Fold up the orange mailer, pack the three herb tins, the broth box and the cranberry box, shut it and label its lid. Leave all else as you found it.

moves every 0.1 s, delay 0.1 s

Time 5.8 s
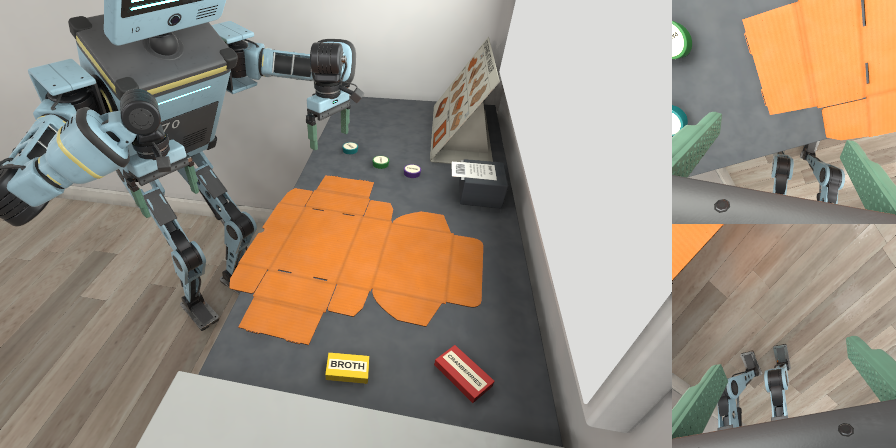C539 R403634438499600500432500427110e336611417 L491632504500600500431500427110e496609575

hold
R500498500 L500498500
R500494500e500495501 L500494500e499495500
R500488500e499489501 L500488500e498489500
R500483500e499483502 L500482500e498483500
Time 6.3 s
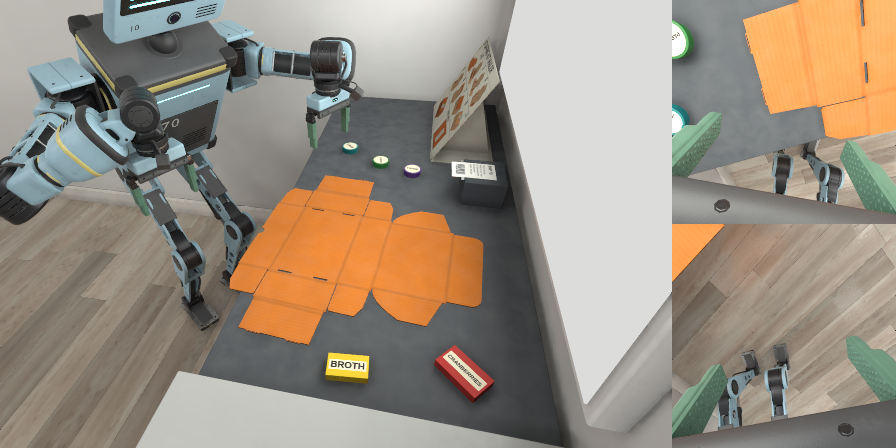C539 R403631438500600500432500427110e336609417 L491629504500600500431500427110e496606575

R500479500e499480502 L500479500e498480500
R500474500e500477502 L500474500e498477500
R500475500499500499500e500478502 L500475500500500499500e498478500
R500478500e500480502 L500478500e498480500
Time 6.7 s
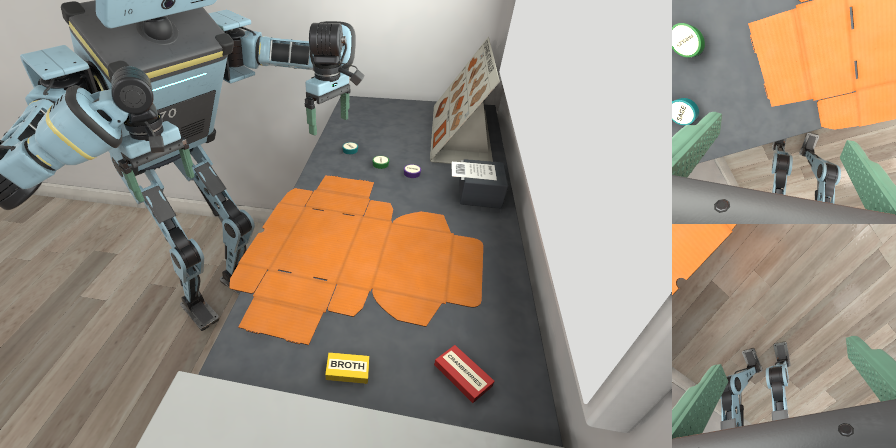C539 R403621438500600500432500427110e336599418 L491618504501600499431500427110e495596574

R500481500500500500500e500482502 L500481500e498482500
R500484500e500483502 L500484500e498484501
R500483500e499483502 L500483500e497484501
R500482500e499482503 L500481500499500500500e497483501
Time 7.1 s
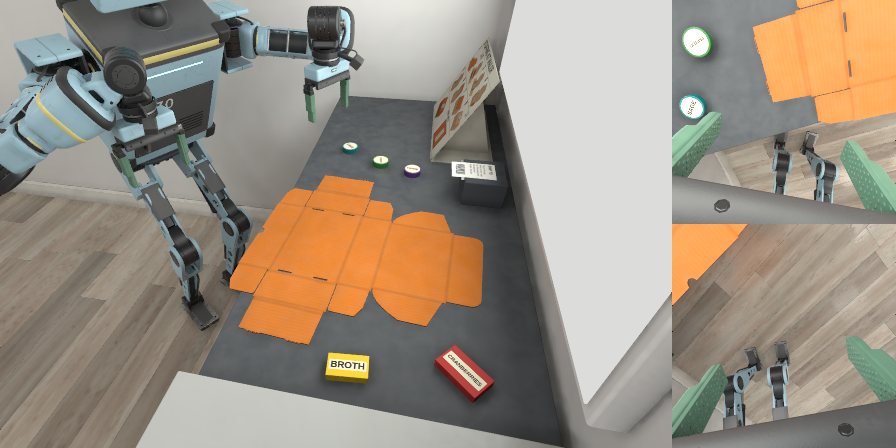C539 R403613438500600500432500427110e336592419 L491610504501600500431500427110e494589574

R500479500e499479503 L500479500e496480501
R500478500e498477503 L500478500e496478501
R500478500e498477503 L500477500e496477500
R500480500e498479504 L499479500e496479501
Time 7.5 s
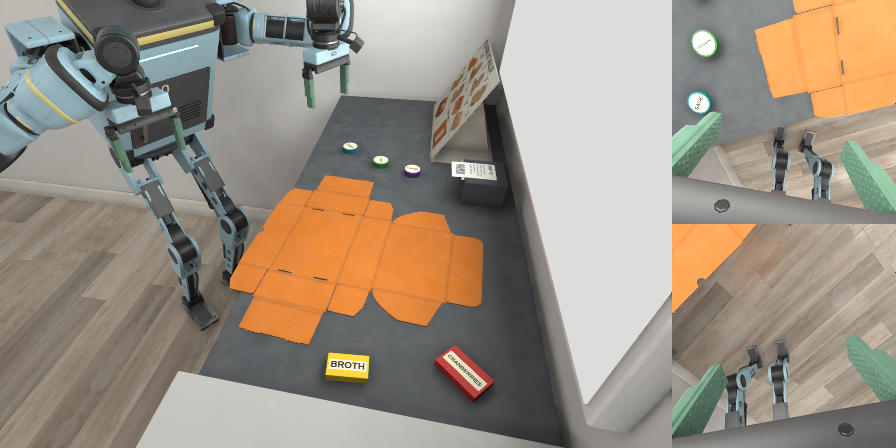C539 R403603438500600500432500427110e336582420 L491600504501600499431500427110e492579575

R500479501499500499500e498478504 L499479500e495479501
R500480501e497478505 L500480500e494480501
R499479500e497477506 L500479501e493479501
R500478500e496475506 L500478500e492478501
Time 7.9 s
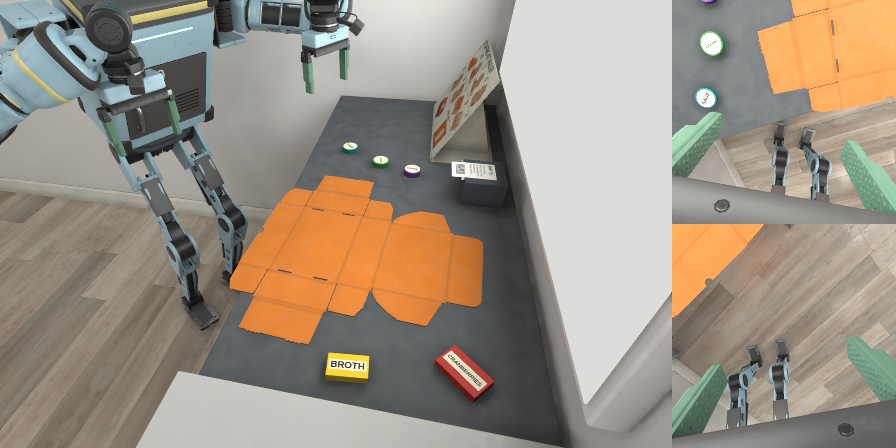C539 R403594439501600499432500427110e335572422 L491591504501600499431500427110e489570575

R500479500e496475507 L500480500500500499500e491479501
R500480500e496475508 L500481500e490480501
R500481500e496475509 L500480500500500500500e488480500
R500486500e495477510 L500486500e487482500
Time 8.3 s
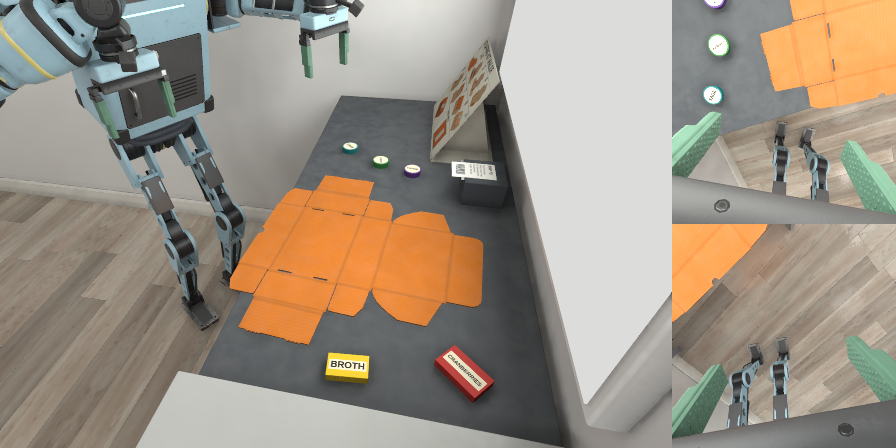C539 R403585439501600499432500427110e333561425 L491582504501600499431500427110e485560575

R500491500501500501500e495480511 L500492500501500501500e486485501
R500498500e498490507 L500500500e490493500
R501503499501500501500 L501504499501500501500
hold
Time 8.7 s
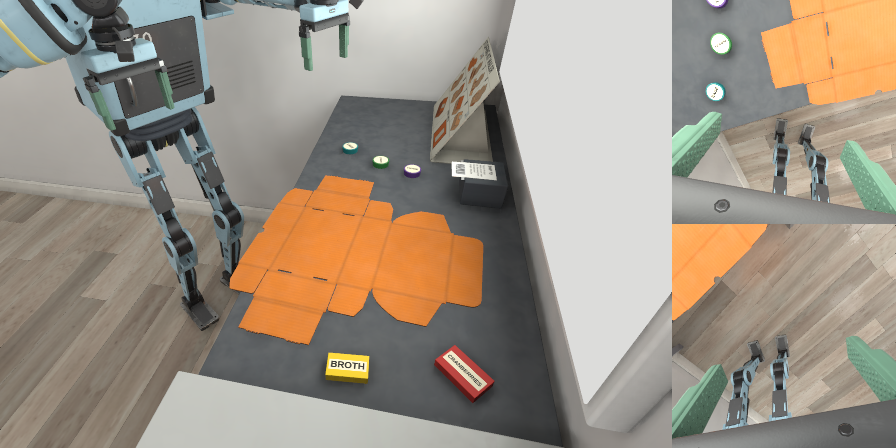C539 R403584439499600501432500427110e332557429 L491582504500600500431500427110e481557575

hold
hold
L499498501
L501507499499500499460
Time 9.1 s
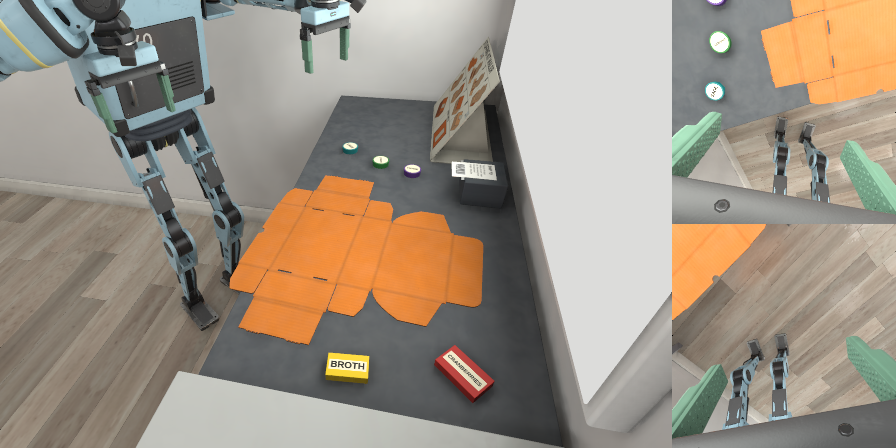C539 R403584439499600500432500426110e332557428 L491581504500600500431500427110e481557574

L506528496497500497460e504503513
L510546494495500495460e506506519
L511551494494500494460e503515516
L510552493494500494460e500523512
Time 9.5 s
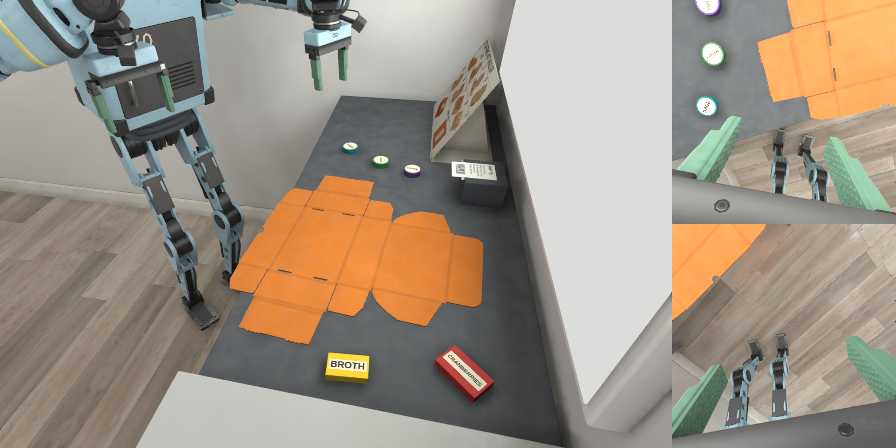C539 R403584438499600500432500427110e332557428 L494598502506600494431500428063e482561580

L511551493494499494460e498524510
L511552493494499494460e496528508
L510551493494500494466e494529506
L510552493494500494500e494527505
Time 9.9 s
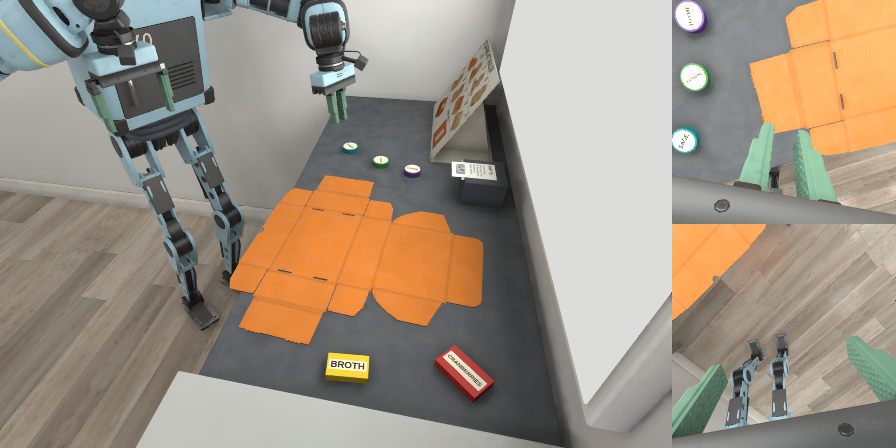C539 R403584438499600500432500427110e332556429 L499621499514598486432500427005e480573583

L511552493494500494500
L510552493494500494500
L510552492494500494500
L509544494495500495500
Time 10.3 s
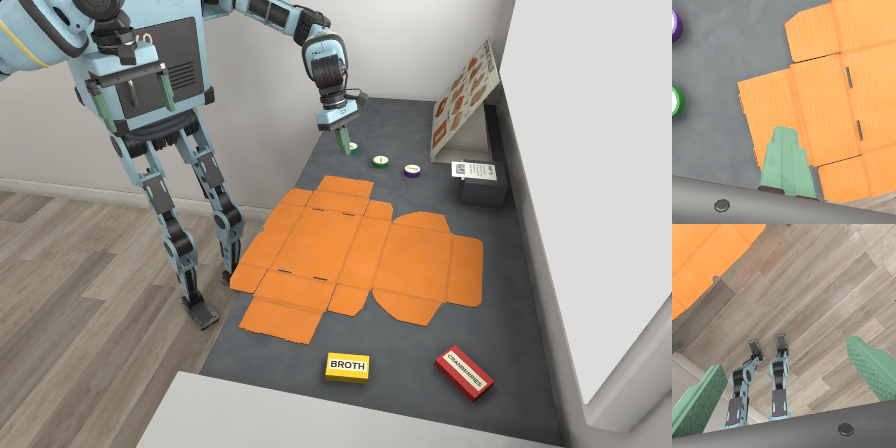C539 R403584438499600500432500426110e332556428 L503644496523595478432500427000e477584584

L505523497
hold
L500499500500500499500
hold
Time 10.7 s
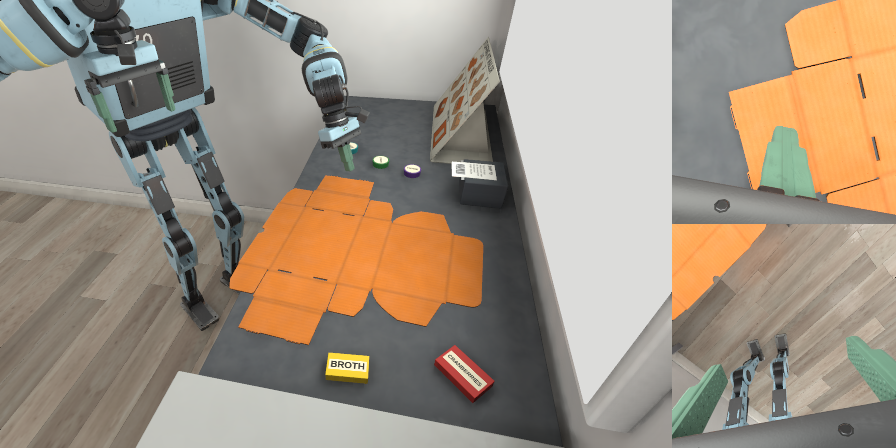C539 R403584438499600500432500427110e332556428 L504650495525594476432500427000e475586583

hold
hold
R501501502501500499500
R503502504502501499500
R505503507504502498500
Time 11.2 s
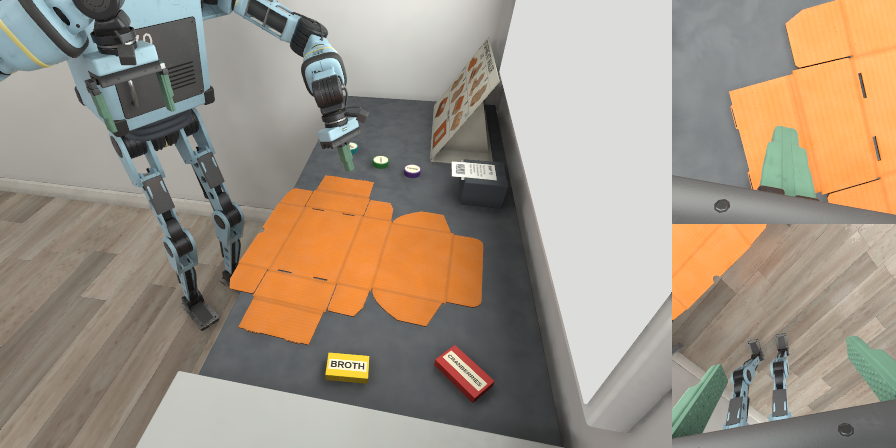C539 R403584439500600501432501427110e332557428 L504650495525594476432500427000e475586583

R509505511507503497500
R511506514509504496500e501504501
R513506517511506495500e500505501
R515506521514507494500e501507501
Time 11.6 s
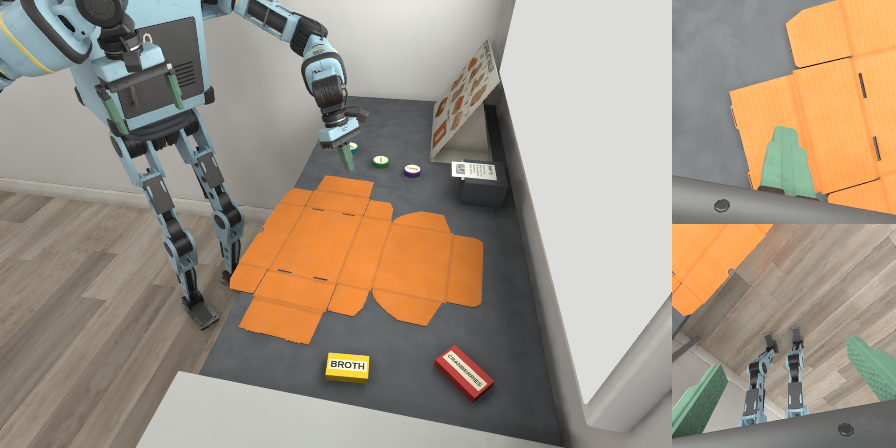C539 R407586444505599512428512431110e333559429 L504650495525594476432500427000e475586583

R518507524517508494500e502511501
R520504526519510495500e503512502
R522502529521512495500e503513503
R524499531523513495500e502514503
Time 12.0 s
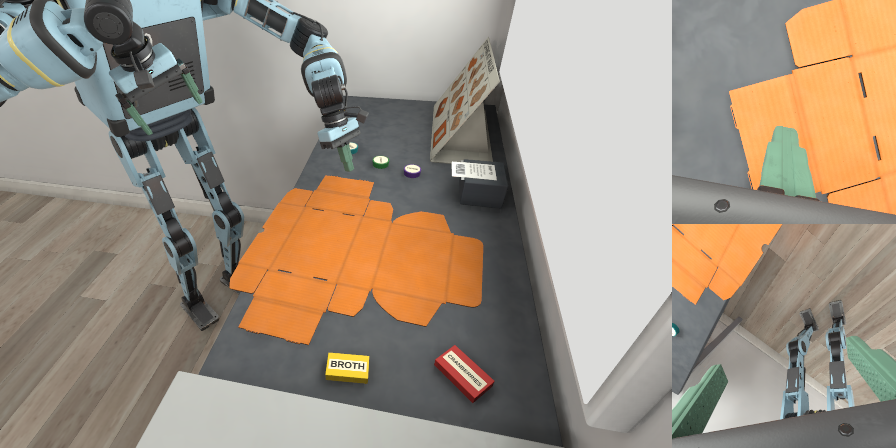C539 R415589455516592536421534448110e334564430 L504650495525594476432500427000e475586583

R525496531526515496500e502516503
R526492529529517497500e501517504
R527487527532519498500e501518505
R529483523535520500500e501519506
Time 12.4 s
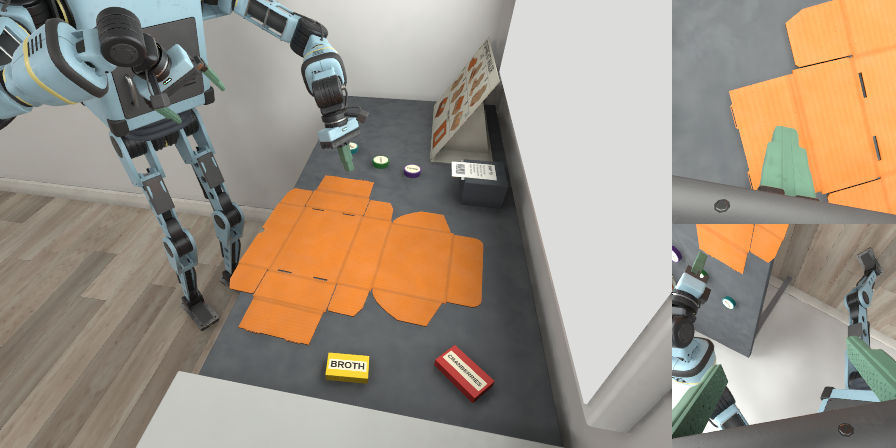C539 R426586468532570564415551486110e335571432 L504650495525594476432500427000e475586583

R530481517538521503500e502521507
R531479510540522505500e501521507
R532478501542522506500e500522508
R532479491545523508500e500523509
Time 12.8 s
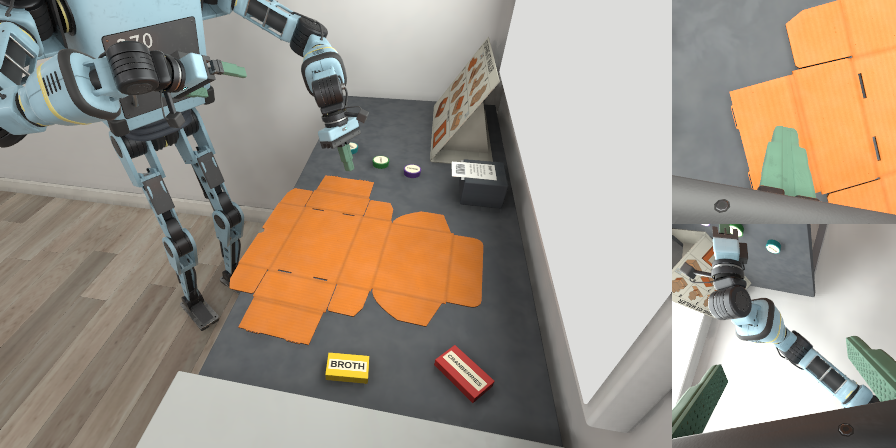C539 R439577475552531579416537541110e336580435 L504650495525594476432500427000e475586583

R531482480547523511500e499524510
R531487470549523513500e499524511
R529495462551522513500e499523512
R527502454551522513500
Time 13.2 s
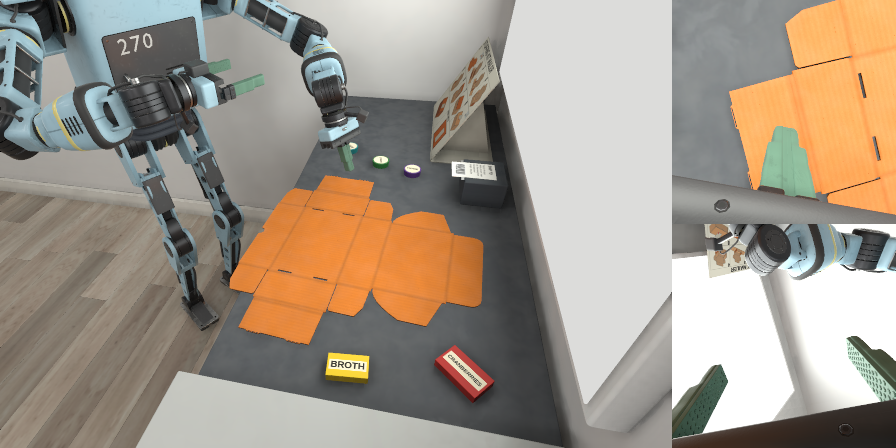C539 R453571465576490564436478574110e335590439 L504650495525594476432500427000e475586583

R524511449551521514500
R520519447551520514500
R516527448551519513500
R513535451551519512500
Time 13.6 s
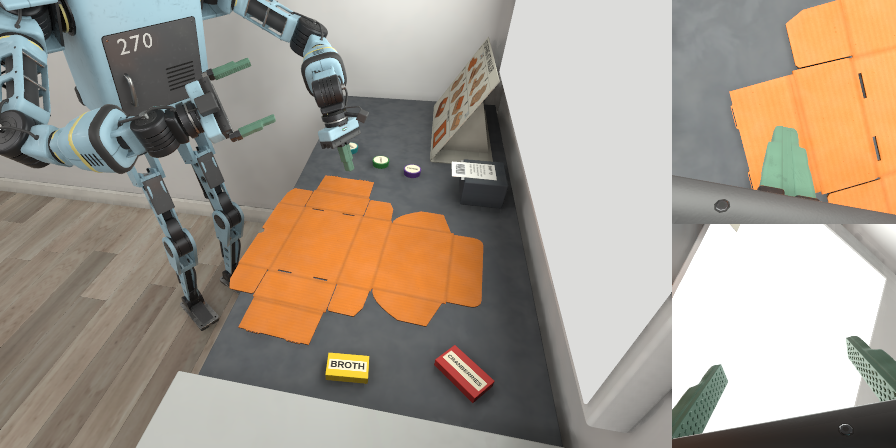C539 R463577444595476522468418547110e336597444 L504650495525594476432500427000e475586583

R508544454551519512500
R503553459550519512500
R497561466549519512500
R493566475548519512500
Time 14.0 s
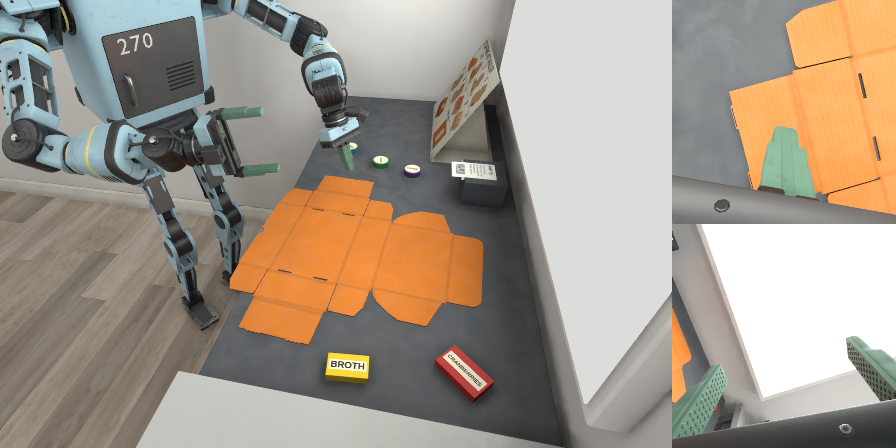C539 R466597425598495482491402480110e337604450 L504650495525594476432500427000e475586583

R488570483547519512500
R484568490544519512500e502511511
R481562495540520512500e503507508
R480554498536520512500e504506507
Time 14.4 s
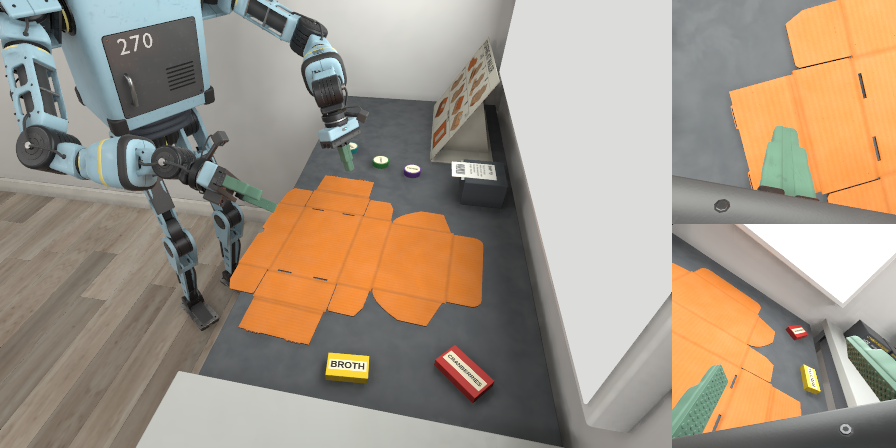C539 R460627418587533464493436424110e337608455 L504650495525594476432500427000e475586583

R479543498531519511500e505504506
R478534498526519511500e506502504
R479523497522518510500
R480517496519517510500
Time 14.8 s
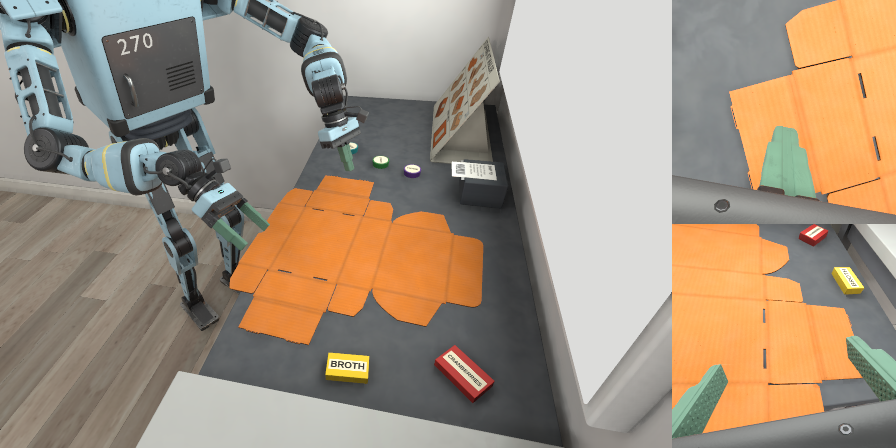C539 R451644417568563462475471408110e339610457 L504650495525594476432500427000e475586583

R481511496517517509500
R481507497515516508500
R482506498513514508500
R483505500512513508500
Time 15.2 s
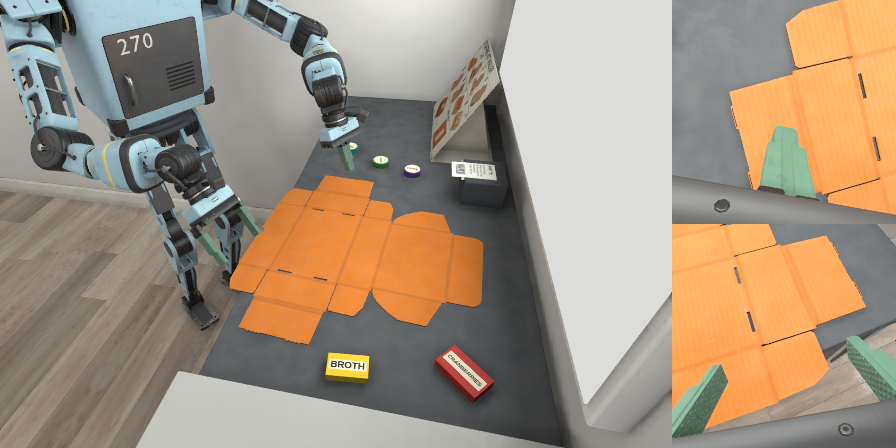C539 R442649416549580465455489411110e342609457 L504650495525594476432500427000e475586583

R485503502511512507500
R486502503509511506500
R487501502508510506500
R489501502507508505500
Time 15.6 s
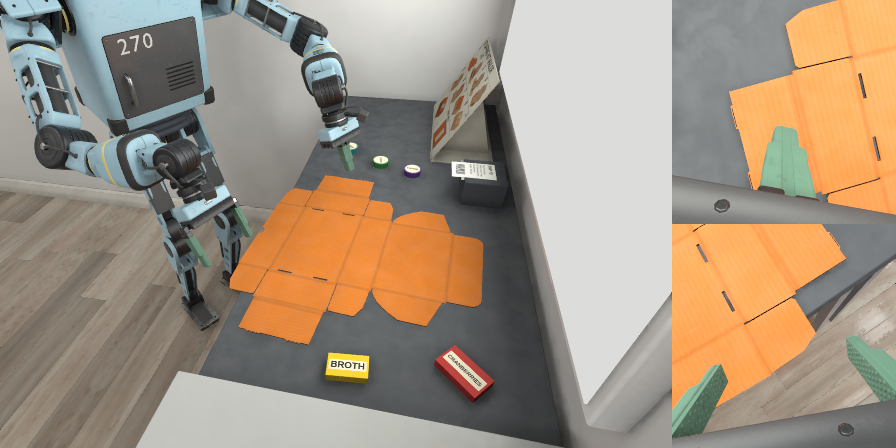C539 R436650416535589471440497420110e345608457 L504650495525594476432500427000e475586583

R491501503506507504500
R493501503505505503500
R495500502504504502500
R496500501502503502500
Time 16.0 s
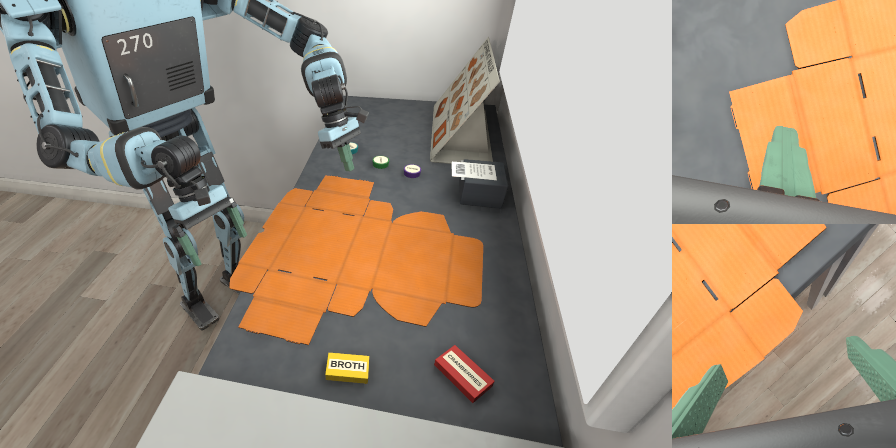C539 R432651417527593476433500426110e346608457 L504650495525594476432500427000e475586583

hold
hold
hold
B501498502
B504495505
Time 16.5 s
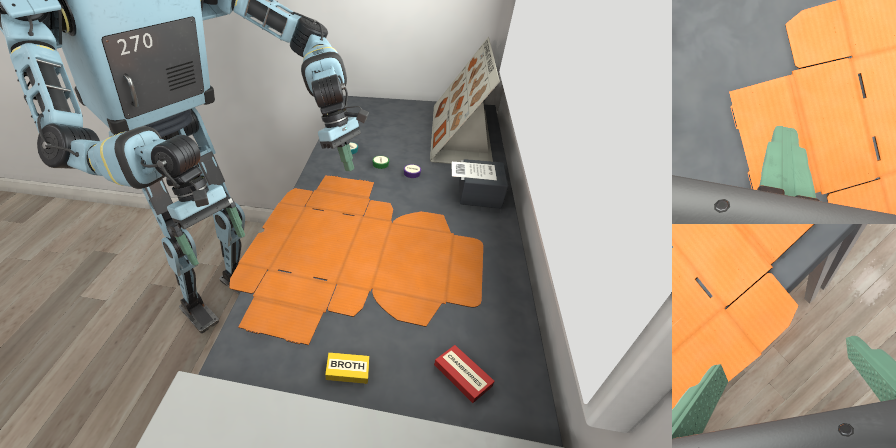C539 R431651417525594476432500427110e346607457 L504650495525594476432500427000e475586583

L500500499 B508490509
B511486513
R500501499501500500500 B514482517
B517478521
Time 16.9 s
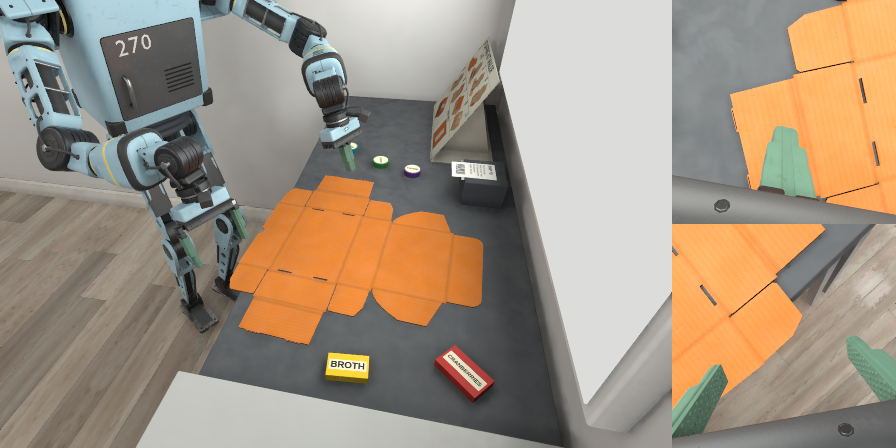C539 R435650414526594477434500425110e349607449 L506650494526594477434500425000e474586580

B520474525
B523472527
B525469529
B526467532
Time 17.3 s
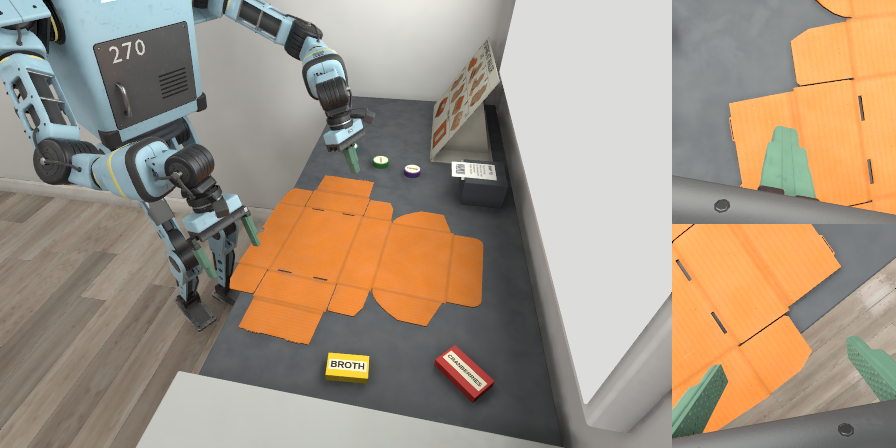C539 R445650406527594480440500420110e357607434 L509650491528594479440500420000e471586574

B528466534
B529465535
B529463535
B529463535
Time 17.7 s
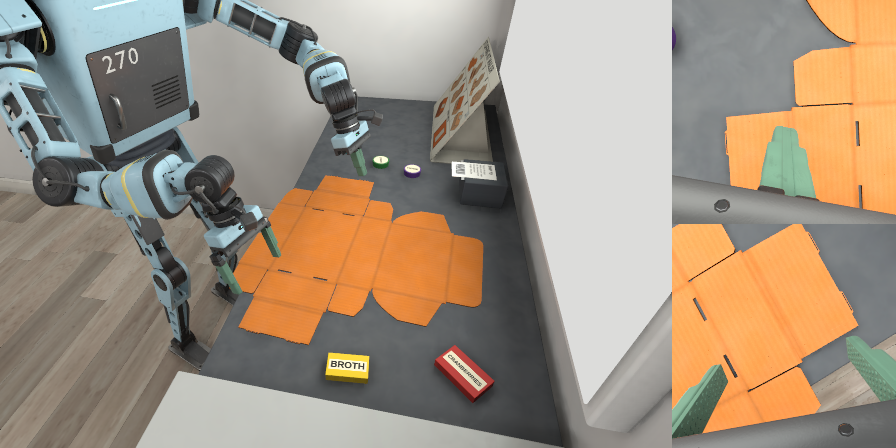C539 R460650396529594483449500414110e370607415 L515650488530594482448500414000e467586566

B529464535
B529465535
B528466533
B526468531
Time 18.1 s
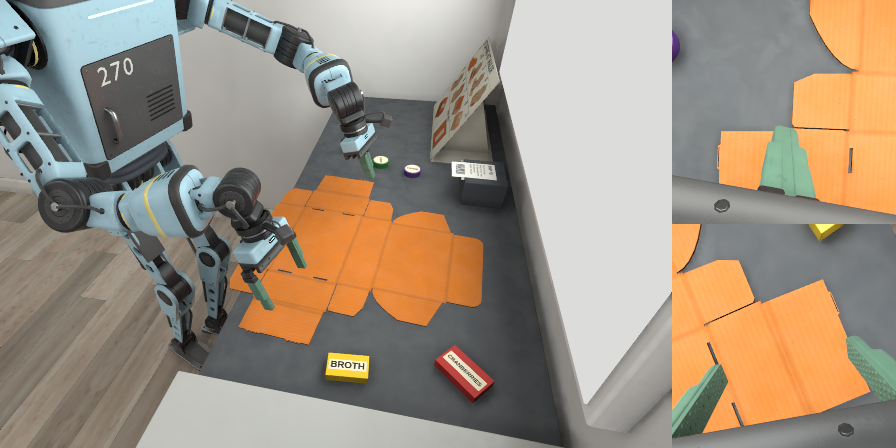C539 R475650388531594486458500409110e384607397 L520650484531594485458500409000e465586558

B524470529
B521473527
B519476523
B516479520
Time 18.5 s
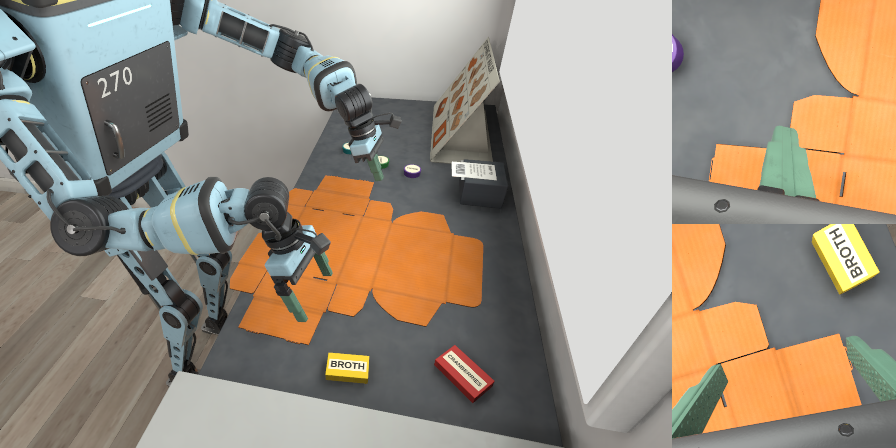C539 R489651382532594489466500406110e396607384 L525650482533594488466500406000e464586551

B513483516
B510487512
B507492508
B503496504
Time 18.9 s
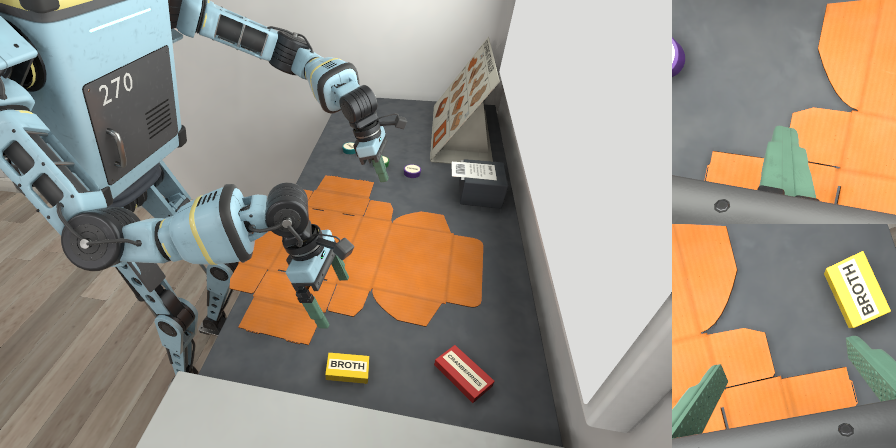C539 R496651380533594490470500405110e402607378 L528650481533594490470500405000e464586548

hold
hold
hold
hold
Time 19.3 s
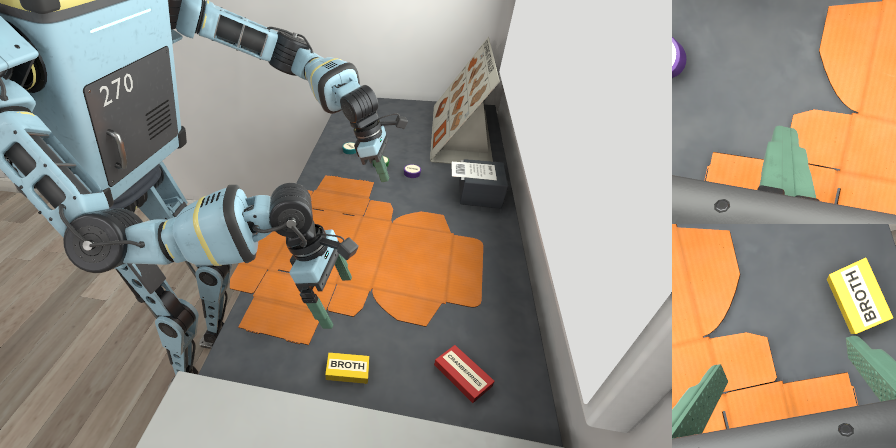C539 R496650380533594490471500404110e402607378 L528650482533594490470500404000e463586548

R502507500500500500460 L501506500
R503512500500500500460 L501511501
R502515500500499500460 L500514502
R503514500500499500460 L501513502500499500500
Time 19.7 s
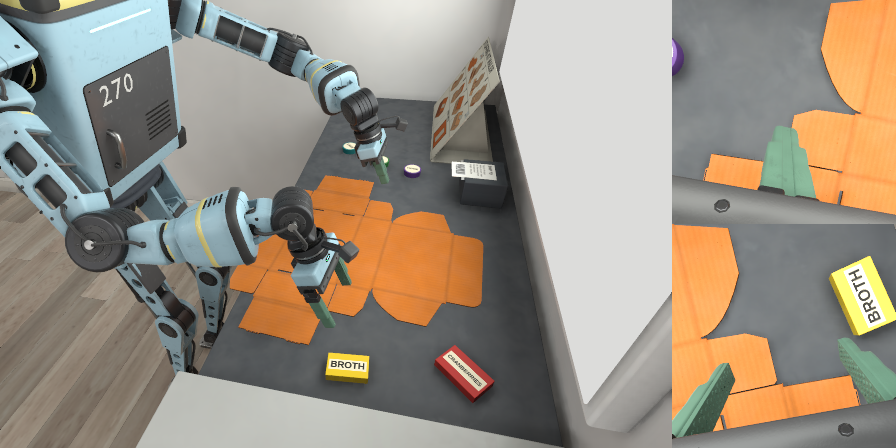C539 R497654380533594490471500404081e403608379 L528653482533594490470500404000e463588547

R503515500500500500460 L501514501
R503514500500500500460 L501514500
R503514500500500500460 L500514501
R503513500500500500469 L501513502
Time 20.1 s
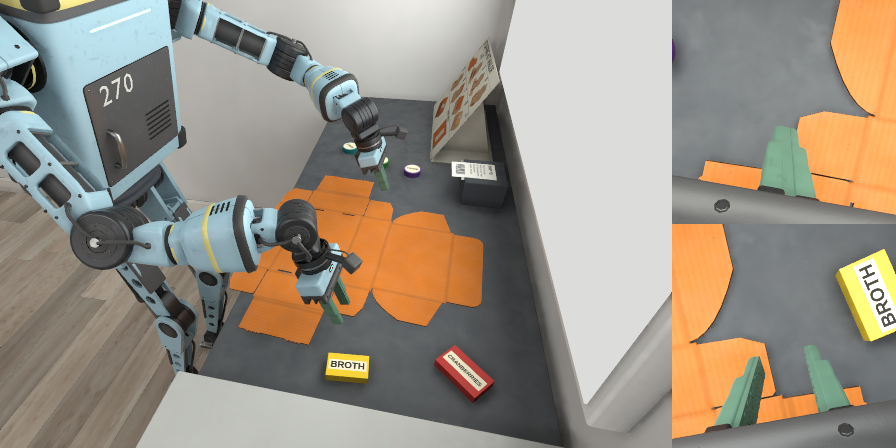C539 R498660380532594490471500404023e404608381 L529659482533594490471500404000e462590545

R501512500 L501512501
R500512500 L500511500
R500511500 L499510499
R500508500 L500508500
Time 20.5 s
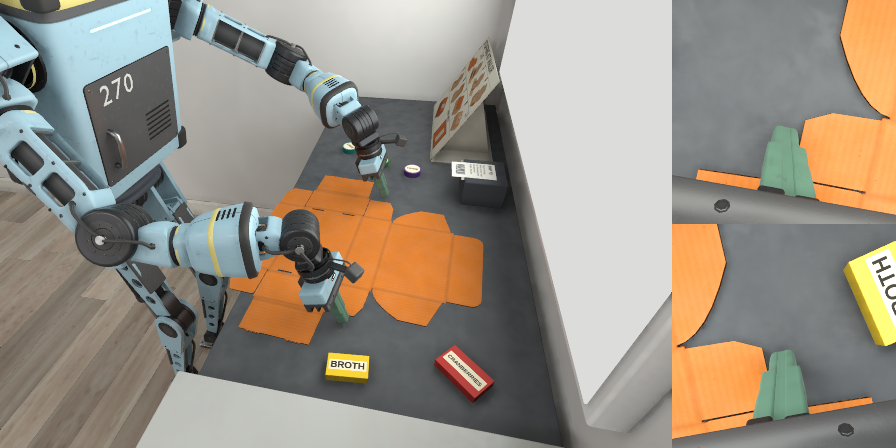C539 R499666380532594490471500404000e405608383 L529664483533594490471500404000e461592544

R500504500 L500504500
hold
hold
L502503500
L504504500
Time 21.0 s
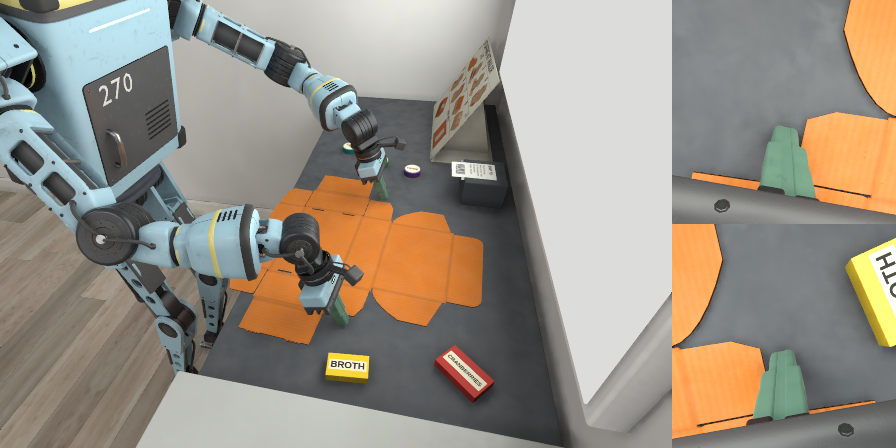C539 R499666380533594490471500404000e405608383 L529666483533594490471500404000e461593543

L505505500
L504505500500499500500
hold
hold
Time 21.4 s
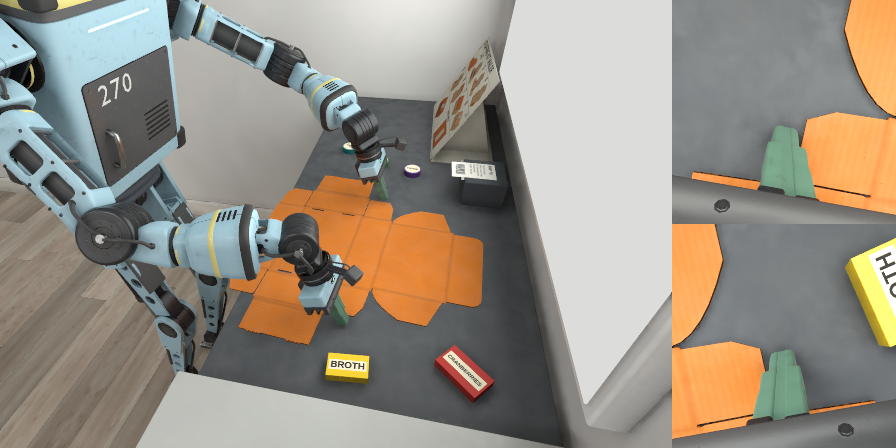C539 R499666380533594490471500404000e405608383 L529666483532594490472500404000e461593542

R501504504 L504504496
R503503507500499501500 L503503492
R503503509 L502502490
R504502509 L501501491
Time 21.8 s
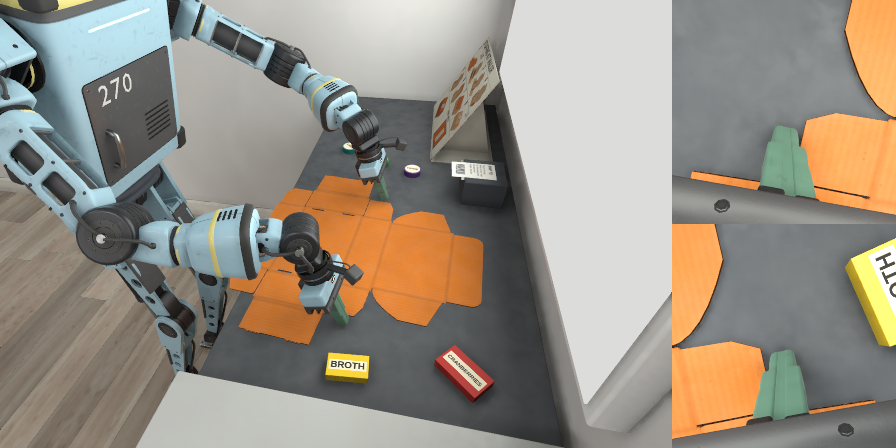C539 R499666381533594489472499404000e405608384 L529666481532594491472501404000e461593541

R503498507 L501497494
R502492506 L501492496
R502486504 L501485497
R502483505 L498482494
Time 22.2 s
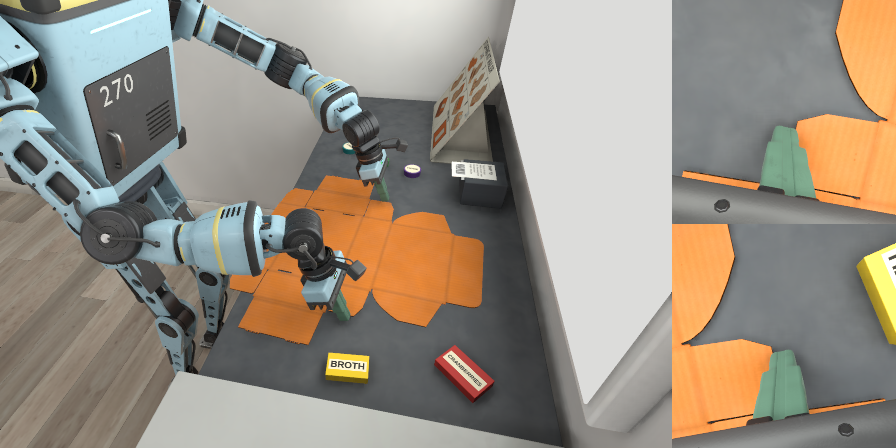C539 R500664382532594490472499404000e406608384 L529664480533594491472501404000e462592541

R502482508 L497481491
R503481513 L496481487e505490498
R505482519 L495482481e505491493
R507484524 L492484476
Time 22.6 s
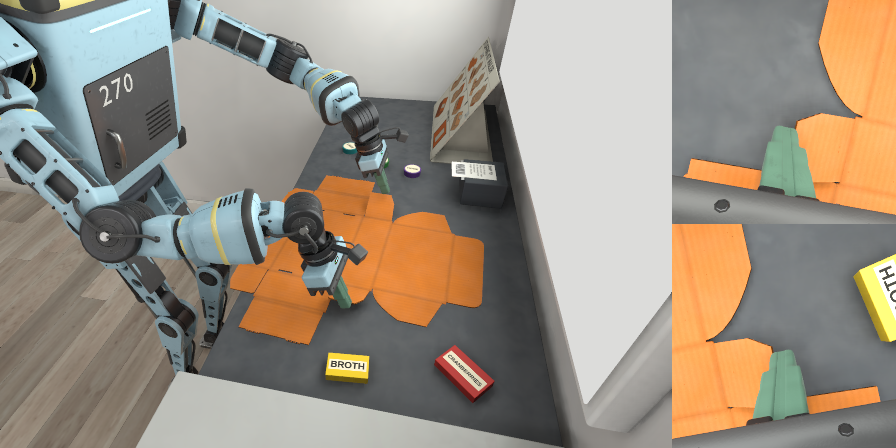C539 R501656385533594489472499404000e407606384 L528655477533594491472501404000e463588541

R509491529504500499500 L490490470496501502500
R510498534507500498500 L489497466494501503500
R510502531507500498500 L491502468493500503500
R510501530507499498500 L492501470492500502500
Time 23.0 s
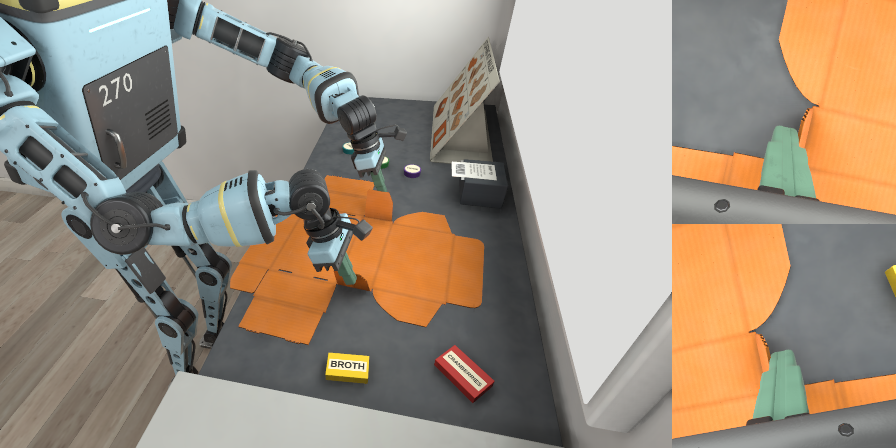C539 R504652397534594495472505404000e410606390 L525651465531594486472495404000e464589535

R508507528507500498500 L491507473493500502500
R507512526507500498500 L491512475493500502500
R506517521507500498500 L493517479494500501500
R505520516506500498500 L495520484494500501500
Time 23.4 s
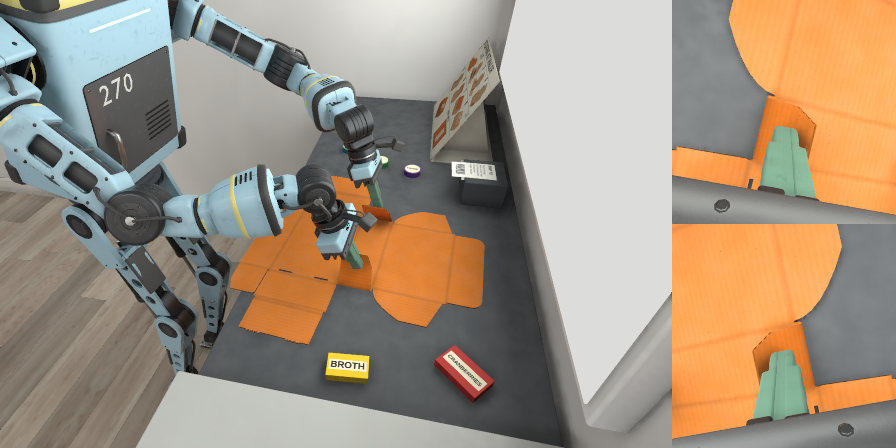C539 R508655409537593505472516405000e412607396 L521655453528593476472484405000e461592528

R503519510505500498500 L497519489495500501500
R502516507504500499500 L499516494496500501500
R501511504502500499500 L499512497
R500508502501500499500 L499508499499500501500
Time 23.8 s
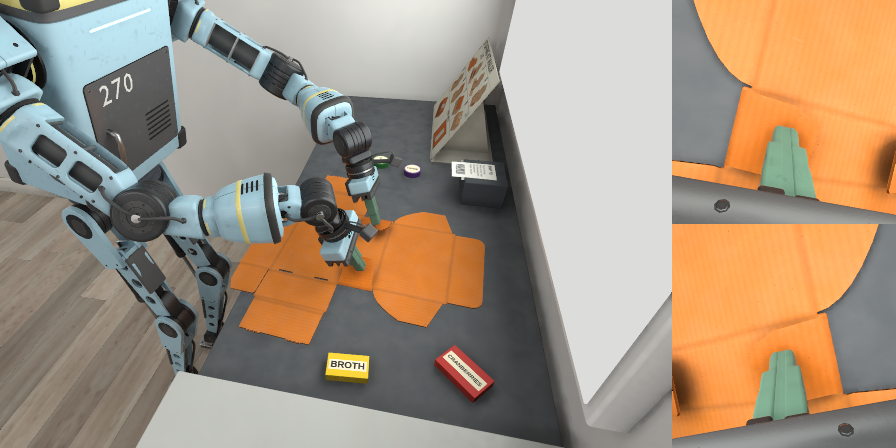C539 R509663413539592511472523407000e411608399 L520662449527591470473477407000e459595525

R500504500501500500500
R500500500 L500499500
R500486500 L500486500e506493507
R498471500 L499471501e509489513
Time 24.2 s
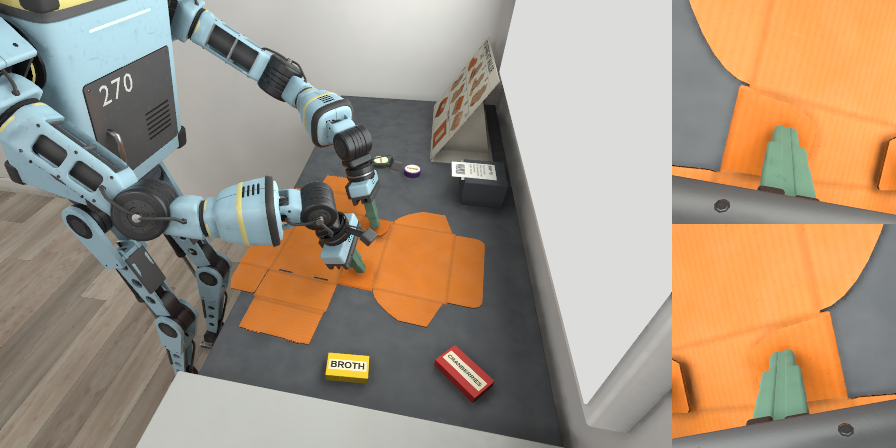C539 R509663414539591512472524407000e411608398 L520662449526591469473476407000e460594526

R492467499499500500500 L494467505e507490519
R481474499498500501500 L484473511502500499500
R464485498496500502500e475517483 L470483522504500499500
R449492496494500502500e464523479 L459492532506500499500
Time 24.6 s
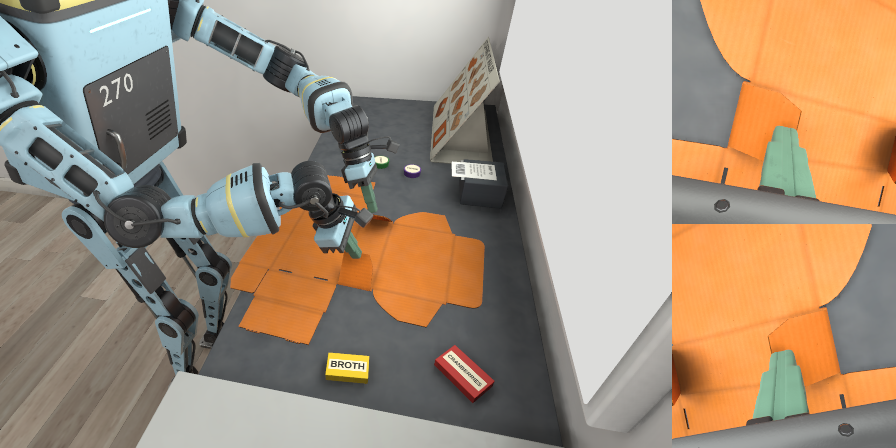C539 R503650413539592510472522406000e405612393 L515650452528592471472479406000e462592538

R441500493493500502500 L455500539507500498500
R440504489494500502500 L456504543507500498500
R442510484494500503500 L460509546506500499500
R443513480494500503500 L463513549506500499500e485500543
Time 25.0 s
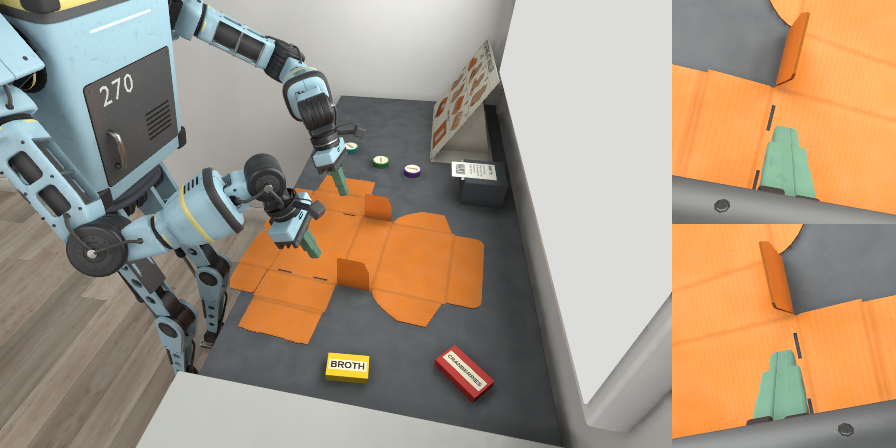C539 R478650409537593501472512405000e386621384 L496649469530593480472488405000e457594557

R444515478494500503500 L464515550506500499500e483497542
R445516477494500502500 L465515549506500499500e481497540
R452518479495500502500 L470518543505500499500e481498533
R463520483496500502500 L477520535504500499500
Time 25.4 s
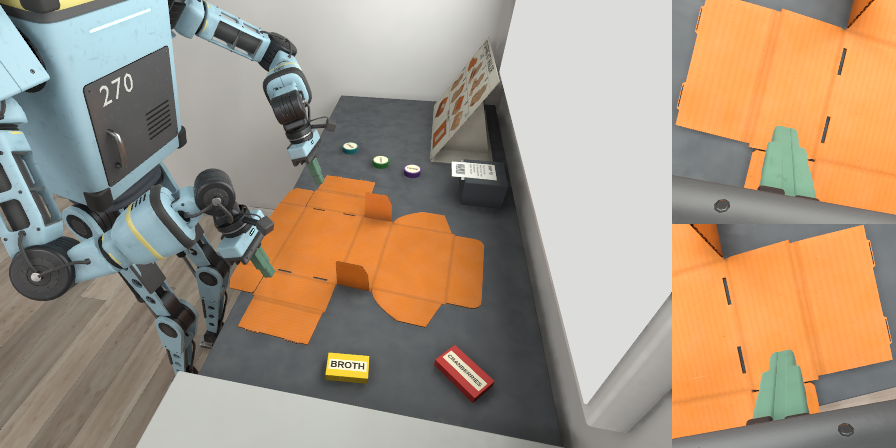C539 R454656400534594493472503404000e364623374 L480656490532594487472497404000e448593574

R479520488 L488520522503500499500
R492521494 L496521511
R498518497 L501518503
R500513499 L501513501
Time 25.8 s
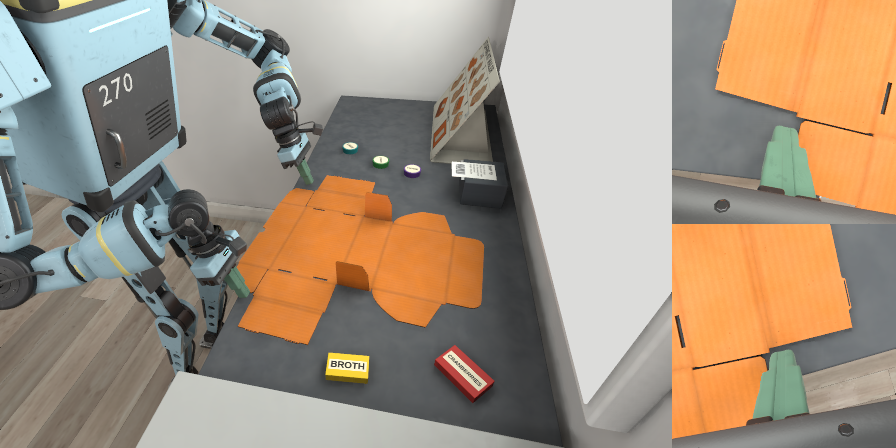C539 R447665395533594490472500404000e357623373 L476664498533594491472500404000e445595578

R500507500 L500507500
hold
hold
R498505506 L497504497500501501500
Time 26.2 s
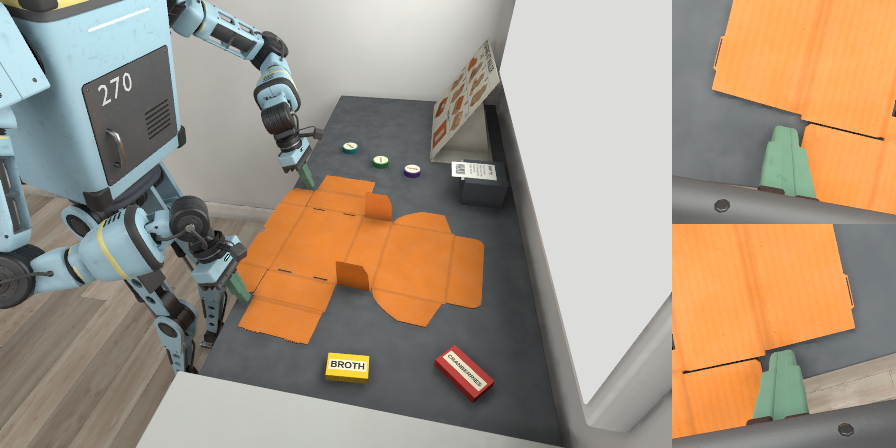C539 R447666395533594490472500404000e357623373 L476666498534594490472500404000e444595578

R496503511500501501500 L495503495
R497503513 L494502493500501501500
R499502512 L494501492
R499498509 L496497493
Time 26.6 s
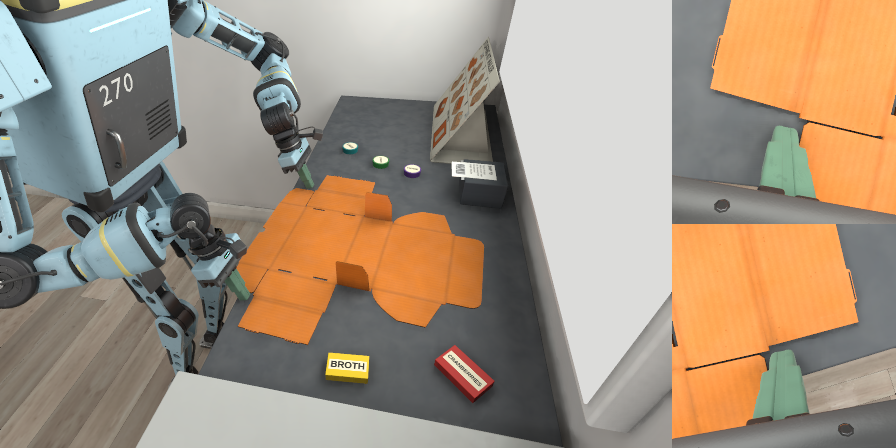C539 R446666397533594488470499404000e357624375 L475666497534594491471501404000e445596576

R500493506 L499492496
R502486504 L500486496
R502483505 L498483495
R502482509 L497481491
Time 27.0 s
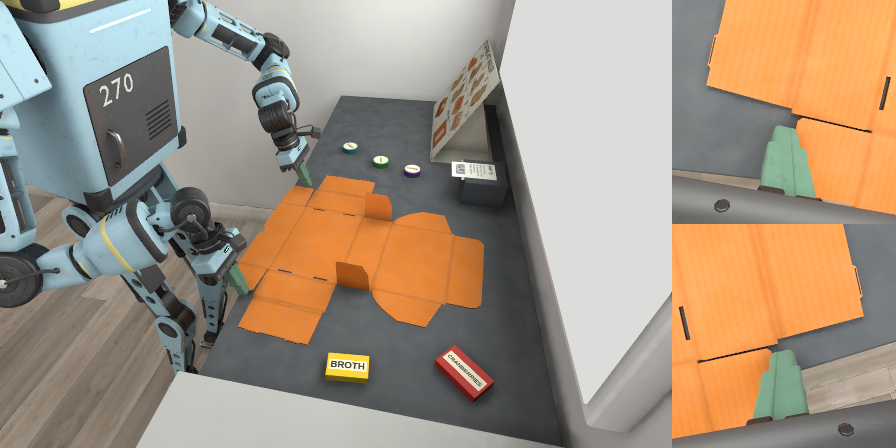C539 R446662399532594489471499404000e359624375 L474662496533594491471501404000e446595576

R504481513 L496480487
R506481519 L494481481e510499488
R508484524502500499500 L492485476e511501483
R510490530505499499500 L491490470496501502500
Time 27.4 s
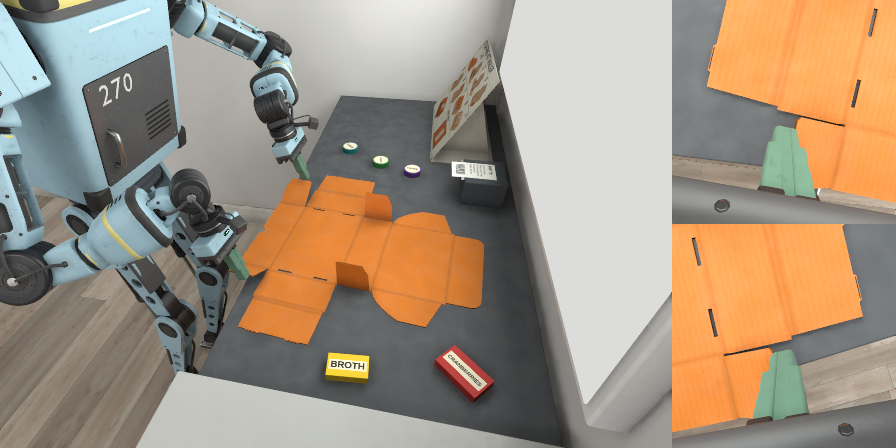C539 R447653403532594488470498405000e365625378 L473653491534594492472502404000e449594572

R511497534507499498500 L490497466493501503500
R511501531507500498500 L491502469492500502500
R510502530507500497500 L491502470492500502500
R509507528507500497500e504504513 L491507472493500502500
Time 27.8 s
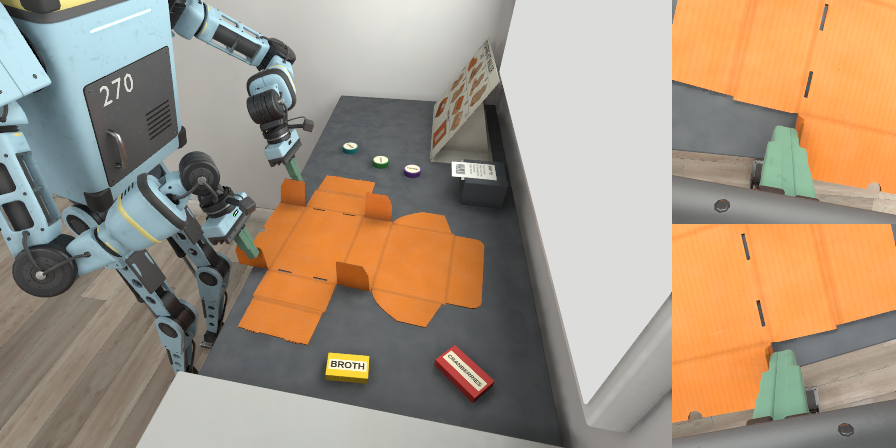C539 R451652417535594497471508405000e369627386 L469652478531594483471492405000e450599564

R508512525507500498500 L492511475493500502500
R506516520507500498500 L493516480494500502500
R505519516506500498500 L495519484494500502500
R503519511505500498500 L496519489495500502500
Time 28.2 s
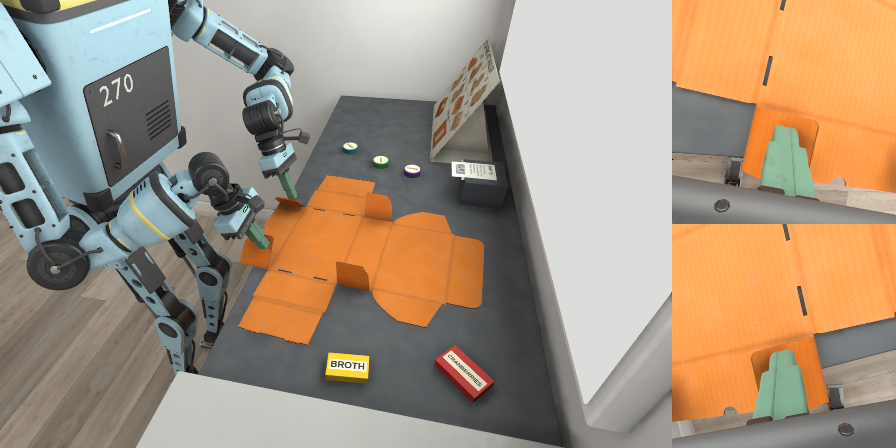C539 R454657427538592506471518406000e368629390 L466657468528592474472482406000e448604559

R502516507504500499500 L498516494496500501500
R501511503 L499512497
R501507501501499499500 L499508498498501501500e500500501
R500504500
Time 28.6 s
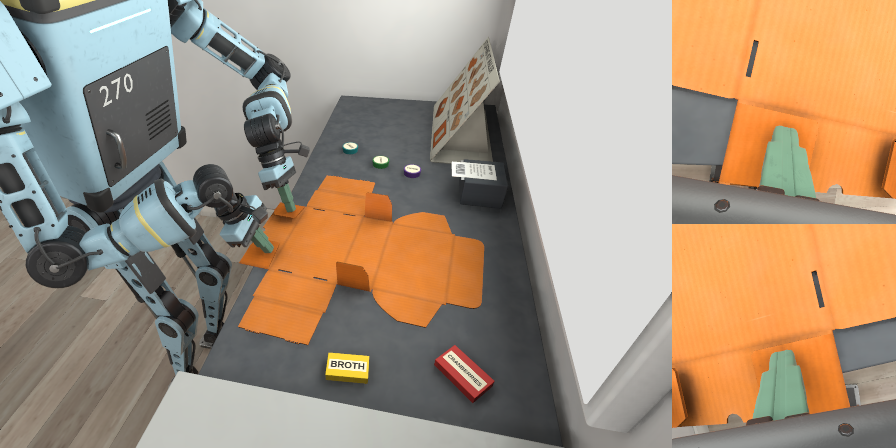C539 R455663430539591511471523407000e366630391 L465663465527591469472477407000e446606559

R500499500501500500500 L500499500500500500500
R500484500 L500485500
R500466500 L500469500
R499459500499498500500 L501462500500501500500
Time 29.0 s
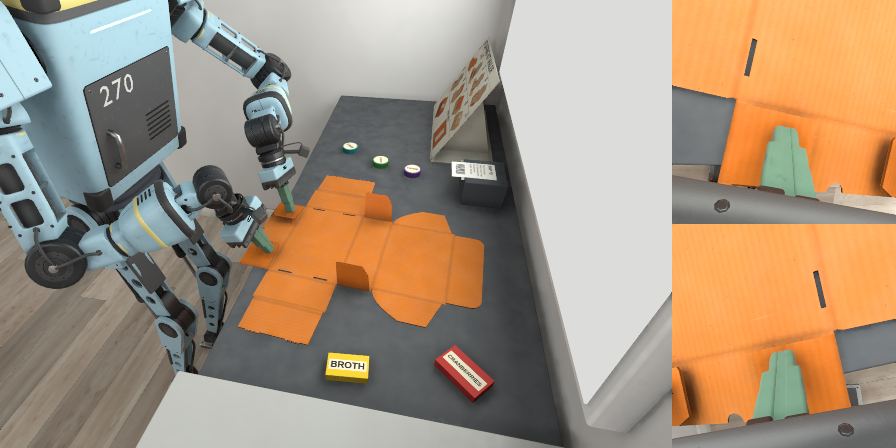C539 R455659430540591512472524407000e368629391 L465659465526591469471476407000e448604560

R496464500497495501500 L502464499501503500500
R491477499491485501500 L507474497503512500500e516481496
R485490497485475500500 L513486495506521500500
R482498496482470500500 L518494494509528499500
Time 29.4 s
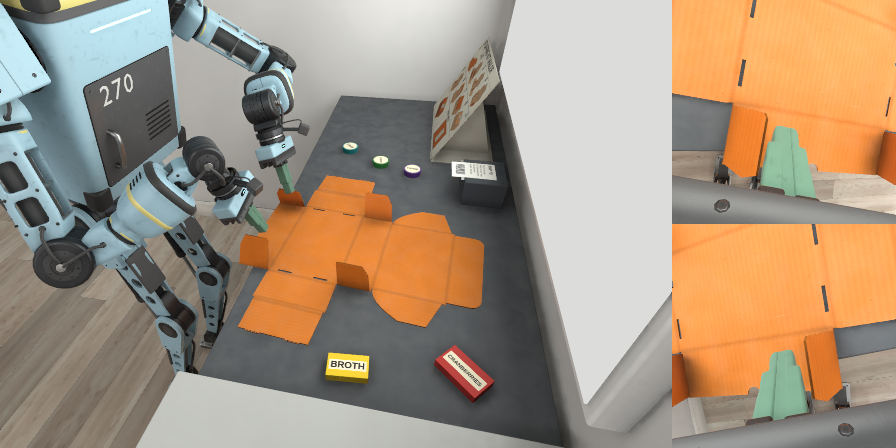C539 R452646429538592509487515402000e373626386 L467645465523592469460479411000e454596559

R481500496482469501500 L518498493510531499500
R481500496482468501500 L519501493509532500500
R481500496481468501500 L519503493509533500500
R480500496481468501500 L519505493510533499500
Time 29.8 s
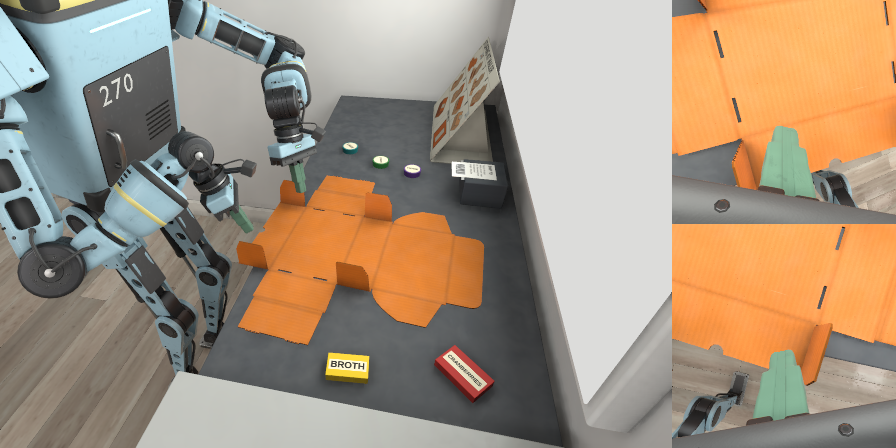C539 R444645427535594501534488407000e374621375 L475645462510596474423491436000e461589552

R480500497482468500500 L519505493510532499500
R480501496482468500500 L519506494509532499500
R482500497483470501500 L518505494508530499500
R489500498489482501500 L511503496506519499500
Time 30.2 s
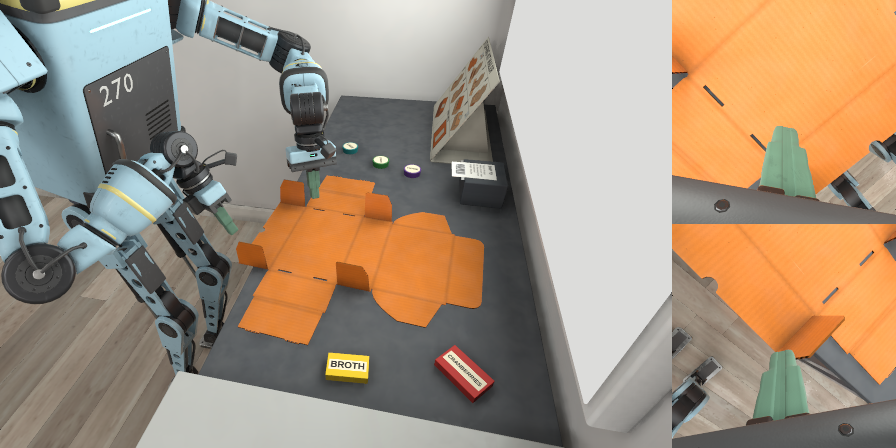C539 R435645425538592492572466440000e376615366 L484648459502599485402498479000e465584541

L504501499502507499500
hold
R500500501500500500500
hold
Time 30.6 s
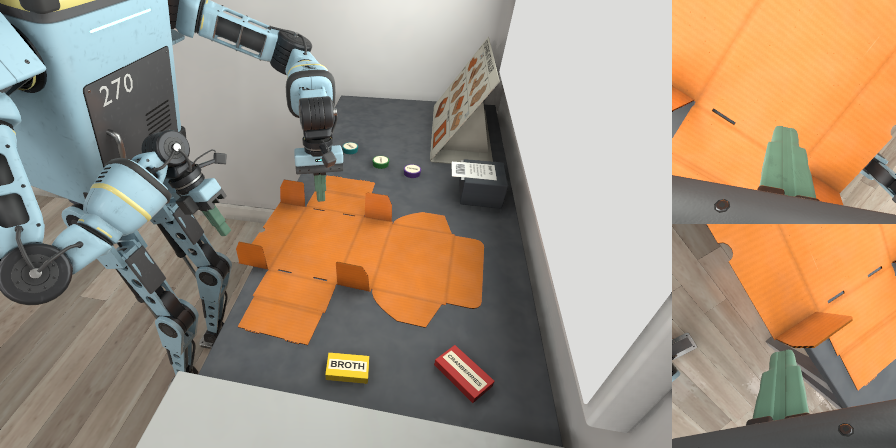C539 R434645425538592490578462450000e376615366 L485648458501599488400500490000e466584539

R500501500500499500530 L500501499501501500540
R495508500495491500500 L504508498502507500540e502497491
R491515500490484500500 L508516496504514500540
R492520499491485500500 L509519495505517499540
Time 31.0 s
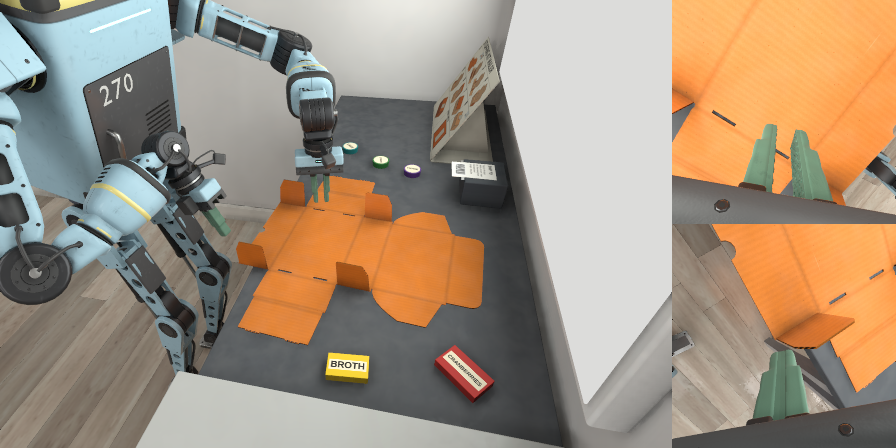C539 R432648425539591489582460460000e375614364 L487650458500600490400500497029e466583535

R495522499495490500500e497497494 L509520494505518499540
R498523499e497499497 L510520495505517499540
R500521499499499500500e496501501 L509519496505516499540
R501513500 L506517497503510499530
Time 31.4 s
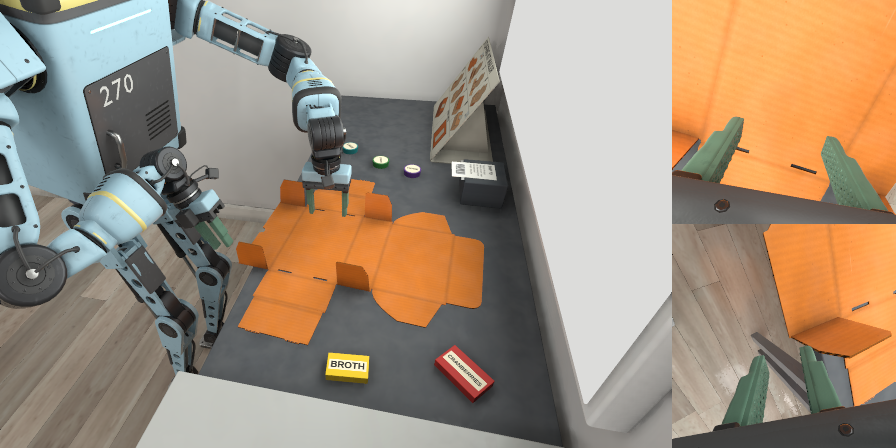C539 R430657425541591488586457473030e374614363 L491659456500600498403500523087e465585526

R500505501 L501517499
L499516501500500500500
L500512500
L500511500
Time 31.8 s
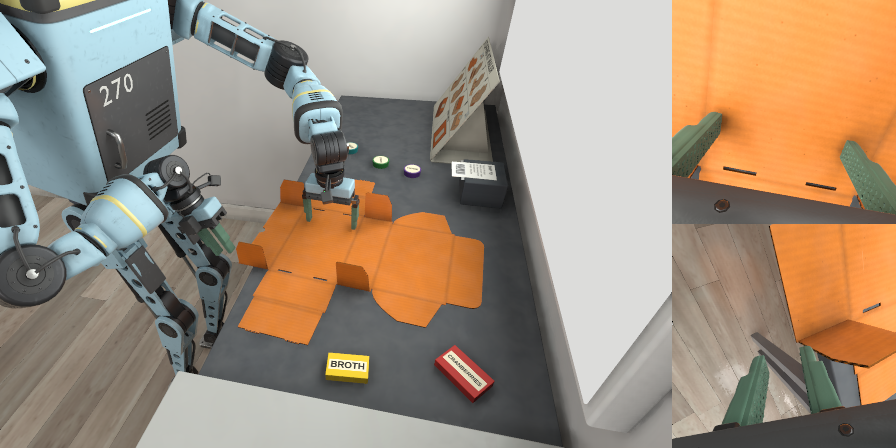C539 R430660425541590487586457474030e373614363 L492666455500600500404500529110e464587523

L500513500
L499514500
hold
hold
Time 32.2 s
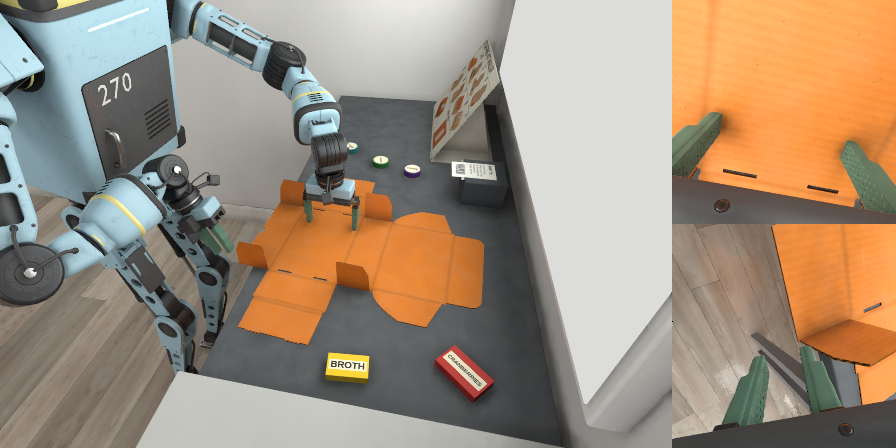C539 R430660425541590488586457474030e373614363 L492666455500600500404500529110e463587523

hold
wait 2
R503499498
R505498498
hold
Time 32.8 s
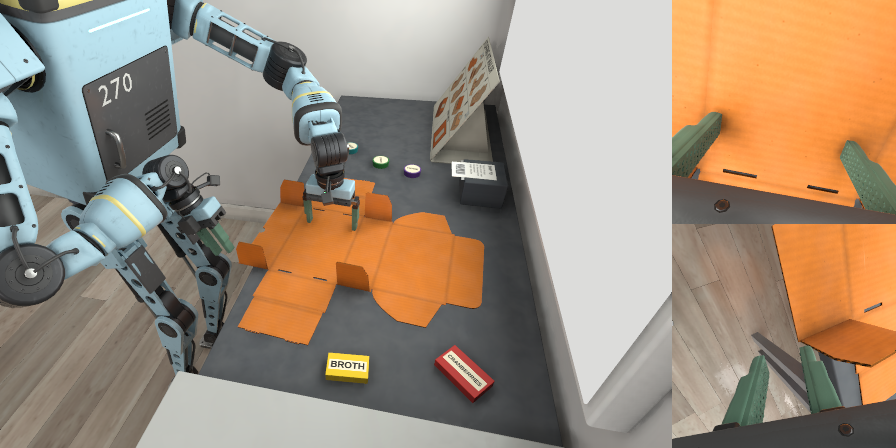C539 R430659425541590487586457474030e373614363 L492666455500600500404500529110e464587523

hold
R502500499
R507502497
R511502496
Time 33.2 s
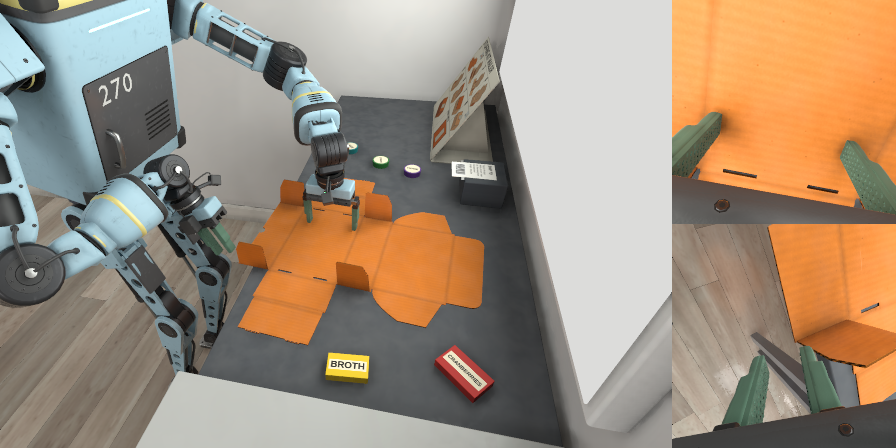C539 R431659425541590488586457474030e374613363 L492666455500600500404500529110e464587523

R511498496
R510492496
R514486495500500500500
R518483494 L499514500
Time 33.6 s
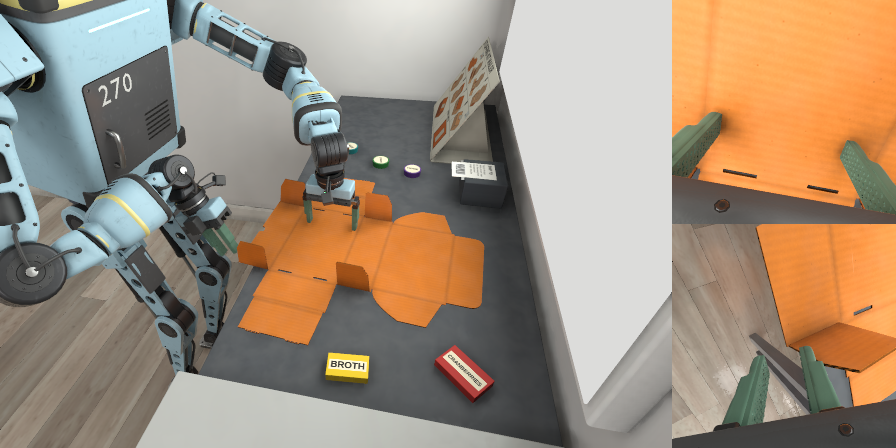C539 R434657424540591488587458474029e376612363 L492666455500600500404500529110e464587523

R523482493
R526483492
R529487490
R530491490
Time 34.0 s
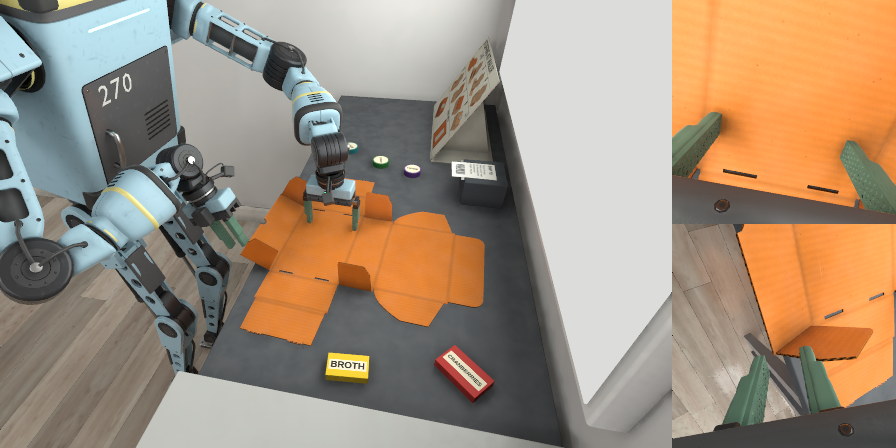C539 R443650421540591488587458474029e382609362 L492666455500600500404500528110e463587522

R527495491
R522499492
R514500495
hold
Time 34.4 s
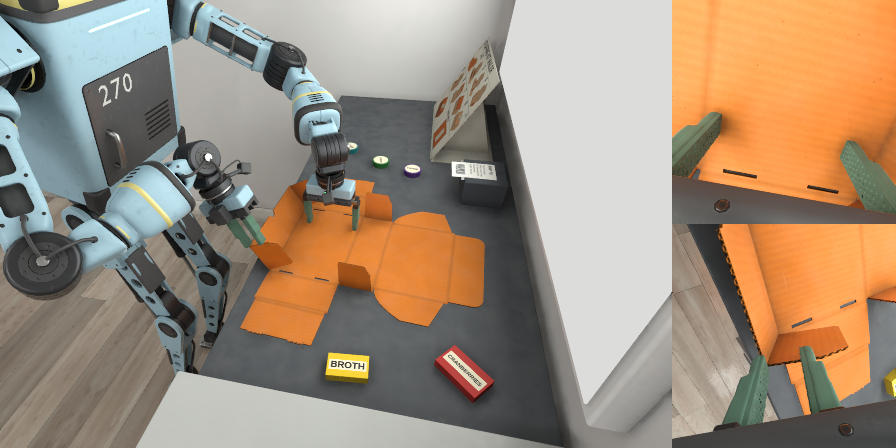C539 R452648419540591488587458474030e386608363 L492666455500600500404500528110e463587522

R497501500
R487501504
R476502507
R473504511
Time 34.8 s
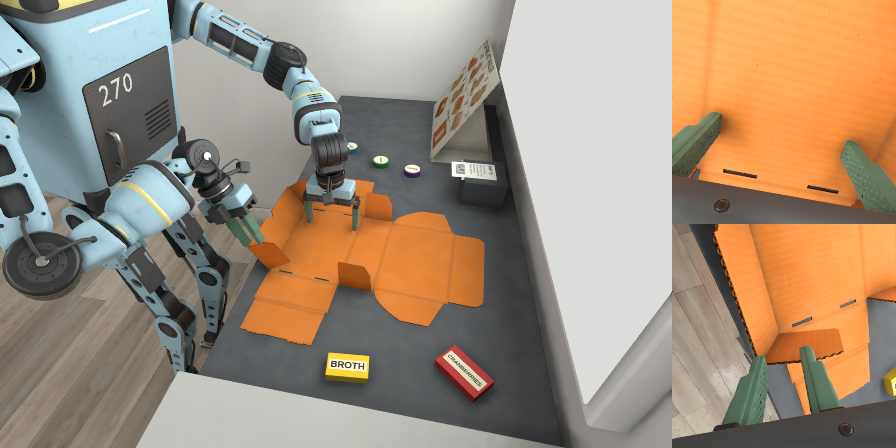C539 R448648420540591488587458474030e383609362 L492666455500600500404500528110e464587523

R484506520
R498507527
R504505519
R502502507
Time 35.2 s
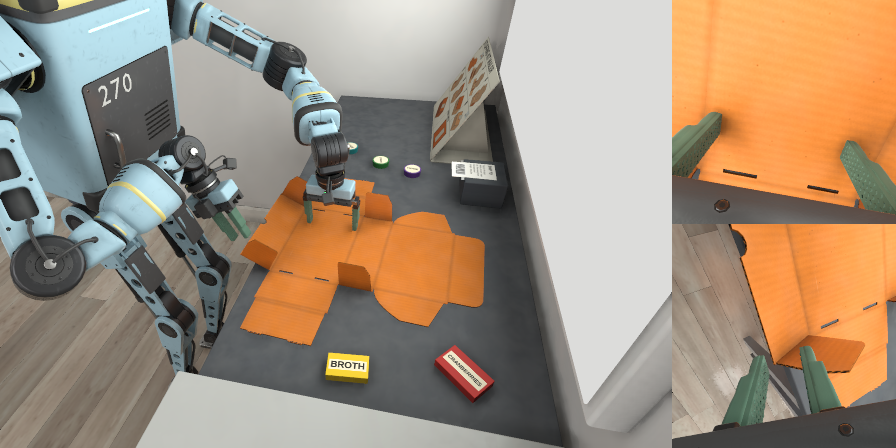C539 R442650429541590488587457474030e384613368 L492666455500600500404500528110e464587522

hold
hold
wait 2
R501502499
hold
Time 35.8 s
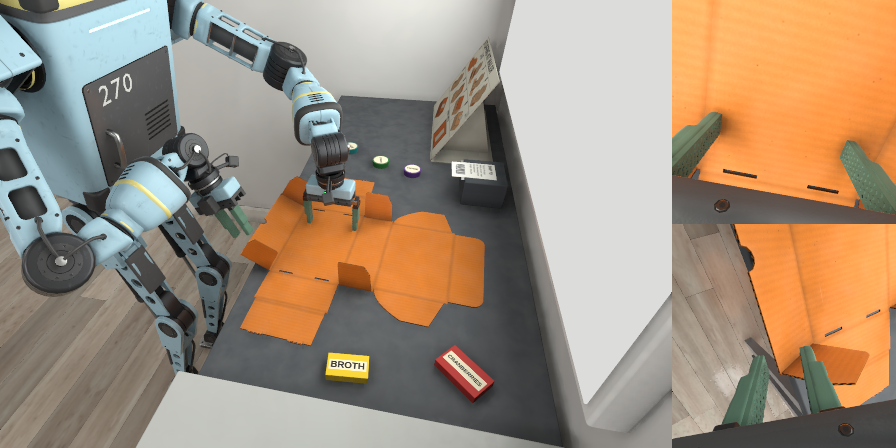C539 R442650429541590487587457474030e384613369 L492666455500600500404500528110e464587522

R501502500
hold
hold
hold
R506511511500499500500
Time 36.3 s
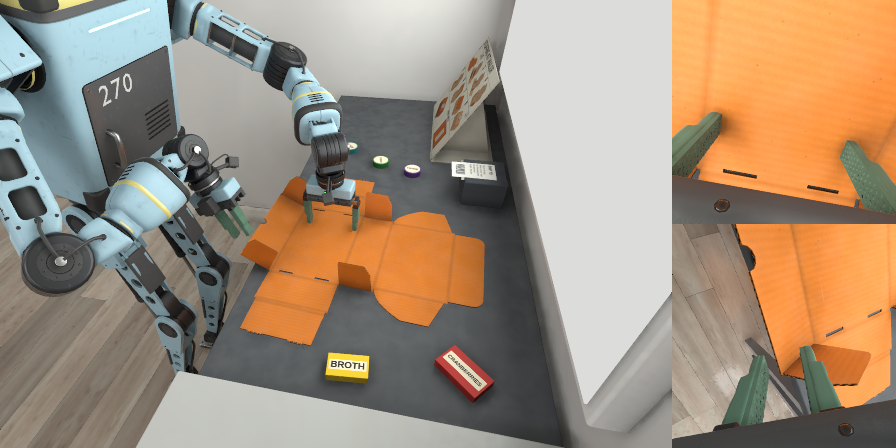C539 R442650429541590487587457474030e384613369 L492666455500600500404500528110e464587522

R511521524
R513524531500499501500
R514521530
R517513520
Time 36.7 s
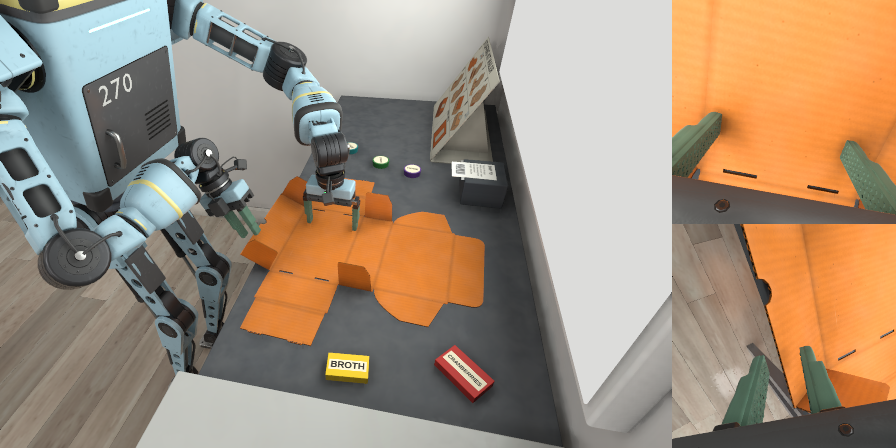C539 R446658440540591488587458475030e389618380 L492666455500600500404500528110e464587522

R519503508501500501500
R519492500502500504500
R517486496503500507500e517489500
R518484494503500510500
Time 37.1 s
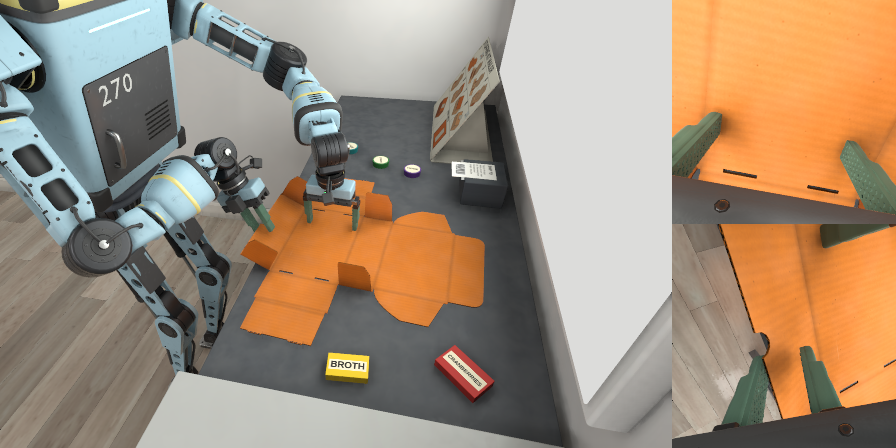C539 R452658443537592489589462474030e395615383 L492666455500600500404500528110e463587522

R519486493504500513500
R520490493505500515500
R522494493505500515500
R523498492505500516500
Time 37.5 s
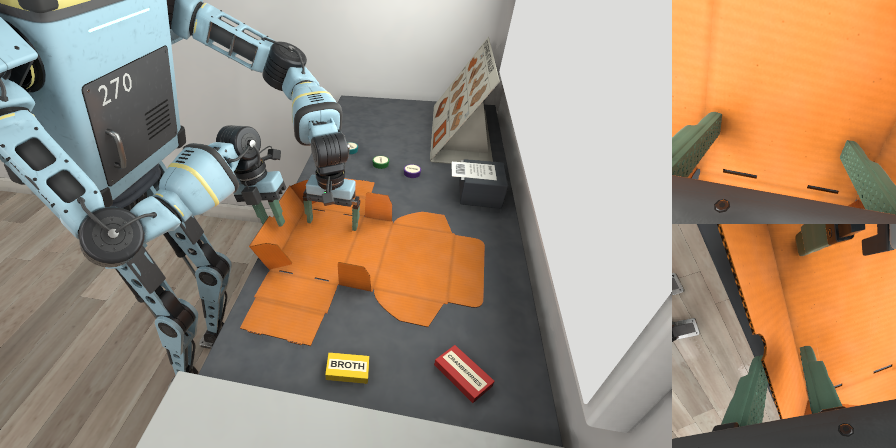C539 R460652441517598495595482473030e403610385 L492666455500600500404500528110e463587522

R522501492505500515500
R515502495503501509500
hold
R502501498500500500500
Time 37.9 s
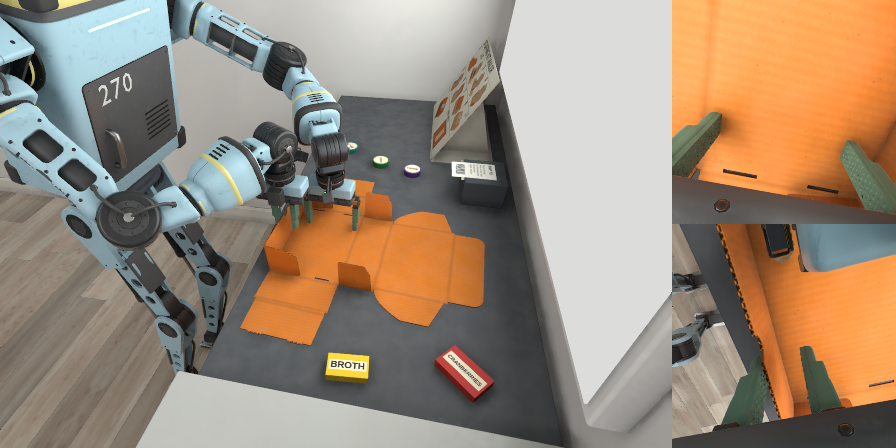C539 R466652439500600500596500472030e409607389 L492666455500600500404500528110e463587522

hold
R502501499500500500470
R498501500
R494502501
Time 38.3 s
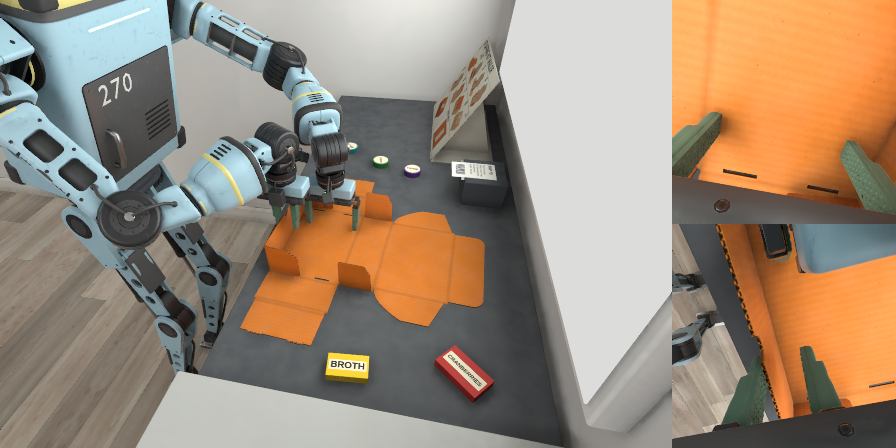C539 R466652439500600500596500473018e408607389 L492666455500600500404500528110e463587522

R498502499
hold
R502504498
R502506498
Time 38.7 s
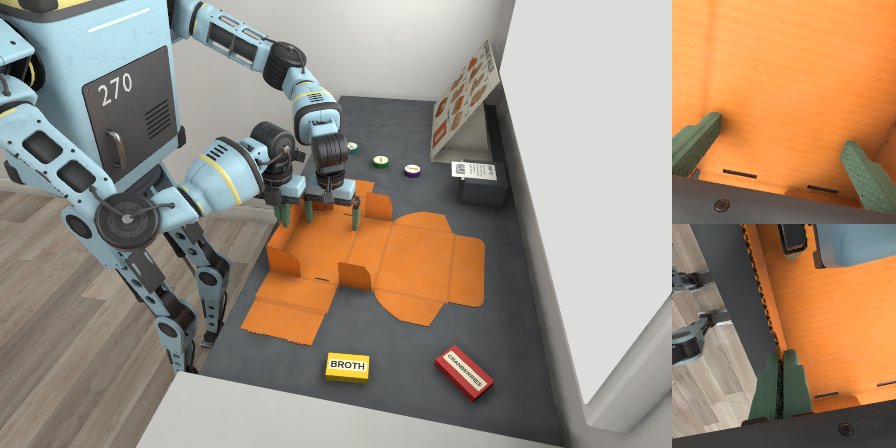C539 R464652440500600500596500473002e408608388 L492666455500600500404500528110e463587522

R502508498
R502509498
R502510498
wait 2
L500502501
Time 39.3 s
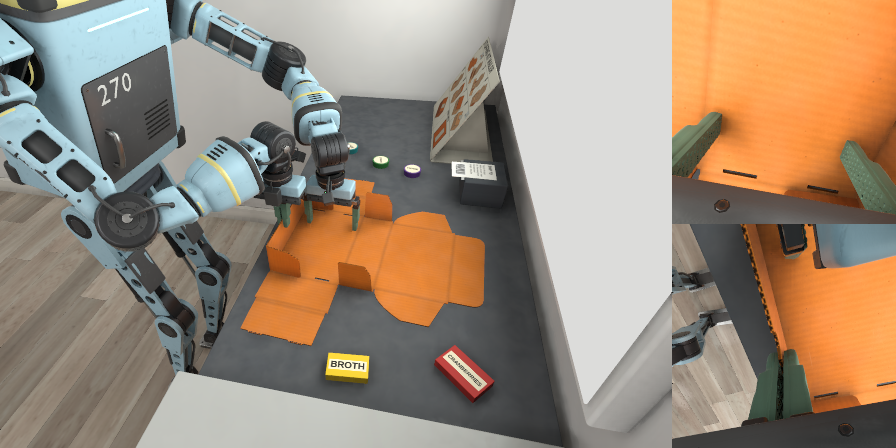C539 R464652440500600500596500473002e408607389 L492666455500600500404500528110e463587522

L504490501500500499500
L518481498499497496500
L535478495497494493500
L545486494497493492500
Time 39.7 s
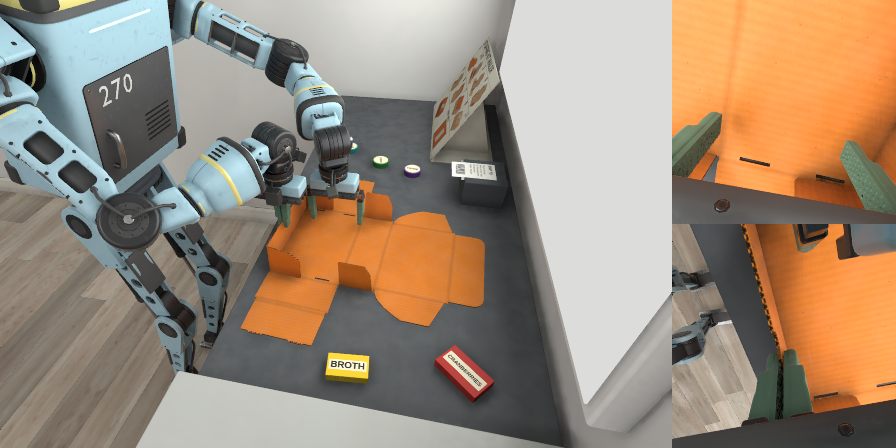C539 R464652440499600501596501473002e408608388 L500659454506600498403506524110e465584523

L549494495497494492500
L545500498497497492500
L536503505498498493500
L521504514e503497506
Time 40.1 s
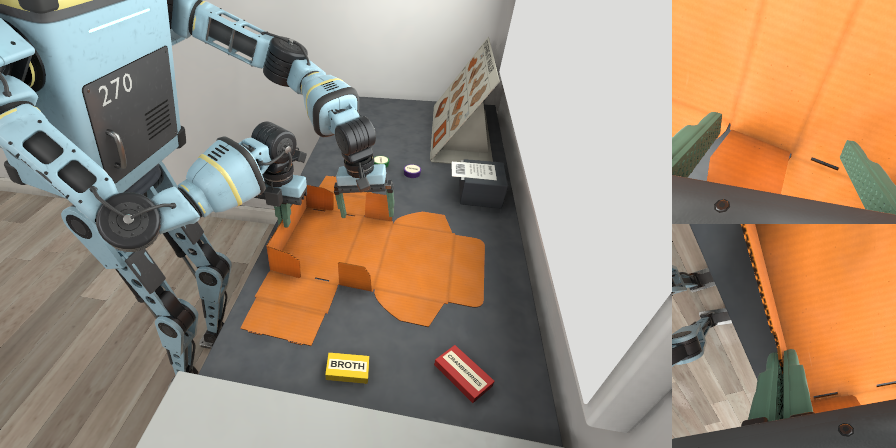C539 R464652440499600501596501473002e408607389 L518658454517598495403518517110e465582516

L509504519
L503504515
hold
hold
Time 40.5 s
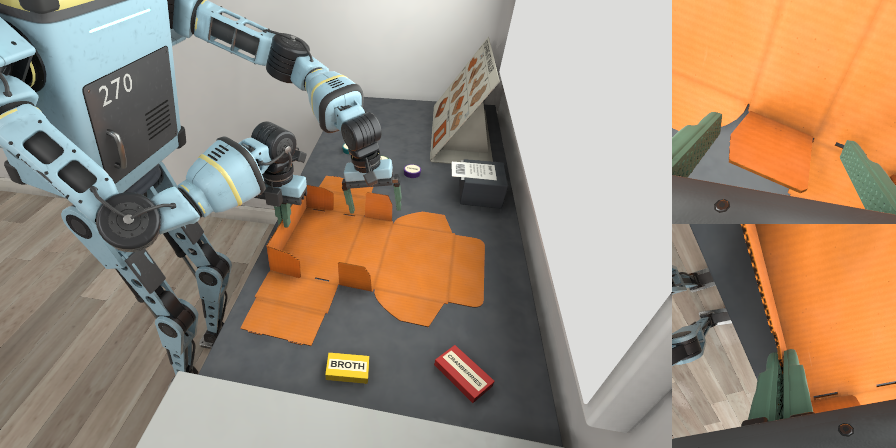C539 R464652440499600501596501473002e408608388 L520658460518598495403519517110e466581521

hold
hold
L501503500
L502504500
L502504500
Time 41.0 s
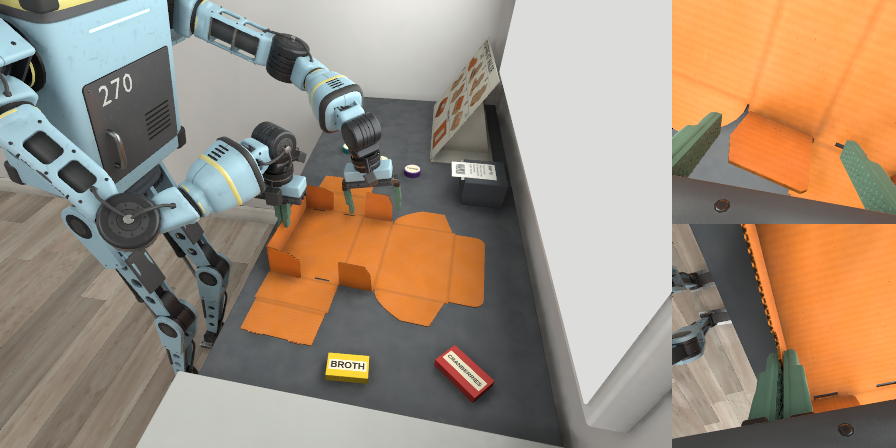C539 R464652440499600501596501473002e408608388 L520659460518598495403519517110e466582521

hold
hold
L495503501
L490502503
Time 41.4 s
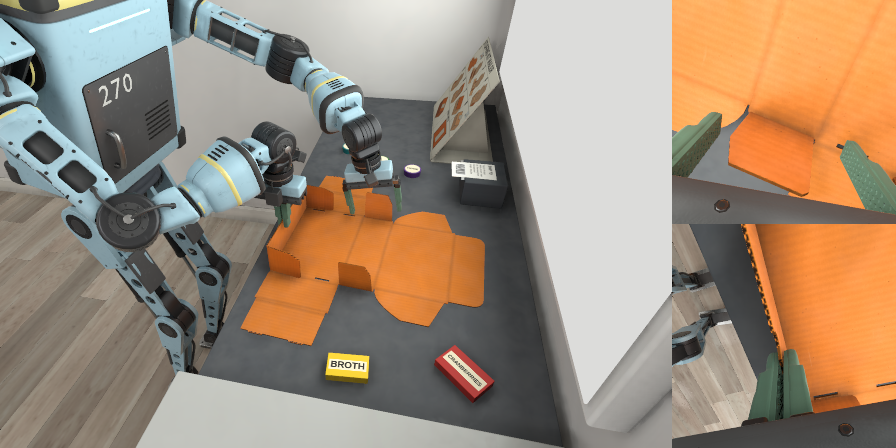C539 R464652440499600501596501473002e408608388 L520659460518598495403519517110e466582522

L490497504500500502500
L492491503501500504500
L490486503502501507500
L487483504503502509500
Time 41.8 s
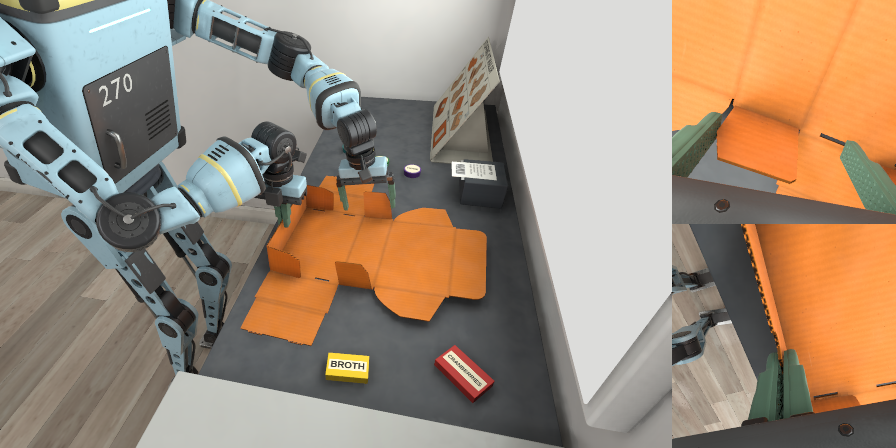C539 R464652440499600501596501473002e408608388 L515655461513599496403514518110e467580526

L483481506503503511500
L479481507504503513500
L476483508504502512500
L474488509503502510500
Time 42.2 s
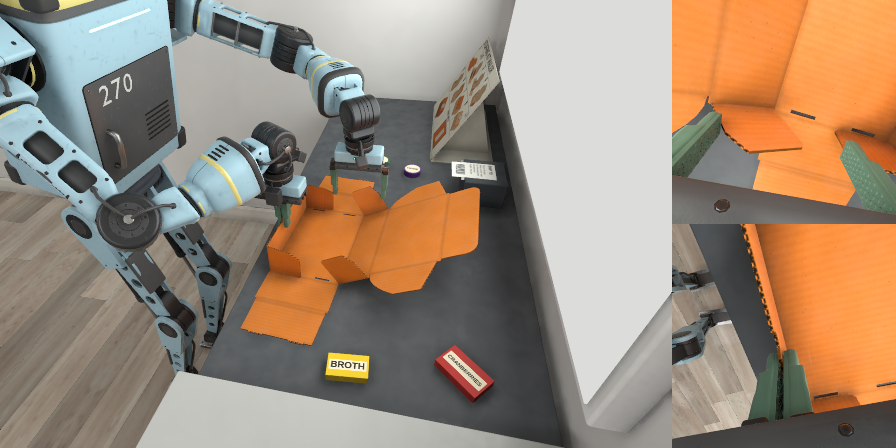C539 R464652440499600501596501473002e408608388 L507646464498600501402497522110e468577528

L472495510502501508500e502498515
L472501509502500505500
L474506508
L477509507
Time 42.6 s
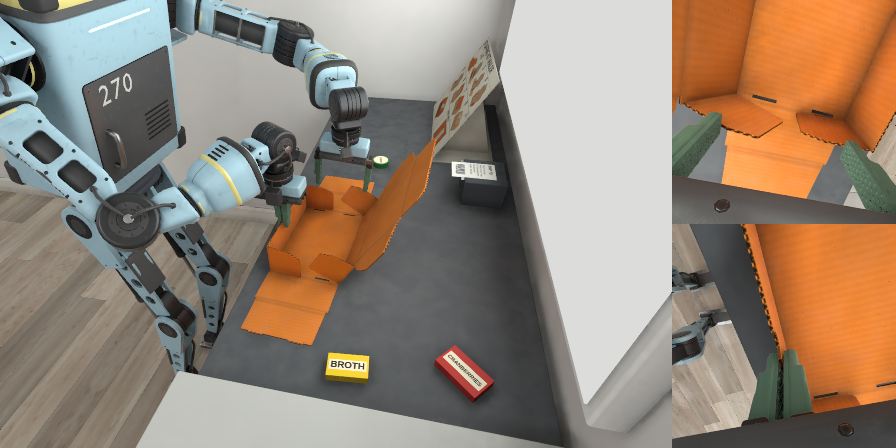C539 R464652440499600501596501473002e408608388 L496644467492600502403492522110e469577535

L481510506
L485509505
L490508503
L493508502500500501500
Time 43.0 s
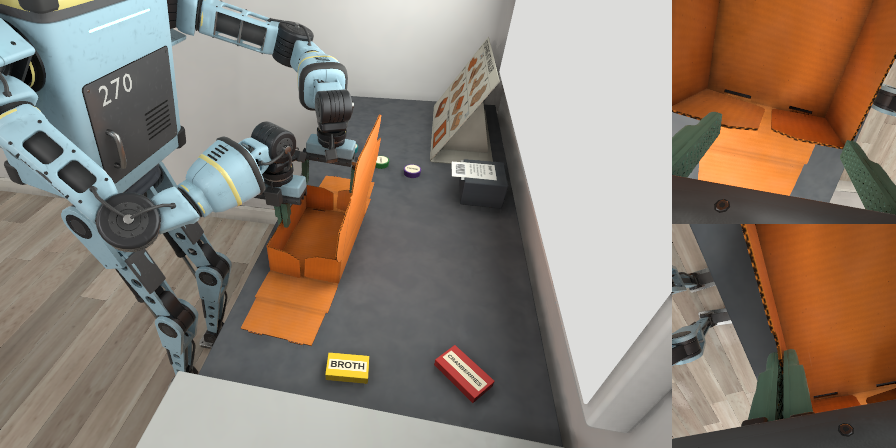C539 R464652440499600501596501473002e408608388 L489646469492600502403492522110e468579539

L496510501500500500500
L499512500499500498500
L500514500499501498500
L501516500500501500500
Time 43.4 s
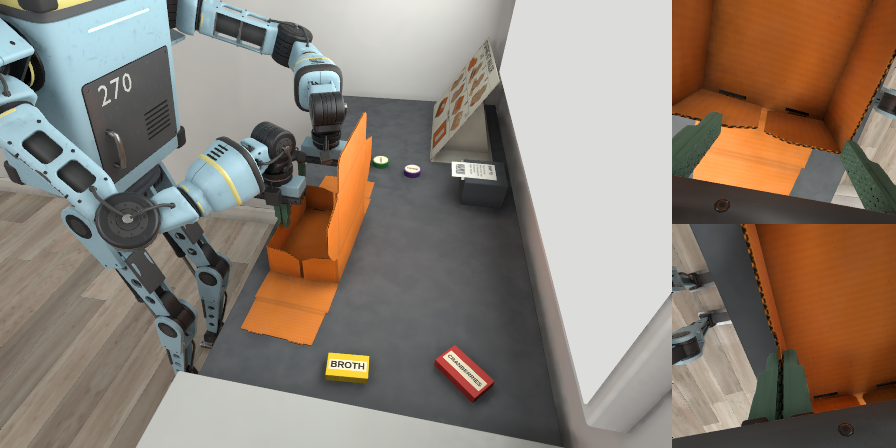C539 R464652440500600500596500473002e408607388 L488647469496600501403496522110e467579541

hold
L501516501
hold
hold
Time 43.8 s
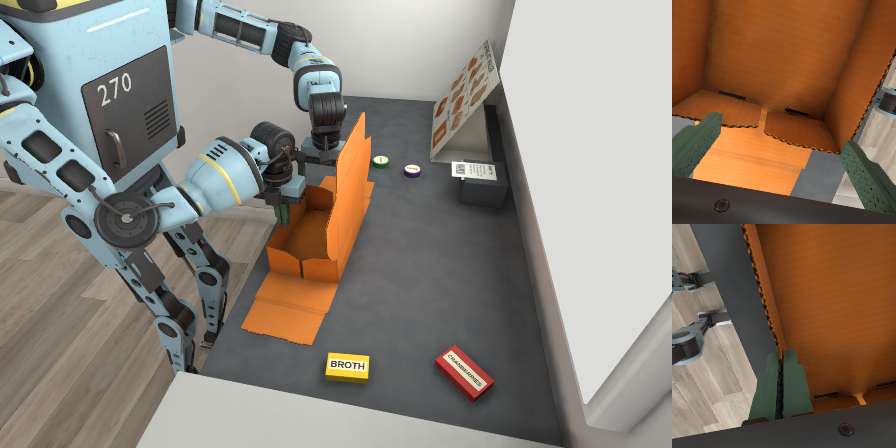C539 R464652440500600500596500473002e408608388 L488648469495600501403495523109e467580541

R503501499500500500500
hold
hold
hold
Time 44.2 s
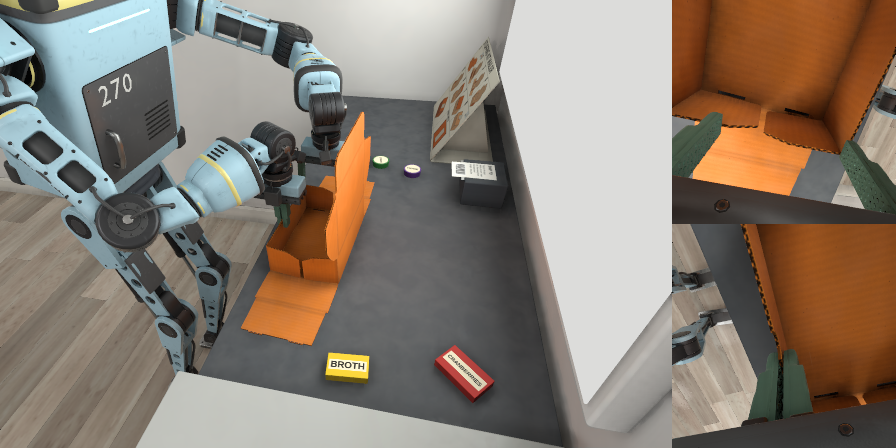C539 R464652440499600500596501473002e408608388 L488648469495600501403495523109e467580541

R502501500500500500500
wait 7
R502501500500500500540
R502501500500500500540
R502501500500500500540
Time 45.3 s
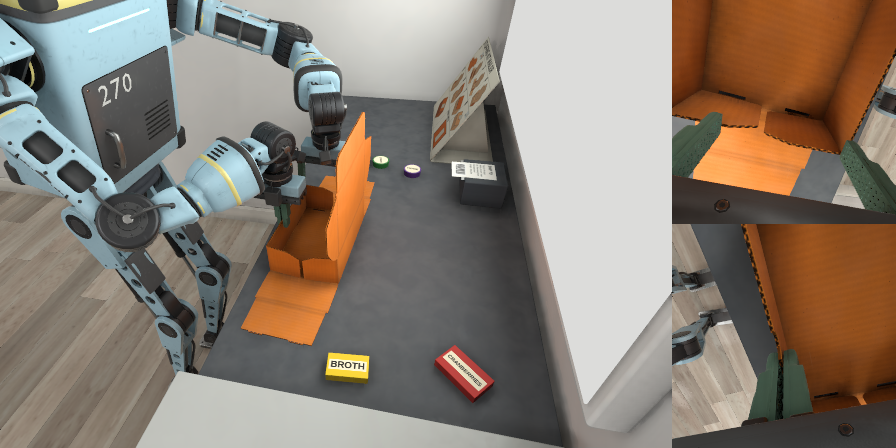C539 R464652440500600501596501473009e408608388 L488648469495600501403495523109e467580541

R502501499500500500540
R501501499500500501540
R501502499500500501540
R502502499500500500533
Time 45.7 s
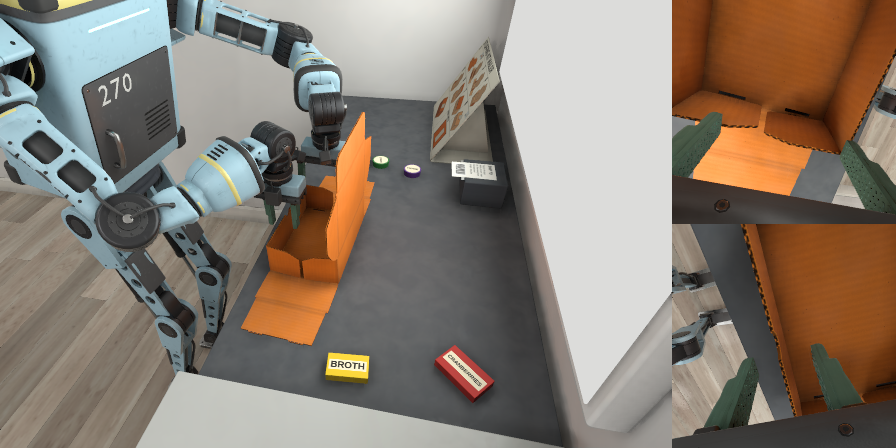C539 R464652440499600500596501473064e408608389 L488648469495600501403495523109e467580541

hold
hold
hold
R502500500
R502491499500501500500
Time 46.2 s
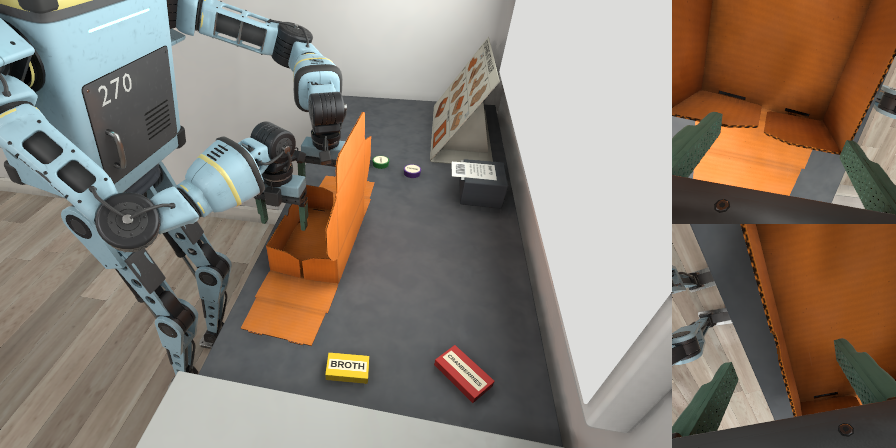C539 R464652440500600500596500473089e408608388 L488648469495600501403495523109e467580541

R501481498500502499500
R501477489500506498500e503490485
R501480478502512497500e497489475
R501488462504520495500e483498468
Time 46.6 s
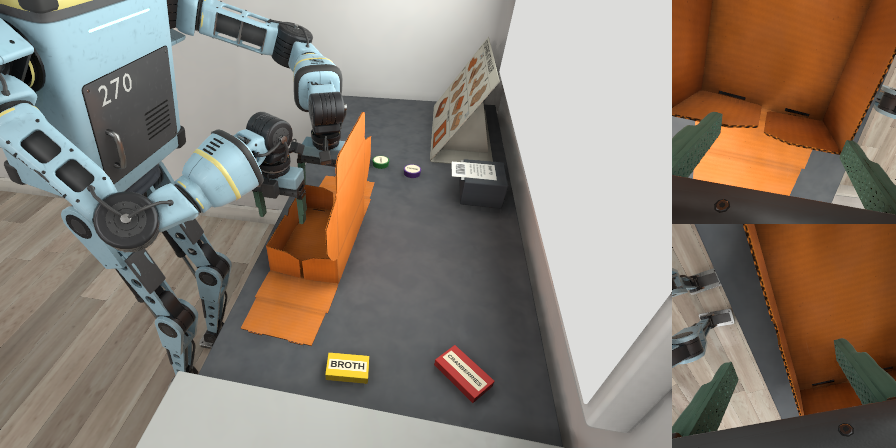C539 R464644437502600500594498467089e408604382 L488648469495600501403495523109e467580541

R501496449505528493500e469506464
R500501442505532491500
R501500441505532491500
R501501441505532491500
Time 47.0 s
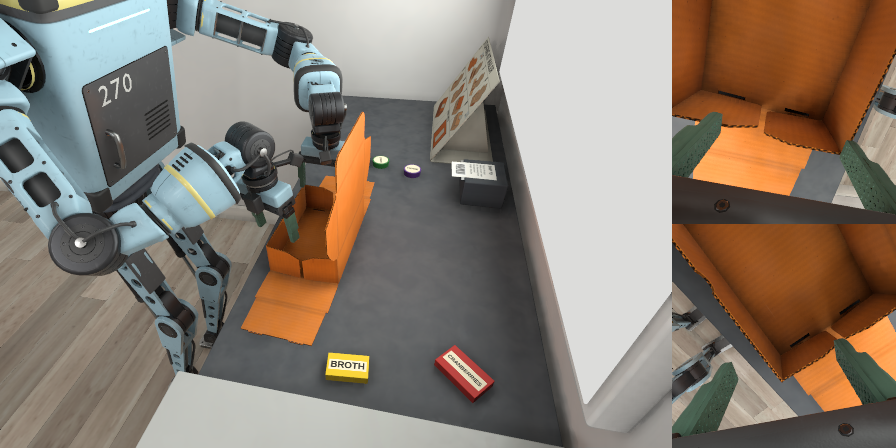C539 R463642415515599504572492431089e393607367 L488648469495600501403495523109e467580541

R501503441504532491500
R500507440504532491500
R499510440503531491500
R499512439502530491500e466506492
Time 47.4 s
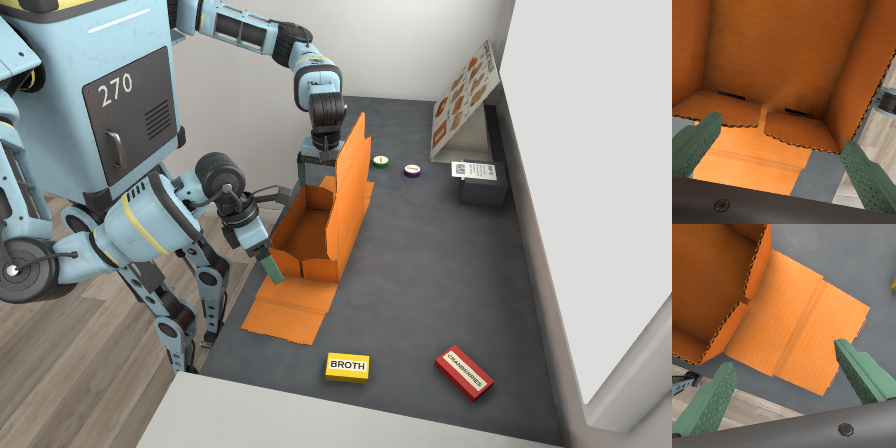C539 R463643389530595500529490405089e377608358 L488648469495600501403495523109e467580541

R499513440501530491500
R499515443500529492500
R499517448499525493500
R499525463497517496500
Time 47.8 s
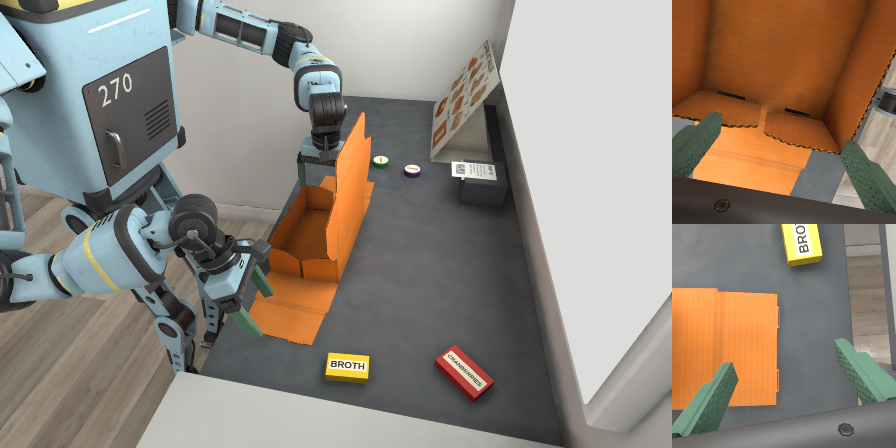C539 R463649364539591486485491402089e366610356 L488648469495600501403495523109e467580541

R500532480495509499500
R501530492495503500500
R502523498
R502517501
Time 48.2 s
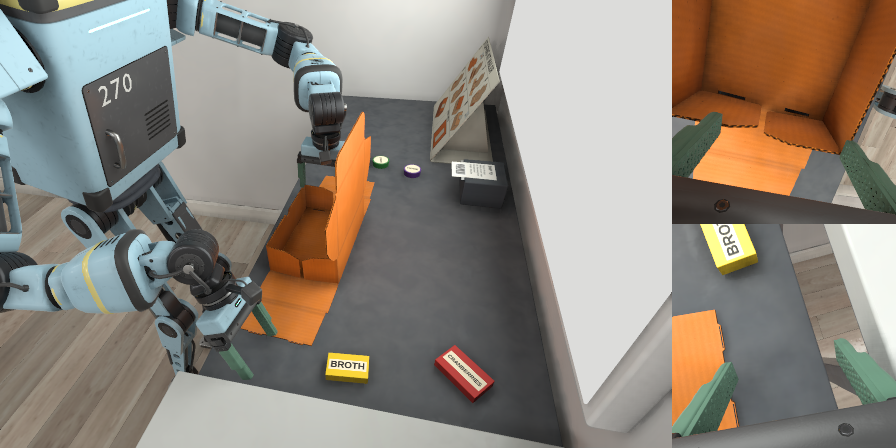C539 R462660356539589476472486405089e365613359 L488648469495600501403495523109e467580541

R502513502
R502507504
R503503506
R504501507
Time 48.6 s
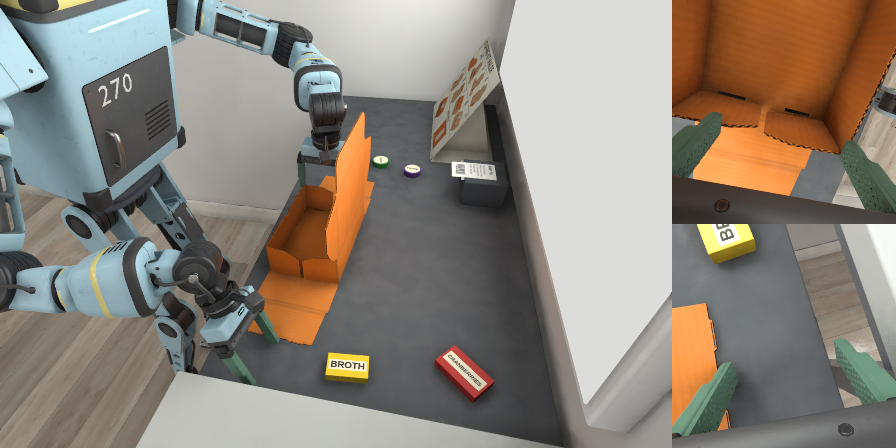C539 R462664357539589476473486405089e365614361 L488648469495600501403495523109e467580541

R504500506
hold
hold
R502499504
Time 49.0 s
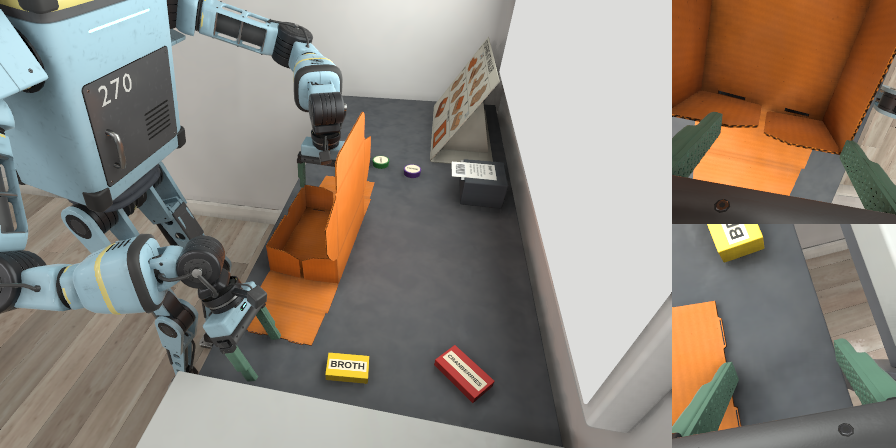C539 R463664359539589475472485405089e366614361 L488648469495600501403495523109e467580541

R502496506502500500500
R502493506504500500500
R503489506507499499500
R504484509510499497500
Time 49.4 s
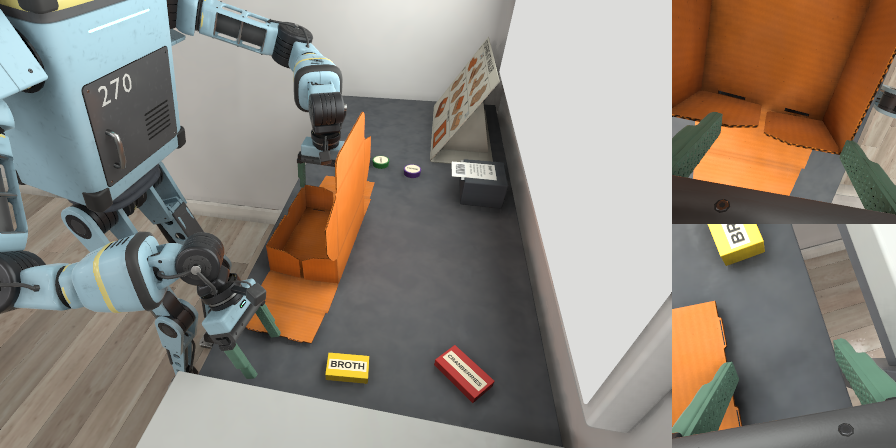C539 R463661359539589477472488405088e366613360 L488648469495600501403495523109e467580541

R504482511512499496500
R505481514512499497500
R506482516511499497500
R506486515509499498500
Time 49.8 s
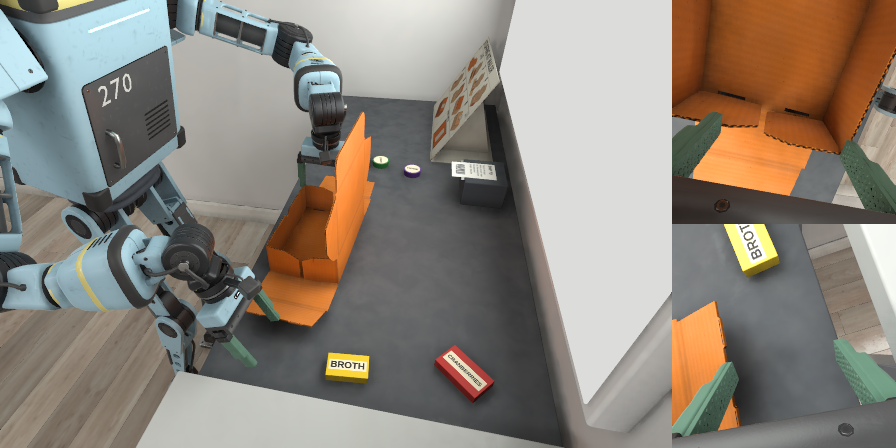C539 R464652363543590491472504404089e365612359 L488648469495600501403495523109e467580541

R504494509
R500508496500500500500
R496523483496500501500
R495535479494500502500
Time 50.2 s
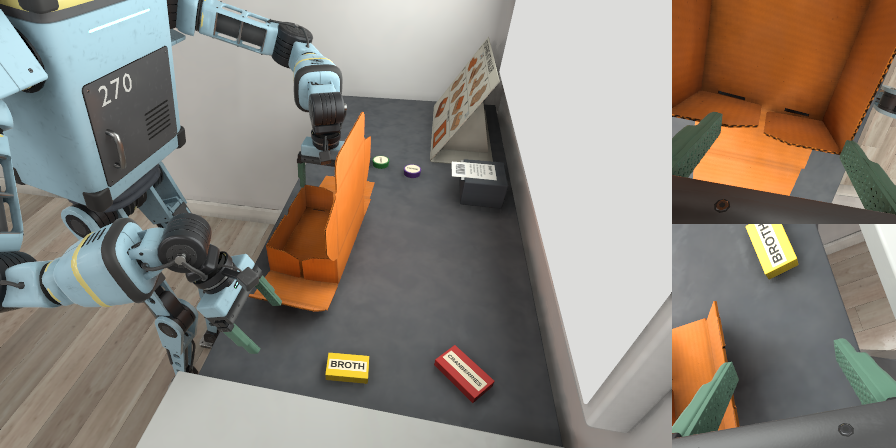C539 R464652363544589494472507404089e364612359 L488648469495600501403495523109e467580541

R497540484494499503500
R499531492496499502500
R501518498
R502508503
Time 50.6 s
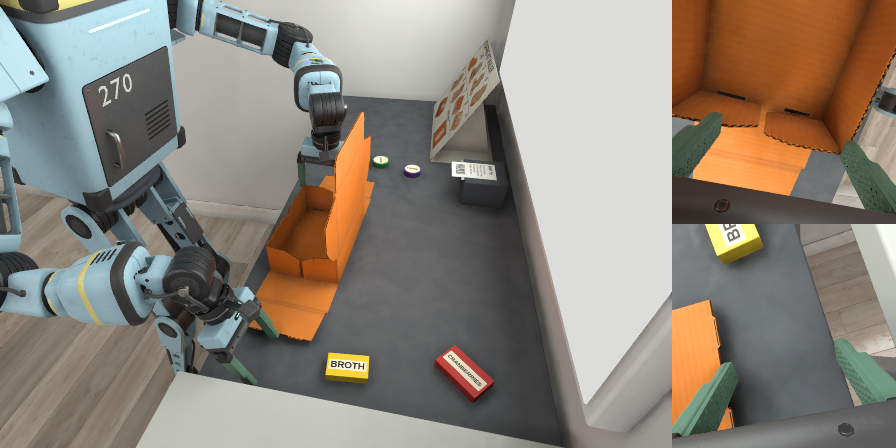C539 R462665358542590488473500404089e363614361 L488648469495600501403495523109e467580541

R503502505
R503499505501500500500
R503496505503500500500
R504491506507500498500
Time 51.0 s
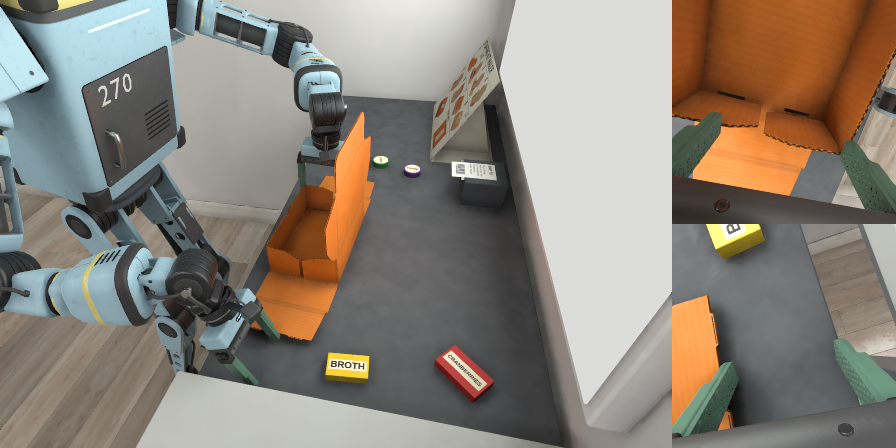C539 R463665359543590488472501404089e363614361 L488648469495600501403495523109e467580541

R504487508512500496500
R505483512516500495500
R507480515517500495500
R508479521518500495500
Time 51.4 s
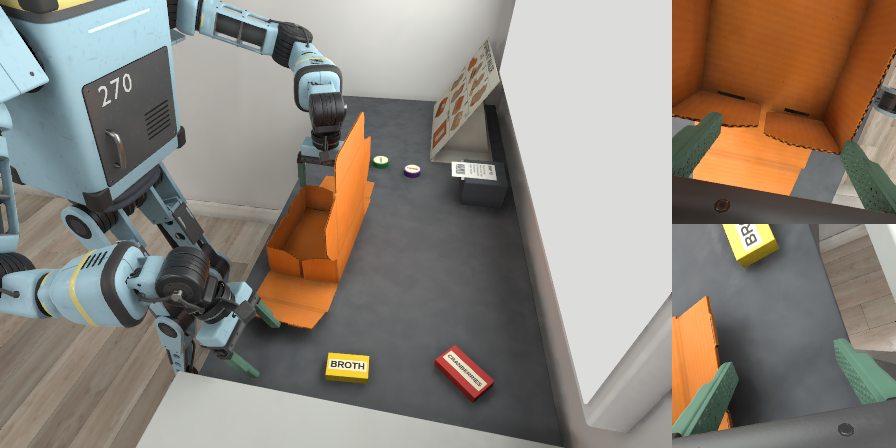C539 R464659363547588505473520406089e361613359 L488648469495600501403495523109e467580541

R510479526518500495500
R511482531517500495500
R512486534516500495500
R514490538515500495500
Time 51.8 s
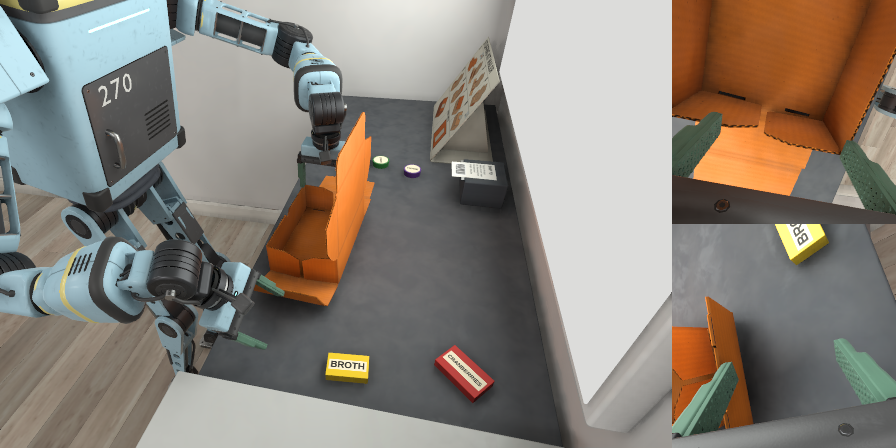C539 R467650374554580526475545414089e362615362 L488648469496600501403495523110e467580541

R515493540515499496500
R515497540514499496500
R514500540513500496500
R513502537510500497500
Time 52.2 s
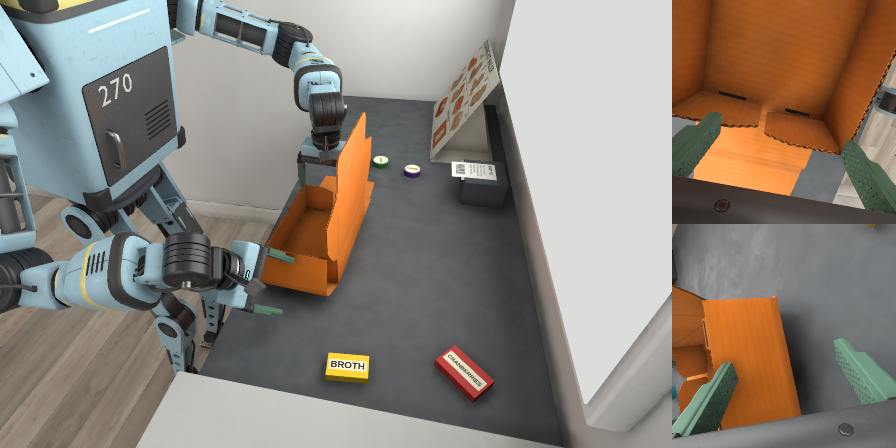C539 R472647392558569543479564426089e365621370 L488648469495600501403495523110e467580541

R512502534507500498500
R511502530
R509502526
R506502515
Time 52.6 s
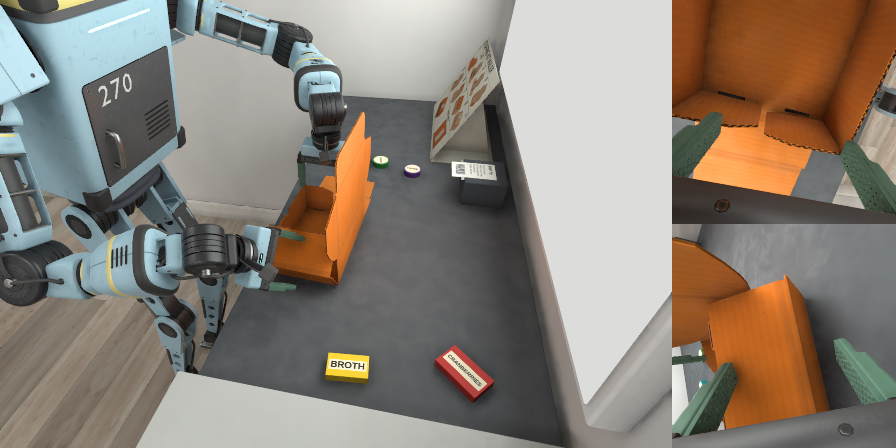C539 R476647406560563549480571432089e368624377 L488648469495600501403495523109e467580541

hold
R502502499
hold
R503501500500500500480
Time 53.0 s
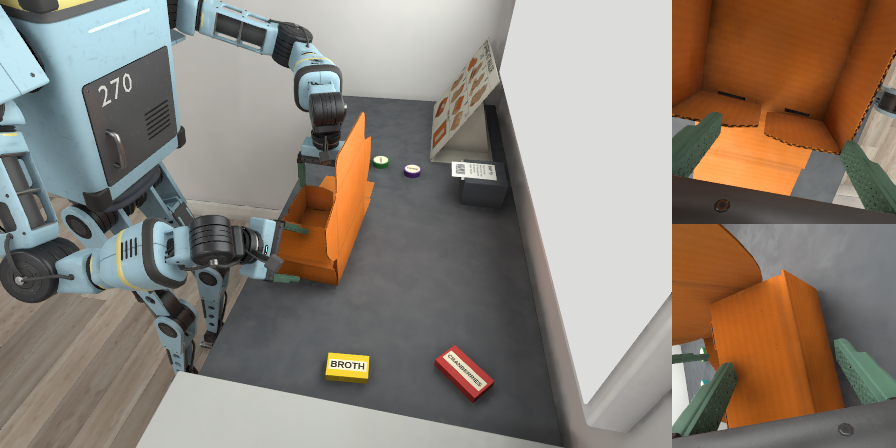C539 R477647409560563549481571432089e368624378 L488648469495600501403495523109e467580541

R505498508
R508495517499500501500
R508498518495500502500
R507502514490500504500
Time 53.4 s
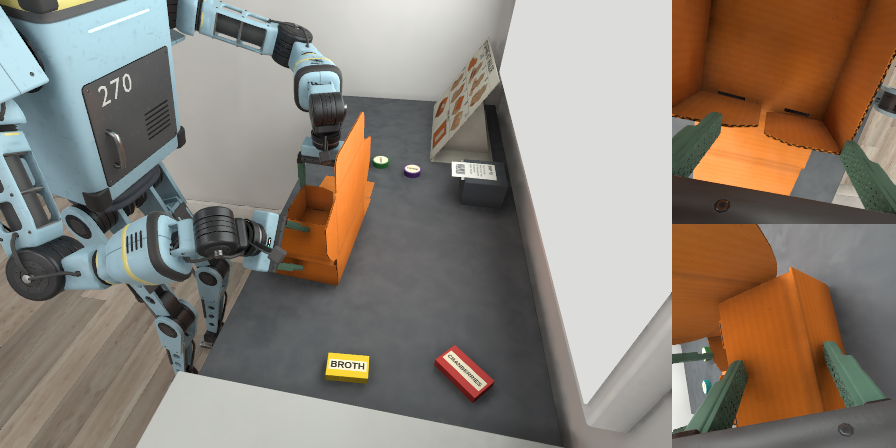C539 R479645414560565547480569430070e371624380 L488648469495600501403495523109e467580541

R505505508486500505500
R504506505484500505500
R503508505483500505500
R503508505483500506500
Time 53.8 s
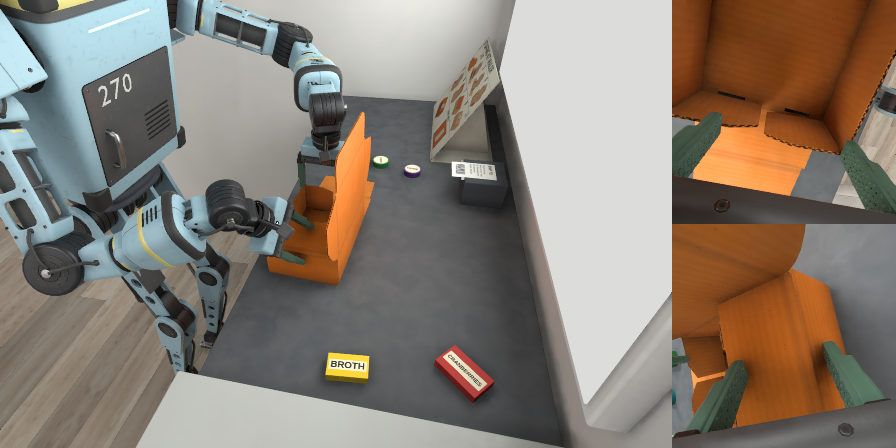C539 R479647417555578529476549416069e378623382 L488648469495600501403495523109e467580541

R503510504483499506500
R503511504483499506500
R503513504483500506500
R503514503483500506500
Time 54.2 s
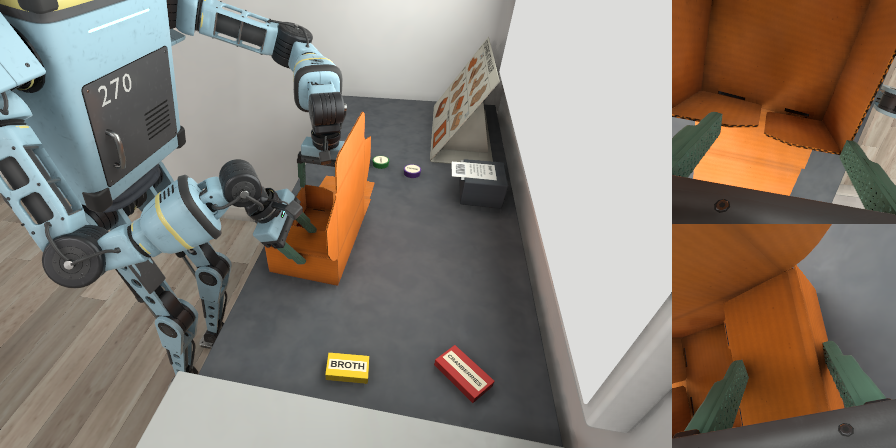C539 R480650418548587507473523406070e385622385 L488648469495600501403495523110e467580541

R501515500483500506500
R500515497485500506500
R501510496491500504500
hold
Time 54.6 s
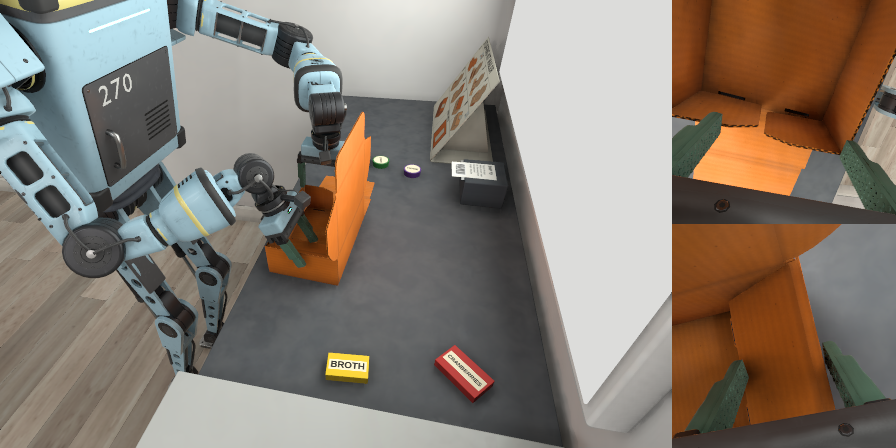C539 R480654417543590488472501404070e390620388 L488648469495600501403495523109e467580541

hold
hold
R499506494500500500464 L501514501
R497510489 L501512501
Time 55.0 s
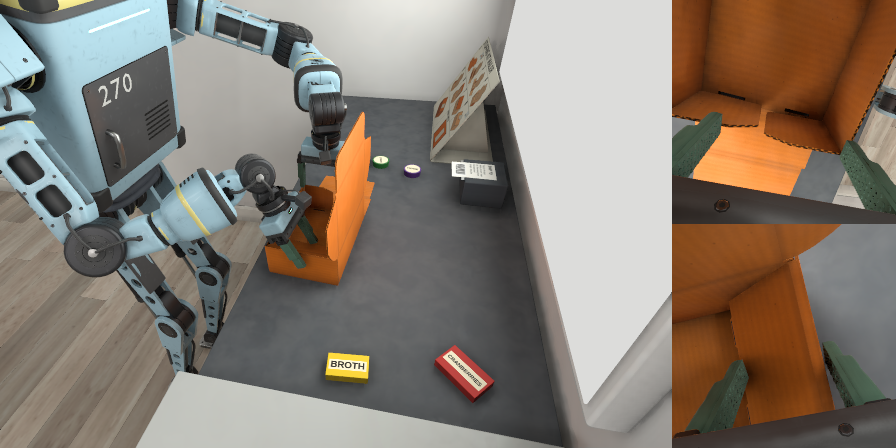C539 R479655416543590488472501404067e389621388 L488648469495600501403495523110e467580541

R497511488 L501510501
R498509489 L501508501
R498506491499500501500
R499504492
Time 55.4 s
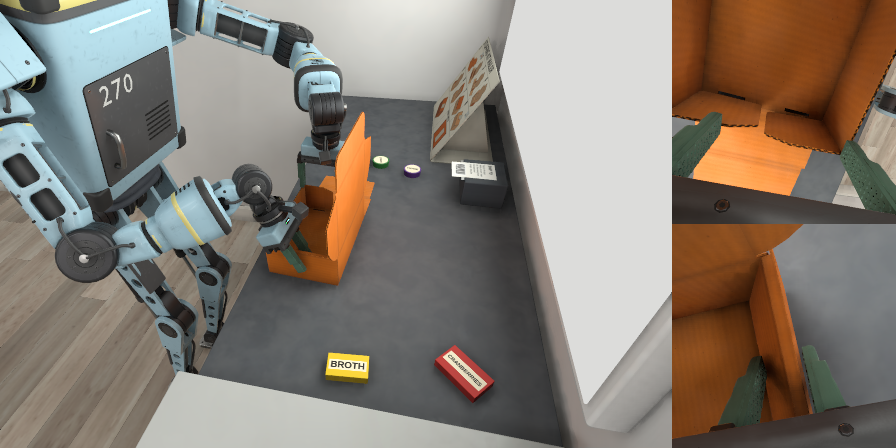C539 R478658412542590488472500404034e387621385 L488648469496600501403495523110e468580541

hold
R500502497
hold
hold
R499501497503500499466
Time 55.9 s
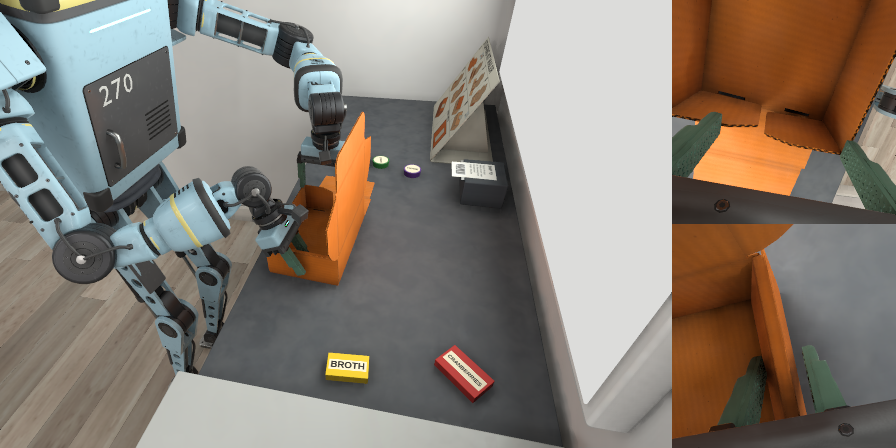C539 R478658411542590488472500404034e386621385 L488648469496600501403495523110e467580541

R498501495505500499500
R498501494506500499500
R498502496507500498500
R498502497506500498500e492500492
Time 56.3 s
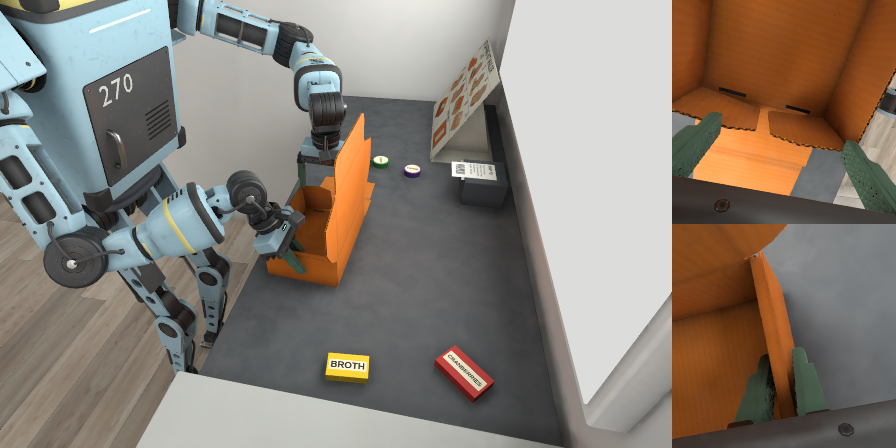C539 R477658410545589497472511405013e383622382 L488648469496600500403496523110e467580541

R499503498505500499500
R500503498
hold
R500503500499499501500
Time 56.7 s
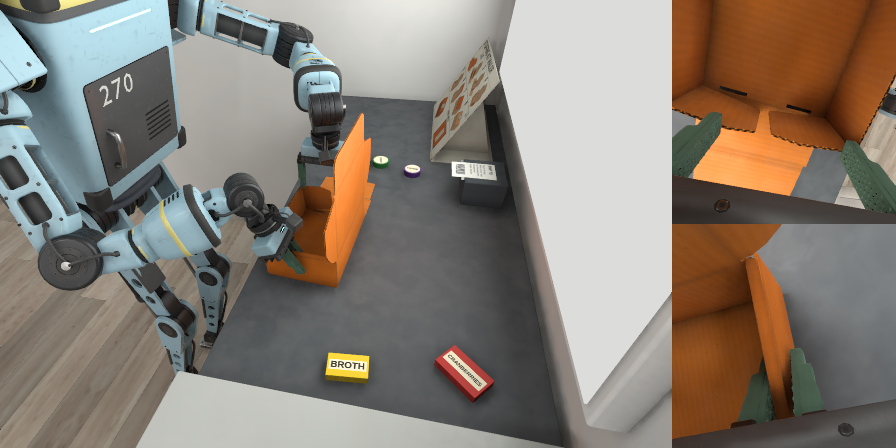C539 R477658410545589498472512405013e383621381 L488648469497600500403497523110e467580541

R501503502495499502500
R501503502496500502500
hold
hold
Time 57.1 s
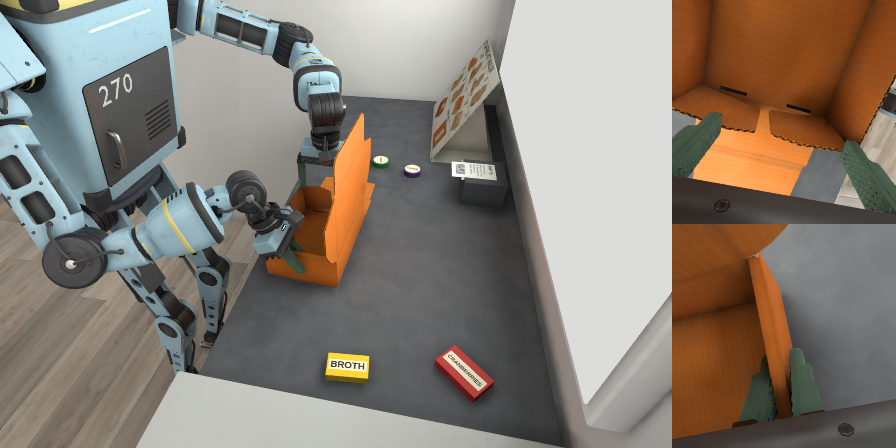C539 R477658410544589493472506404012e384621382 L488648469497600501403497523110e467580541

hold
R500504504497500502507 L500505501
R500505505494500502500 L500502501
R501507505 L500500501
R501509504 L500498501
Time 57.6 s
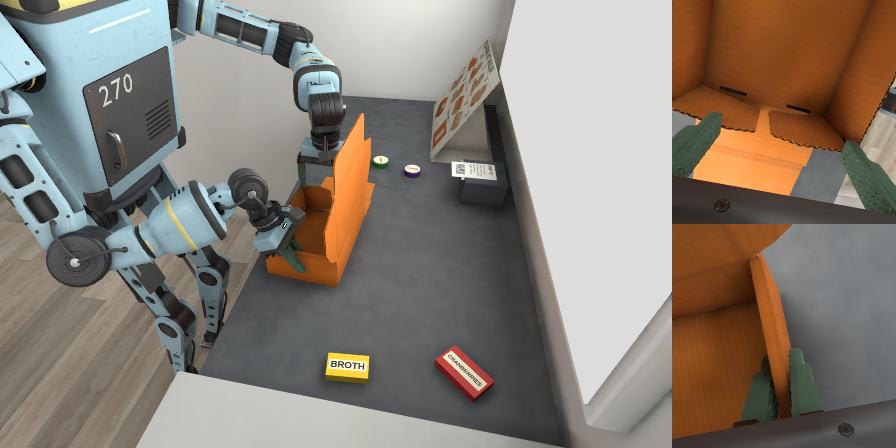C539 R477658410543589488472501404011e386621383 L488647469497600501403496523110e468579541

R500511503
R500513503499500502500
R499514502494500503500
R498513501489499503500 L501501500500500500500
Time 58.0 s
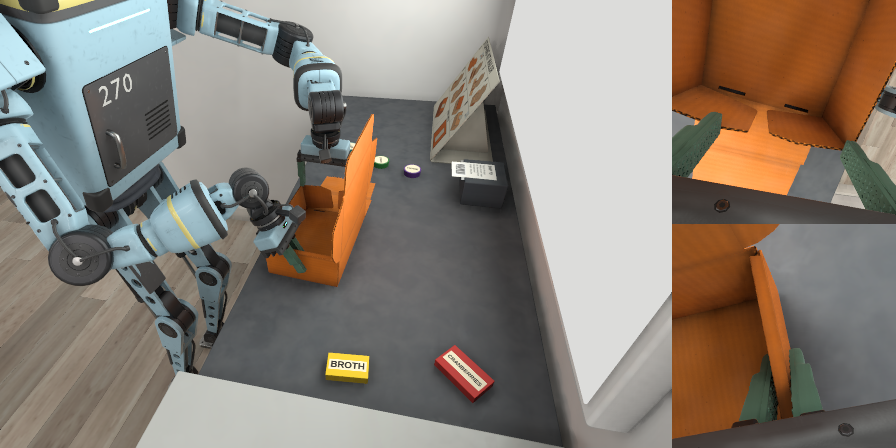C539 R478659410543589486472499404012e386621384 L488647469496600501403496523110e468579541

R498512500485500503507
R497513500484500504507
R497512500482501504500
R497512500484500504507
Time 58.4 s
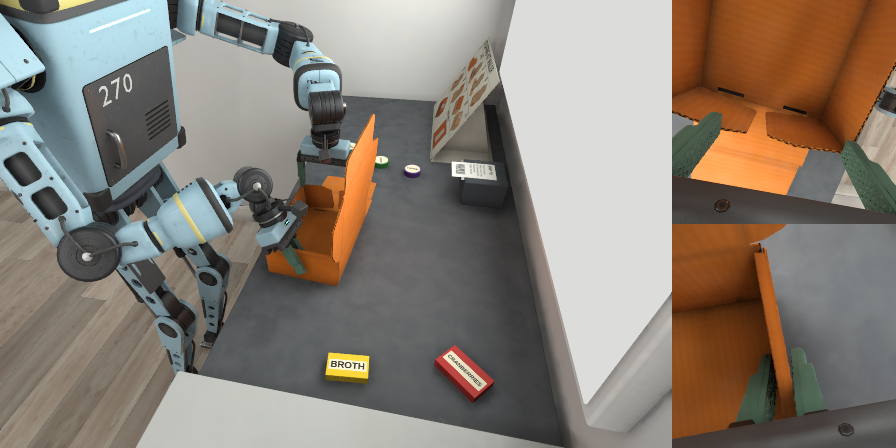C539 R477659410541587472473482405017e389620387 L488647469496600501403496523110e468579542

R497516501488500503507
R497519500492501503507
R497523500494501502507
R497526501496500502507
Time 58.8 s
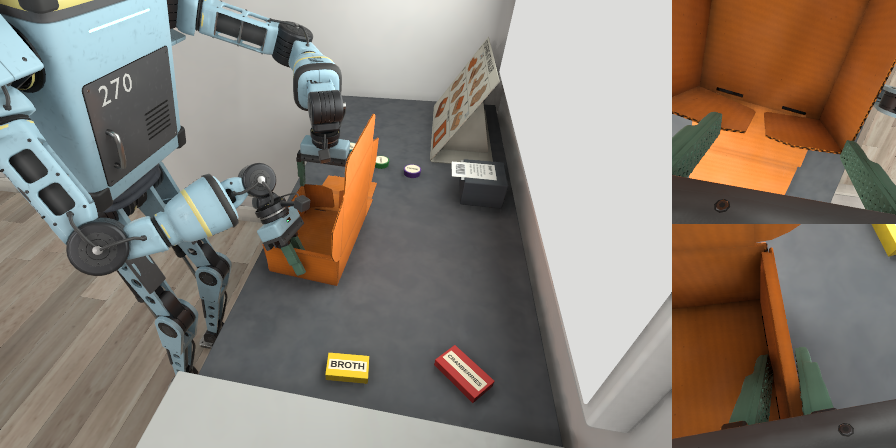C539 R477659409541583463473472408024e391620388 L488647469496600501403496523110e467579541

R497525501497500503507
R496521502497500504507
hold
R498516500497501503507
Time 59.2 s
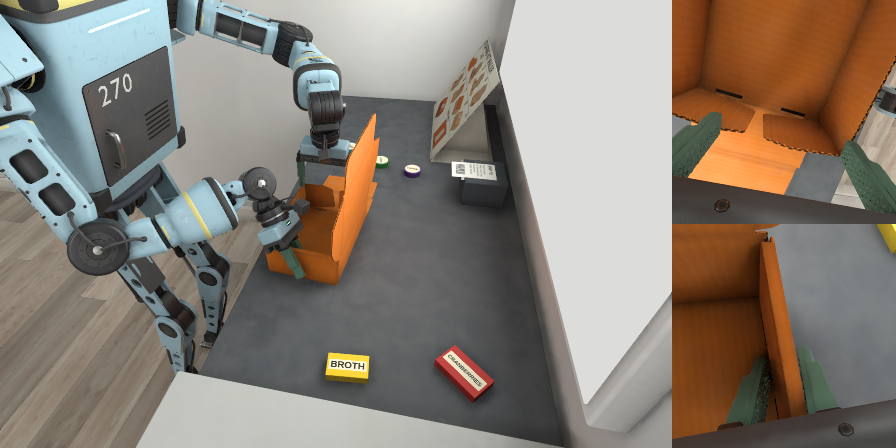C539 R477662410541583463474472408026e390621389 L488647469496600501403496523110e468579542

R498516500497501502500 L502501500
hold
R498514500497501501515
R498508501498501501504
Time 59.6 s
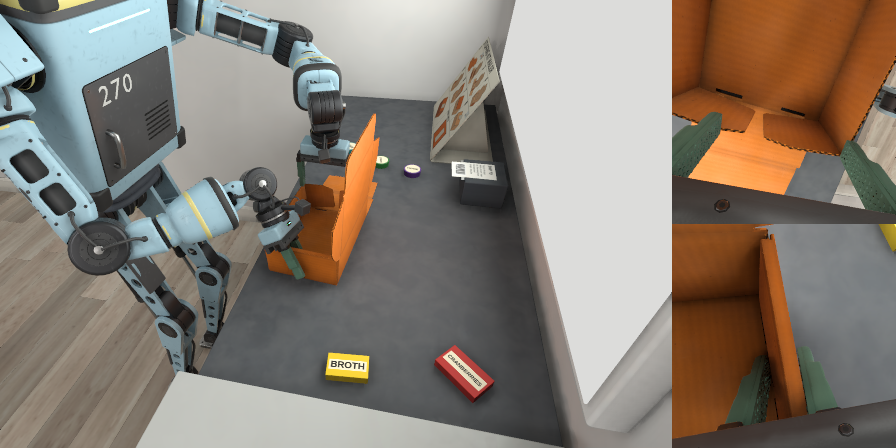C539 R477662409540584463474472408033e391620389 L488647469496600501403496523110e468579542

R499499501500501500500
R501498502507501497500
R503499502515501496500e490500490
R502502503519500496500
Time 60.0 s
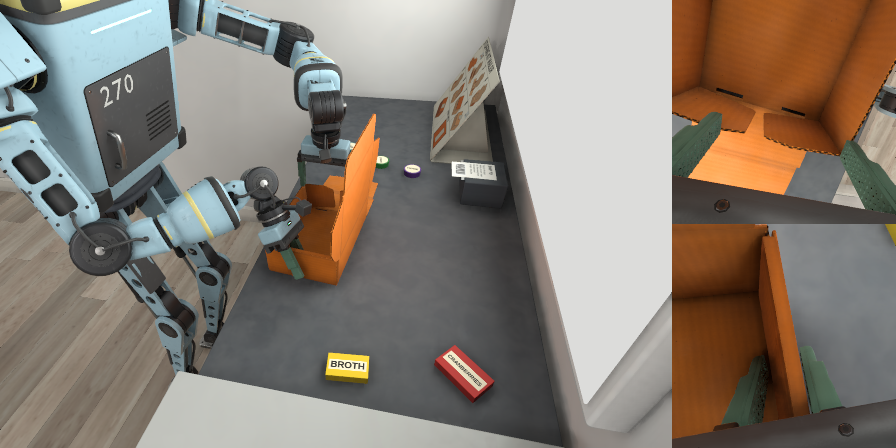C539 R477662410539587469473479406030e389621387 L489647469496600501403496523110e468579542

R501502503518500497500
R500503502511500498500
R501501501504500499500
hold
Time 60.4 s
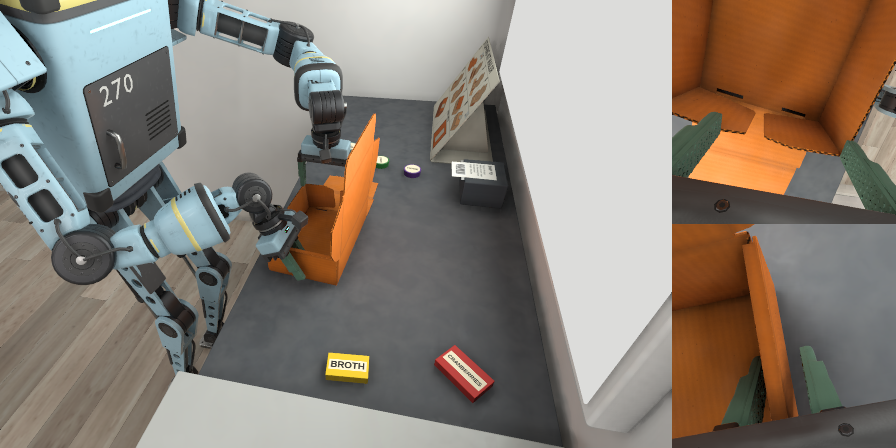C539 R478662411543590488472500404030e385621385 L489647469496600501403496523110e468579542

R499502500
R499502500500500500470 L500500501500499500480
L502492505499495499500
L505485511497490498500
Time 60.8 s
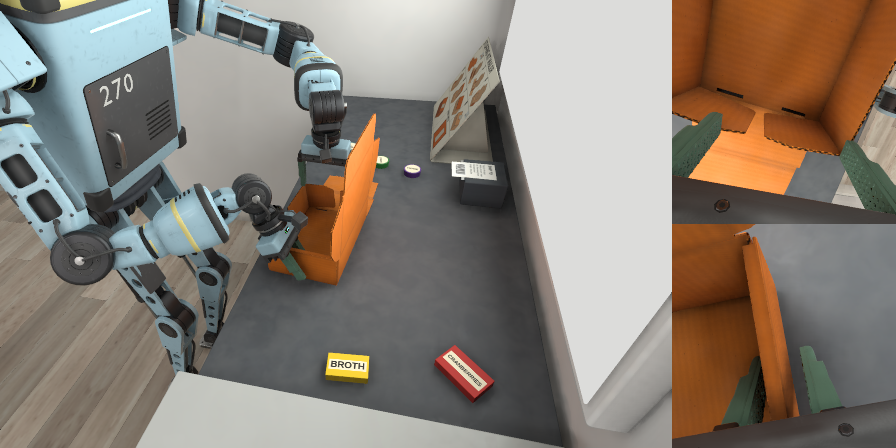C539 R478662411543590488472500404022e385621385 L489646470496600501402496521096e468579543

L510488521495482497500
L515496530493474496500
L518500535491470495500
L518501536491470494500
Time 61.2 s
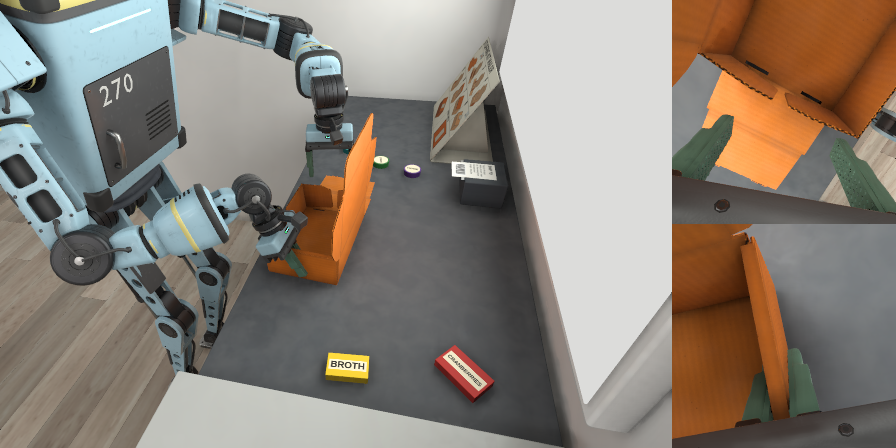C539 R478662411543590488472500404009e385621385 L494641480503600492401502490090e464578559

L518501536492469494500
L518502536492469494500
L519506537492469493500e483498533
L520510539493469492500
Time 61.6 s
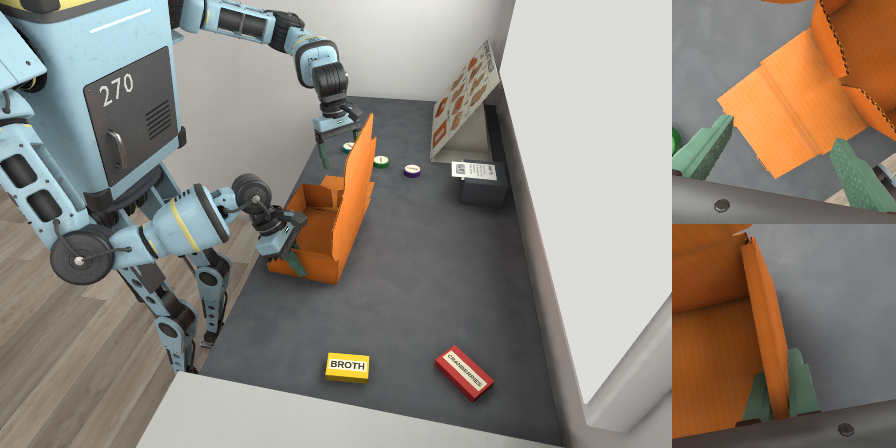C539 R478662411543590488472500404009e385621385 L502642496518597484416507446090e457578575

L520512540493469492500
L519514540494469492500
L518515537495472492500
L516518532497476492500
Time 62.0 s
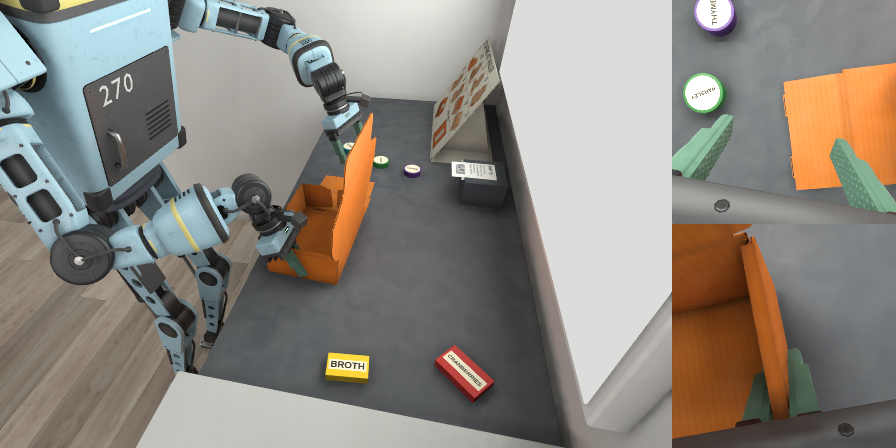C539 R478662411543590488472500404009e385621385 L510647513537592488451508413090e449580584

L511525522501484494500
L506529513504493496500
L502527505504498498500
L500521501
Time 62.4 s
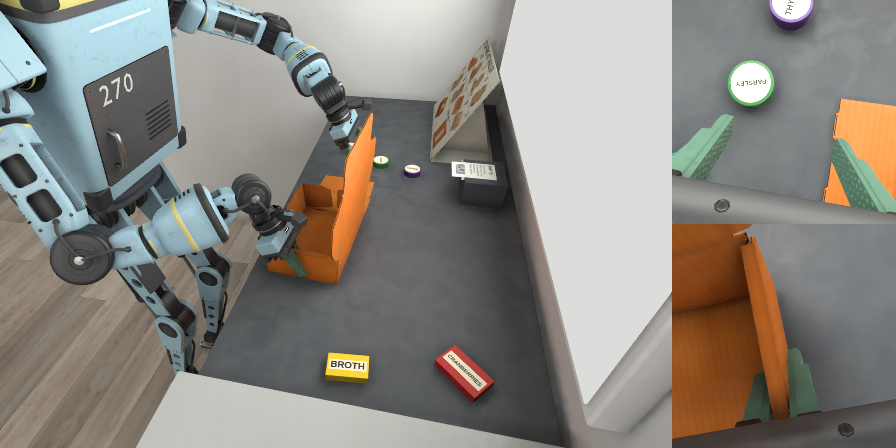C539 R477662411543590488472500404009e385621385 L514658521545589498470513406090e448585583

L500515499
L499511498
L498506496
L498501494e503499497
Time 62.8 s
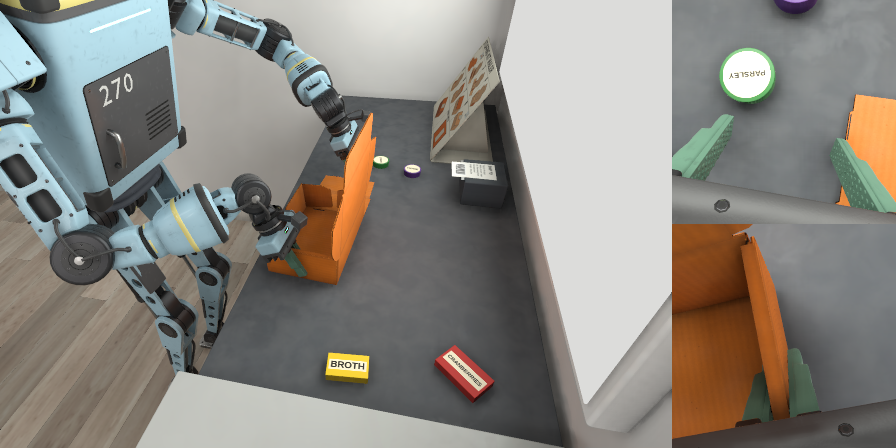C539 R478662411543590488472500404009e385621385 L514664521545589498470514406090e448587581

L498500492
L498500493
hold
hold
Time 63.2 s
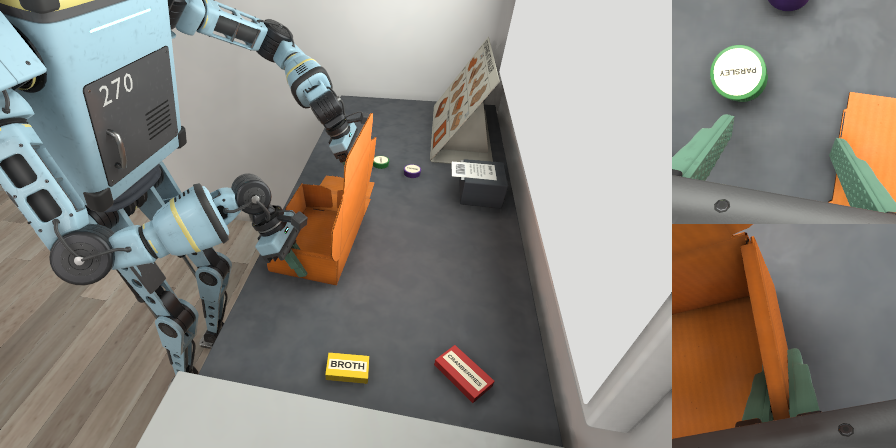C539 R477662411542590488472500404009e385621384 L513664519546589499470515406089e449587580

hold
L498497496499499500500
L497494496499498500500
L498490495496499501500
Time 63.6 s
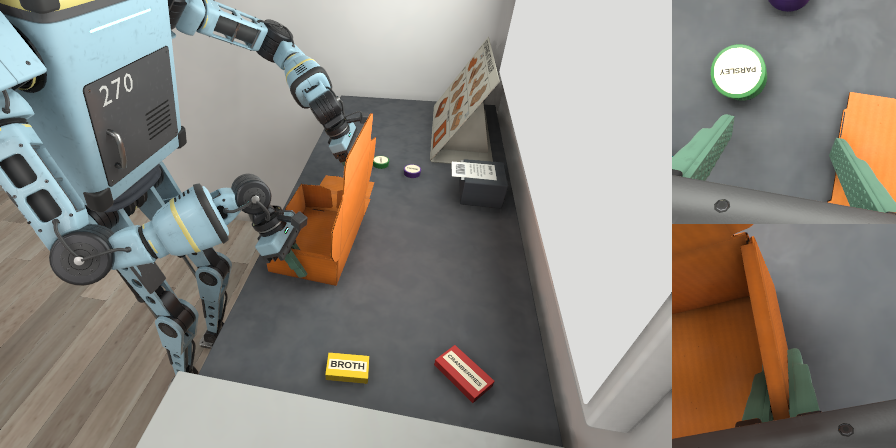C539 R477662411542590488472500404009e385621384 L513662519546589500472515405089e449587580

L498487495493500503500
L497483492491500503500
L497480490489500503500
L496478486488501504500
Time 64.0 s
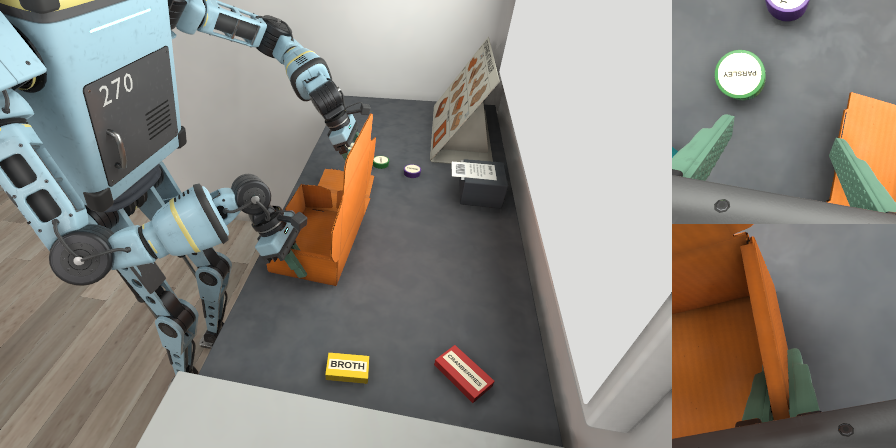C539 R477662410542590487472500404009e385621384 L512655517543590491473503404089e447584584

L495479484488501504500
L495485485491501503500
L497492491
L499507505501501500500
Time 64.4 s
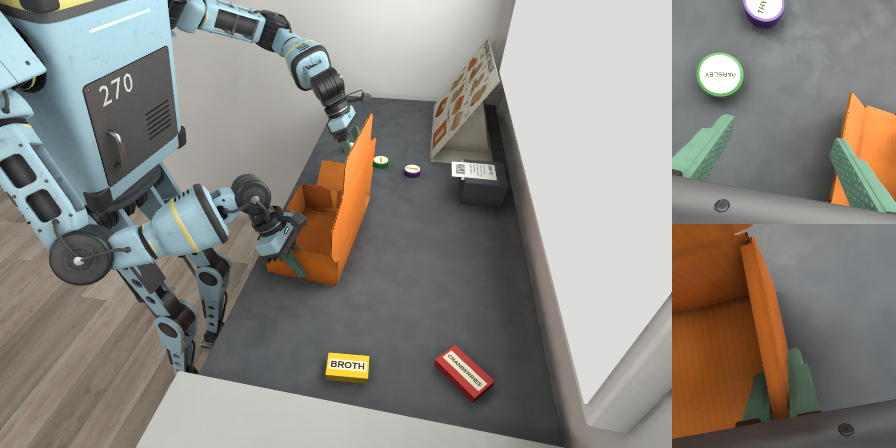C539 R477662410542590487472500404009e385621384 L511649512540590480472491404089e447581586

L501522519504500499500
L499535523506500498500
L497538518506500498500
L498529509e499508496
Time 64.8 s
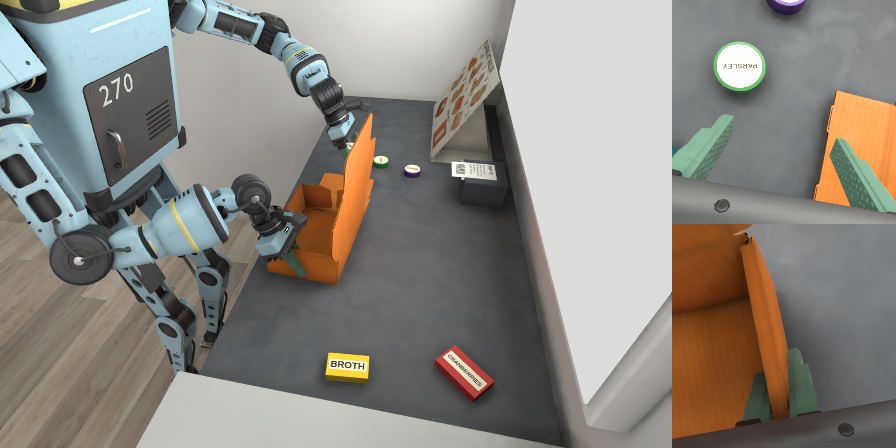C539 R477662411543590488472500404009e385621385 L511661520542590487472499404090e445585586

L499516502
L500505497
L498501495
L498498495
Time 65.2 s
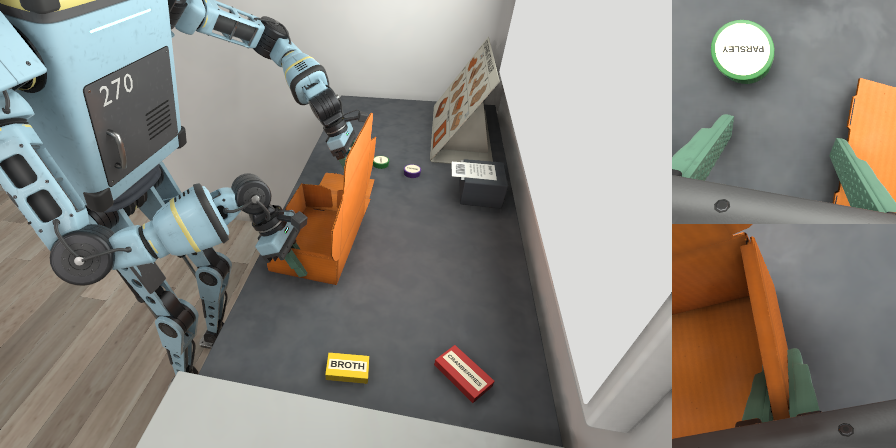C539 R478662411543590488472500404009e385621385 L510665520542590488473500404089e445586585

L498495494497501501500
L498490492492501502500
L498486491488500504500
L496483488485500505500
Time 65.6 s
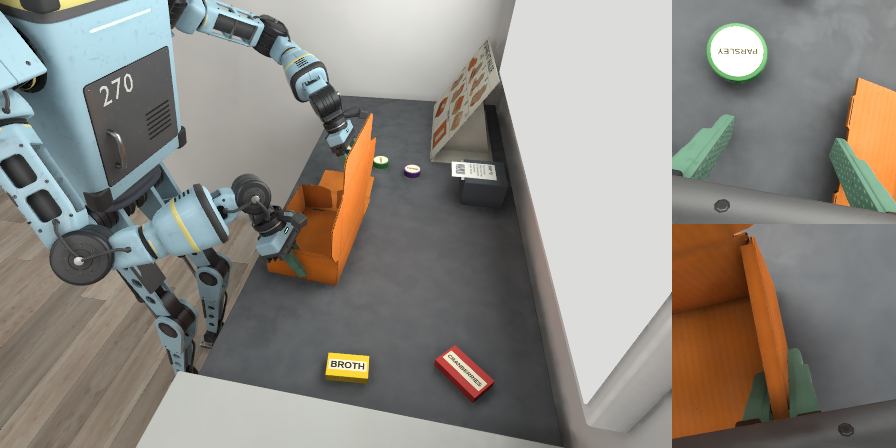C539 R477662411543590488472500404009e385621384 L510662518539590479473490404089e444584587

L495479483483501505500
L493477478482501505500
L492477473481500505500
L490481468482500505500
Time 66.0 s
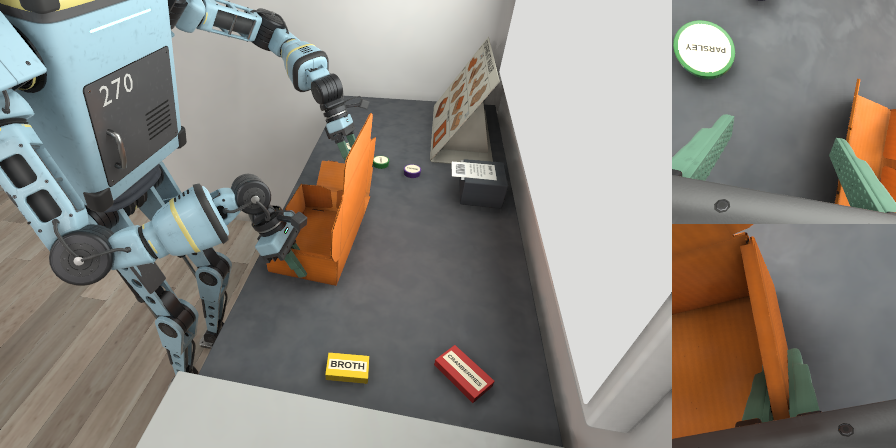C539 R477662411543590488472500404009e385621384 L507652510533584457474464410090e442581590

L490485464484500505500
L489489461485501505500
L488492459485501504500e505509490
L487496459486500504500
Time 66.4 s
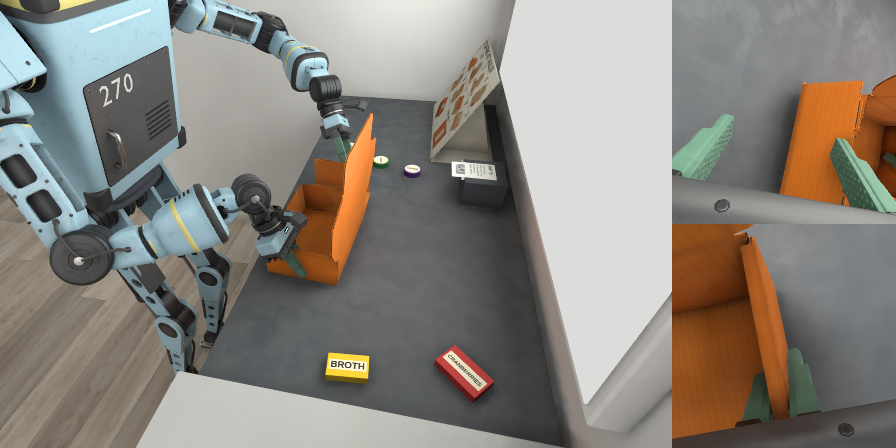C539 R477662411543590488472500404009e385622384 L503647494528573438477442422090e444584588

L488499460487500504500
L489501462490500503500
L490501465493500502500
L491500470
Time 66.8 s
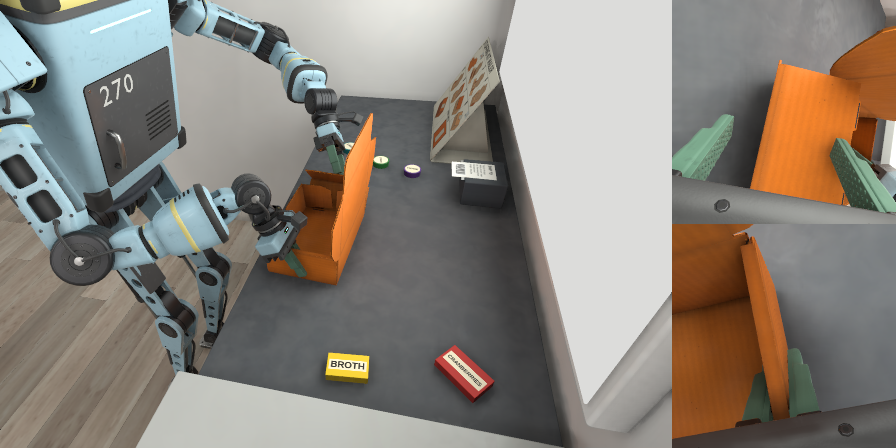C539 R477662411543590488472500404009e385622384 L498646477525564427480430432090e445591581

L492501475
L496500485
hold
L500500500
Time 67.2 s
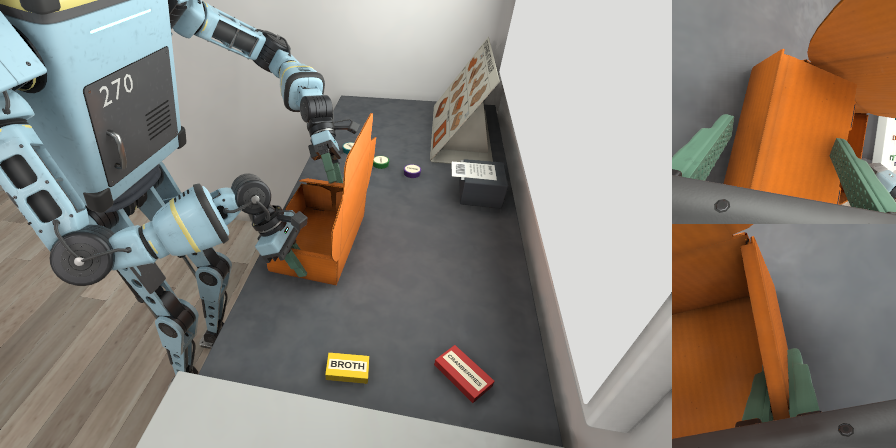C539 R477662411543590488472500404009e385622384 L496646470524564427480429432090e446594577

L500501500
L500501498500500500480
L497498490
L495496482501500500500
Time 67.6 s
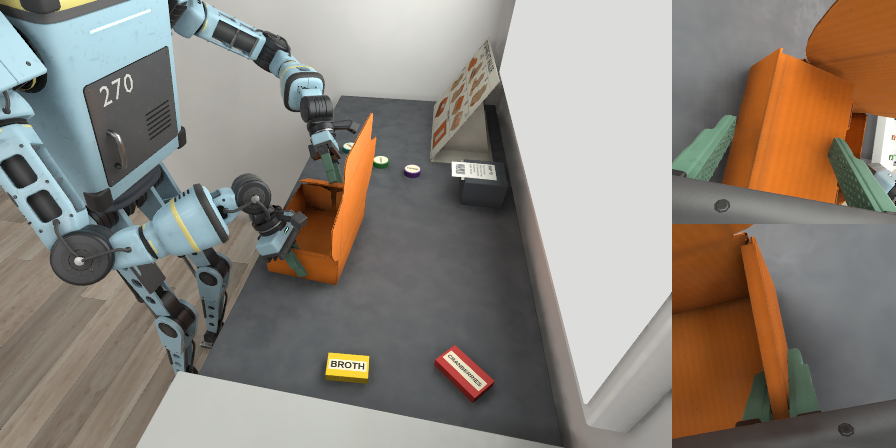C539 R477662411543590488472500404009e385622384 L495646469524563427480429432071e446595576

L494498482505500499500
L495501485510500497500
L498504490514500496500
L499505494516500495500
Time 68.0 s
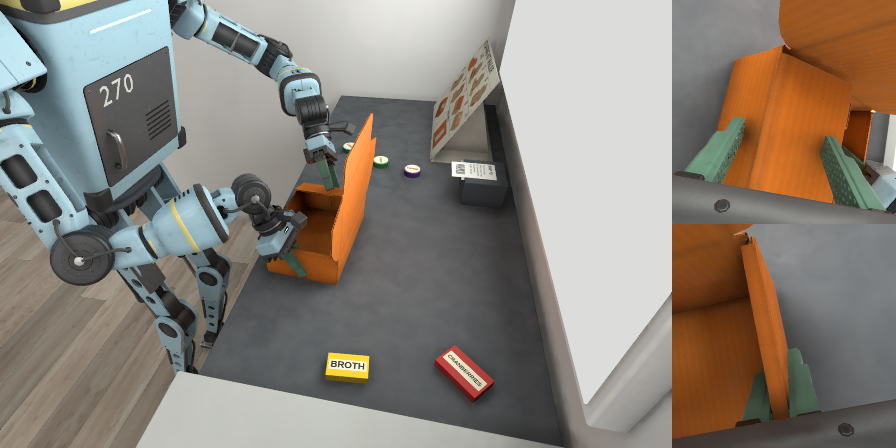C539 R477662411543590487472500404009e385622384 L493646463527572436478440423070e449597569

L498506494517500495500e512498479
L498506494517500495500
L498508494517501495500
L498510495517501495500
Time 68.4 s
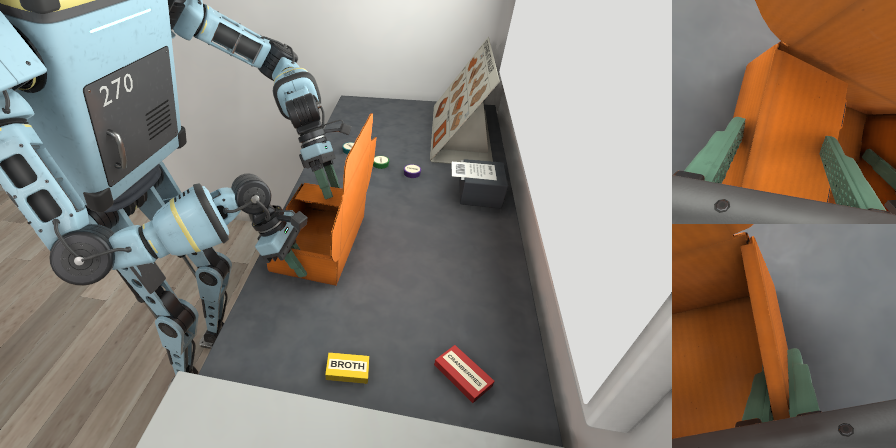C539 R477662411543590487472500404009e385621384 L493648461534584457474464410070e454597559

L498511496517500496500
L499512497517500496500
L500514499517501496500
L501514502516501496500
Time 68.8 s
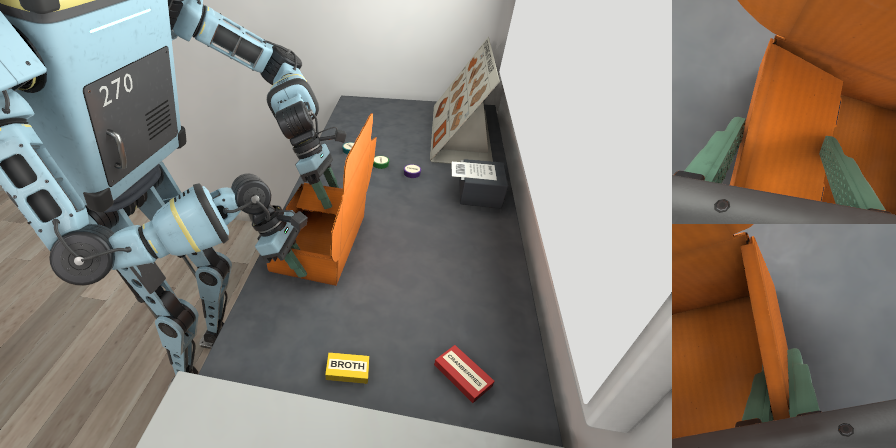C539 R477662411543590488472500404009e385621385 L493652461540589480472491404070e457597548

L501510503510500497500
hold
hold
hold
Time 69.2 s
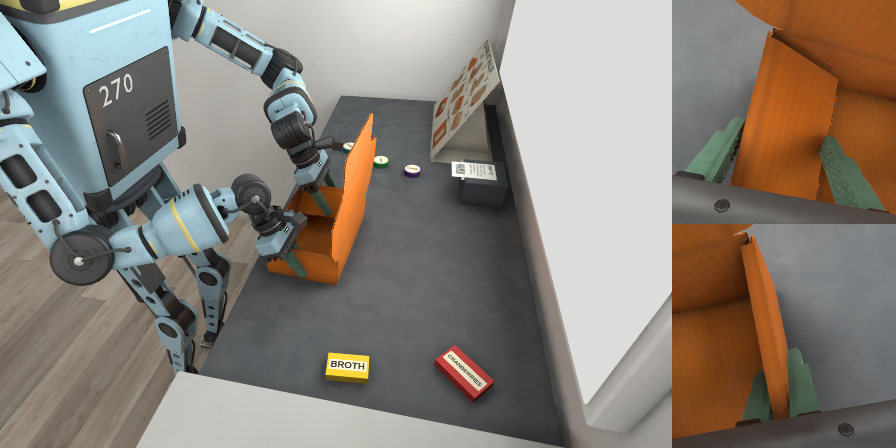C539 R477662411543590488472500404009e385622385 L493654461542590488472500404070e458597544

L502504507500500501464
L504508513
L504509514
L504507511
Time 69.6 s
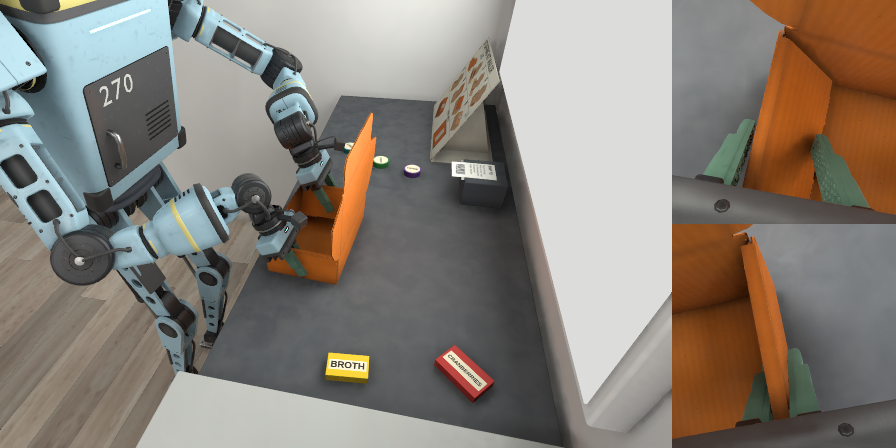C539 R478662411543590488472500404009e385622385 L494657465542590487472499404039e457598547

L503505509
L503503508e501497506
Le502496503
L501501502
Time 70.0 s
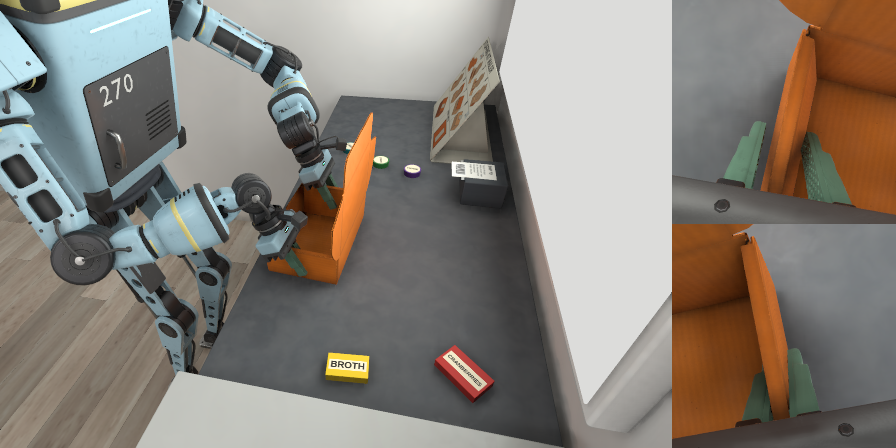C539 R478662412543590488472500404009e385622385 L495658468542590487472499404034e457597550

hold
hold
L501500502498500500466
L501499503495500501500
L502500505494500502500
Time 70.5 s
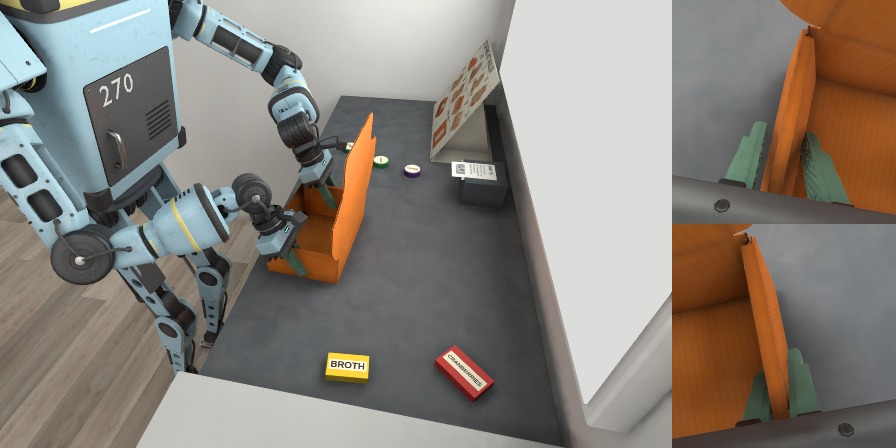C539 R478662412543590488473501404009e385622385 L495658467541590484472496404023e456597552

L502501505494500502500
L501502504495500502500
L501502504495499502500
hold
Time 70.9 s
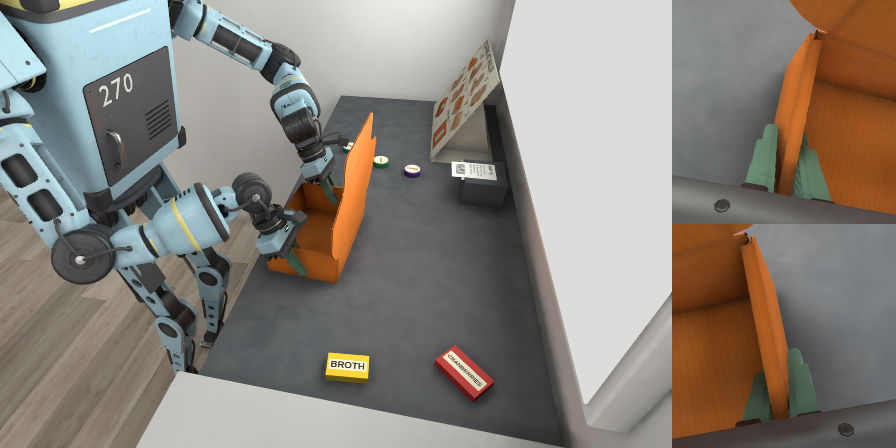C539 R478662412543590488472500404009e386621385 L495657468539589477472488405013e455597555

L501502503497500501500
L501502501501500500500
L500502500505500499500
L500502500504500499500
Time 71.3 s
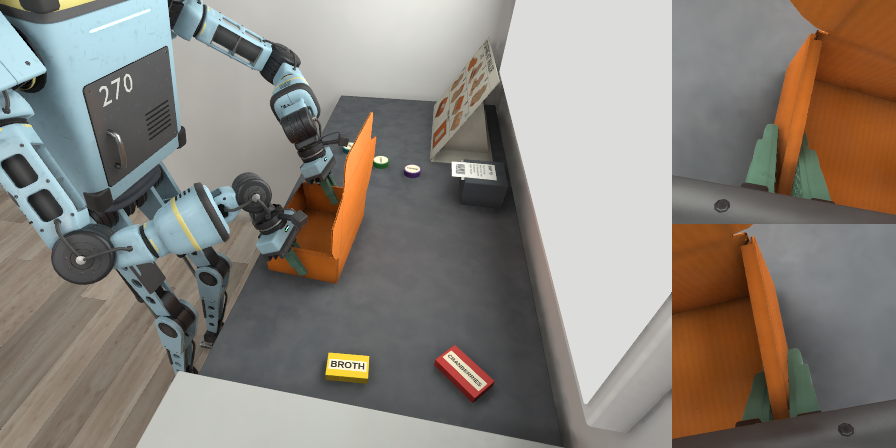C539 R478662412543590488472500404009e385622385 L495657469540589480472491405012e456597554

hold
hold
L500503499505499499507
L500504497507499498500
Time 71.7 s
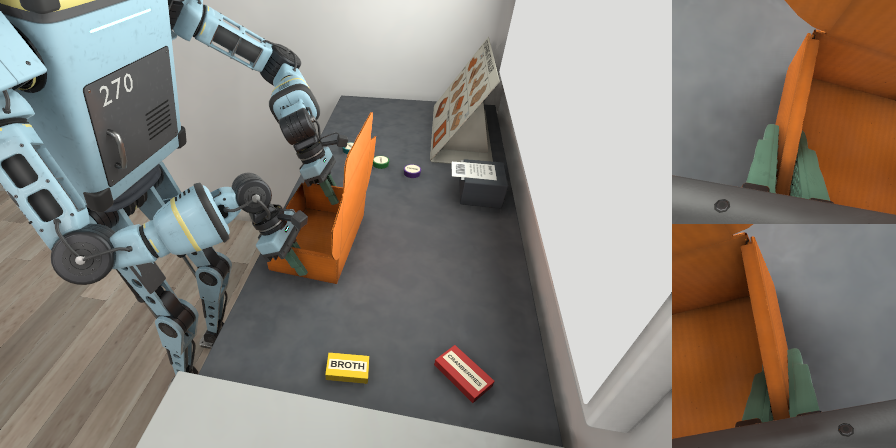C539 R478662412543590488473500404009e385621385 L495657469541589482472494404012e456597552

L500506497505500499507
L500509498
L500511499
L500513500502499500500
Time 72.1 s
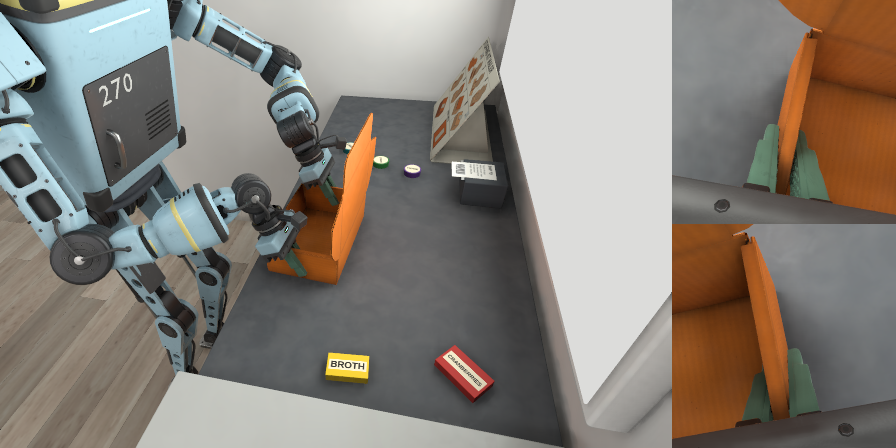C539 R477662411543590488472500404009e385621385 L495657468542590486471499404011e456597550

L500514500507499498500
L500513502511500496507
L500513502514500494507
L499513502516499493500e503502474
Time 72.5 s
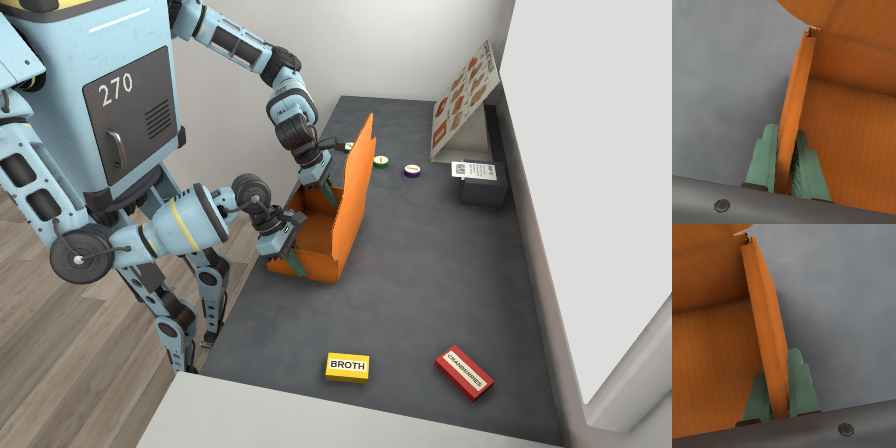C539 R477662411543590488472500404009e385621385 L495658468546589493471508405014e457598546

L499513502517499493507
L498513502516499493507
L498516501511499495507
L497520501508499497507
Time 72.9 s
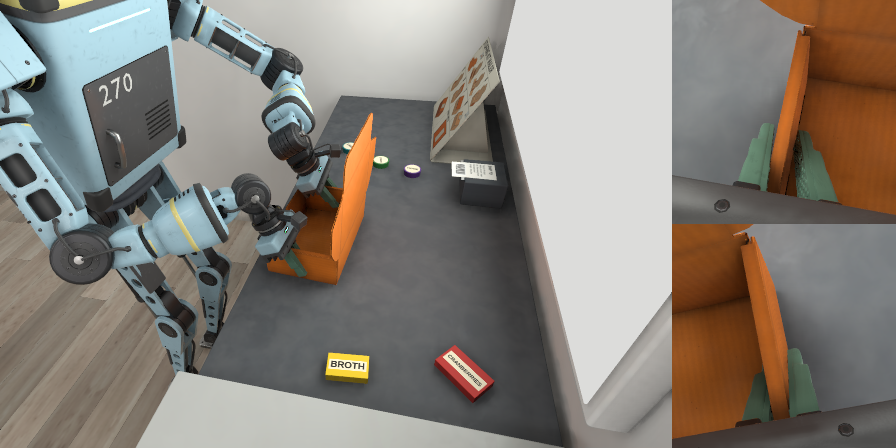C539 R477662411543590488472500404009e385621385 L496658469553585507472526407022e458597540

L497524500505499499507
L497526500503499500507
L497523500503499499507
L497519500503499499507
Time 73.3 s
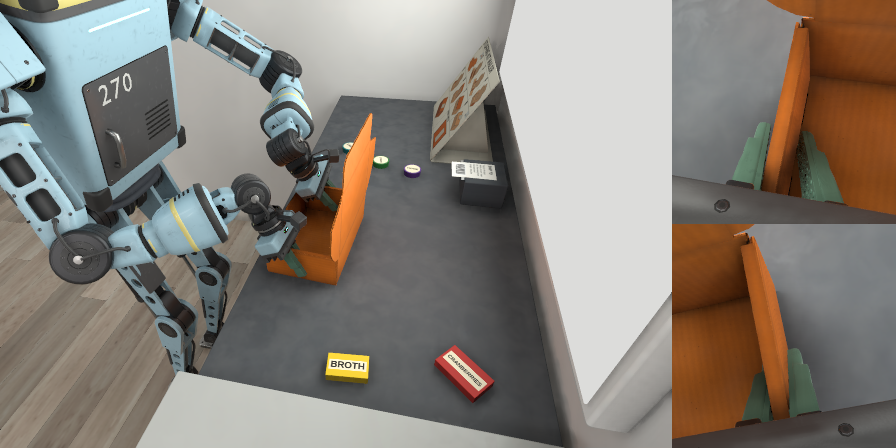C539 R477662411542590488472500404009e385621384 L496661469553584509472528408027e458598539

L498514500504498499507
hold
L498513499
hold
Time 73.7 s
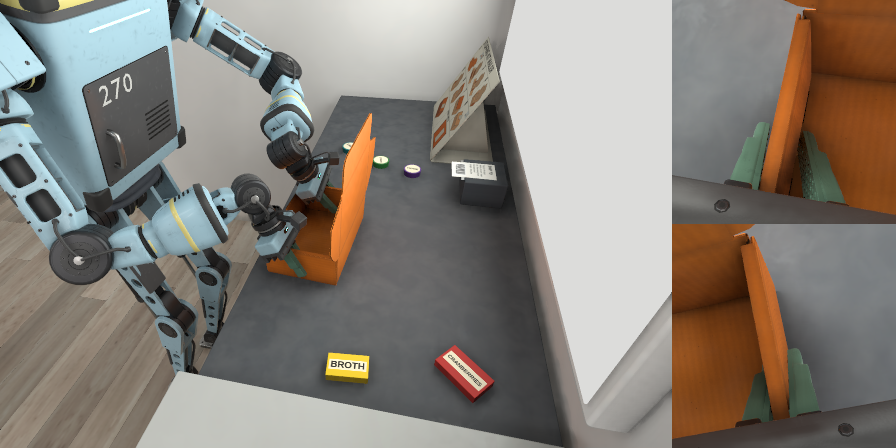C539 R477662411542590488472500404009e385621384 L496662470553584510472528408028e458598539

L498512499503499499514
L498505499502499499500
L498496498499499499490
L499496496492499502500
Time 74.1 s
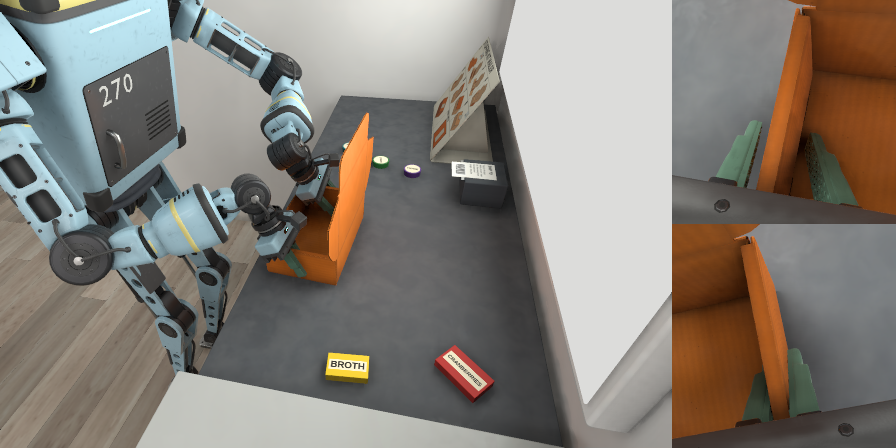C539 R477662411542590488472500404009e385622384 L495662469552584511473529408042e458599538

L500499496485499506500
L500502497482500508500
L500502497483500508500e497498523
L499502498490500505500
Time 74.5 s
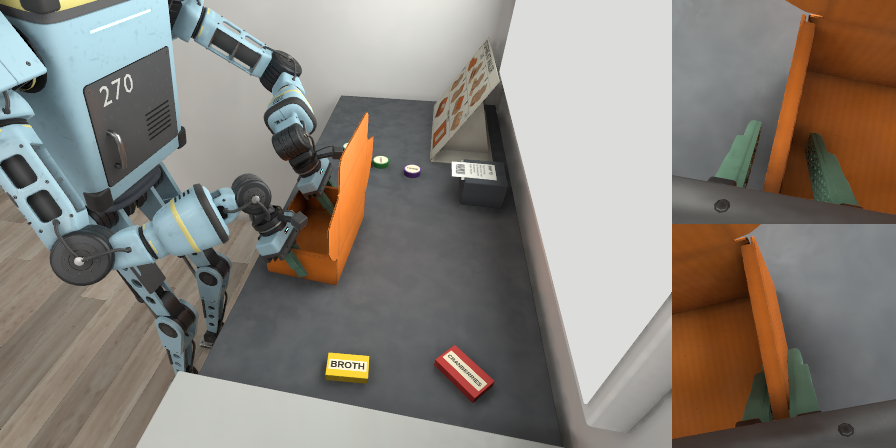C539 R478662411543590488472500404009e385622385 L495662468545589493472507404041e456599548

L500501499496500502500
L499502499
hold
hold
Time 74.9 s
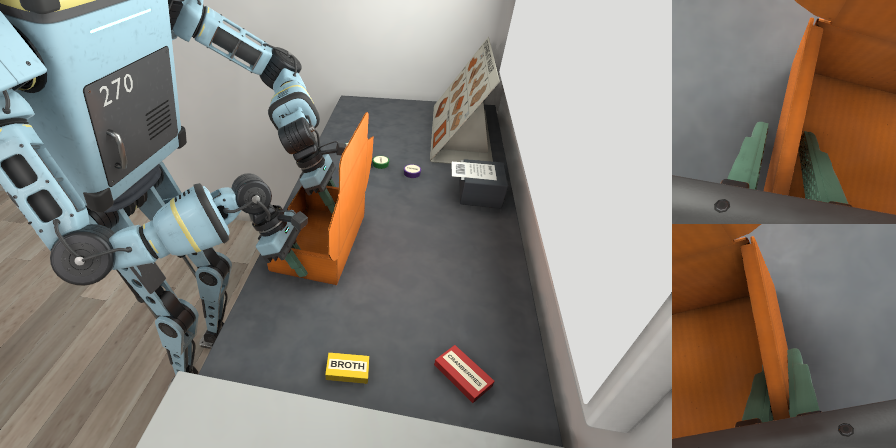C539 R478662411543590488472500404009e385621385 L495662468542590487472500404030e456598549

hold
hold
hold
L498501500
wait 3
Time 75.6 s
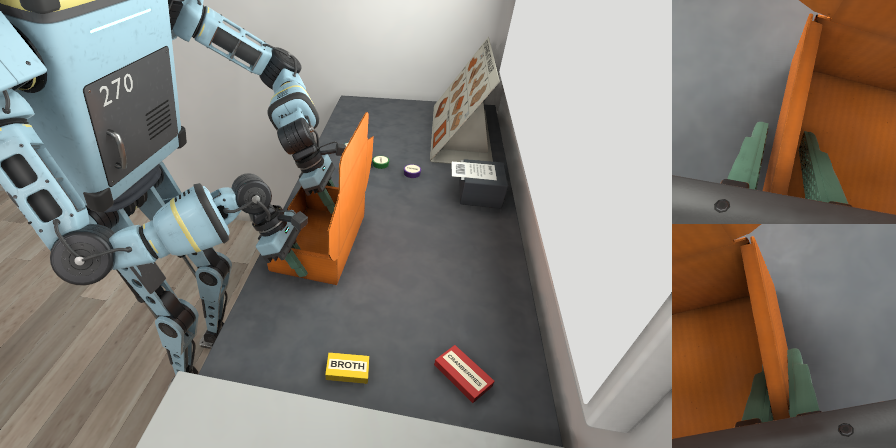C539 R478662411543590488472500404009e385621385 L495662468542590487472500404030e456598549

L500502500500500500514
hold
L499501500
hold
L500491500
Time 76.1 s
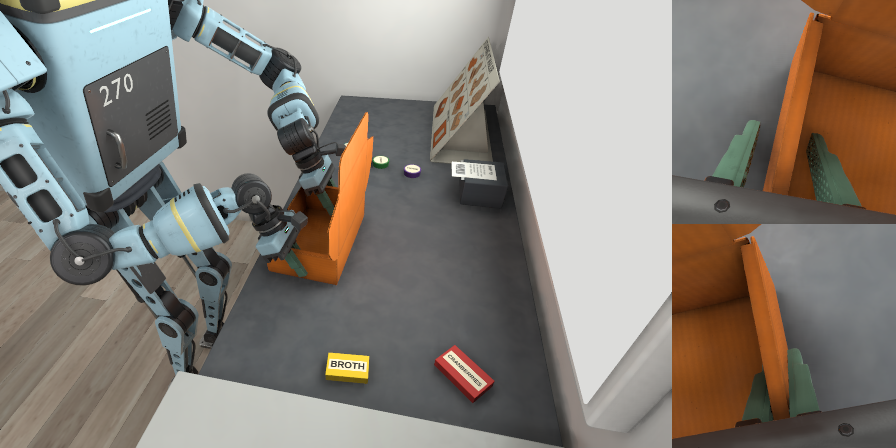C539 R478662411543590488472500404009e385621385 L495662467542590487472500404044e456599549

L500473500
L500459499501502500500
L500456498502504500500e512480502
L502455495505511500500e515475497
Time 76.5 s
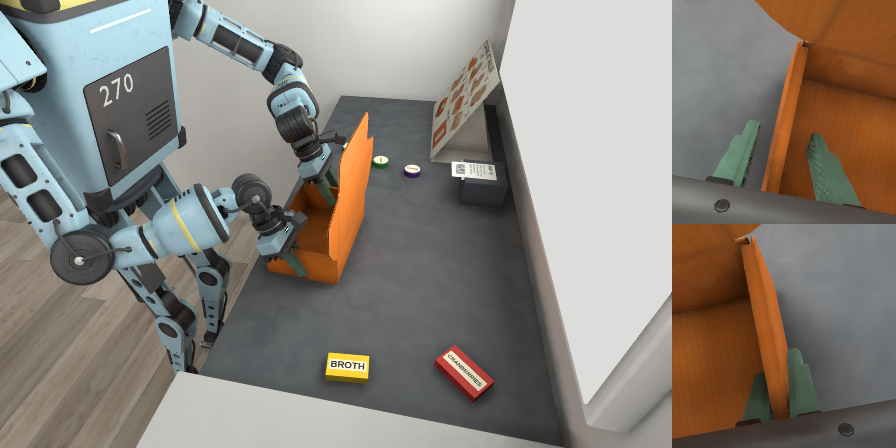C539 R478662411543590488472500404009e385621385 L495649467542590487470501405044e459593551

L504452489509521499500e518470492
L504449485513528498500
L504448484514532498500
L504447483514534498500
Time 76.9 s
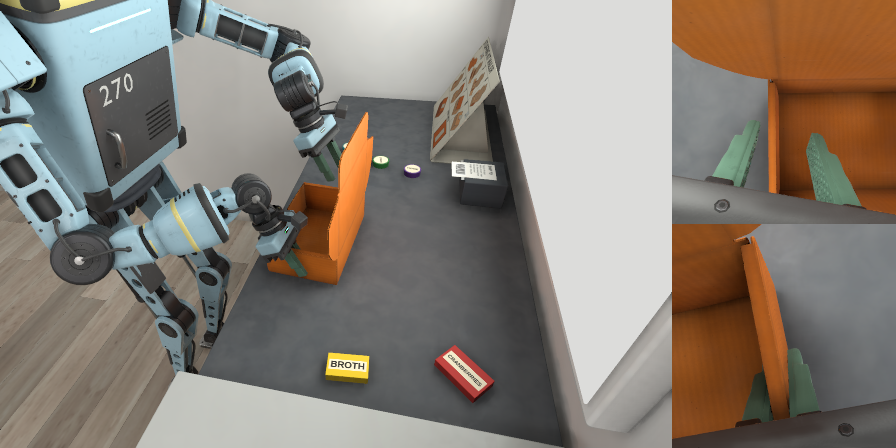C539 R478662411543590488472500404009e385621385 L496627462540591487441515421044e467579546

L505447484515534498500
L505447483515534498500
L505447483515534498500
L506448483514533498500e506459479
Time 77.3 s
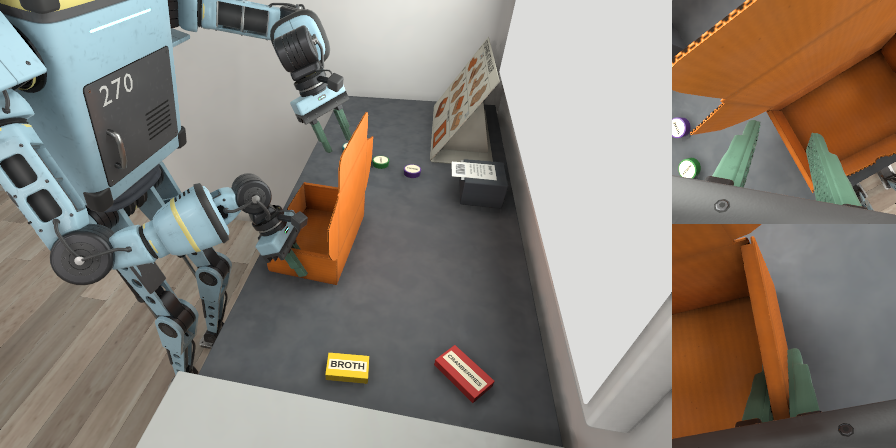C539 R478662411543590488472500404009e385621385 L498604455536592487411530465044e472562538

L507451483514533498500
L514463483512529500500
L524480483510522503500
L527498486508515507500
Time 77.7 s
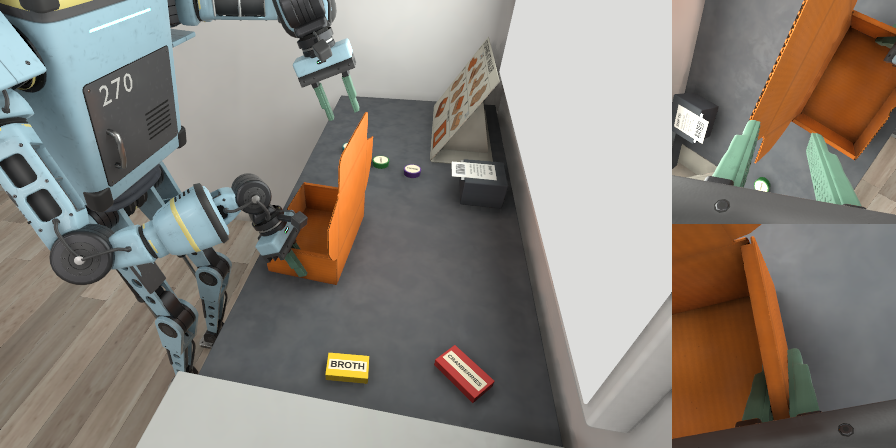C539 R477662411543590488472500404009e385621385 L503586448532594490407533514044e473549527

L520514490506509511500
L510525495505505514500
L501531499505502516500
L498526501504500513500
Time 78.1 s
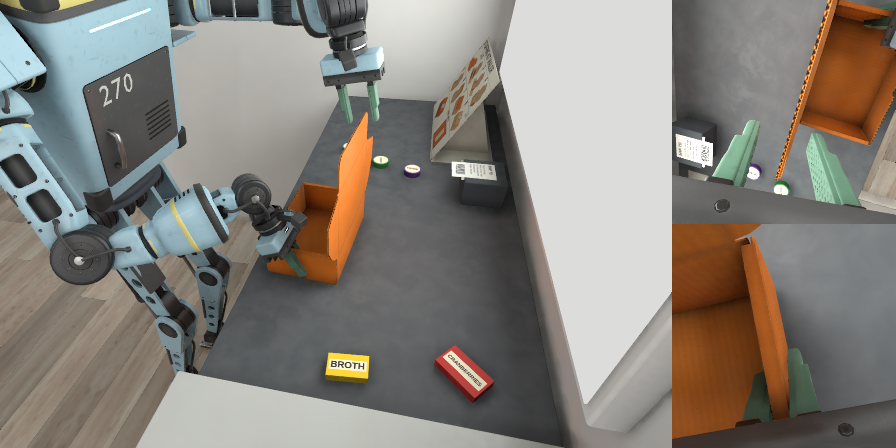C539 R477662411543590488472500404009e385621385 L510592445513599496405514528044e471551515

L498513501502500506500
L500502500
hold
hold
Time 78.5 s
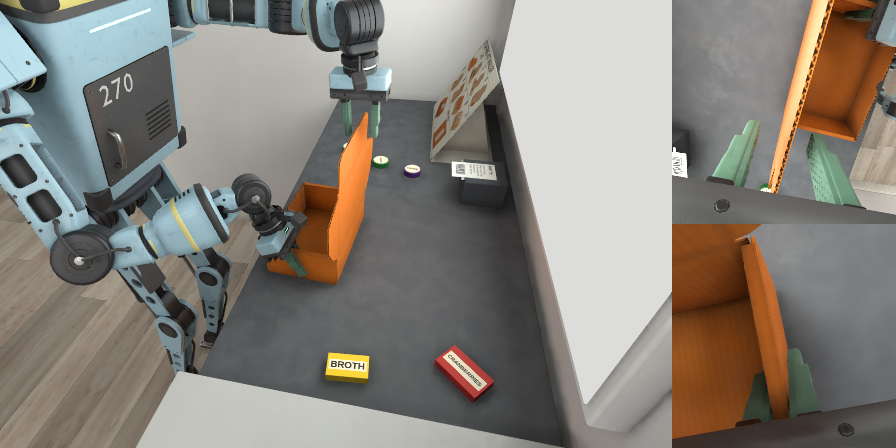C539 R477662411543590488472500404009e385621385 L510597445504600498404505528044e470553513

hold
hold
L502500500
L502499500
hold
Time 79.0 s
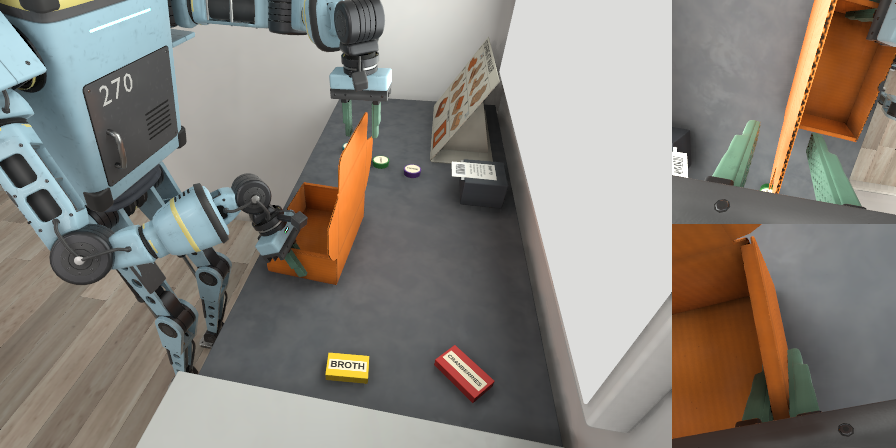C539 R477662411543590488472500404009e385621385 L510597445505600498404505528044e470552513

hold
hold
L499501500500500498460
L498501500499500495460
L500502501496500486460
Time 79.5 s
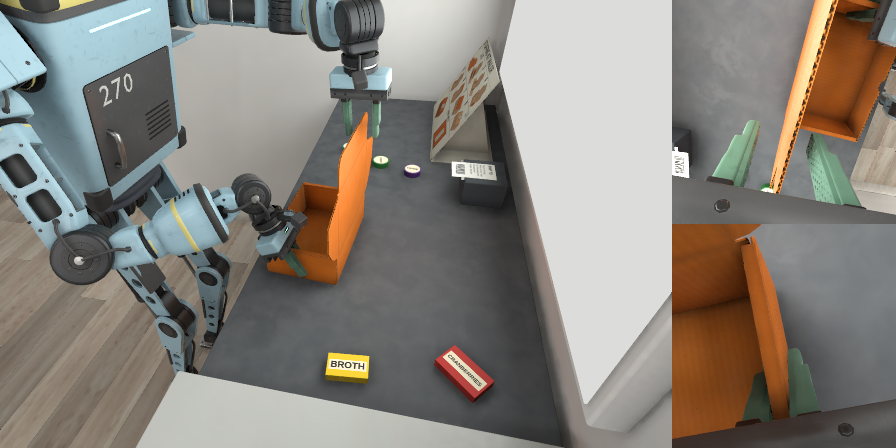C539 R477662411543590488472500404009e385621385 L510597445507600498404507528033e471553514

L502503501493499477500e507504534
L504505500492500474500
L509506498492500474500
L514509497492499474500
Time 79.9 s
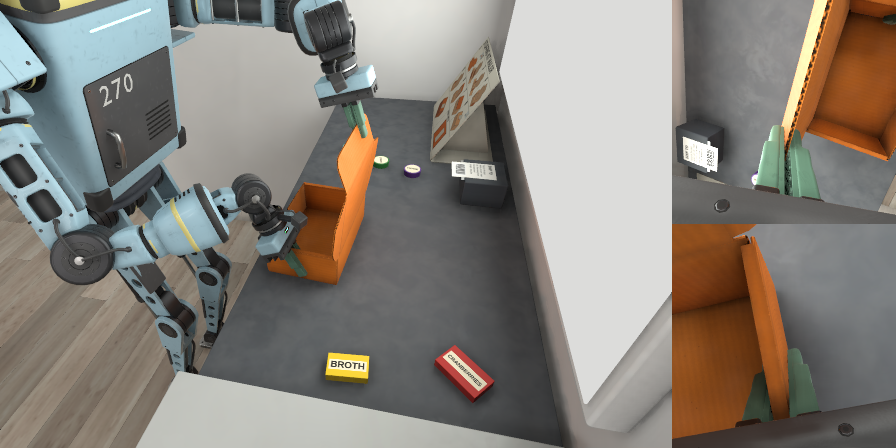C539 R478662411543590488472500404009e385621385 L510599445538592489412539526002e473555527

L517512496492499474500
L519516495493499475500
L521519495493499475500
L524524495493499475500
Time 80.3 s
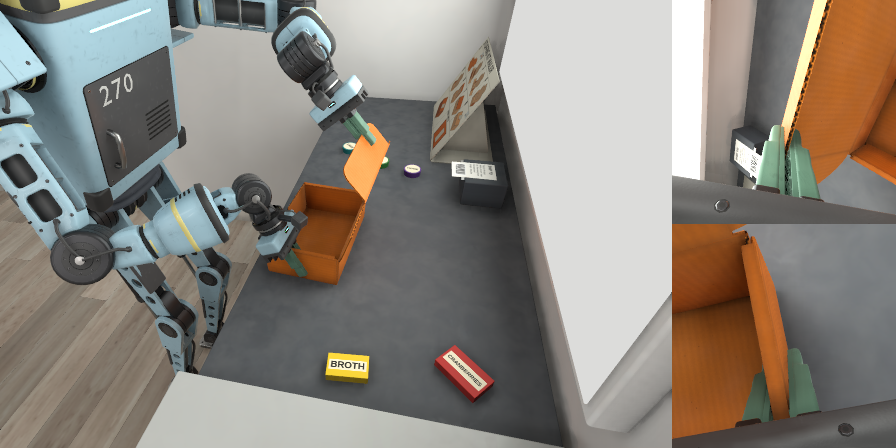C539 R478662411542590488472500404009e385621385 L517604443569569479434572520002e472563531

L525528495493499476500
L525533495493499477500
L525537495493498477500e489534484
L523540496494498478500e485535479
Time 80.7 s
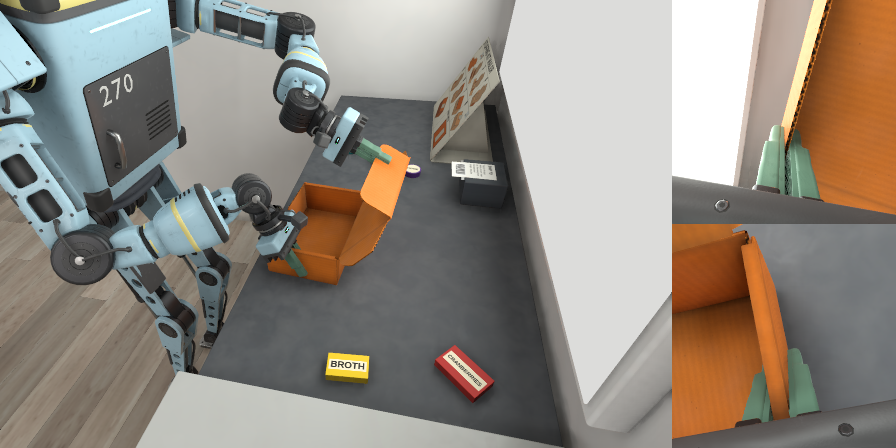C539 R478662411543590488472500404009e385621385 L526616439589536473465593510002e469577527

L520540497494499480500e482536475
L512527499497499488500e486524482
L505511501499499496500
hold
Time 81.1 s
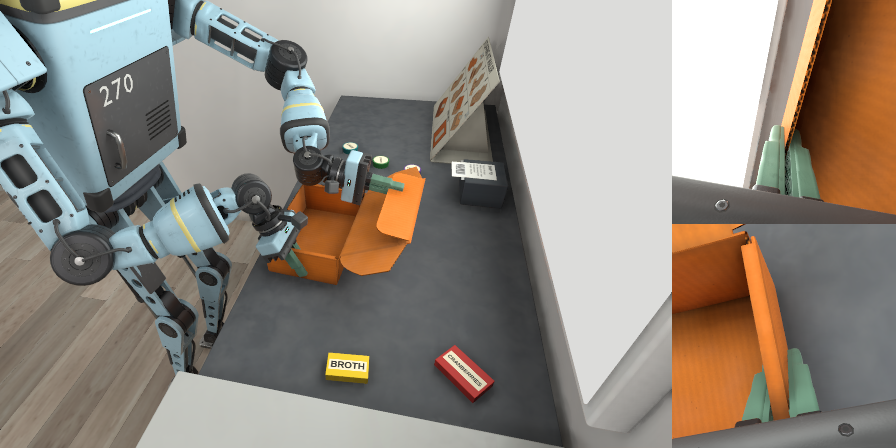C539 R478662411543590488473500404009e385621385 L533628438595512472488599504002e463587520

hold
L495488504503499509528
L487473507505499518500
L482466508506499521500e516465522
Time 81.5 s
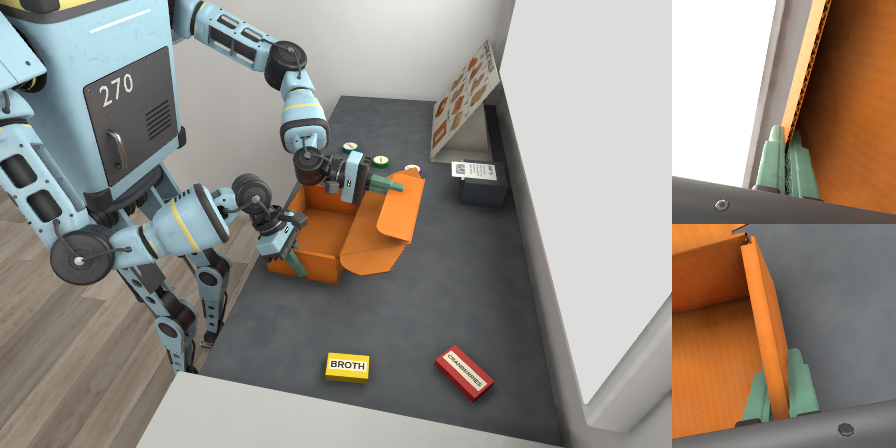C539 R478662411543590488473500404009e385621385 L531625439594521473480598506009e467581526

L481468506506500521500e513465516
L479468505506500519500e511468512
L477469507506500518500e508471510
L475469508505500516500e506474509
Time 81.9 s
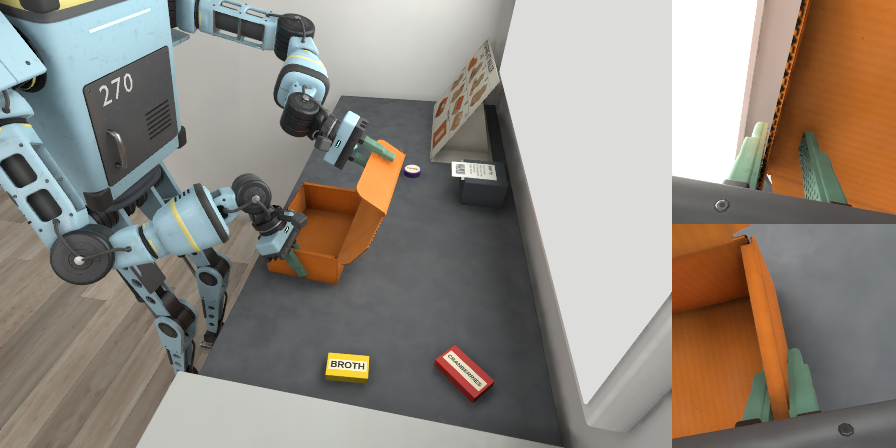C539 R477662411543590488472500404009e385622385 L521611442583550475452587514030e471568532

L473468508504500513500e504476507
L471472509503500509500e503481506
L473474508
L483485505501499502500
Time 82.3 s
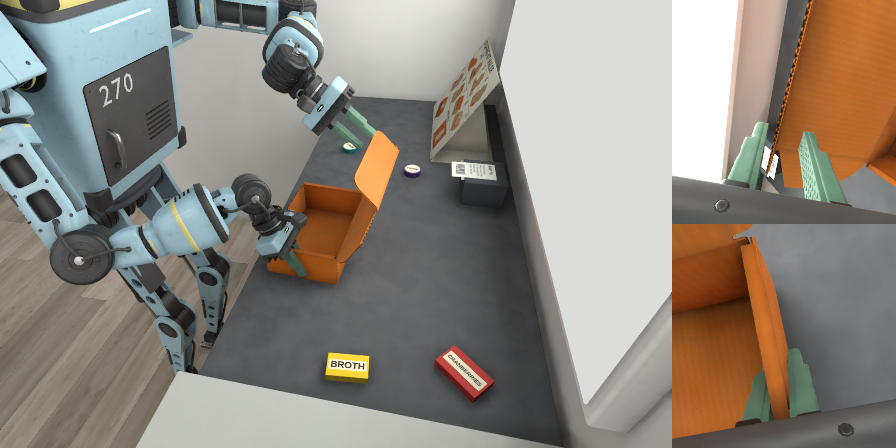C539 R477662411543590488472500404009e385621385 L509598445574563478439577518030e473559535

L494495502
hold
hold
hold
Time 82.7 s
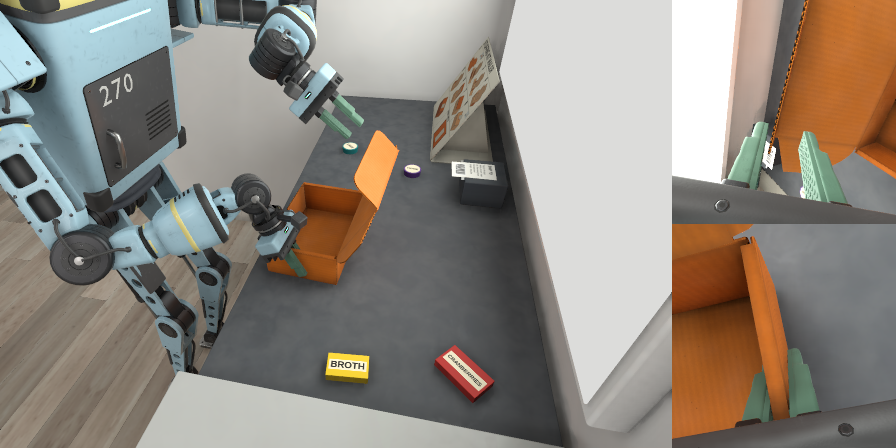C539 R477662411543590488472500404009e385621385 L506595446574564479438577518030e473559535

hold
L501499500
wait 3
R500500500
hold
hold
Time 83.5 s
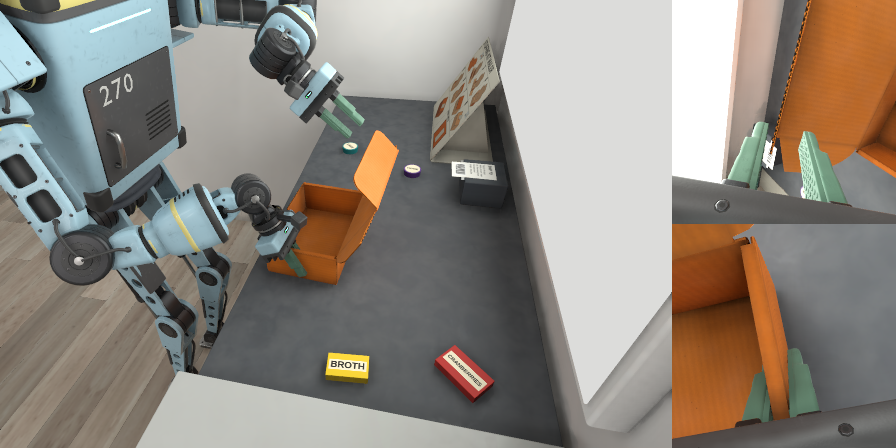C539 R477662411543590488472500404009e385622385 L507595446574564479438577518030e473559535

hold
R500500500500500500519 L500500500500500500540
L500500500500500500540
L500501500500500500540
L500501500500500500534
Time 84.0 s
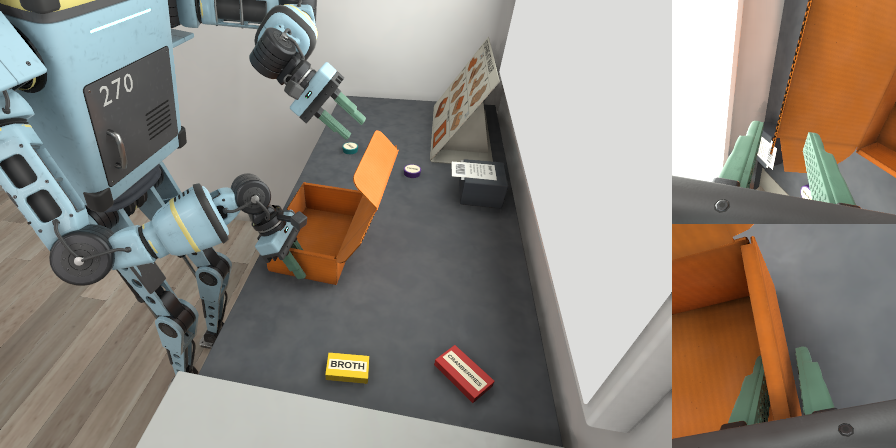C539 R477662411543590488472500404028e385622384 L507595446574564479438577518053e473559535

hold
hold
R500493500 L500504508498496502500
R500476500 L500515529495486506500
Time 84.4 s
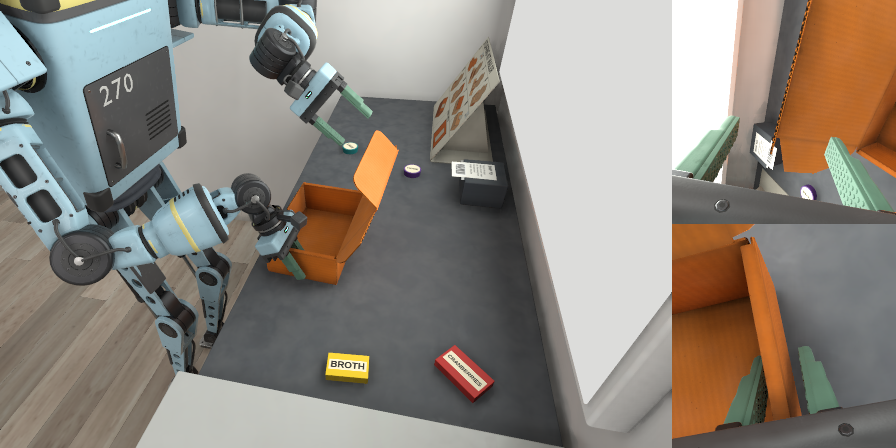C539 R477662411543590488472500404028e385621384 L507595446574564479438577517080e473559536

R500461500 L500524547492477510500
R500455501 L500527554490473511500
R500461501 L500527553490472511500e493516531
R500479500 L500527553490472512500
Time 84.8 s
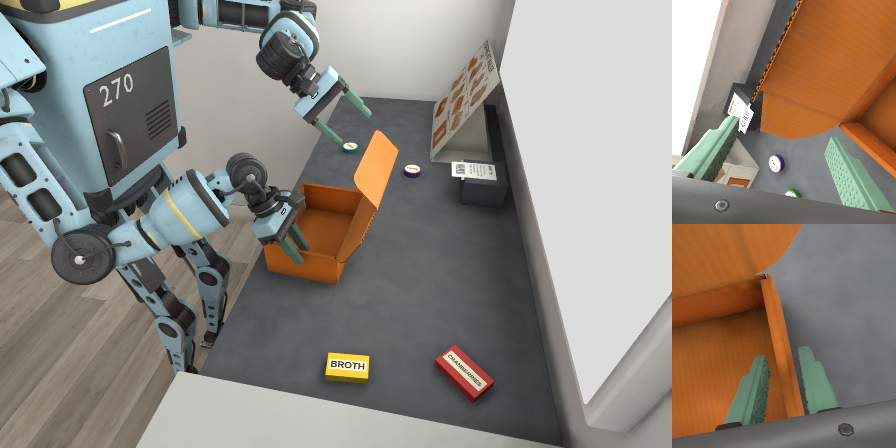C539 R477646411543590488472500404028e390619383 L506605466568573494427567485080e470567548

L500527553490473512500
L500527553491473512500
L500526553491473511500
L500526553491473511500e484507535
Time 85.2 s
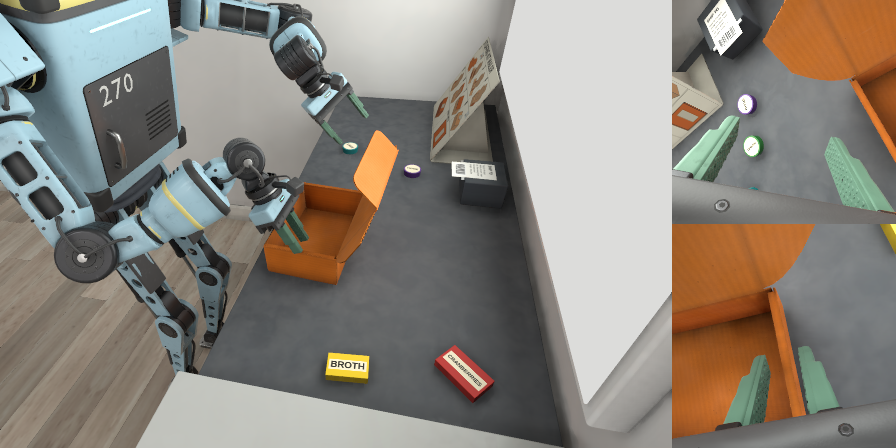C539 R477643411543590488472500404028e390618383 L506616489553584508432549446080e464573563

L500527553491473511500e483504535
L501526553490473511500
L500527553490473512500
L500526553490473512500
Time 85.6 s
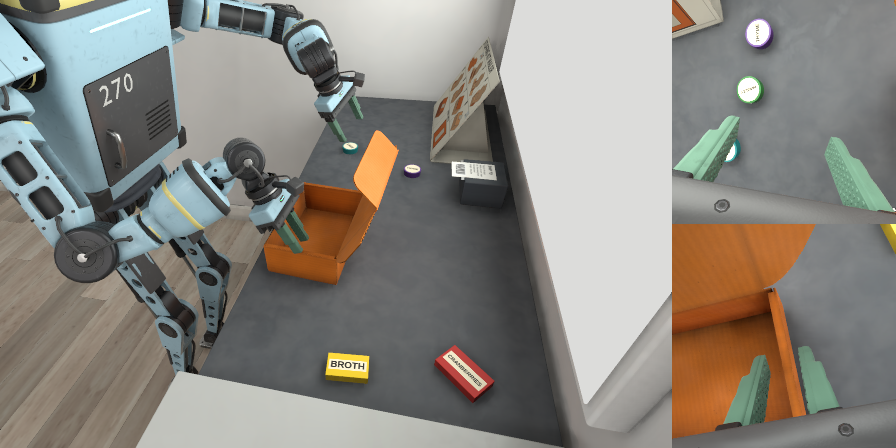C539 R477643411543590488472500404028e390618383 L506628513533593513454528416080e456575578

L500527552491474511500
L500526553491474511500
L500526553490473511500
L500526553490473511500
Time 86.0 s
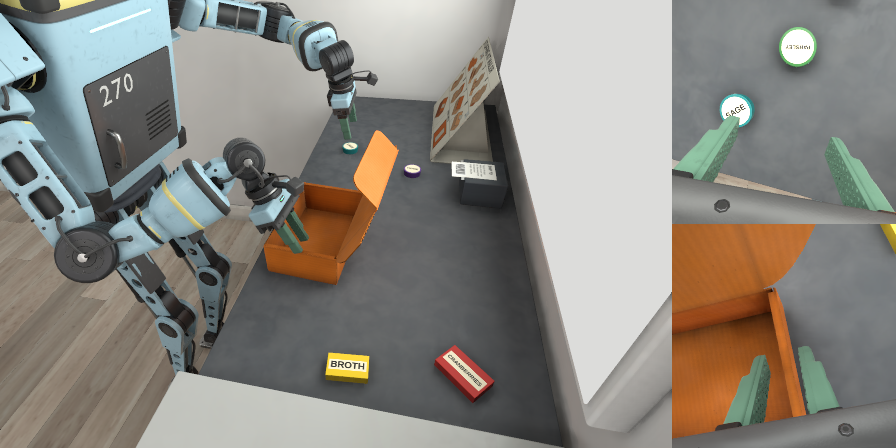C539 R477643411543590488472500404028e390618383 L506640536512599508489509401080e447575589

L500522545492478510500e488496513
L500511524496488505500
hold
R499501500 L499501499500500500500
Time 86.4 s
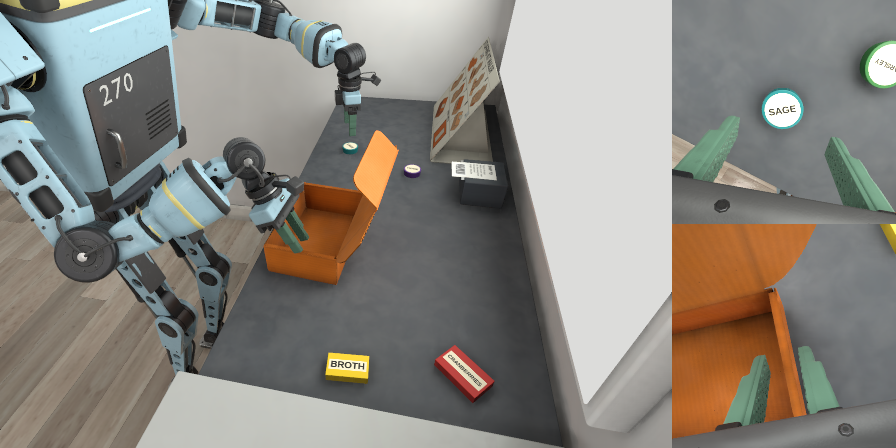C539 R477642411543590488472500404028e390618383 L506647551500600500515500401080e443574593

hold
hold
hold
hold
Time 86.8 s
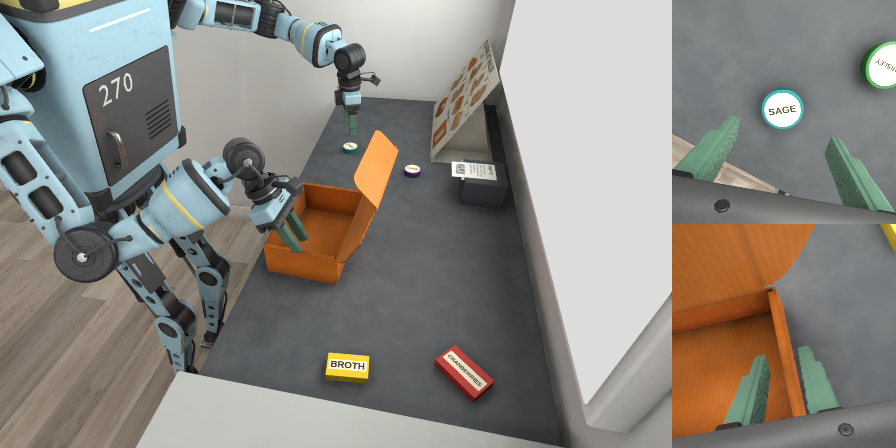C539 R477643411543590488472500404028e390618383 L506647550500600500514500401080e443574593

R499500500
R499499500
hold
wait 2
L501516501
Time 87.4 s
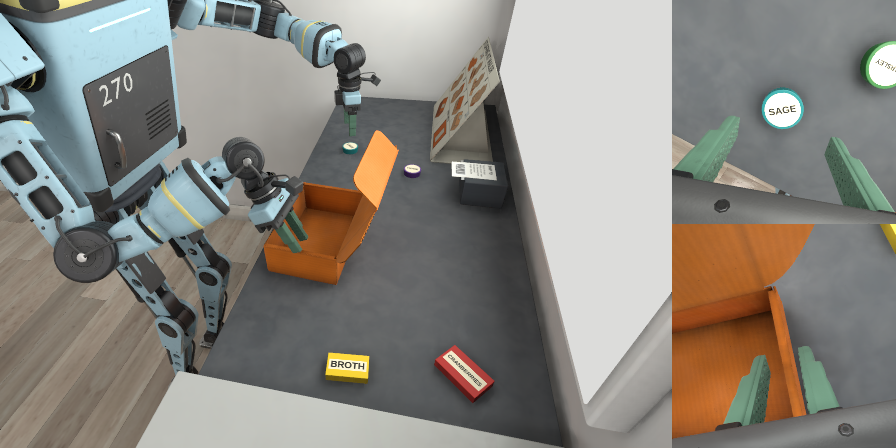C539 R477642411543590488472500404028e390618383 L506647550500600500514500401080e443574593

L502531502
L502535502
L502529501
L501524501
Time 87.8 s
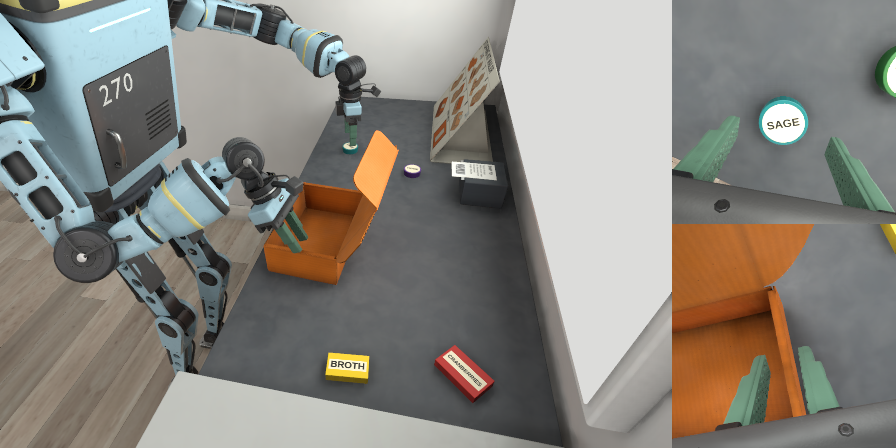C539 R477642411543590488472500404028e390618383 L506659551500600500514500401080e444580589

L500520500
L500512500
hold
hold
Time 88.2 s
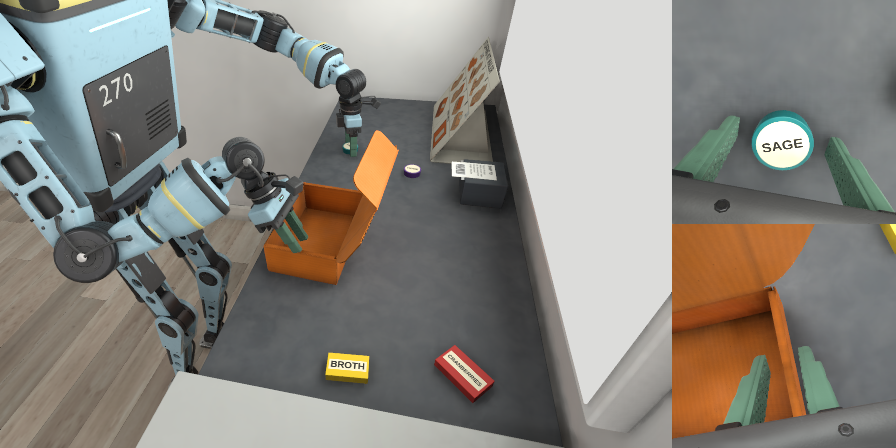C539 R477642411543590488472500404028e390618383 L506666551500600500514500401080e444582588

hold
L500500500500500500466
hold
hold
hold
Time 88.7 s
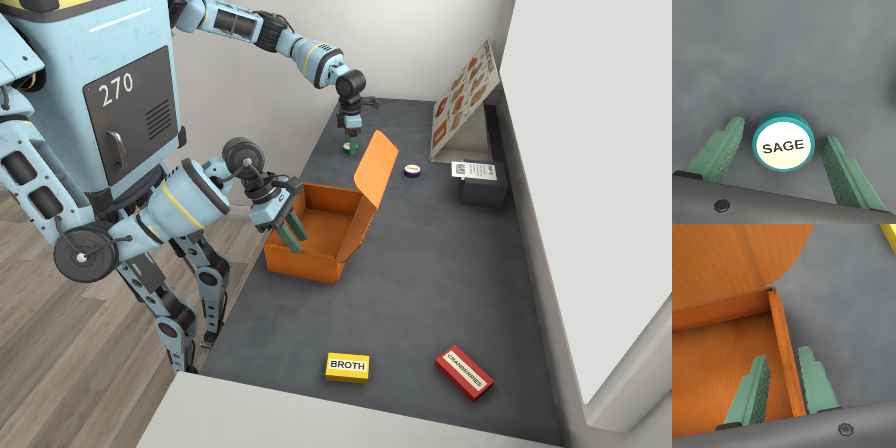C539 R477642411543590488472500404028e390618383 L506666551500600500514500401057e444582588

hold
hold
L499492495500502500494
L498478486500507500500
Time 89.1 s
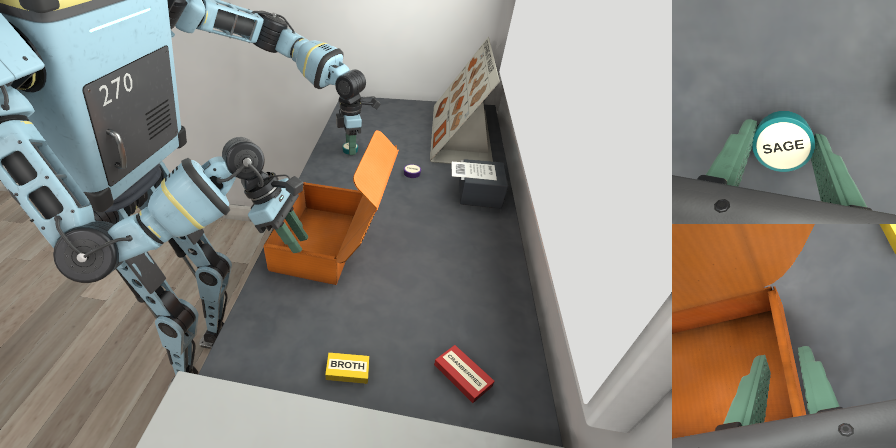C539 R477642411543590488472500404028e390618383 L506665550500600500513500401050e444582588

L495472474500514500500
L492478462500521500500e510495493
L491486453500525501500
L491489450500526501500
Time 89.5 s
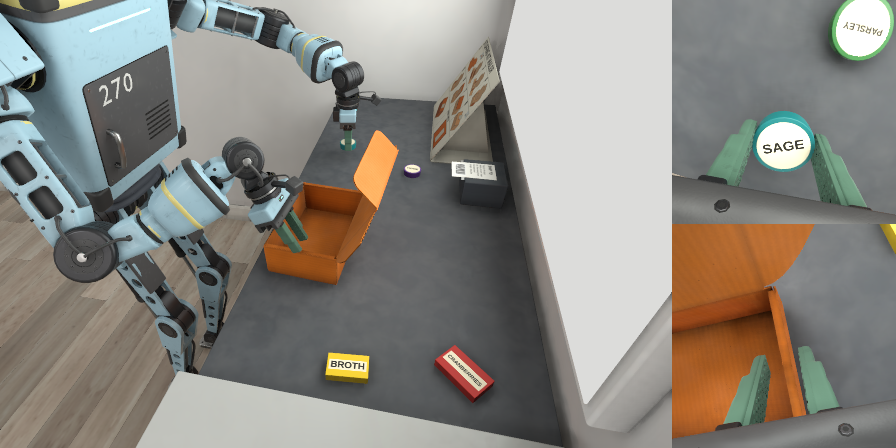C539 R477642411542590488472500404028e390618383 L503655535500600500485500401050e448580585

L490489449500527500500
L489490449500527500500
L489490448500527500500
L490490448500527500500e518502470
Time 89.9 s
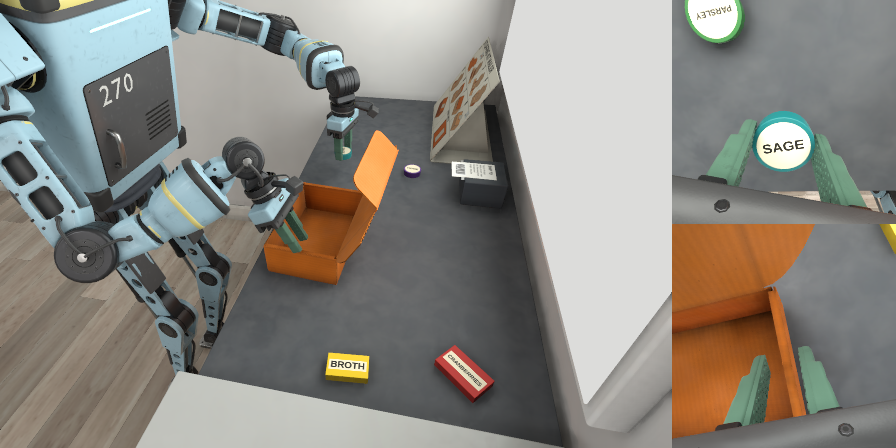C539 R477642411543590488472500404028e390618383 L499650513500600500447500416050e454583575

L490490449500527500500e518500468
L490490449500527501500
L490489449500528500500
L490490449500528500500
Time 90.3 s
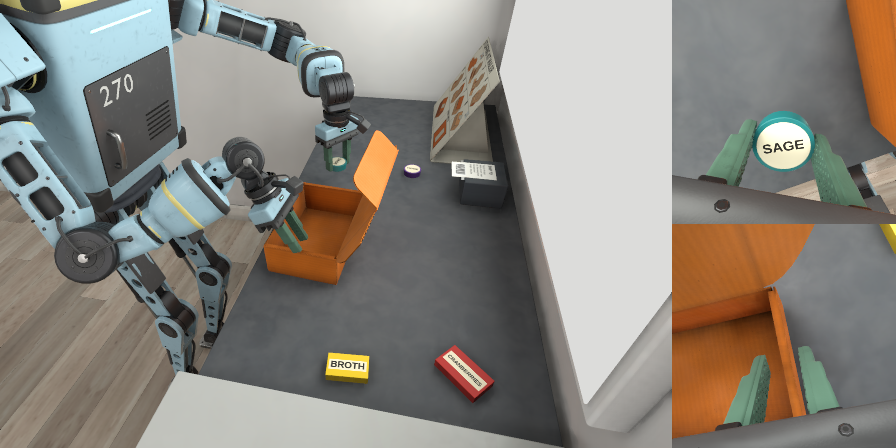C539 R477642411543590488472500404028e390618383 L495646490500600500417500445050e462583560

L490490449500527500500
L489490449500527500500
L490489448499527500500
L490490449500527500500e506492455
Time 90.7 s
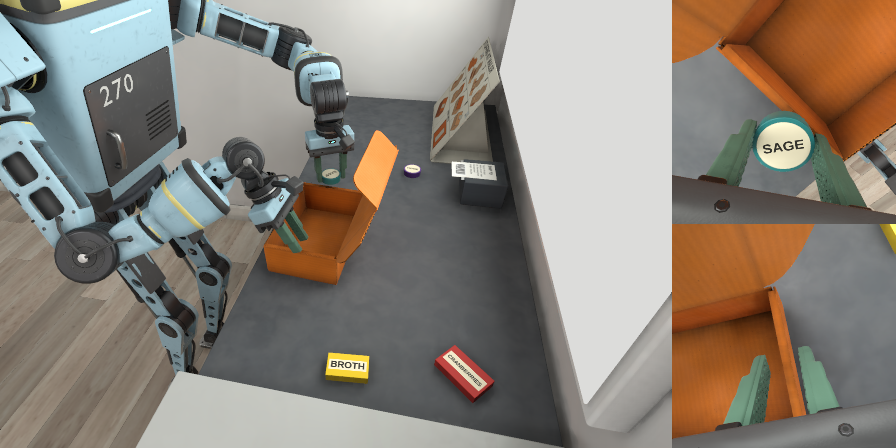C539 R477642411543590488472500404028e390618383 L491641468500600500401500483050e466582541

L492492461500521500500e504491464
L496496481
L499500497499502500500
L500500501
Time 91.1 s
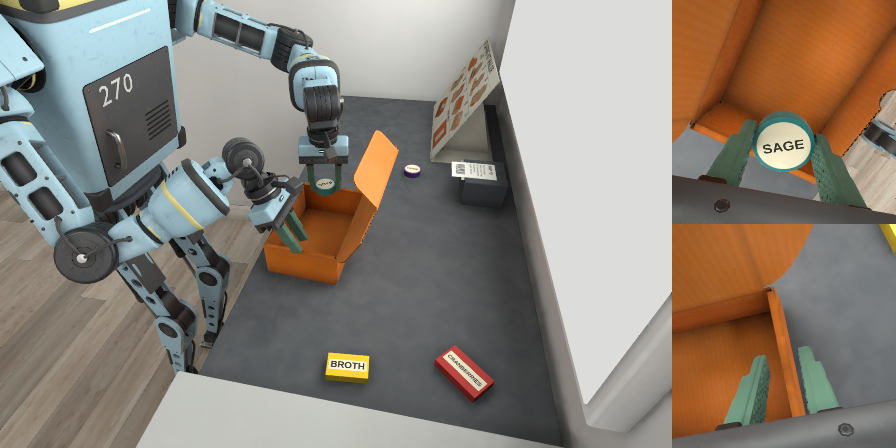C539 R477642411543590488472500404028e390618383 L489640457500600500400500502050e467580532

hold
L499509500
L498525500
L498537501
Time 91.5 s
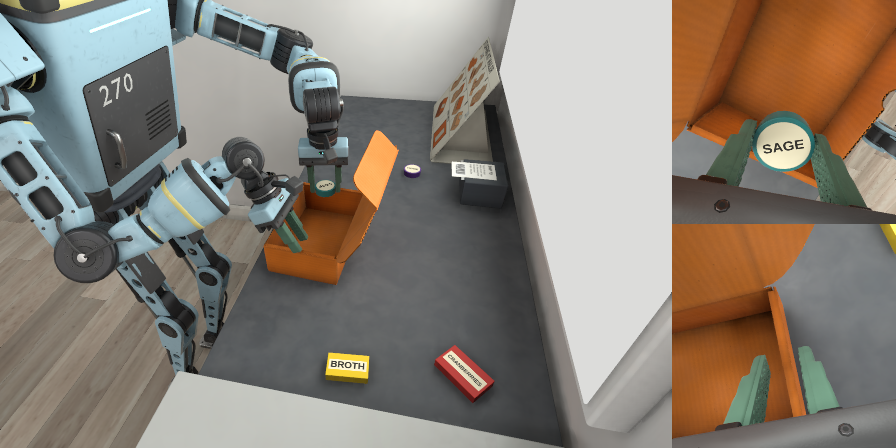C539 R477642411543590488472500404028e390618383 L488644457500600500400500502050e466583532

L498539501
L498535501
L498528500
L499522500
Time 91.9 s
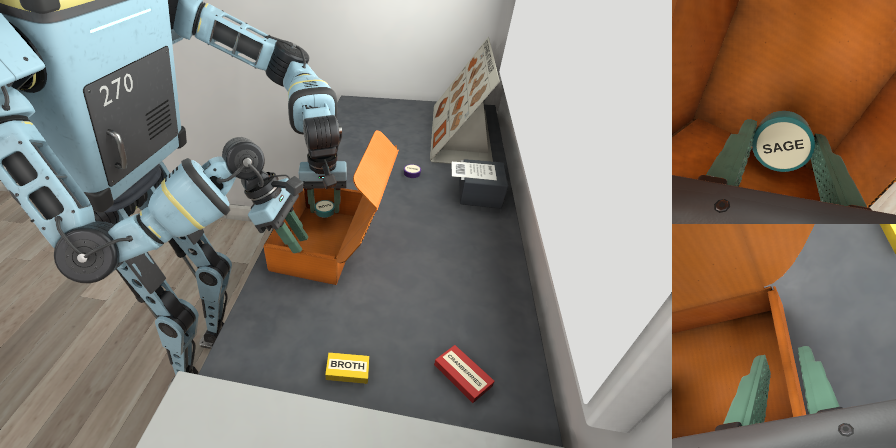C539 R477642411543590488472500404028e390618383 L487659458500600500400500502050e463589530

L500518501
L500513501
L500506500
hold
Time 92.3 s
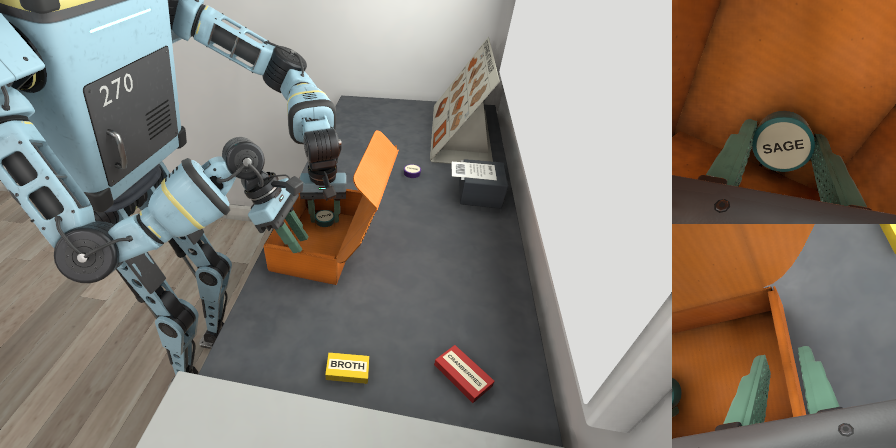C539 R477642411543590488472500404028e390618383 L487665458500600499400500502050e462592529

hold
L500501500501500500515
L500501500501500500511
L500500499500500500500
L500499499
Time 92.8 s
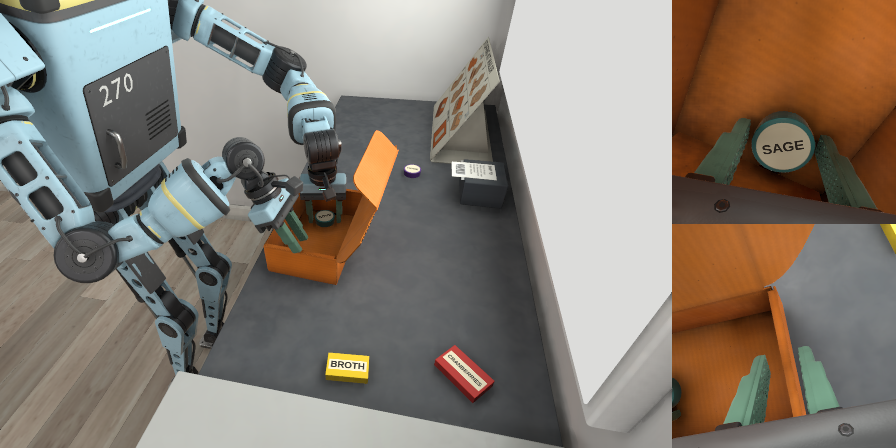C539 R477642411542590488472500404028e390618383 L487665458500600500400500502061e462592528

R501501488502505502500 L500486500
R503503466506515506500 L500464500e510483508
R504504451508522508500 L501449503
R504505447509524509500 L502451509
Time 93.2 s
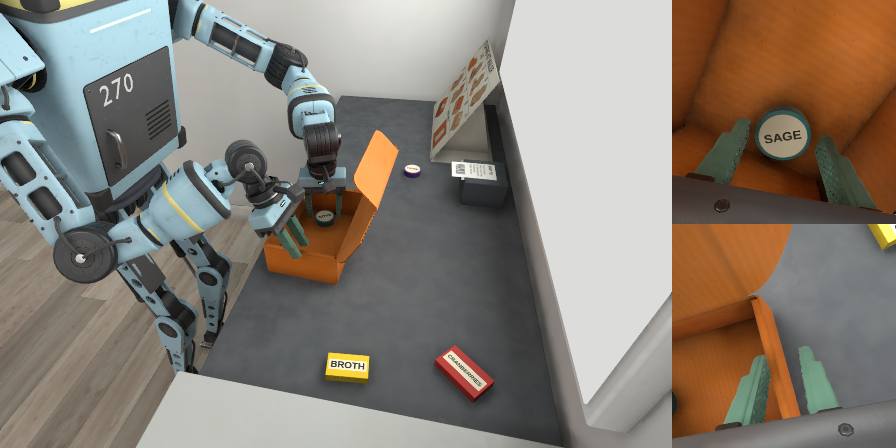C539 R478643402535593487458503409028e391617381 L487655458501600500400501502061e465586532

R504505447509525509500 L503460520
R504504447508525509500 L505471534
R504504448508524509500 L507481546
R505504447509524509500 L509487553
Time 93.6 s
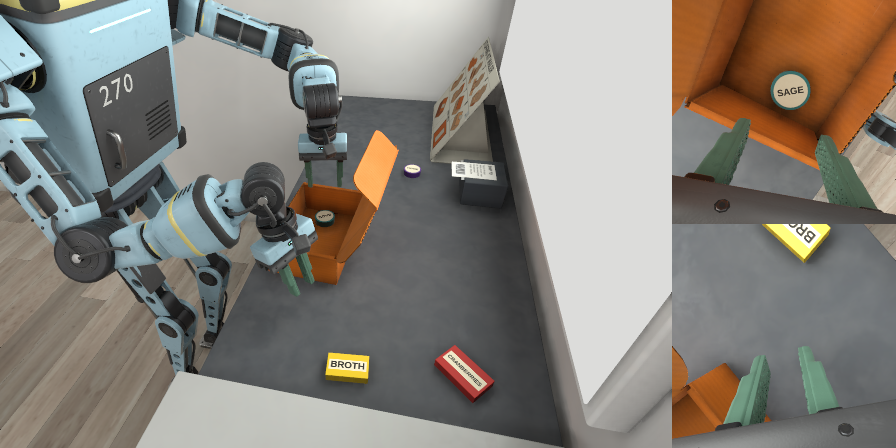C539 R480645378517598490427506431028e398611378 L489639469500600500400500502061e467580546

R505504449508523509500 L509491553e493488548
R504504451507522508500 L508492551
R503503459506519506500 L507493543
R502502478503510504500 L504497524
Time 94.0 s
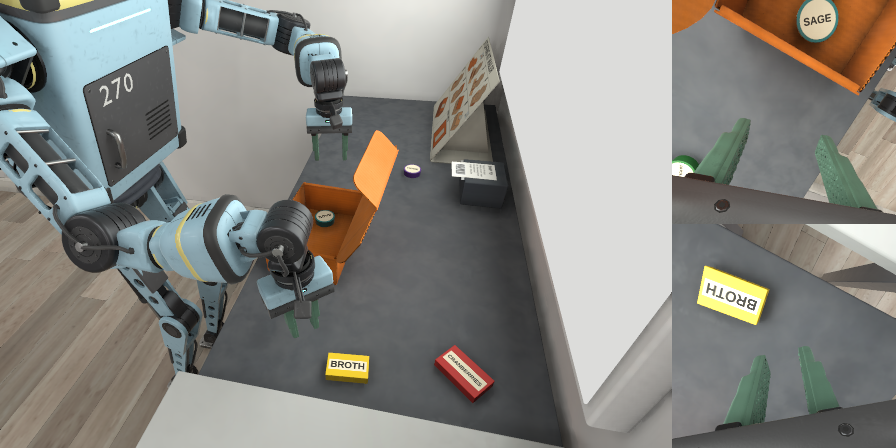C539 R482647356502600499408501461028e408599375 L493635492500600500400500502061e463575565

R501500494 L501499507
hold
hold
B501499501
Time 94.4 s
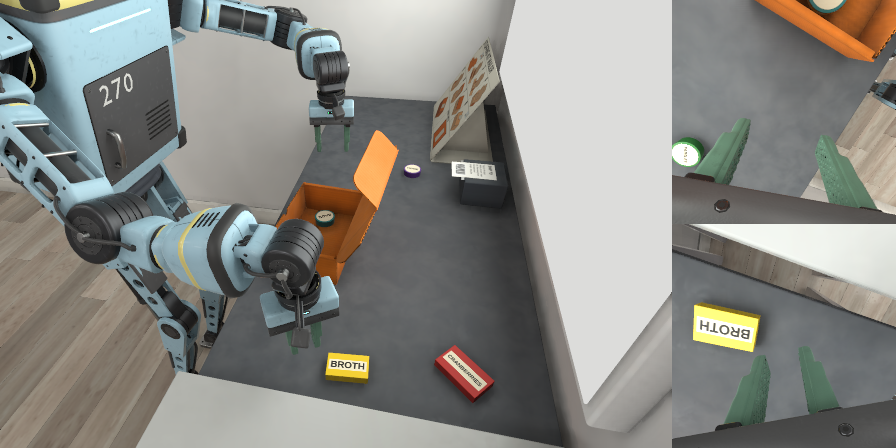C539 R483647353500600500406500465028e409598374 L493634495500600500400500502061e462575566

B507495506
B517489515
B528482524
B537476531
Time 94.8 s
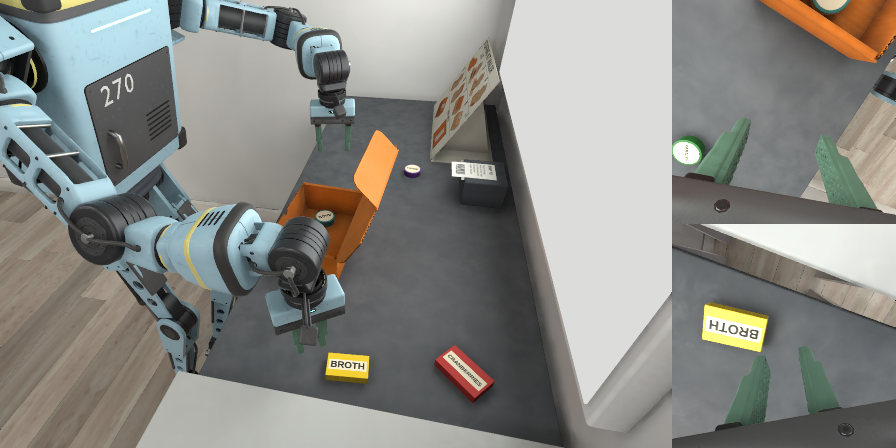C539 R489647353500600499407500462028e418598370 L495634495500600500400500499061e463575564

B543472536
B547469540
B548468541
B547470540
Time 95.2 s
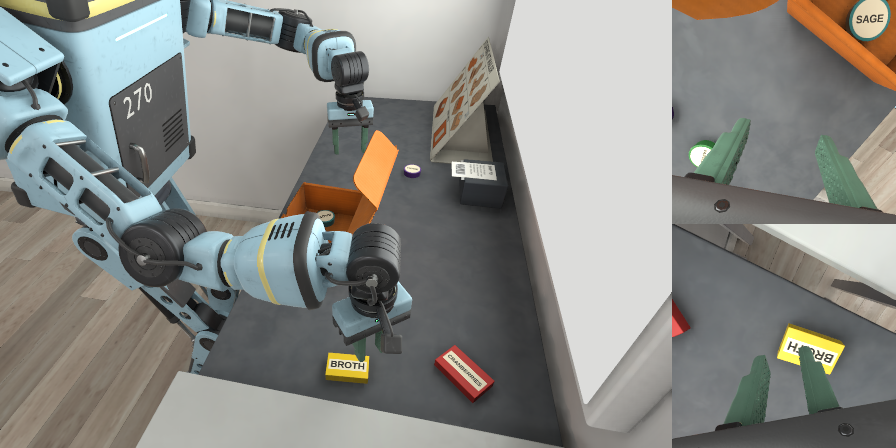C539 R518647350500600500412500452028e446598359 L508634492500600500401500488061e468575557

R500500500 B544472538
B537476532
B529481525
B519487517
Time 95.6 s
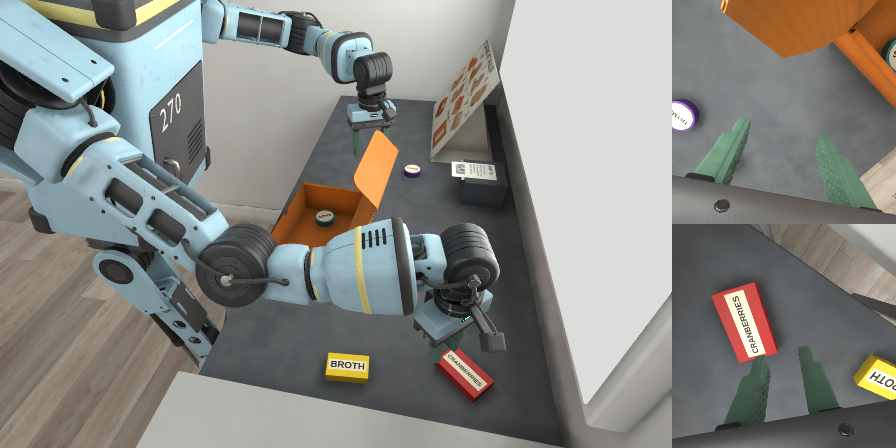C539 R545648350499600500418499443028e470598352 L520634490500600500403500477061e473575551

B509494508
hold
hold
hold
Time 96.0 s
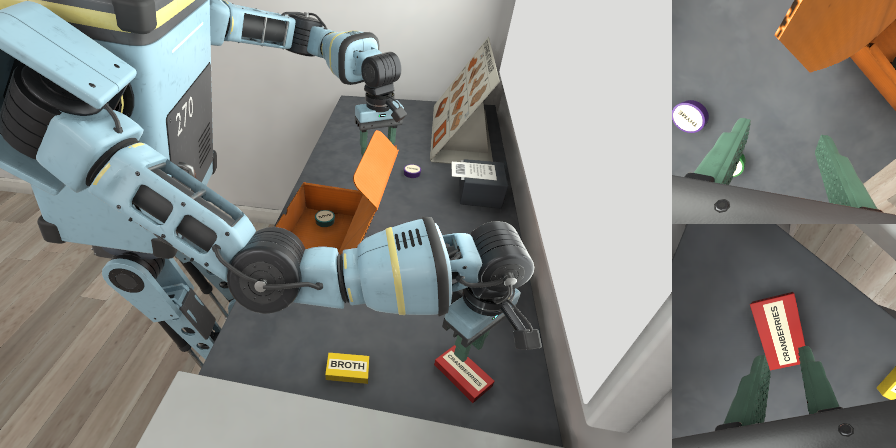C539 R550647351500600500419500441028e474598352 L522634491500600500403500475061e473575551

hold
hold
hold
hold
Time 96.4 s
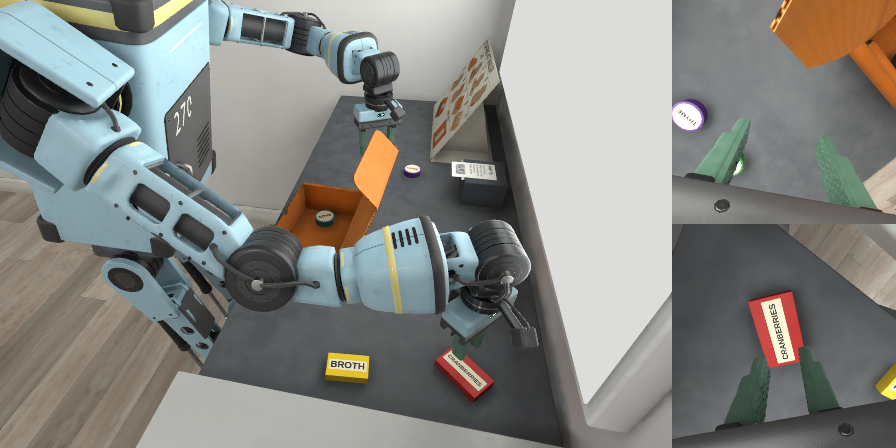C539 R550648351500600500419500441028e474598352 L522634491500600500403500475061e473575551

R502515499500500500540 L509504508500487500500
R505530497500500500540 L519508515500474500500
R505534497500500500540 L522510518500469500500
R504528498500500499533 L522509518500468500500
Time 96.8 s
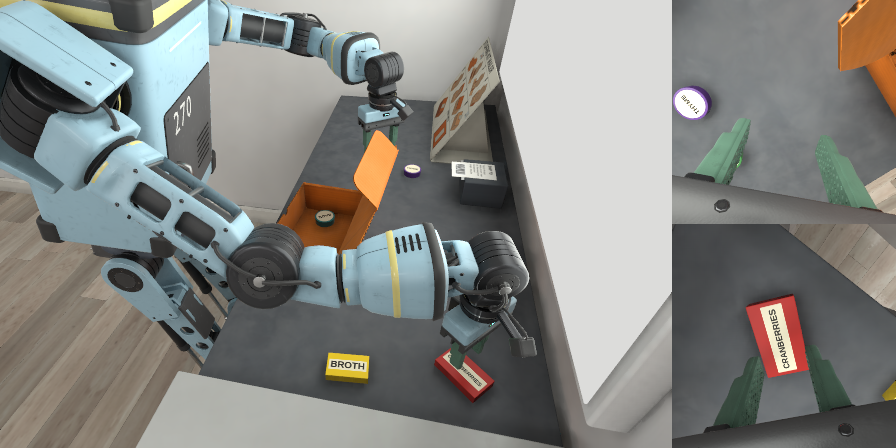C539 R551656350499600500419499441053e475596354 L527637495500600500412500452061e473577550

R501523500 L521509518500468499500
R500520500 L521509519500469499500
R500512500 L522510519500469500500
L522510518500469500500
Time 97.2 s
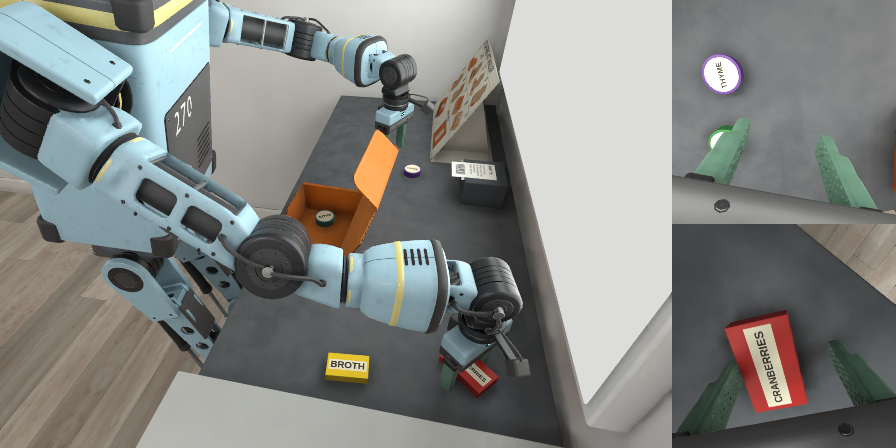C539 R552665350500600500419500441079e477595356 L536640503500600500444500417061e474579547

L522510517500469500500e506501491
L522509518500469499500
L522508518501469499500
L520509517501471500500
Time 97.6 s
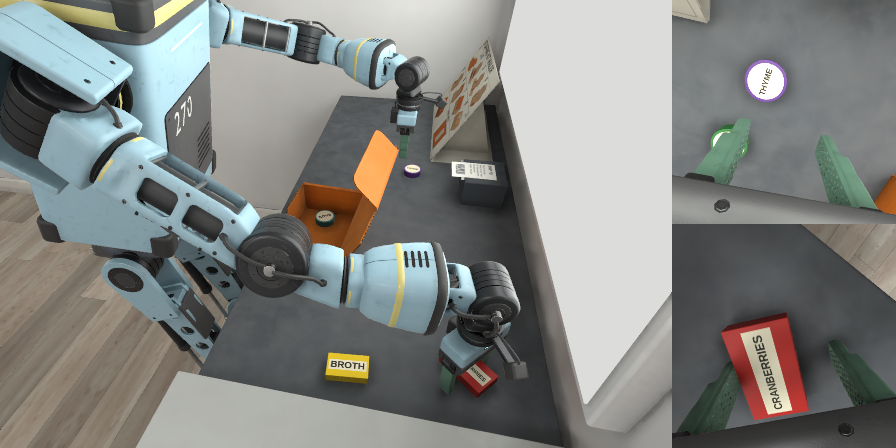C539 R552666350500600500419500441079e476596356 L546645511500600500489500401061e477580543

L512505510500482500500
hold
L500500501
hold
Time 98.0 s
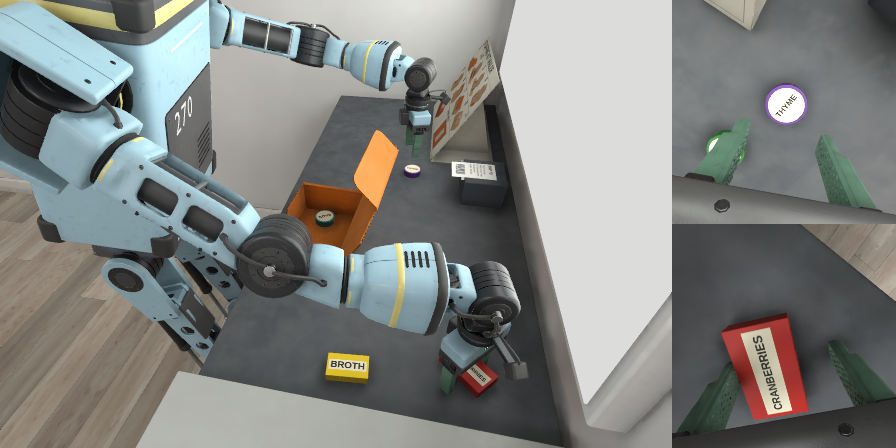C539 R552666350500600500419500441079e476596356 L550647515500600500511500401061e478580540

hold
R501483502498500499500
R501466505495500497500
R500459509490500493500
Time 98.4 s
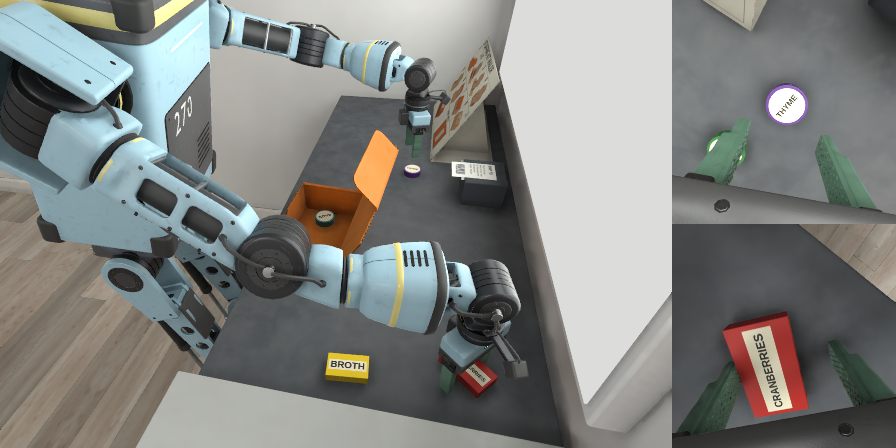C539 R552661350502600498419500441079e474599354 L550647515500600500511500401061e478580540

R499461513487501491500
R500473512490501493500
hold
hold
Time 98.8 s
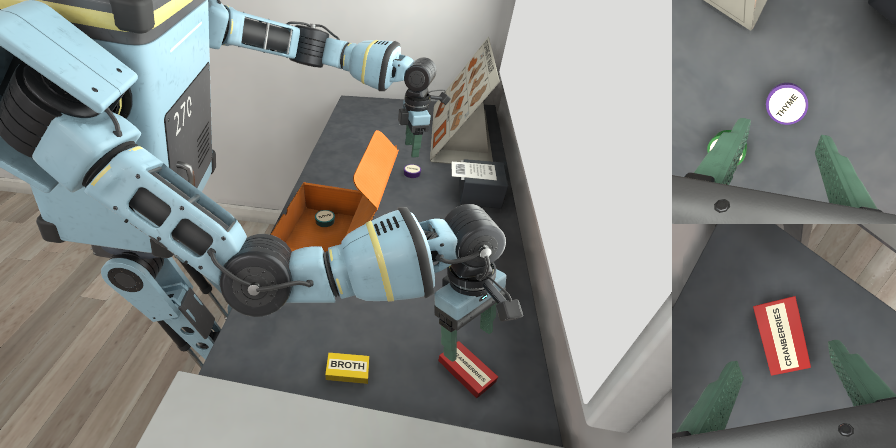C539 R552647355513598483419500442079e470604354 L550647515500600500511500401061e478580540

hold
R502514497
R503529495
R503534494
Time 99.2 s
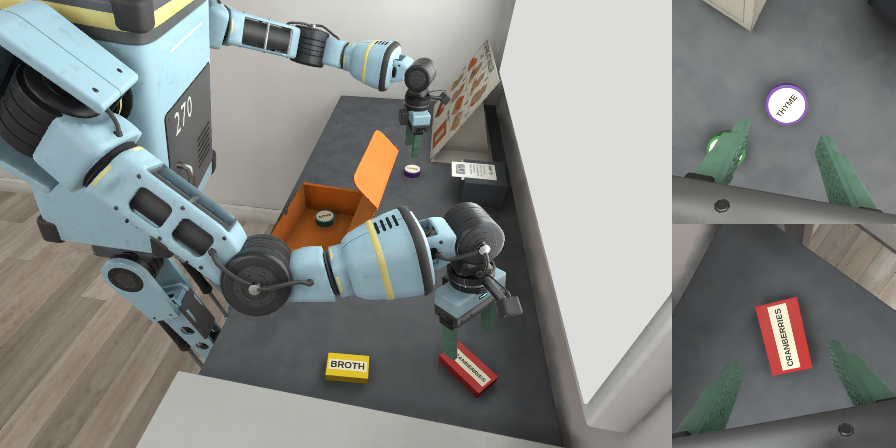C539 R553651354512598483418500442079e470604355 L550647515500600500511500401061e478580540

R503529494
R503524495
R502519497
R501511499
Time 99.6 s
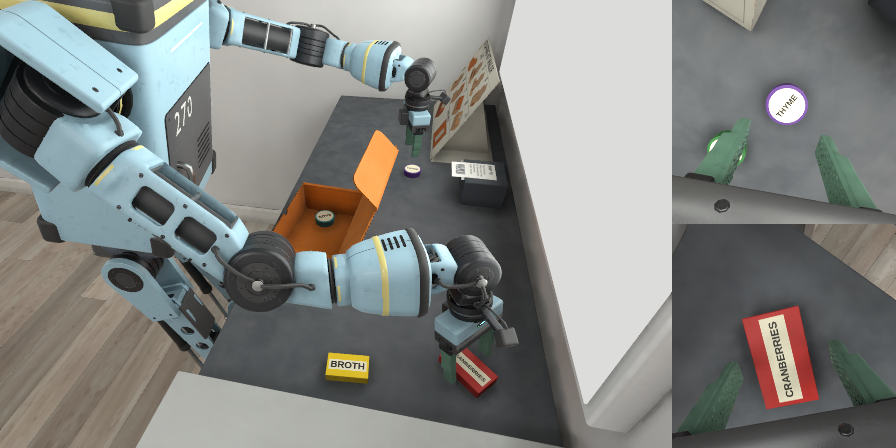C539 R554664352512598483418500442079e471603357 L550647515500600500511500401061e478580540

hold
hold
R500500500
R500500500500500500466
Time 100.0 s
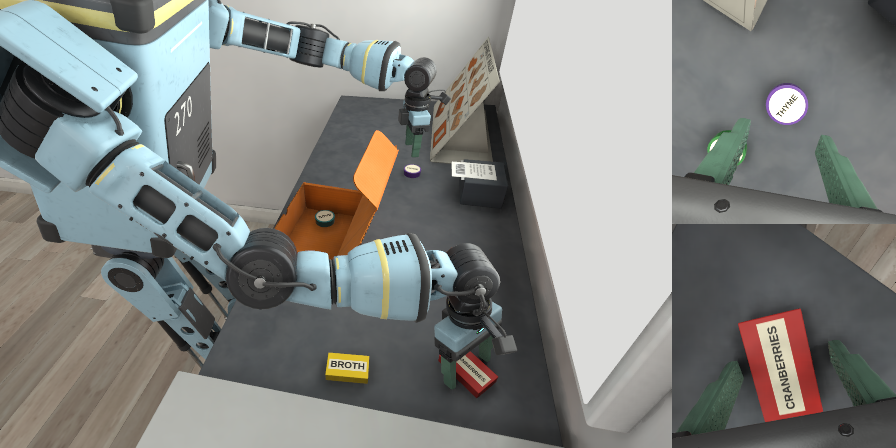C539 R554665352512598483418500442079e471603357 L550647515500600500511500401061e478580540

hold
R500500500
hold
hold
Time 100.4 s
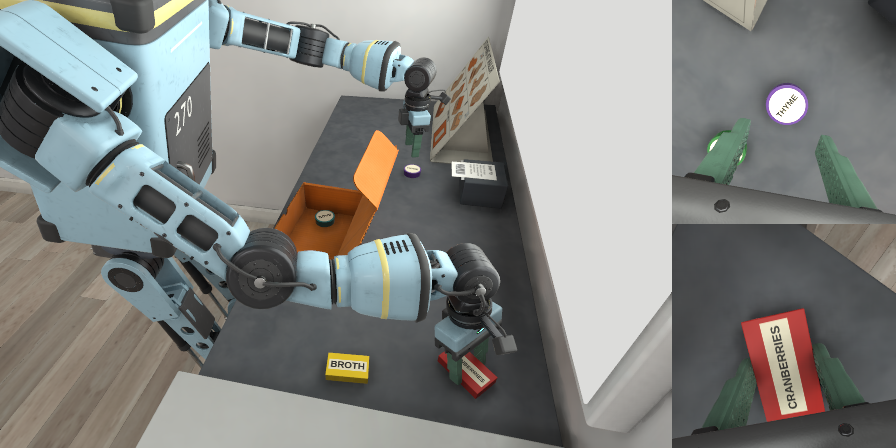C539 R554665352512598483419500442051e471603357 L550647515500600500511500401061e478580540

hold
R498498500500500500492
R491484501500499501500
R481469503500497502500
R467467505501496503500e476516480
R456474507502495505500e471518479
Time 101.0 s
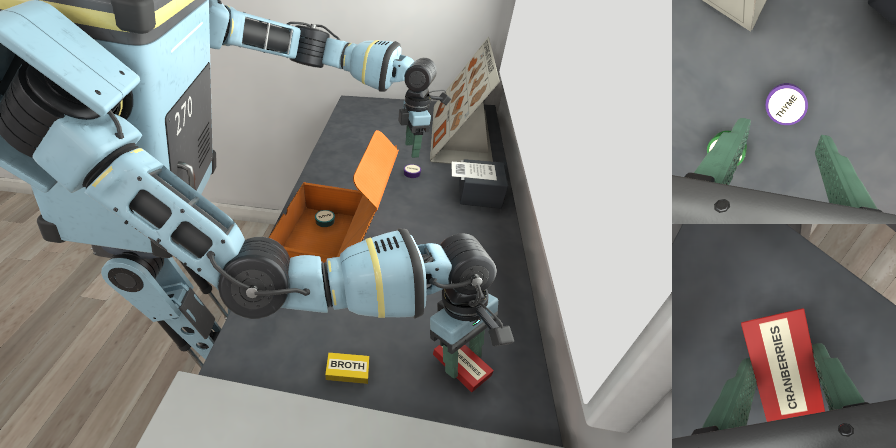C539 R548657353511598484420499440051e464608351 L550647515500600500511500401061e478580540

R451478507502494506500
R449479508502493506500
R449479508502494505500e472512484
R451480508501494505500e477497465
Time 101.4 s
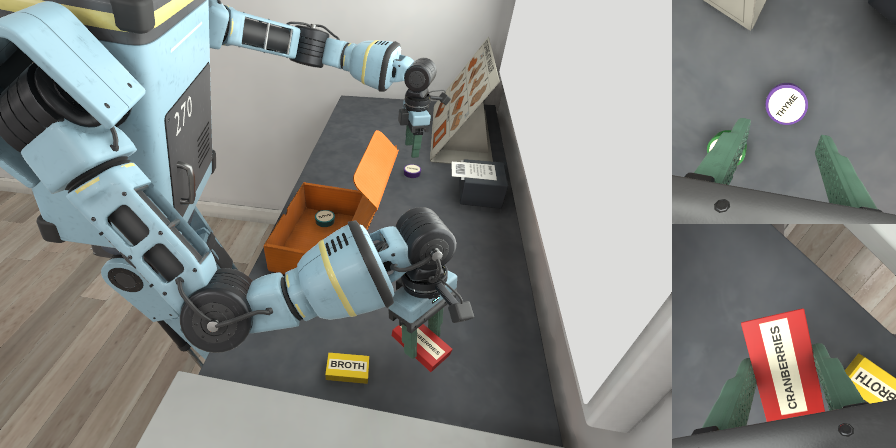C539 R527647356506599487427496432051e451615344 L550647515500600500511500401061e478580540

R451480508501494505500e482480447
R449480508502494506500e484471445
R447480509503494506500e485470453
R447480509503494506500e486472462
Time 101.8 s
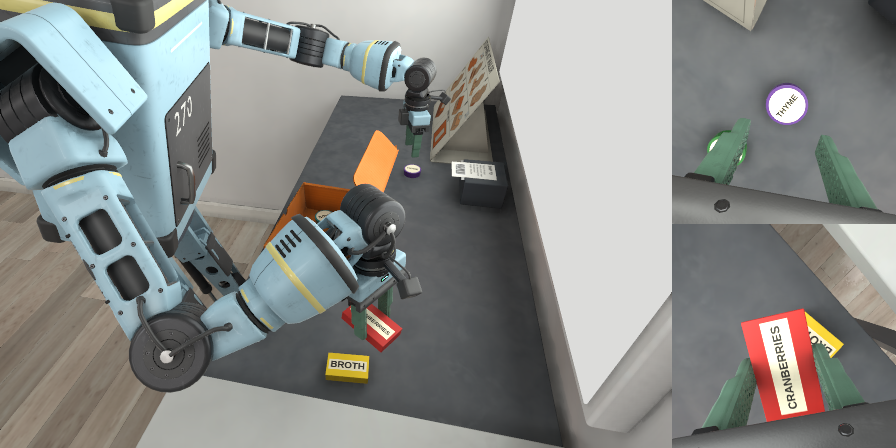C539 R505638359501599489433492426051e444605322 L550647515500600500511500401061e478580540

R448481510502493506500e487475469
R452481512502493506500e491478477
R463486520502494504500e500486489
R475492529501494501500e511494501
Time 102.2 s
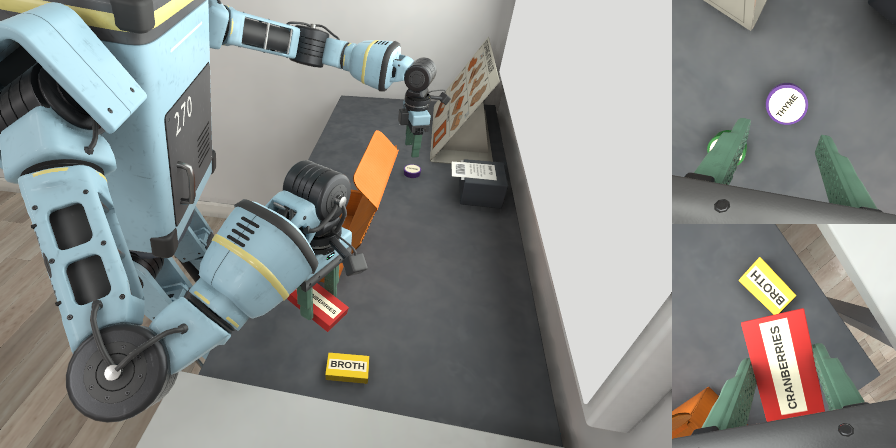C539 R484630364494599491442490419051e440597312 L550647515500600500511500401061e478580540

R490499540500493499500e523502515
R502504549500493497500e533505525
R508507554501494495500e539501529
R509509555501494495500e541496530
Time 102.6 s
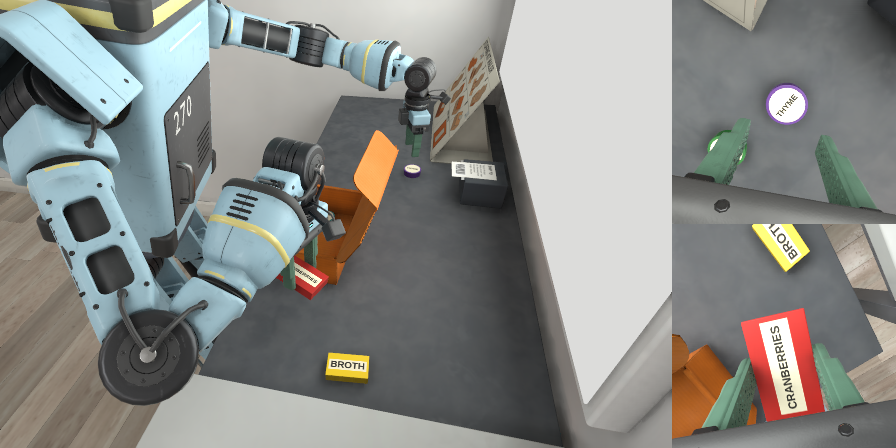C539 R481630382498600491450491414051e453597321 L550647515500600500511500401061e478580540

R509508554501493495500e542491533
R509507554501493495500e541487535
R509508554501493494500e539484539
R509508555500493494500e538481542
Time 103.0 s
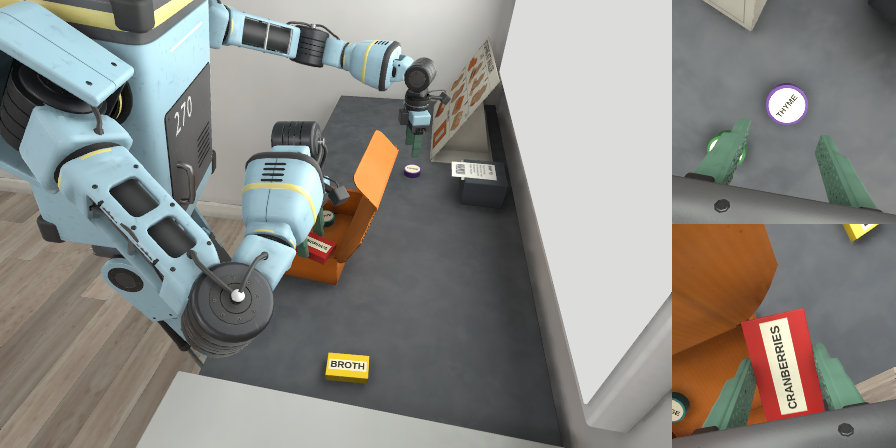C539 R484634405507599492458495409051e471592337 L550647515500600500511500401061e478580540

R509508554500493495500e532484546
R509508554501493495500e522494548
R509508554501493495500e514501549
R508508551501494495500e508503547
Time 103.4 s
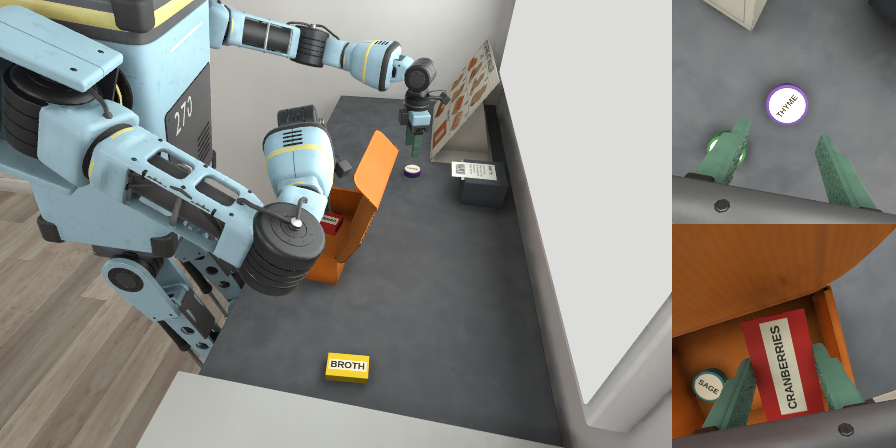C539 R488638429516598493468498405051e481589359 L550647515500600500511500401061e478580540

R505504534501496496500
hold
hold
R500500499
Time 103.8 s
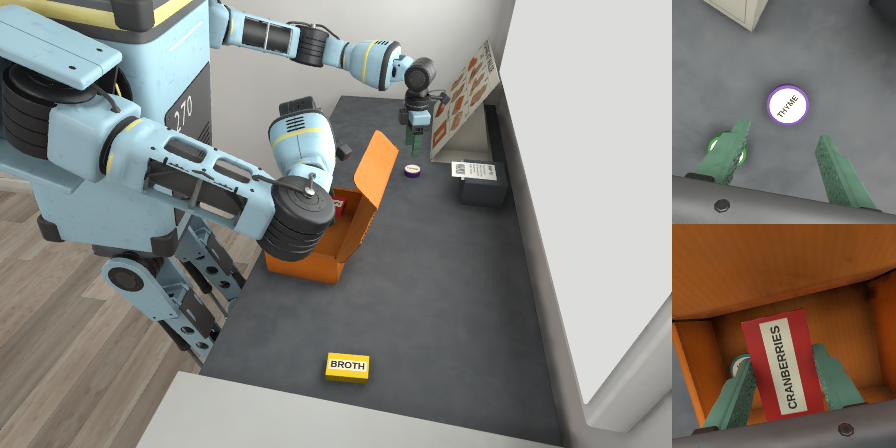C539 R489640441520598494472500404051e482589367 L550647515500600500511500401061e478580540

R500502500
R502515499
R503530497
R504538496
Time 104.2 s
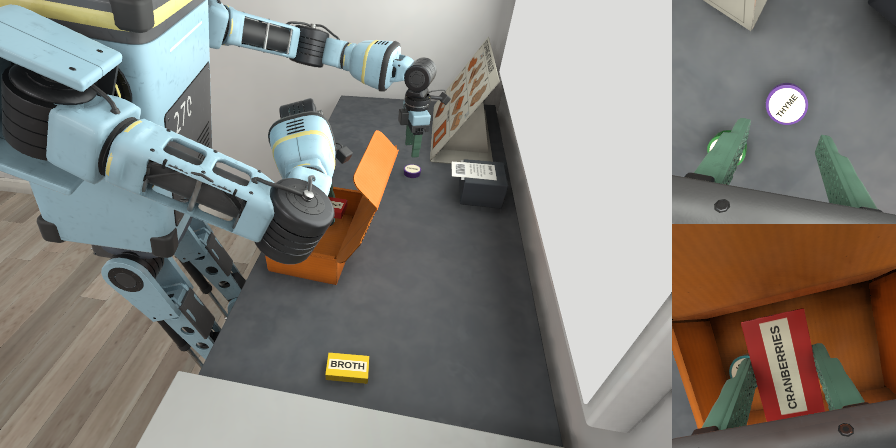C539 R490644440520598494472500404051e480592366 L550647515500600500511500401061e478580540

R504538496
R503532497e494509499
R501525498
R501519499
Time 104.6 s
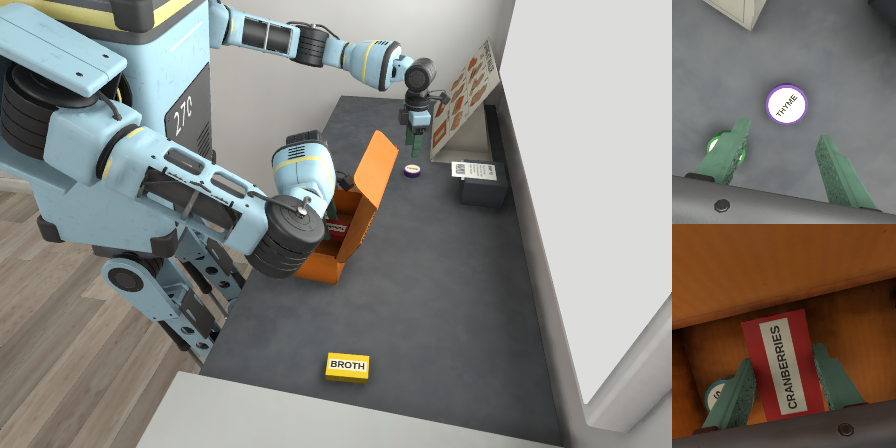C539 R491660439520598494472500404051e477597366 L550647515500600500511500401061e478580540

R500516499
R500509500
hold
hold
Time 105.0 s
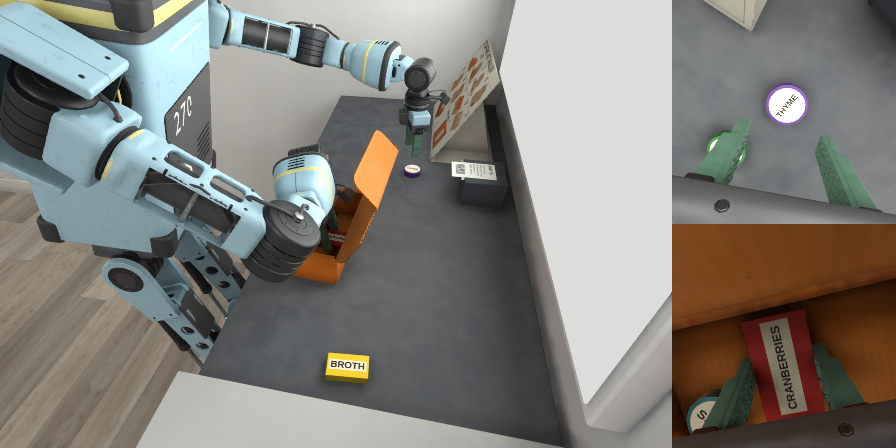C539 R491665439520598494472500404051e476598366 L550647515500600500511500401061e478580540

R500502500500500500515
R500502500500500500510
hold
hold
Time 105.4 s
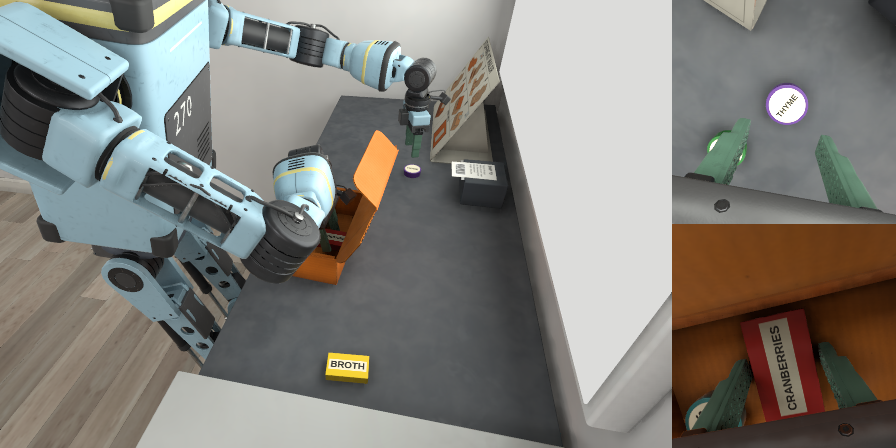C539 R491665439520598494472500404061e476599366 L550647515500600500511500401061e478580540

R500496500
R499479501502500497500
R497458501504500495500e508486489
R495451497506500493500e509483484
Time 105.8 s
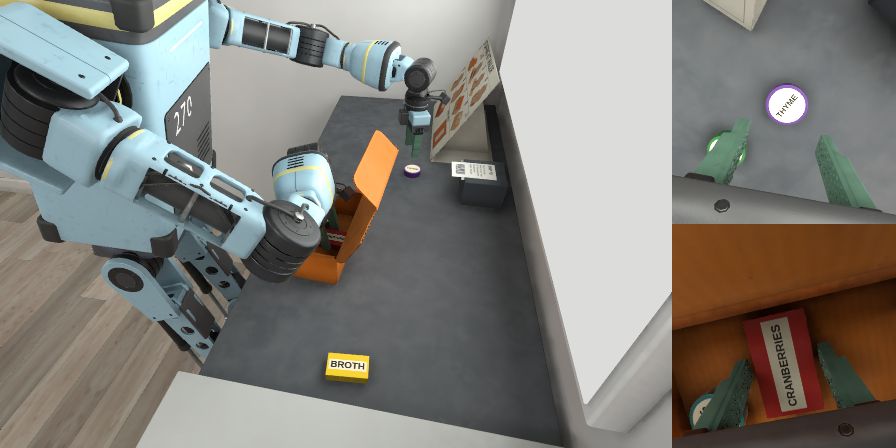C539 R491659439523597497473503404061e478596363 L550647515500600500511500401061e478580540

R493456491506500493500
R490469479504499496500
R489480467502498500500
R487492456500497503500e489490455
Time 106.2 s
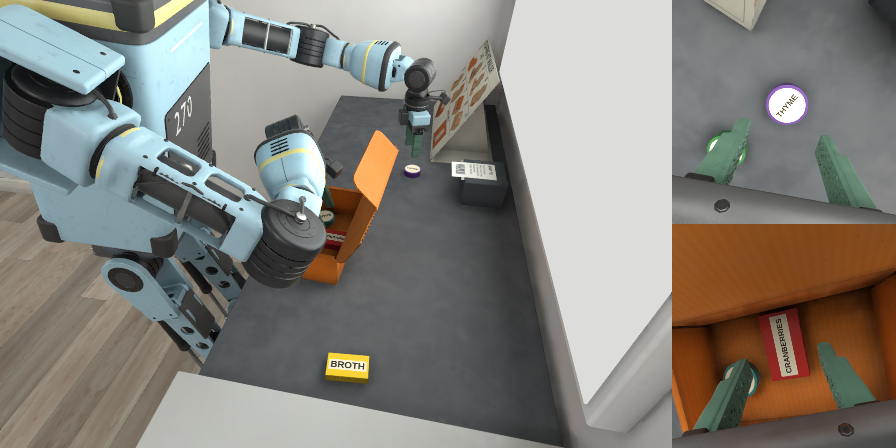C539 R488642433530595504474512404061e478591351 L550647515500600500511500401061e478580540

R486498450499497505500e484488450
R486501448499497506500e479487449
R486501447498497506500e475485449
R488502447498497505500e472483451
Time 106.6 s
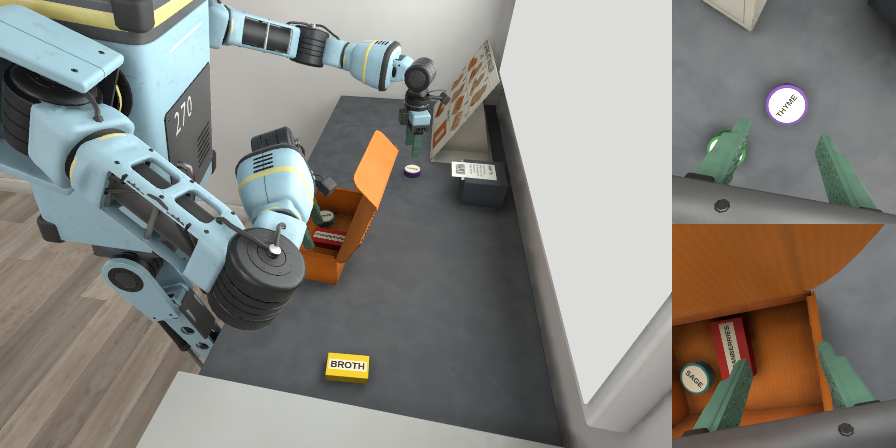C539 R482641411523597505478510403061e469585328 L550647515500600500511500401061e478580540

R493502449498497505500e469480454
R502504450498497506500e469478460
R512504451499497506500e471477466
R519507452499497506500
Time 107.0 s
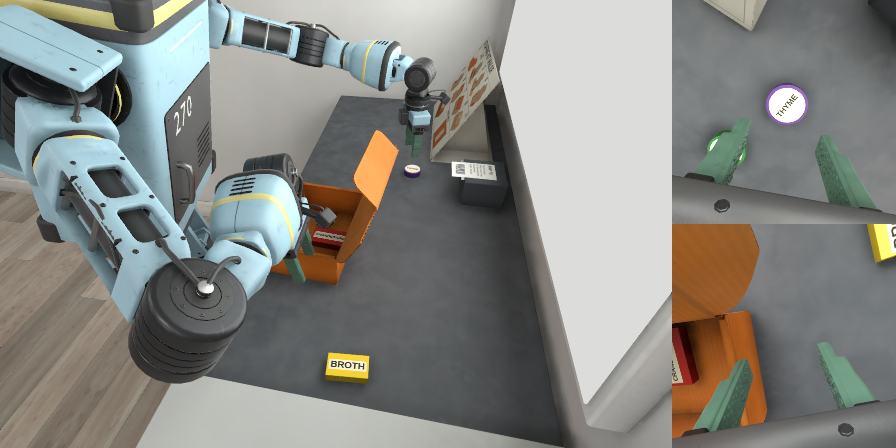C539 R481642388515599503482506402061e456576310 L550646515500600500511500401061e478580540

R524507453498497505500
R526506453498497505500
R525506452499497506500
R525506452499497506500
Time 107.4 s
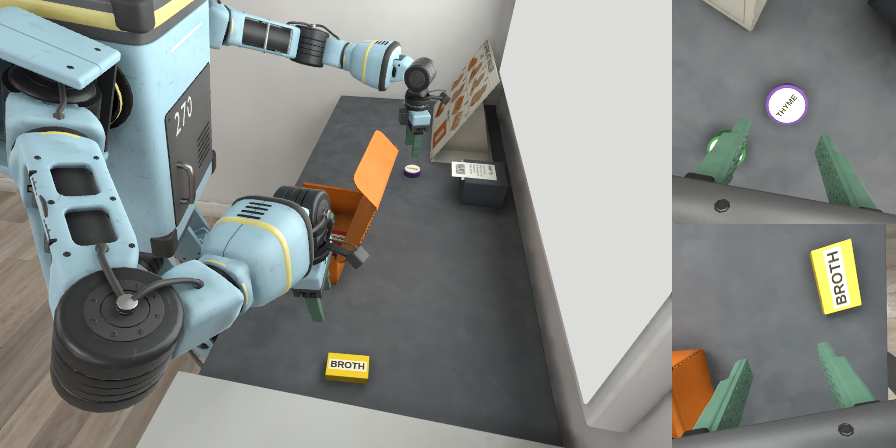C539 R491645368506600502486502401061e448570303 L550647515500600500511500401061e478580540

R524506455498497505500
R516504472
R506502490
R500500499
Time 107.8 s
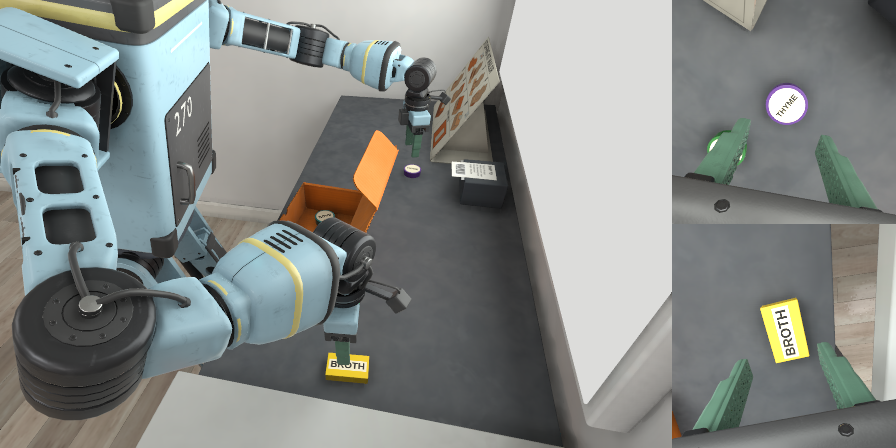C539 R500647353500600500489500401061e447568302 L550647515500600500511500401061e478580540

hold
hold
hold
R501516500500500500512e504503503
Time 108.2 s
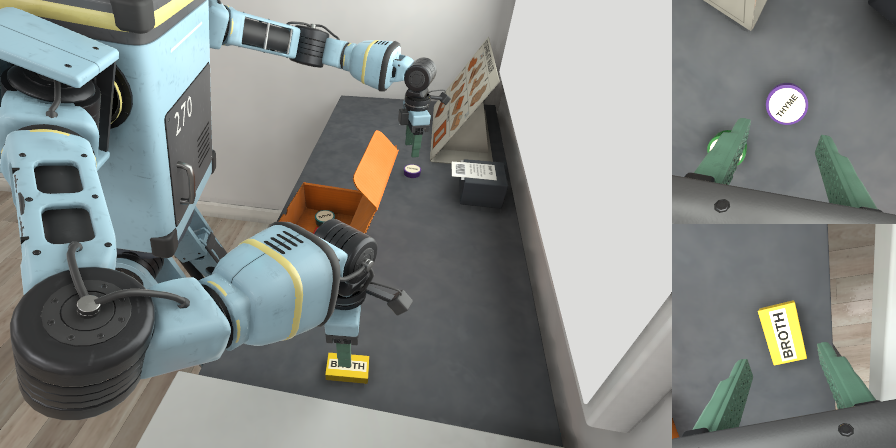C539 R500647353501600500489500401061e447568302 L550647515500600500511500401061e478580540

R501531500
R501535500
R501530499
R501525500
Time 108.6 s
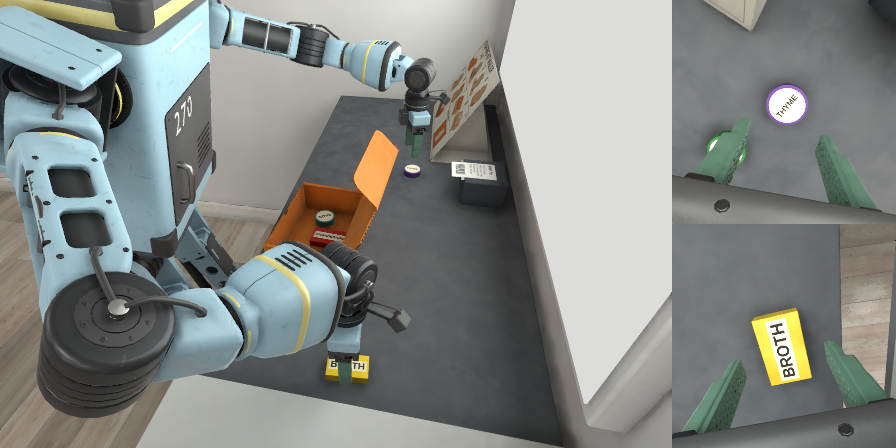C539 R500661353500600500489500401073e449573304 L550647515500600500511500401061e478580540

R500520500500500500500
R500511500
R500504500
hold
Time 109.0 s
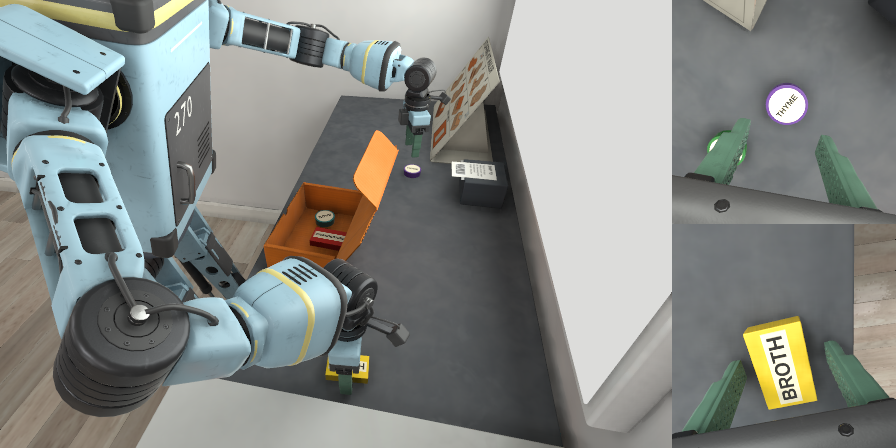C539 R500666353500600500489500401073e450576306 L550647515500600500511500401061e478580540

hold
R500499500500500500466
hold
hold
hold
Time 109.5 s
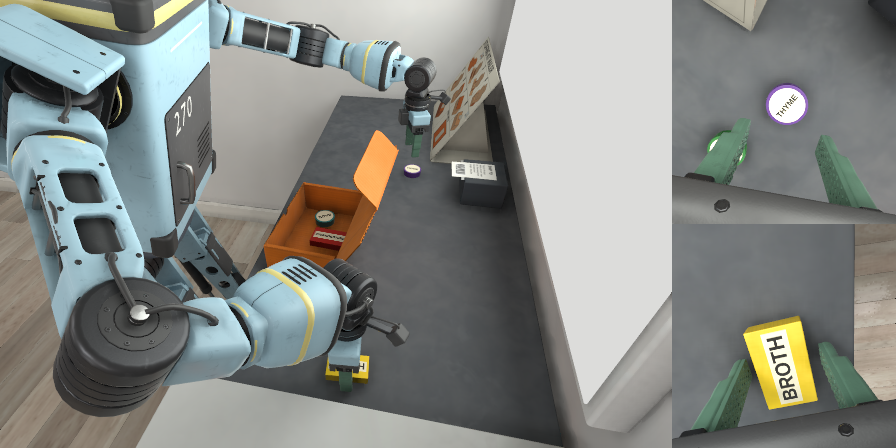C539 R500666353500600500489500401048e450576306 L550647515500600500511500401061e478580540

hold
hold
R499498501500499500492
R494484507500495500500
R488469514500491500500
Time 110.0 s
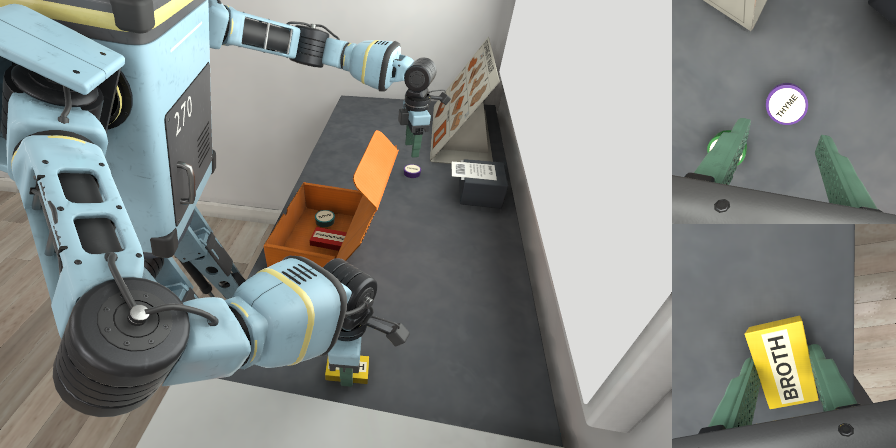C539 R499665353500600500491500400044e449575305 L550647515500600500511500401061e478580540

R480466524500485500500
R473472532499480500500e503490499
R469477536499478501500
R469478537500477501500
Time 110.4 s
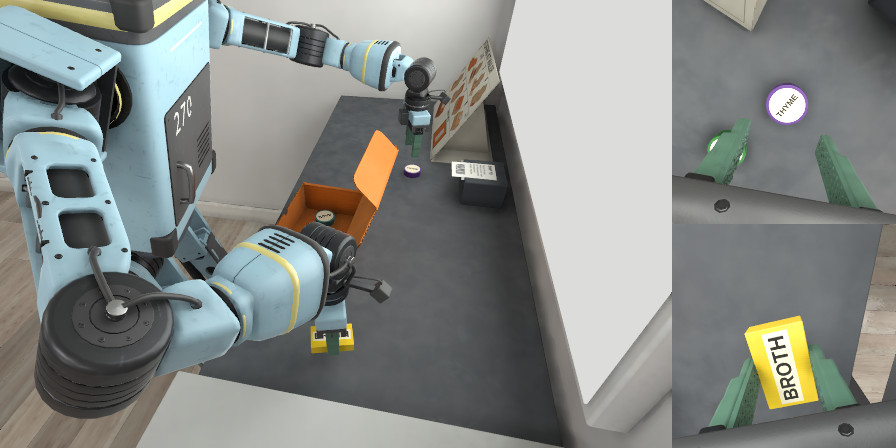C539 R490651364501600500515499401044e450571304 L550647515500600500511500401061e478580540

R469480538500476501500
R471480539500476500500
R478483542500476500500
R486488545500475501500e535506529
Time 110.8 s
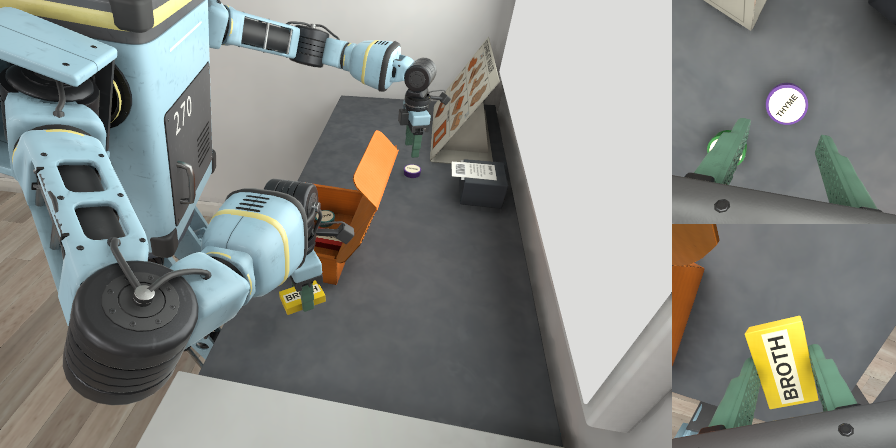C539 R477642381501600500550500413044e457572310 L550647515500600500511500401061e478580540

R496494549500474501500e541507538
R504497552500474500500e541507545
R507498553500474500500
R509499553500475500500
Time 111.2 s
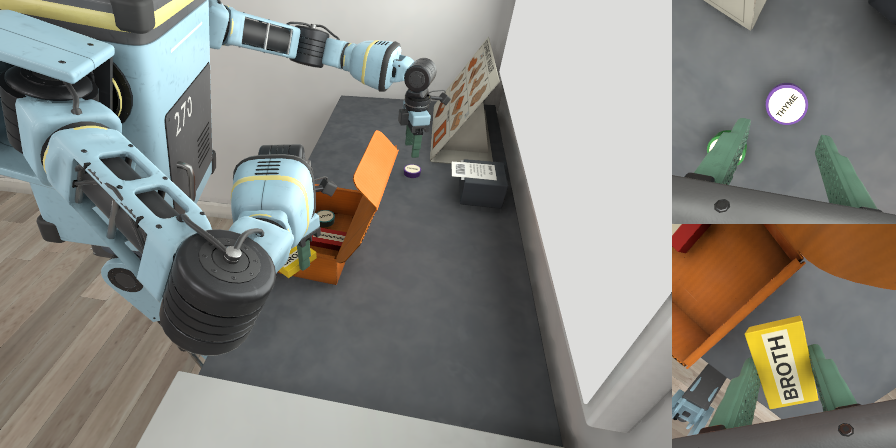C539 R476640402500600500579500439044e474575329 L550647515500600500511500401061e478580540

R509500554500475500500
R508500550500476500500
R505500531501485500500
R502500510501495500500
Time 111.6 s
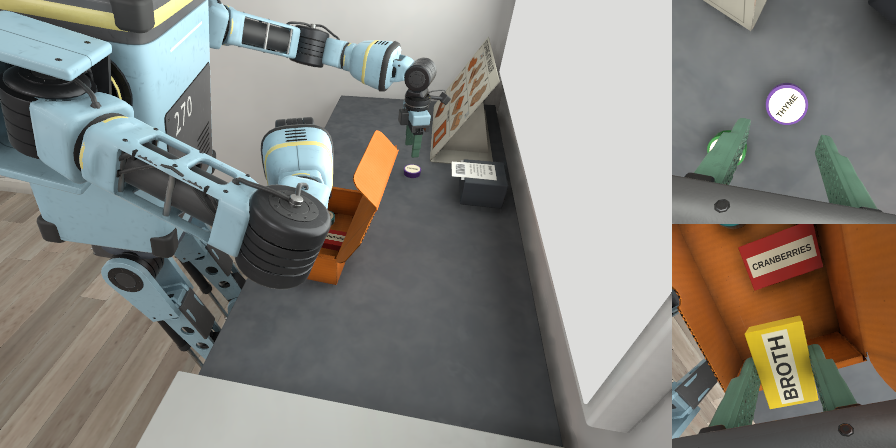C539 R479640424500600499596500471044e484576348 L550647515500600500511500401061e478580540

R500499500
hold
hold
hold
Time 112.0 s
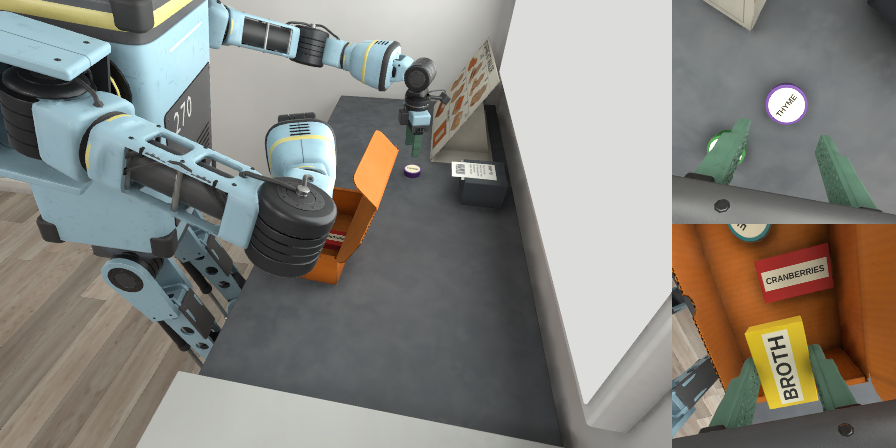C539 R479640425500600500596500472044e484576348 L550647515500600500511500401061e478580540

R500517500
R501534500e496514503
R500541501
R500537501
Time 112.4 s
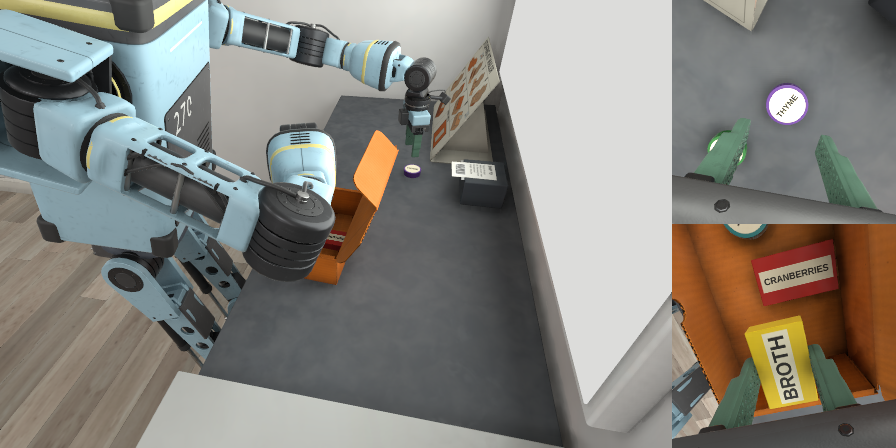C539 R479649425499600500596501472044e482582349 L550647515500600500511500401061e478580540

R500532501
R500525500500500499500
R500519500
R500515500
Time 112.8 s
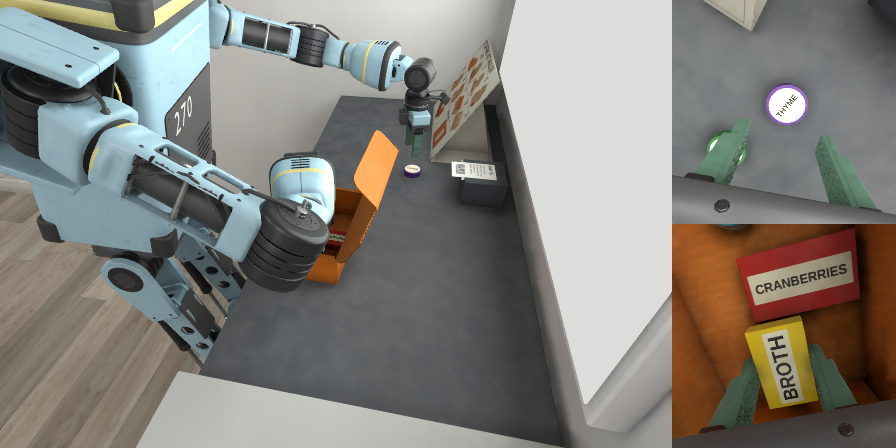C539 R479662425500600500596500472044e480588351 L550647515500600500511500401061e478580540

R500509500
hold
hold
R500500500
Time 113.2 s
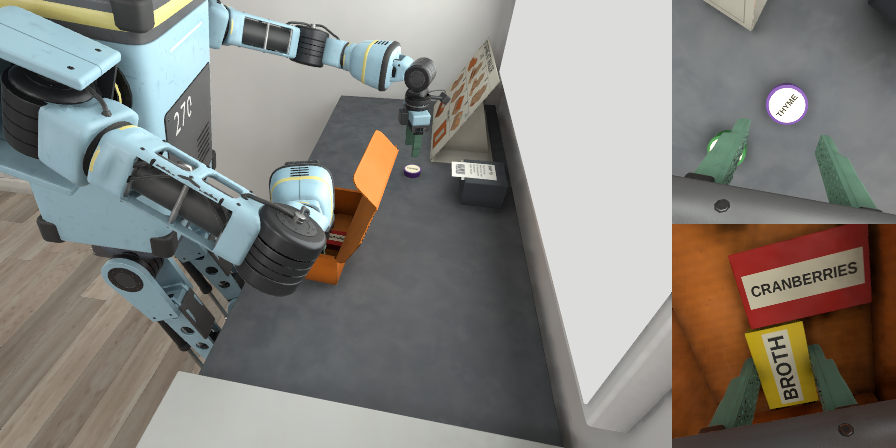C539 R479665425500600500596500472044e479589351 L550647515500600500511500401061e478580540

hold
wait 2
R500500500500500500515 L500500500500500500519
R500500500500500500510 L500500500
hold
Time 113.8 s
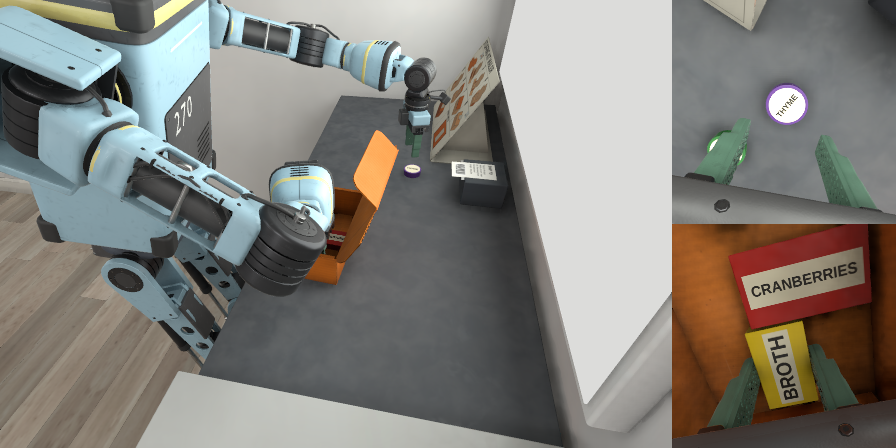C539 R479665425500600500596500472058e479589351 L550647515500600500511500401070e478580540

hold
R500491500 L501506500
R499469500 L504520500
R500453499500501500500 L505532500
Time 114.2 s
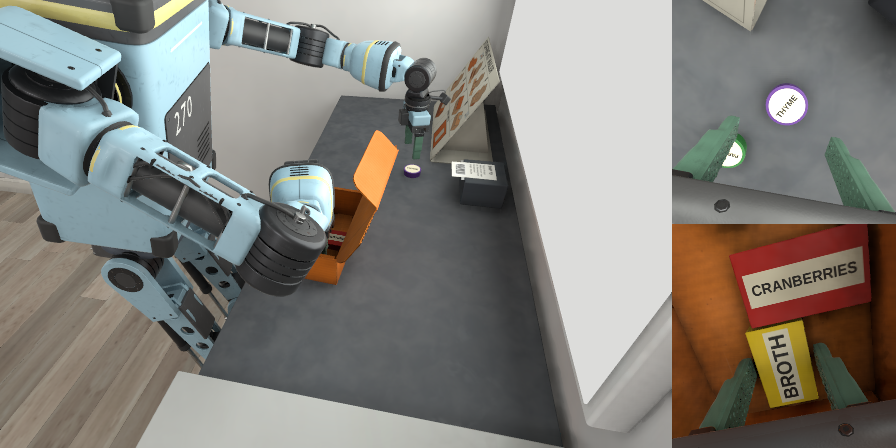C539 R479662425500600500596500472054e480586350 L551649515500600500511500401080e479581538

R500452493500505499500 L505533500
R500461485501511499500 L503528500
R500475473503519497500e491487468 L501524499
R500489463504526496500e482493458 L500518500
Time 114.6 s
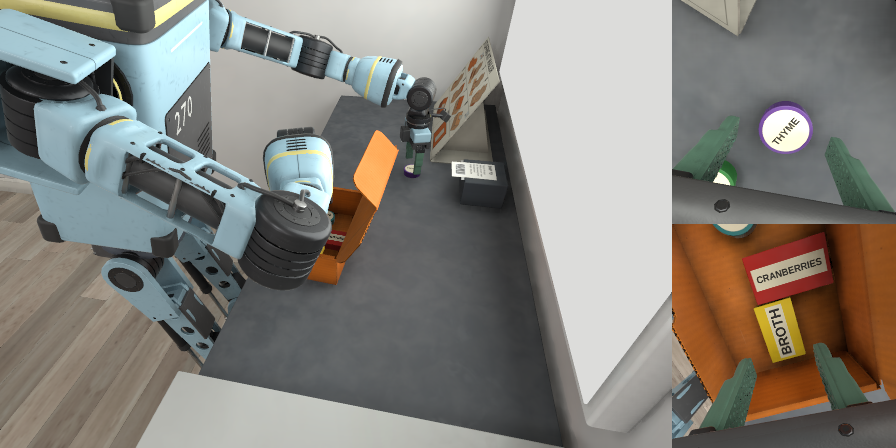C539 R479643421502600501592498461054e480579341 L552662515499600500511500401080e480586531

R500499455504531495500 L500509500
R500506452504533495500
R500510452504534494500
R500513452504534494500 L500500500
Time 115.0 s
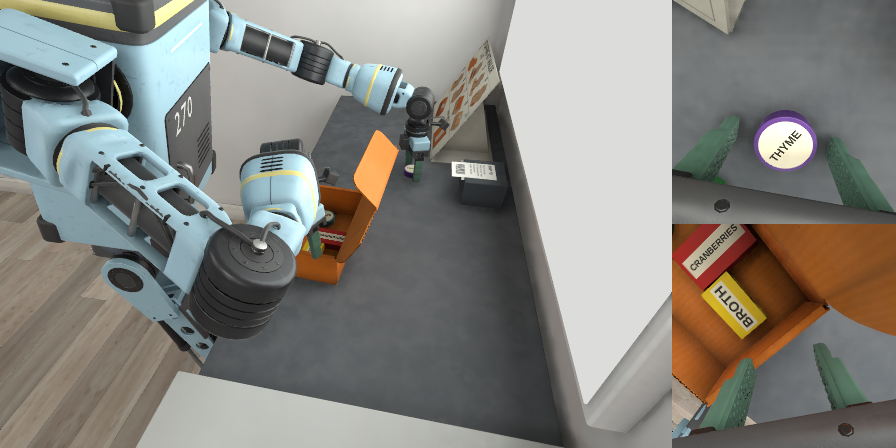C539 R480643402512599504564496423054e466579320 L553666515500600500511500401080e481587530

R500514451504534494500
R501514451504534494500
R501513452504533494500e459491471
R500511460504528495500e467490478
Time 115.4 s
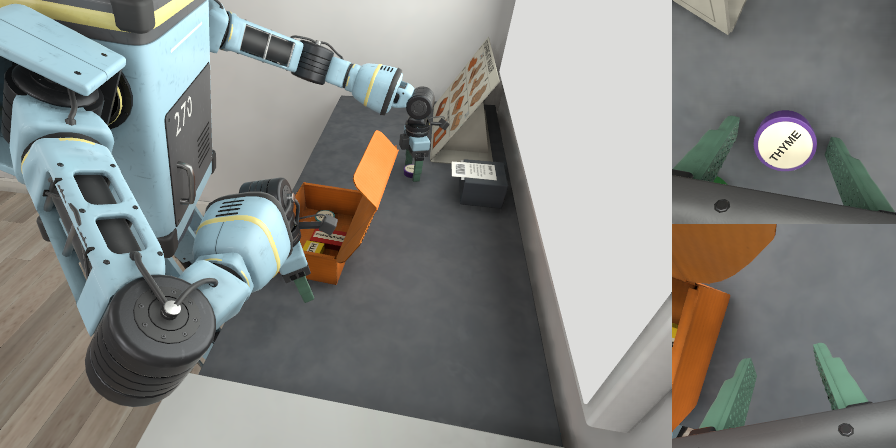C539 R480649381522597502517498401054e447578305 L552666515500600500511500401080e481587530

R500506478502515497500
R500502494
hold
R500500501500500500500
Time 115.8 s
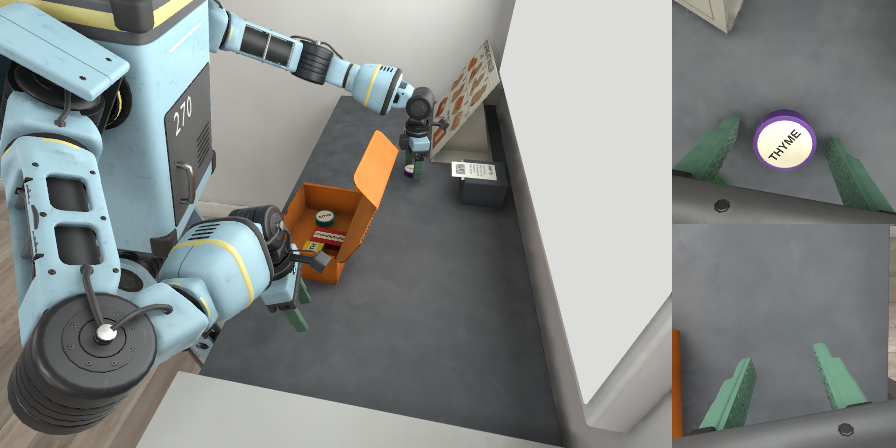C539 R480651372526597499497500400054e443576302 L552666515500600500511500401080e481587530

hold
hold
hold
L500500500500500500466
hold
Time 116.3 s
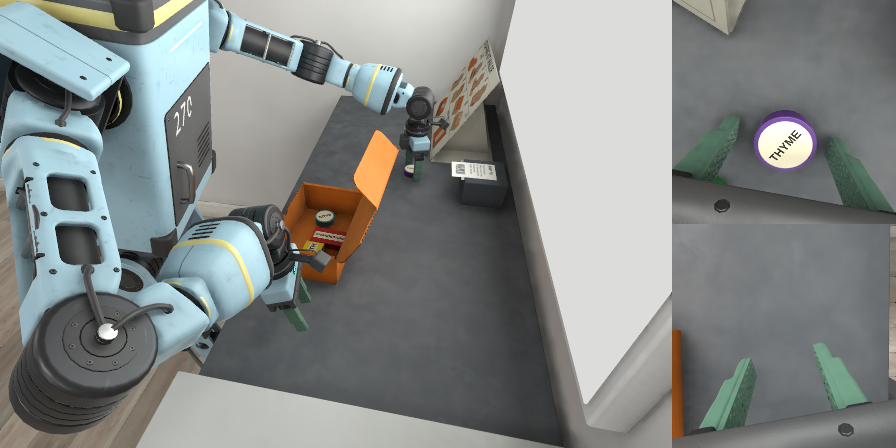C539 R480651372526597499497500400054e443577302 L552666515500600500511500401079e481587530

hold
hold
hold
hold
L499499500500500500494
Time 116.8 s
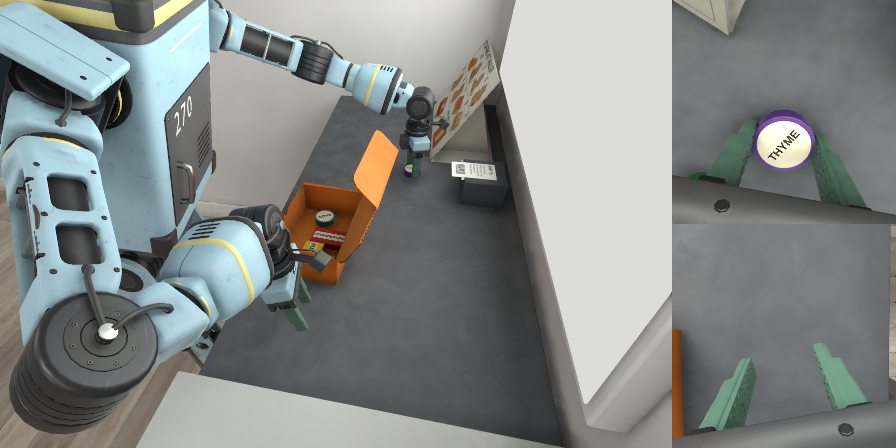C539 R480651372526597499497500400054e443577302 L552666515500600500511500401050e481587530

L494487495500502500500
L485471489500505500500
L474467483500509500500
L464473477500512500500e484493532
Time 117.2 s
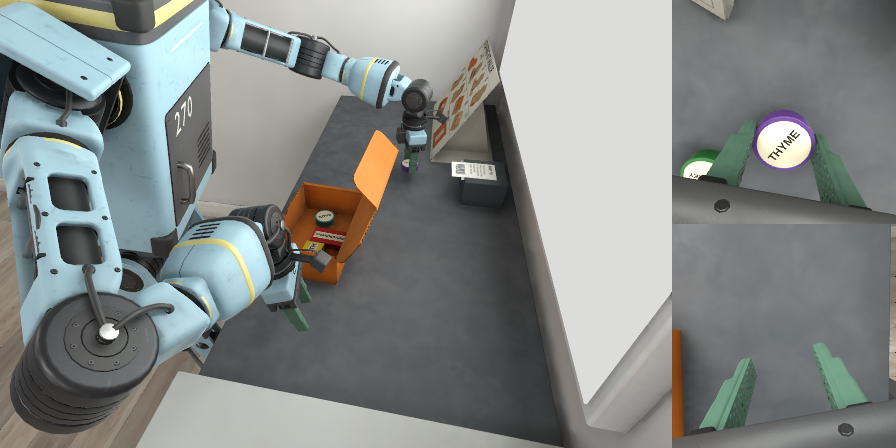C539 R480651372526597499497500400054e443576302 L546656510500600500503500400050e476585540

L459479473500513500500e485494527
L457480471500514501500
L456481470500515501500
L456480471500515501500
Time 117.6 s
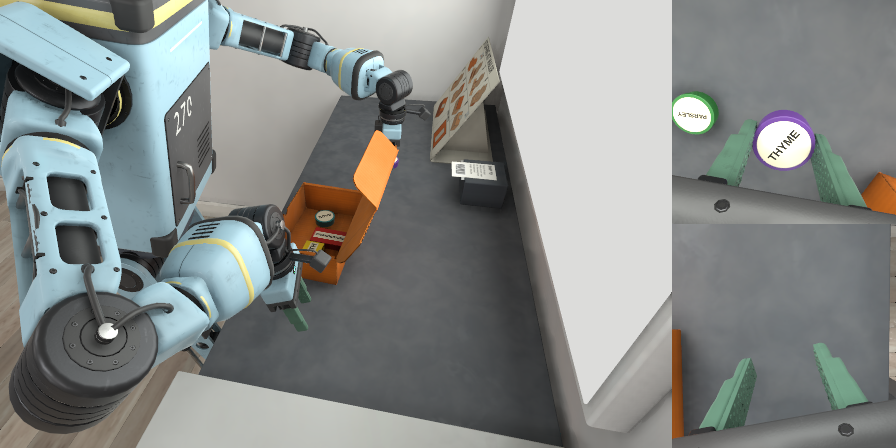C539 R480651372526597499497500400054e443577302 L528647498501600500482501402050e470583549

L456481471500514501500
L456481470500514501500
L458483468500515501500
L461485466500515501500e507499493
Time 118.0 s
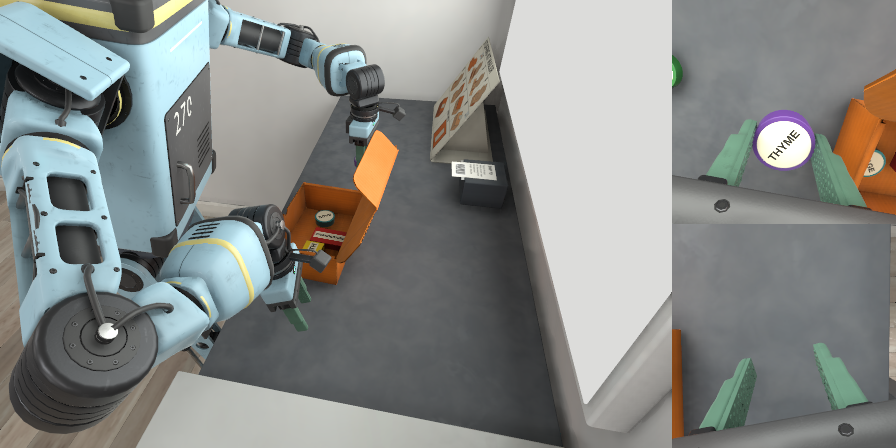C539 R480651372526597499497500400054e443577302 L509639485501600500462501408050e469583551

L465489461500515501500
L470493456500515501500
L475497451500515500500
L478499449500516500500
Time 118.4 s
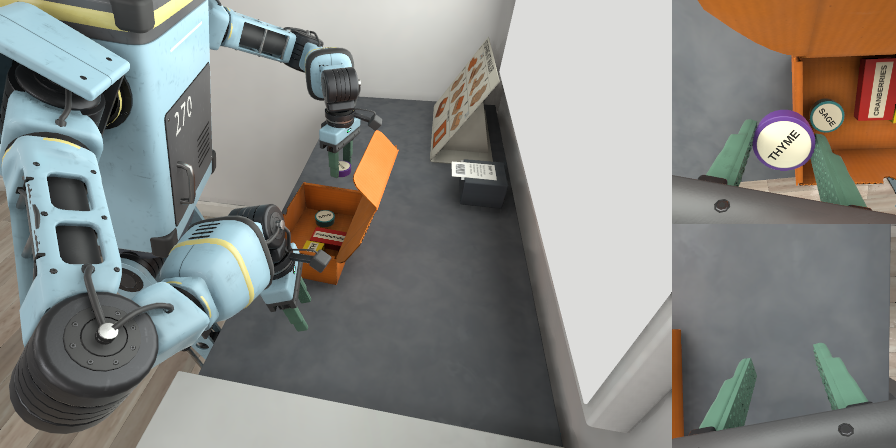C539 R480651372526597499497500400054e443577302 L496635466500600500442500419050e476586540

L478499448500516501500
L478500448499515500500
L479500448499515500500
L478500448500515500500e512502450
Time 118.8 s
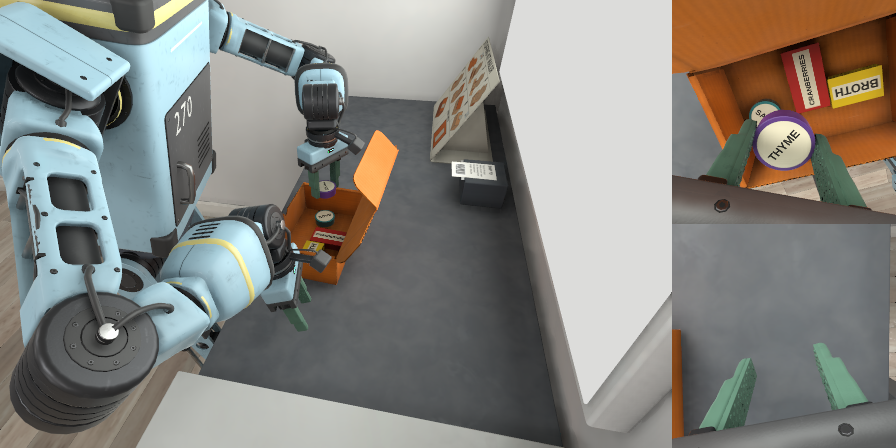C539 R480651372526597499497500400054e443577302 L487635443500600500424500435050e483590520

L478500448500515500500
L479500450500515500500
L486500467499510500500
L494500487499504500500
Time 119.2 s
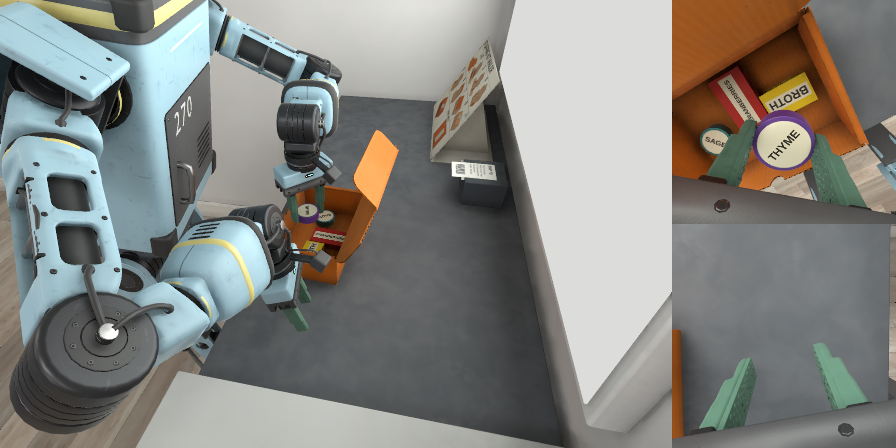C539 R480651372526597499497500400054e443577302 L479635424500600500413500451050e485590500

L499500499
hold
L501501501
L501513500
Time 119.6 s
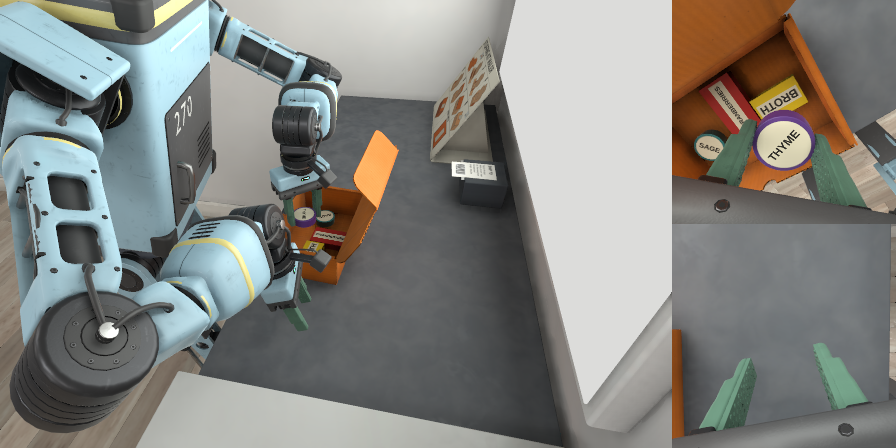C539 R480651373526597499497500400054e443577302 L478635423500600500412500452050e485590500

L501529501
L502538501
L502539501
L501533500
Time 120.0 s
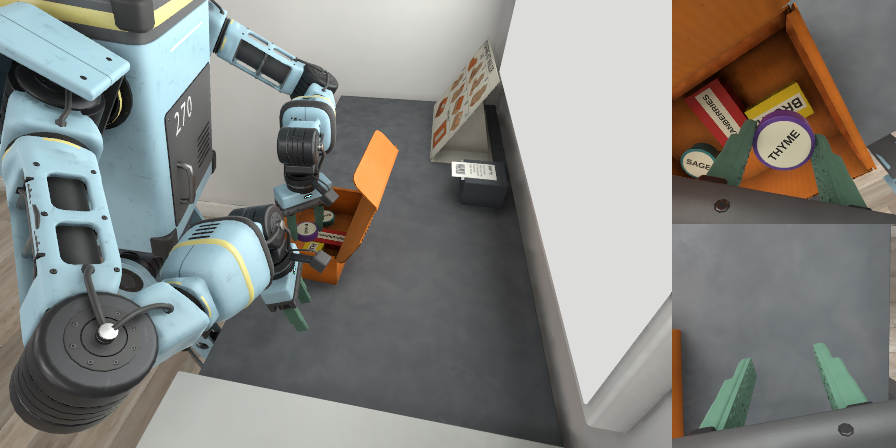C539 R480651372526597499497500400054e443577302 L479650424500600500413500452050e482596501

L500526500
L500520500
L500516500
L500510500
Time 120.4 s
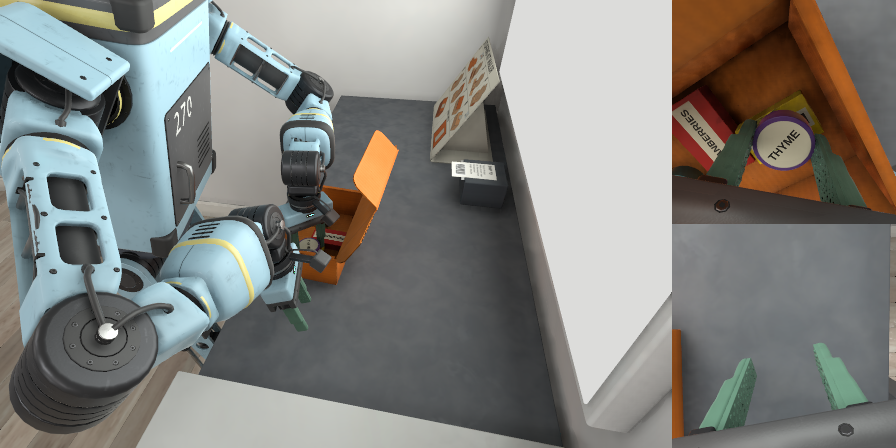C539 R480651372526597499497500400054e443577302 L479659424500600500413500451050e479599501

L500504500
hold
hold
L500500500
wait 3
L500500500500500500514
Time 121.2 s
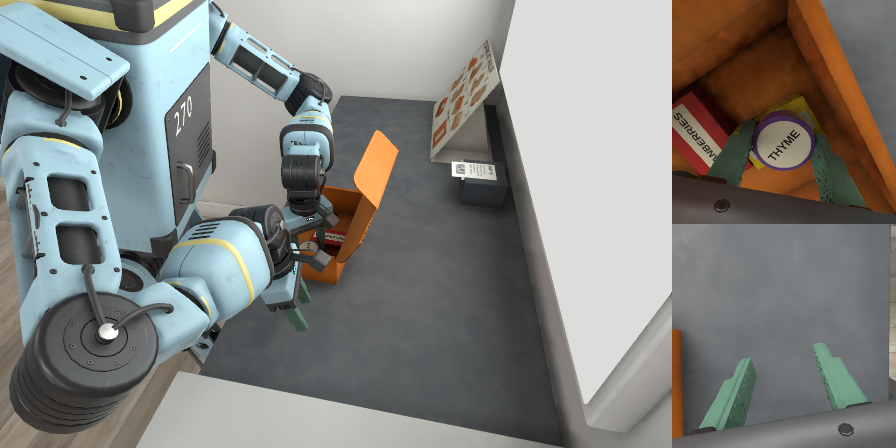C539 R480651372526597499497500400054e443577302 L479660423500600500413500452050e479600501

L500500500500500500511
hold
hold
L500495500
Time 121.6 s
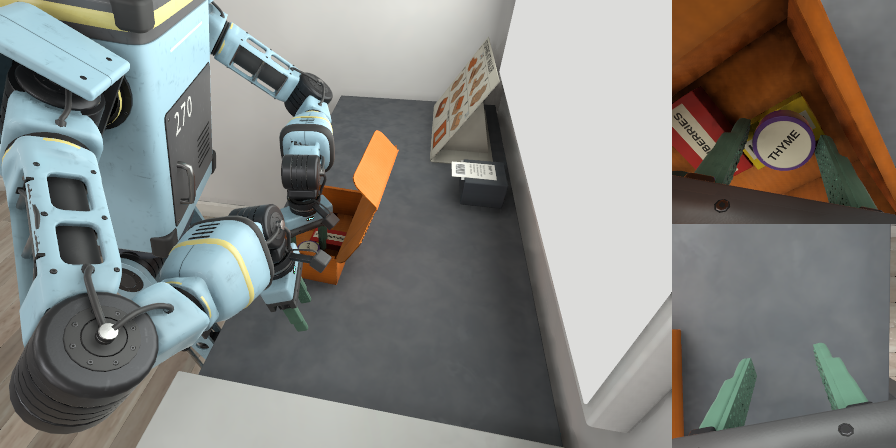C539 R480651372526597499497500400054e443577302 L479660423500600500413500452061e479600501

L501476500497500497500
L501458501495500495500
L502453504493499494500
L505459510493496494500
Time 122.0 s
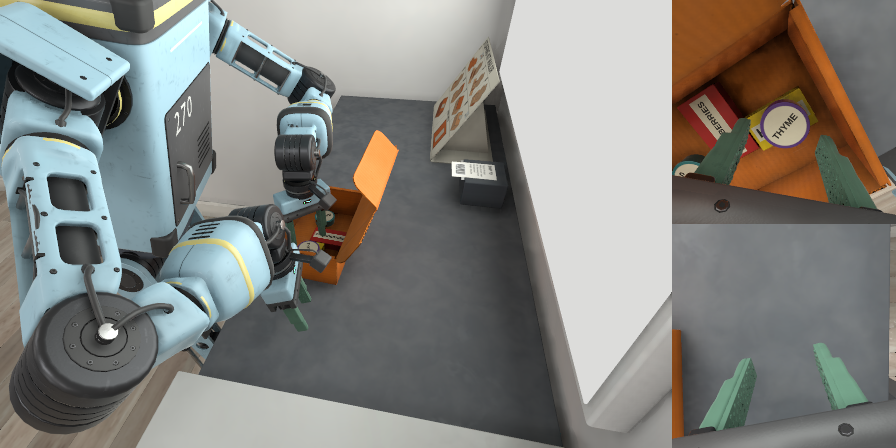C539 R480651372526597499497500400054e443576302 L480645424506600493413502451061e482595505

L510472521495492496500
L515485532497489499500
R500500500 L519496541499486501500e495494541
L522503546500484502500e491494543
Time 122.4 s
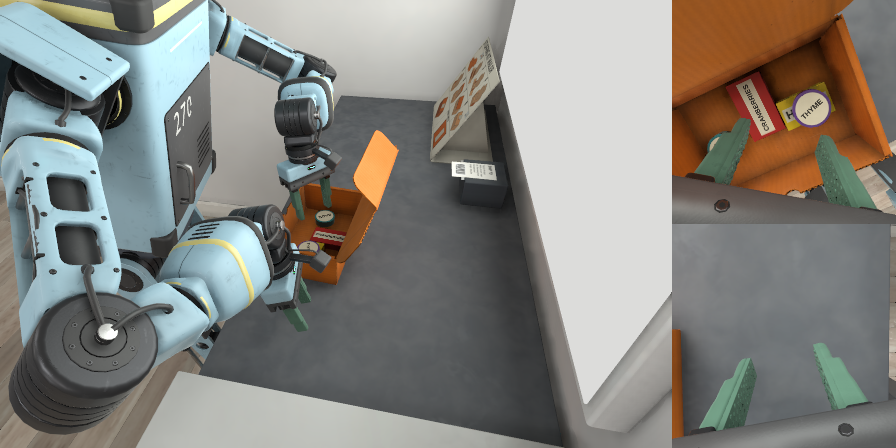C539 R480651372526597499497500400054e443577302 L485637437511599489422502438061e481592520

L524505548501483502500e488494543
L523506549501482503500
L523505548501482503500
L523505548501483502500
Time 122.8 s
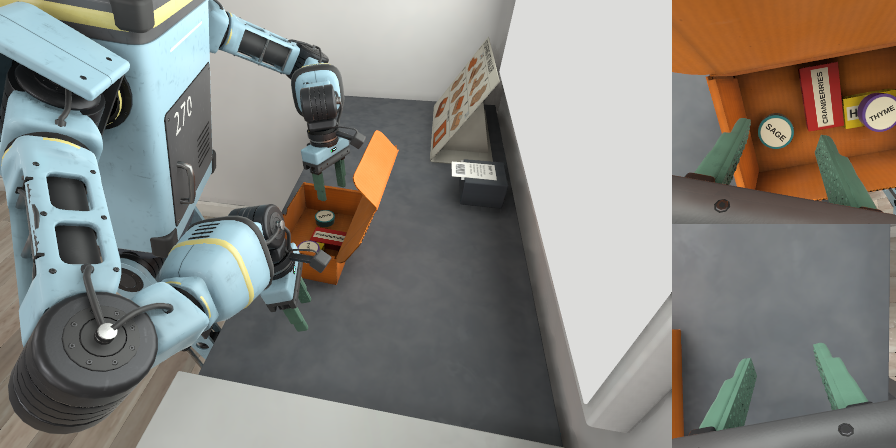C539 R480651372526597499497500400054e443576302 L496640458509599493441500419061e475590538

L523505548500483502500
L523505549500483502500
L523505548501483502500
L523505548501483502500e487488523
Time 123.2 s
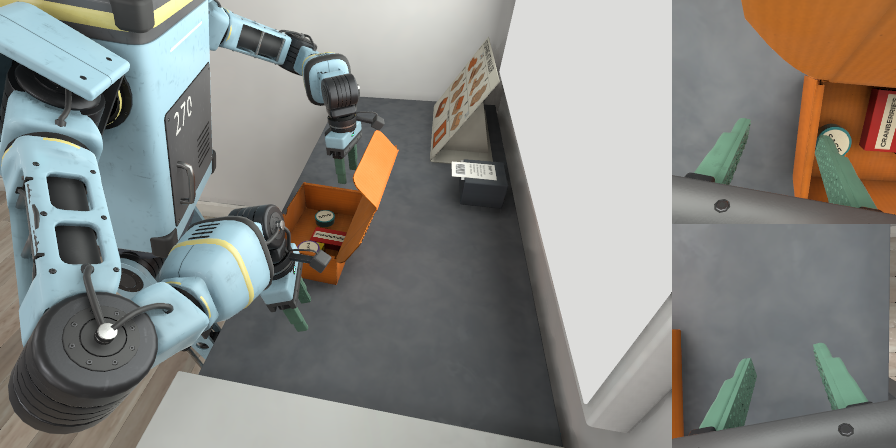C539 R480651372526597499497500400054e443576302 L505642479508600496464499407061e467586551

L522505547501483503500
L523504548501482503500
L523504548500482502500
L523505548500483502500
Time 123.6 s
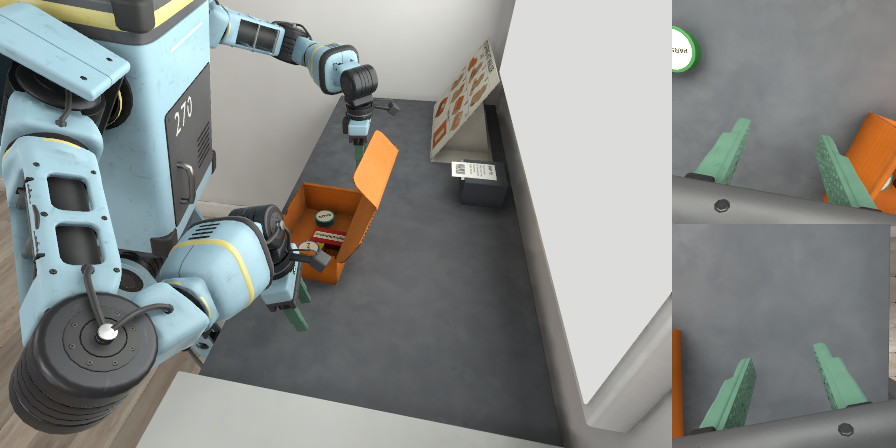C539 R480651372526597499497500400054e443577302 L515644501504600498490498401061e461582559

L522505548501483502500
L523504547501483502500
L523504547501483502500
L521504544501485502500
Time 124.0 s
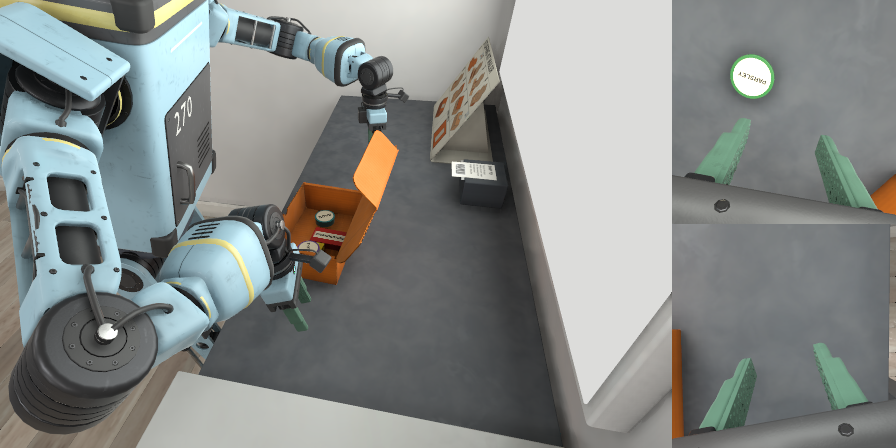C539 R480651372526597499497500400054e443577302 L525646521501600500516499401061e459580562

L512503526500491501500
hold
L500500500
hold
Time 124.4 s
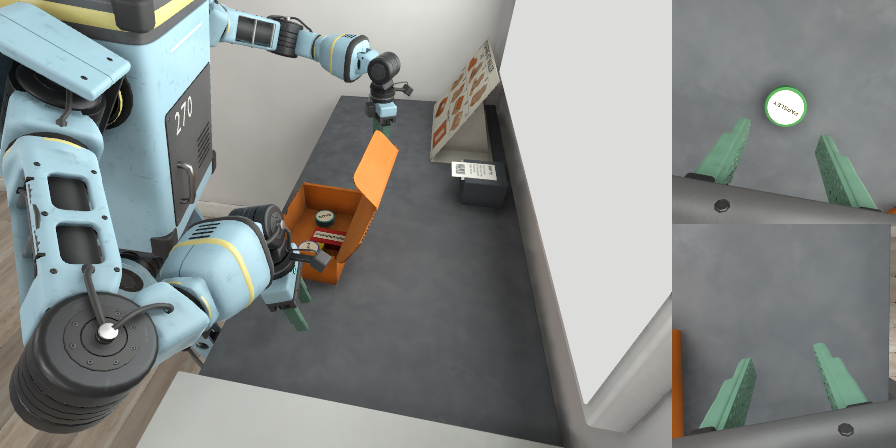C539 R480651372526597499497500400054e443577302 L528647528500600499524499403061e459580562

L500504500501500500519e502498499
L502517500
L505530499
L503534499
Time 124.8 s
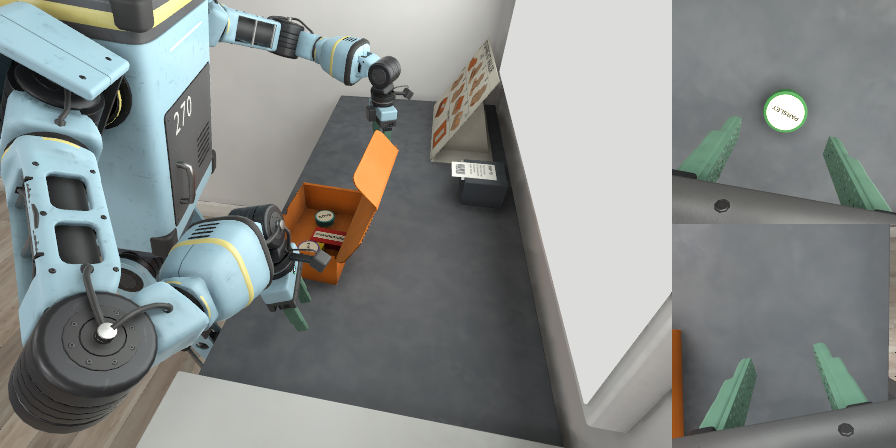C539 R480651372526597499497500400054e443576302 L529654528500600500524500403080e461582560

L503529500
L501524500
L500520500
L500511500
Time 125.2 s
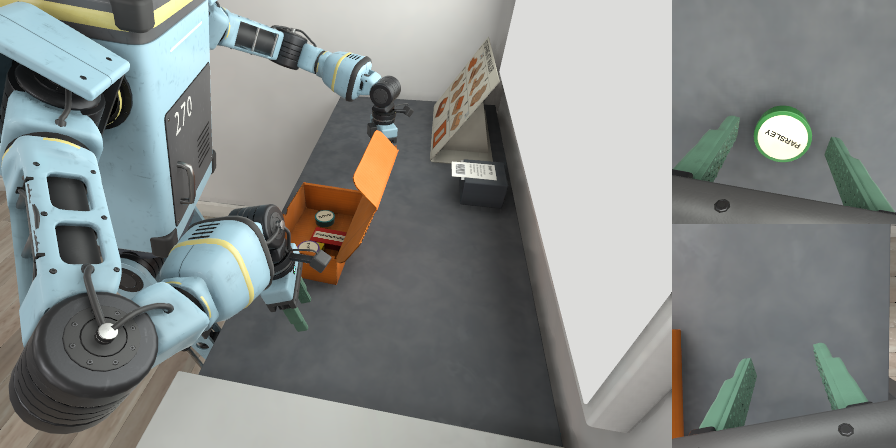C539 R480651372526597499497500400054e443576302 L530665528500600500524500403080e462587556

hold
hold
hold
L500500500500500500466
hold
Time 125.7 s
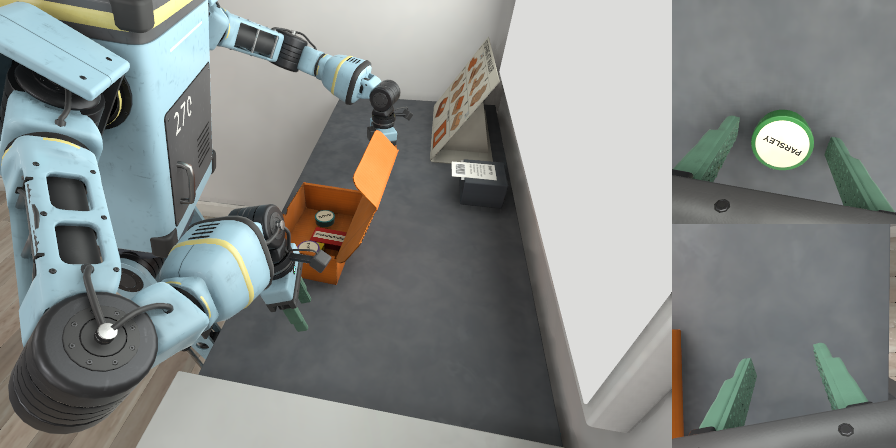C539 R480651372526597499497500400054e443576302 L530666528500600500524500403079e462587556

hold
hold
hold
hold
L499496498
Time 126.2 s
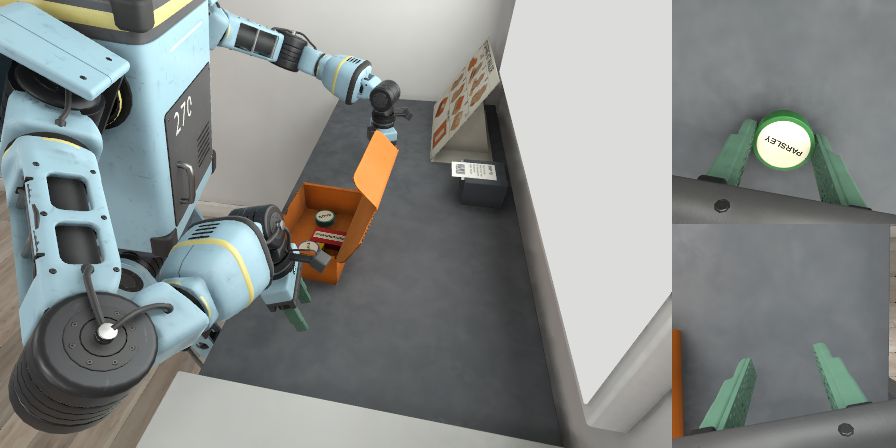C539 R480651372526597499497500400054e443576302 L530666528500600500524500403050e462587556

L495482490500502500493
L491470480500505500504
L486470468500508500500
L482477459500511501500e504494500
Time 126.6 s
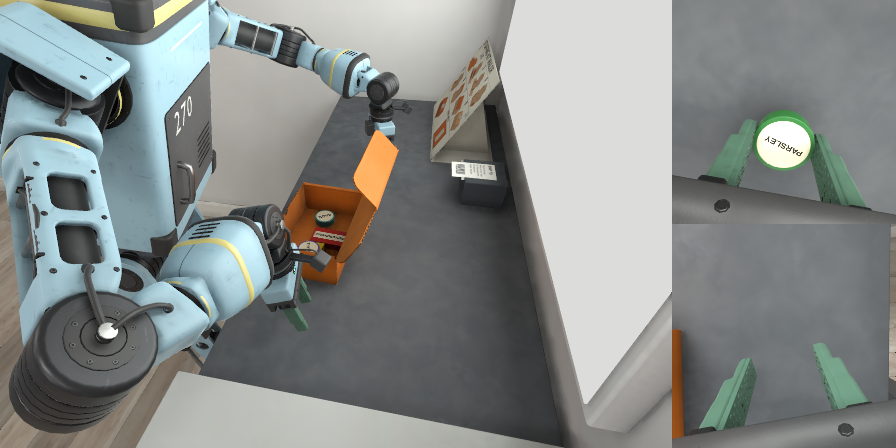C539 R480651372526597499497500400054e443576302 L526655520501600500517500401050e461584558

L480481454500512501500e507497496
L479483452500512500500e508500492
L479483452500512500500e510502489
L479482452499512501500e513502486
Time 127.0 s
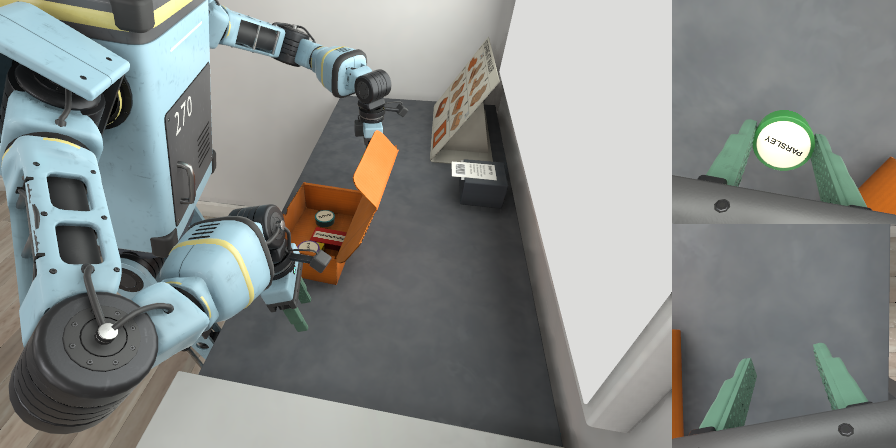C539 R480651372526597499497500400054e443576302 L517647499501600501499501400050e464584555

L479484452499512501500
L479483452500512500500
L479483452500512500500
L479484452500512501500
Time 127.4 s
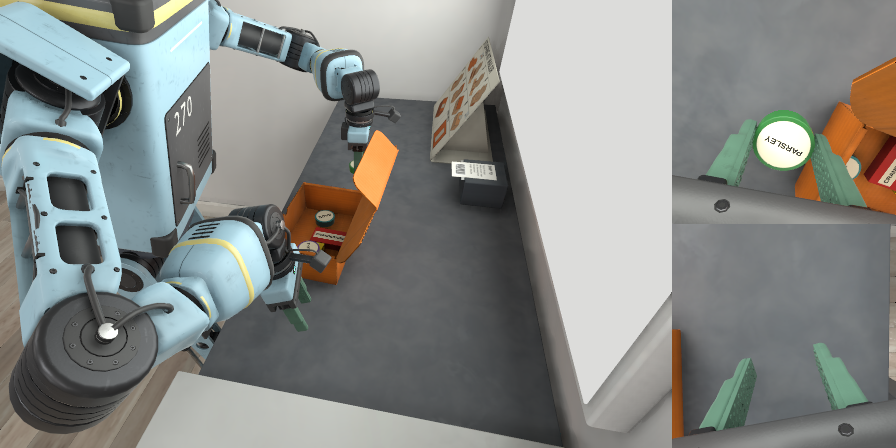C539 R480651372526597499497500400054e443576302 L508640478501600500480500402050e471586546

L479487451500512501500
L478490451500512500500
L478494451500513500500e517504462
L478498450500513500500e516504459
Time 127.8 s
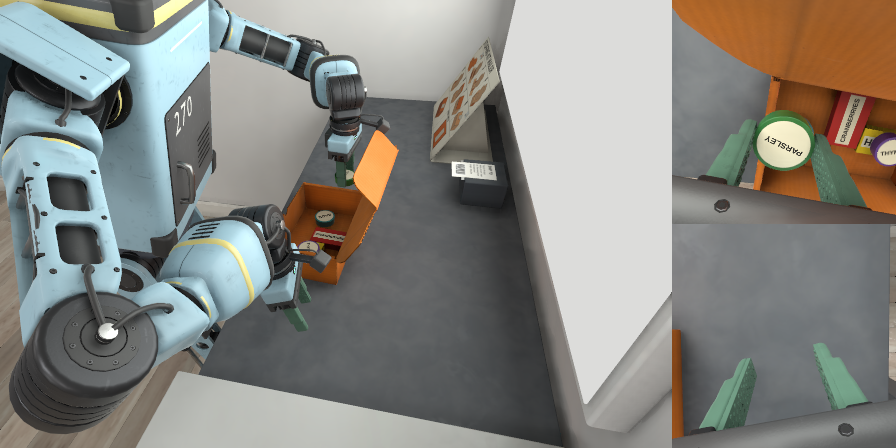C539 R480651372526597499497500400054e443576302 L499635457500600500462500407050e479588531

L478499449500513500500e513505456
L480500454499511500500e509505459
L488500473499506500500
hold
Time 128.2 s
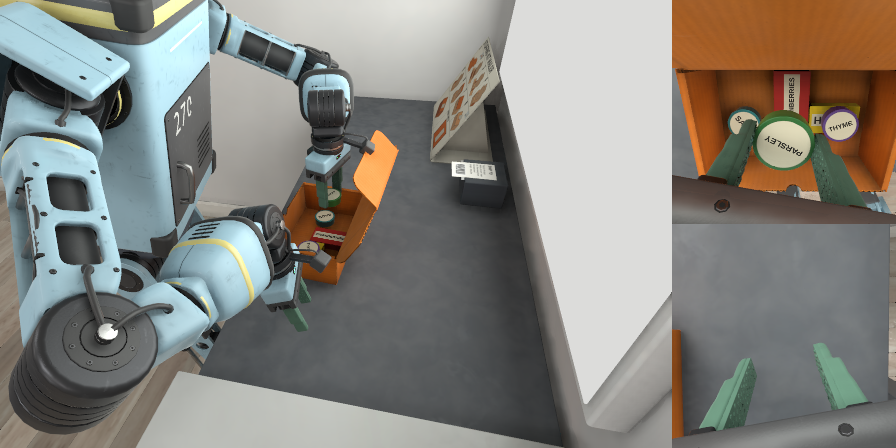C539 R480651372526597499497500400054e443576302 L491635438500600500449500414050e484590515

L500500501
L500500501500500500500
L500504500
L500518500
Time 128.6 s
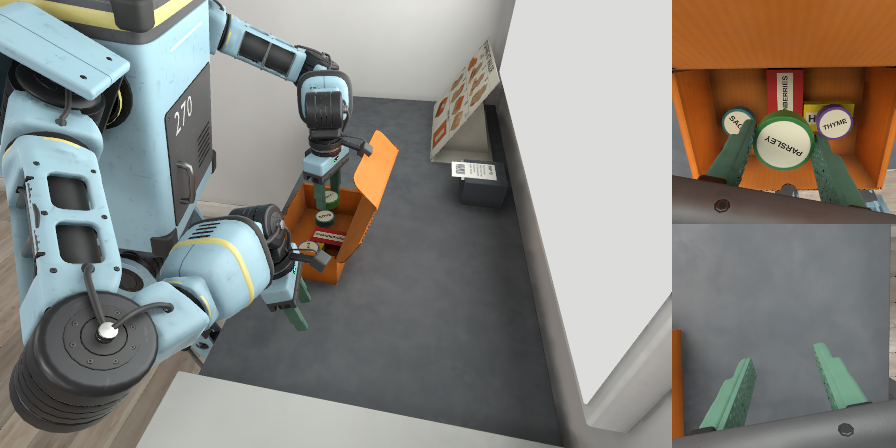C539 R480651372526597499497500400054e443576302 L491636439500600500449500414050e483590515

L501533501
L501539501
L500537501
L500531500
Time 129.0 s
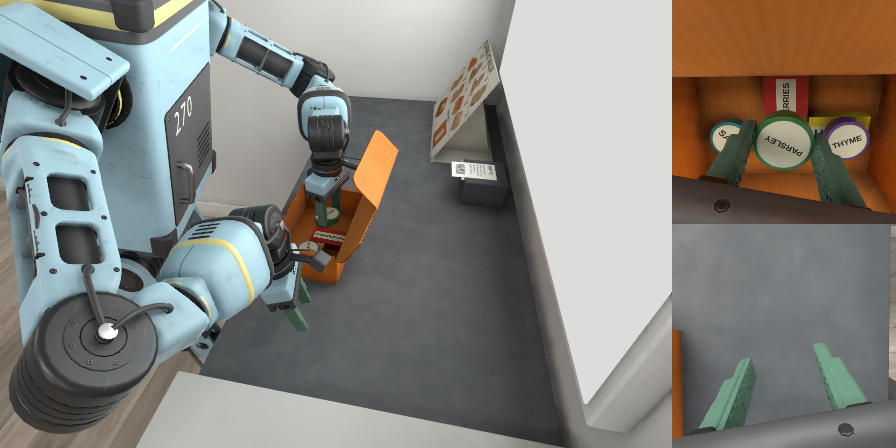C539 R480651372526597499497500400054e443576302 L491651439500600500449500414050e480596516

L500525500
L500519500
L500515501
L500508500
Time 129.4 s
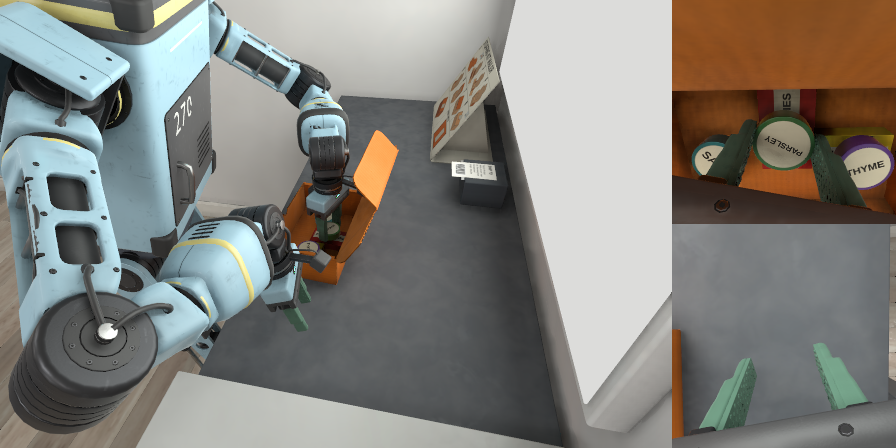C539 R480651372526597499497500400054e443576302 L491660439500600500449500414050e477600515

hold
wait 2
L500500500
hold
hold
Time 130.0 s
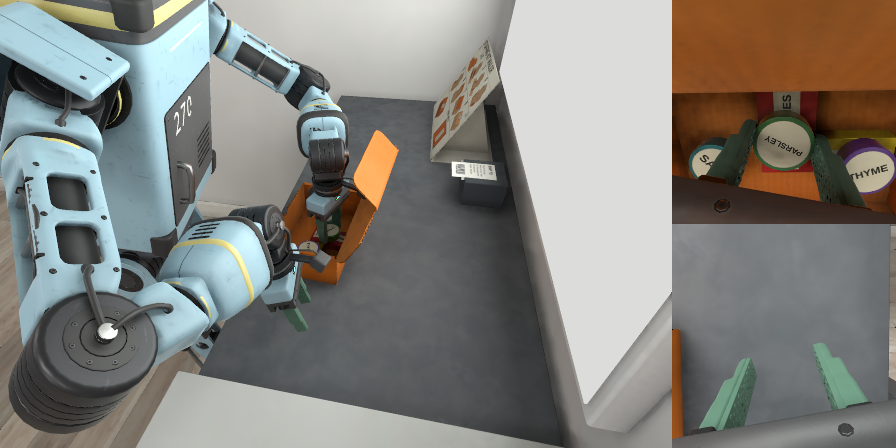C539 R480651372526597499497500400054e443577302 L491660439500600500449500414050e477600515

hold
L500500500500500500514
L500500500500500500511
hold
hold
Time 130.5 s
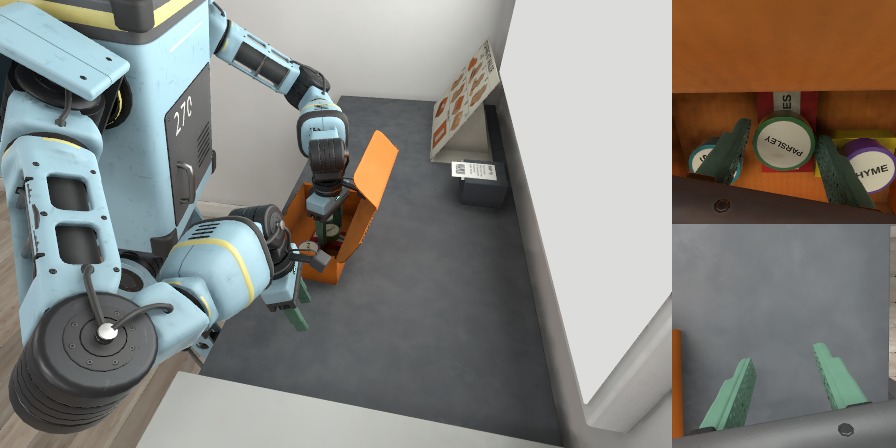C539 R480651372526597499497500400054e443576302 L491660439500600500449500414061e477600515

R502498500500500499500 L500498500
R517487500500500491500 L500479500498500497500
R533475499499500483500 L501458500495500494500
R526480499499500487500 L504449502492501490500
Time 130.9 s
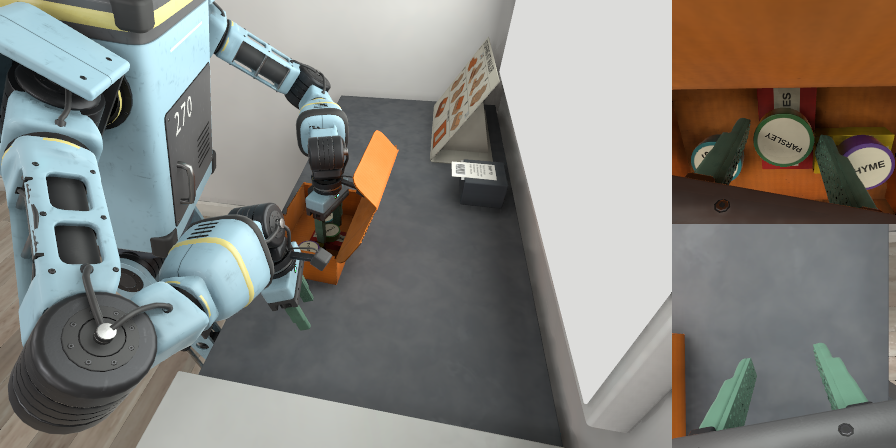C539 R485647372535594499497500400054e443576302 L491654439504600497449500414061e478597518

R510493500 L509452504489502487500
R502499500500500499500 L518460509486504483500
L528467514482505480500
L535473517480506477500e478488555
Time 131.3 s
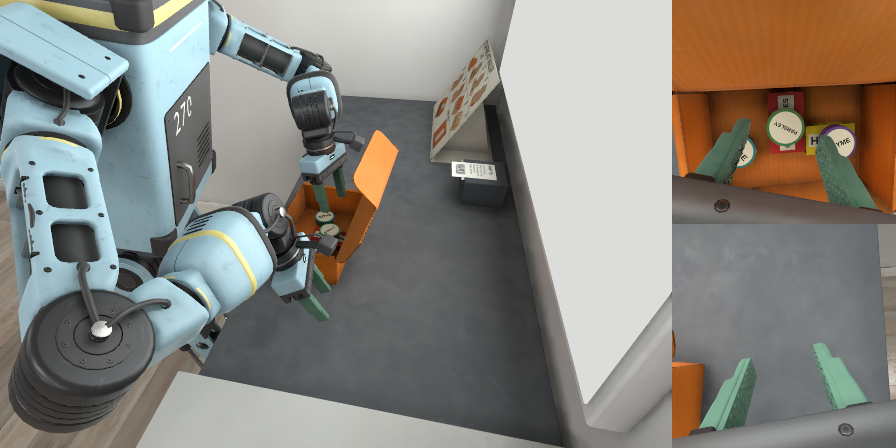C539 R490644372542591499497500400054e443575302 L497634442525594479445496417061e476591533

L536477519480507477500e472489555
L524485513486505484500
hold
R500500499 L502499499
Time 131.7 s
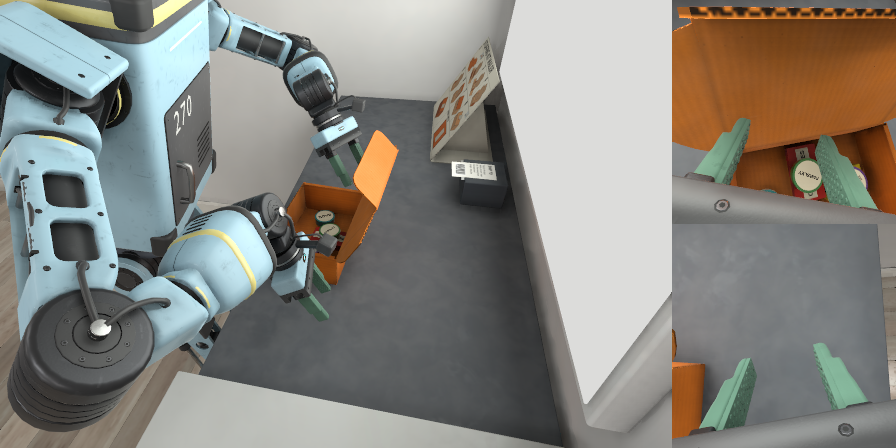C539 R490644373542591499497500400054e443575302 L509626448546577456437493423061e468588548

hold
hold
B495504496
B487510488
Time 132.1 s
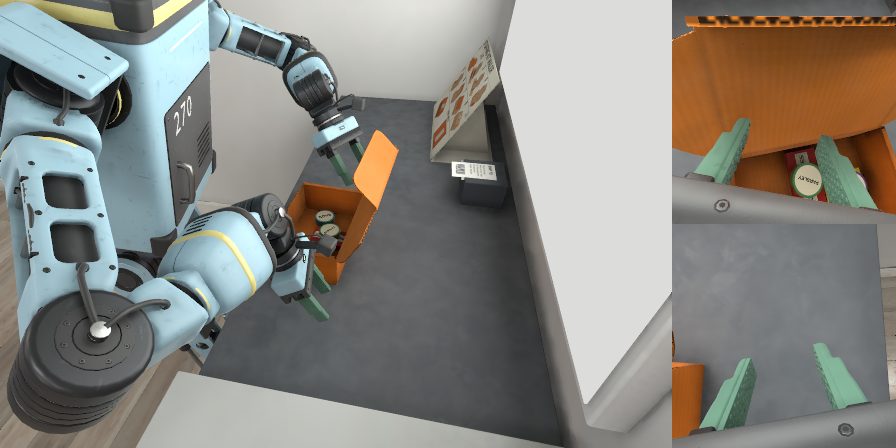C539 R490644372542591499497500400054e442575302 L509626448546577456437493423061e468588548

B477518478
B469524470
B463530465
B459533461
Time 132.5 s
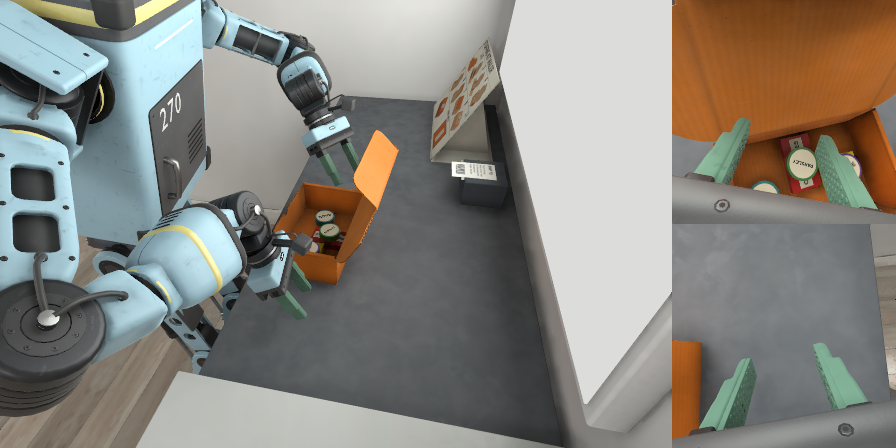C539 R474644375542591496490500400054e418575310 L499626449542577452431493428061e465589553

B458534459
B459533461
B462530464
L501500500500501500500 B468525470
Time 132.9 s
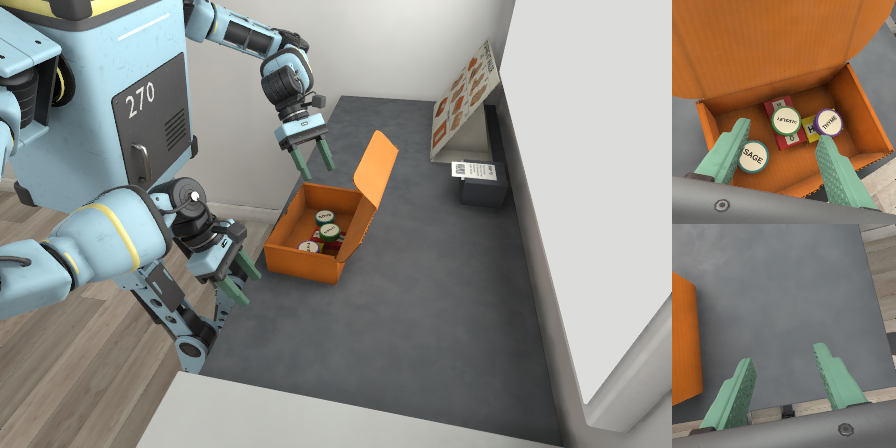C539 R449644383541591491478500402054e386575325 L482626454537577448423493436061e461589560

B476519477
B486512485
hold
hold
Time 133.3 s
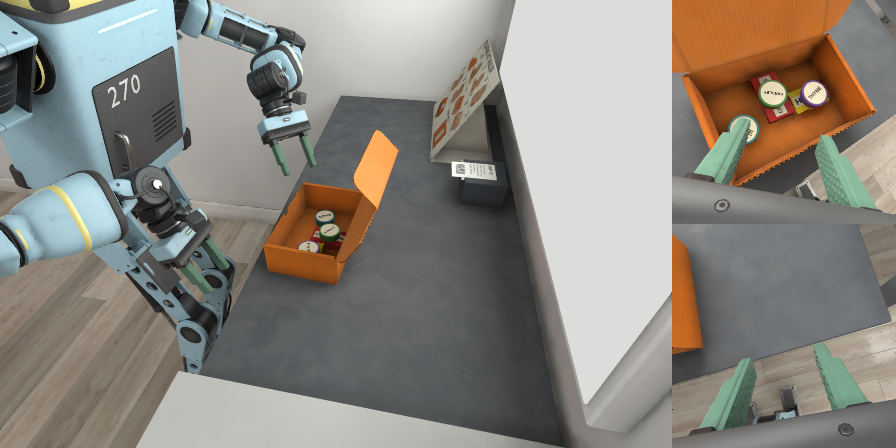C539 R436644389541590488472500404054e373575332 L474626457533577445419493442061e460588564

hold
hold
hold
L499500501
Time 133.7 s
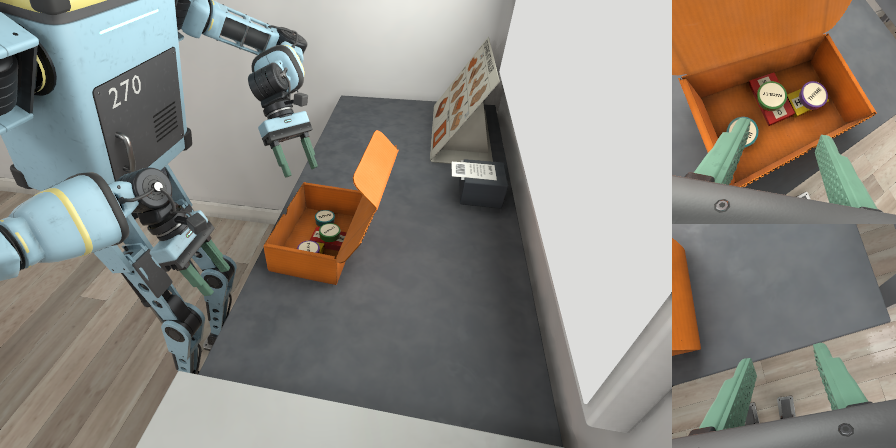C539 R437644388541591488472500404054e374575331 L475626456533577445419493442061e460588564

hold
hold
hold
R503498500501499500506 L503498501
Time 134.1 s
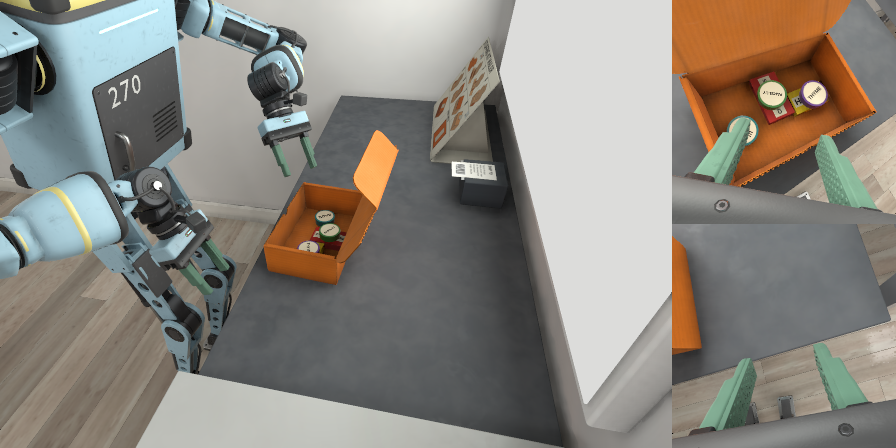C539 R437644388541591488472500404054e374575332 L475626456533577445419493442061e460588564

R520491500504493498500 L519488504498503503500
R538483500508486497500 L536477507496506506500
R546479500510483497500 L544471510495508508500
R546479500510482496500 L545471510495508508500
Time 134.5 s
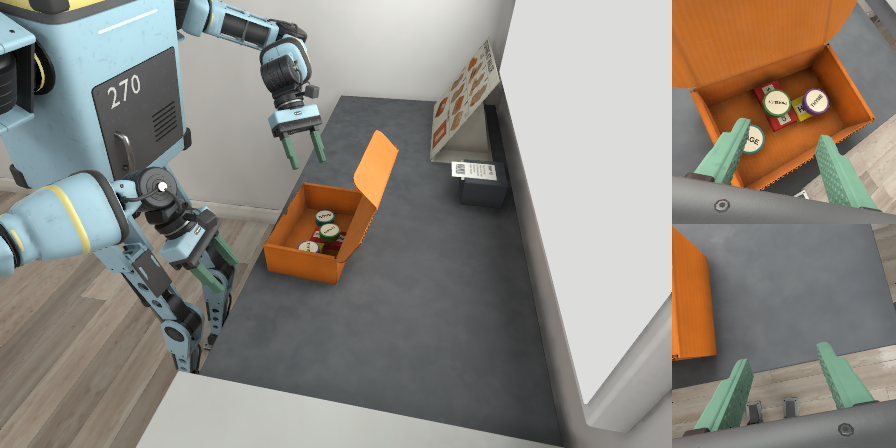C539 R448639388544590502486508401060e375571331 L485619459525577441416486447061e462580569

R546479500510482496500 L545470509495507508500
R546478499510483496500 L544471509495507508500
R547478499510483495500e522491504 L544474509495508508500
R546479500510483495500 L543480509495508507500
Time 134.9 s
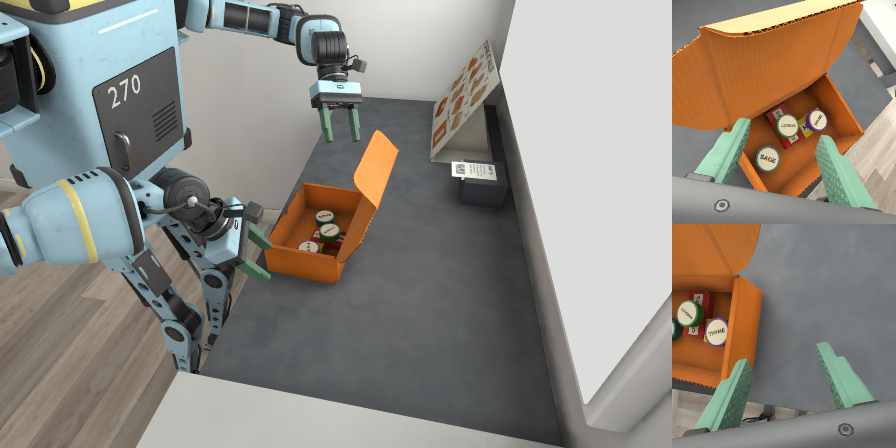C539 R468630388545585527512524404060e382567331 L505607463509574433414473458061e465572568

R546479500510483496500 L544492509495508507500
R544479500509483496500 L542506508495507507500
R539482500508485496500 L537515507496506506500
R533485501507487497500 L531519507497505505500
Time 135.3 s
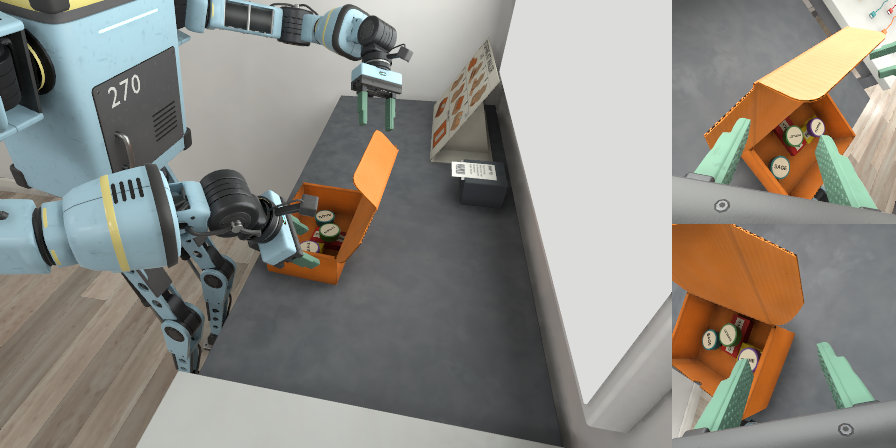C539 R488621388540577549537536414060e396568337 L523605467494569428413461470061e470574556

R529487500507488497500 L527519506497504504500
R530486500507489497500 L517513504498502502500
R531487500506489497500
R529486501506489497500
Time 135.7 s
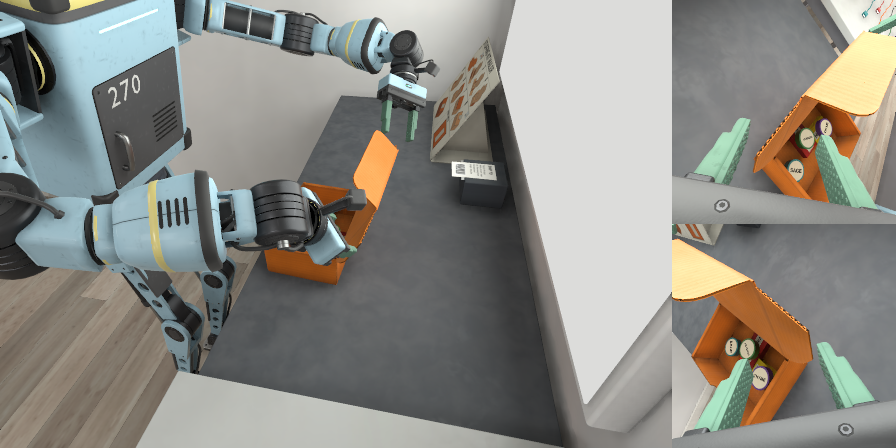C539 R502615388532569564553543427060e410571347 L532612469486565426414455477061e472575546

R518492501504493498500
R506498500
hold
hold
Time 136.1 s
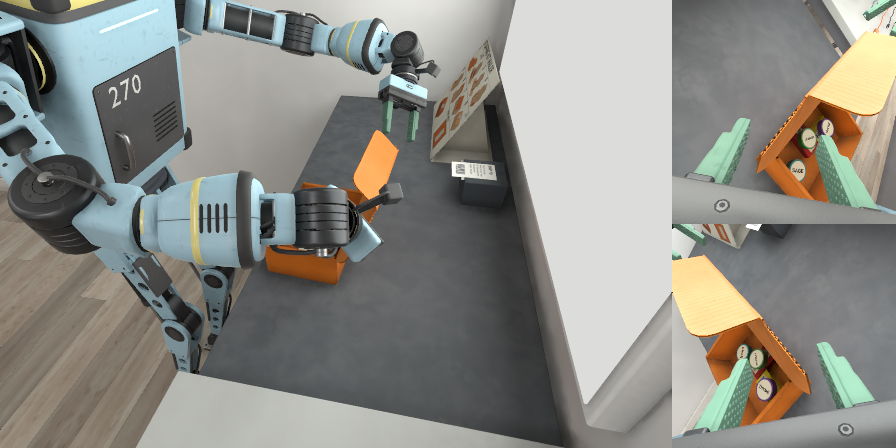C539 R508612389528565570560545434060e416571352 L533612469487566426414456476061e472574547

hold
hold
hold
L501500500
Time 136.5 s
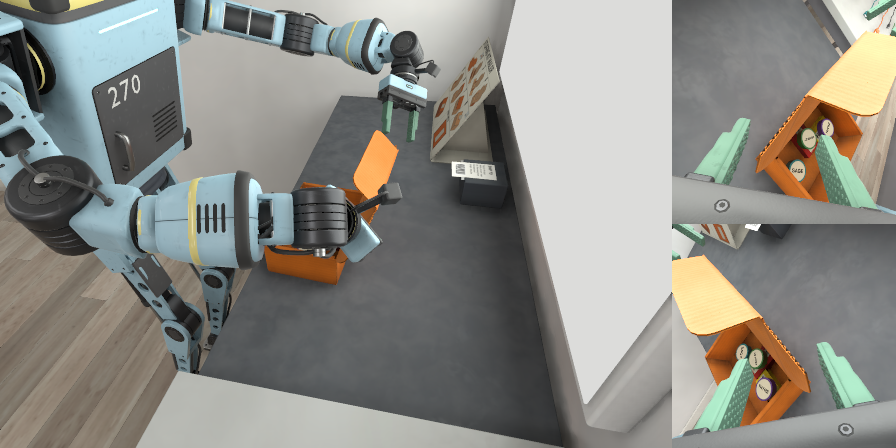C539 R508612389528566570560545434060e416571352 L533612469487566426414456476061e472574547

hold
L500500500
hold
hold
R498510504 L495511498
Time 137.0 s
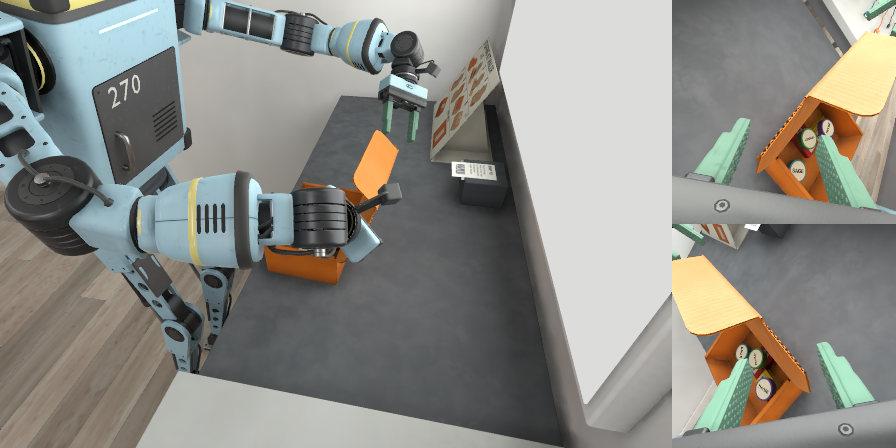C539 R508612389528566570560545434060e415571352 L533612469487566426414456476061e472574546

R496521509 L491521495
R496525511e498509501 L490525494
R497520510 L491520494
R496518509 L491519495
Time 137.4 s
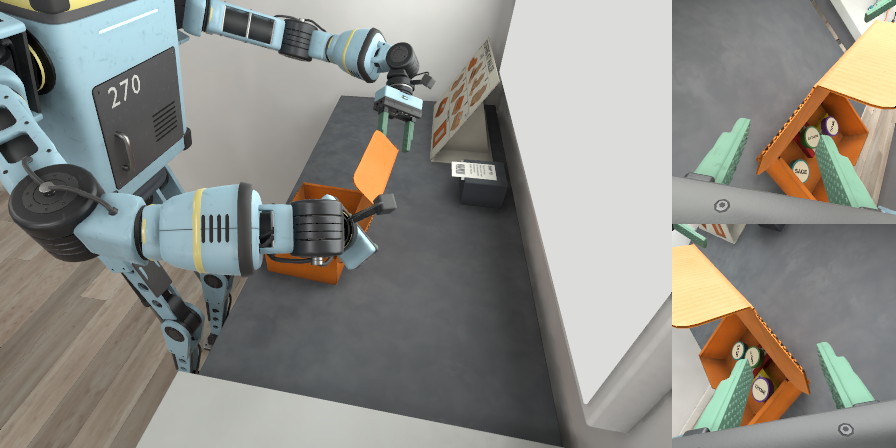C539 R507620392528566570560545434060e414574352 L529620467487566426414456476061e470580547

R496518508 L492517496e498506500
R498509505 L496510497e500502500
hold
R500501500
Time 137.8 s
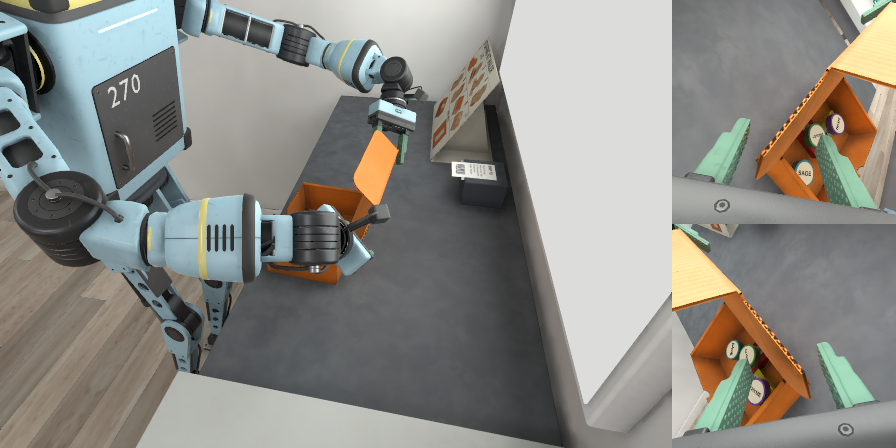C539 R505626395529565570560545434060e414577353 L527626466487566426414456476061e469581547

hold
hold
hold
R494496504500500500460 L493496499500500500460
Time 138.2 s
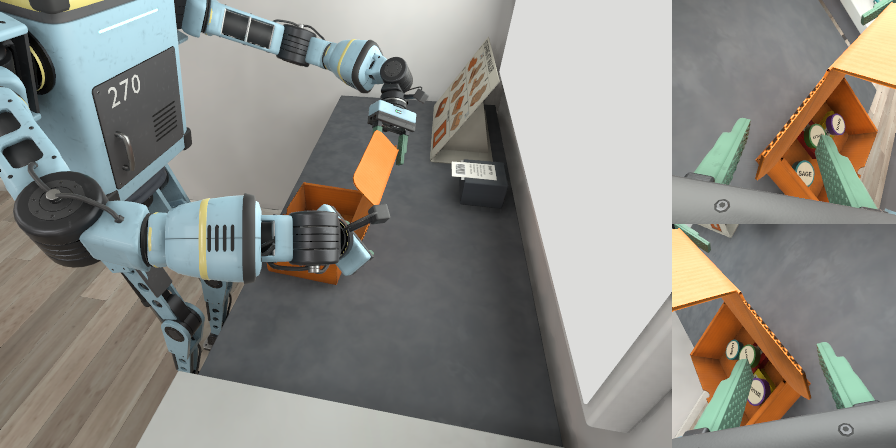C539 R505626395529566570560545434060e414577353 L527626466487566426414456476061e469581547

R490491507499501500460 L488491499501500500460
R490491505497505500460 L489491501503495499460
R493492502494510501461 L493493502505490497460
R495495503491515502500e488480483 L494496501508484496500
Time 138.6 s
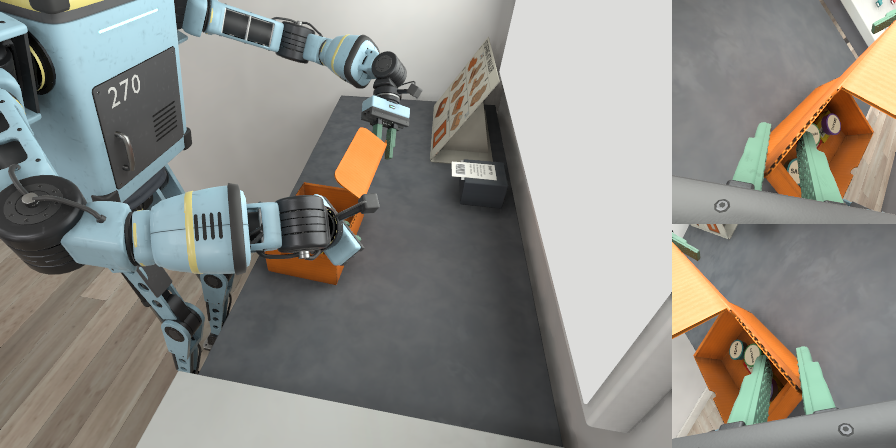C539 R501622397533569564555542427011e408574347 L522622465493569428415458468012e467580555

R496497504489520502500e492473485 L494497500511480496500
R494498502489522501500 L495499502511478495500
R493498503490521499500 L493499502509479493500
R493499503490520498500 L492499502508480493500
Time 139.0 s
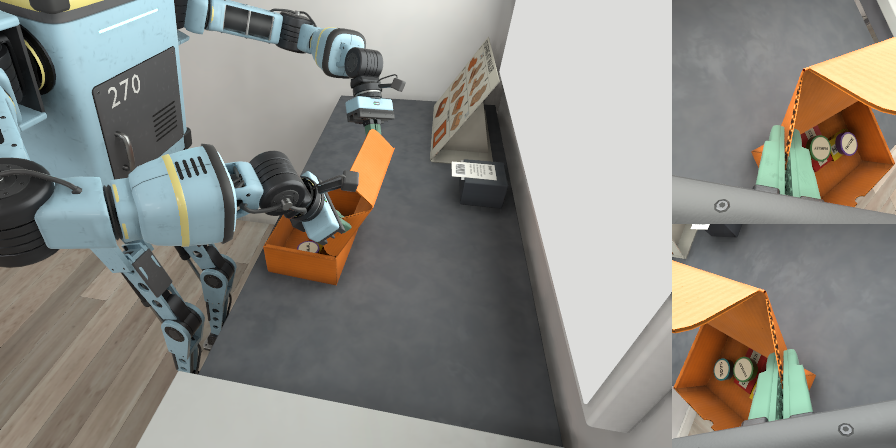C539 R499621401548578540531528409002e406564342 L519621464519578440425472440002e467575562

R492500504490519497500 L491500501507480492500
R491501505490520495500 L490500501506480490500
R490501506490521494500 L489501501505480489500
R489503507489523491500 L487503500504478486500e501510488
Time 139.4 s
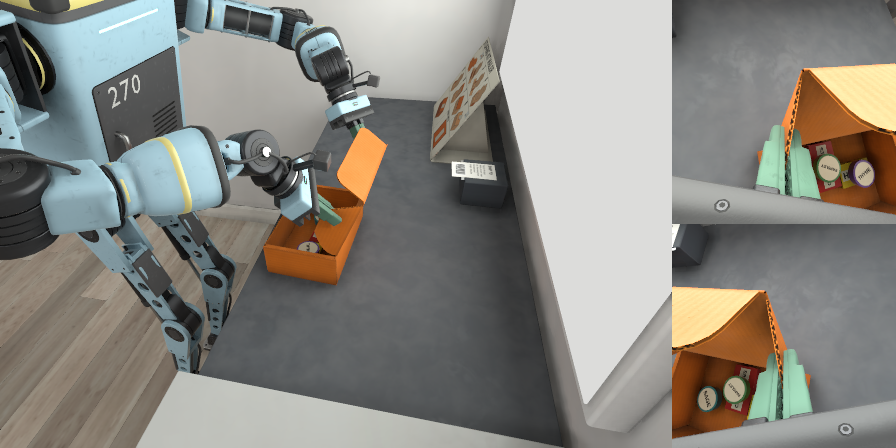C539 R495620404563577512505512401002e407564343 L513620463546577456443488419002e466576562

R487505509489525488500 L483504499502475483500e501517480
R484508511490527485500 L480507499500473480500e498528471
R483511512491529482500 L479510499497472479500e494537463
R483512511493524481500 L479512500495477479500e490536467
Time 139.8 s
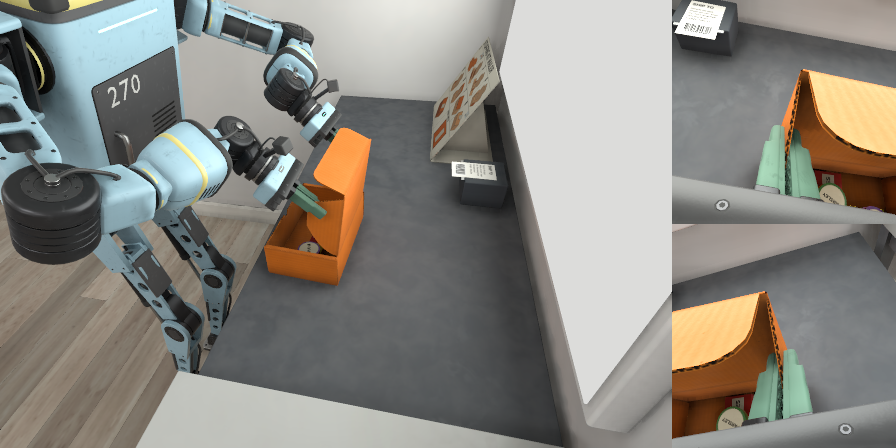C539 R488620410578556473467500406002e416576354 L505620462581556481477500403002e466587550

R485513508495512483500 L482513502495488482500e489526484
R487513504495503486500 L486513504496497485500e489518498
R487514503495501486500 L487514504496500486500e489516502
R488514503495501486500 L488516504496500486500e489516500
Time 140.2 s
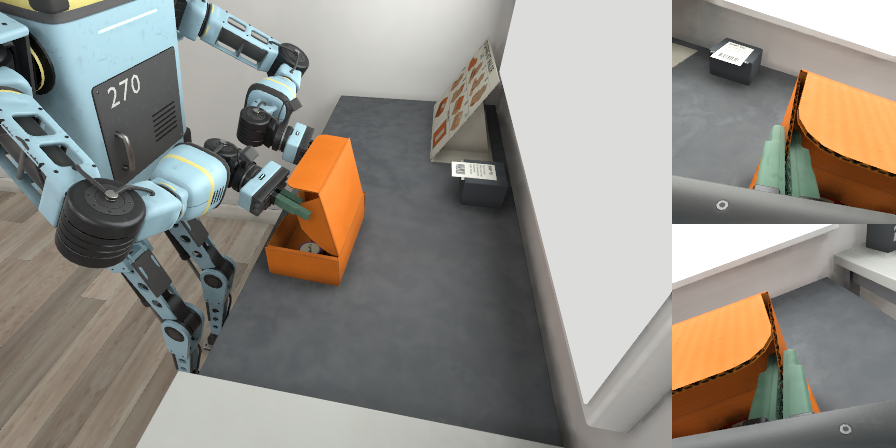C539 R481624412588528461458505409002e416587362 L497624463595528486487495401002e461597546

R489515503495501487500 L488516504496500486500e490515498
R489515503495500487500 L489517504496500487500
R490516503495500487500e490524512 L490518504496499487500
R491516503494499487500e484527511 L491519504497501486500
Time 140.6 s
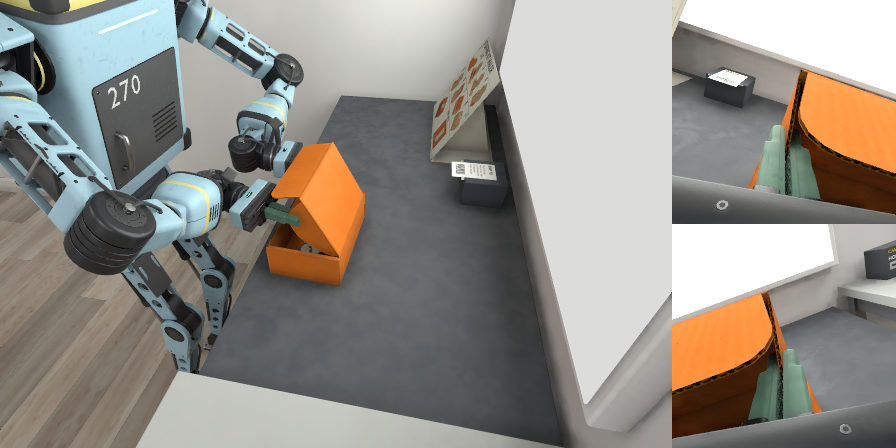C539 R476629414592502460460509409002e414596367 L492628465599502485485492401002e456603544

R491517502493498487500e480527508 L491520505498503486500
R492514501493497491500e482521504 L493517504500504489500
R496509500496498497500
L500507501501500502500
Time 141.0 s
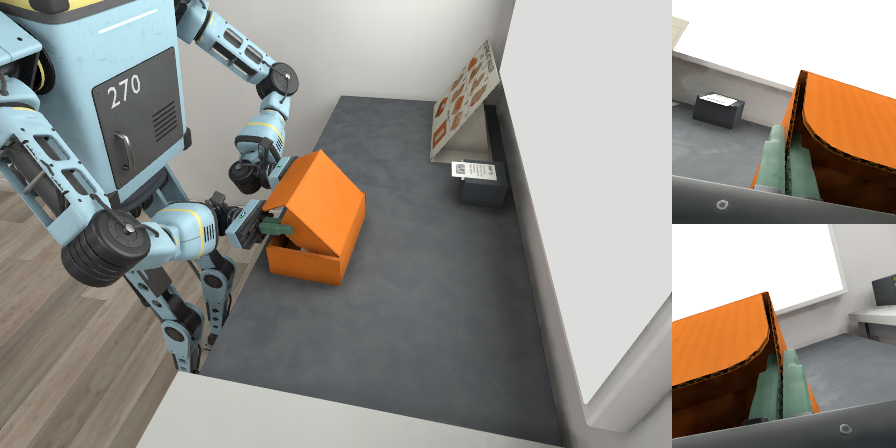C539 R473634414592482465465508407002e407604369 L489633466596482481479493402002e454607543

hold
L500506501
L501500500500500500500
hold
R501502500
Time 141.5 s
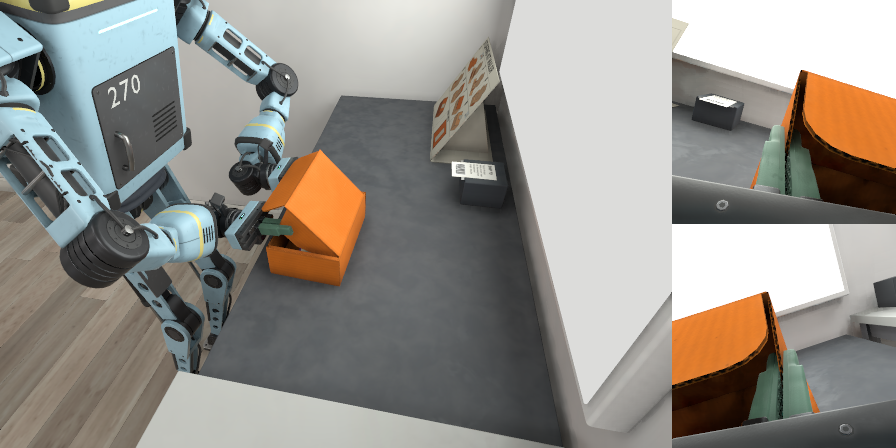C539 R473634414592482464465508407002e407604369 L489633466596482481479493402002e453607543

hold
L500501500500500500540
L500501500500500500540
L500501500500500500540
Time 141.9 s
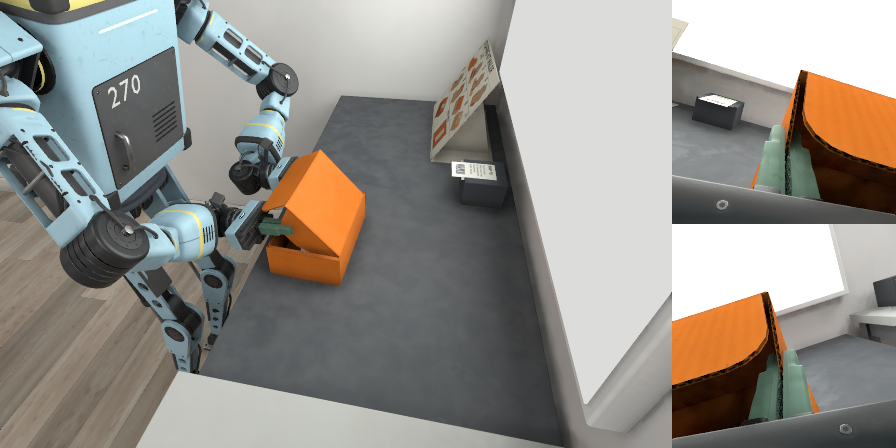C539 R473634414592483464465508407002e407604369 L489633466597482481479493402015e454607543

L501500500500500500528
L501500500
hold
L494503502500500501500
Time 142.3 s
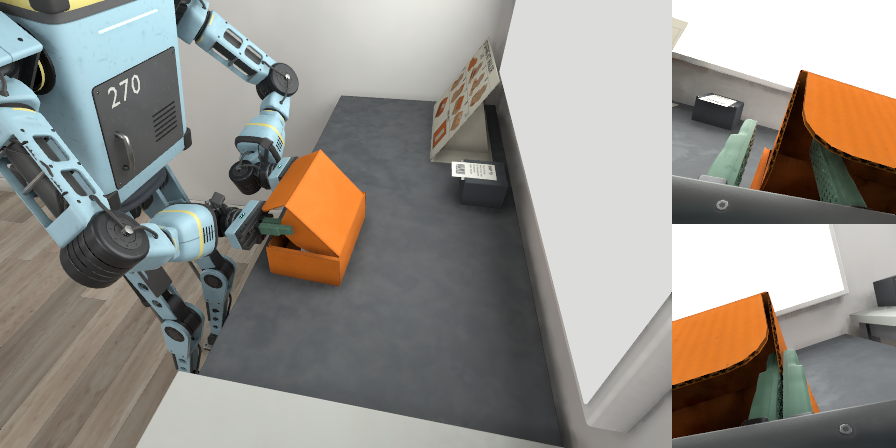C539 R473634414592483464465508407002e407604369 L489633466597482481479493402050e454606543

L478508509502500503500e483514515
L469509519504502504500e475517529
L481501530507505504500
L500491536511508505500
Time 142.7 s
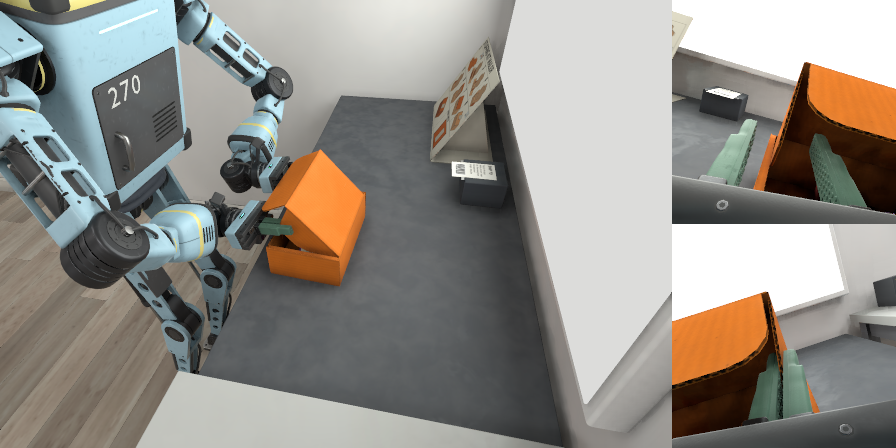C539 R473634414592483464465508407002e407604369 L480635472597488478477496403050e447610555

L511485533517511508500
L515481524521514510500
L514479512525517512500e513441544
L513478504527518513500e512439535
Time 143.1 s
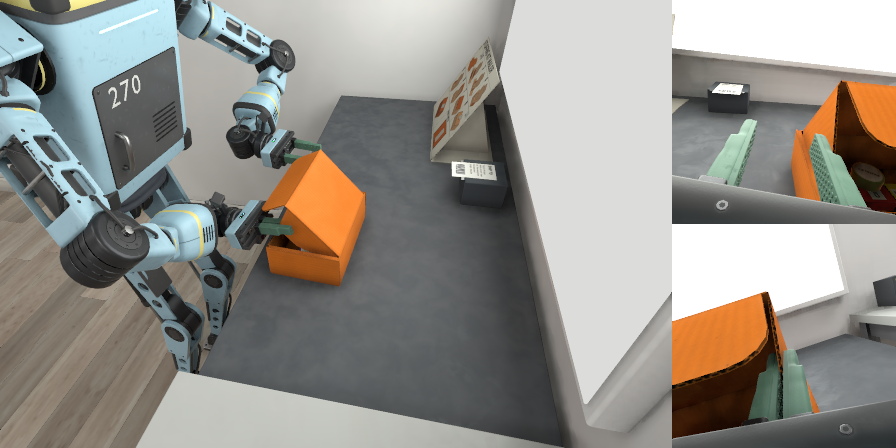C539 R473634414592483464465508407002e407604369 L484628484591509460459518410050e452588577

L511478500526517513500e508444526
L509481500524516513500e506449519
L507483496522515512500
L505485492521515511500
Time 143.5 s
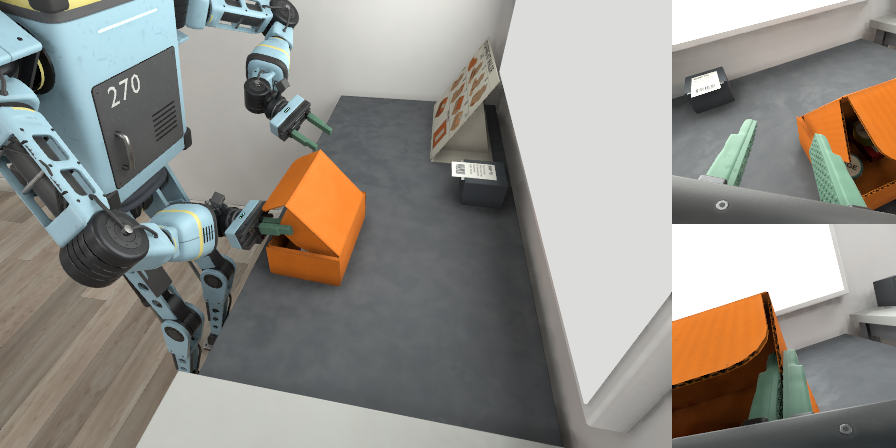C539 R473634414592483464465508407002e407604369 L488619485574542448434537435050e455566585

L502486489521514511500
L497488482521514512500
L493490474522515512500e528455461
L491491471523515512500
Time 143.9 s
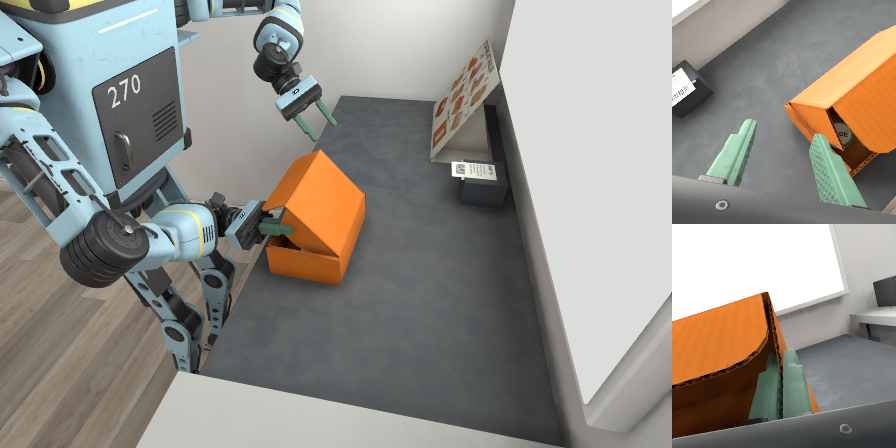C539 R473634414592483464465508407002e407604369 L488613478554569451416541465050e464548576

L490490469524515512500
L490491468524515512500e519469442
L489495463522514511500e516483438
L488502457519513511500e513491432
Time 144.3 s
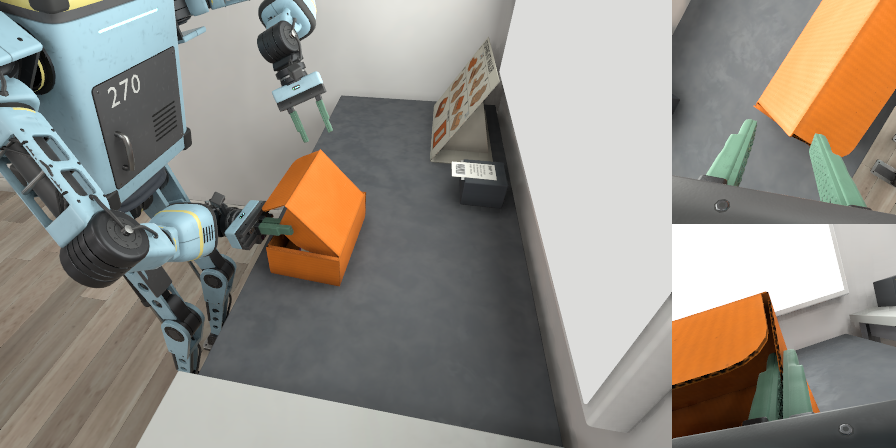C539 R473634414592483464465508407002e407604369 L485609464531590470405532498050e473534551

L488508452515511509500e509498430
L489511452512508506500e503504435
L493508469507504503500
hold
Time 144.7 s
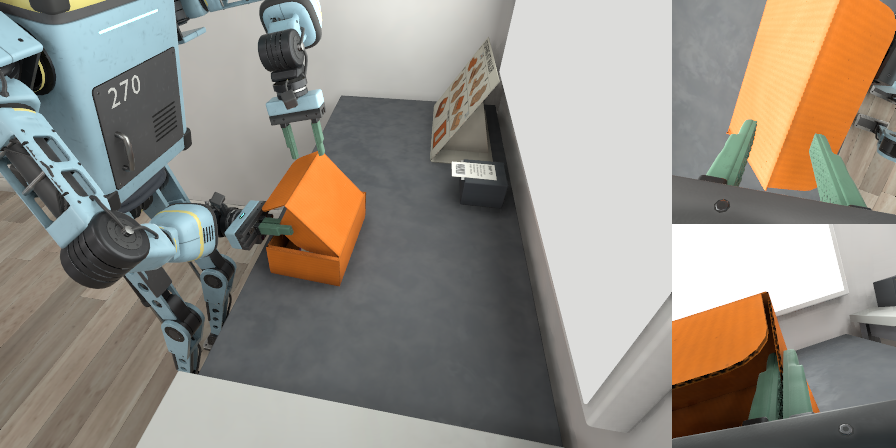C539 R473634414592483465465508407002e407604369 L480612444517598486404519518050e475535524

hold
L501501502499500500500
L500502500500500500528
L497509497504503502500
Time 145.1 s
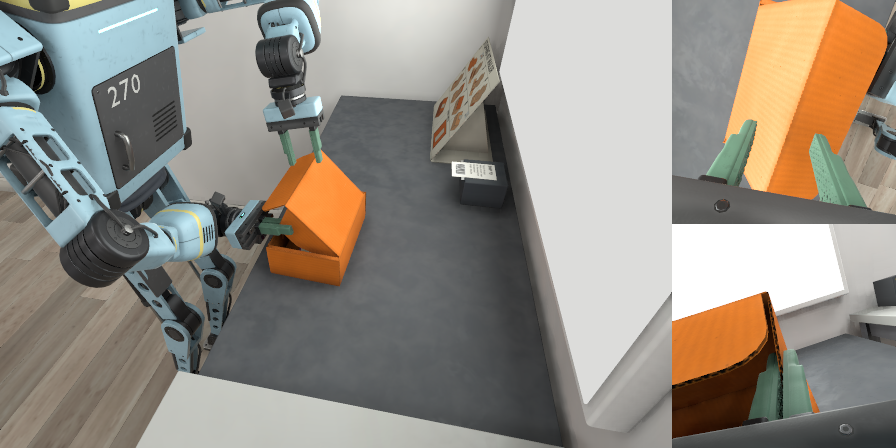C539 R473634414592483464465508407002e407604369 L480613444517598487404519518053e475535524

L494517495508505504500
L493521494508505504500
L495521496506504503500
L497520498503502502500
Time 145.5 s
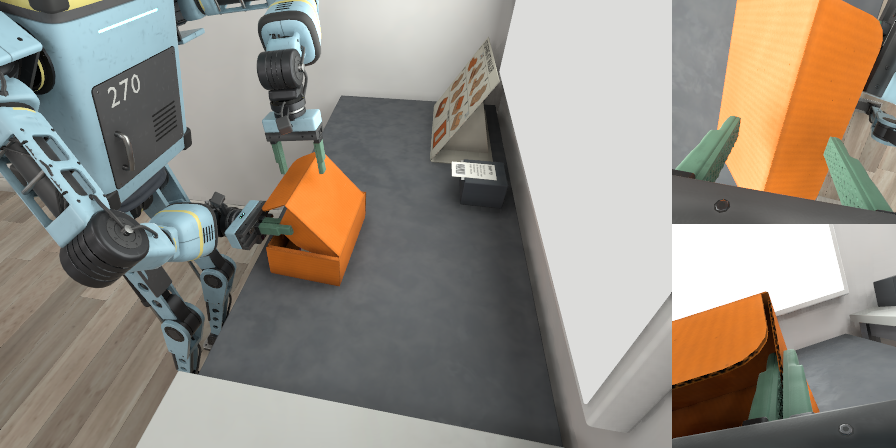C539 R473634414592483465465508407002e407604369 L477620442511599496404512526078e475540516

L499518499
L501511500
hold
hold
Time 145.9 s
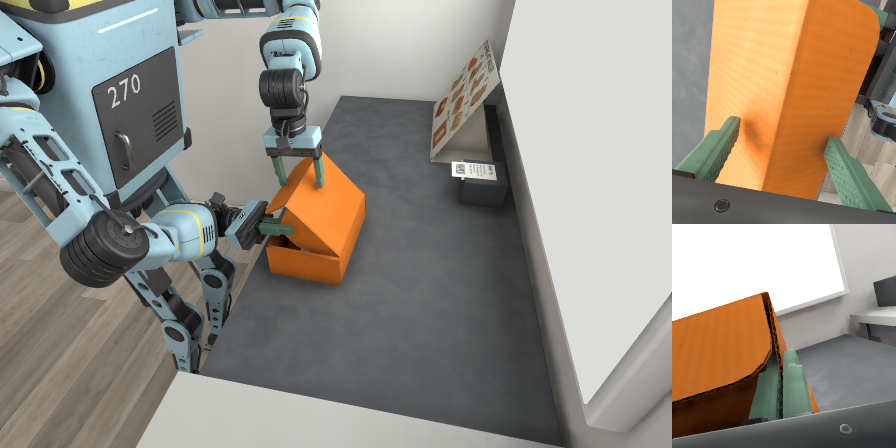C539 R473634414592483465465508407002e407604369 L477626441510599497404510527078e475543515

R500500500500500500500 L500501500
hold
hold
hold
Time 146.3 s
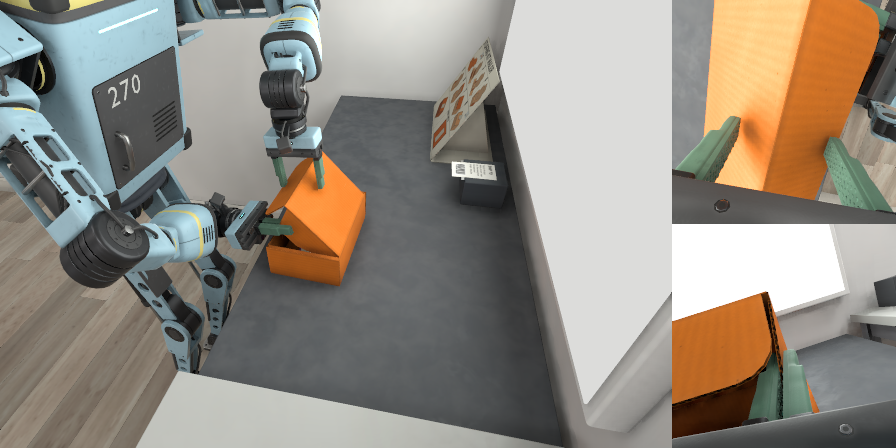C539 R473634414592483465466508406002e407604369 L477626441510599497404510527078e475543515

R500500500500500500520
hold
hold
hold
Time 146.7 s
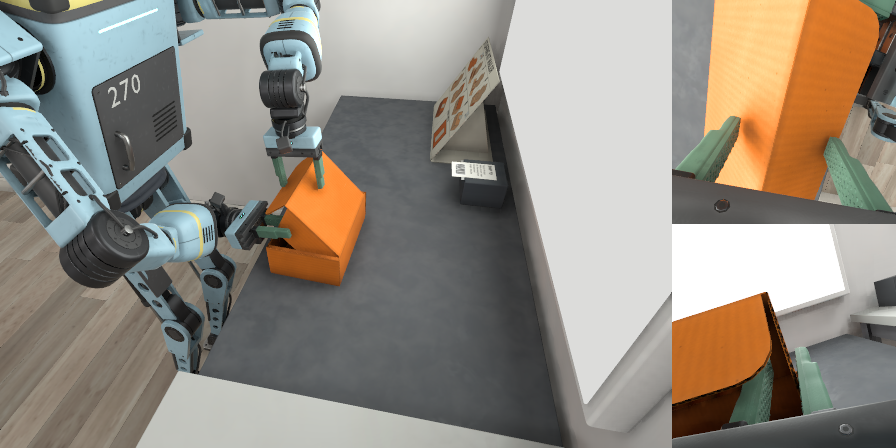C539 R473634414592483465466508406022e407604369 L477626441510599497404510527078e475543515

hold
R490504504500501502500e491508501
R475508510500501503500e479518502
R466506509e470521499
R465501503e467518495
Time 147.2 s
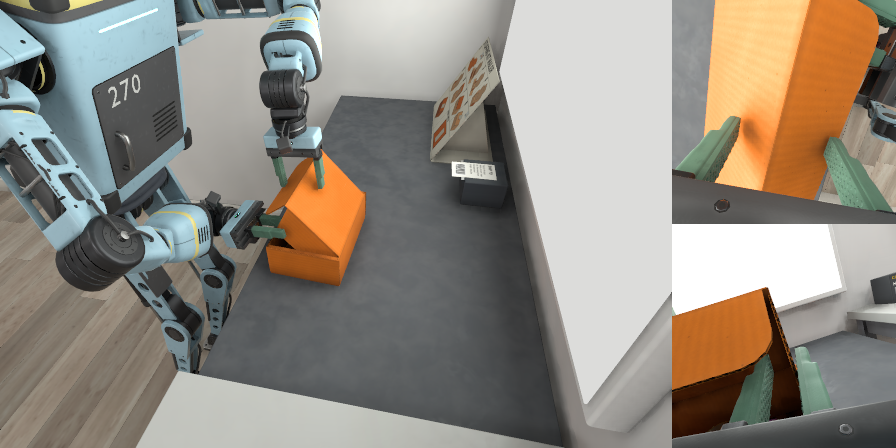C539 R466636417592485464465507407022e399610369 L477626441510599497404510527078e475543515

R469495492e464511487
R471491484e462505480
R480492485e472501484
R492497493
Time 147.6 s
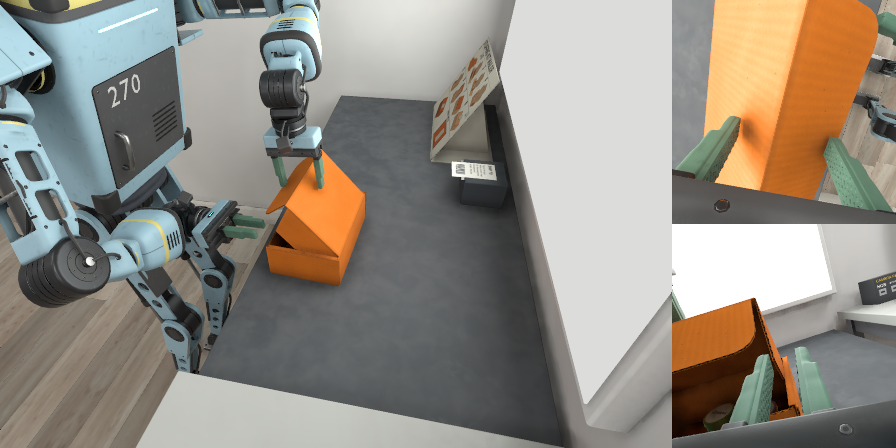C539 R453633413592486464465507407022e385613362 L477626441510599497404510527078e475543515

hold
hold
R500500500
hold
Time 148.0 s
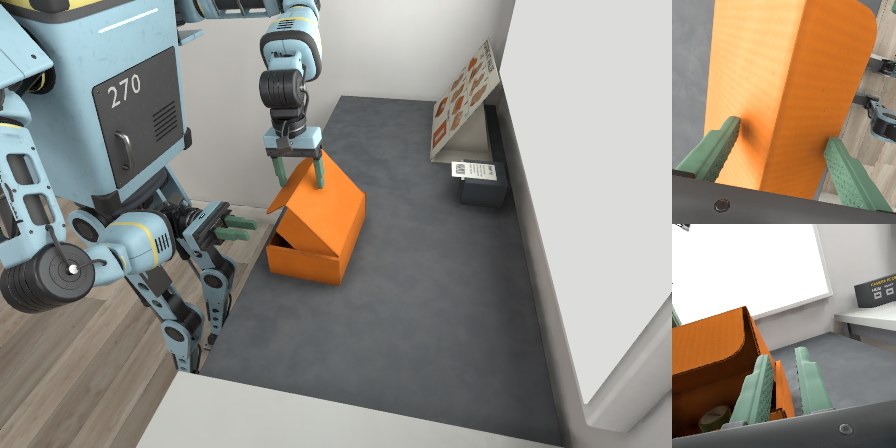C539 R452632412592485464465507407022e384613362 L477626441510599497404510527078e475543515

L500501500500500499471
L501502500499500495500
L500503500498500491500
L497506500496500486500
L496509501495500482497
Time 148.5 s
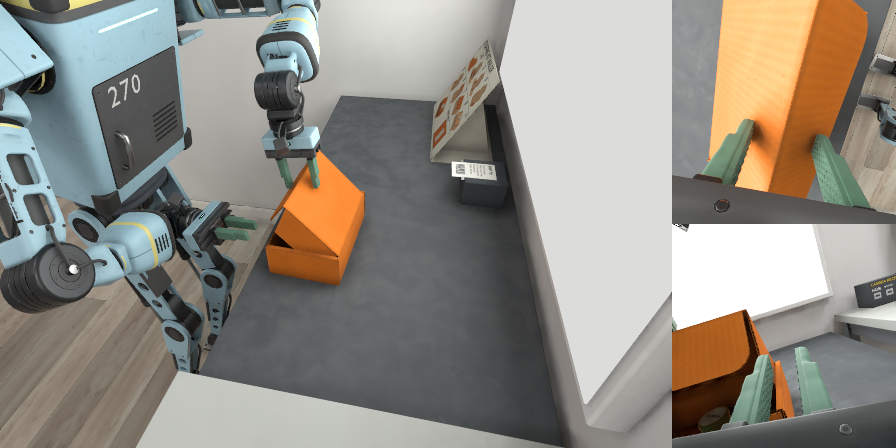C539 R452633412592485464465507407022e384613362 L477627441520598495406520527050e475542515

L497511501494500481500
L498511500494500481500
L498510500495500483500
L499509500496500487500
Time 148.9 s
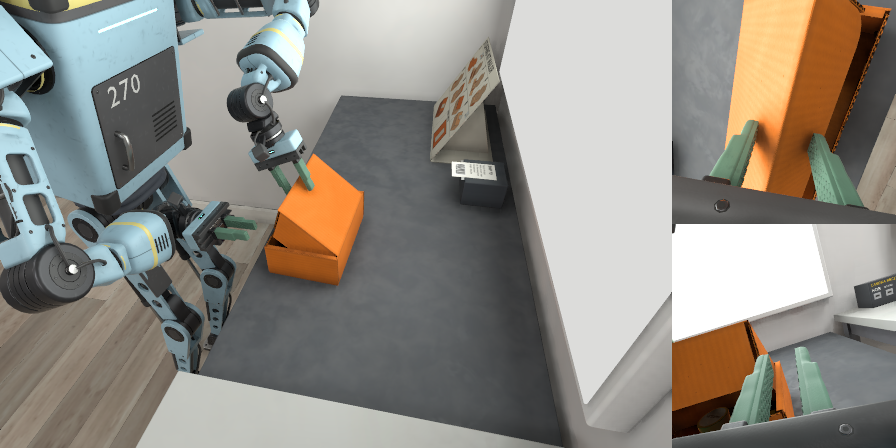C539 R452632412592485464465507407022e384613362 L475631442546588487416548524047e474544510

L500505500498500493500
L500502500500500498503
hold
L501501500500500500497
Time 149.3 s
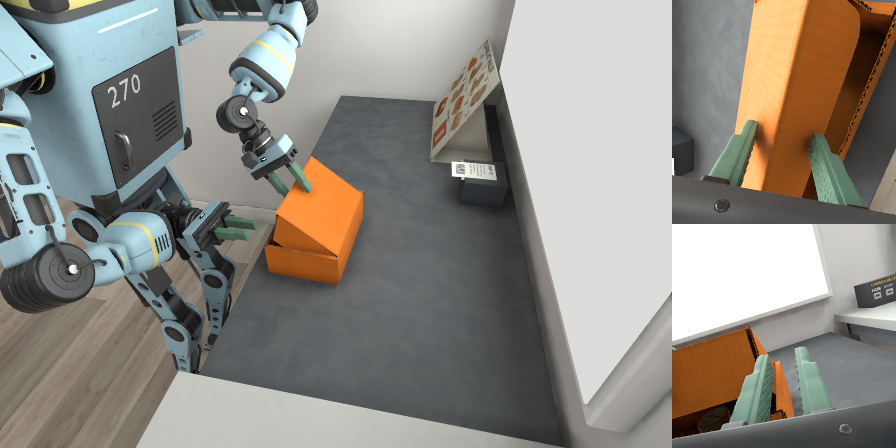C539 R452633412592485464465507407022e384613362 L475632442554583485420556523050e474545509

hold
hold
L498507501499500495500e498504492
L496512502497500489500
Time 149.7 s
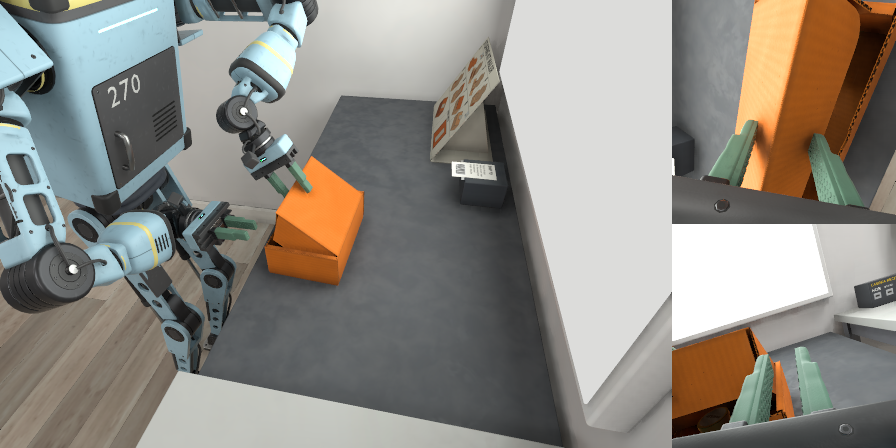C539 R452632412592485464465507407022e384613362 L475632442555582484421557522048e473545507

L496514502497500488500
L497512501497500490500
L497510501498500494500
L498507501499500497500
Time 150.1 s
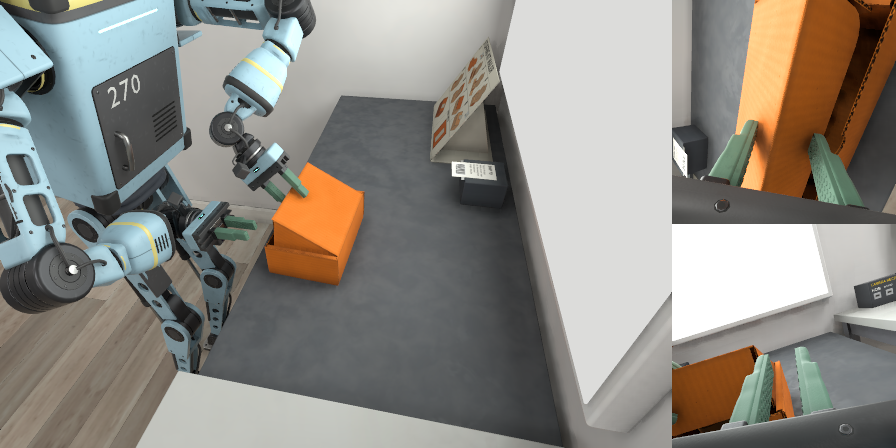C539 R452632412592485464465507407022e384613362 L473638442567572481431570520048e472552503

hold
L500502500
L500501500500500500500
hold
L500501500500500501507
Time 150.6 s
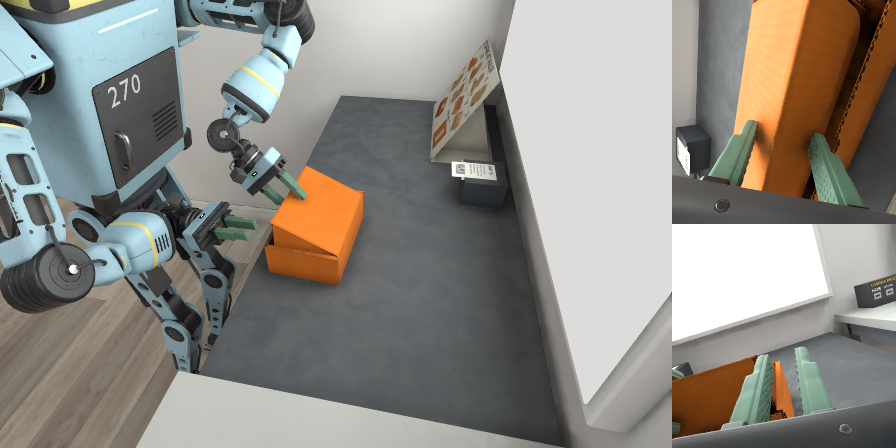C539 R452632412592485464465507407022e384613362 L473639442569570480433571519048e472553502

L499504501501500504500
L497506501503500509500
L497506501505500513500
L496505501505500517500e504492510
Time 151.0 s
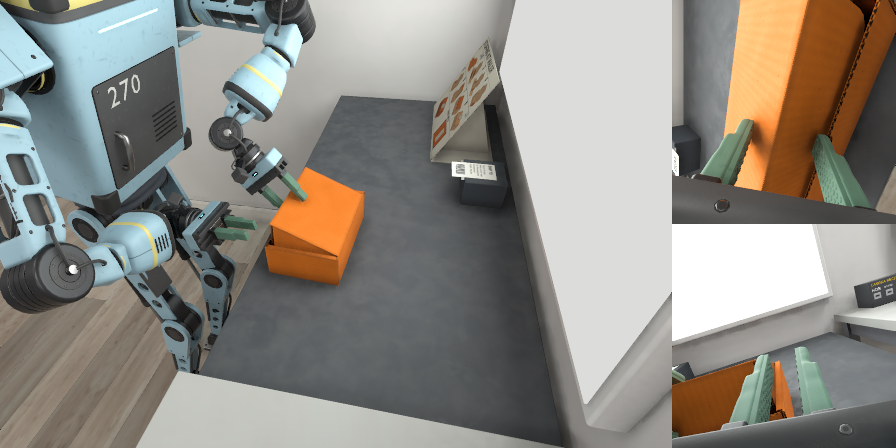C539 R452632412592485464465507407022e384613362 L471641443560578483425562522055e473552504

L496505501505500519500e504492511
L495506501505500519500e503495511
L495507502506500519500
L495507502505500518500
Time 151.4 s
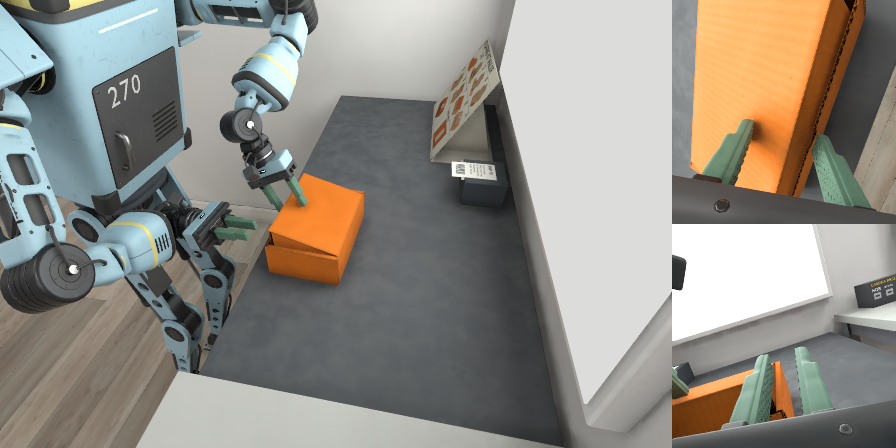C539 R452632412592485464465507407022e384613362 L469643443536593490411538526055e474549509

L496508501504500516500
L497508501504500513500
L498508500503500510500
L499507500502500508500
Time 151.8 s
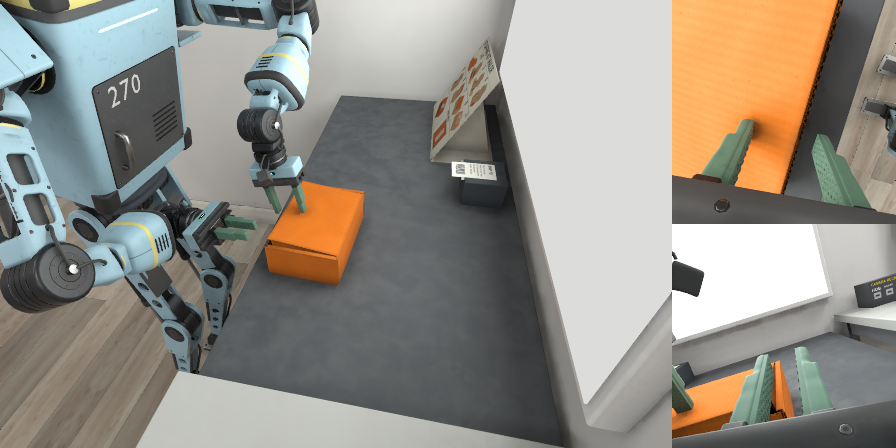C539 R452633412592485464465507407022e384613362 L468646444517598495405518527055e474552511

L500506500501500505500
L500505500501500502500
hold
hold
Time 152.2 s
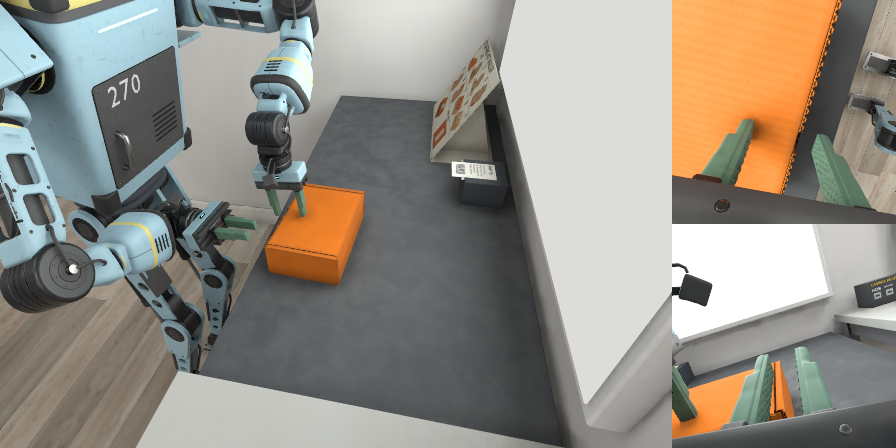C539 R452632412592485464465507407022e384613362 L468648444512599496405513527055e474554511

hold
R501501494503499512500e486497490 L504484503498497501500
R503502489507498524500 L508468506495493503500
R502501487508497528500 L515469510491487505500e506483534
R502502488508497528500 L520484515488481507500e506495542
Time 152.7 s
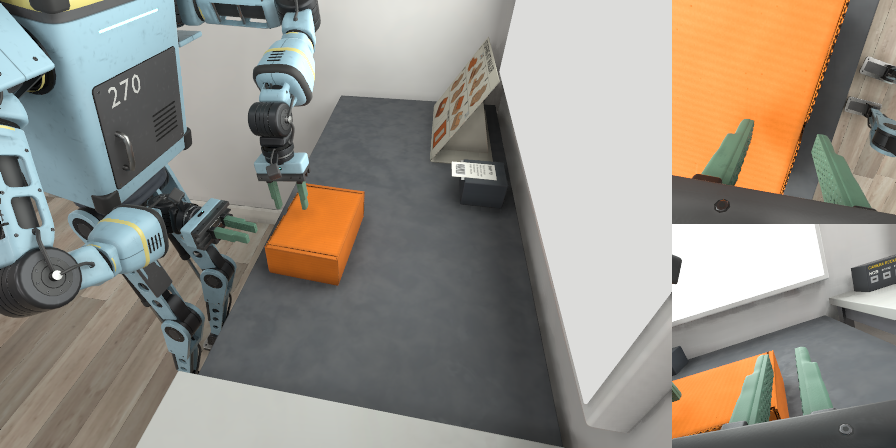C539 R453633409593509465465505406022e380608355 L470639445510599492403512519055e476549520

R503502488508497528500 L526494519485477509500e504505551
R503502488509497528500 L528498520483475509500
R503501488509497528500 L529499521482473509500
R502503488509497529500e510472483 L528501521482473510500
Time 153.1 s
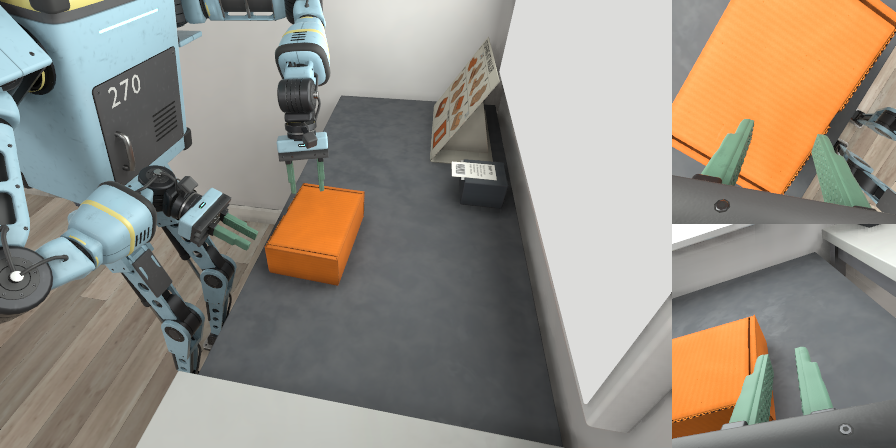C539 R454634403582550473468502405022e381598346 L481636453504596472402499483055e476553543

R502503488508497529500e512471485 L529500521482474510500
R502502489508497527500e511475488 L530499521482474509500
R500501494506498517500 L529499521482473509500
R499501498 L528501521482473509500
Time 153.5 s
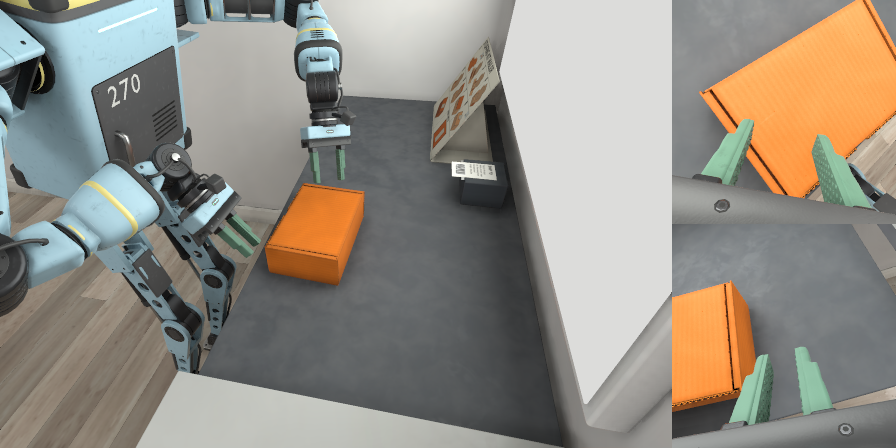C539 R455634398557580484472500404022e385588341 L494636463507586449418476449055e471559562

L529499521482474509500
L529499521482474509500e485511526
L529499520482473509500e486510522
L529500520482473509500e487511519
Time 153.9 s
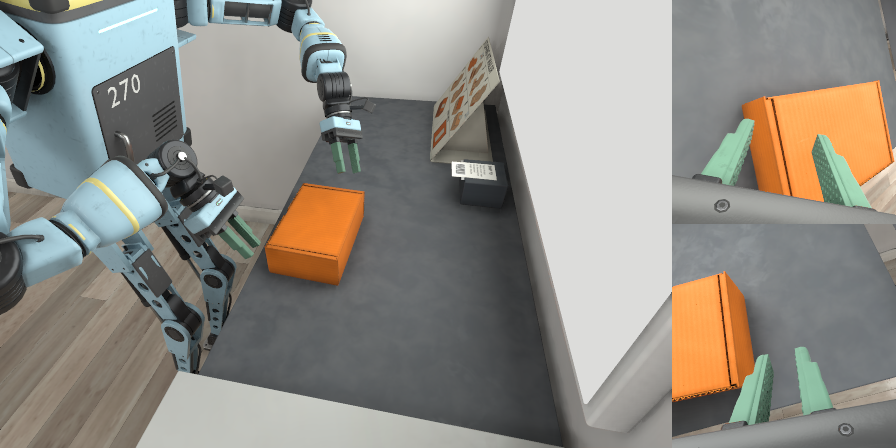C539 R455634398556582485473500404022e385588341 L506636472521571433448450431055e464565573

L528501521482474509500
L529499521482474509500
L528499520482474509500
L527500520483474509500
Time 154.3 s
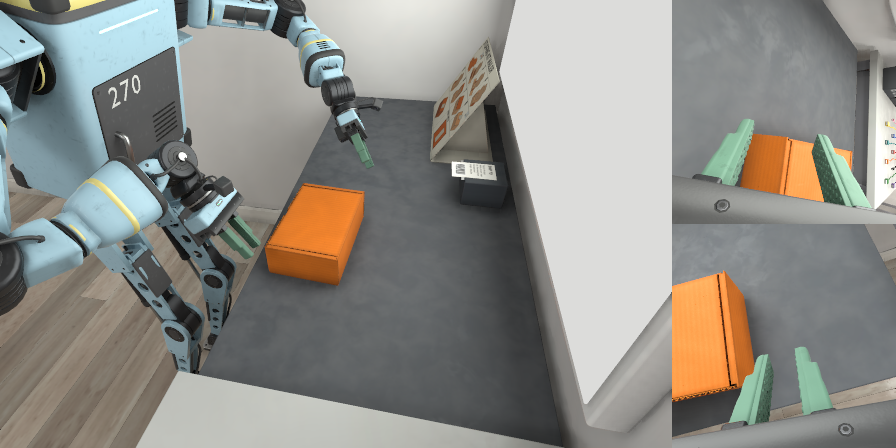C539 R455634398556582485473500404022e385588340 L519635480540556427484426434055e457574580

L527500521484475509500
L527499519484476508500
L527499519483475508500
L528500520483474509500
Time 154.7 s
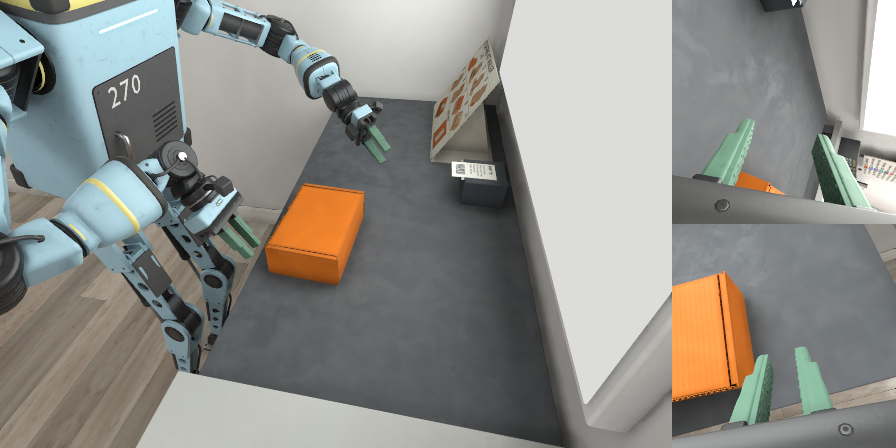C539 R455634398556582485473500404022e385588340 L530635489559545433516412455055e447591581

L521501517487480507500
L509501508494490503500
hold
hold
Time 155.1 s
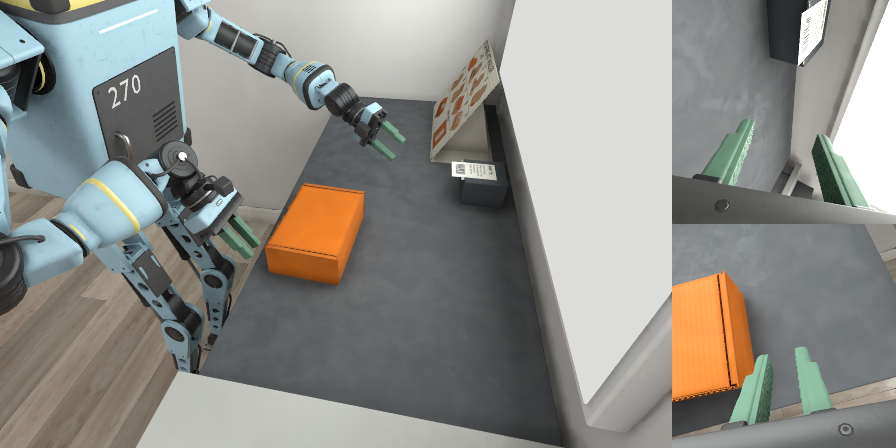C539 R455634398556582485473500404022e385588340 L537635495570541441531409474055e442599578

hold
R500500500500500501500
hold
L500500499
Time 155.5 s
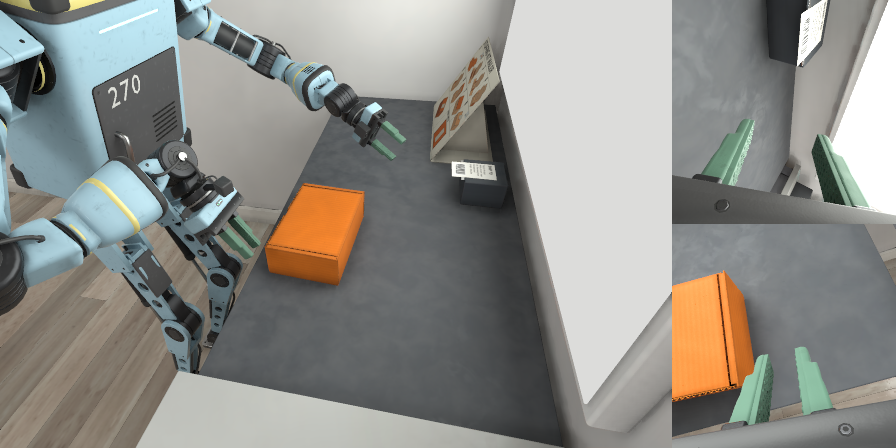C539 R455634398555582484472500404022e385588341 L537635494570541442531409474055e442600577

hold
hold
hold
B505502500
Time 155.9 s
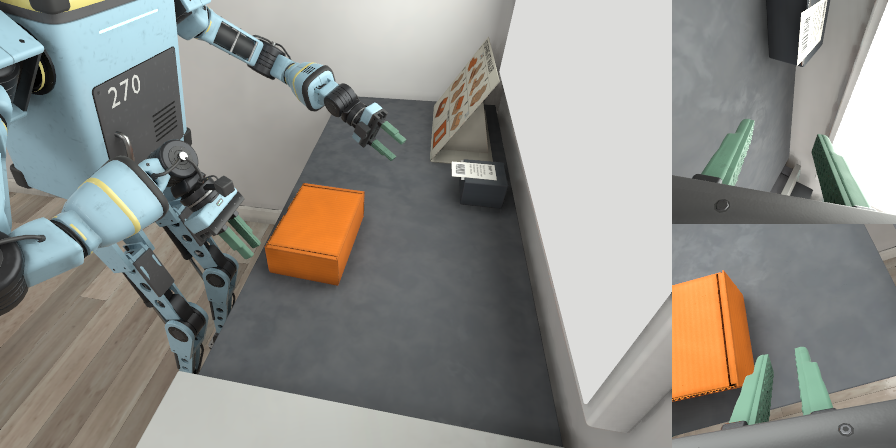C539 R455634398555582484472500404022e385588341 L537635494570541442531409474055e442600577

B516507500
B531514500
L504504500 B542519500
B548521500
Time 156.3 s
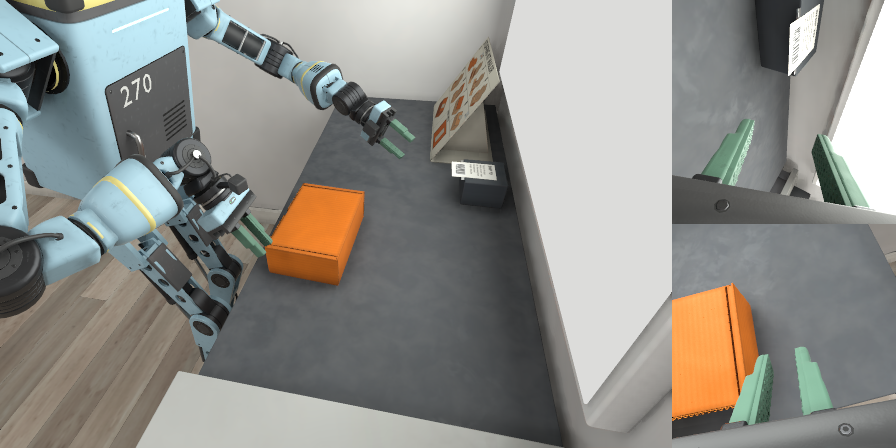C539 R467634400555582485473500404022e398588342 L549635496570541442531409474055e454600579

B546520500
B537516500
B523510500
hold
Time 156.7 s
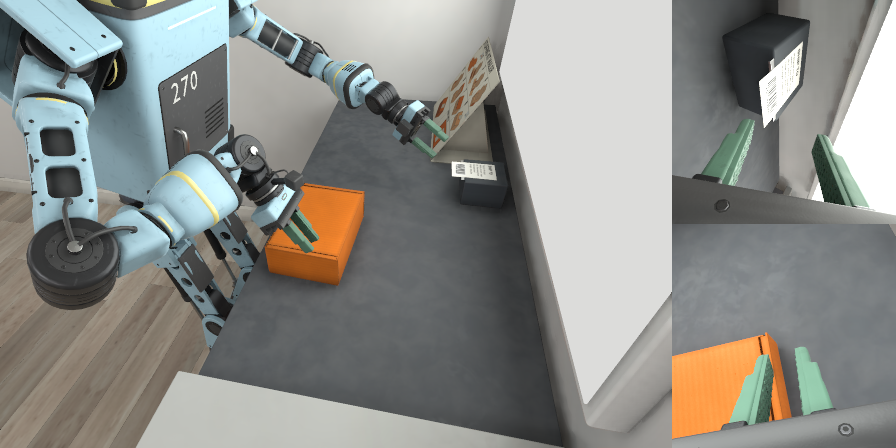C539 R486635402554582484472500404022e416588345 L568636498570541442532409474055e472600581

hold
L496497500
hold
hold
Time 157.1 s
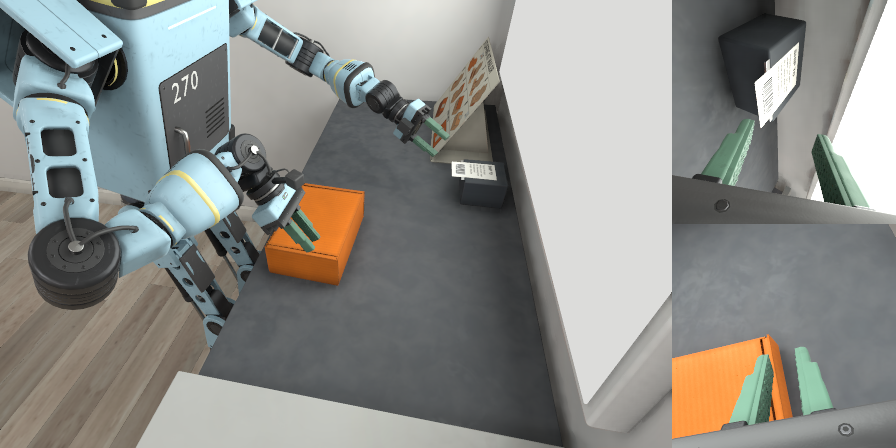C539 R484634402555582484472500404022e415588345 L566635498570541442531409474055e472600581

hold
hold
hold
hold
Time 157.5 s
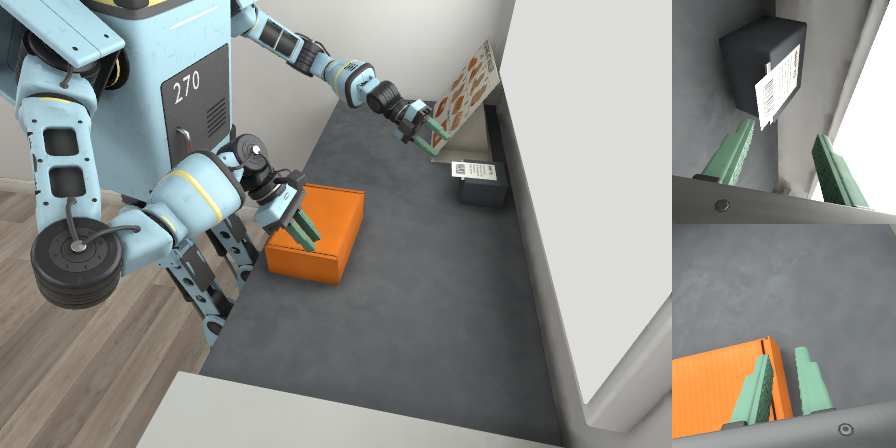C539 R485634402555582484472500404022e415588345 L567635498570541442531409474055e472600581

hold
L506512497495500494471
L511524495489500488500
L512528493488500486500
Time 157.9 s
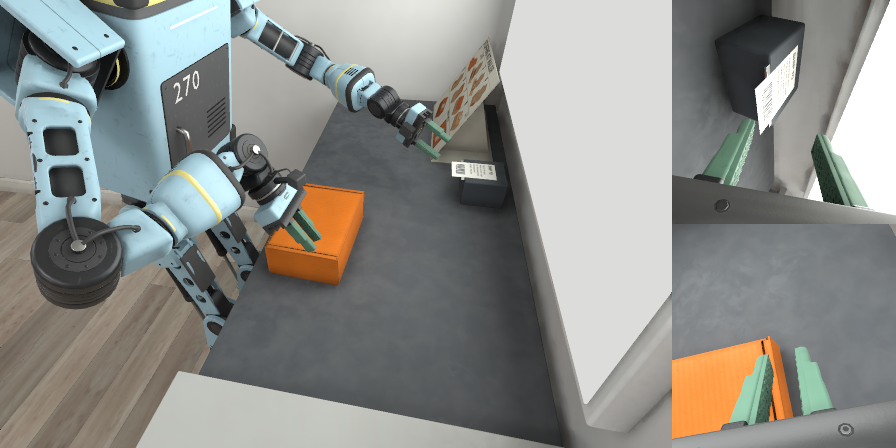C539 R485635402555582484472500404022e415588345 L569640497573530439523405481039e470605577

L513522492489500486500
L512517490491500489500
L512510490494500493500
L512504490
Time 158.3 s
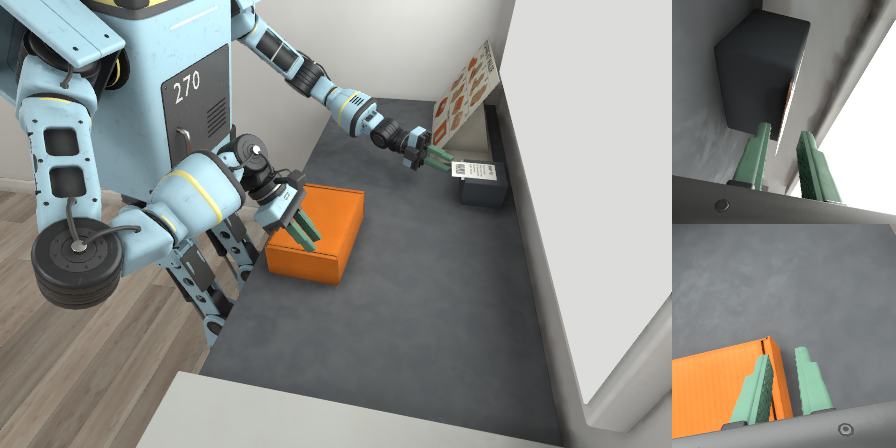C539 R485634402555582484472500404022e415588345 L575647493576509436507400494026e472611565

L510502491
L506500494
L502500498
hold
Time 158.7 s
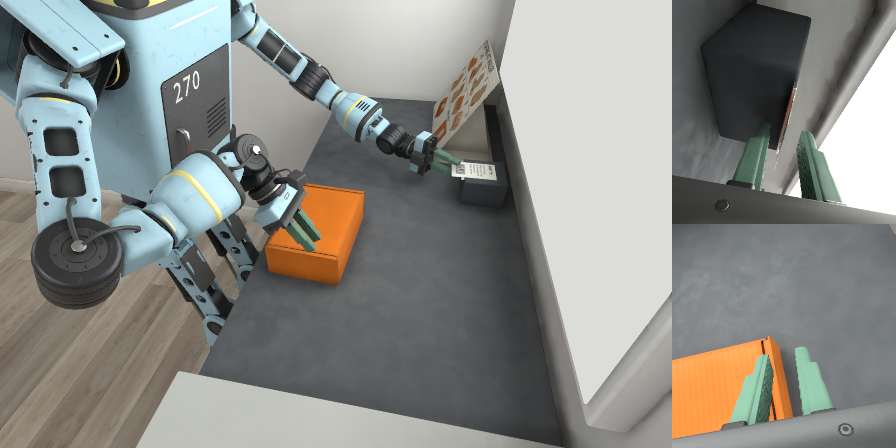C539 R485634402555582484472500404022e415588345 L578648491576509436507400494026e475610561

hold
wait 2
L500500500500500500474
hold
hold
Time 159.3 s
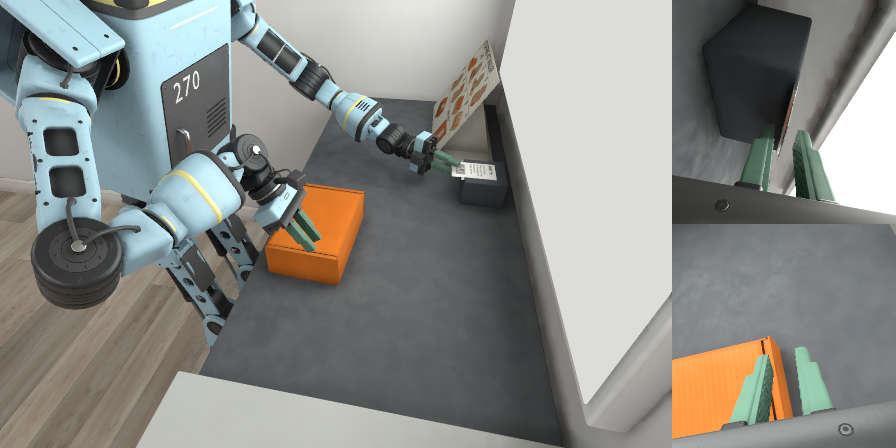C539 R485634402555582484472500404022e415588345 L578648491576509436507400494004e475610561

hold
hold
Le497504497
hold
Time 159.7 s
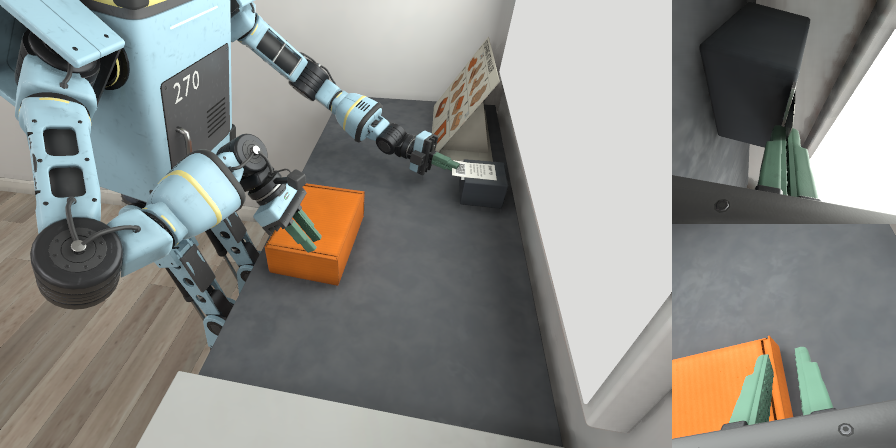C539 R485634402555582484472500404022e415588345 L578647491576508436507400496000e475611560

Le496505497
hold
L499490499
L497470496
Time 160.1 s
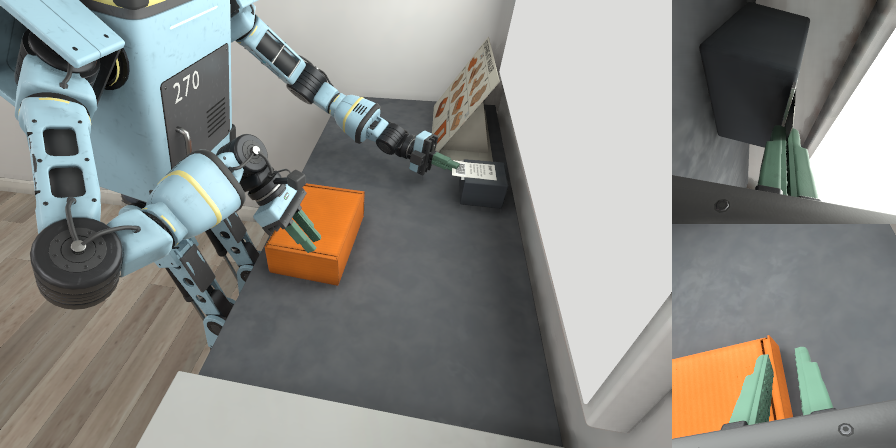C539 R485635402555582484472500404022e415588345 L578646490576508436507400495000e473612561

L489462490501500501500
L480469483501500502500
L470482474501501503500
L464490467501501503500
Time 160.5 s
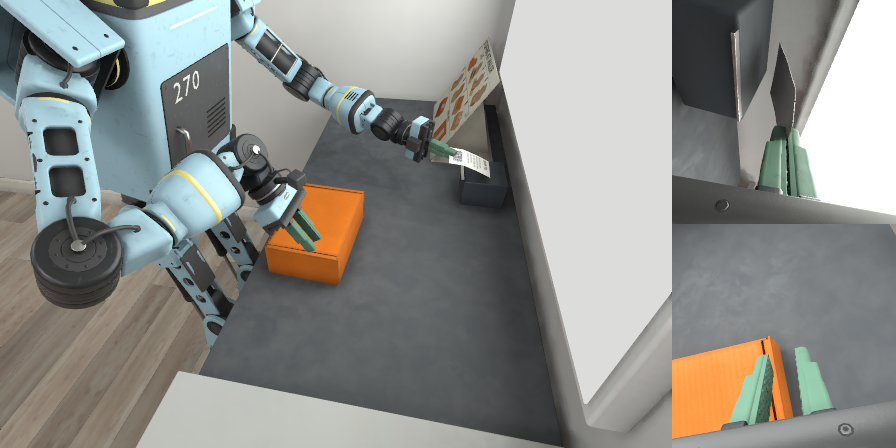C539 R485634402555582484473500404022e415588345 L570633483576511436510401494000e467614565

L460495464501501503500e476520487
L459496464501501503500
L460496464501501503500
L459497463501501504500
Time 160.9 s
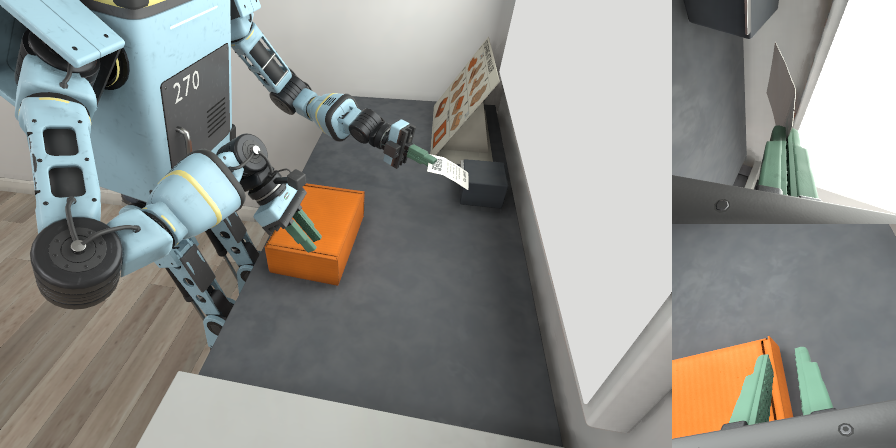C539 R485634402555582484472500404022e415588345 L552631468574516435515401492000e457623558

L459496463500501504500
L459497463500501504500
L459497464501501503500e478512475
L459496464501501503500e478510474
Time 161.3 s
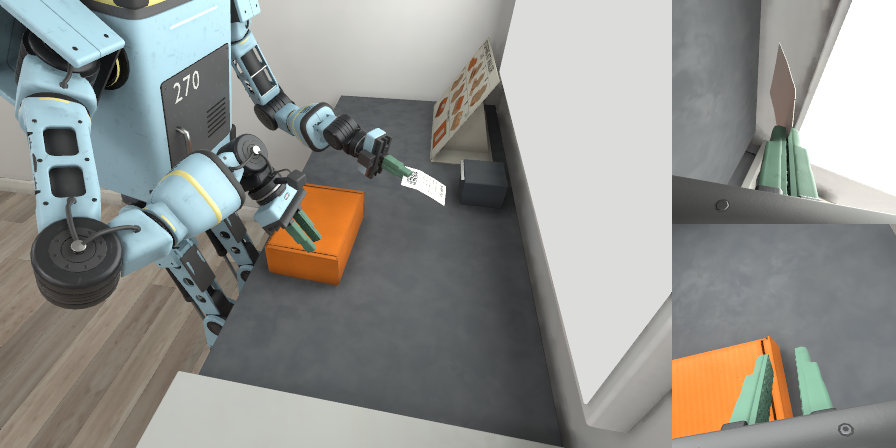C539 R485635402555582484472500404022e415588345 L534629451572521434520402491000e446629546

L459496464501501504500
L459496463501502504500
L459497463501502503500
L459497464501501503500e479502472
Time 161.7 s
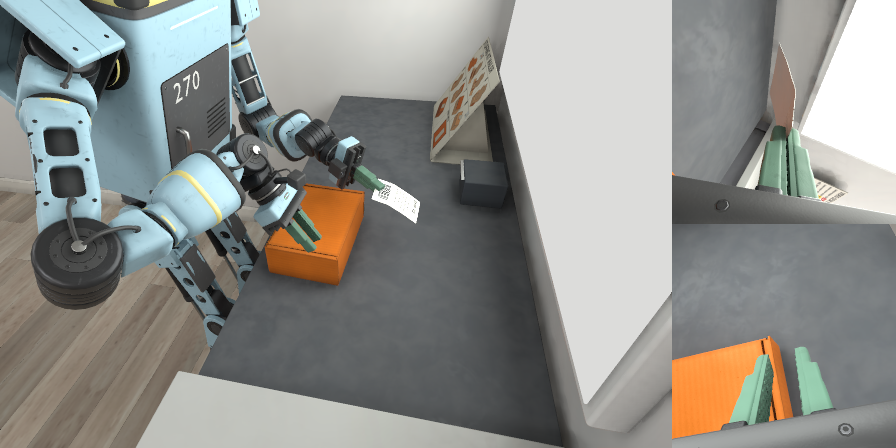C539 R485634402555582484472500404022e415588345 L517627435570526433525404489000e435633533

L470497473501500503500e491500483
L487498488
hold
hold
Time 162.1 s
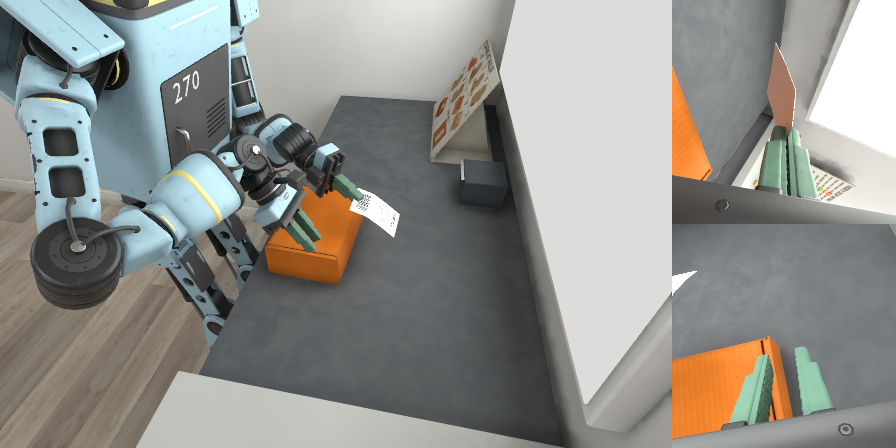C539 R485634402555582484472500404022e415588345 L509626428569528434527405488000e432633528

hold
Le505500504
Le511499507
hold
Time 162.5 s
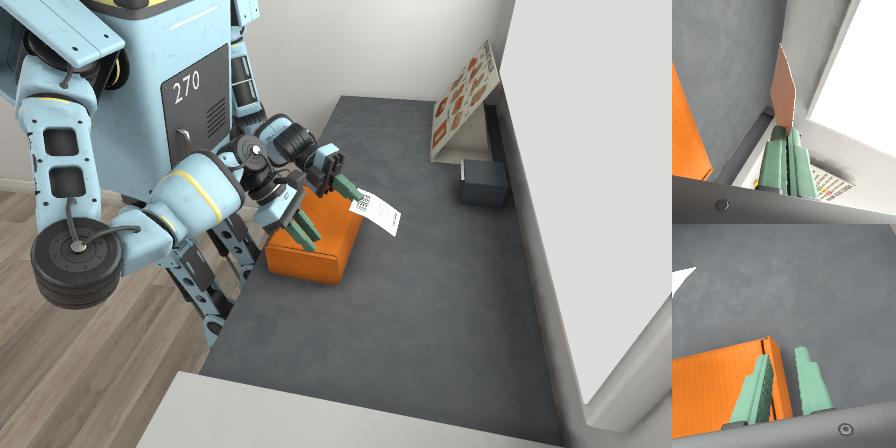C539 R485634402555582484472500404022e415588345 L509626428569528433527405488000e434632530

hold
hold
hold
hold
B497504500
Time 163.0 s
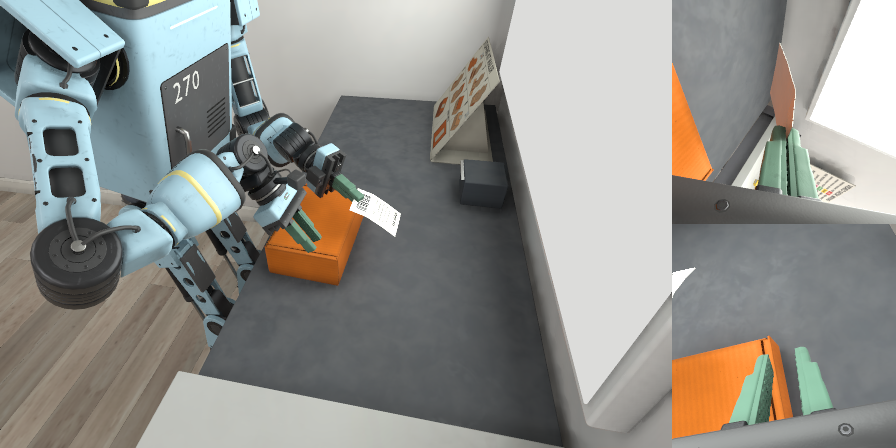C539 R485634402555582484472500404022e415588345 L509626428569528433527405488000e435632530

B492511500
B487519499
B483526499
B481530499
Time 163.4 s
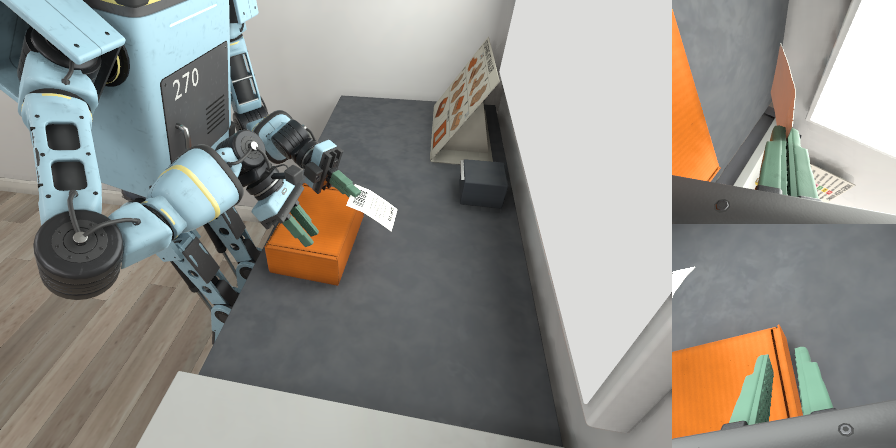C539 R482635410555582485472500404022e412588353 L506626436569528433527405488000e432632538

L500500501 B480531499
B480531499
B482528499
B485522499
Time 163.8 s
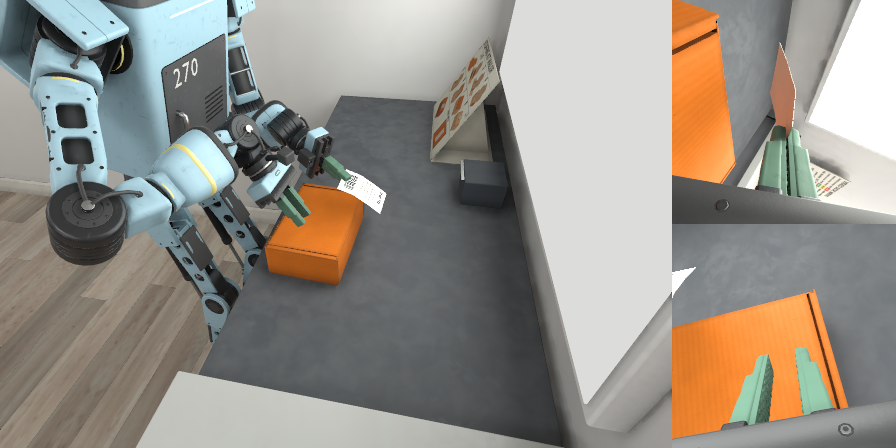C539 R477634426555582484472500404022e407588368 L501626452569528433527404488000e428632553

B490515499
B495507500
hold
hold
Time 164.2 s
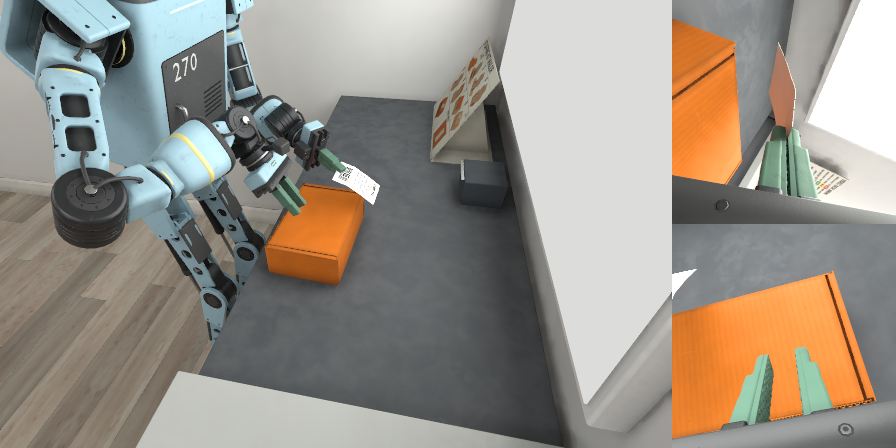C539 R475634431555582484472500404022e406588373 L500626456569528433527405488000e426632558

hold
hold
hold
hold
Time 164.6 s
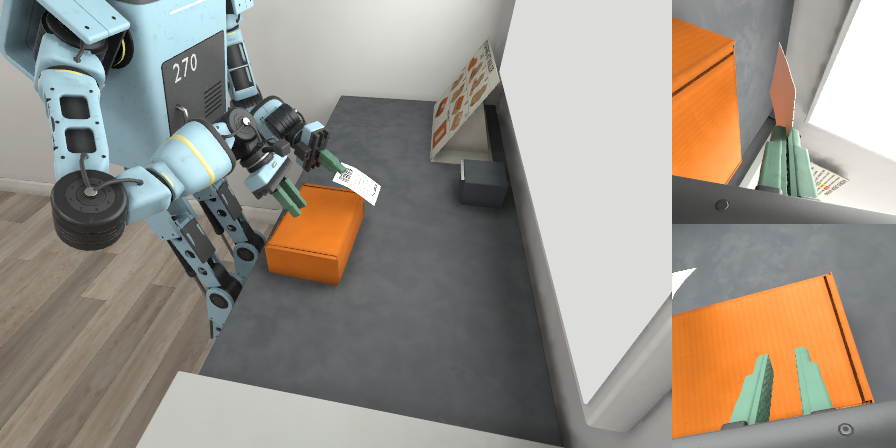C539 R476634430555582484472500404022e406588373 L500626456569528433527405488000e426632558

hold
hold
Le509499505
Le516498508
R500500498500498501528 L501500499e517497507
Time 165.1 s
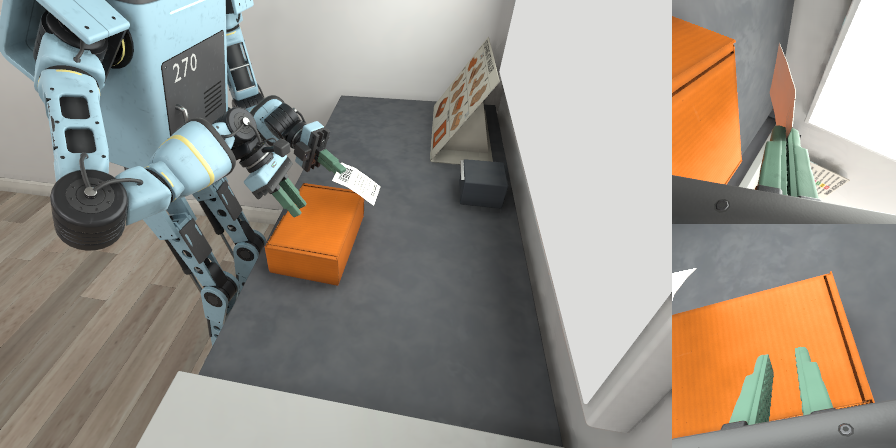C539 R476634430555582484472500404022e406588373 L500626456569528433527404488000e429632560

R500499487498486503500 L498499488e510498494
R500498474496473506500 L496498478500500501500e504498481
R500499468496466508500 L494498472501501502500
R500498468496465508500 L495497472501501502500
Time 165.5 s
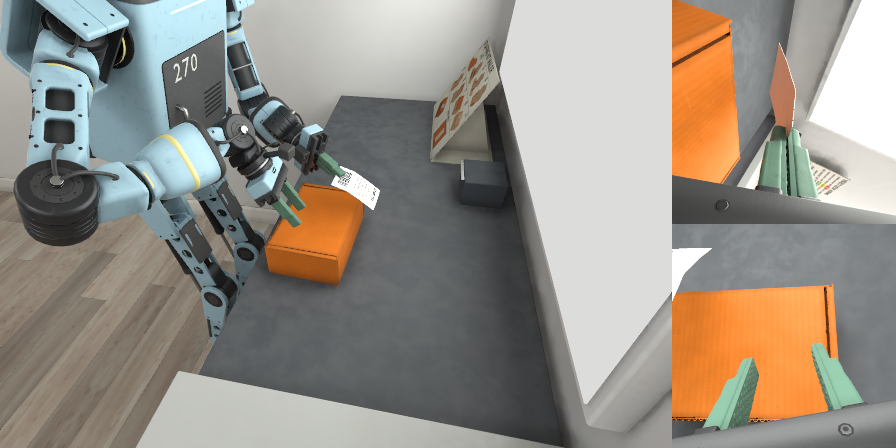C539 R476634421551586498506495400050e397577365 L498626448568529433528405488000e433631554

R500498470496467507500 L495498474
R500497471496469507500e488474491 L495498475500500501500e504495478
R500497471496469507500 L492498476500500502500e511494483
R500497471496469507500 L490497478e512493485
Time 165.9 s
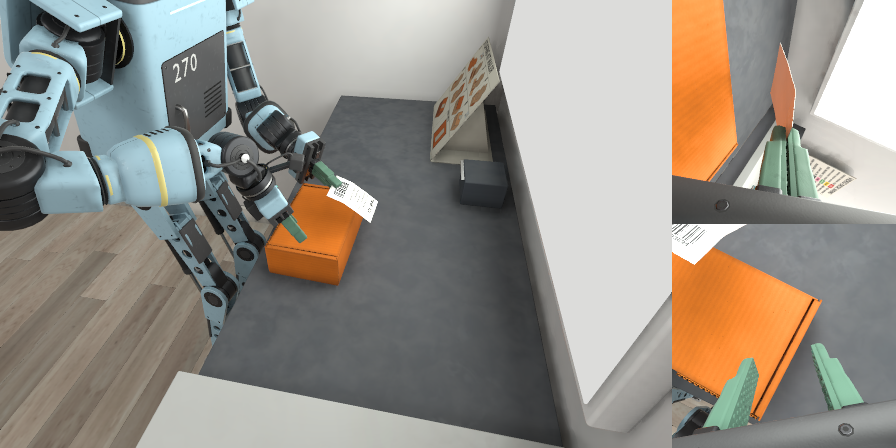C539 R476633408538591515552493415050e391566361 L496625437567531433531406487000e434629544

R500498472496468507500 L485498484501501502500e508495491
R499499471496467507500 L480498492e505498497
R499499471495467508500 L477499499e499501503
R500498471495466508500 L475500504500500501500e491504506
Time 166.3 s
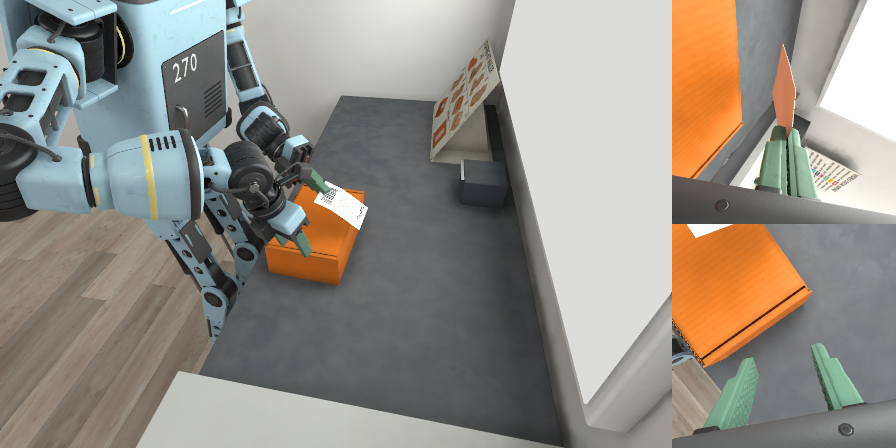C539 R476633395518596523586496449050e394563361 L488624432566533432532406486000e436628542

R500498477496473506500 L473500507500500502500e490505508
R499500489498487503500 L473501509e492505511
L480500508
L491500504
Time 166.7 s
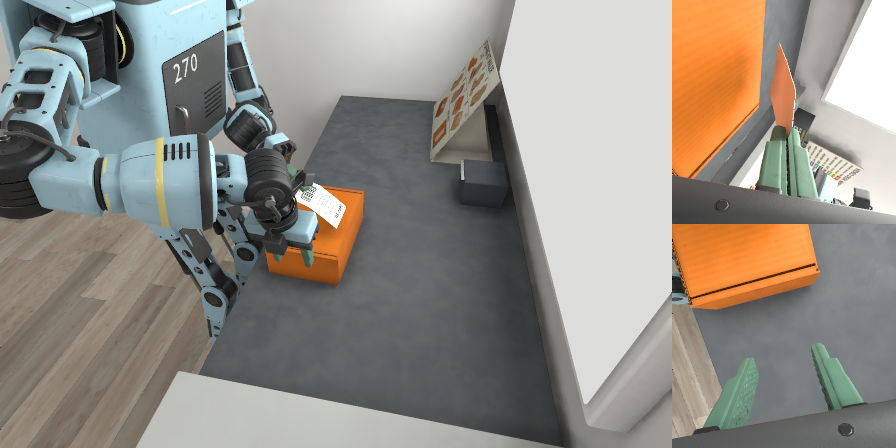C539 R476632389507597524596500472050e398563362 L477624436565534432534407486000e432630546

R500501500500500500500
hold
hold
hold
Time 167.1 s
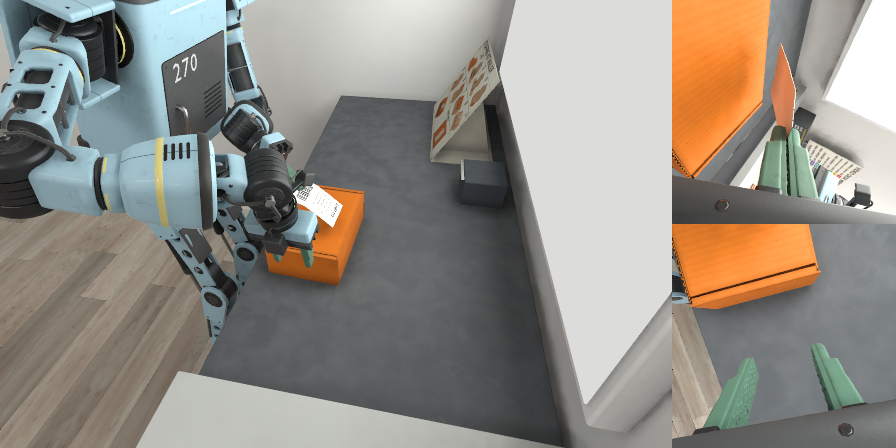C539 R476632389507597524596500472050e398563362 L477624436565534432534407486000e432630546

L498510502e504500506
L497521503e503501509
L498524502
L497521501
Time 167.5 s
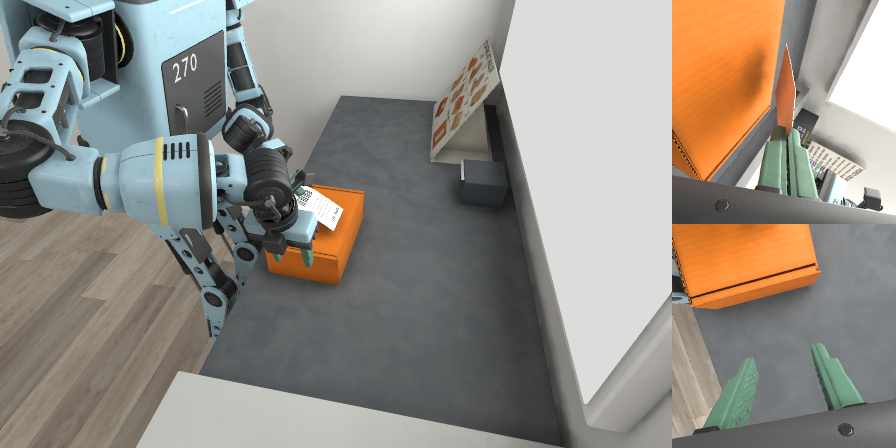C539 R476632389507597524596500472050e398563362 L476631437565534432534407486000e432630549

L496517501
L496516501e502500505
L496515501e505500505
L497514502
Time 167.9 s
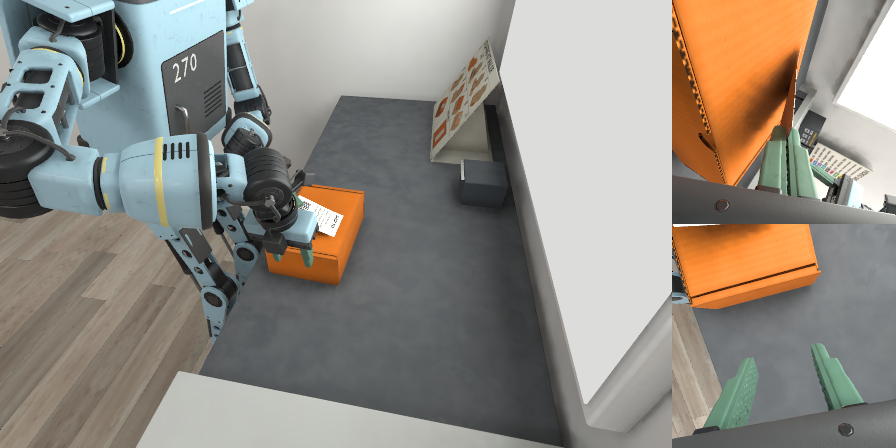C539 R476632389507597524596500472050e398563362 L474638437566534432534407486000e431630550

L496514502
L497511501
L498506500
hold
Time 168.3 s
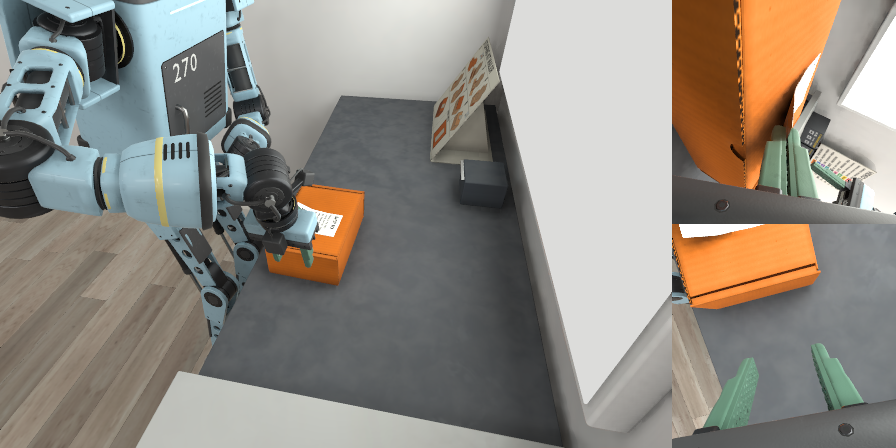C539 R476632389507597524596500472050e398563362 L473643437565534432534407486000e429631551

hold
L500500500500501500514
L500500500500501500513
hold
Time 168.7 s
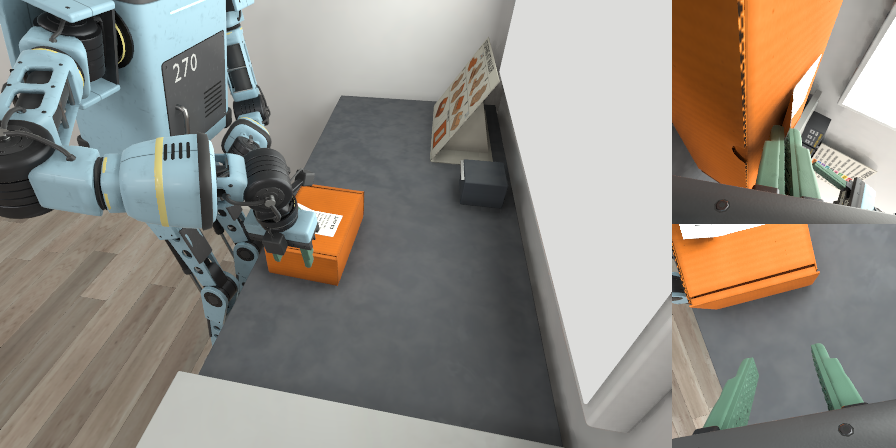C539 R476632389507597524596500472050e398563362 L473642437565534432533407486013e430631551

hold
R504502512 L499500501
R511504533 L498497503
R515506548 L495495506
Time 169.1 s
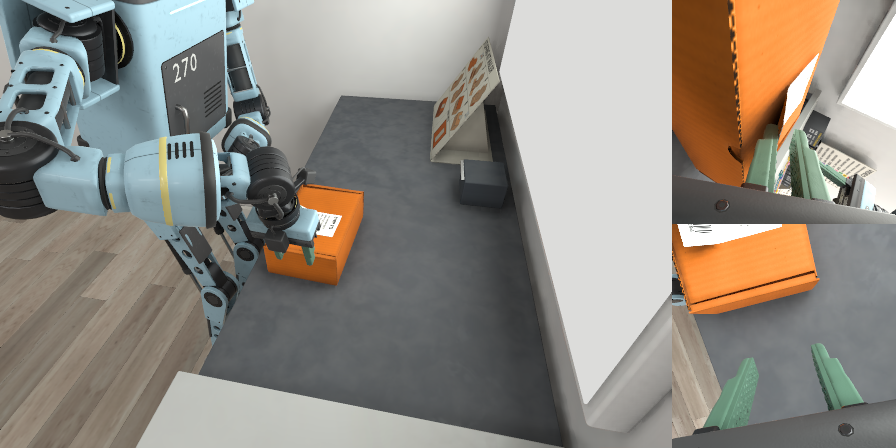C539 R478633396507597524596500472050e401565363 L473642438565534432534407486013e430631552

R517506552 L492494510
R516506553 L490492514501500500500
R516507552e533508516 L490488519503501500500e503501517
R516507552 L495484527508504499500e514499523
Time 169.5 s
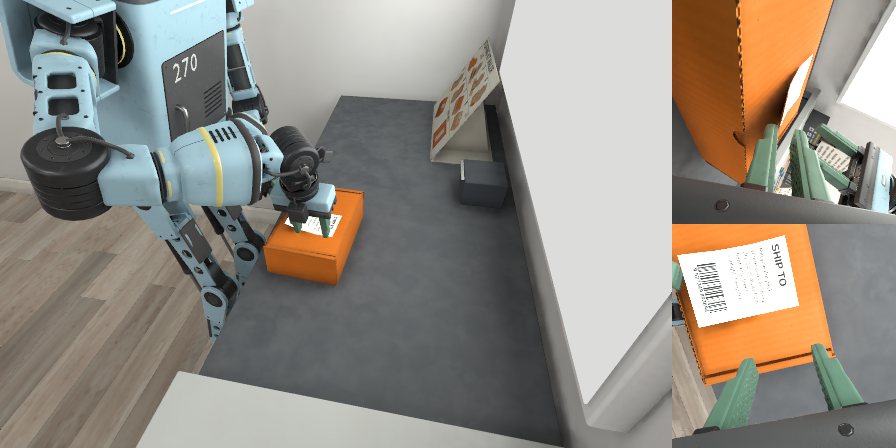C539 R484636418507597523596500472050e415569369 L468638444564535432534407484013e429632557

R517506552 L502482536514508498500e526496529
R513505540 L508483544519511498500e537491532
R506502519 L513485549523513497500e545484534
L515487552525514496500e547478534
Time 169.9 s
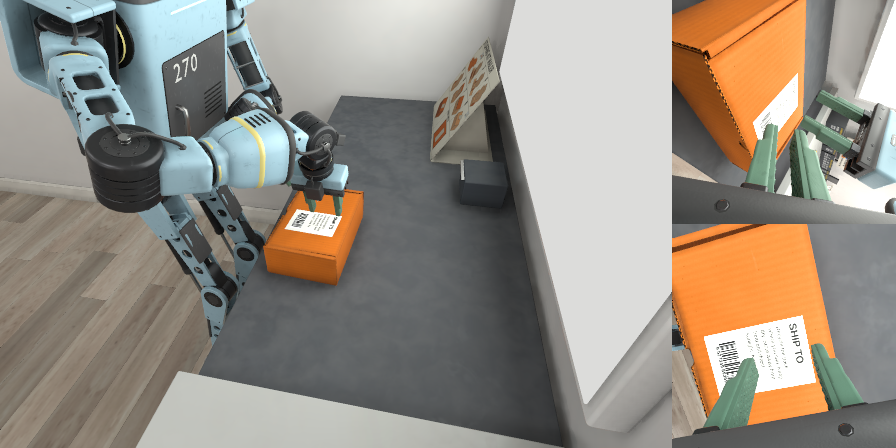C539 R490638435507597523596500472050e425572376 L471631462556551435526414455013e443628571

L515488553526514497500e546474532
L516492554526514497500e542471532
L517498554526514497500e536469533
L517507554527514497500e528468535
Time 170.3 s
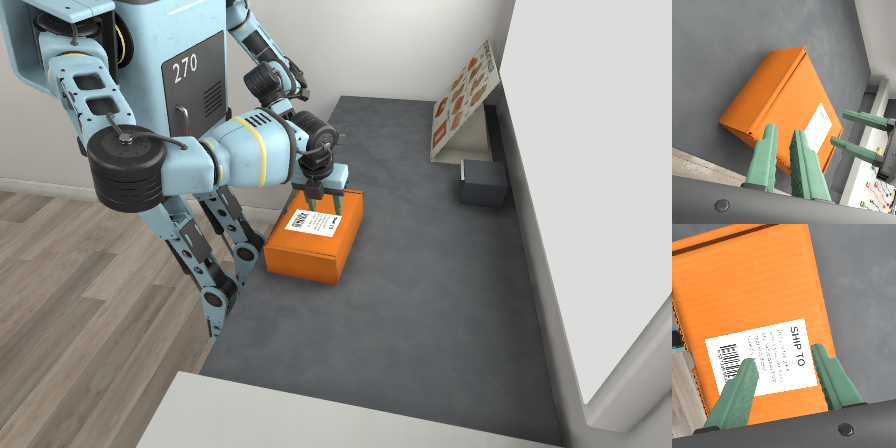C539 R489638435507597523596500472050e425572376 L477628485546571447509437423013e460616586

L516515555527514497500e520468536
L516520555526514497500e514469536
R500501500 L516524555526514497500e509471534
L516524554526514497500
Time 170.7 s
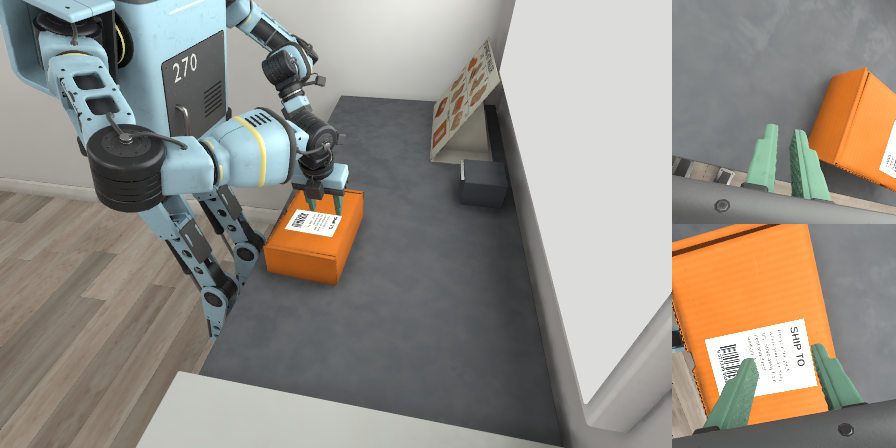C539 R489638435507597523596500472050e425572376 L483636509541586469487472405013e466603602

L516523554526514497500
L512518542521511498500
L506509521
hold
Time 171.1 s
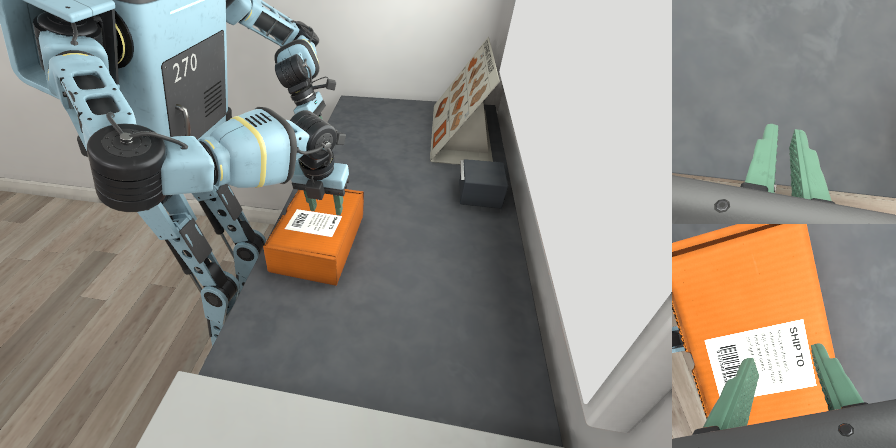C539 R489638435507597523596500472050e425572376 L488644527540591488472500404013e466595611

L500500499500500500500
hold
hold
R495513502
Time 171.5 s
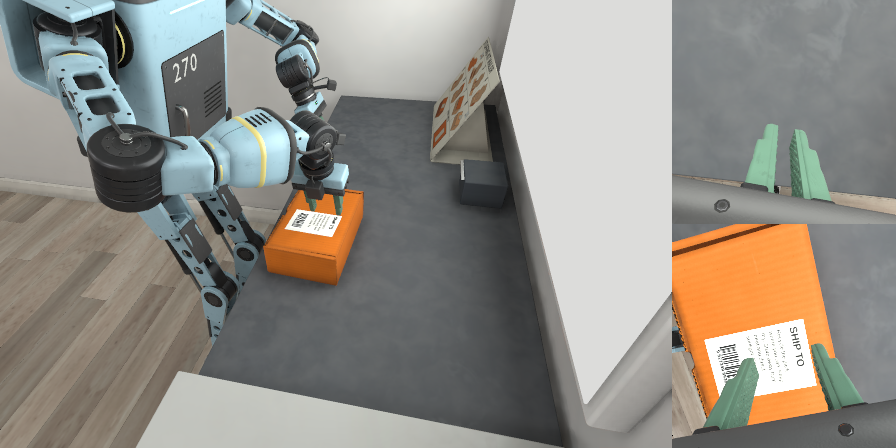C539 R489638435507597523596500472050e425572376 L488644526540591488472500404013e466596610

R491525504500501500500
R492523503
R498511501
R500505500
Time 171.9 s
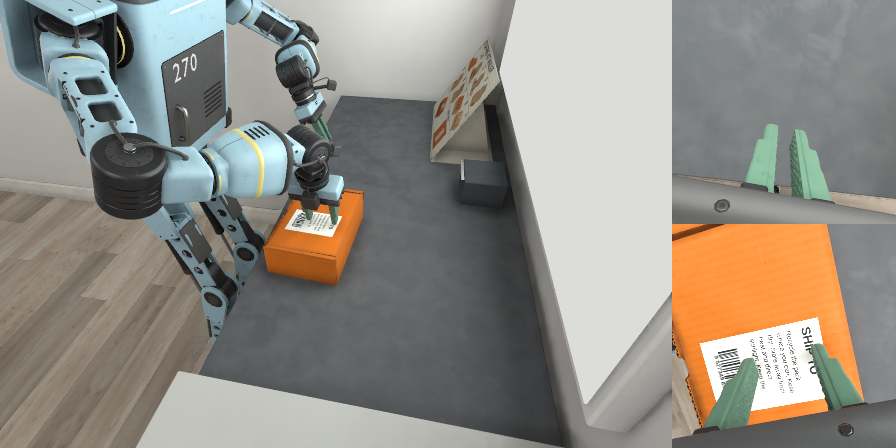C539 R487646436507597523596500471050e424576376 L488644526540591488472500404013e466596610

hold
hold
R500501500
R500502500
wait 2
R500496500
R499490500
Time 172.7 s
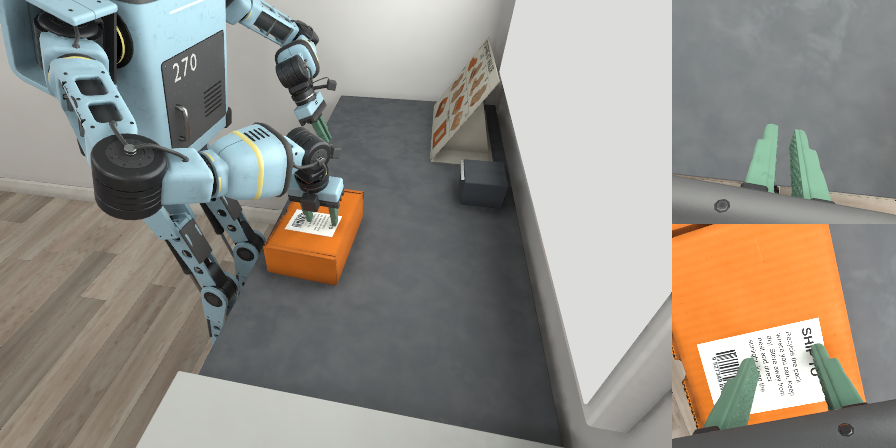C539 R487647436507597523596500471050e424576376 L488644526540591488472500404013e466596610

R493490503
R485496505
R488503503
R496508500
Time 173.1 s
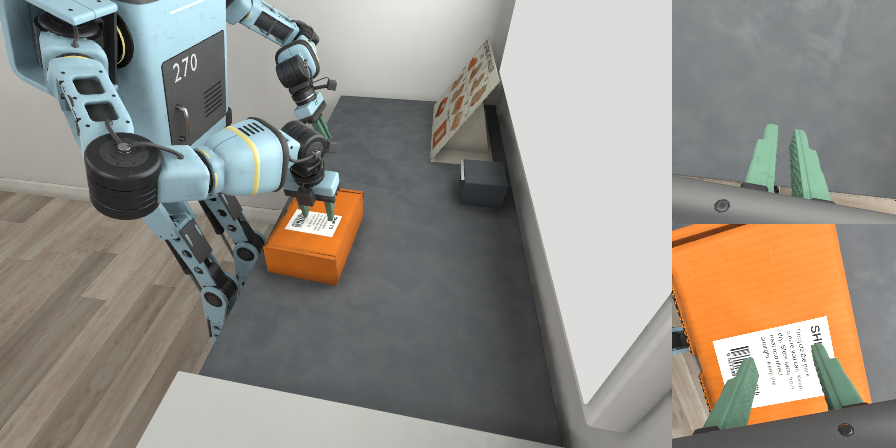C539 R483644437507597523596500471050e421575375 L488644526540591488472500404013e466596610

R500509500
R501508501
hold
R498501501
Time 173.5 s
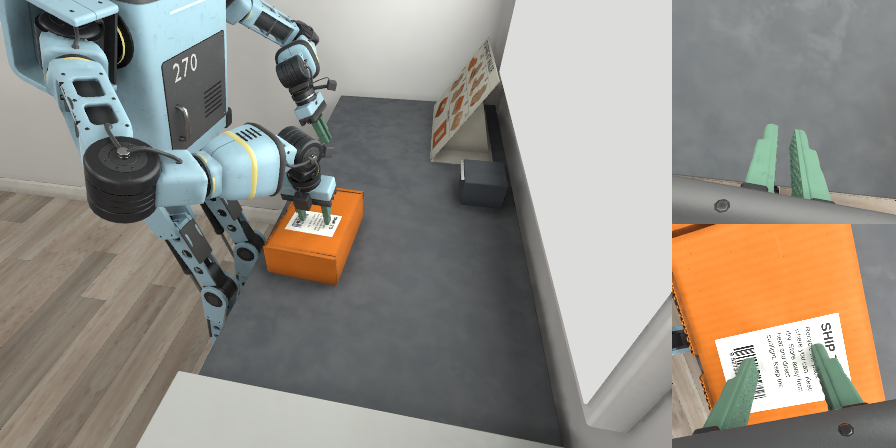C539 R483647437507597523596500471050e422576375 L488644526540591488472500404013e466596610

R491495503
R485489505
R489494503
R496504501
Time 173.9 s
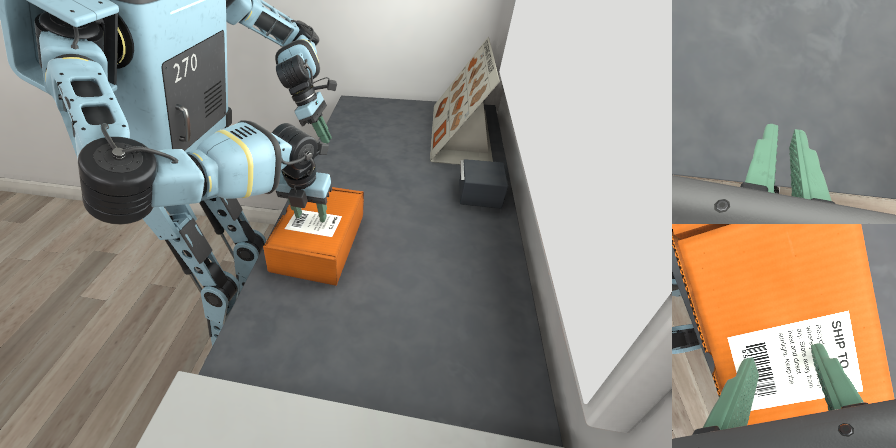C539 R479644438508597523596500471050e419576373 L488644526540591488472500404013e466596610

R500509500
R501508500
R500505500
hold
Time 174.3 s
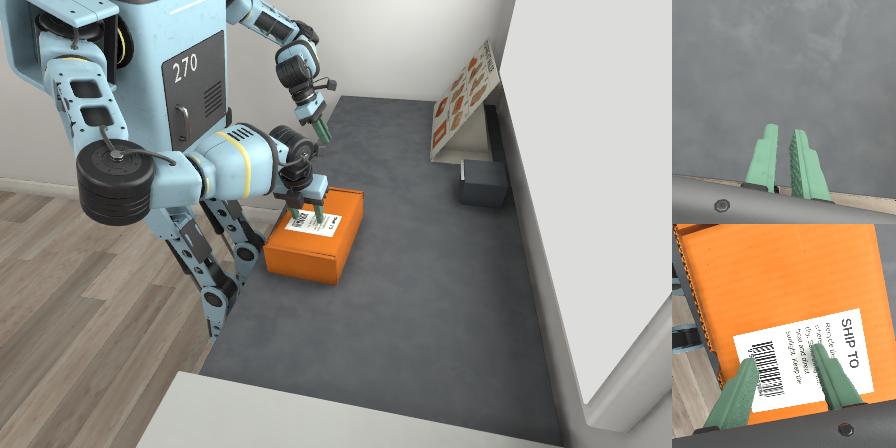C539 R478647438507597523596500471050e419577374 L488644526540591488472500404013e466596610

hold
hold
R495484497500500500500
R490466493500500499500e490481488
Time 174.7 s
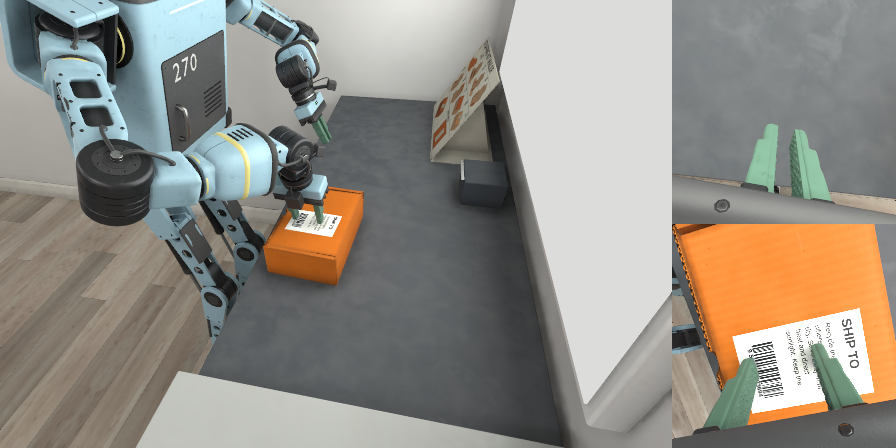C539 R477645438507597523596500471050e418576373 L488644526540591488472500404013e466596610

R483460488499500497500e481476483
R474467483499500496500
R469472479499500496500
R466474476498500495500
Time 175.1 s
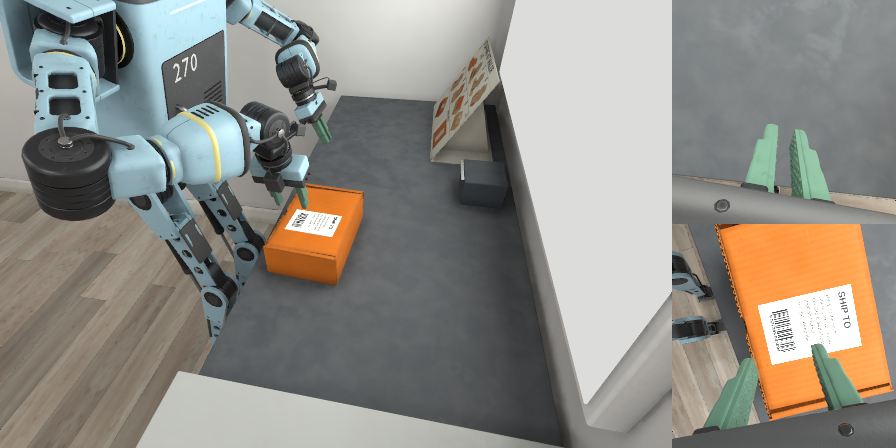C539 R467629431513597522595493471050e406567365 L488644526540591488472500404013e466596610

R466474476498500495500
R468476478499500495500
R480486487
R493496496
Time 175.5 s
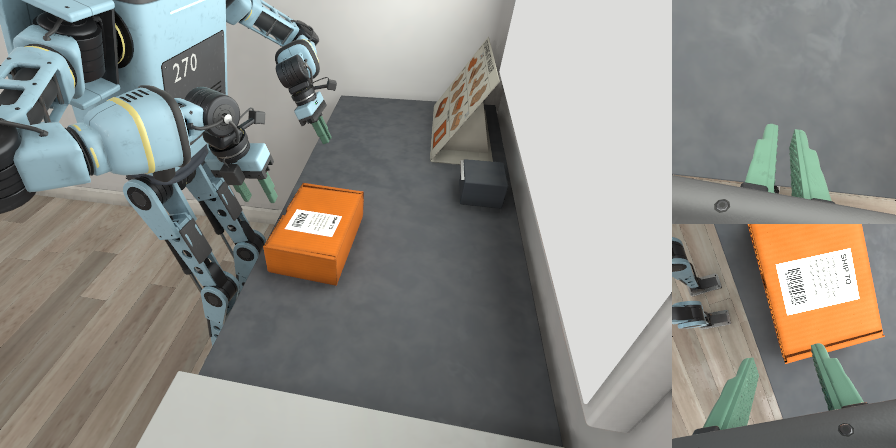C539 R455620422520596520595486471050e387559360 L488644526540591488472500404013e466596610

hold
hold
hold
hold
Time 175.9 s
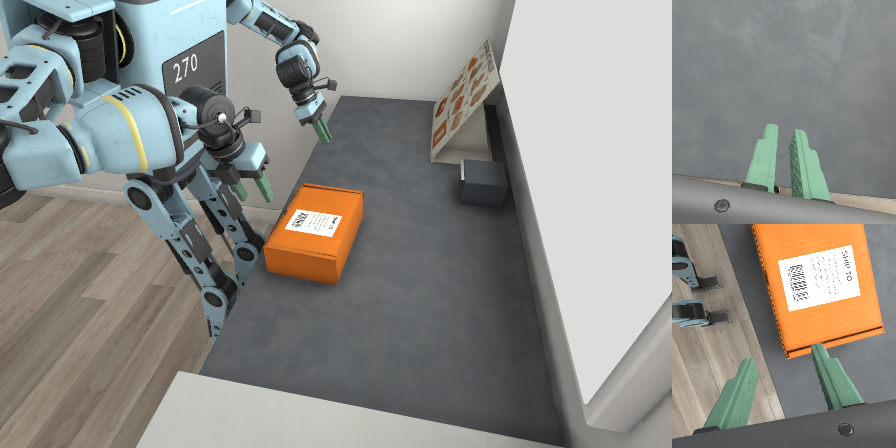C539 R455620422520596520595487471050e387559360 L488644526540591488472500404013e466596610

hold
hold
hold
hold
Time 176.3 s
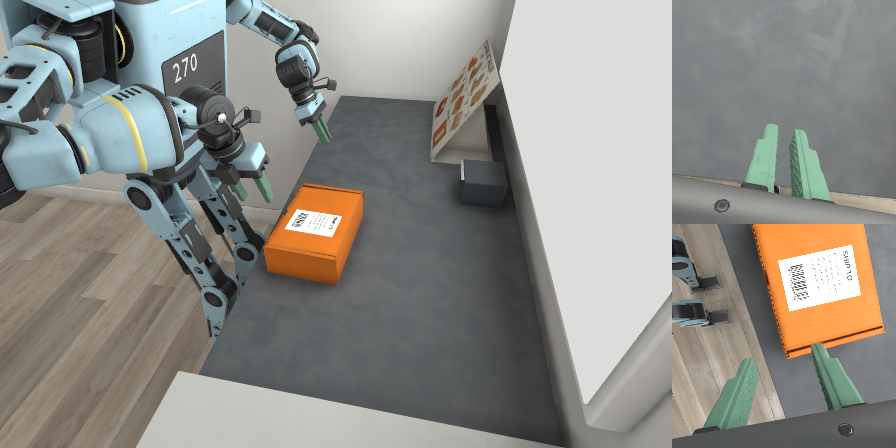C539 R455620422520596520595487471050e387559360 L488644526540591488472500404013e466596610

hold
hold
hold
hold
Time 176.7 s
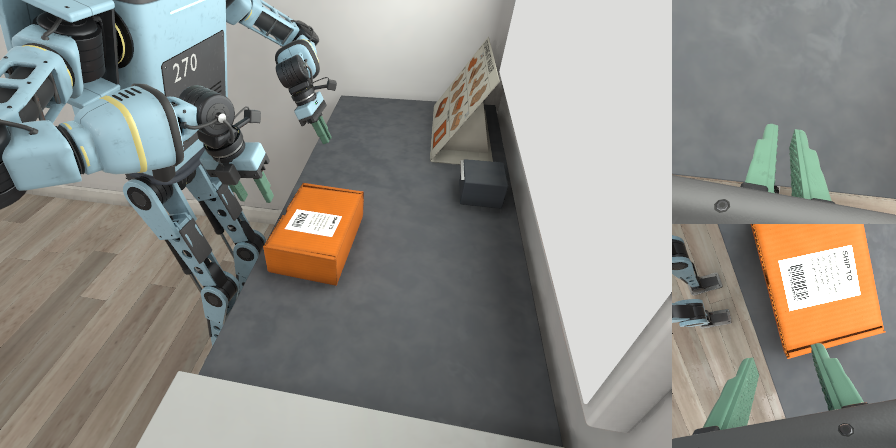C539 R455620422520596520595487471050e387559360 L488644526540591488472500404013e466596610

done
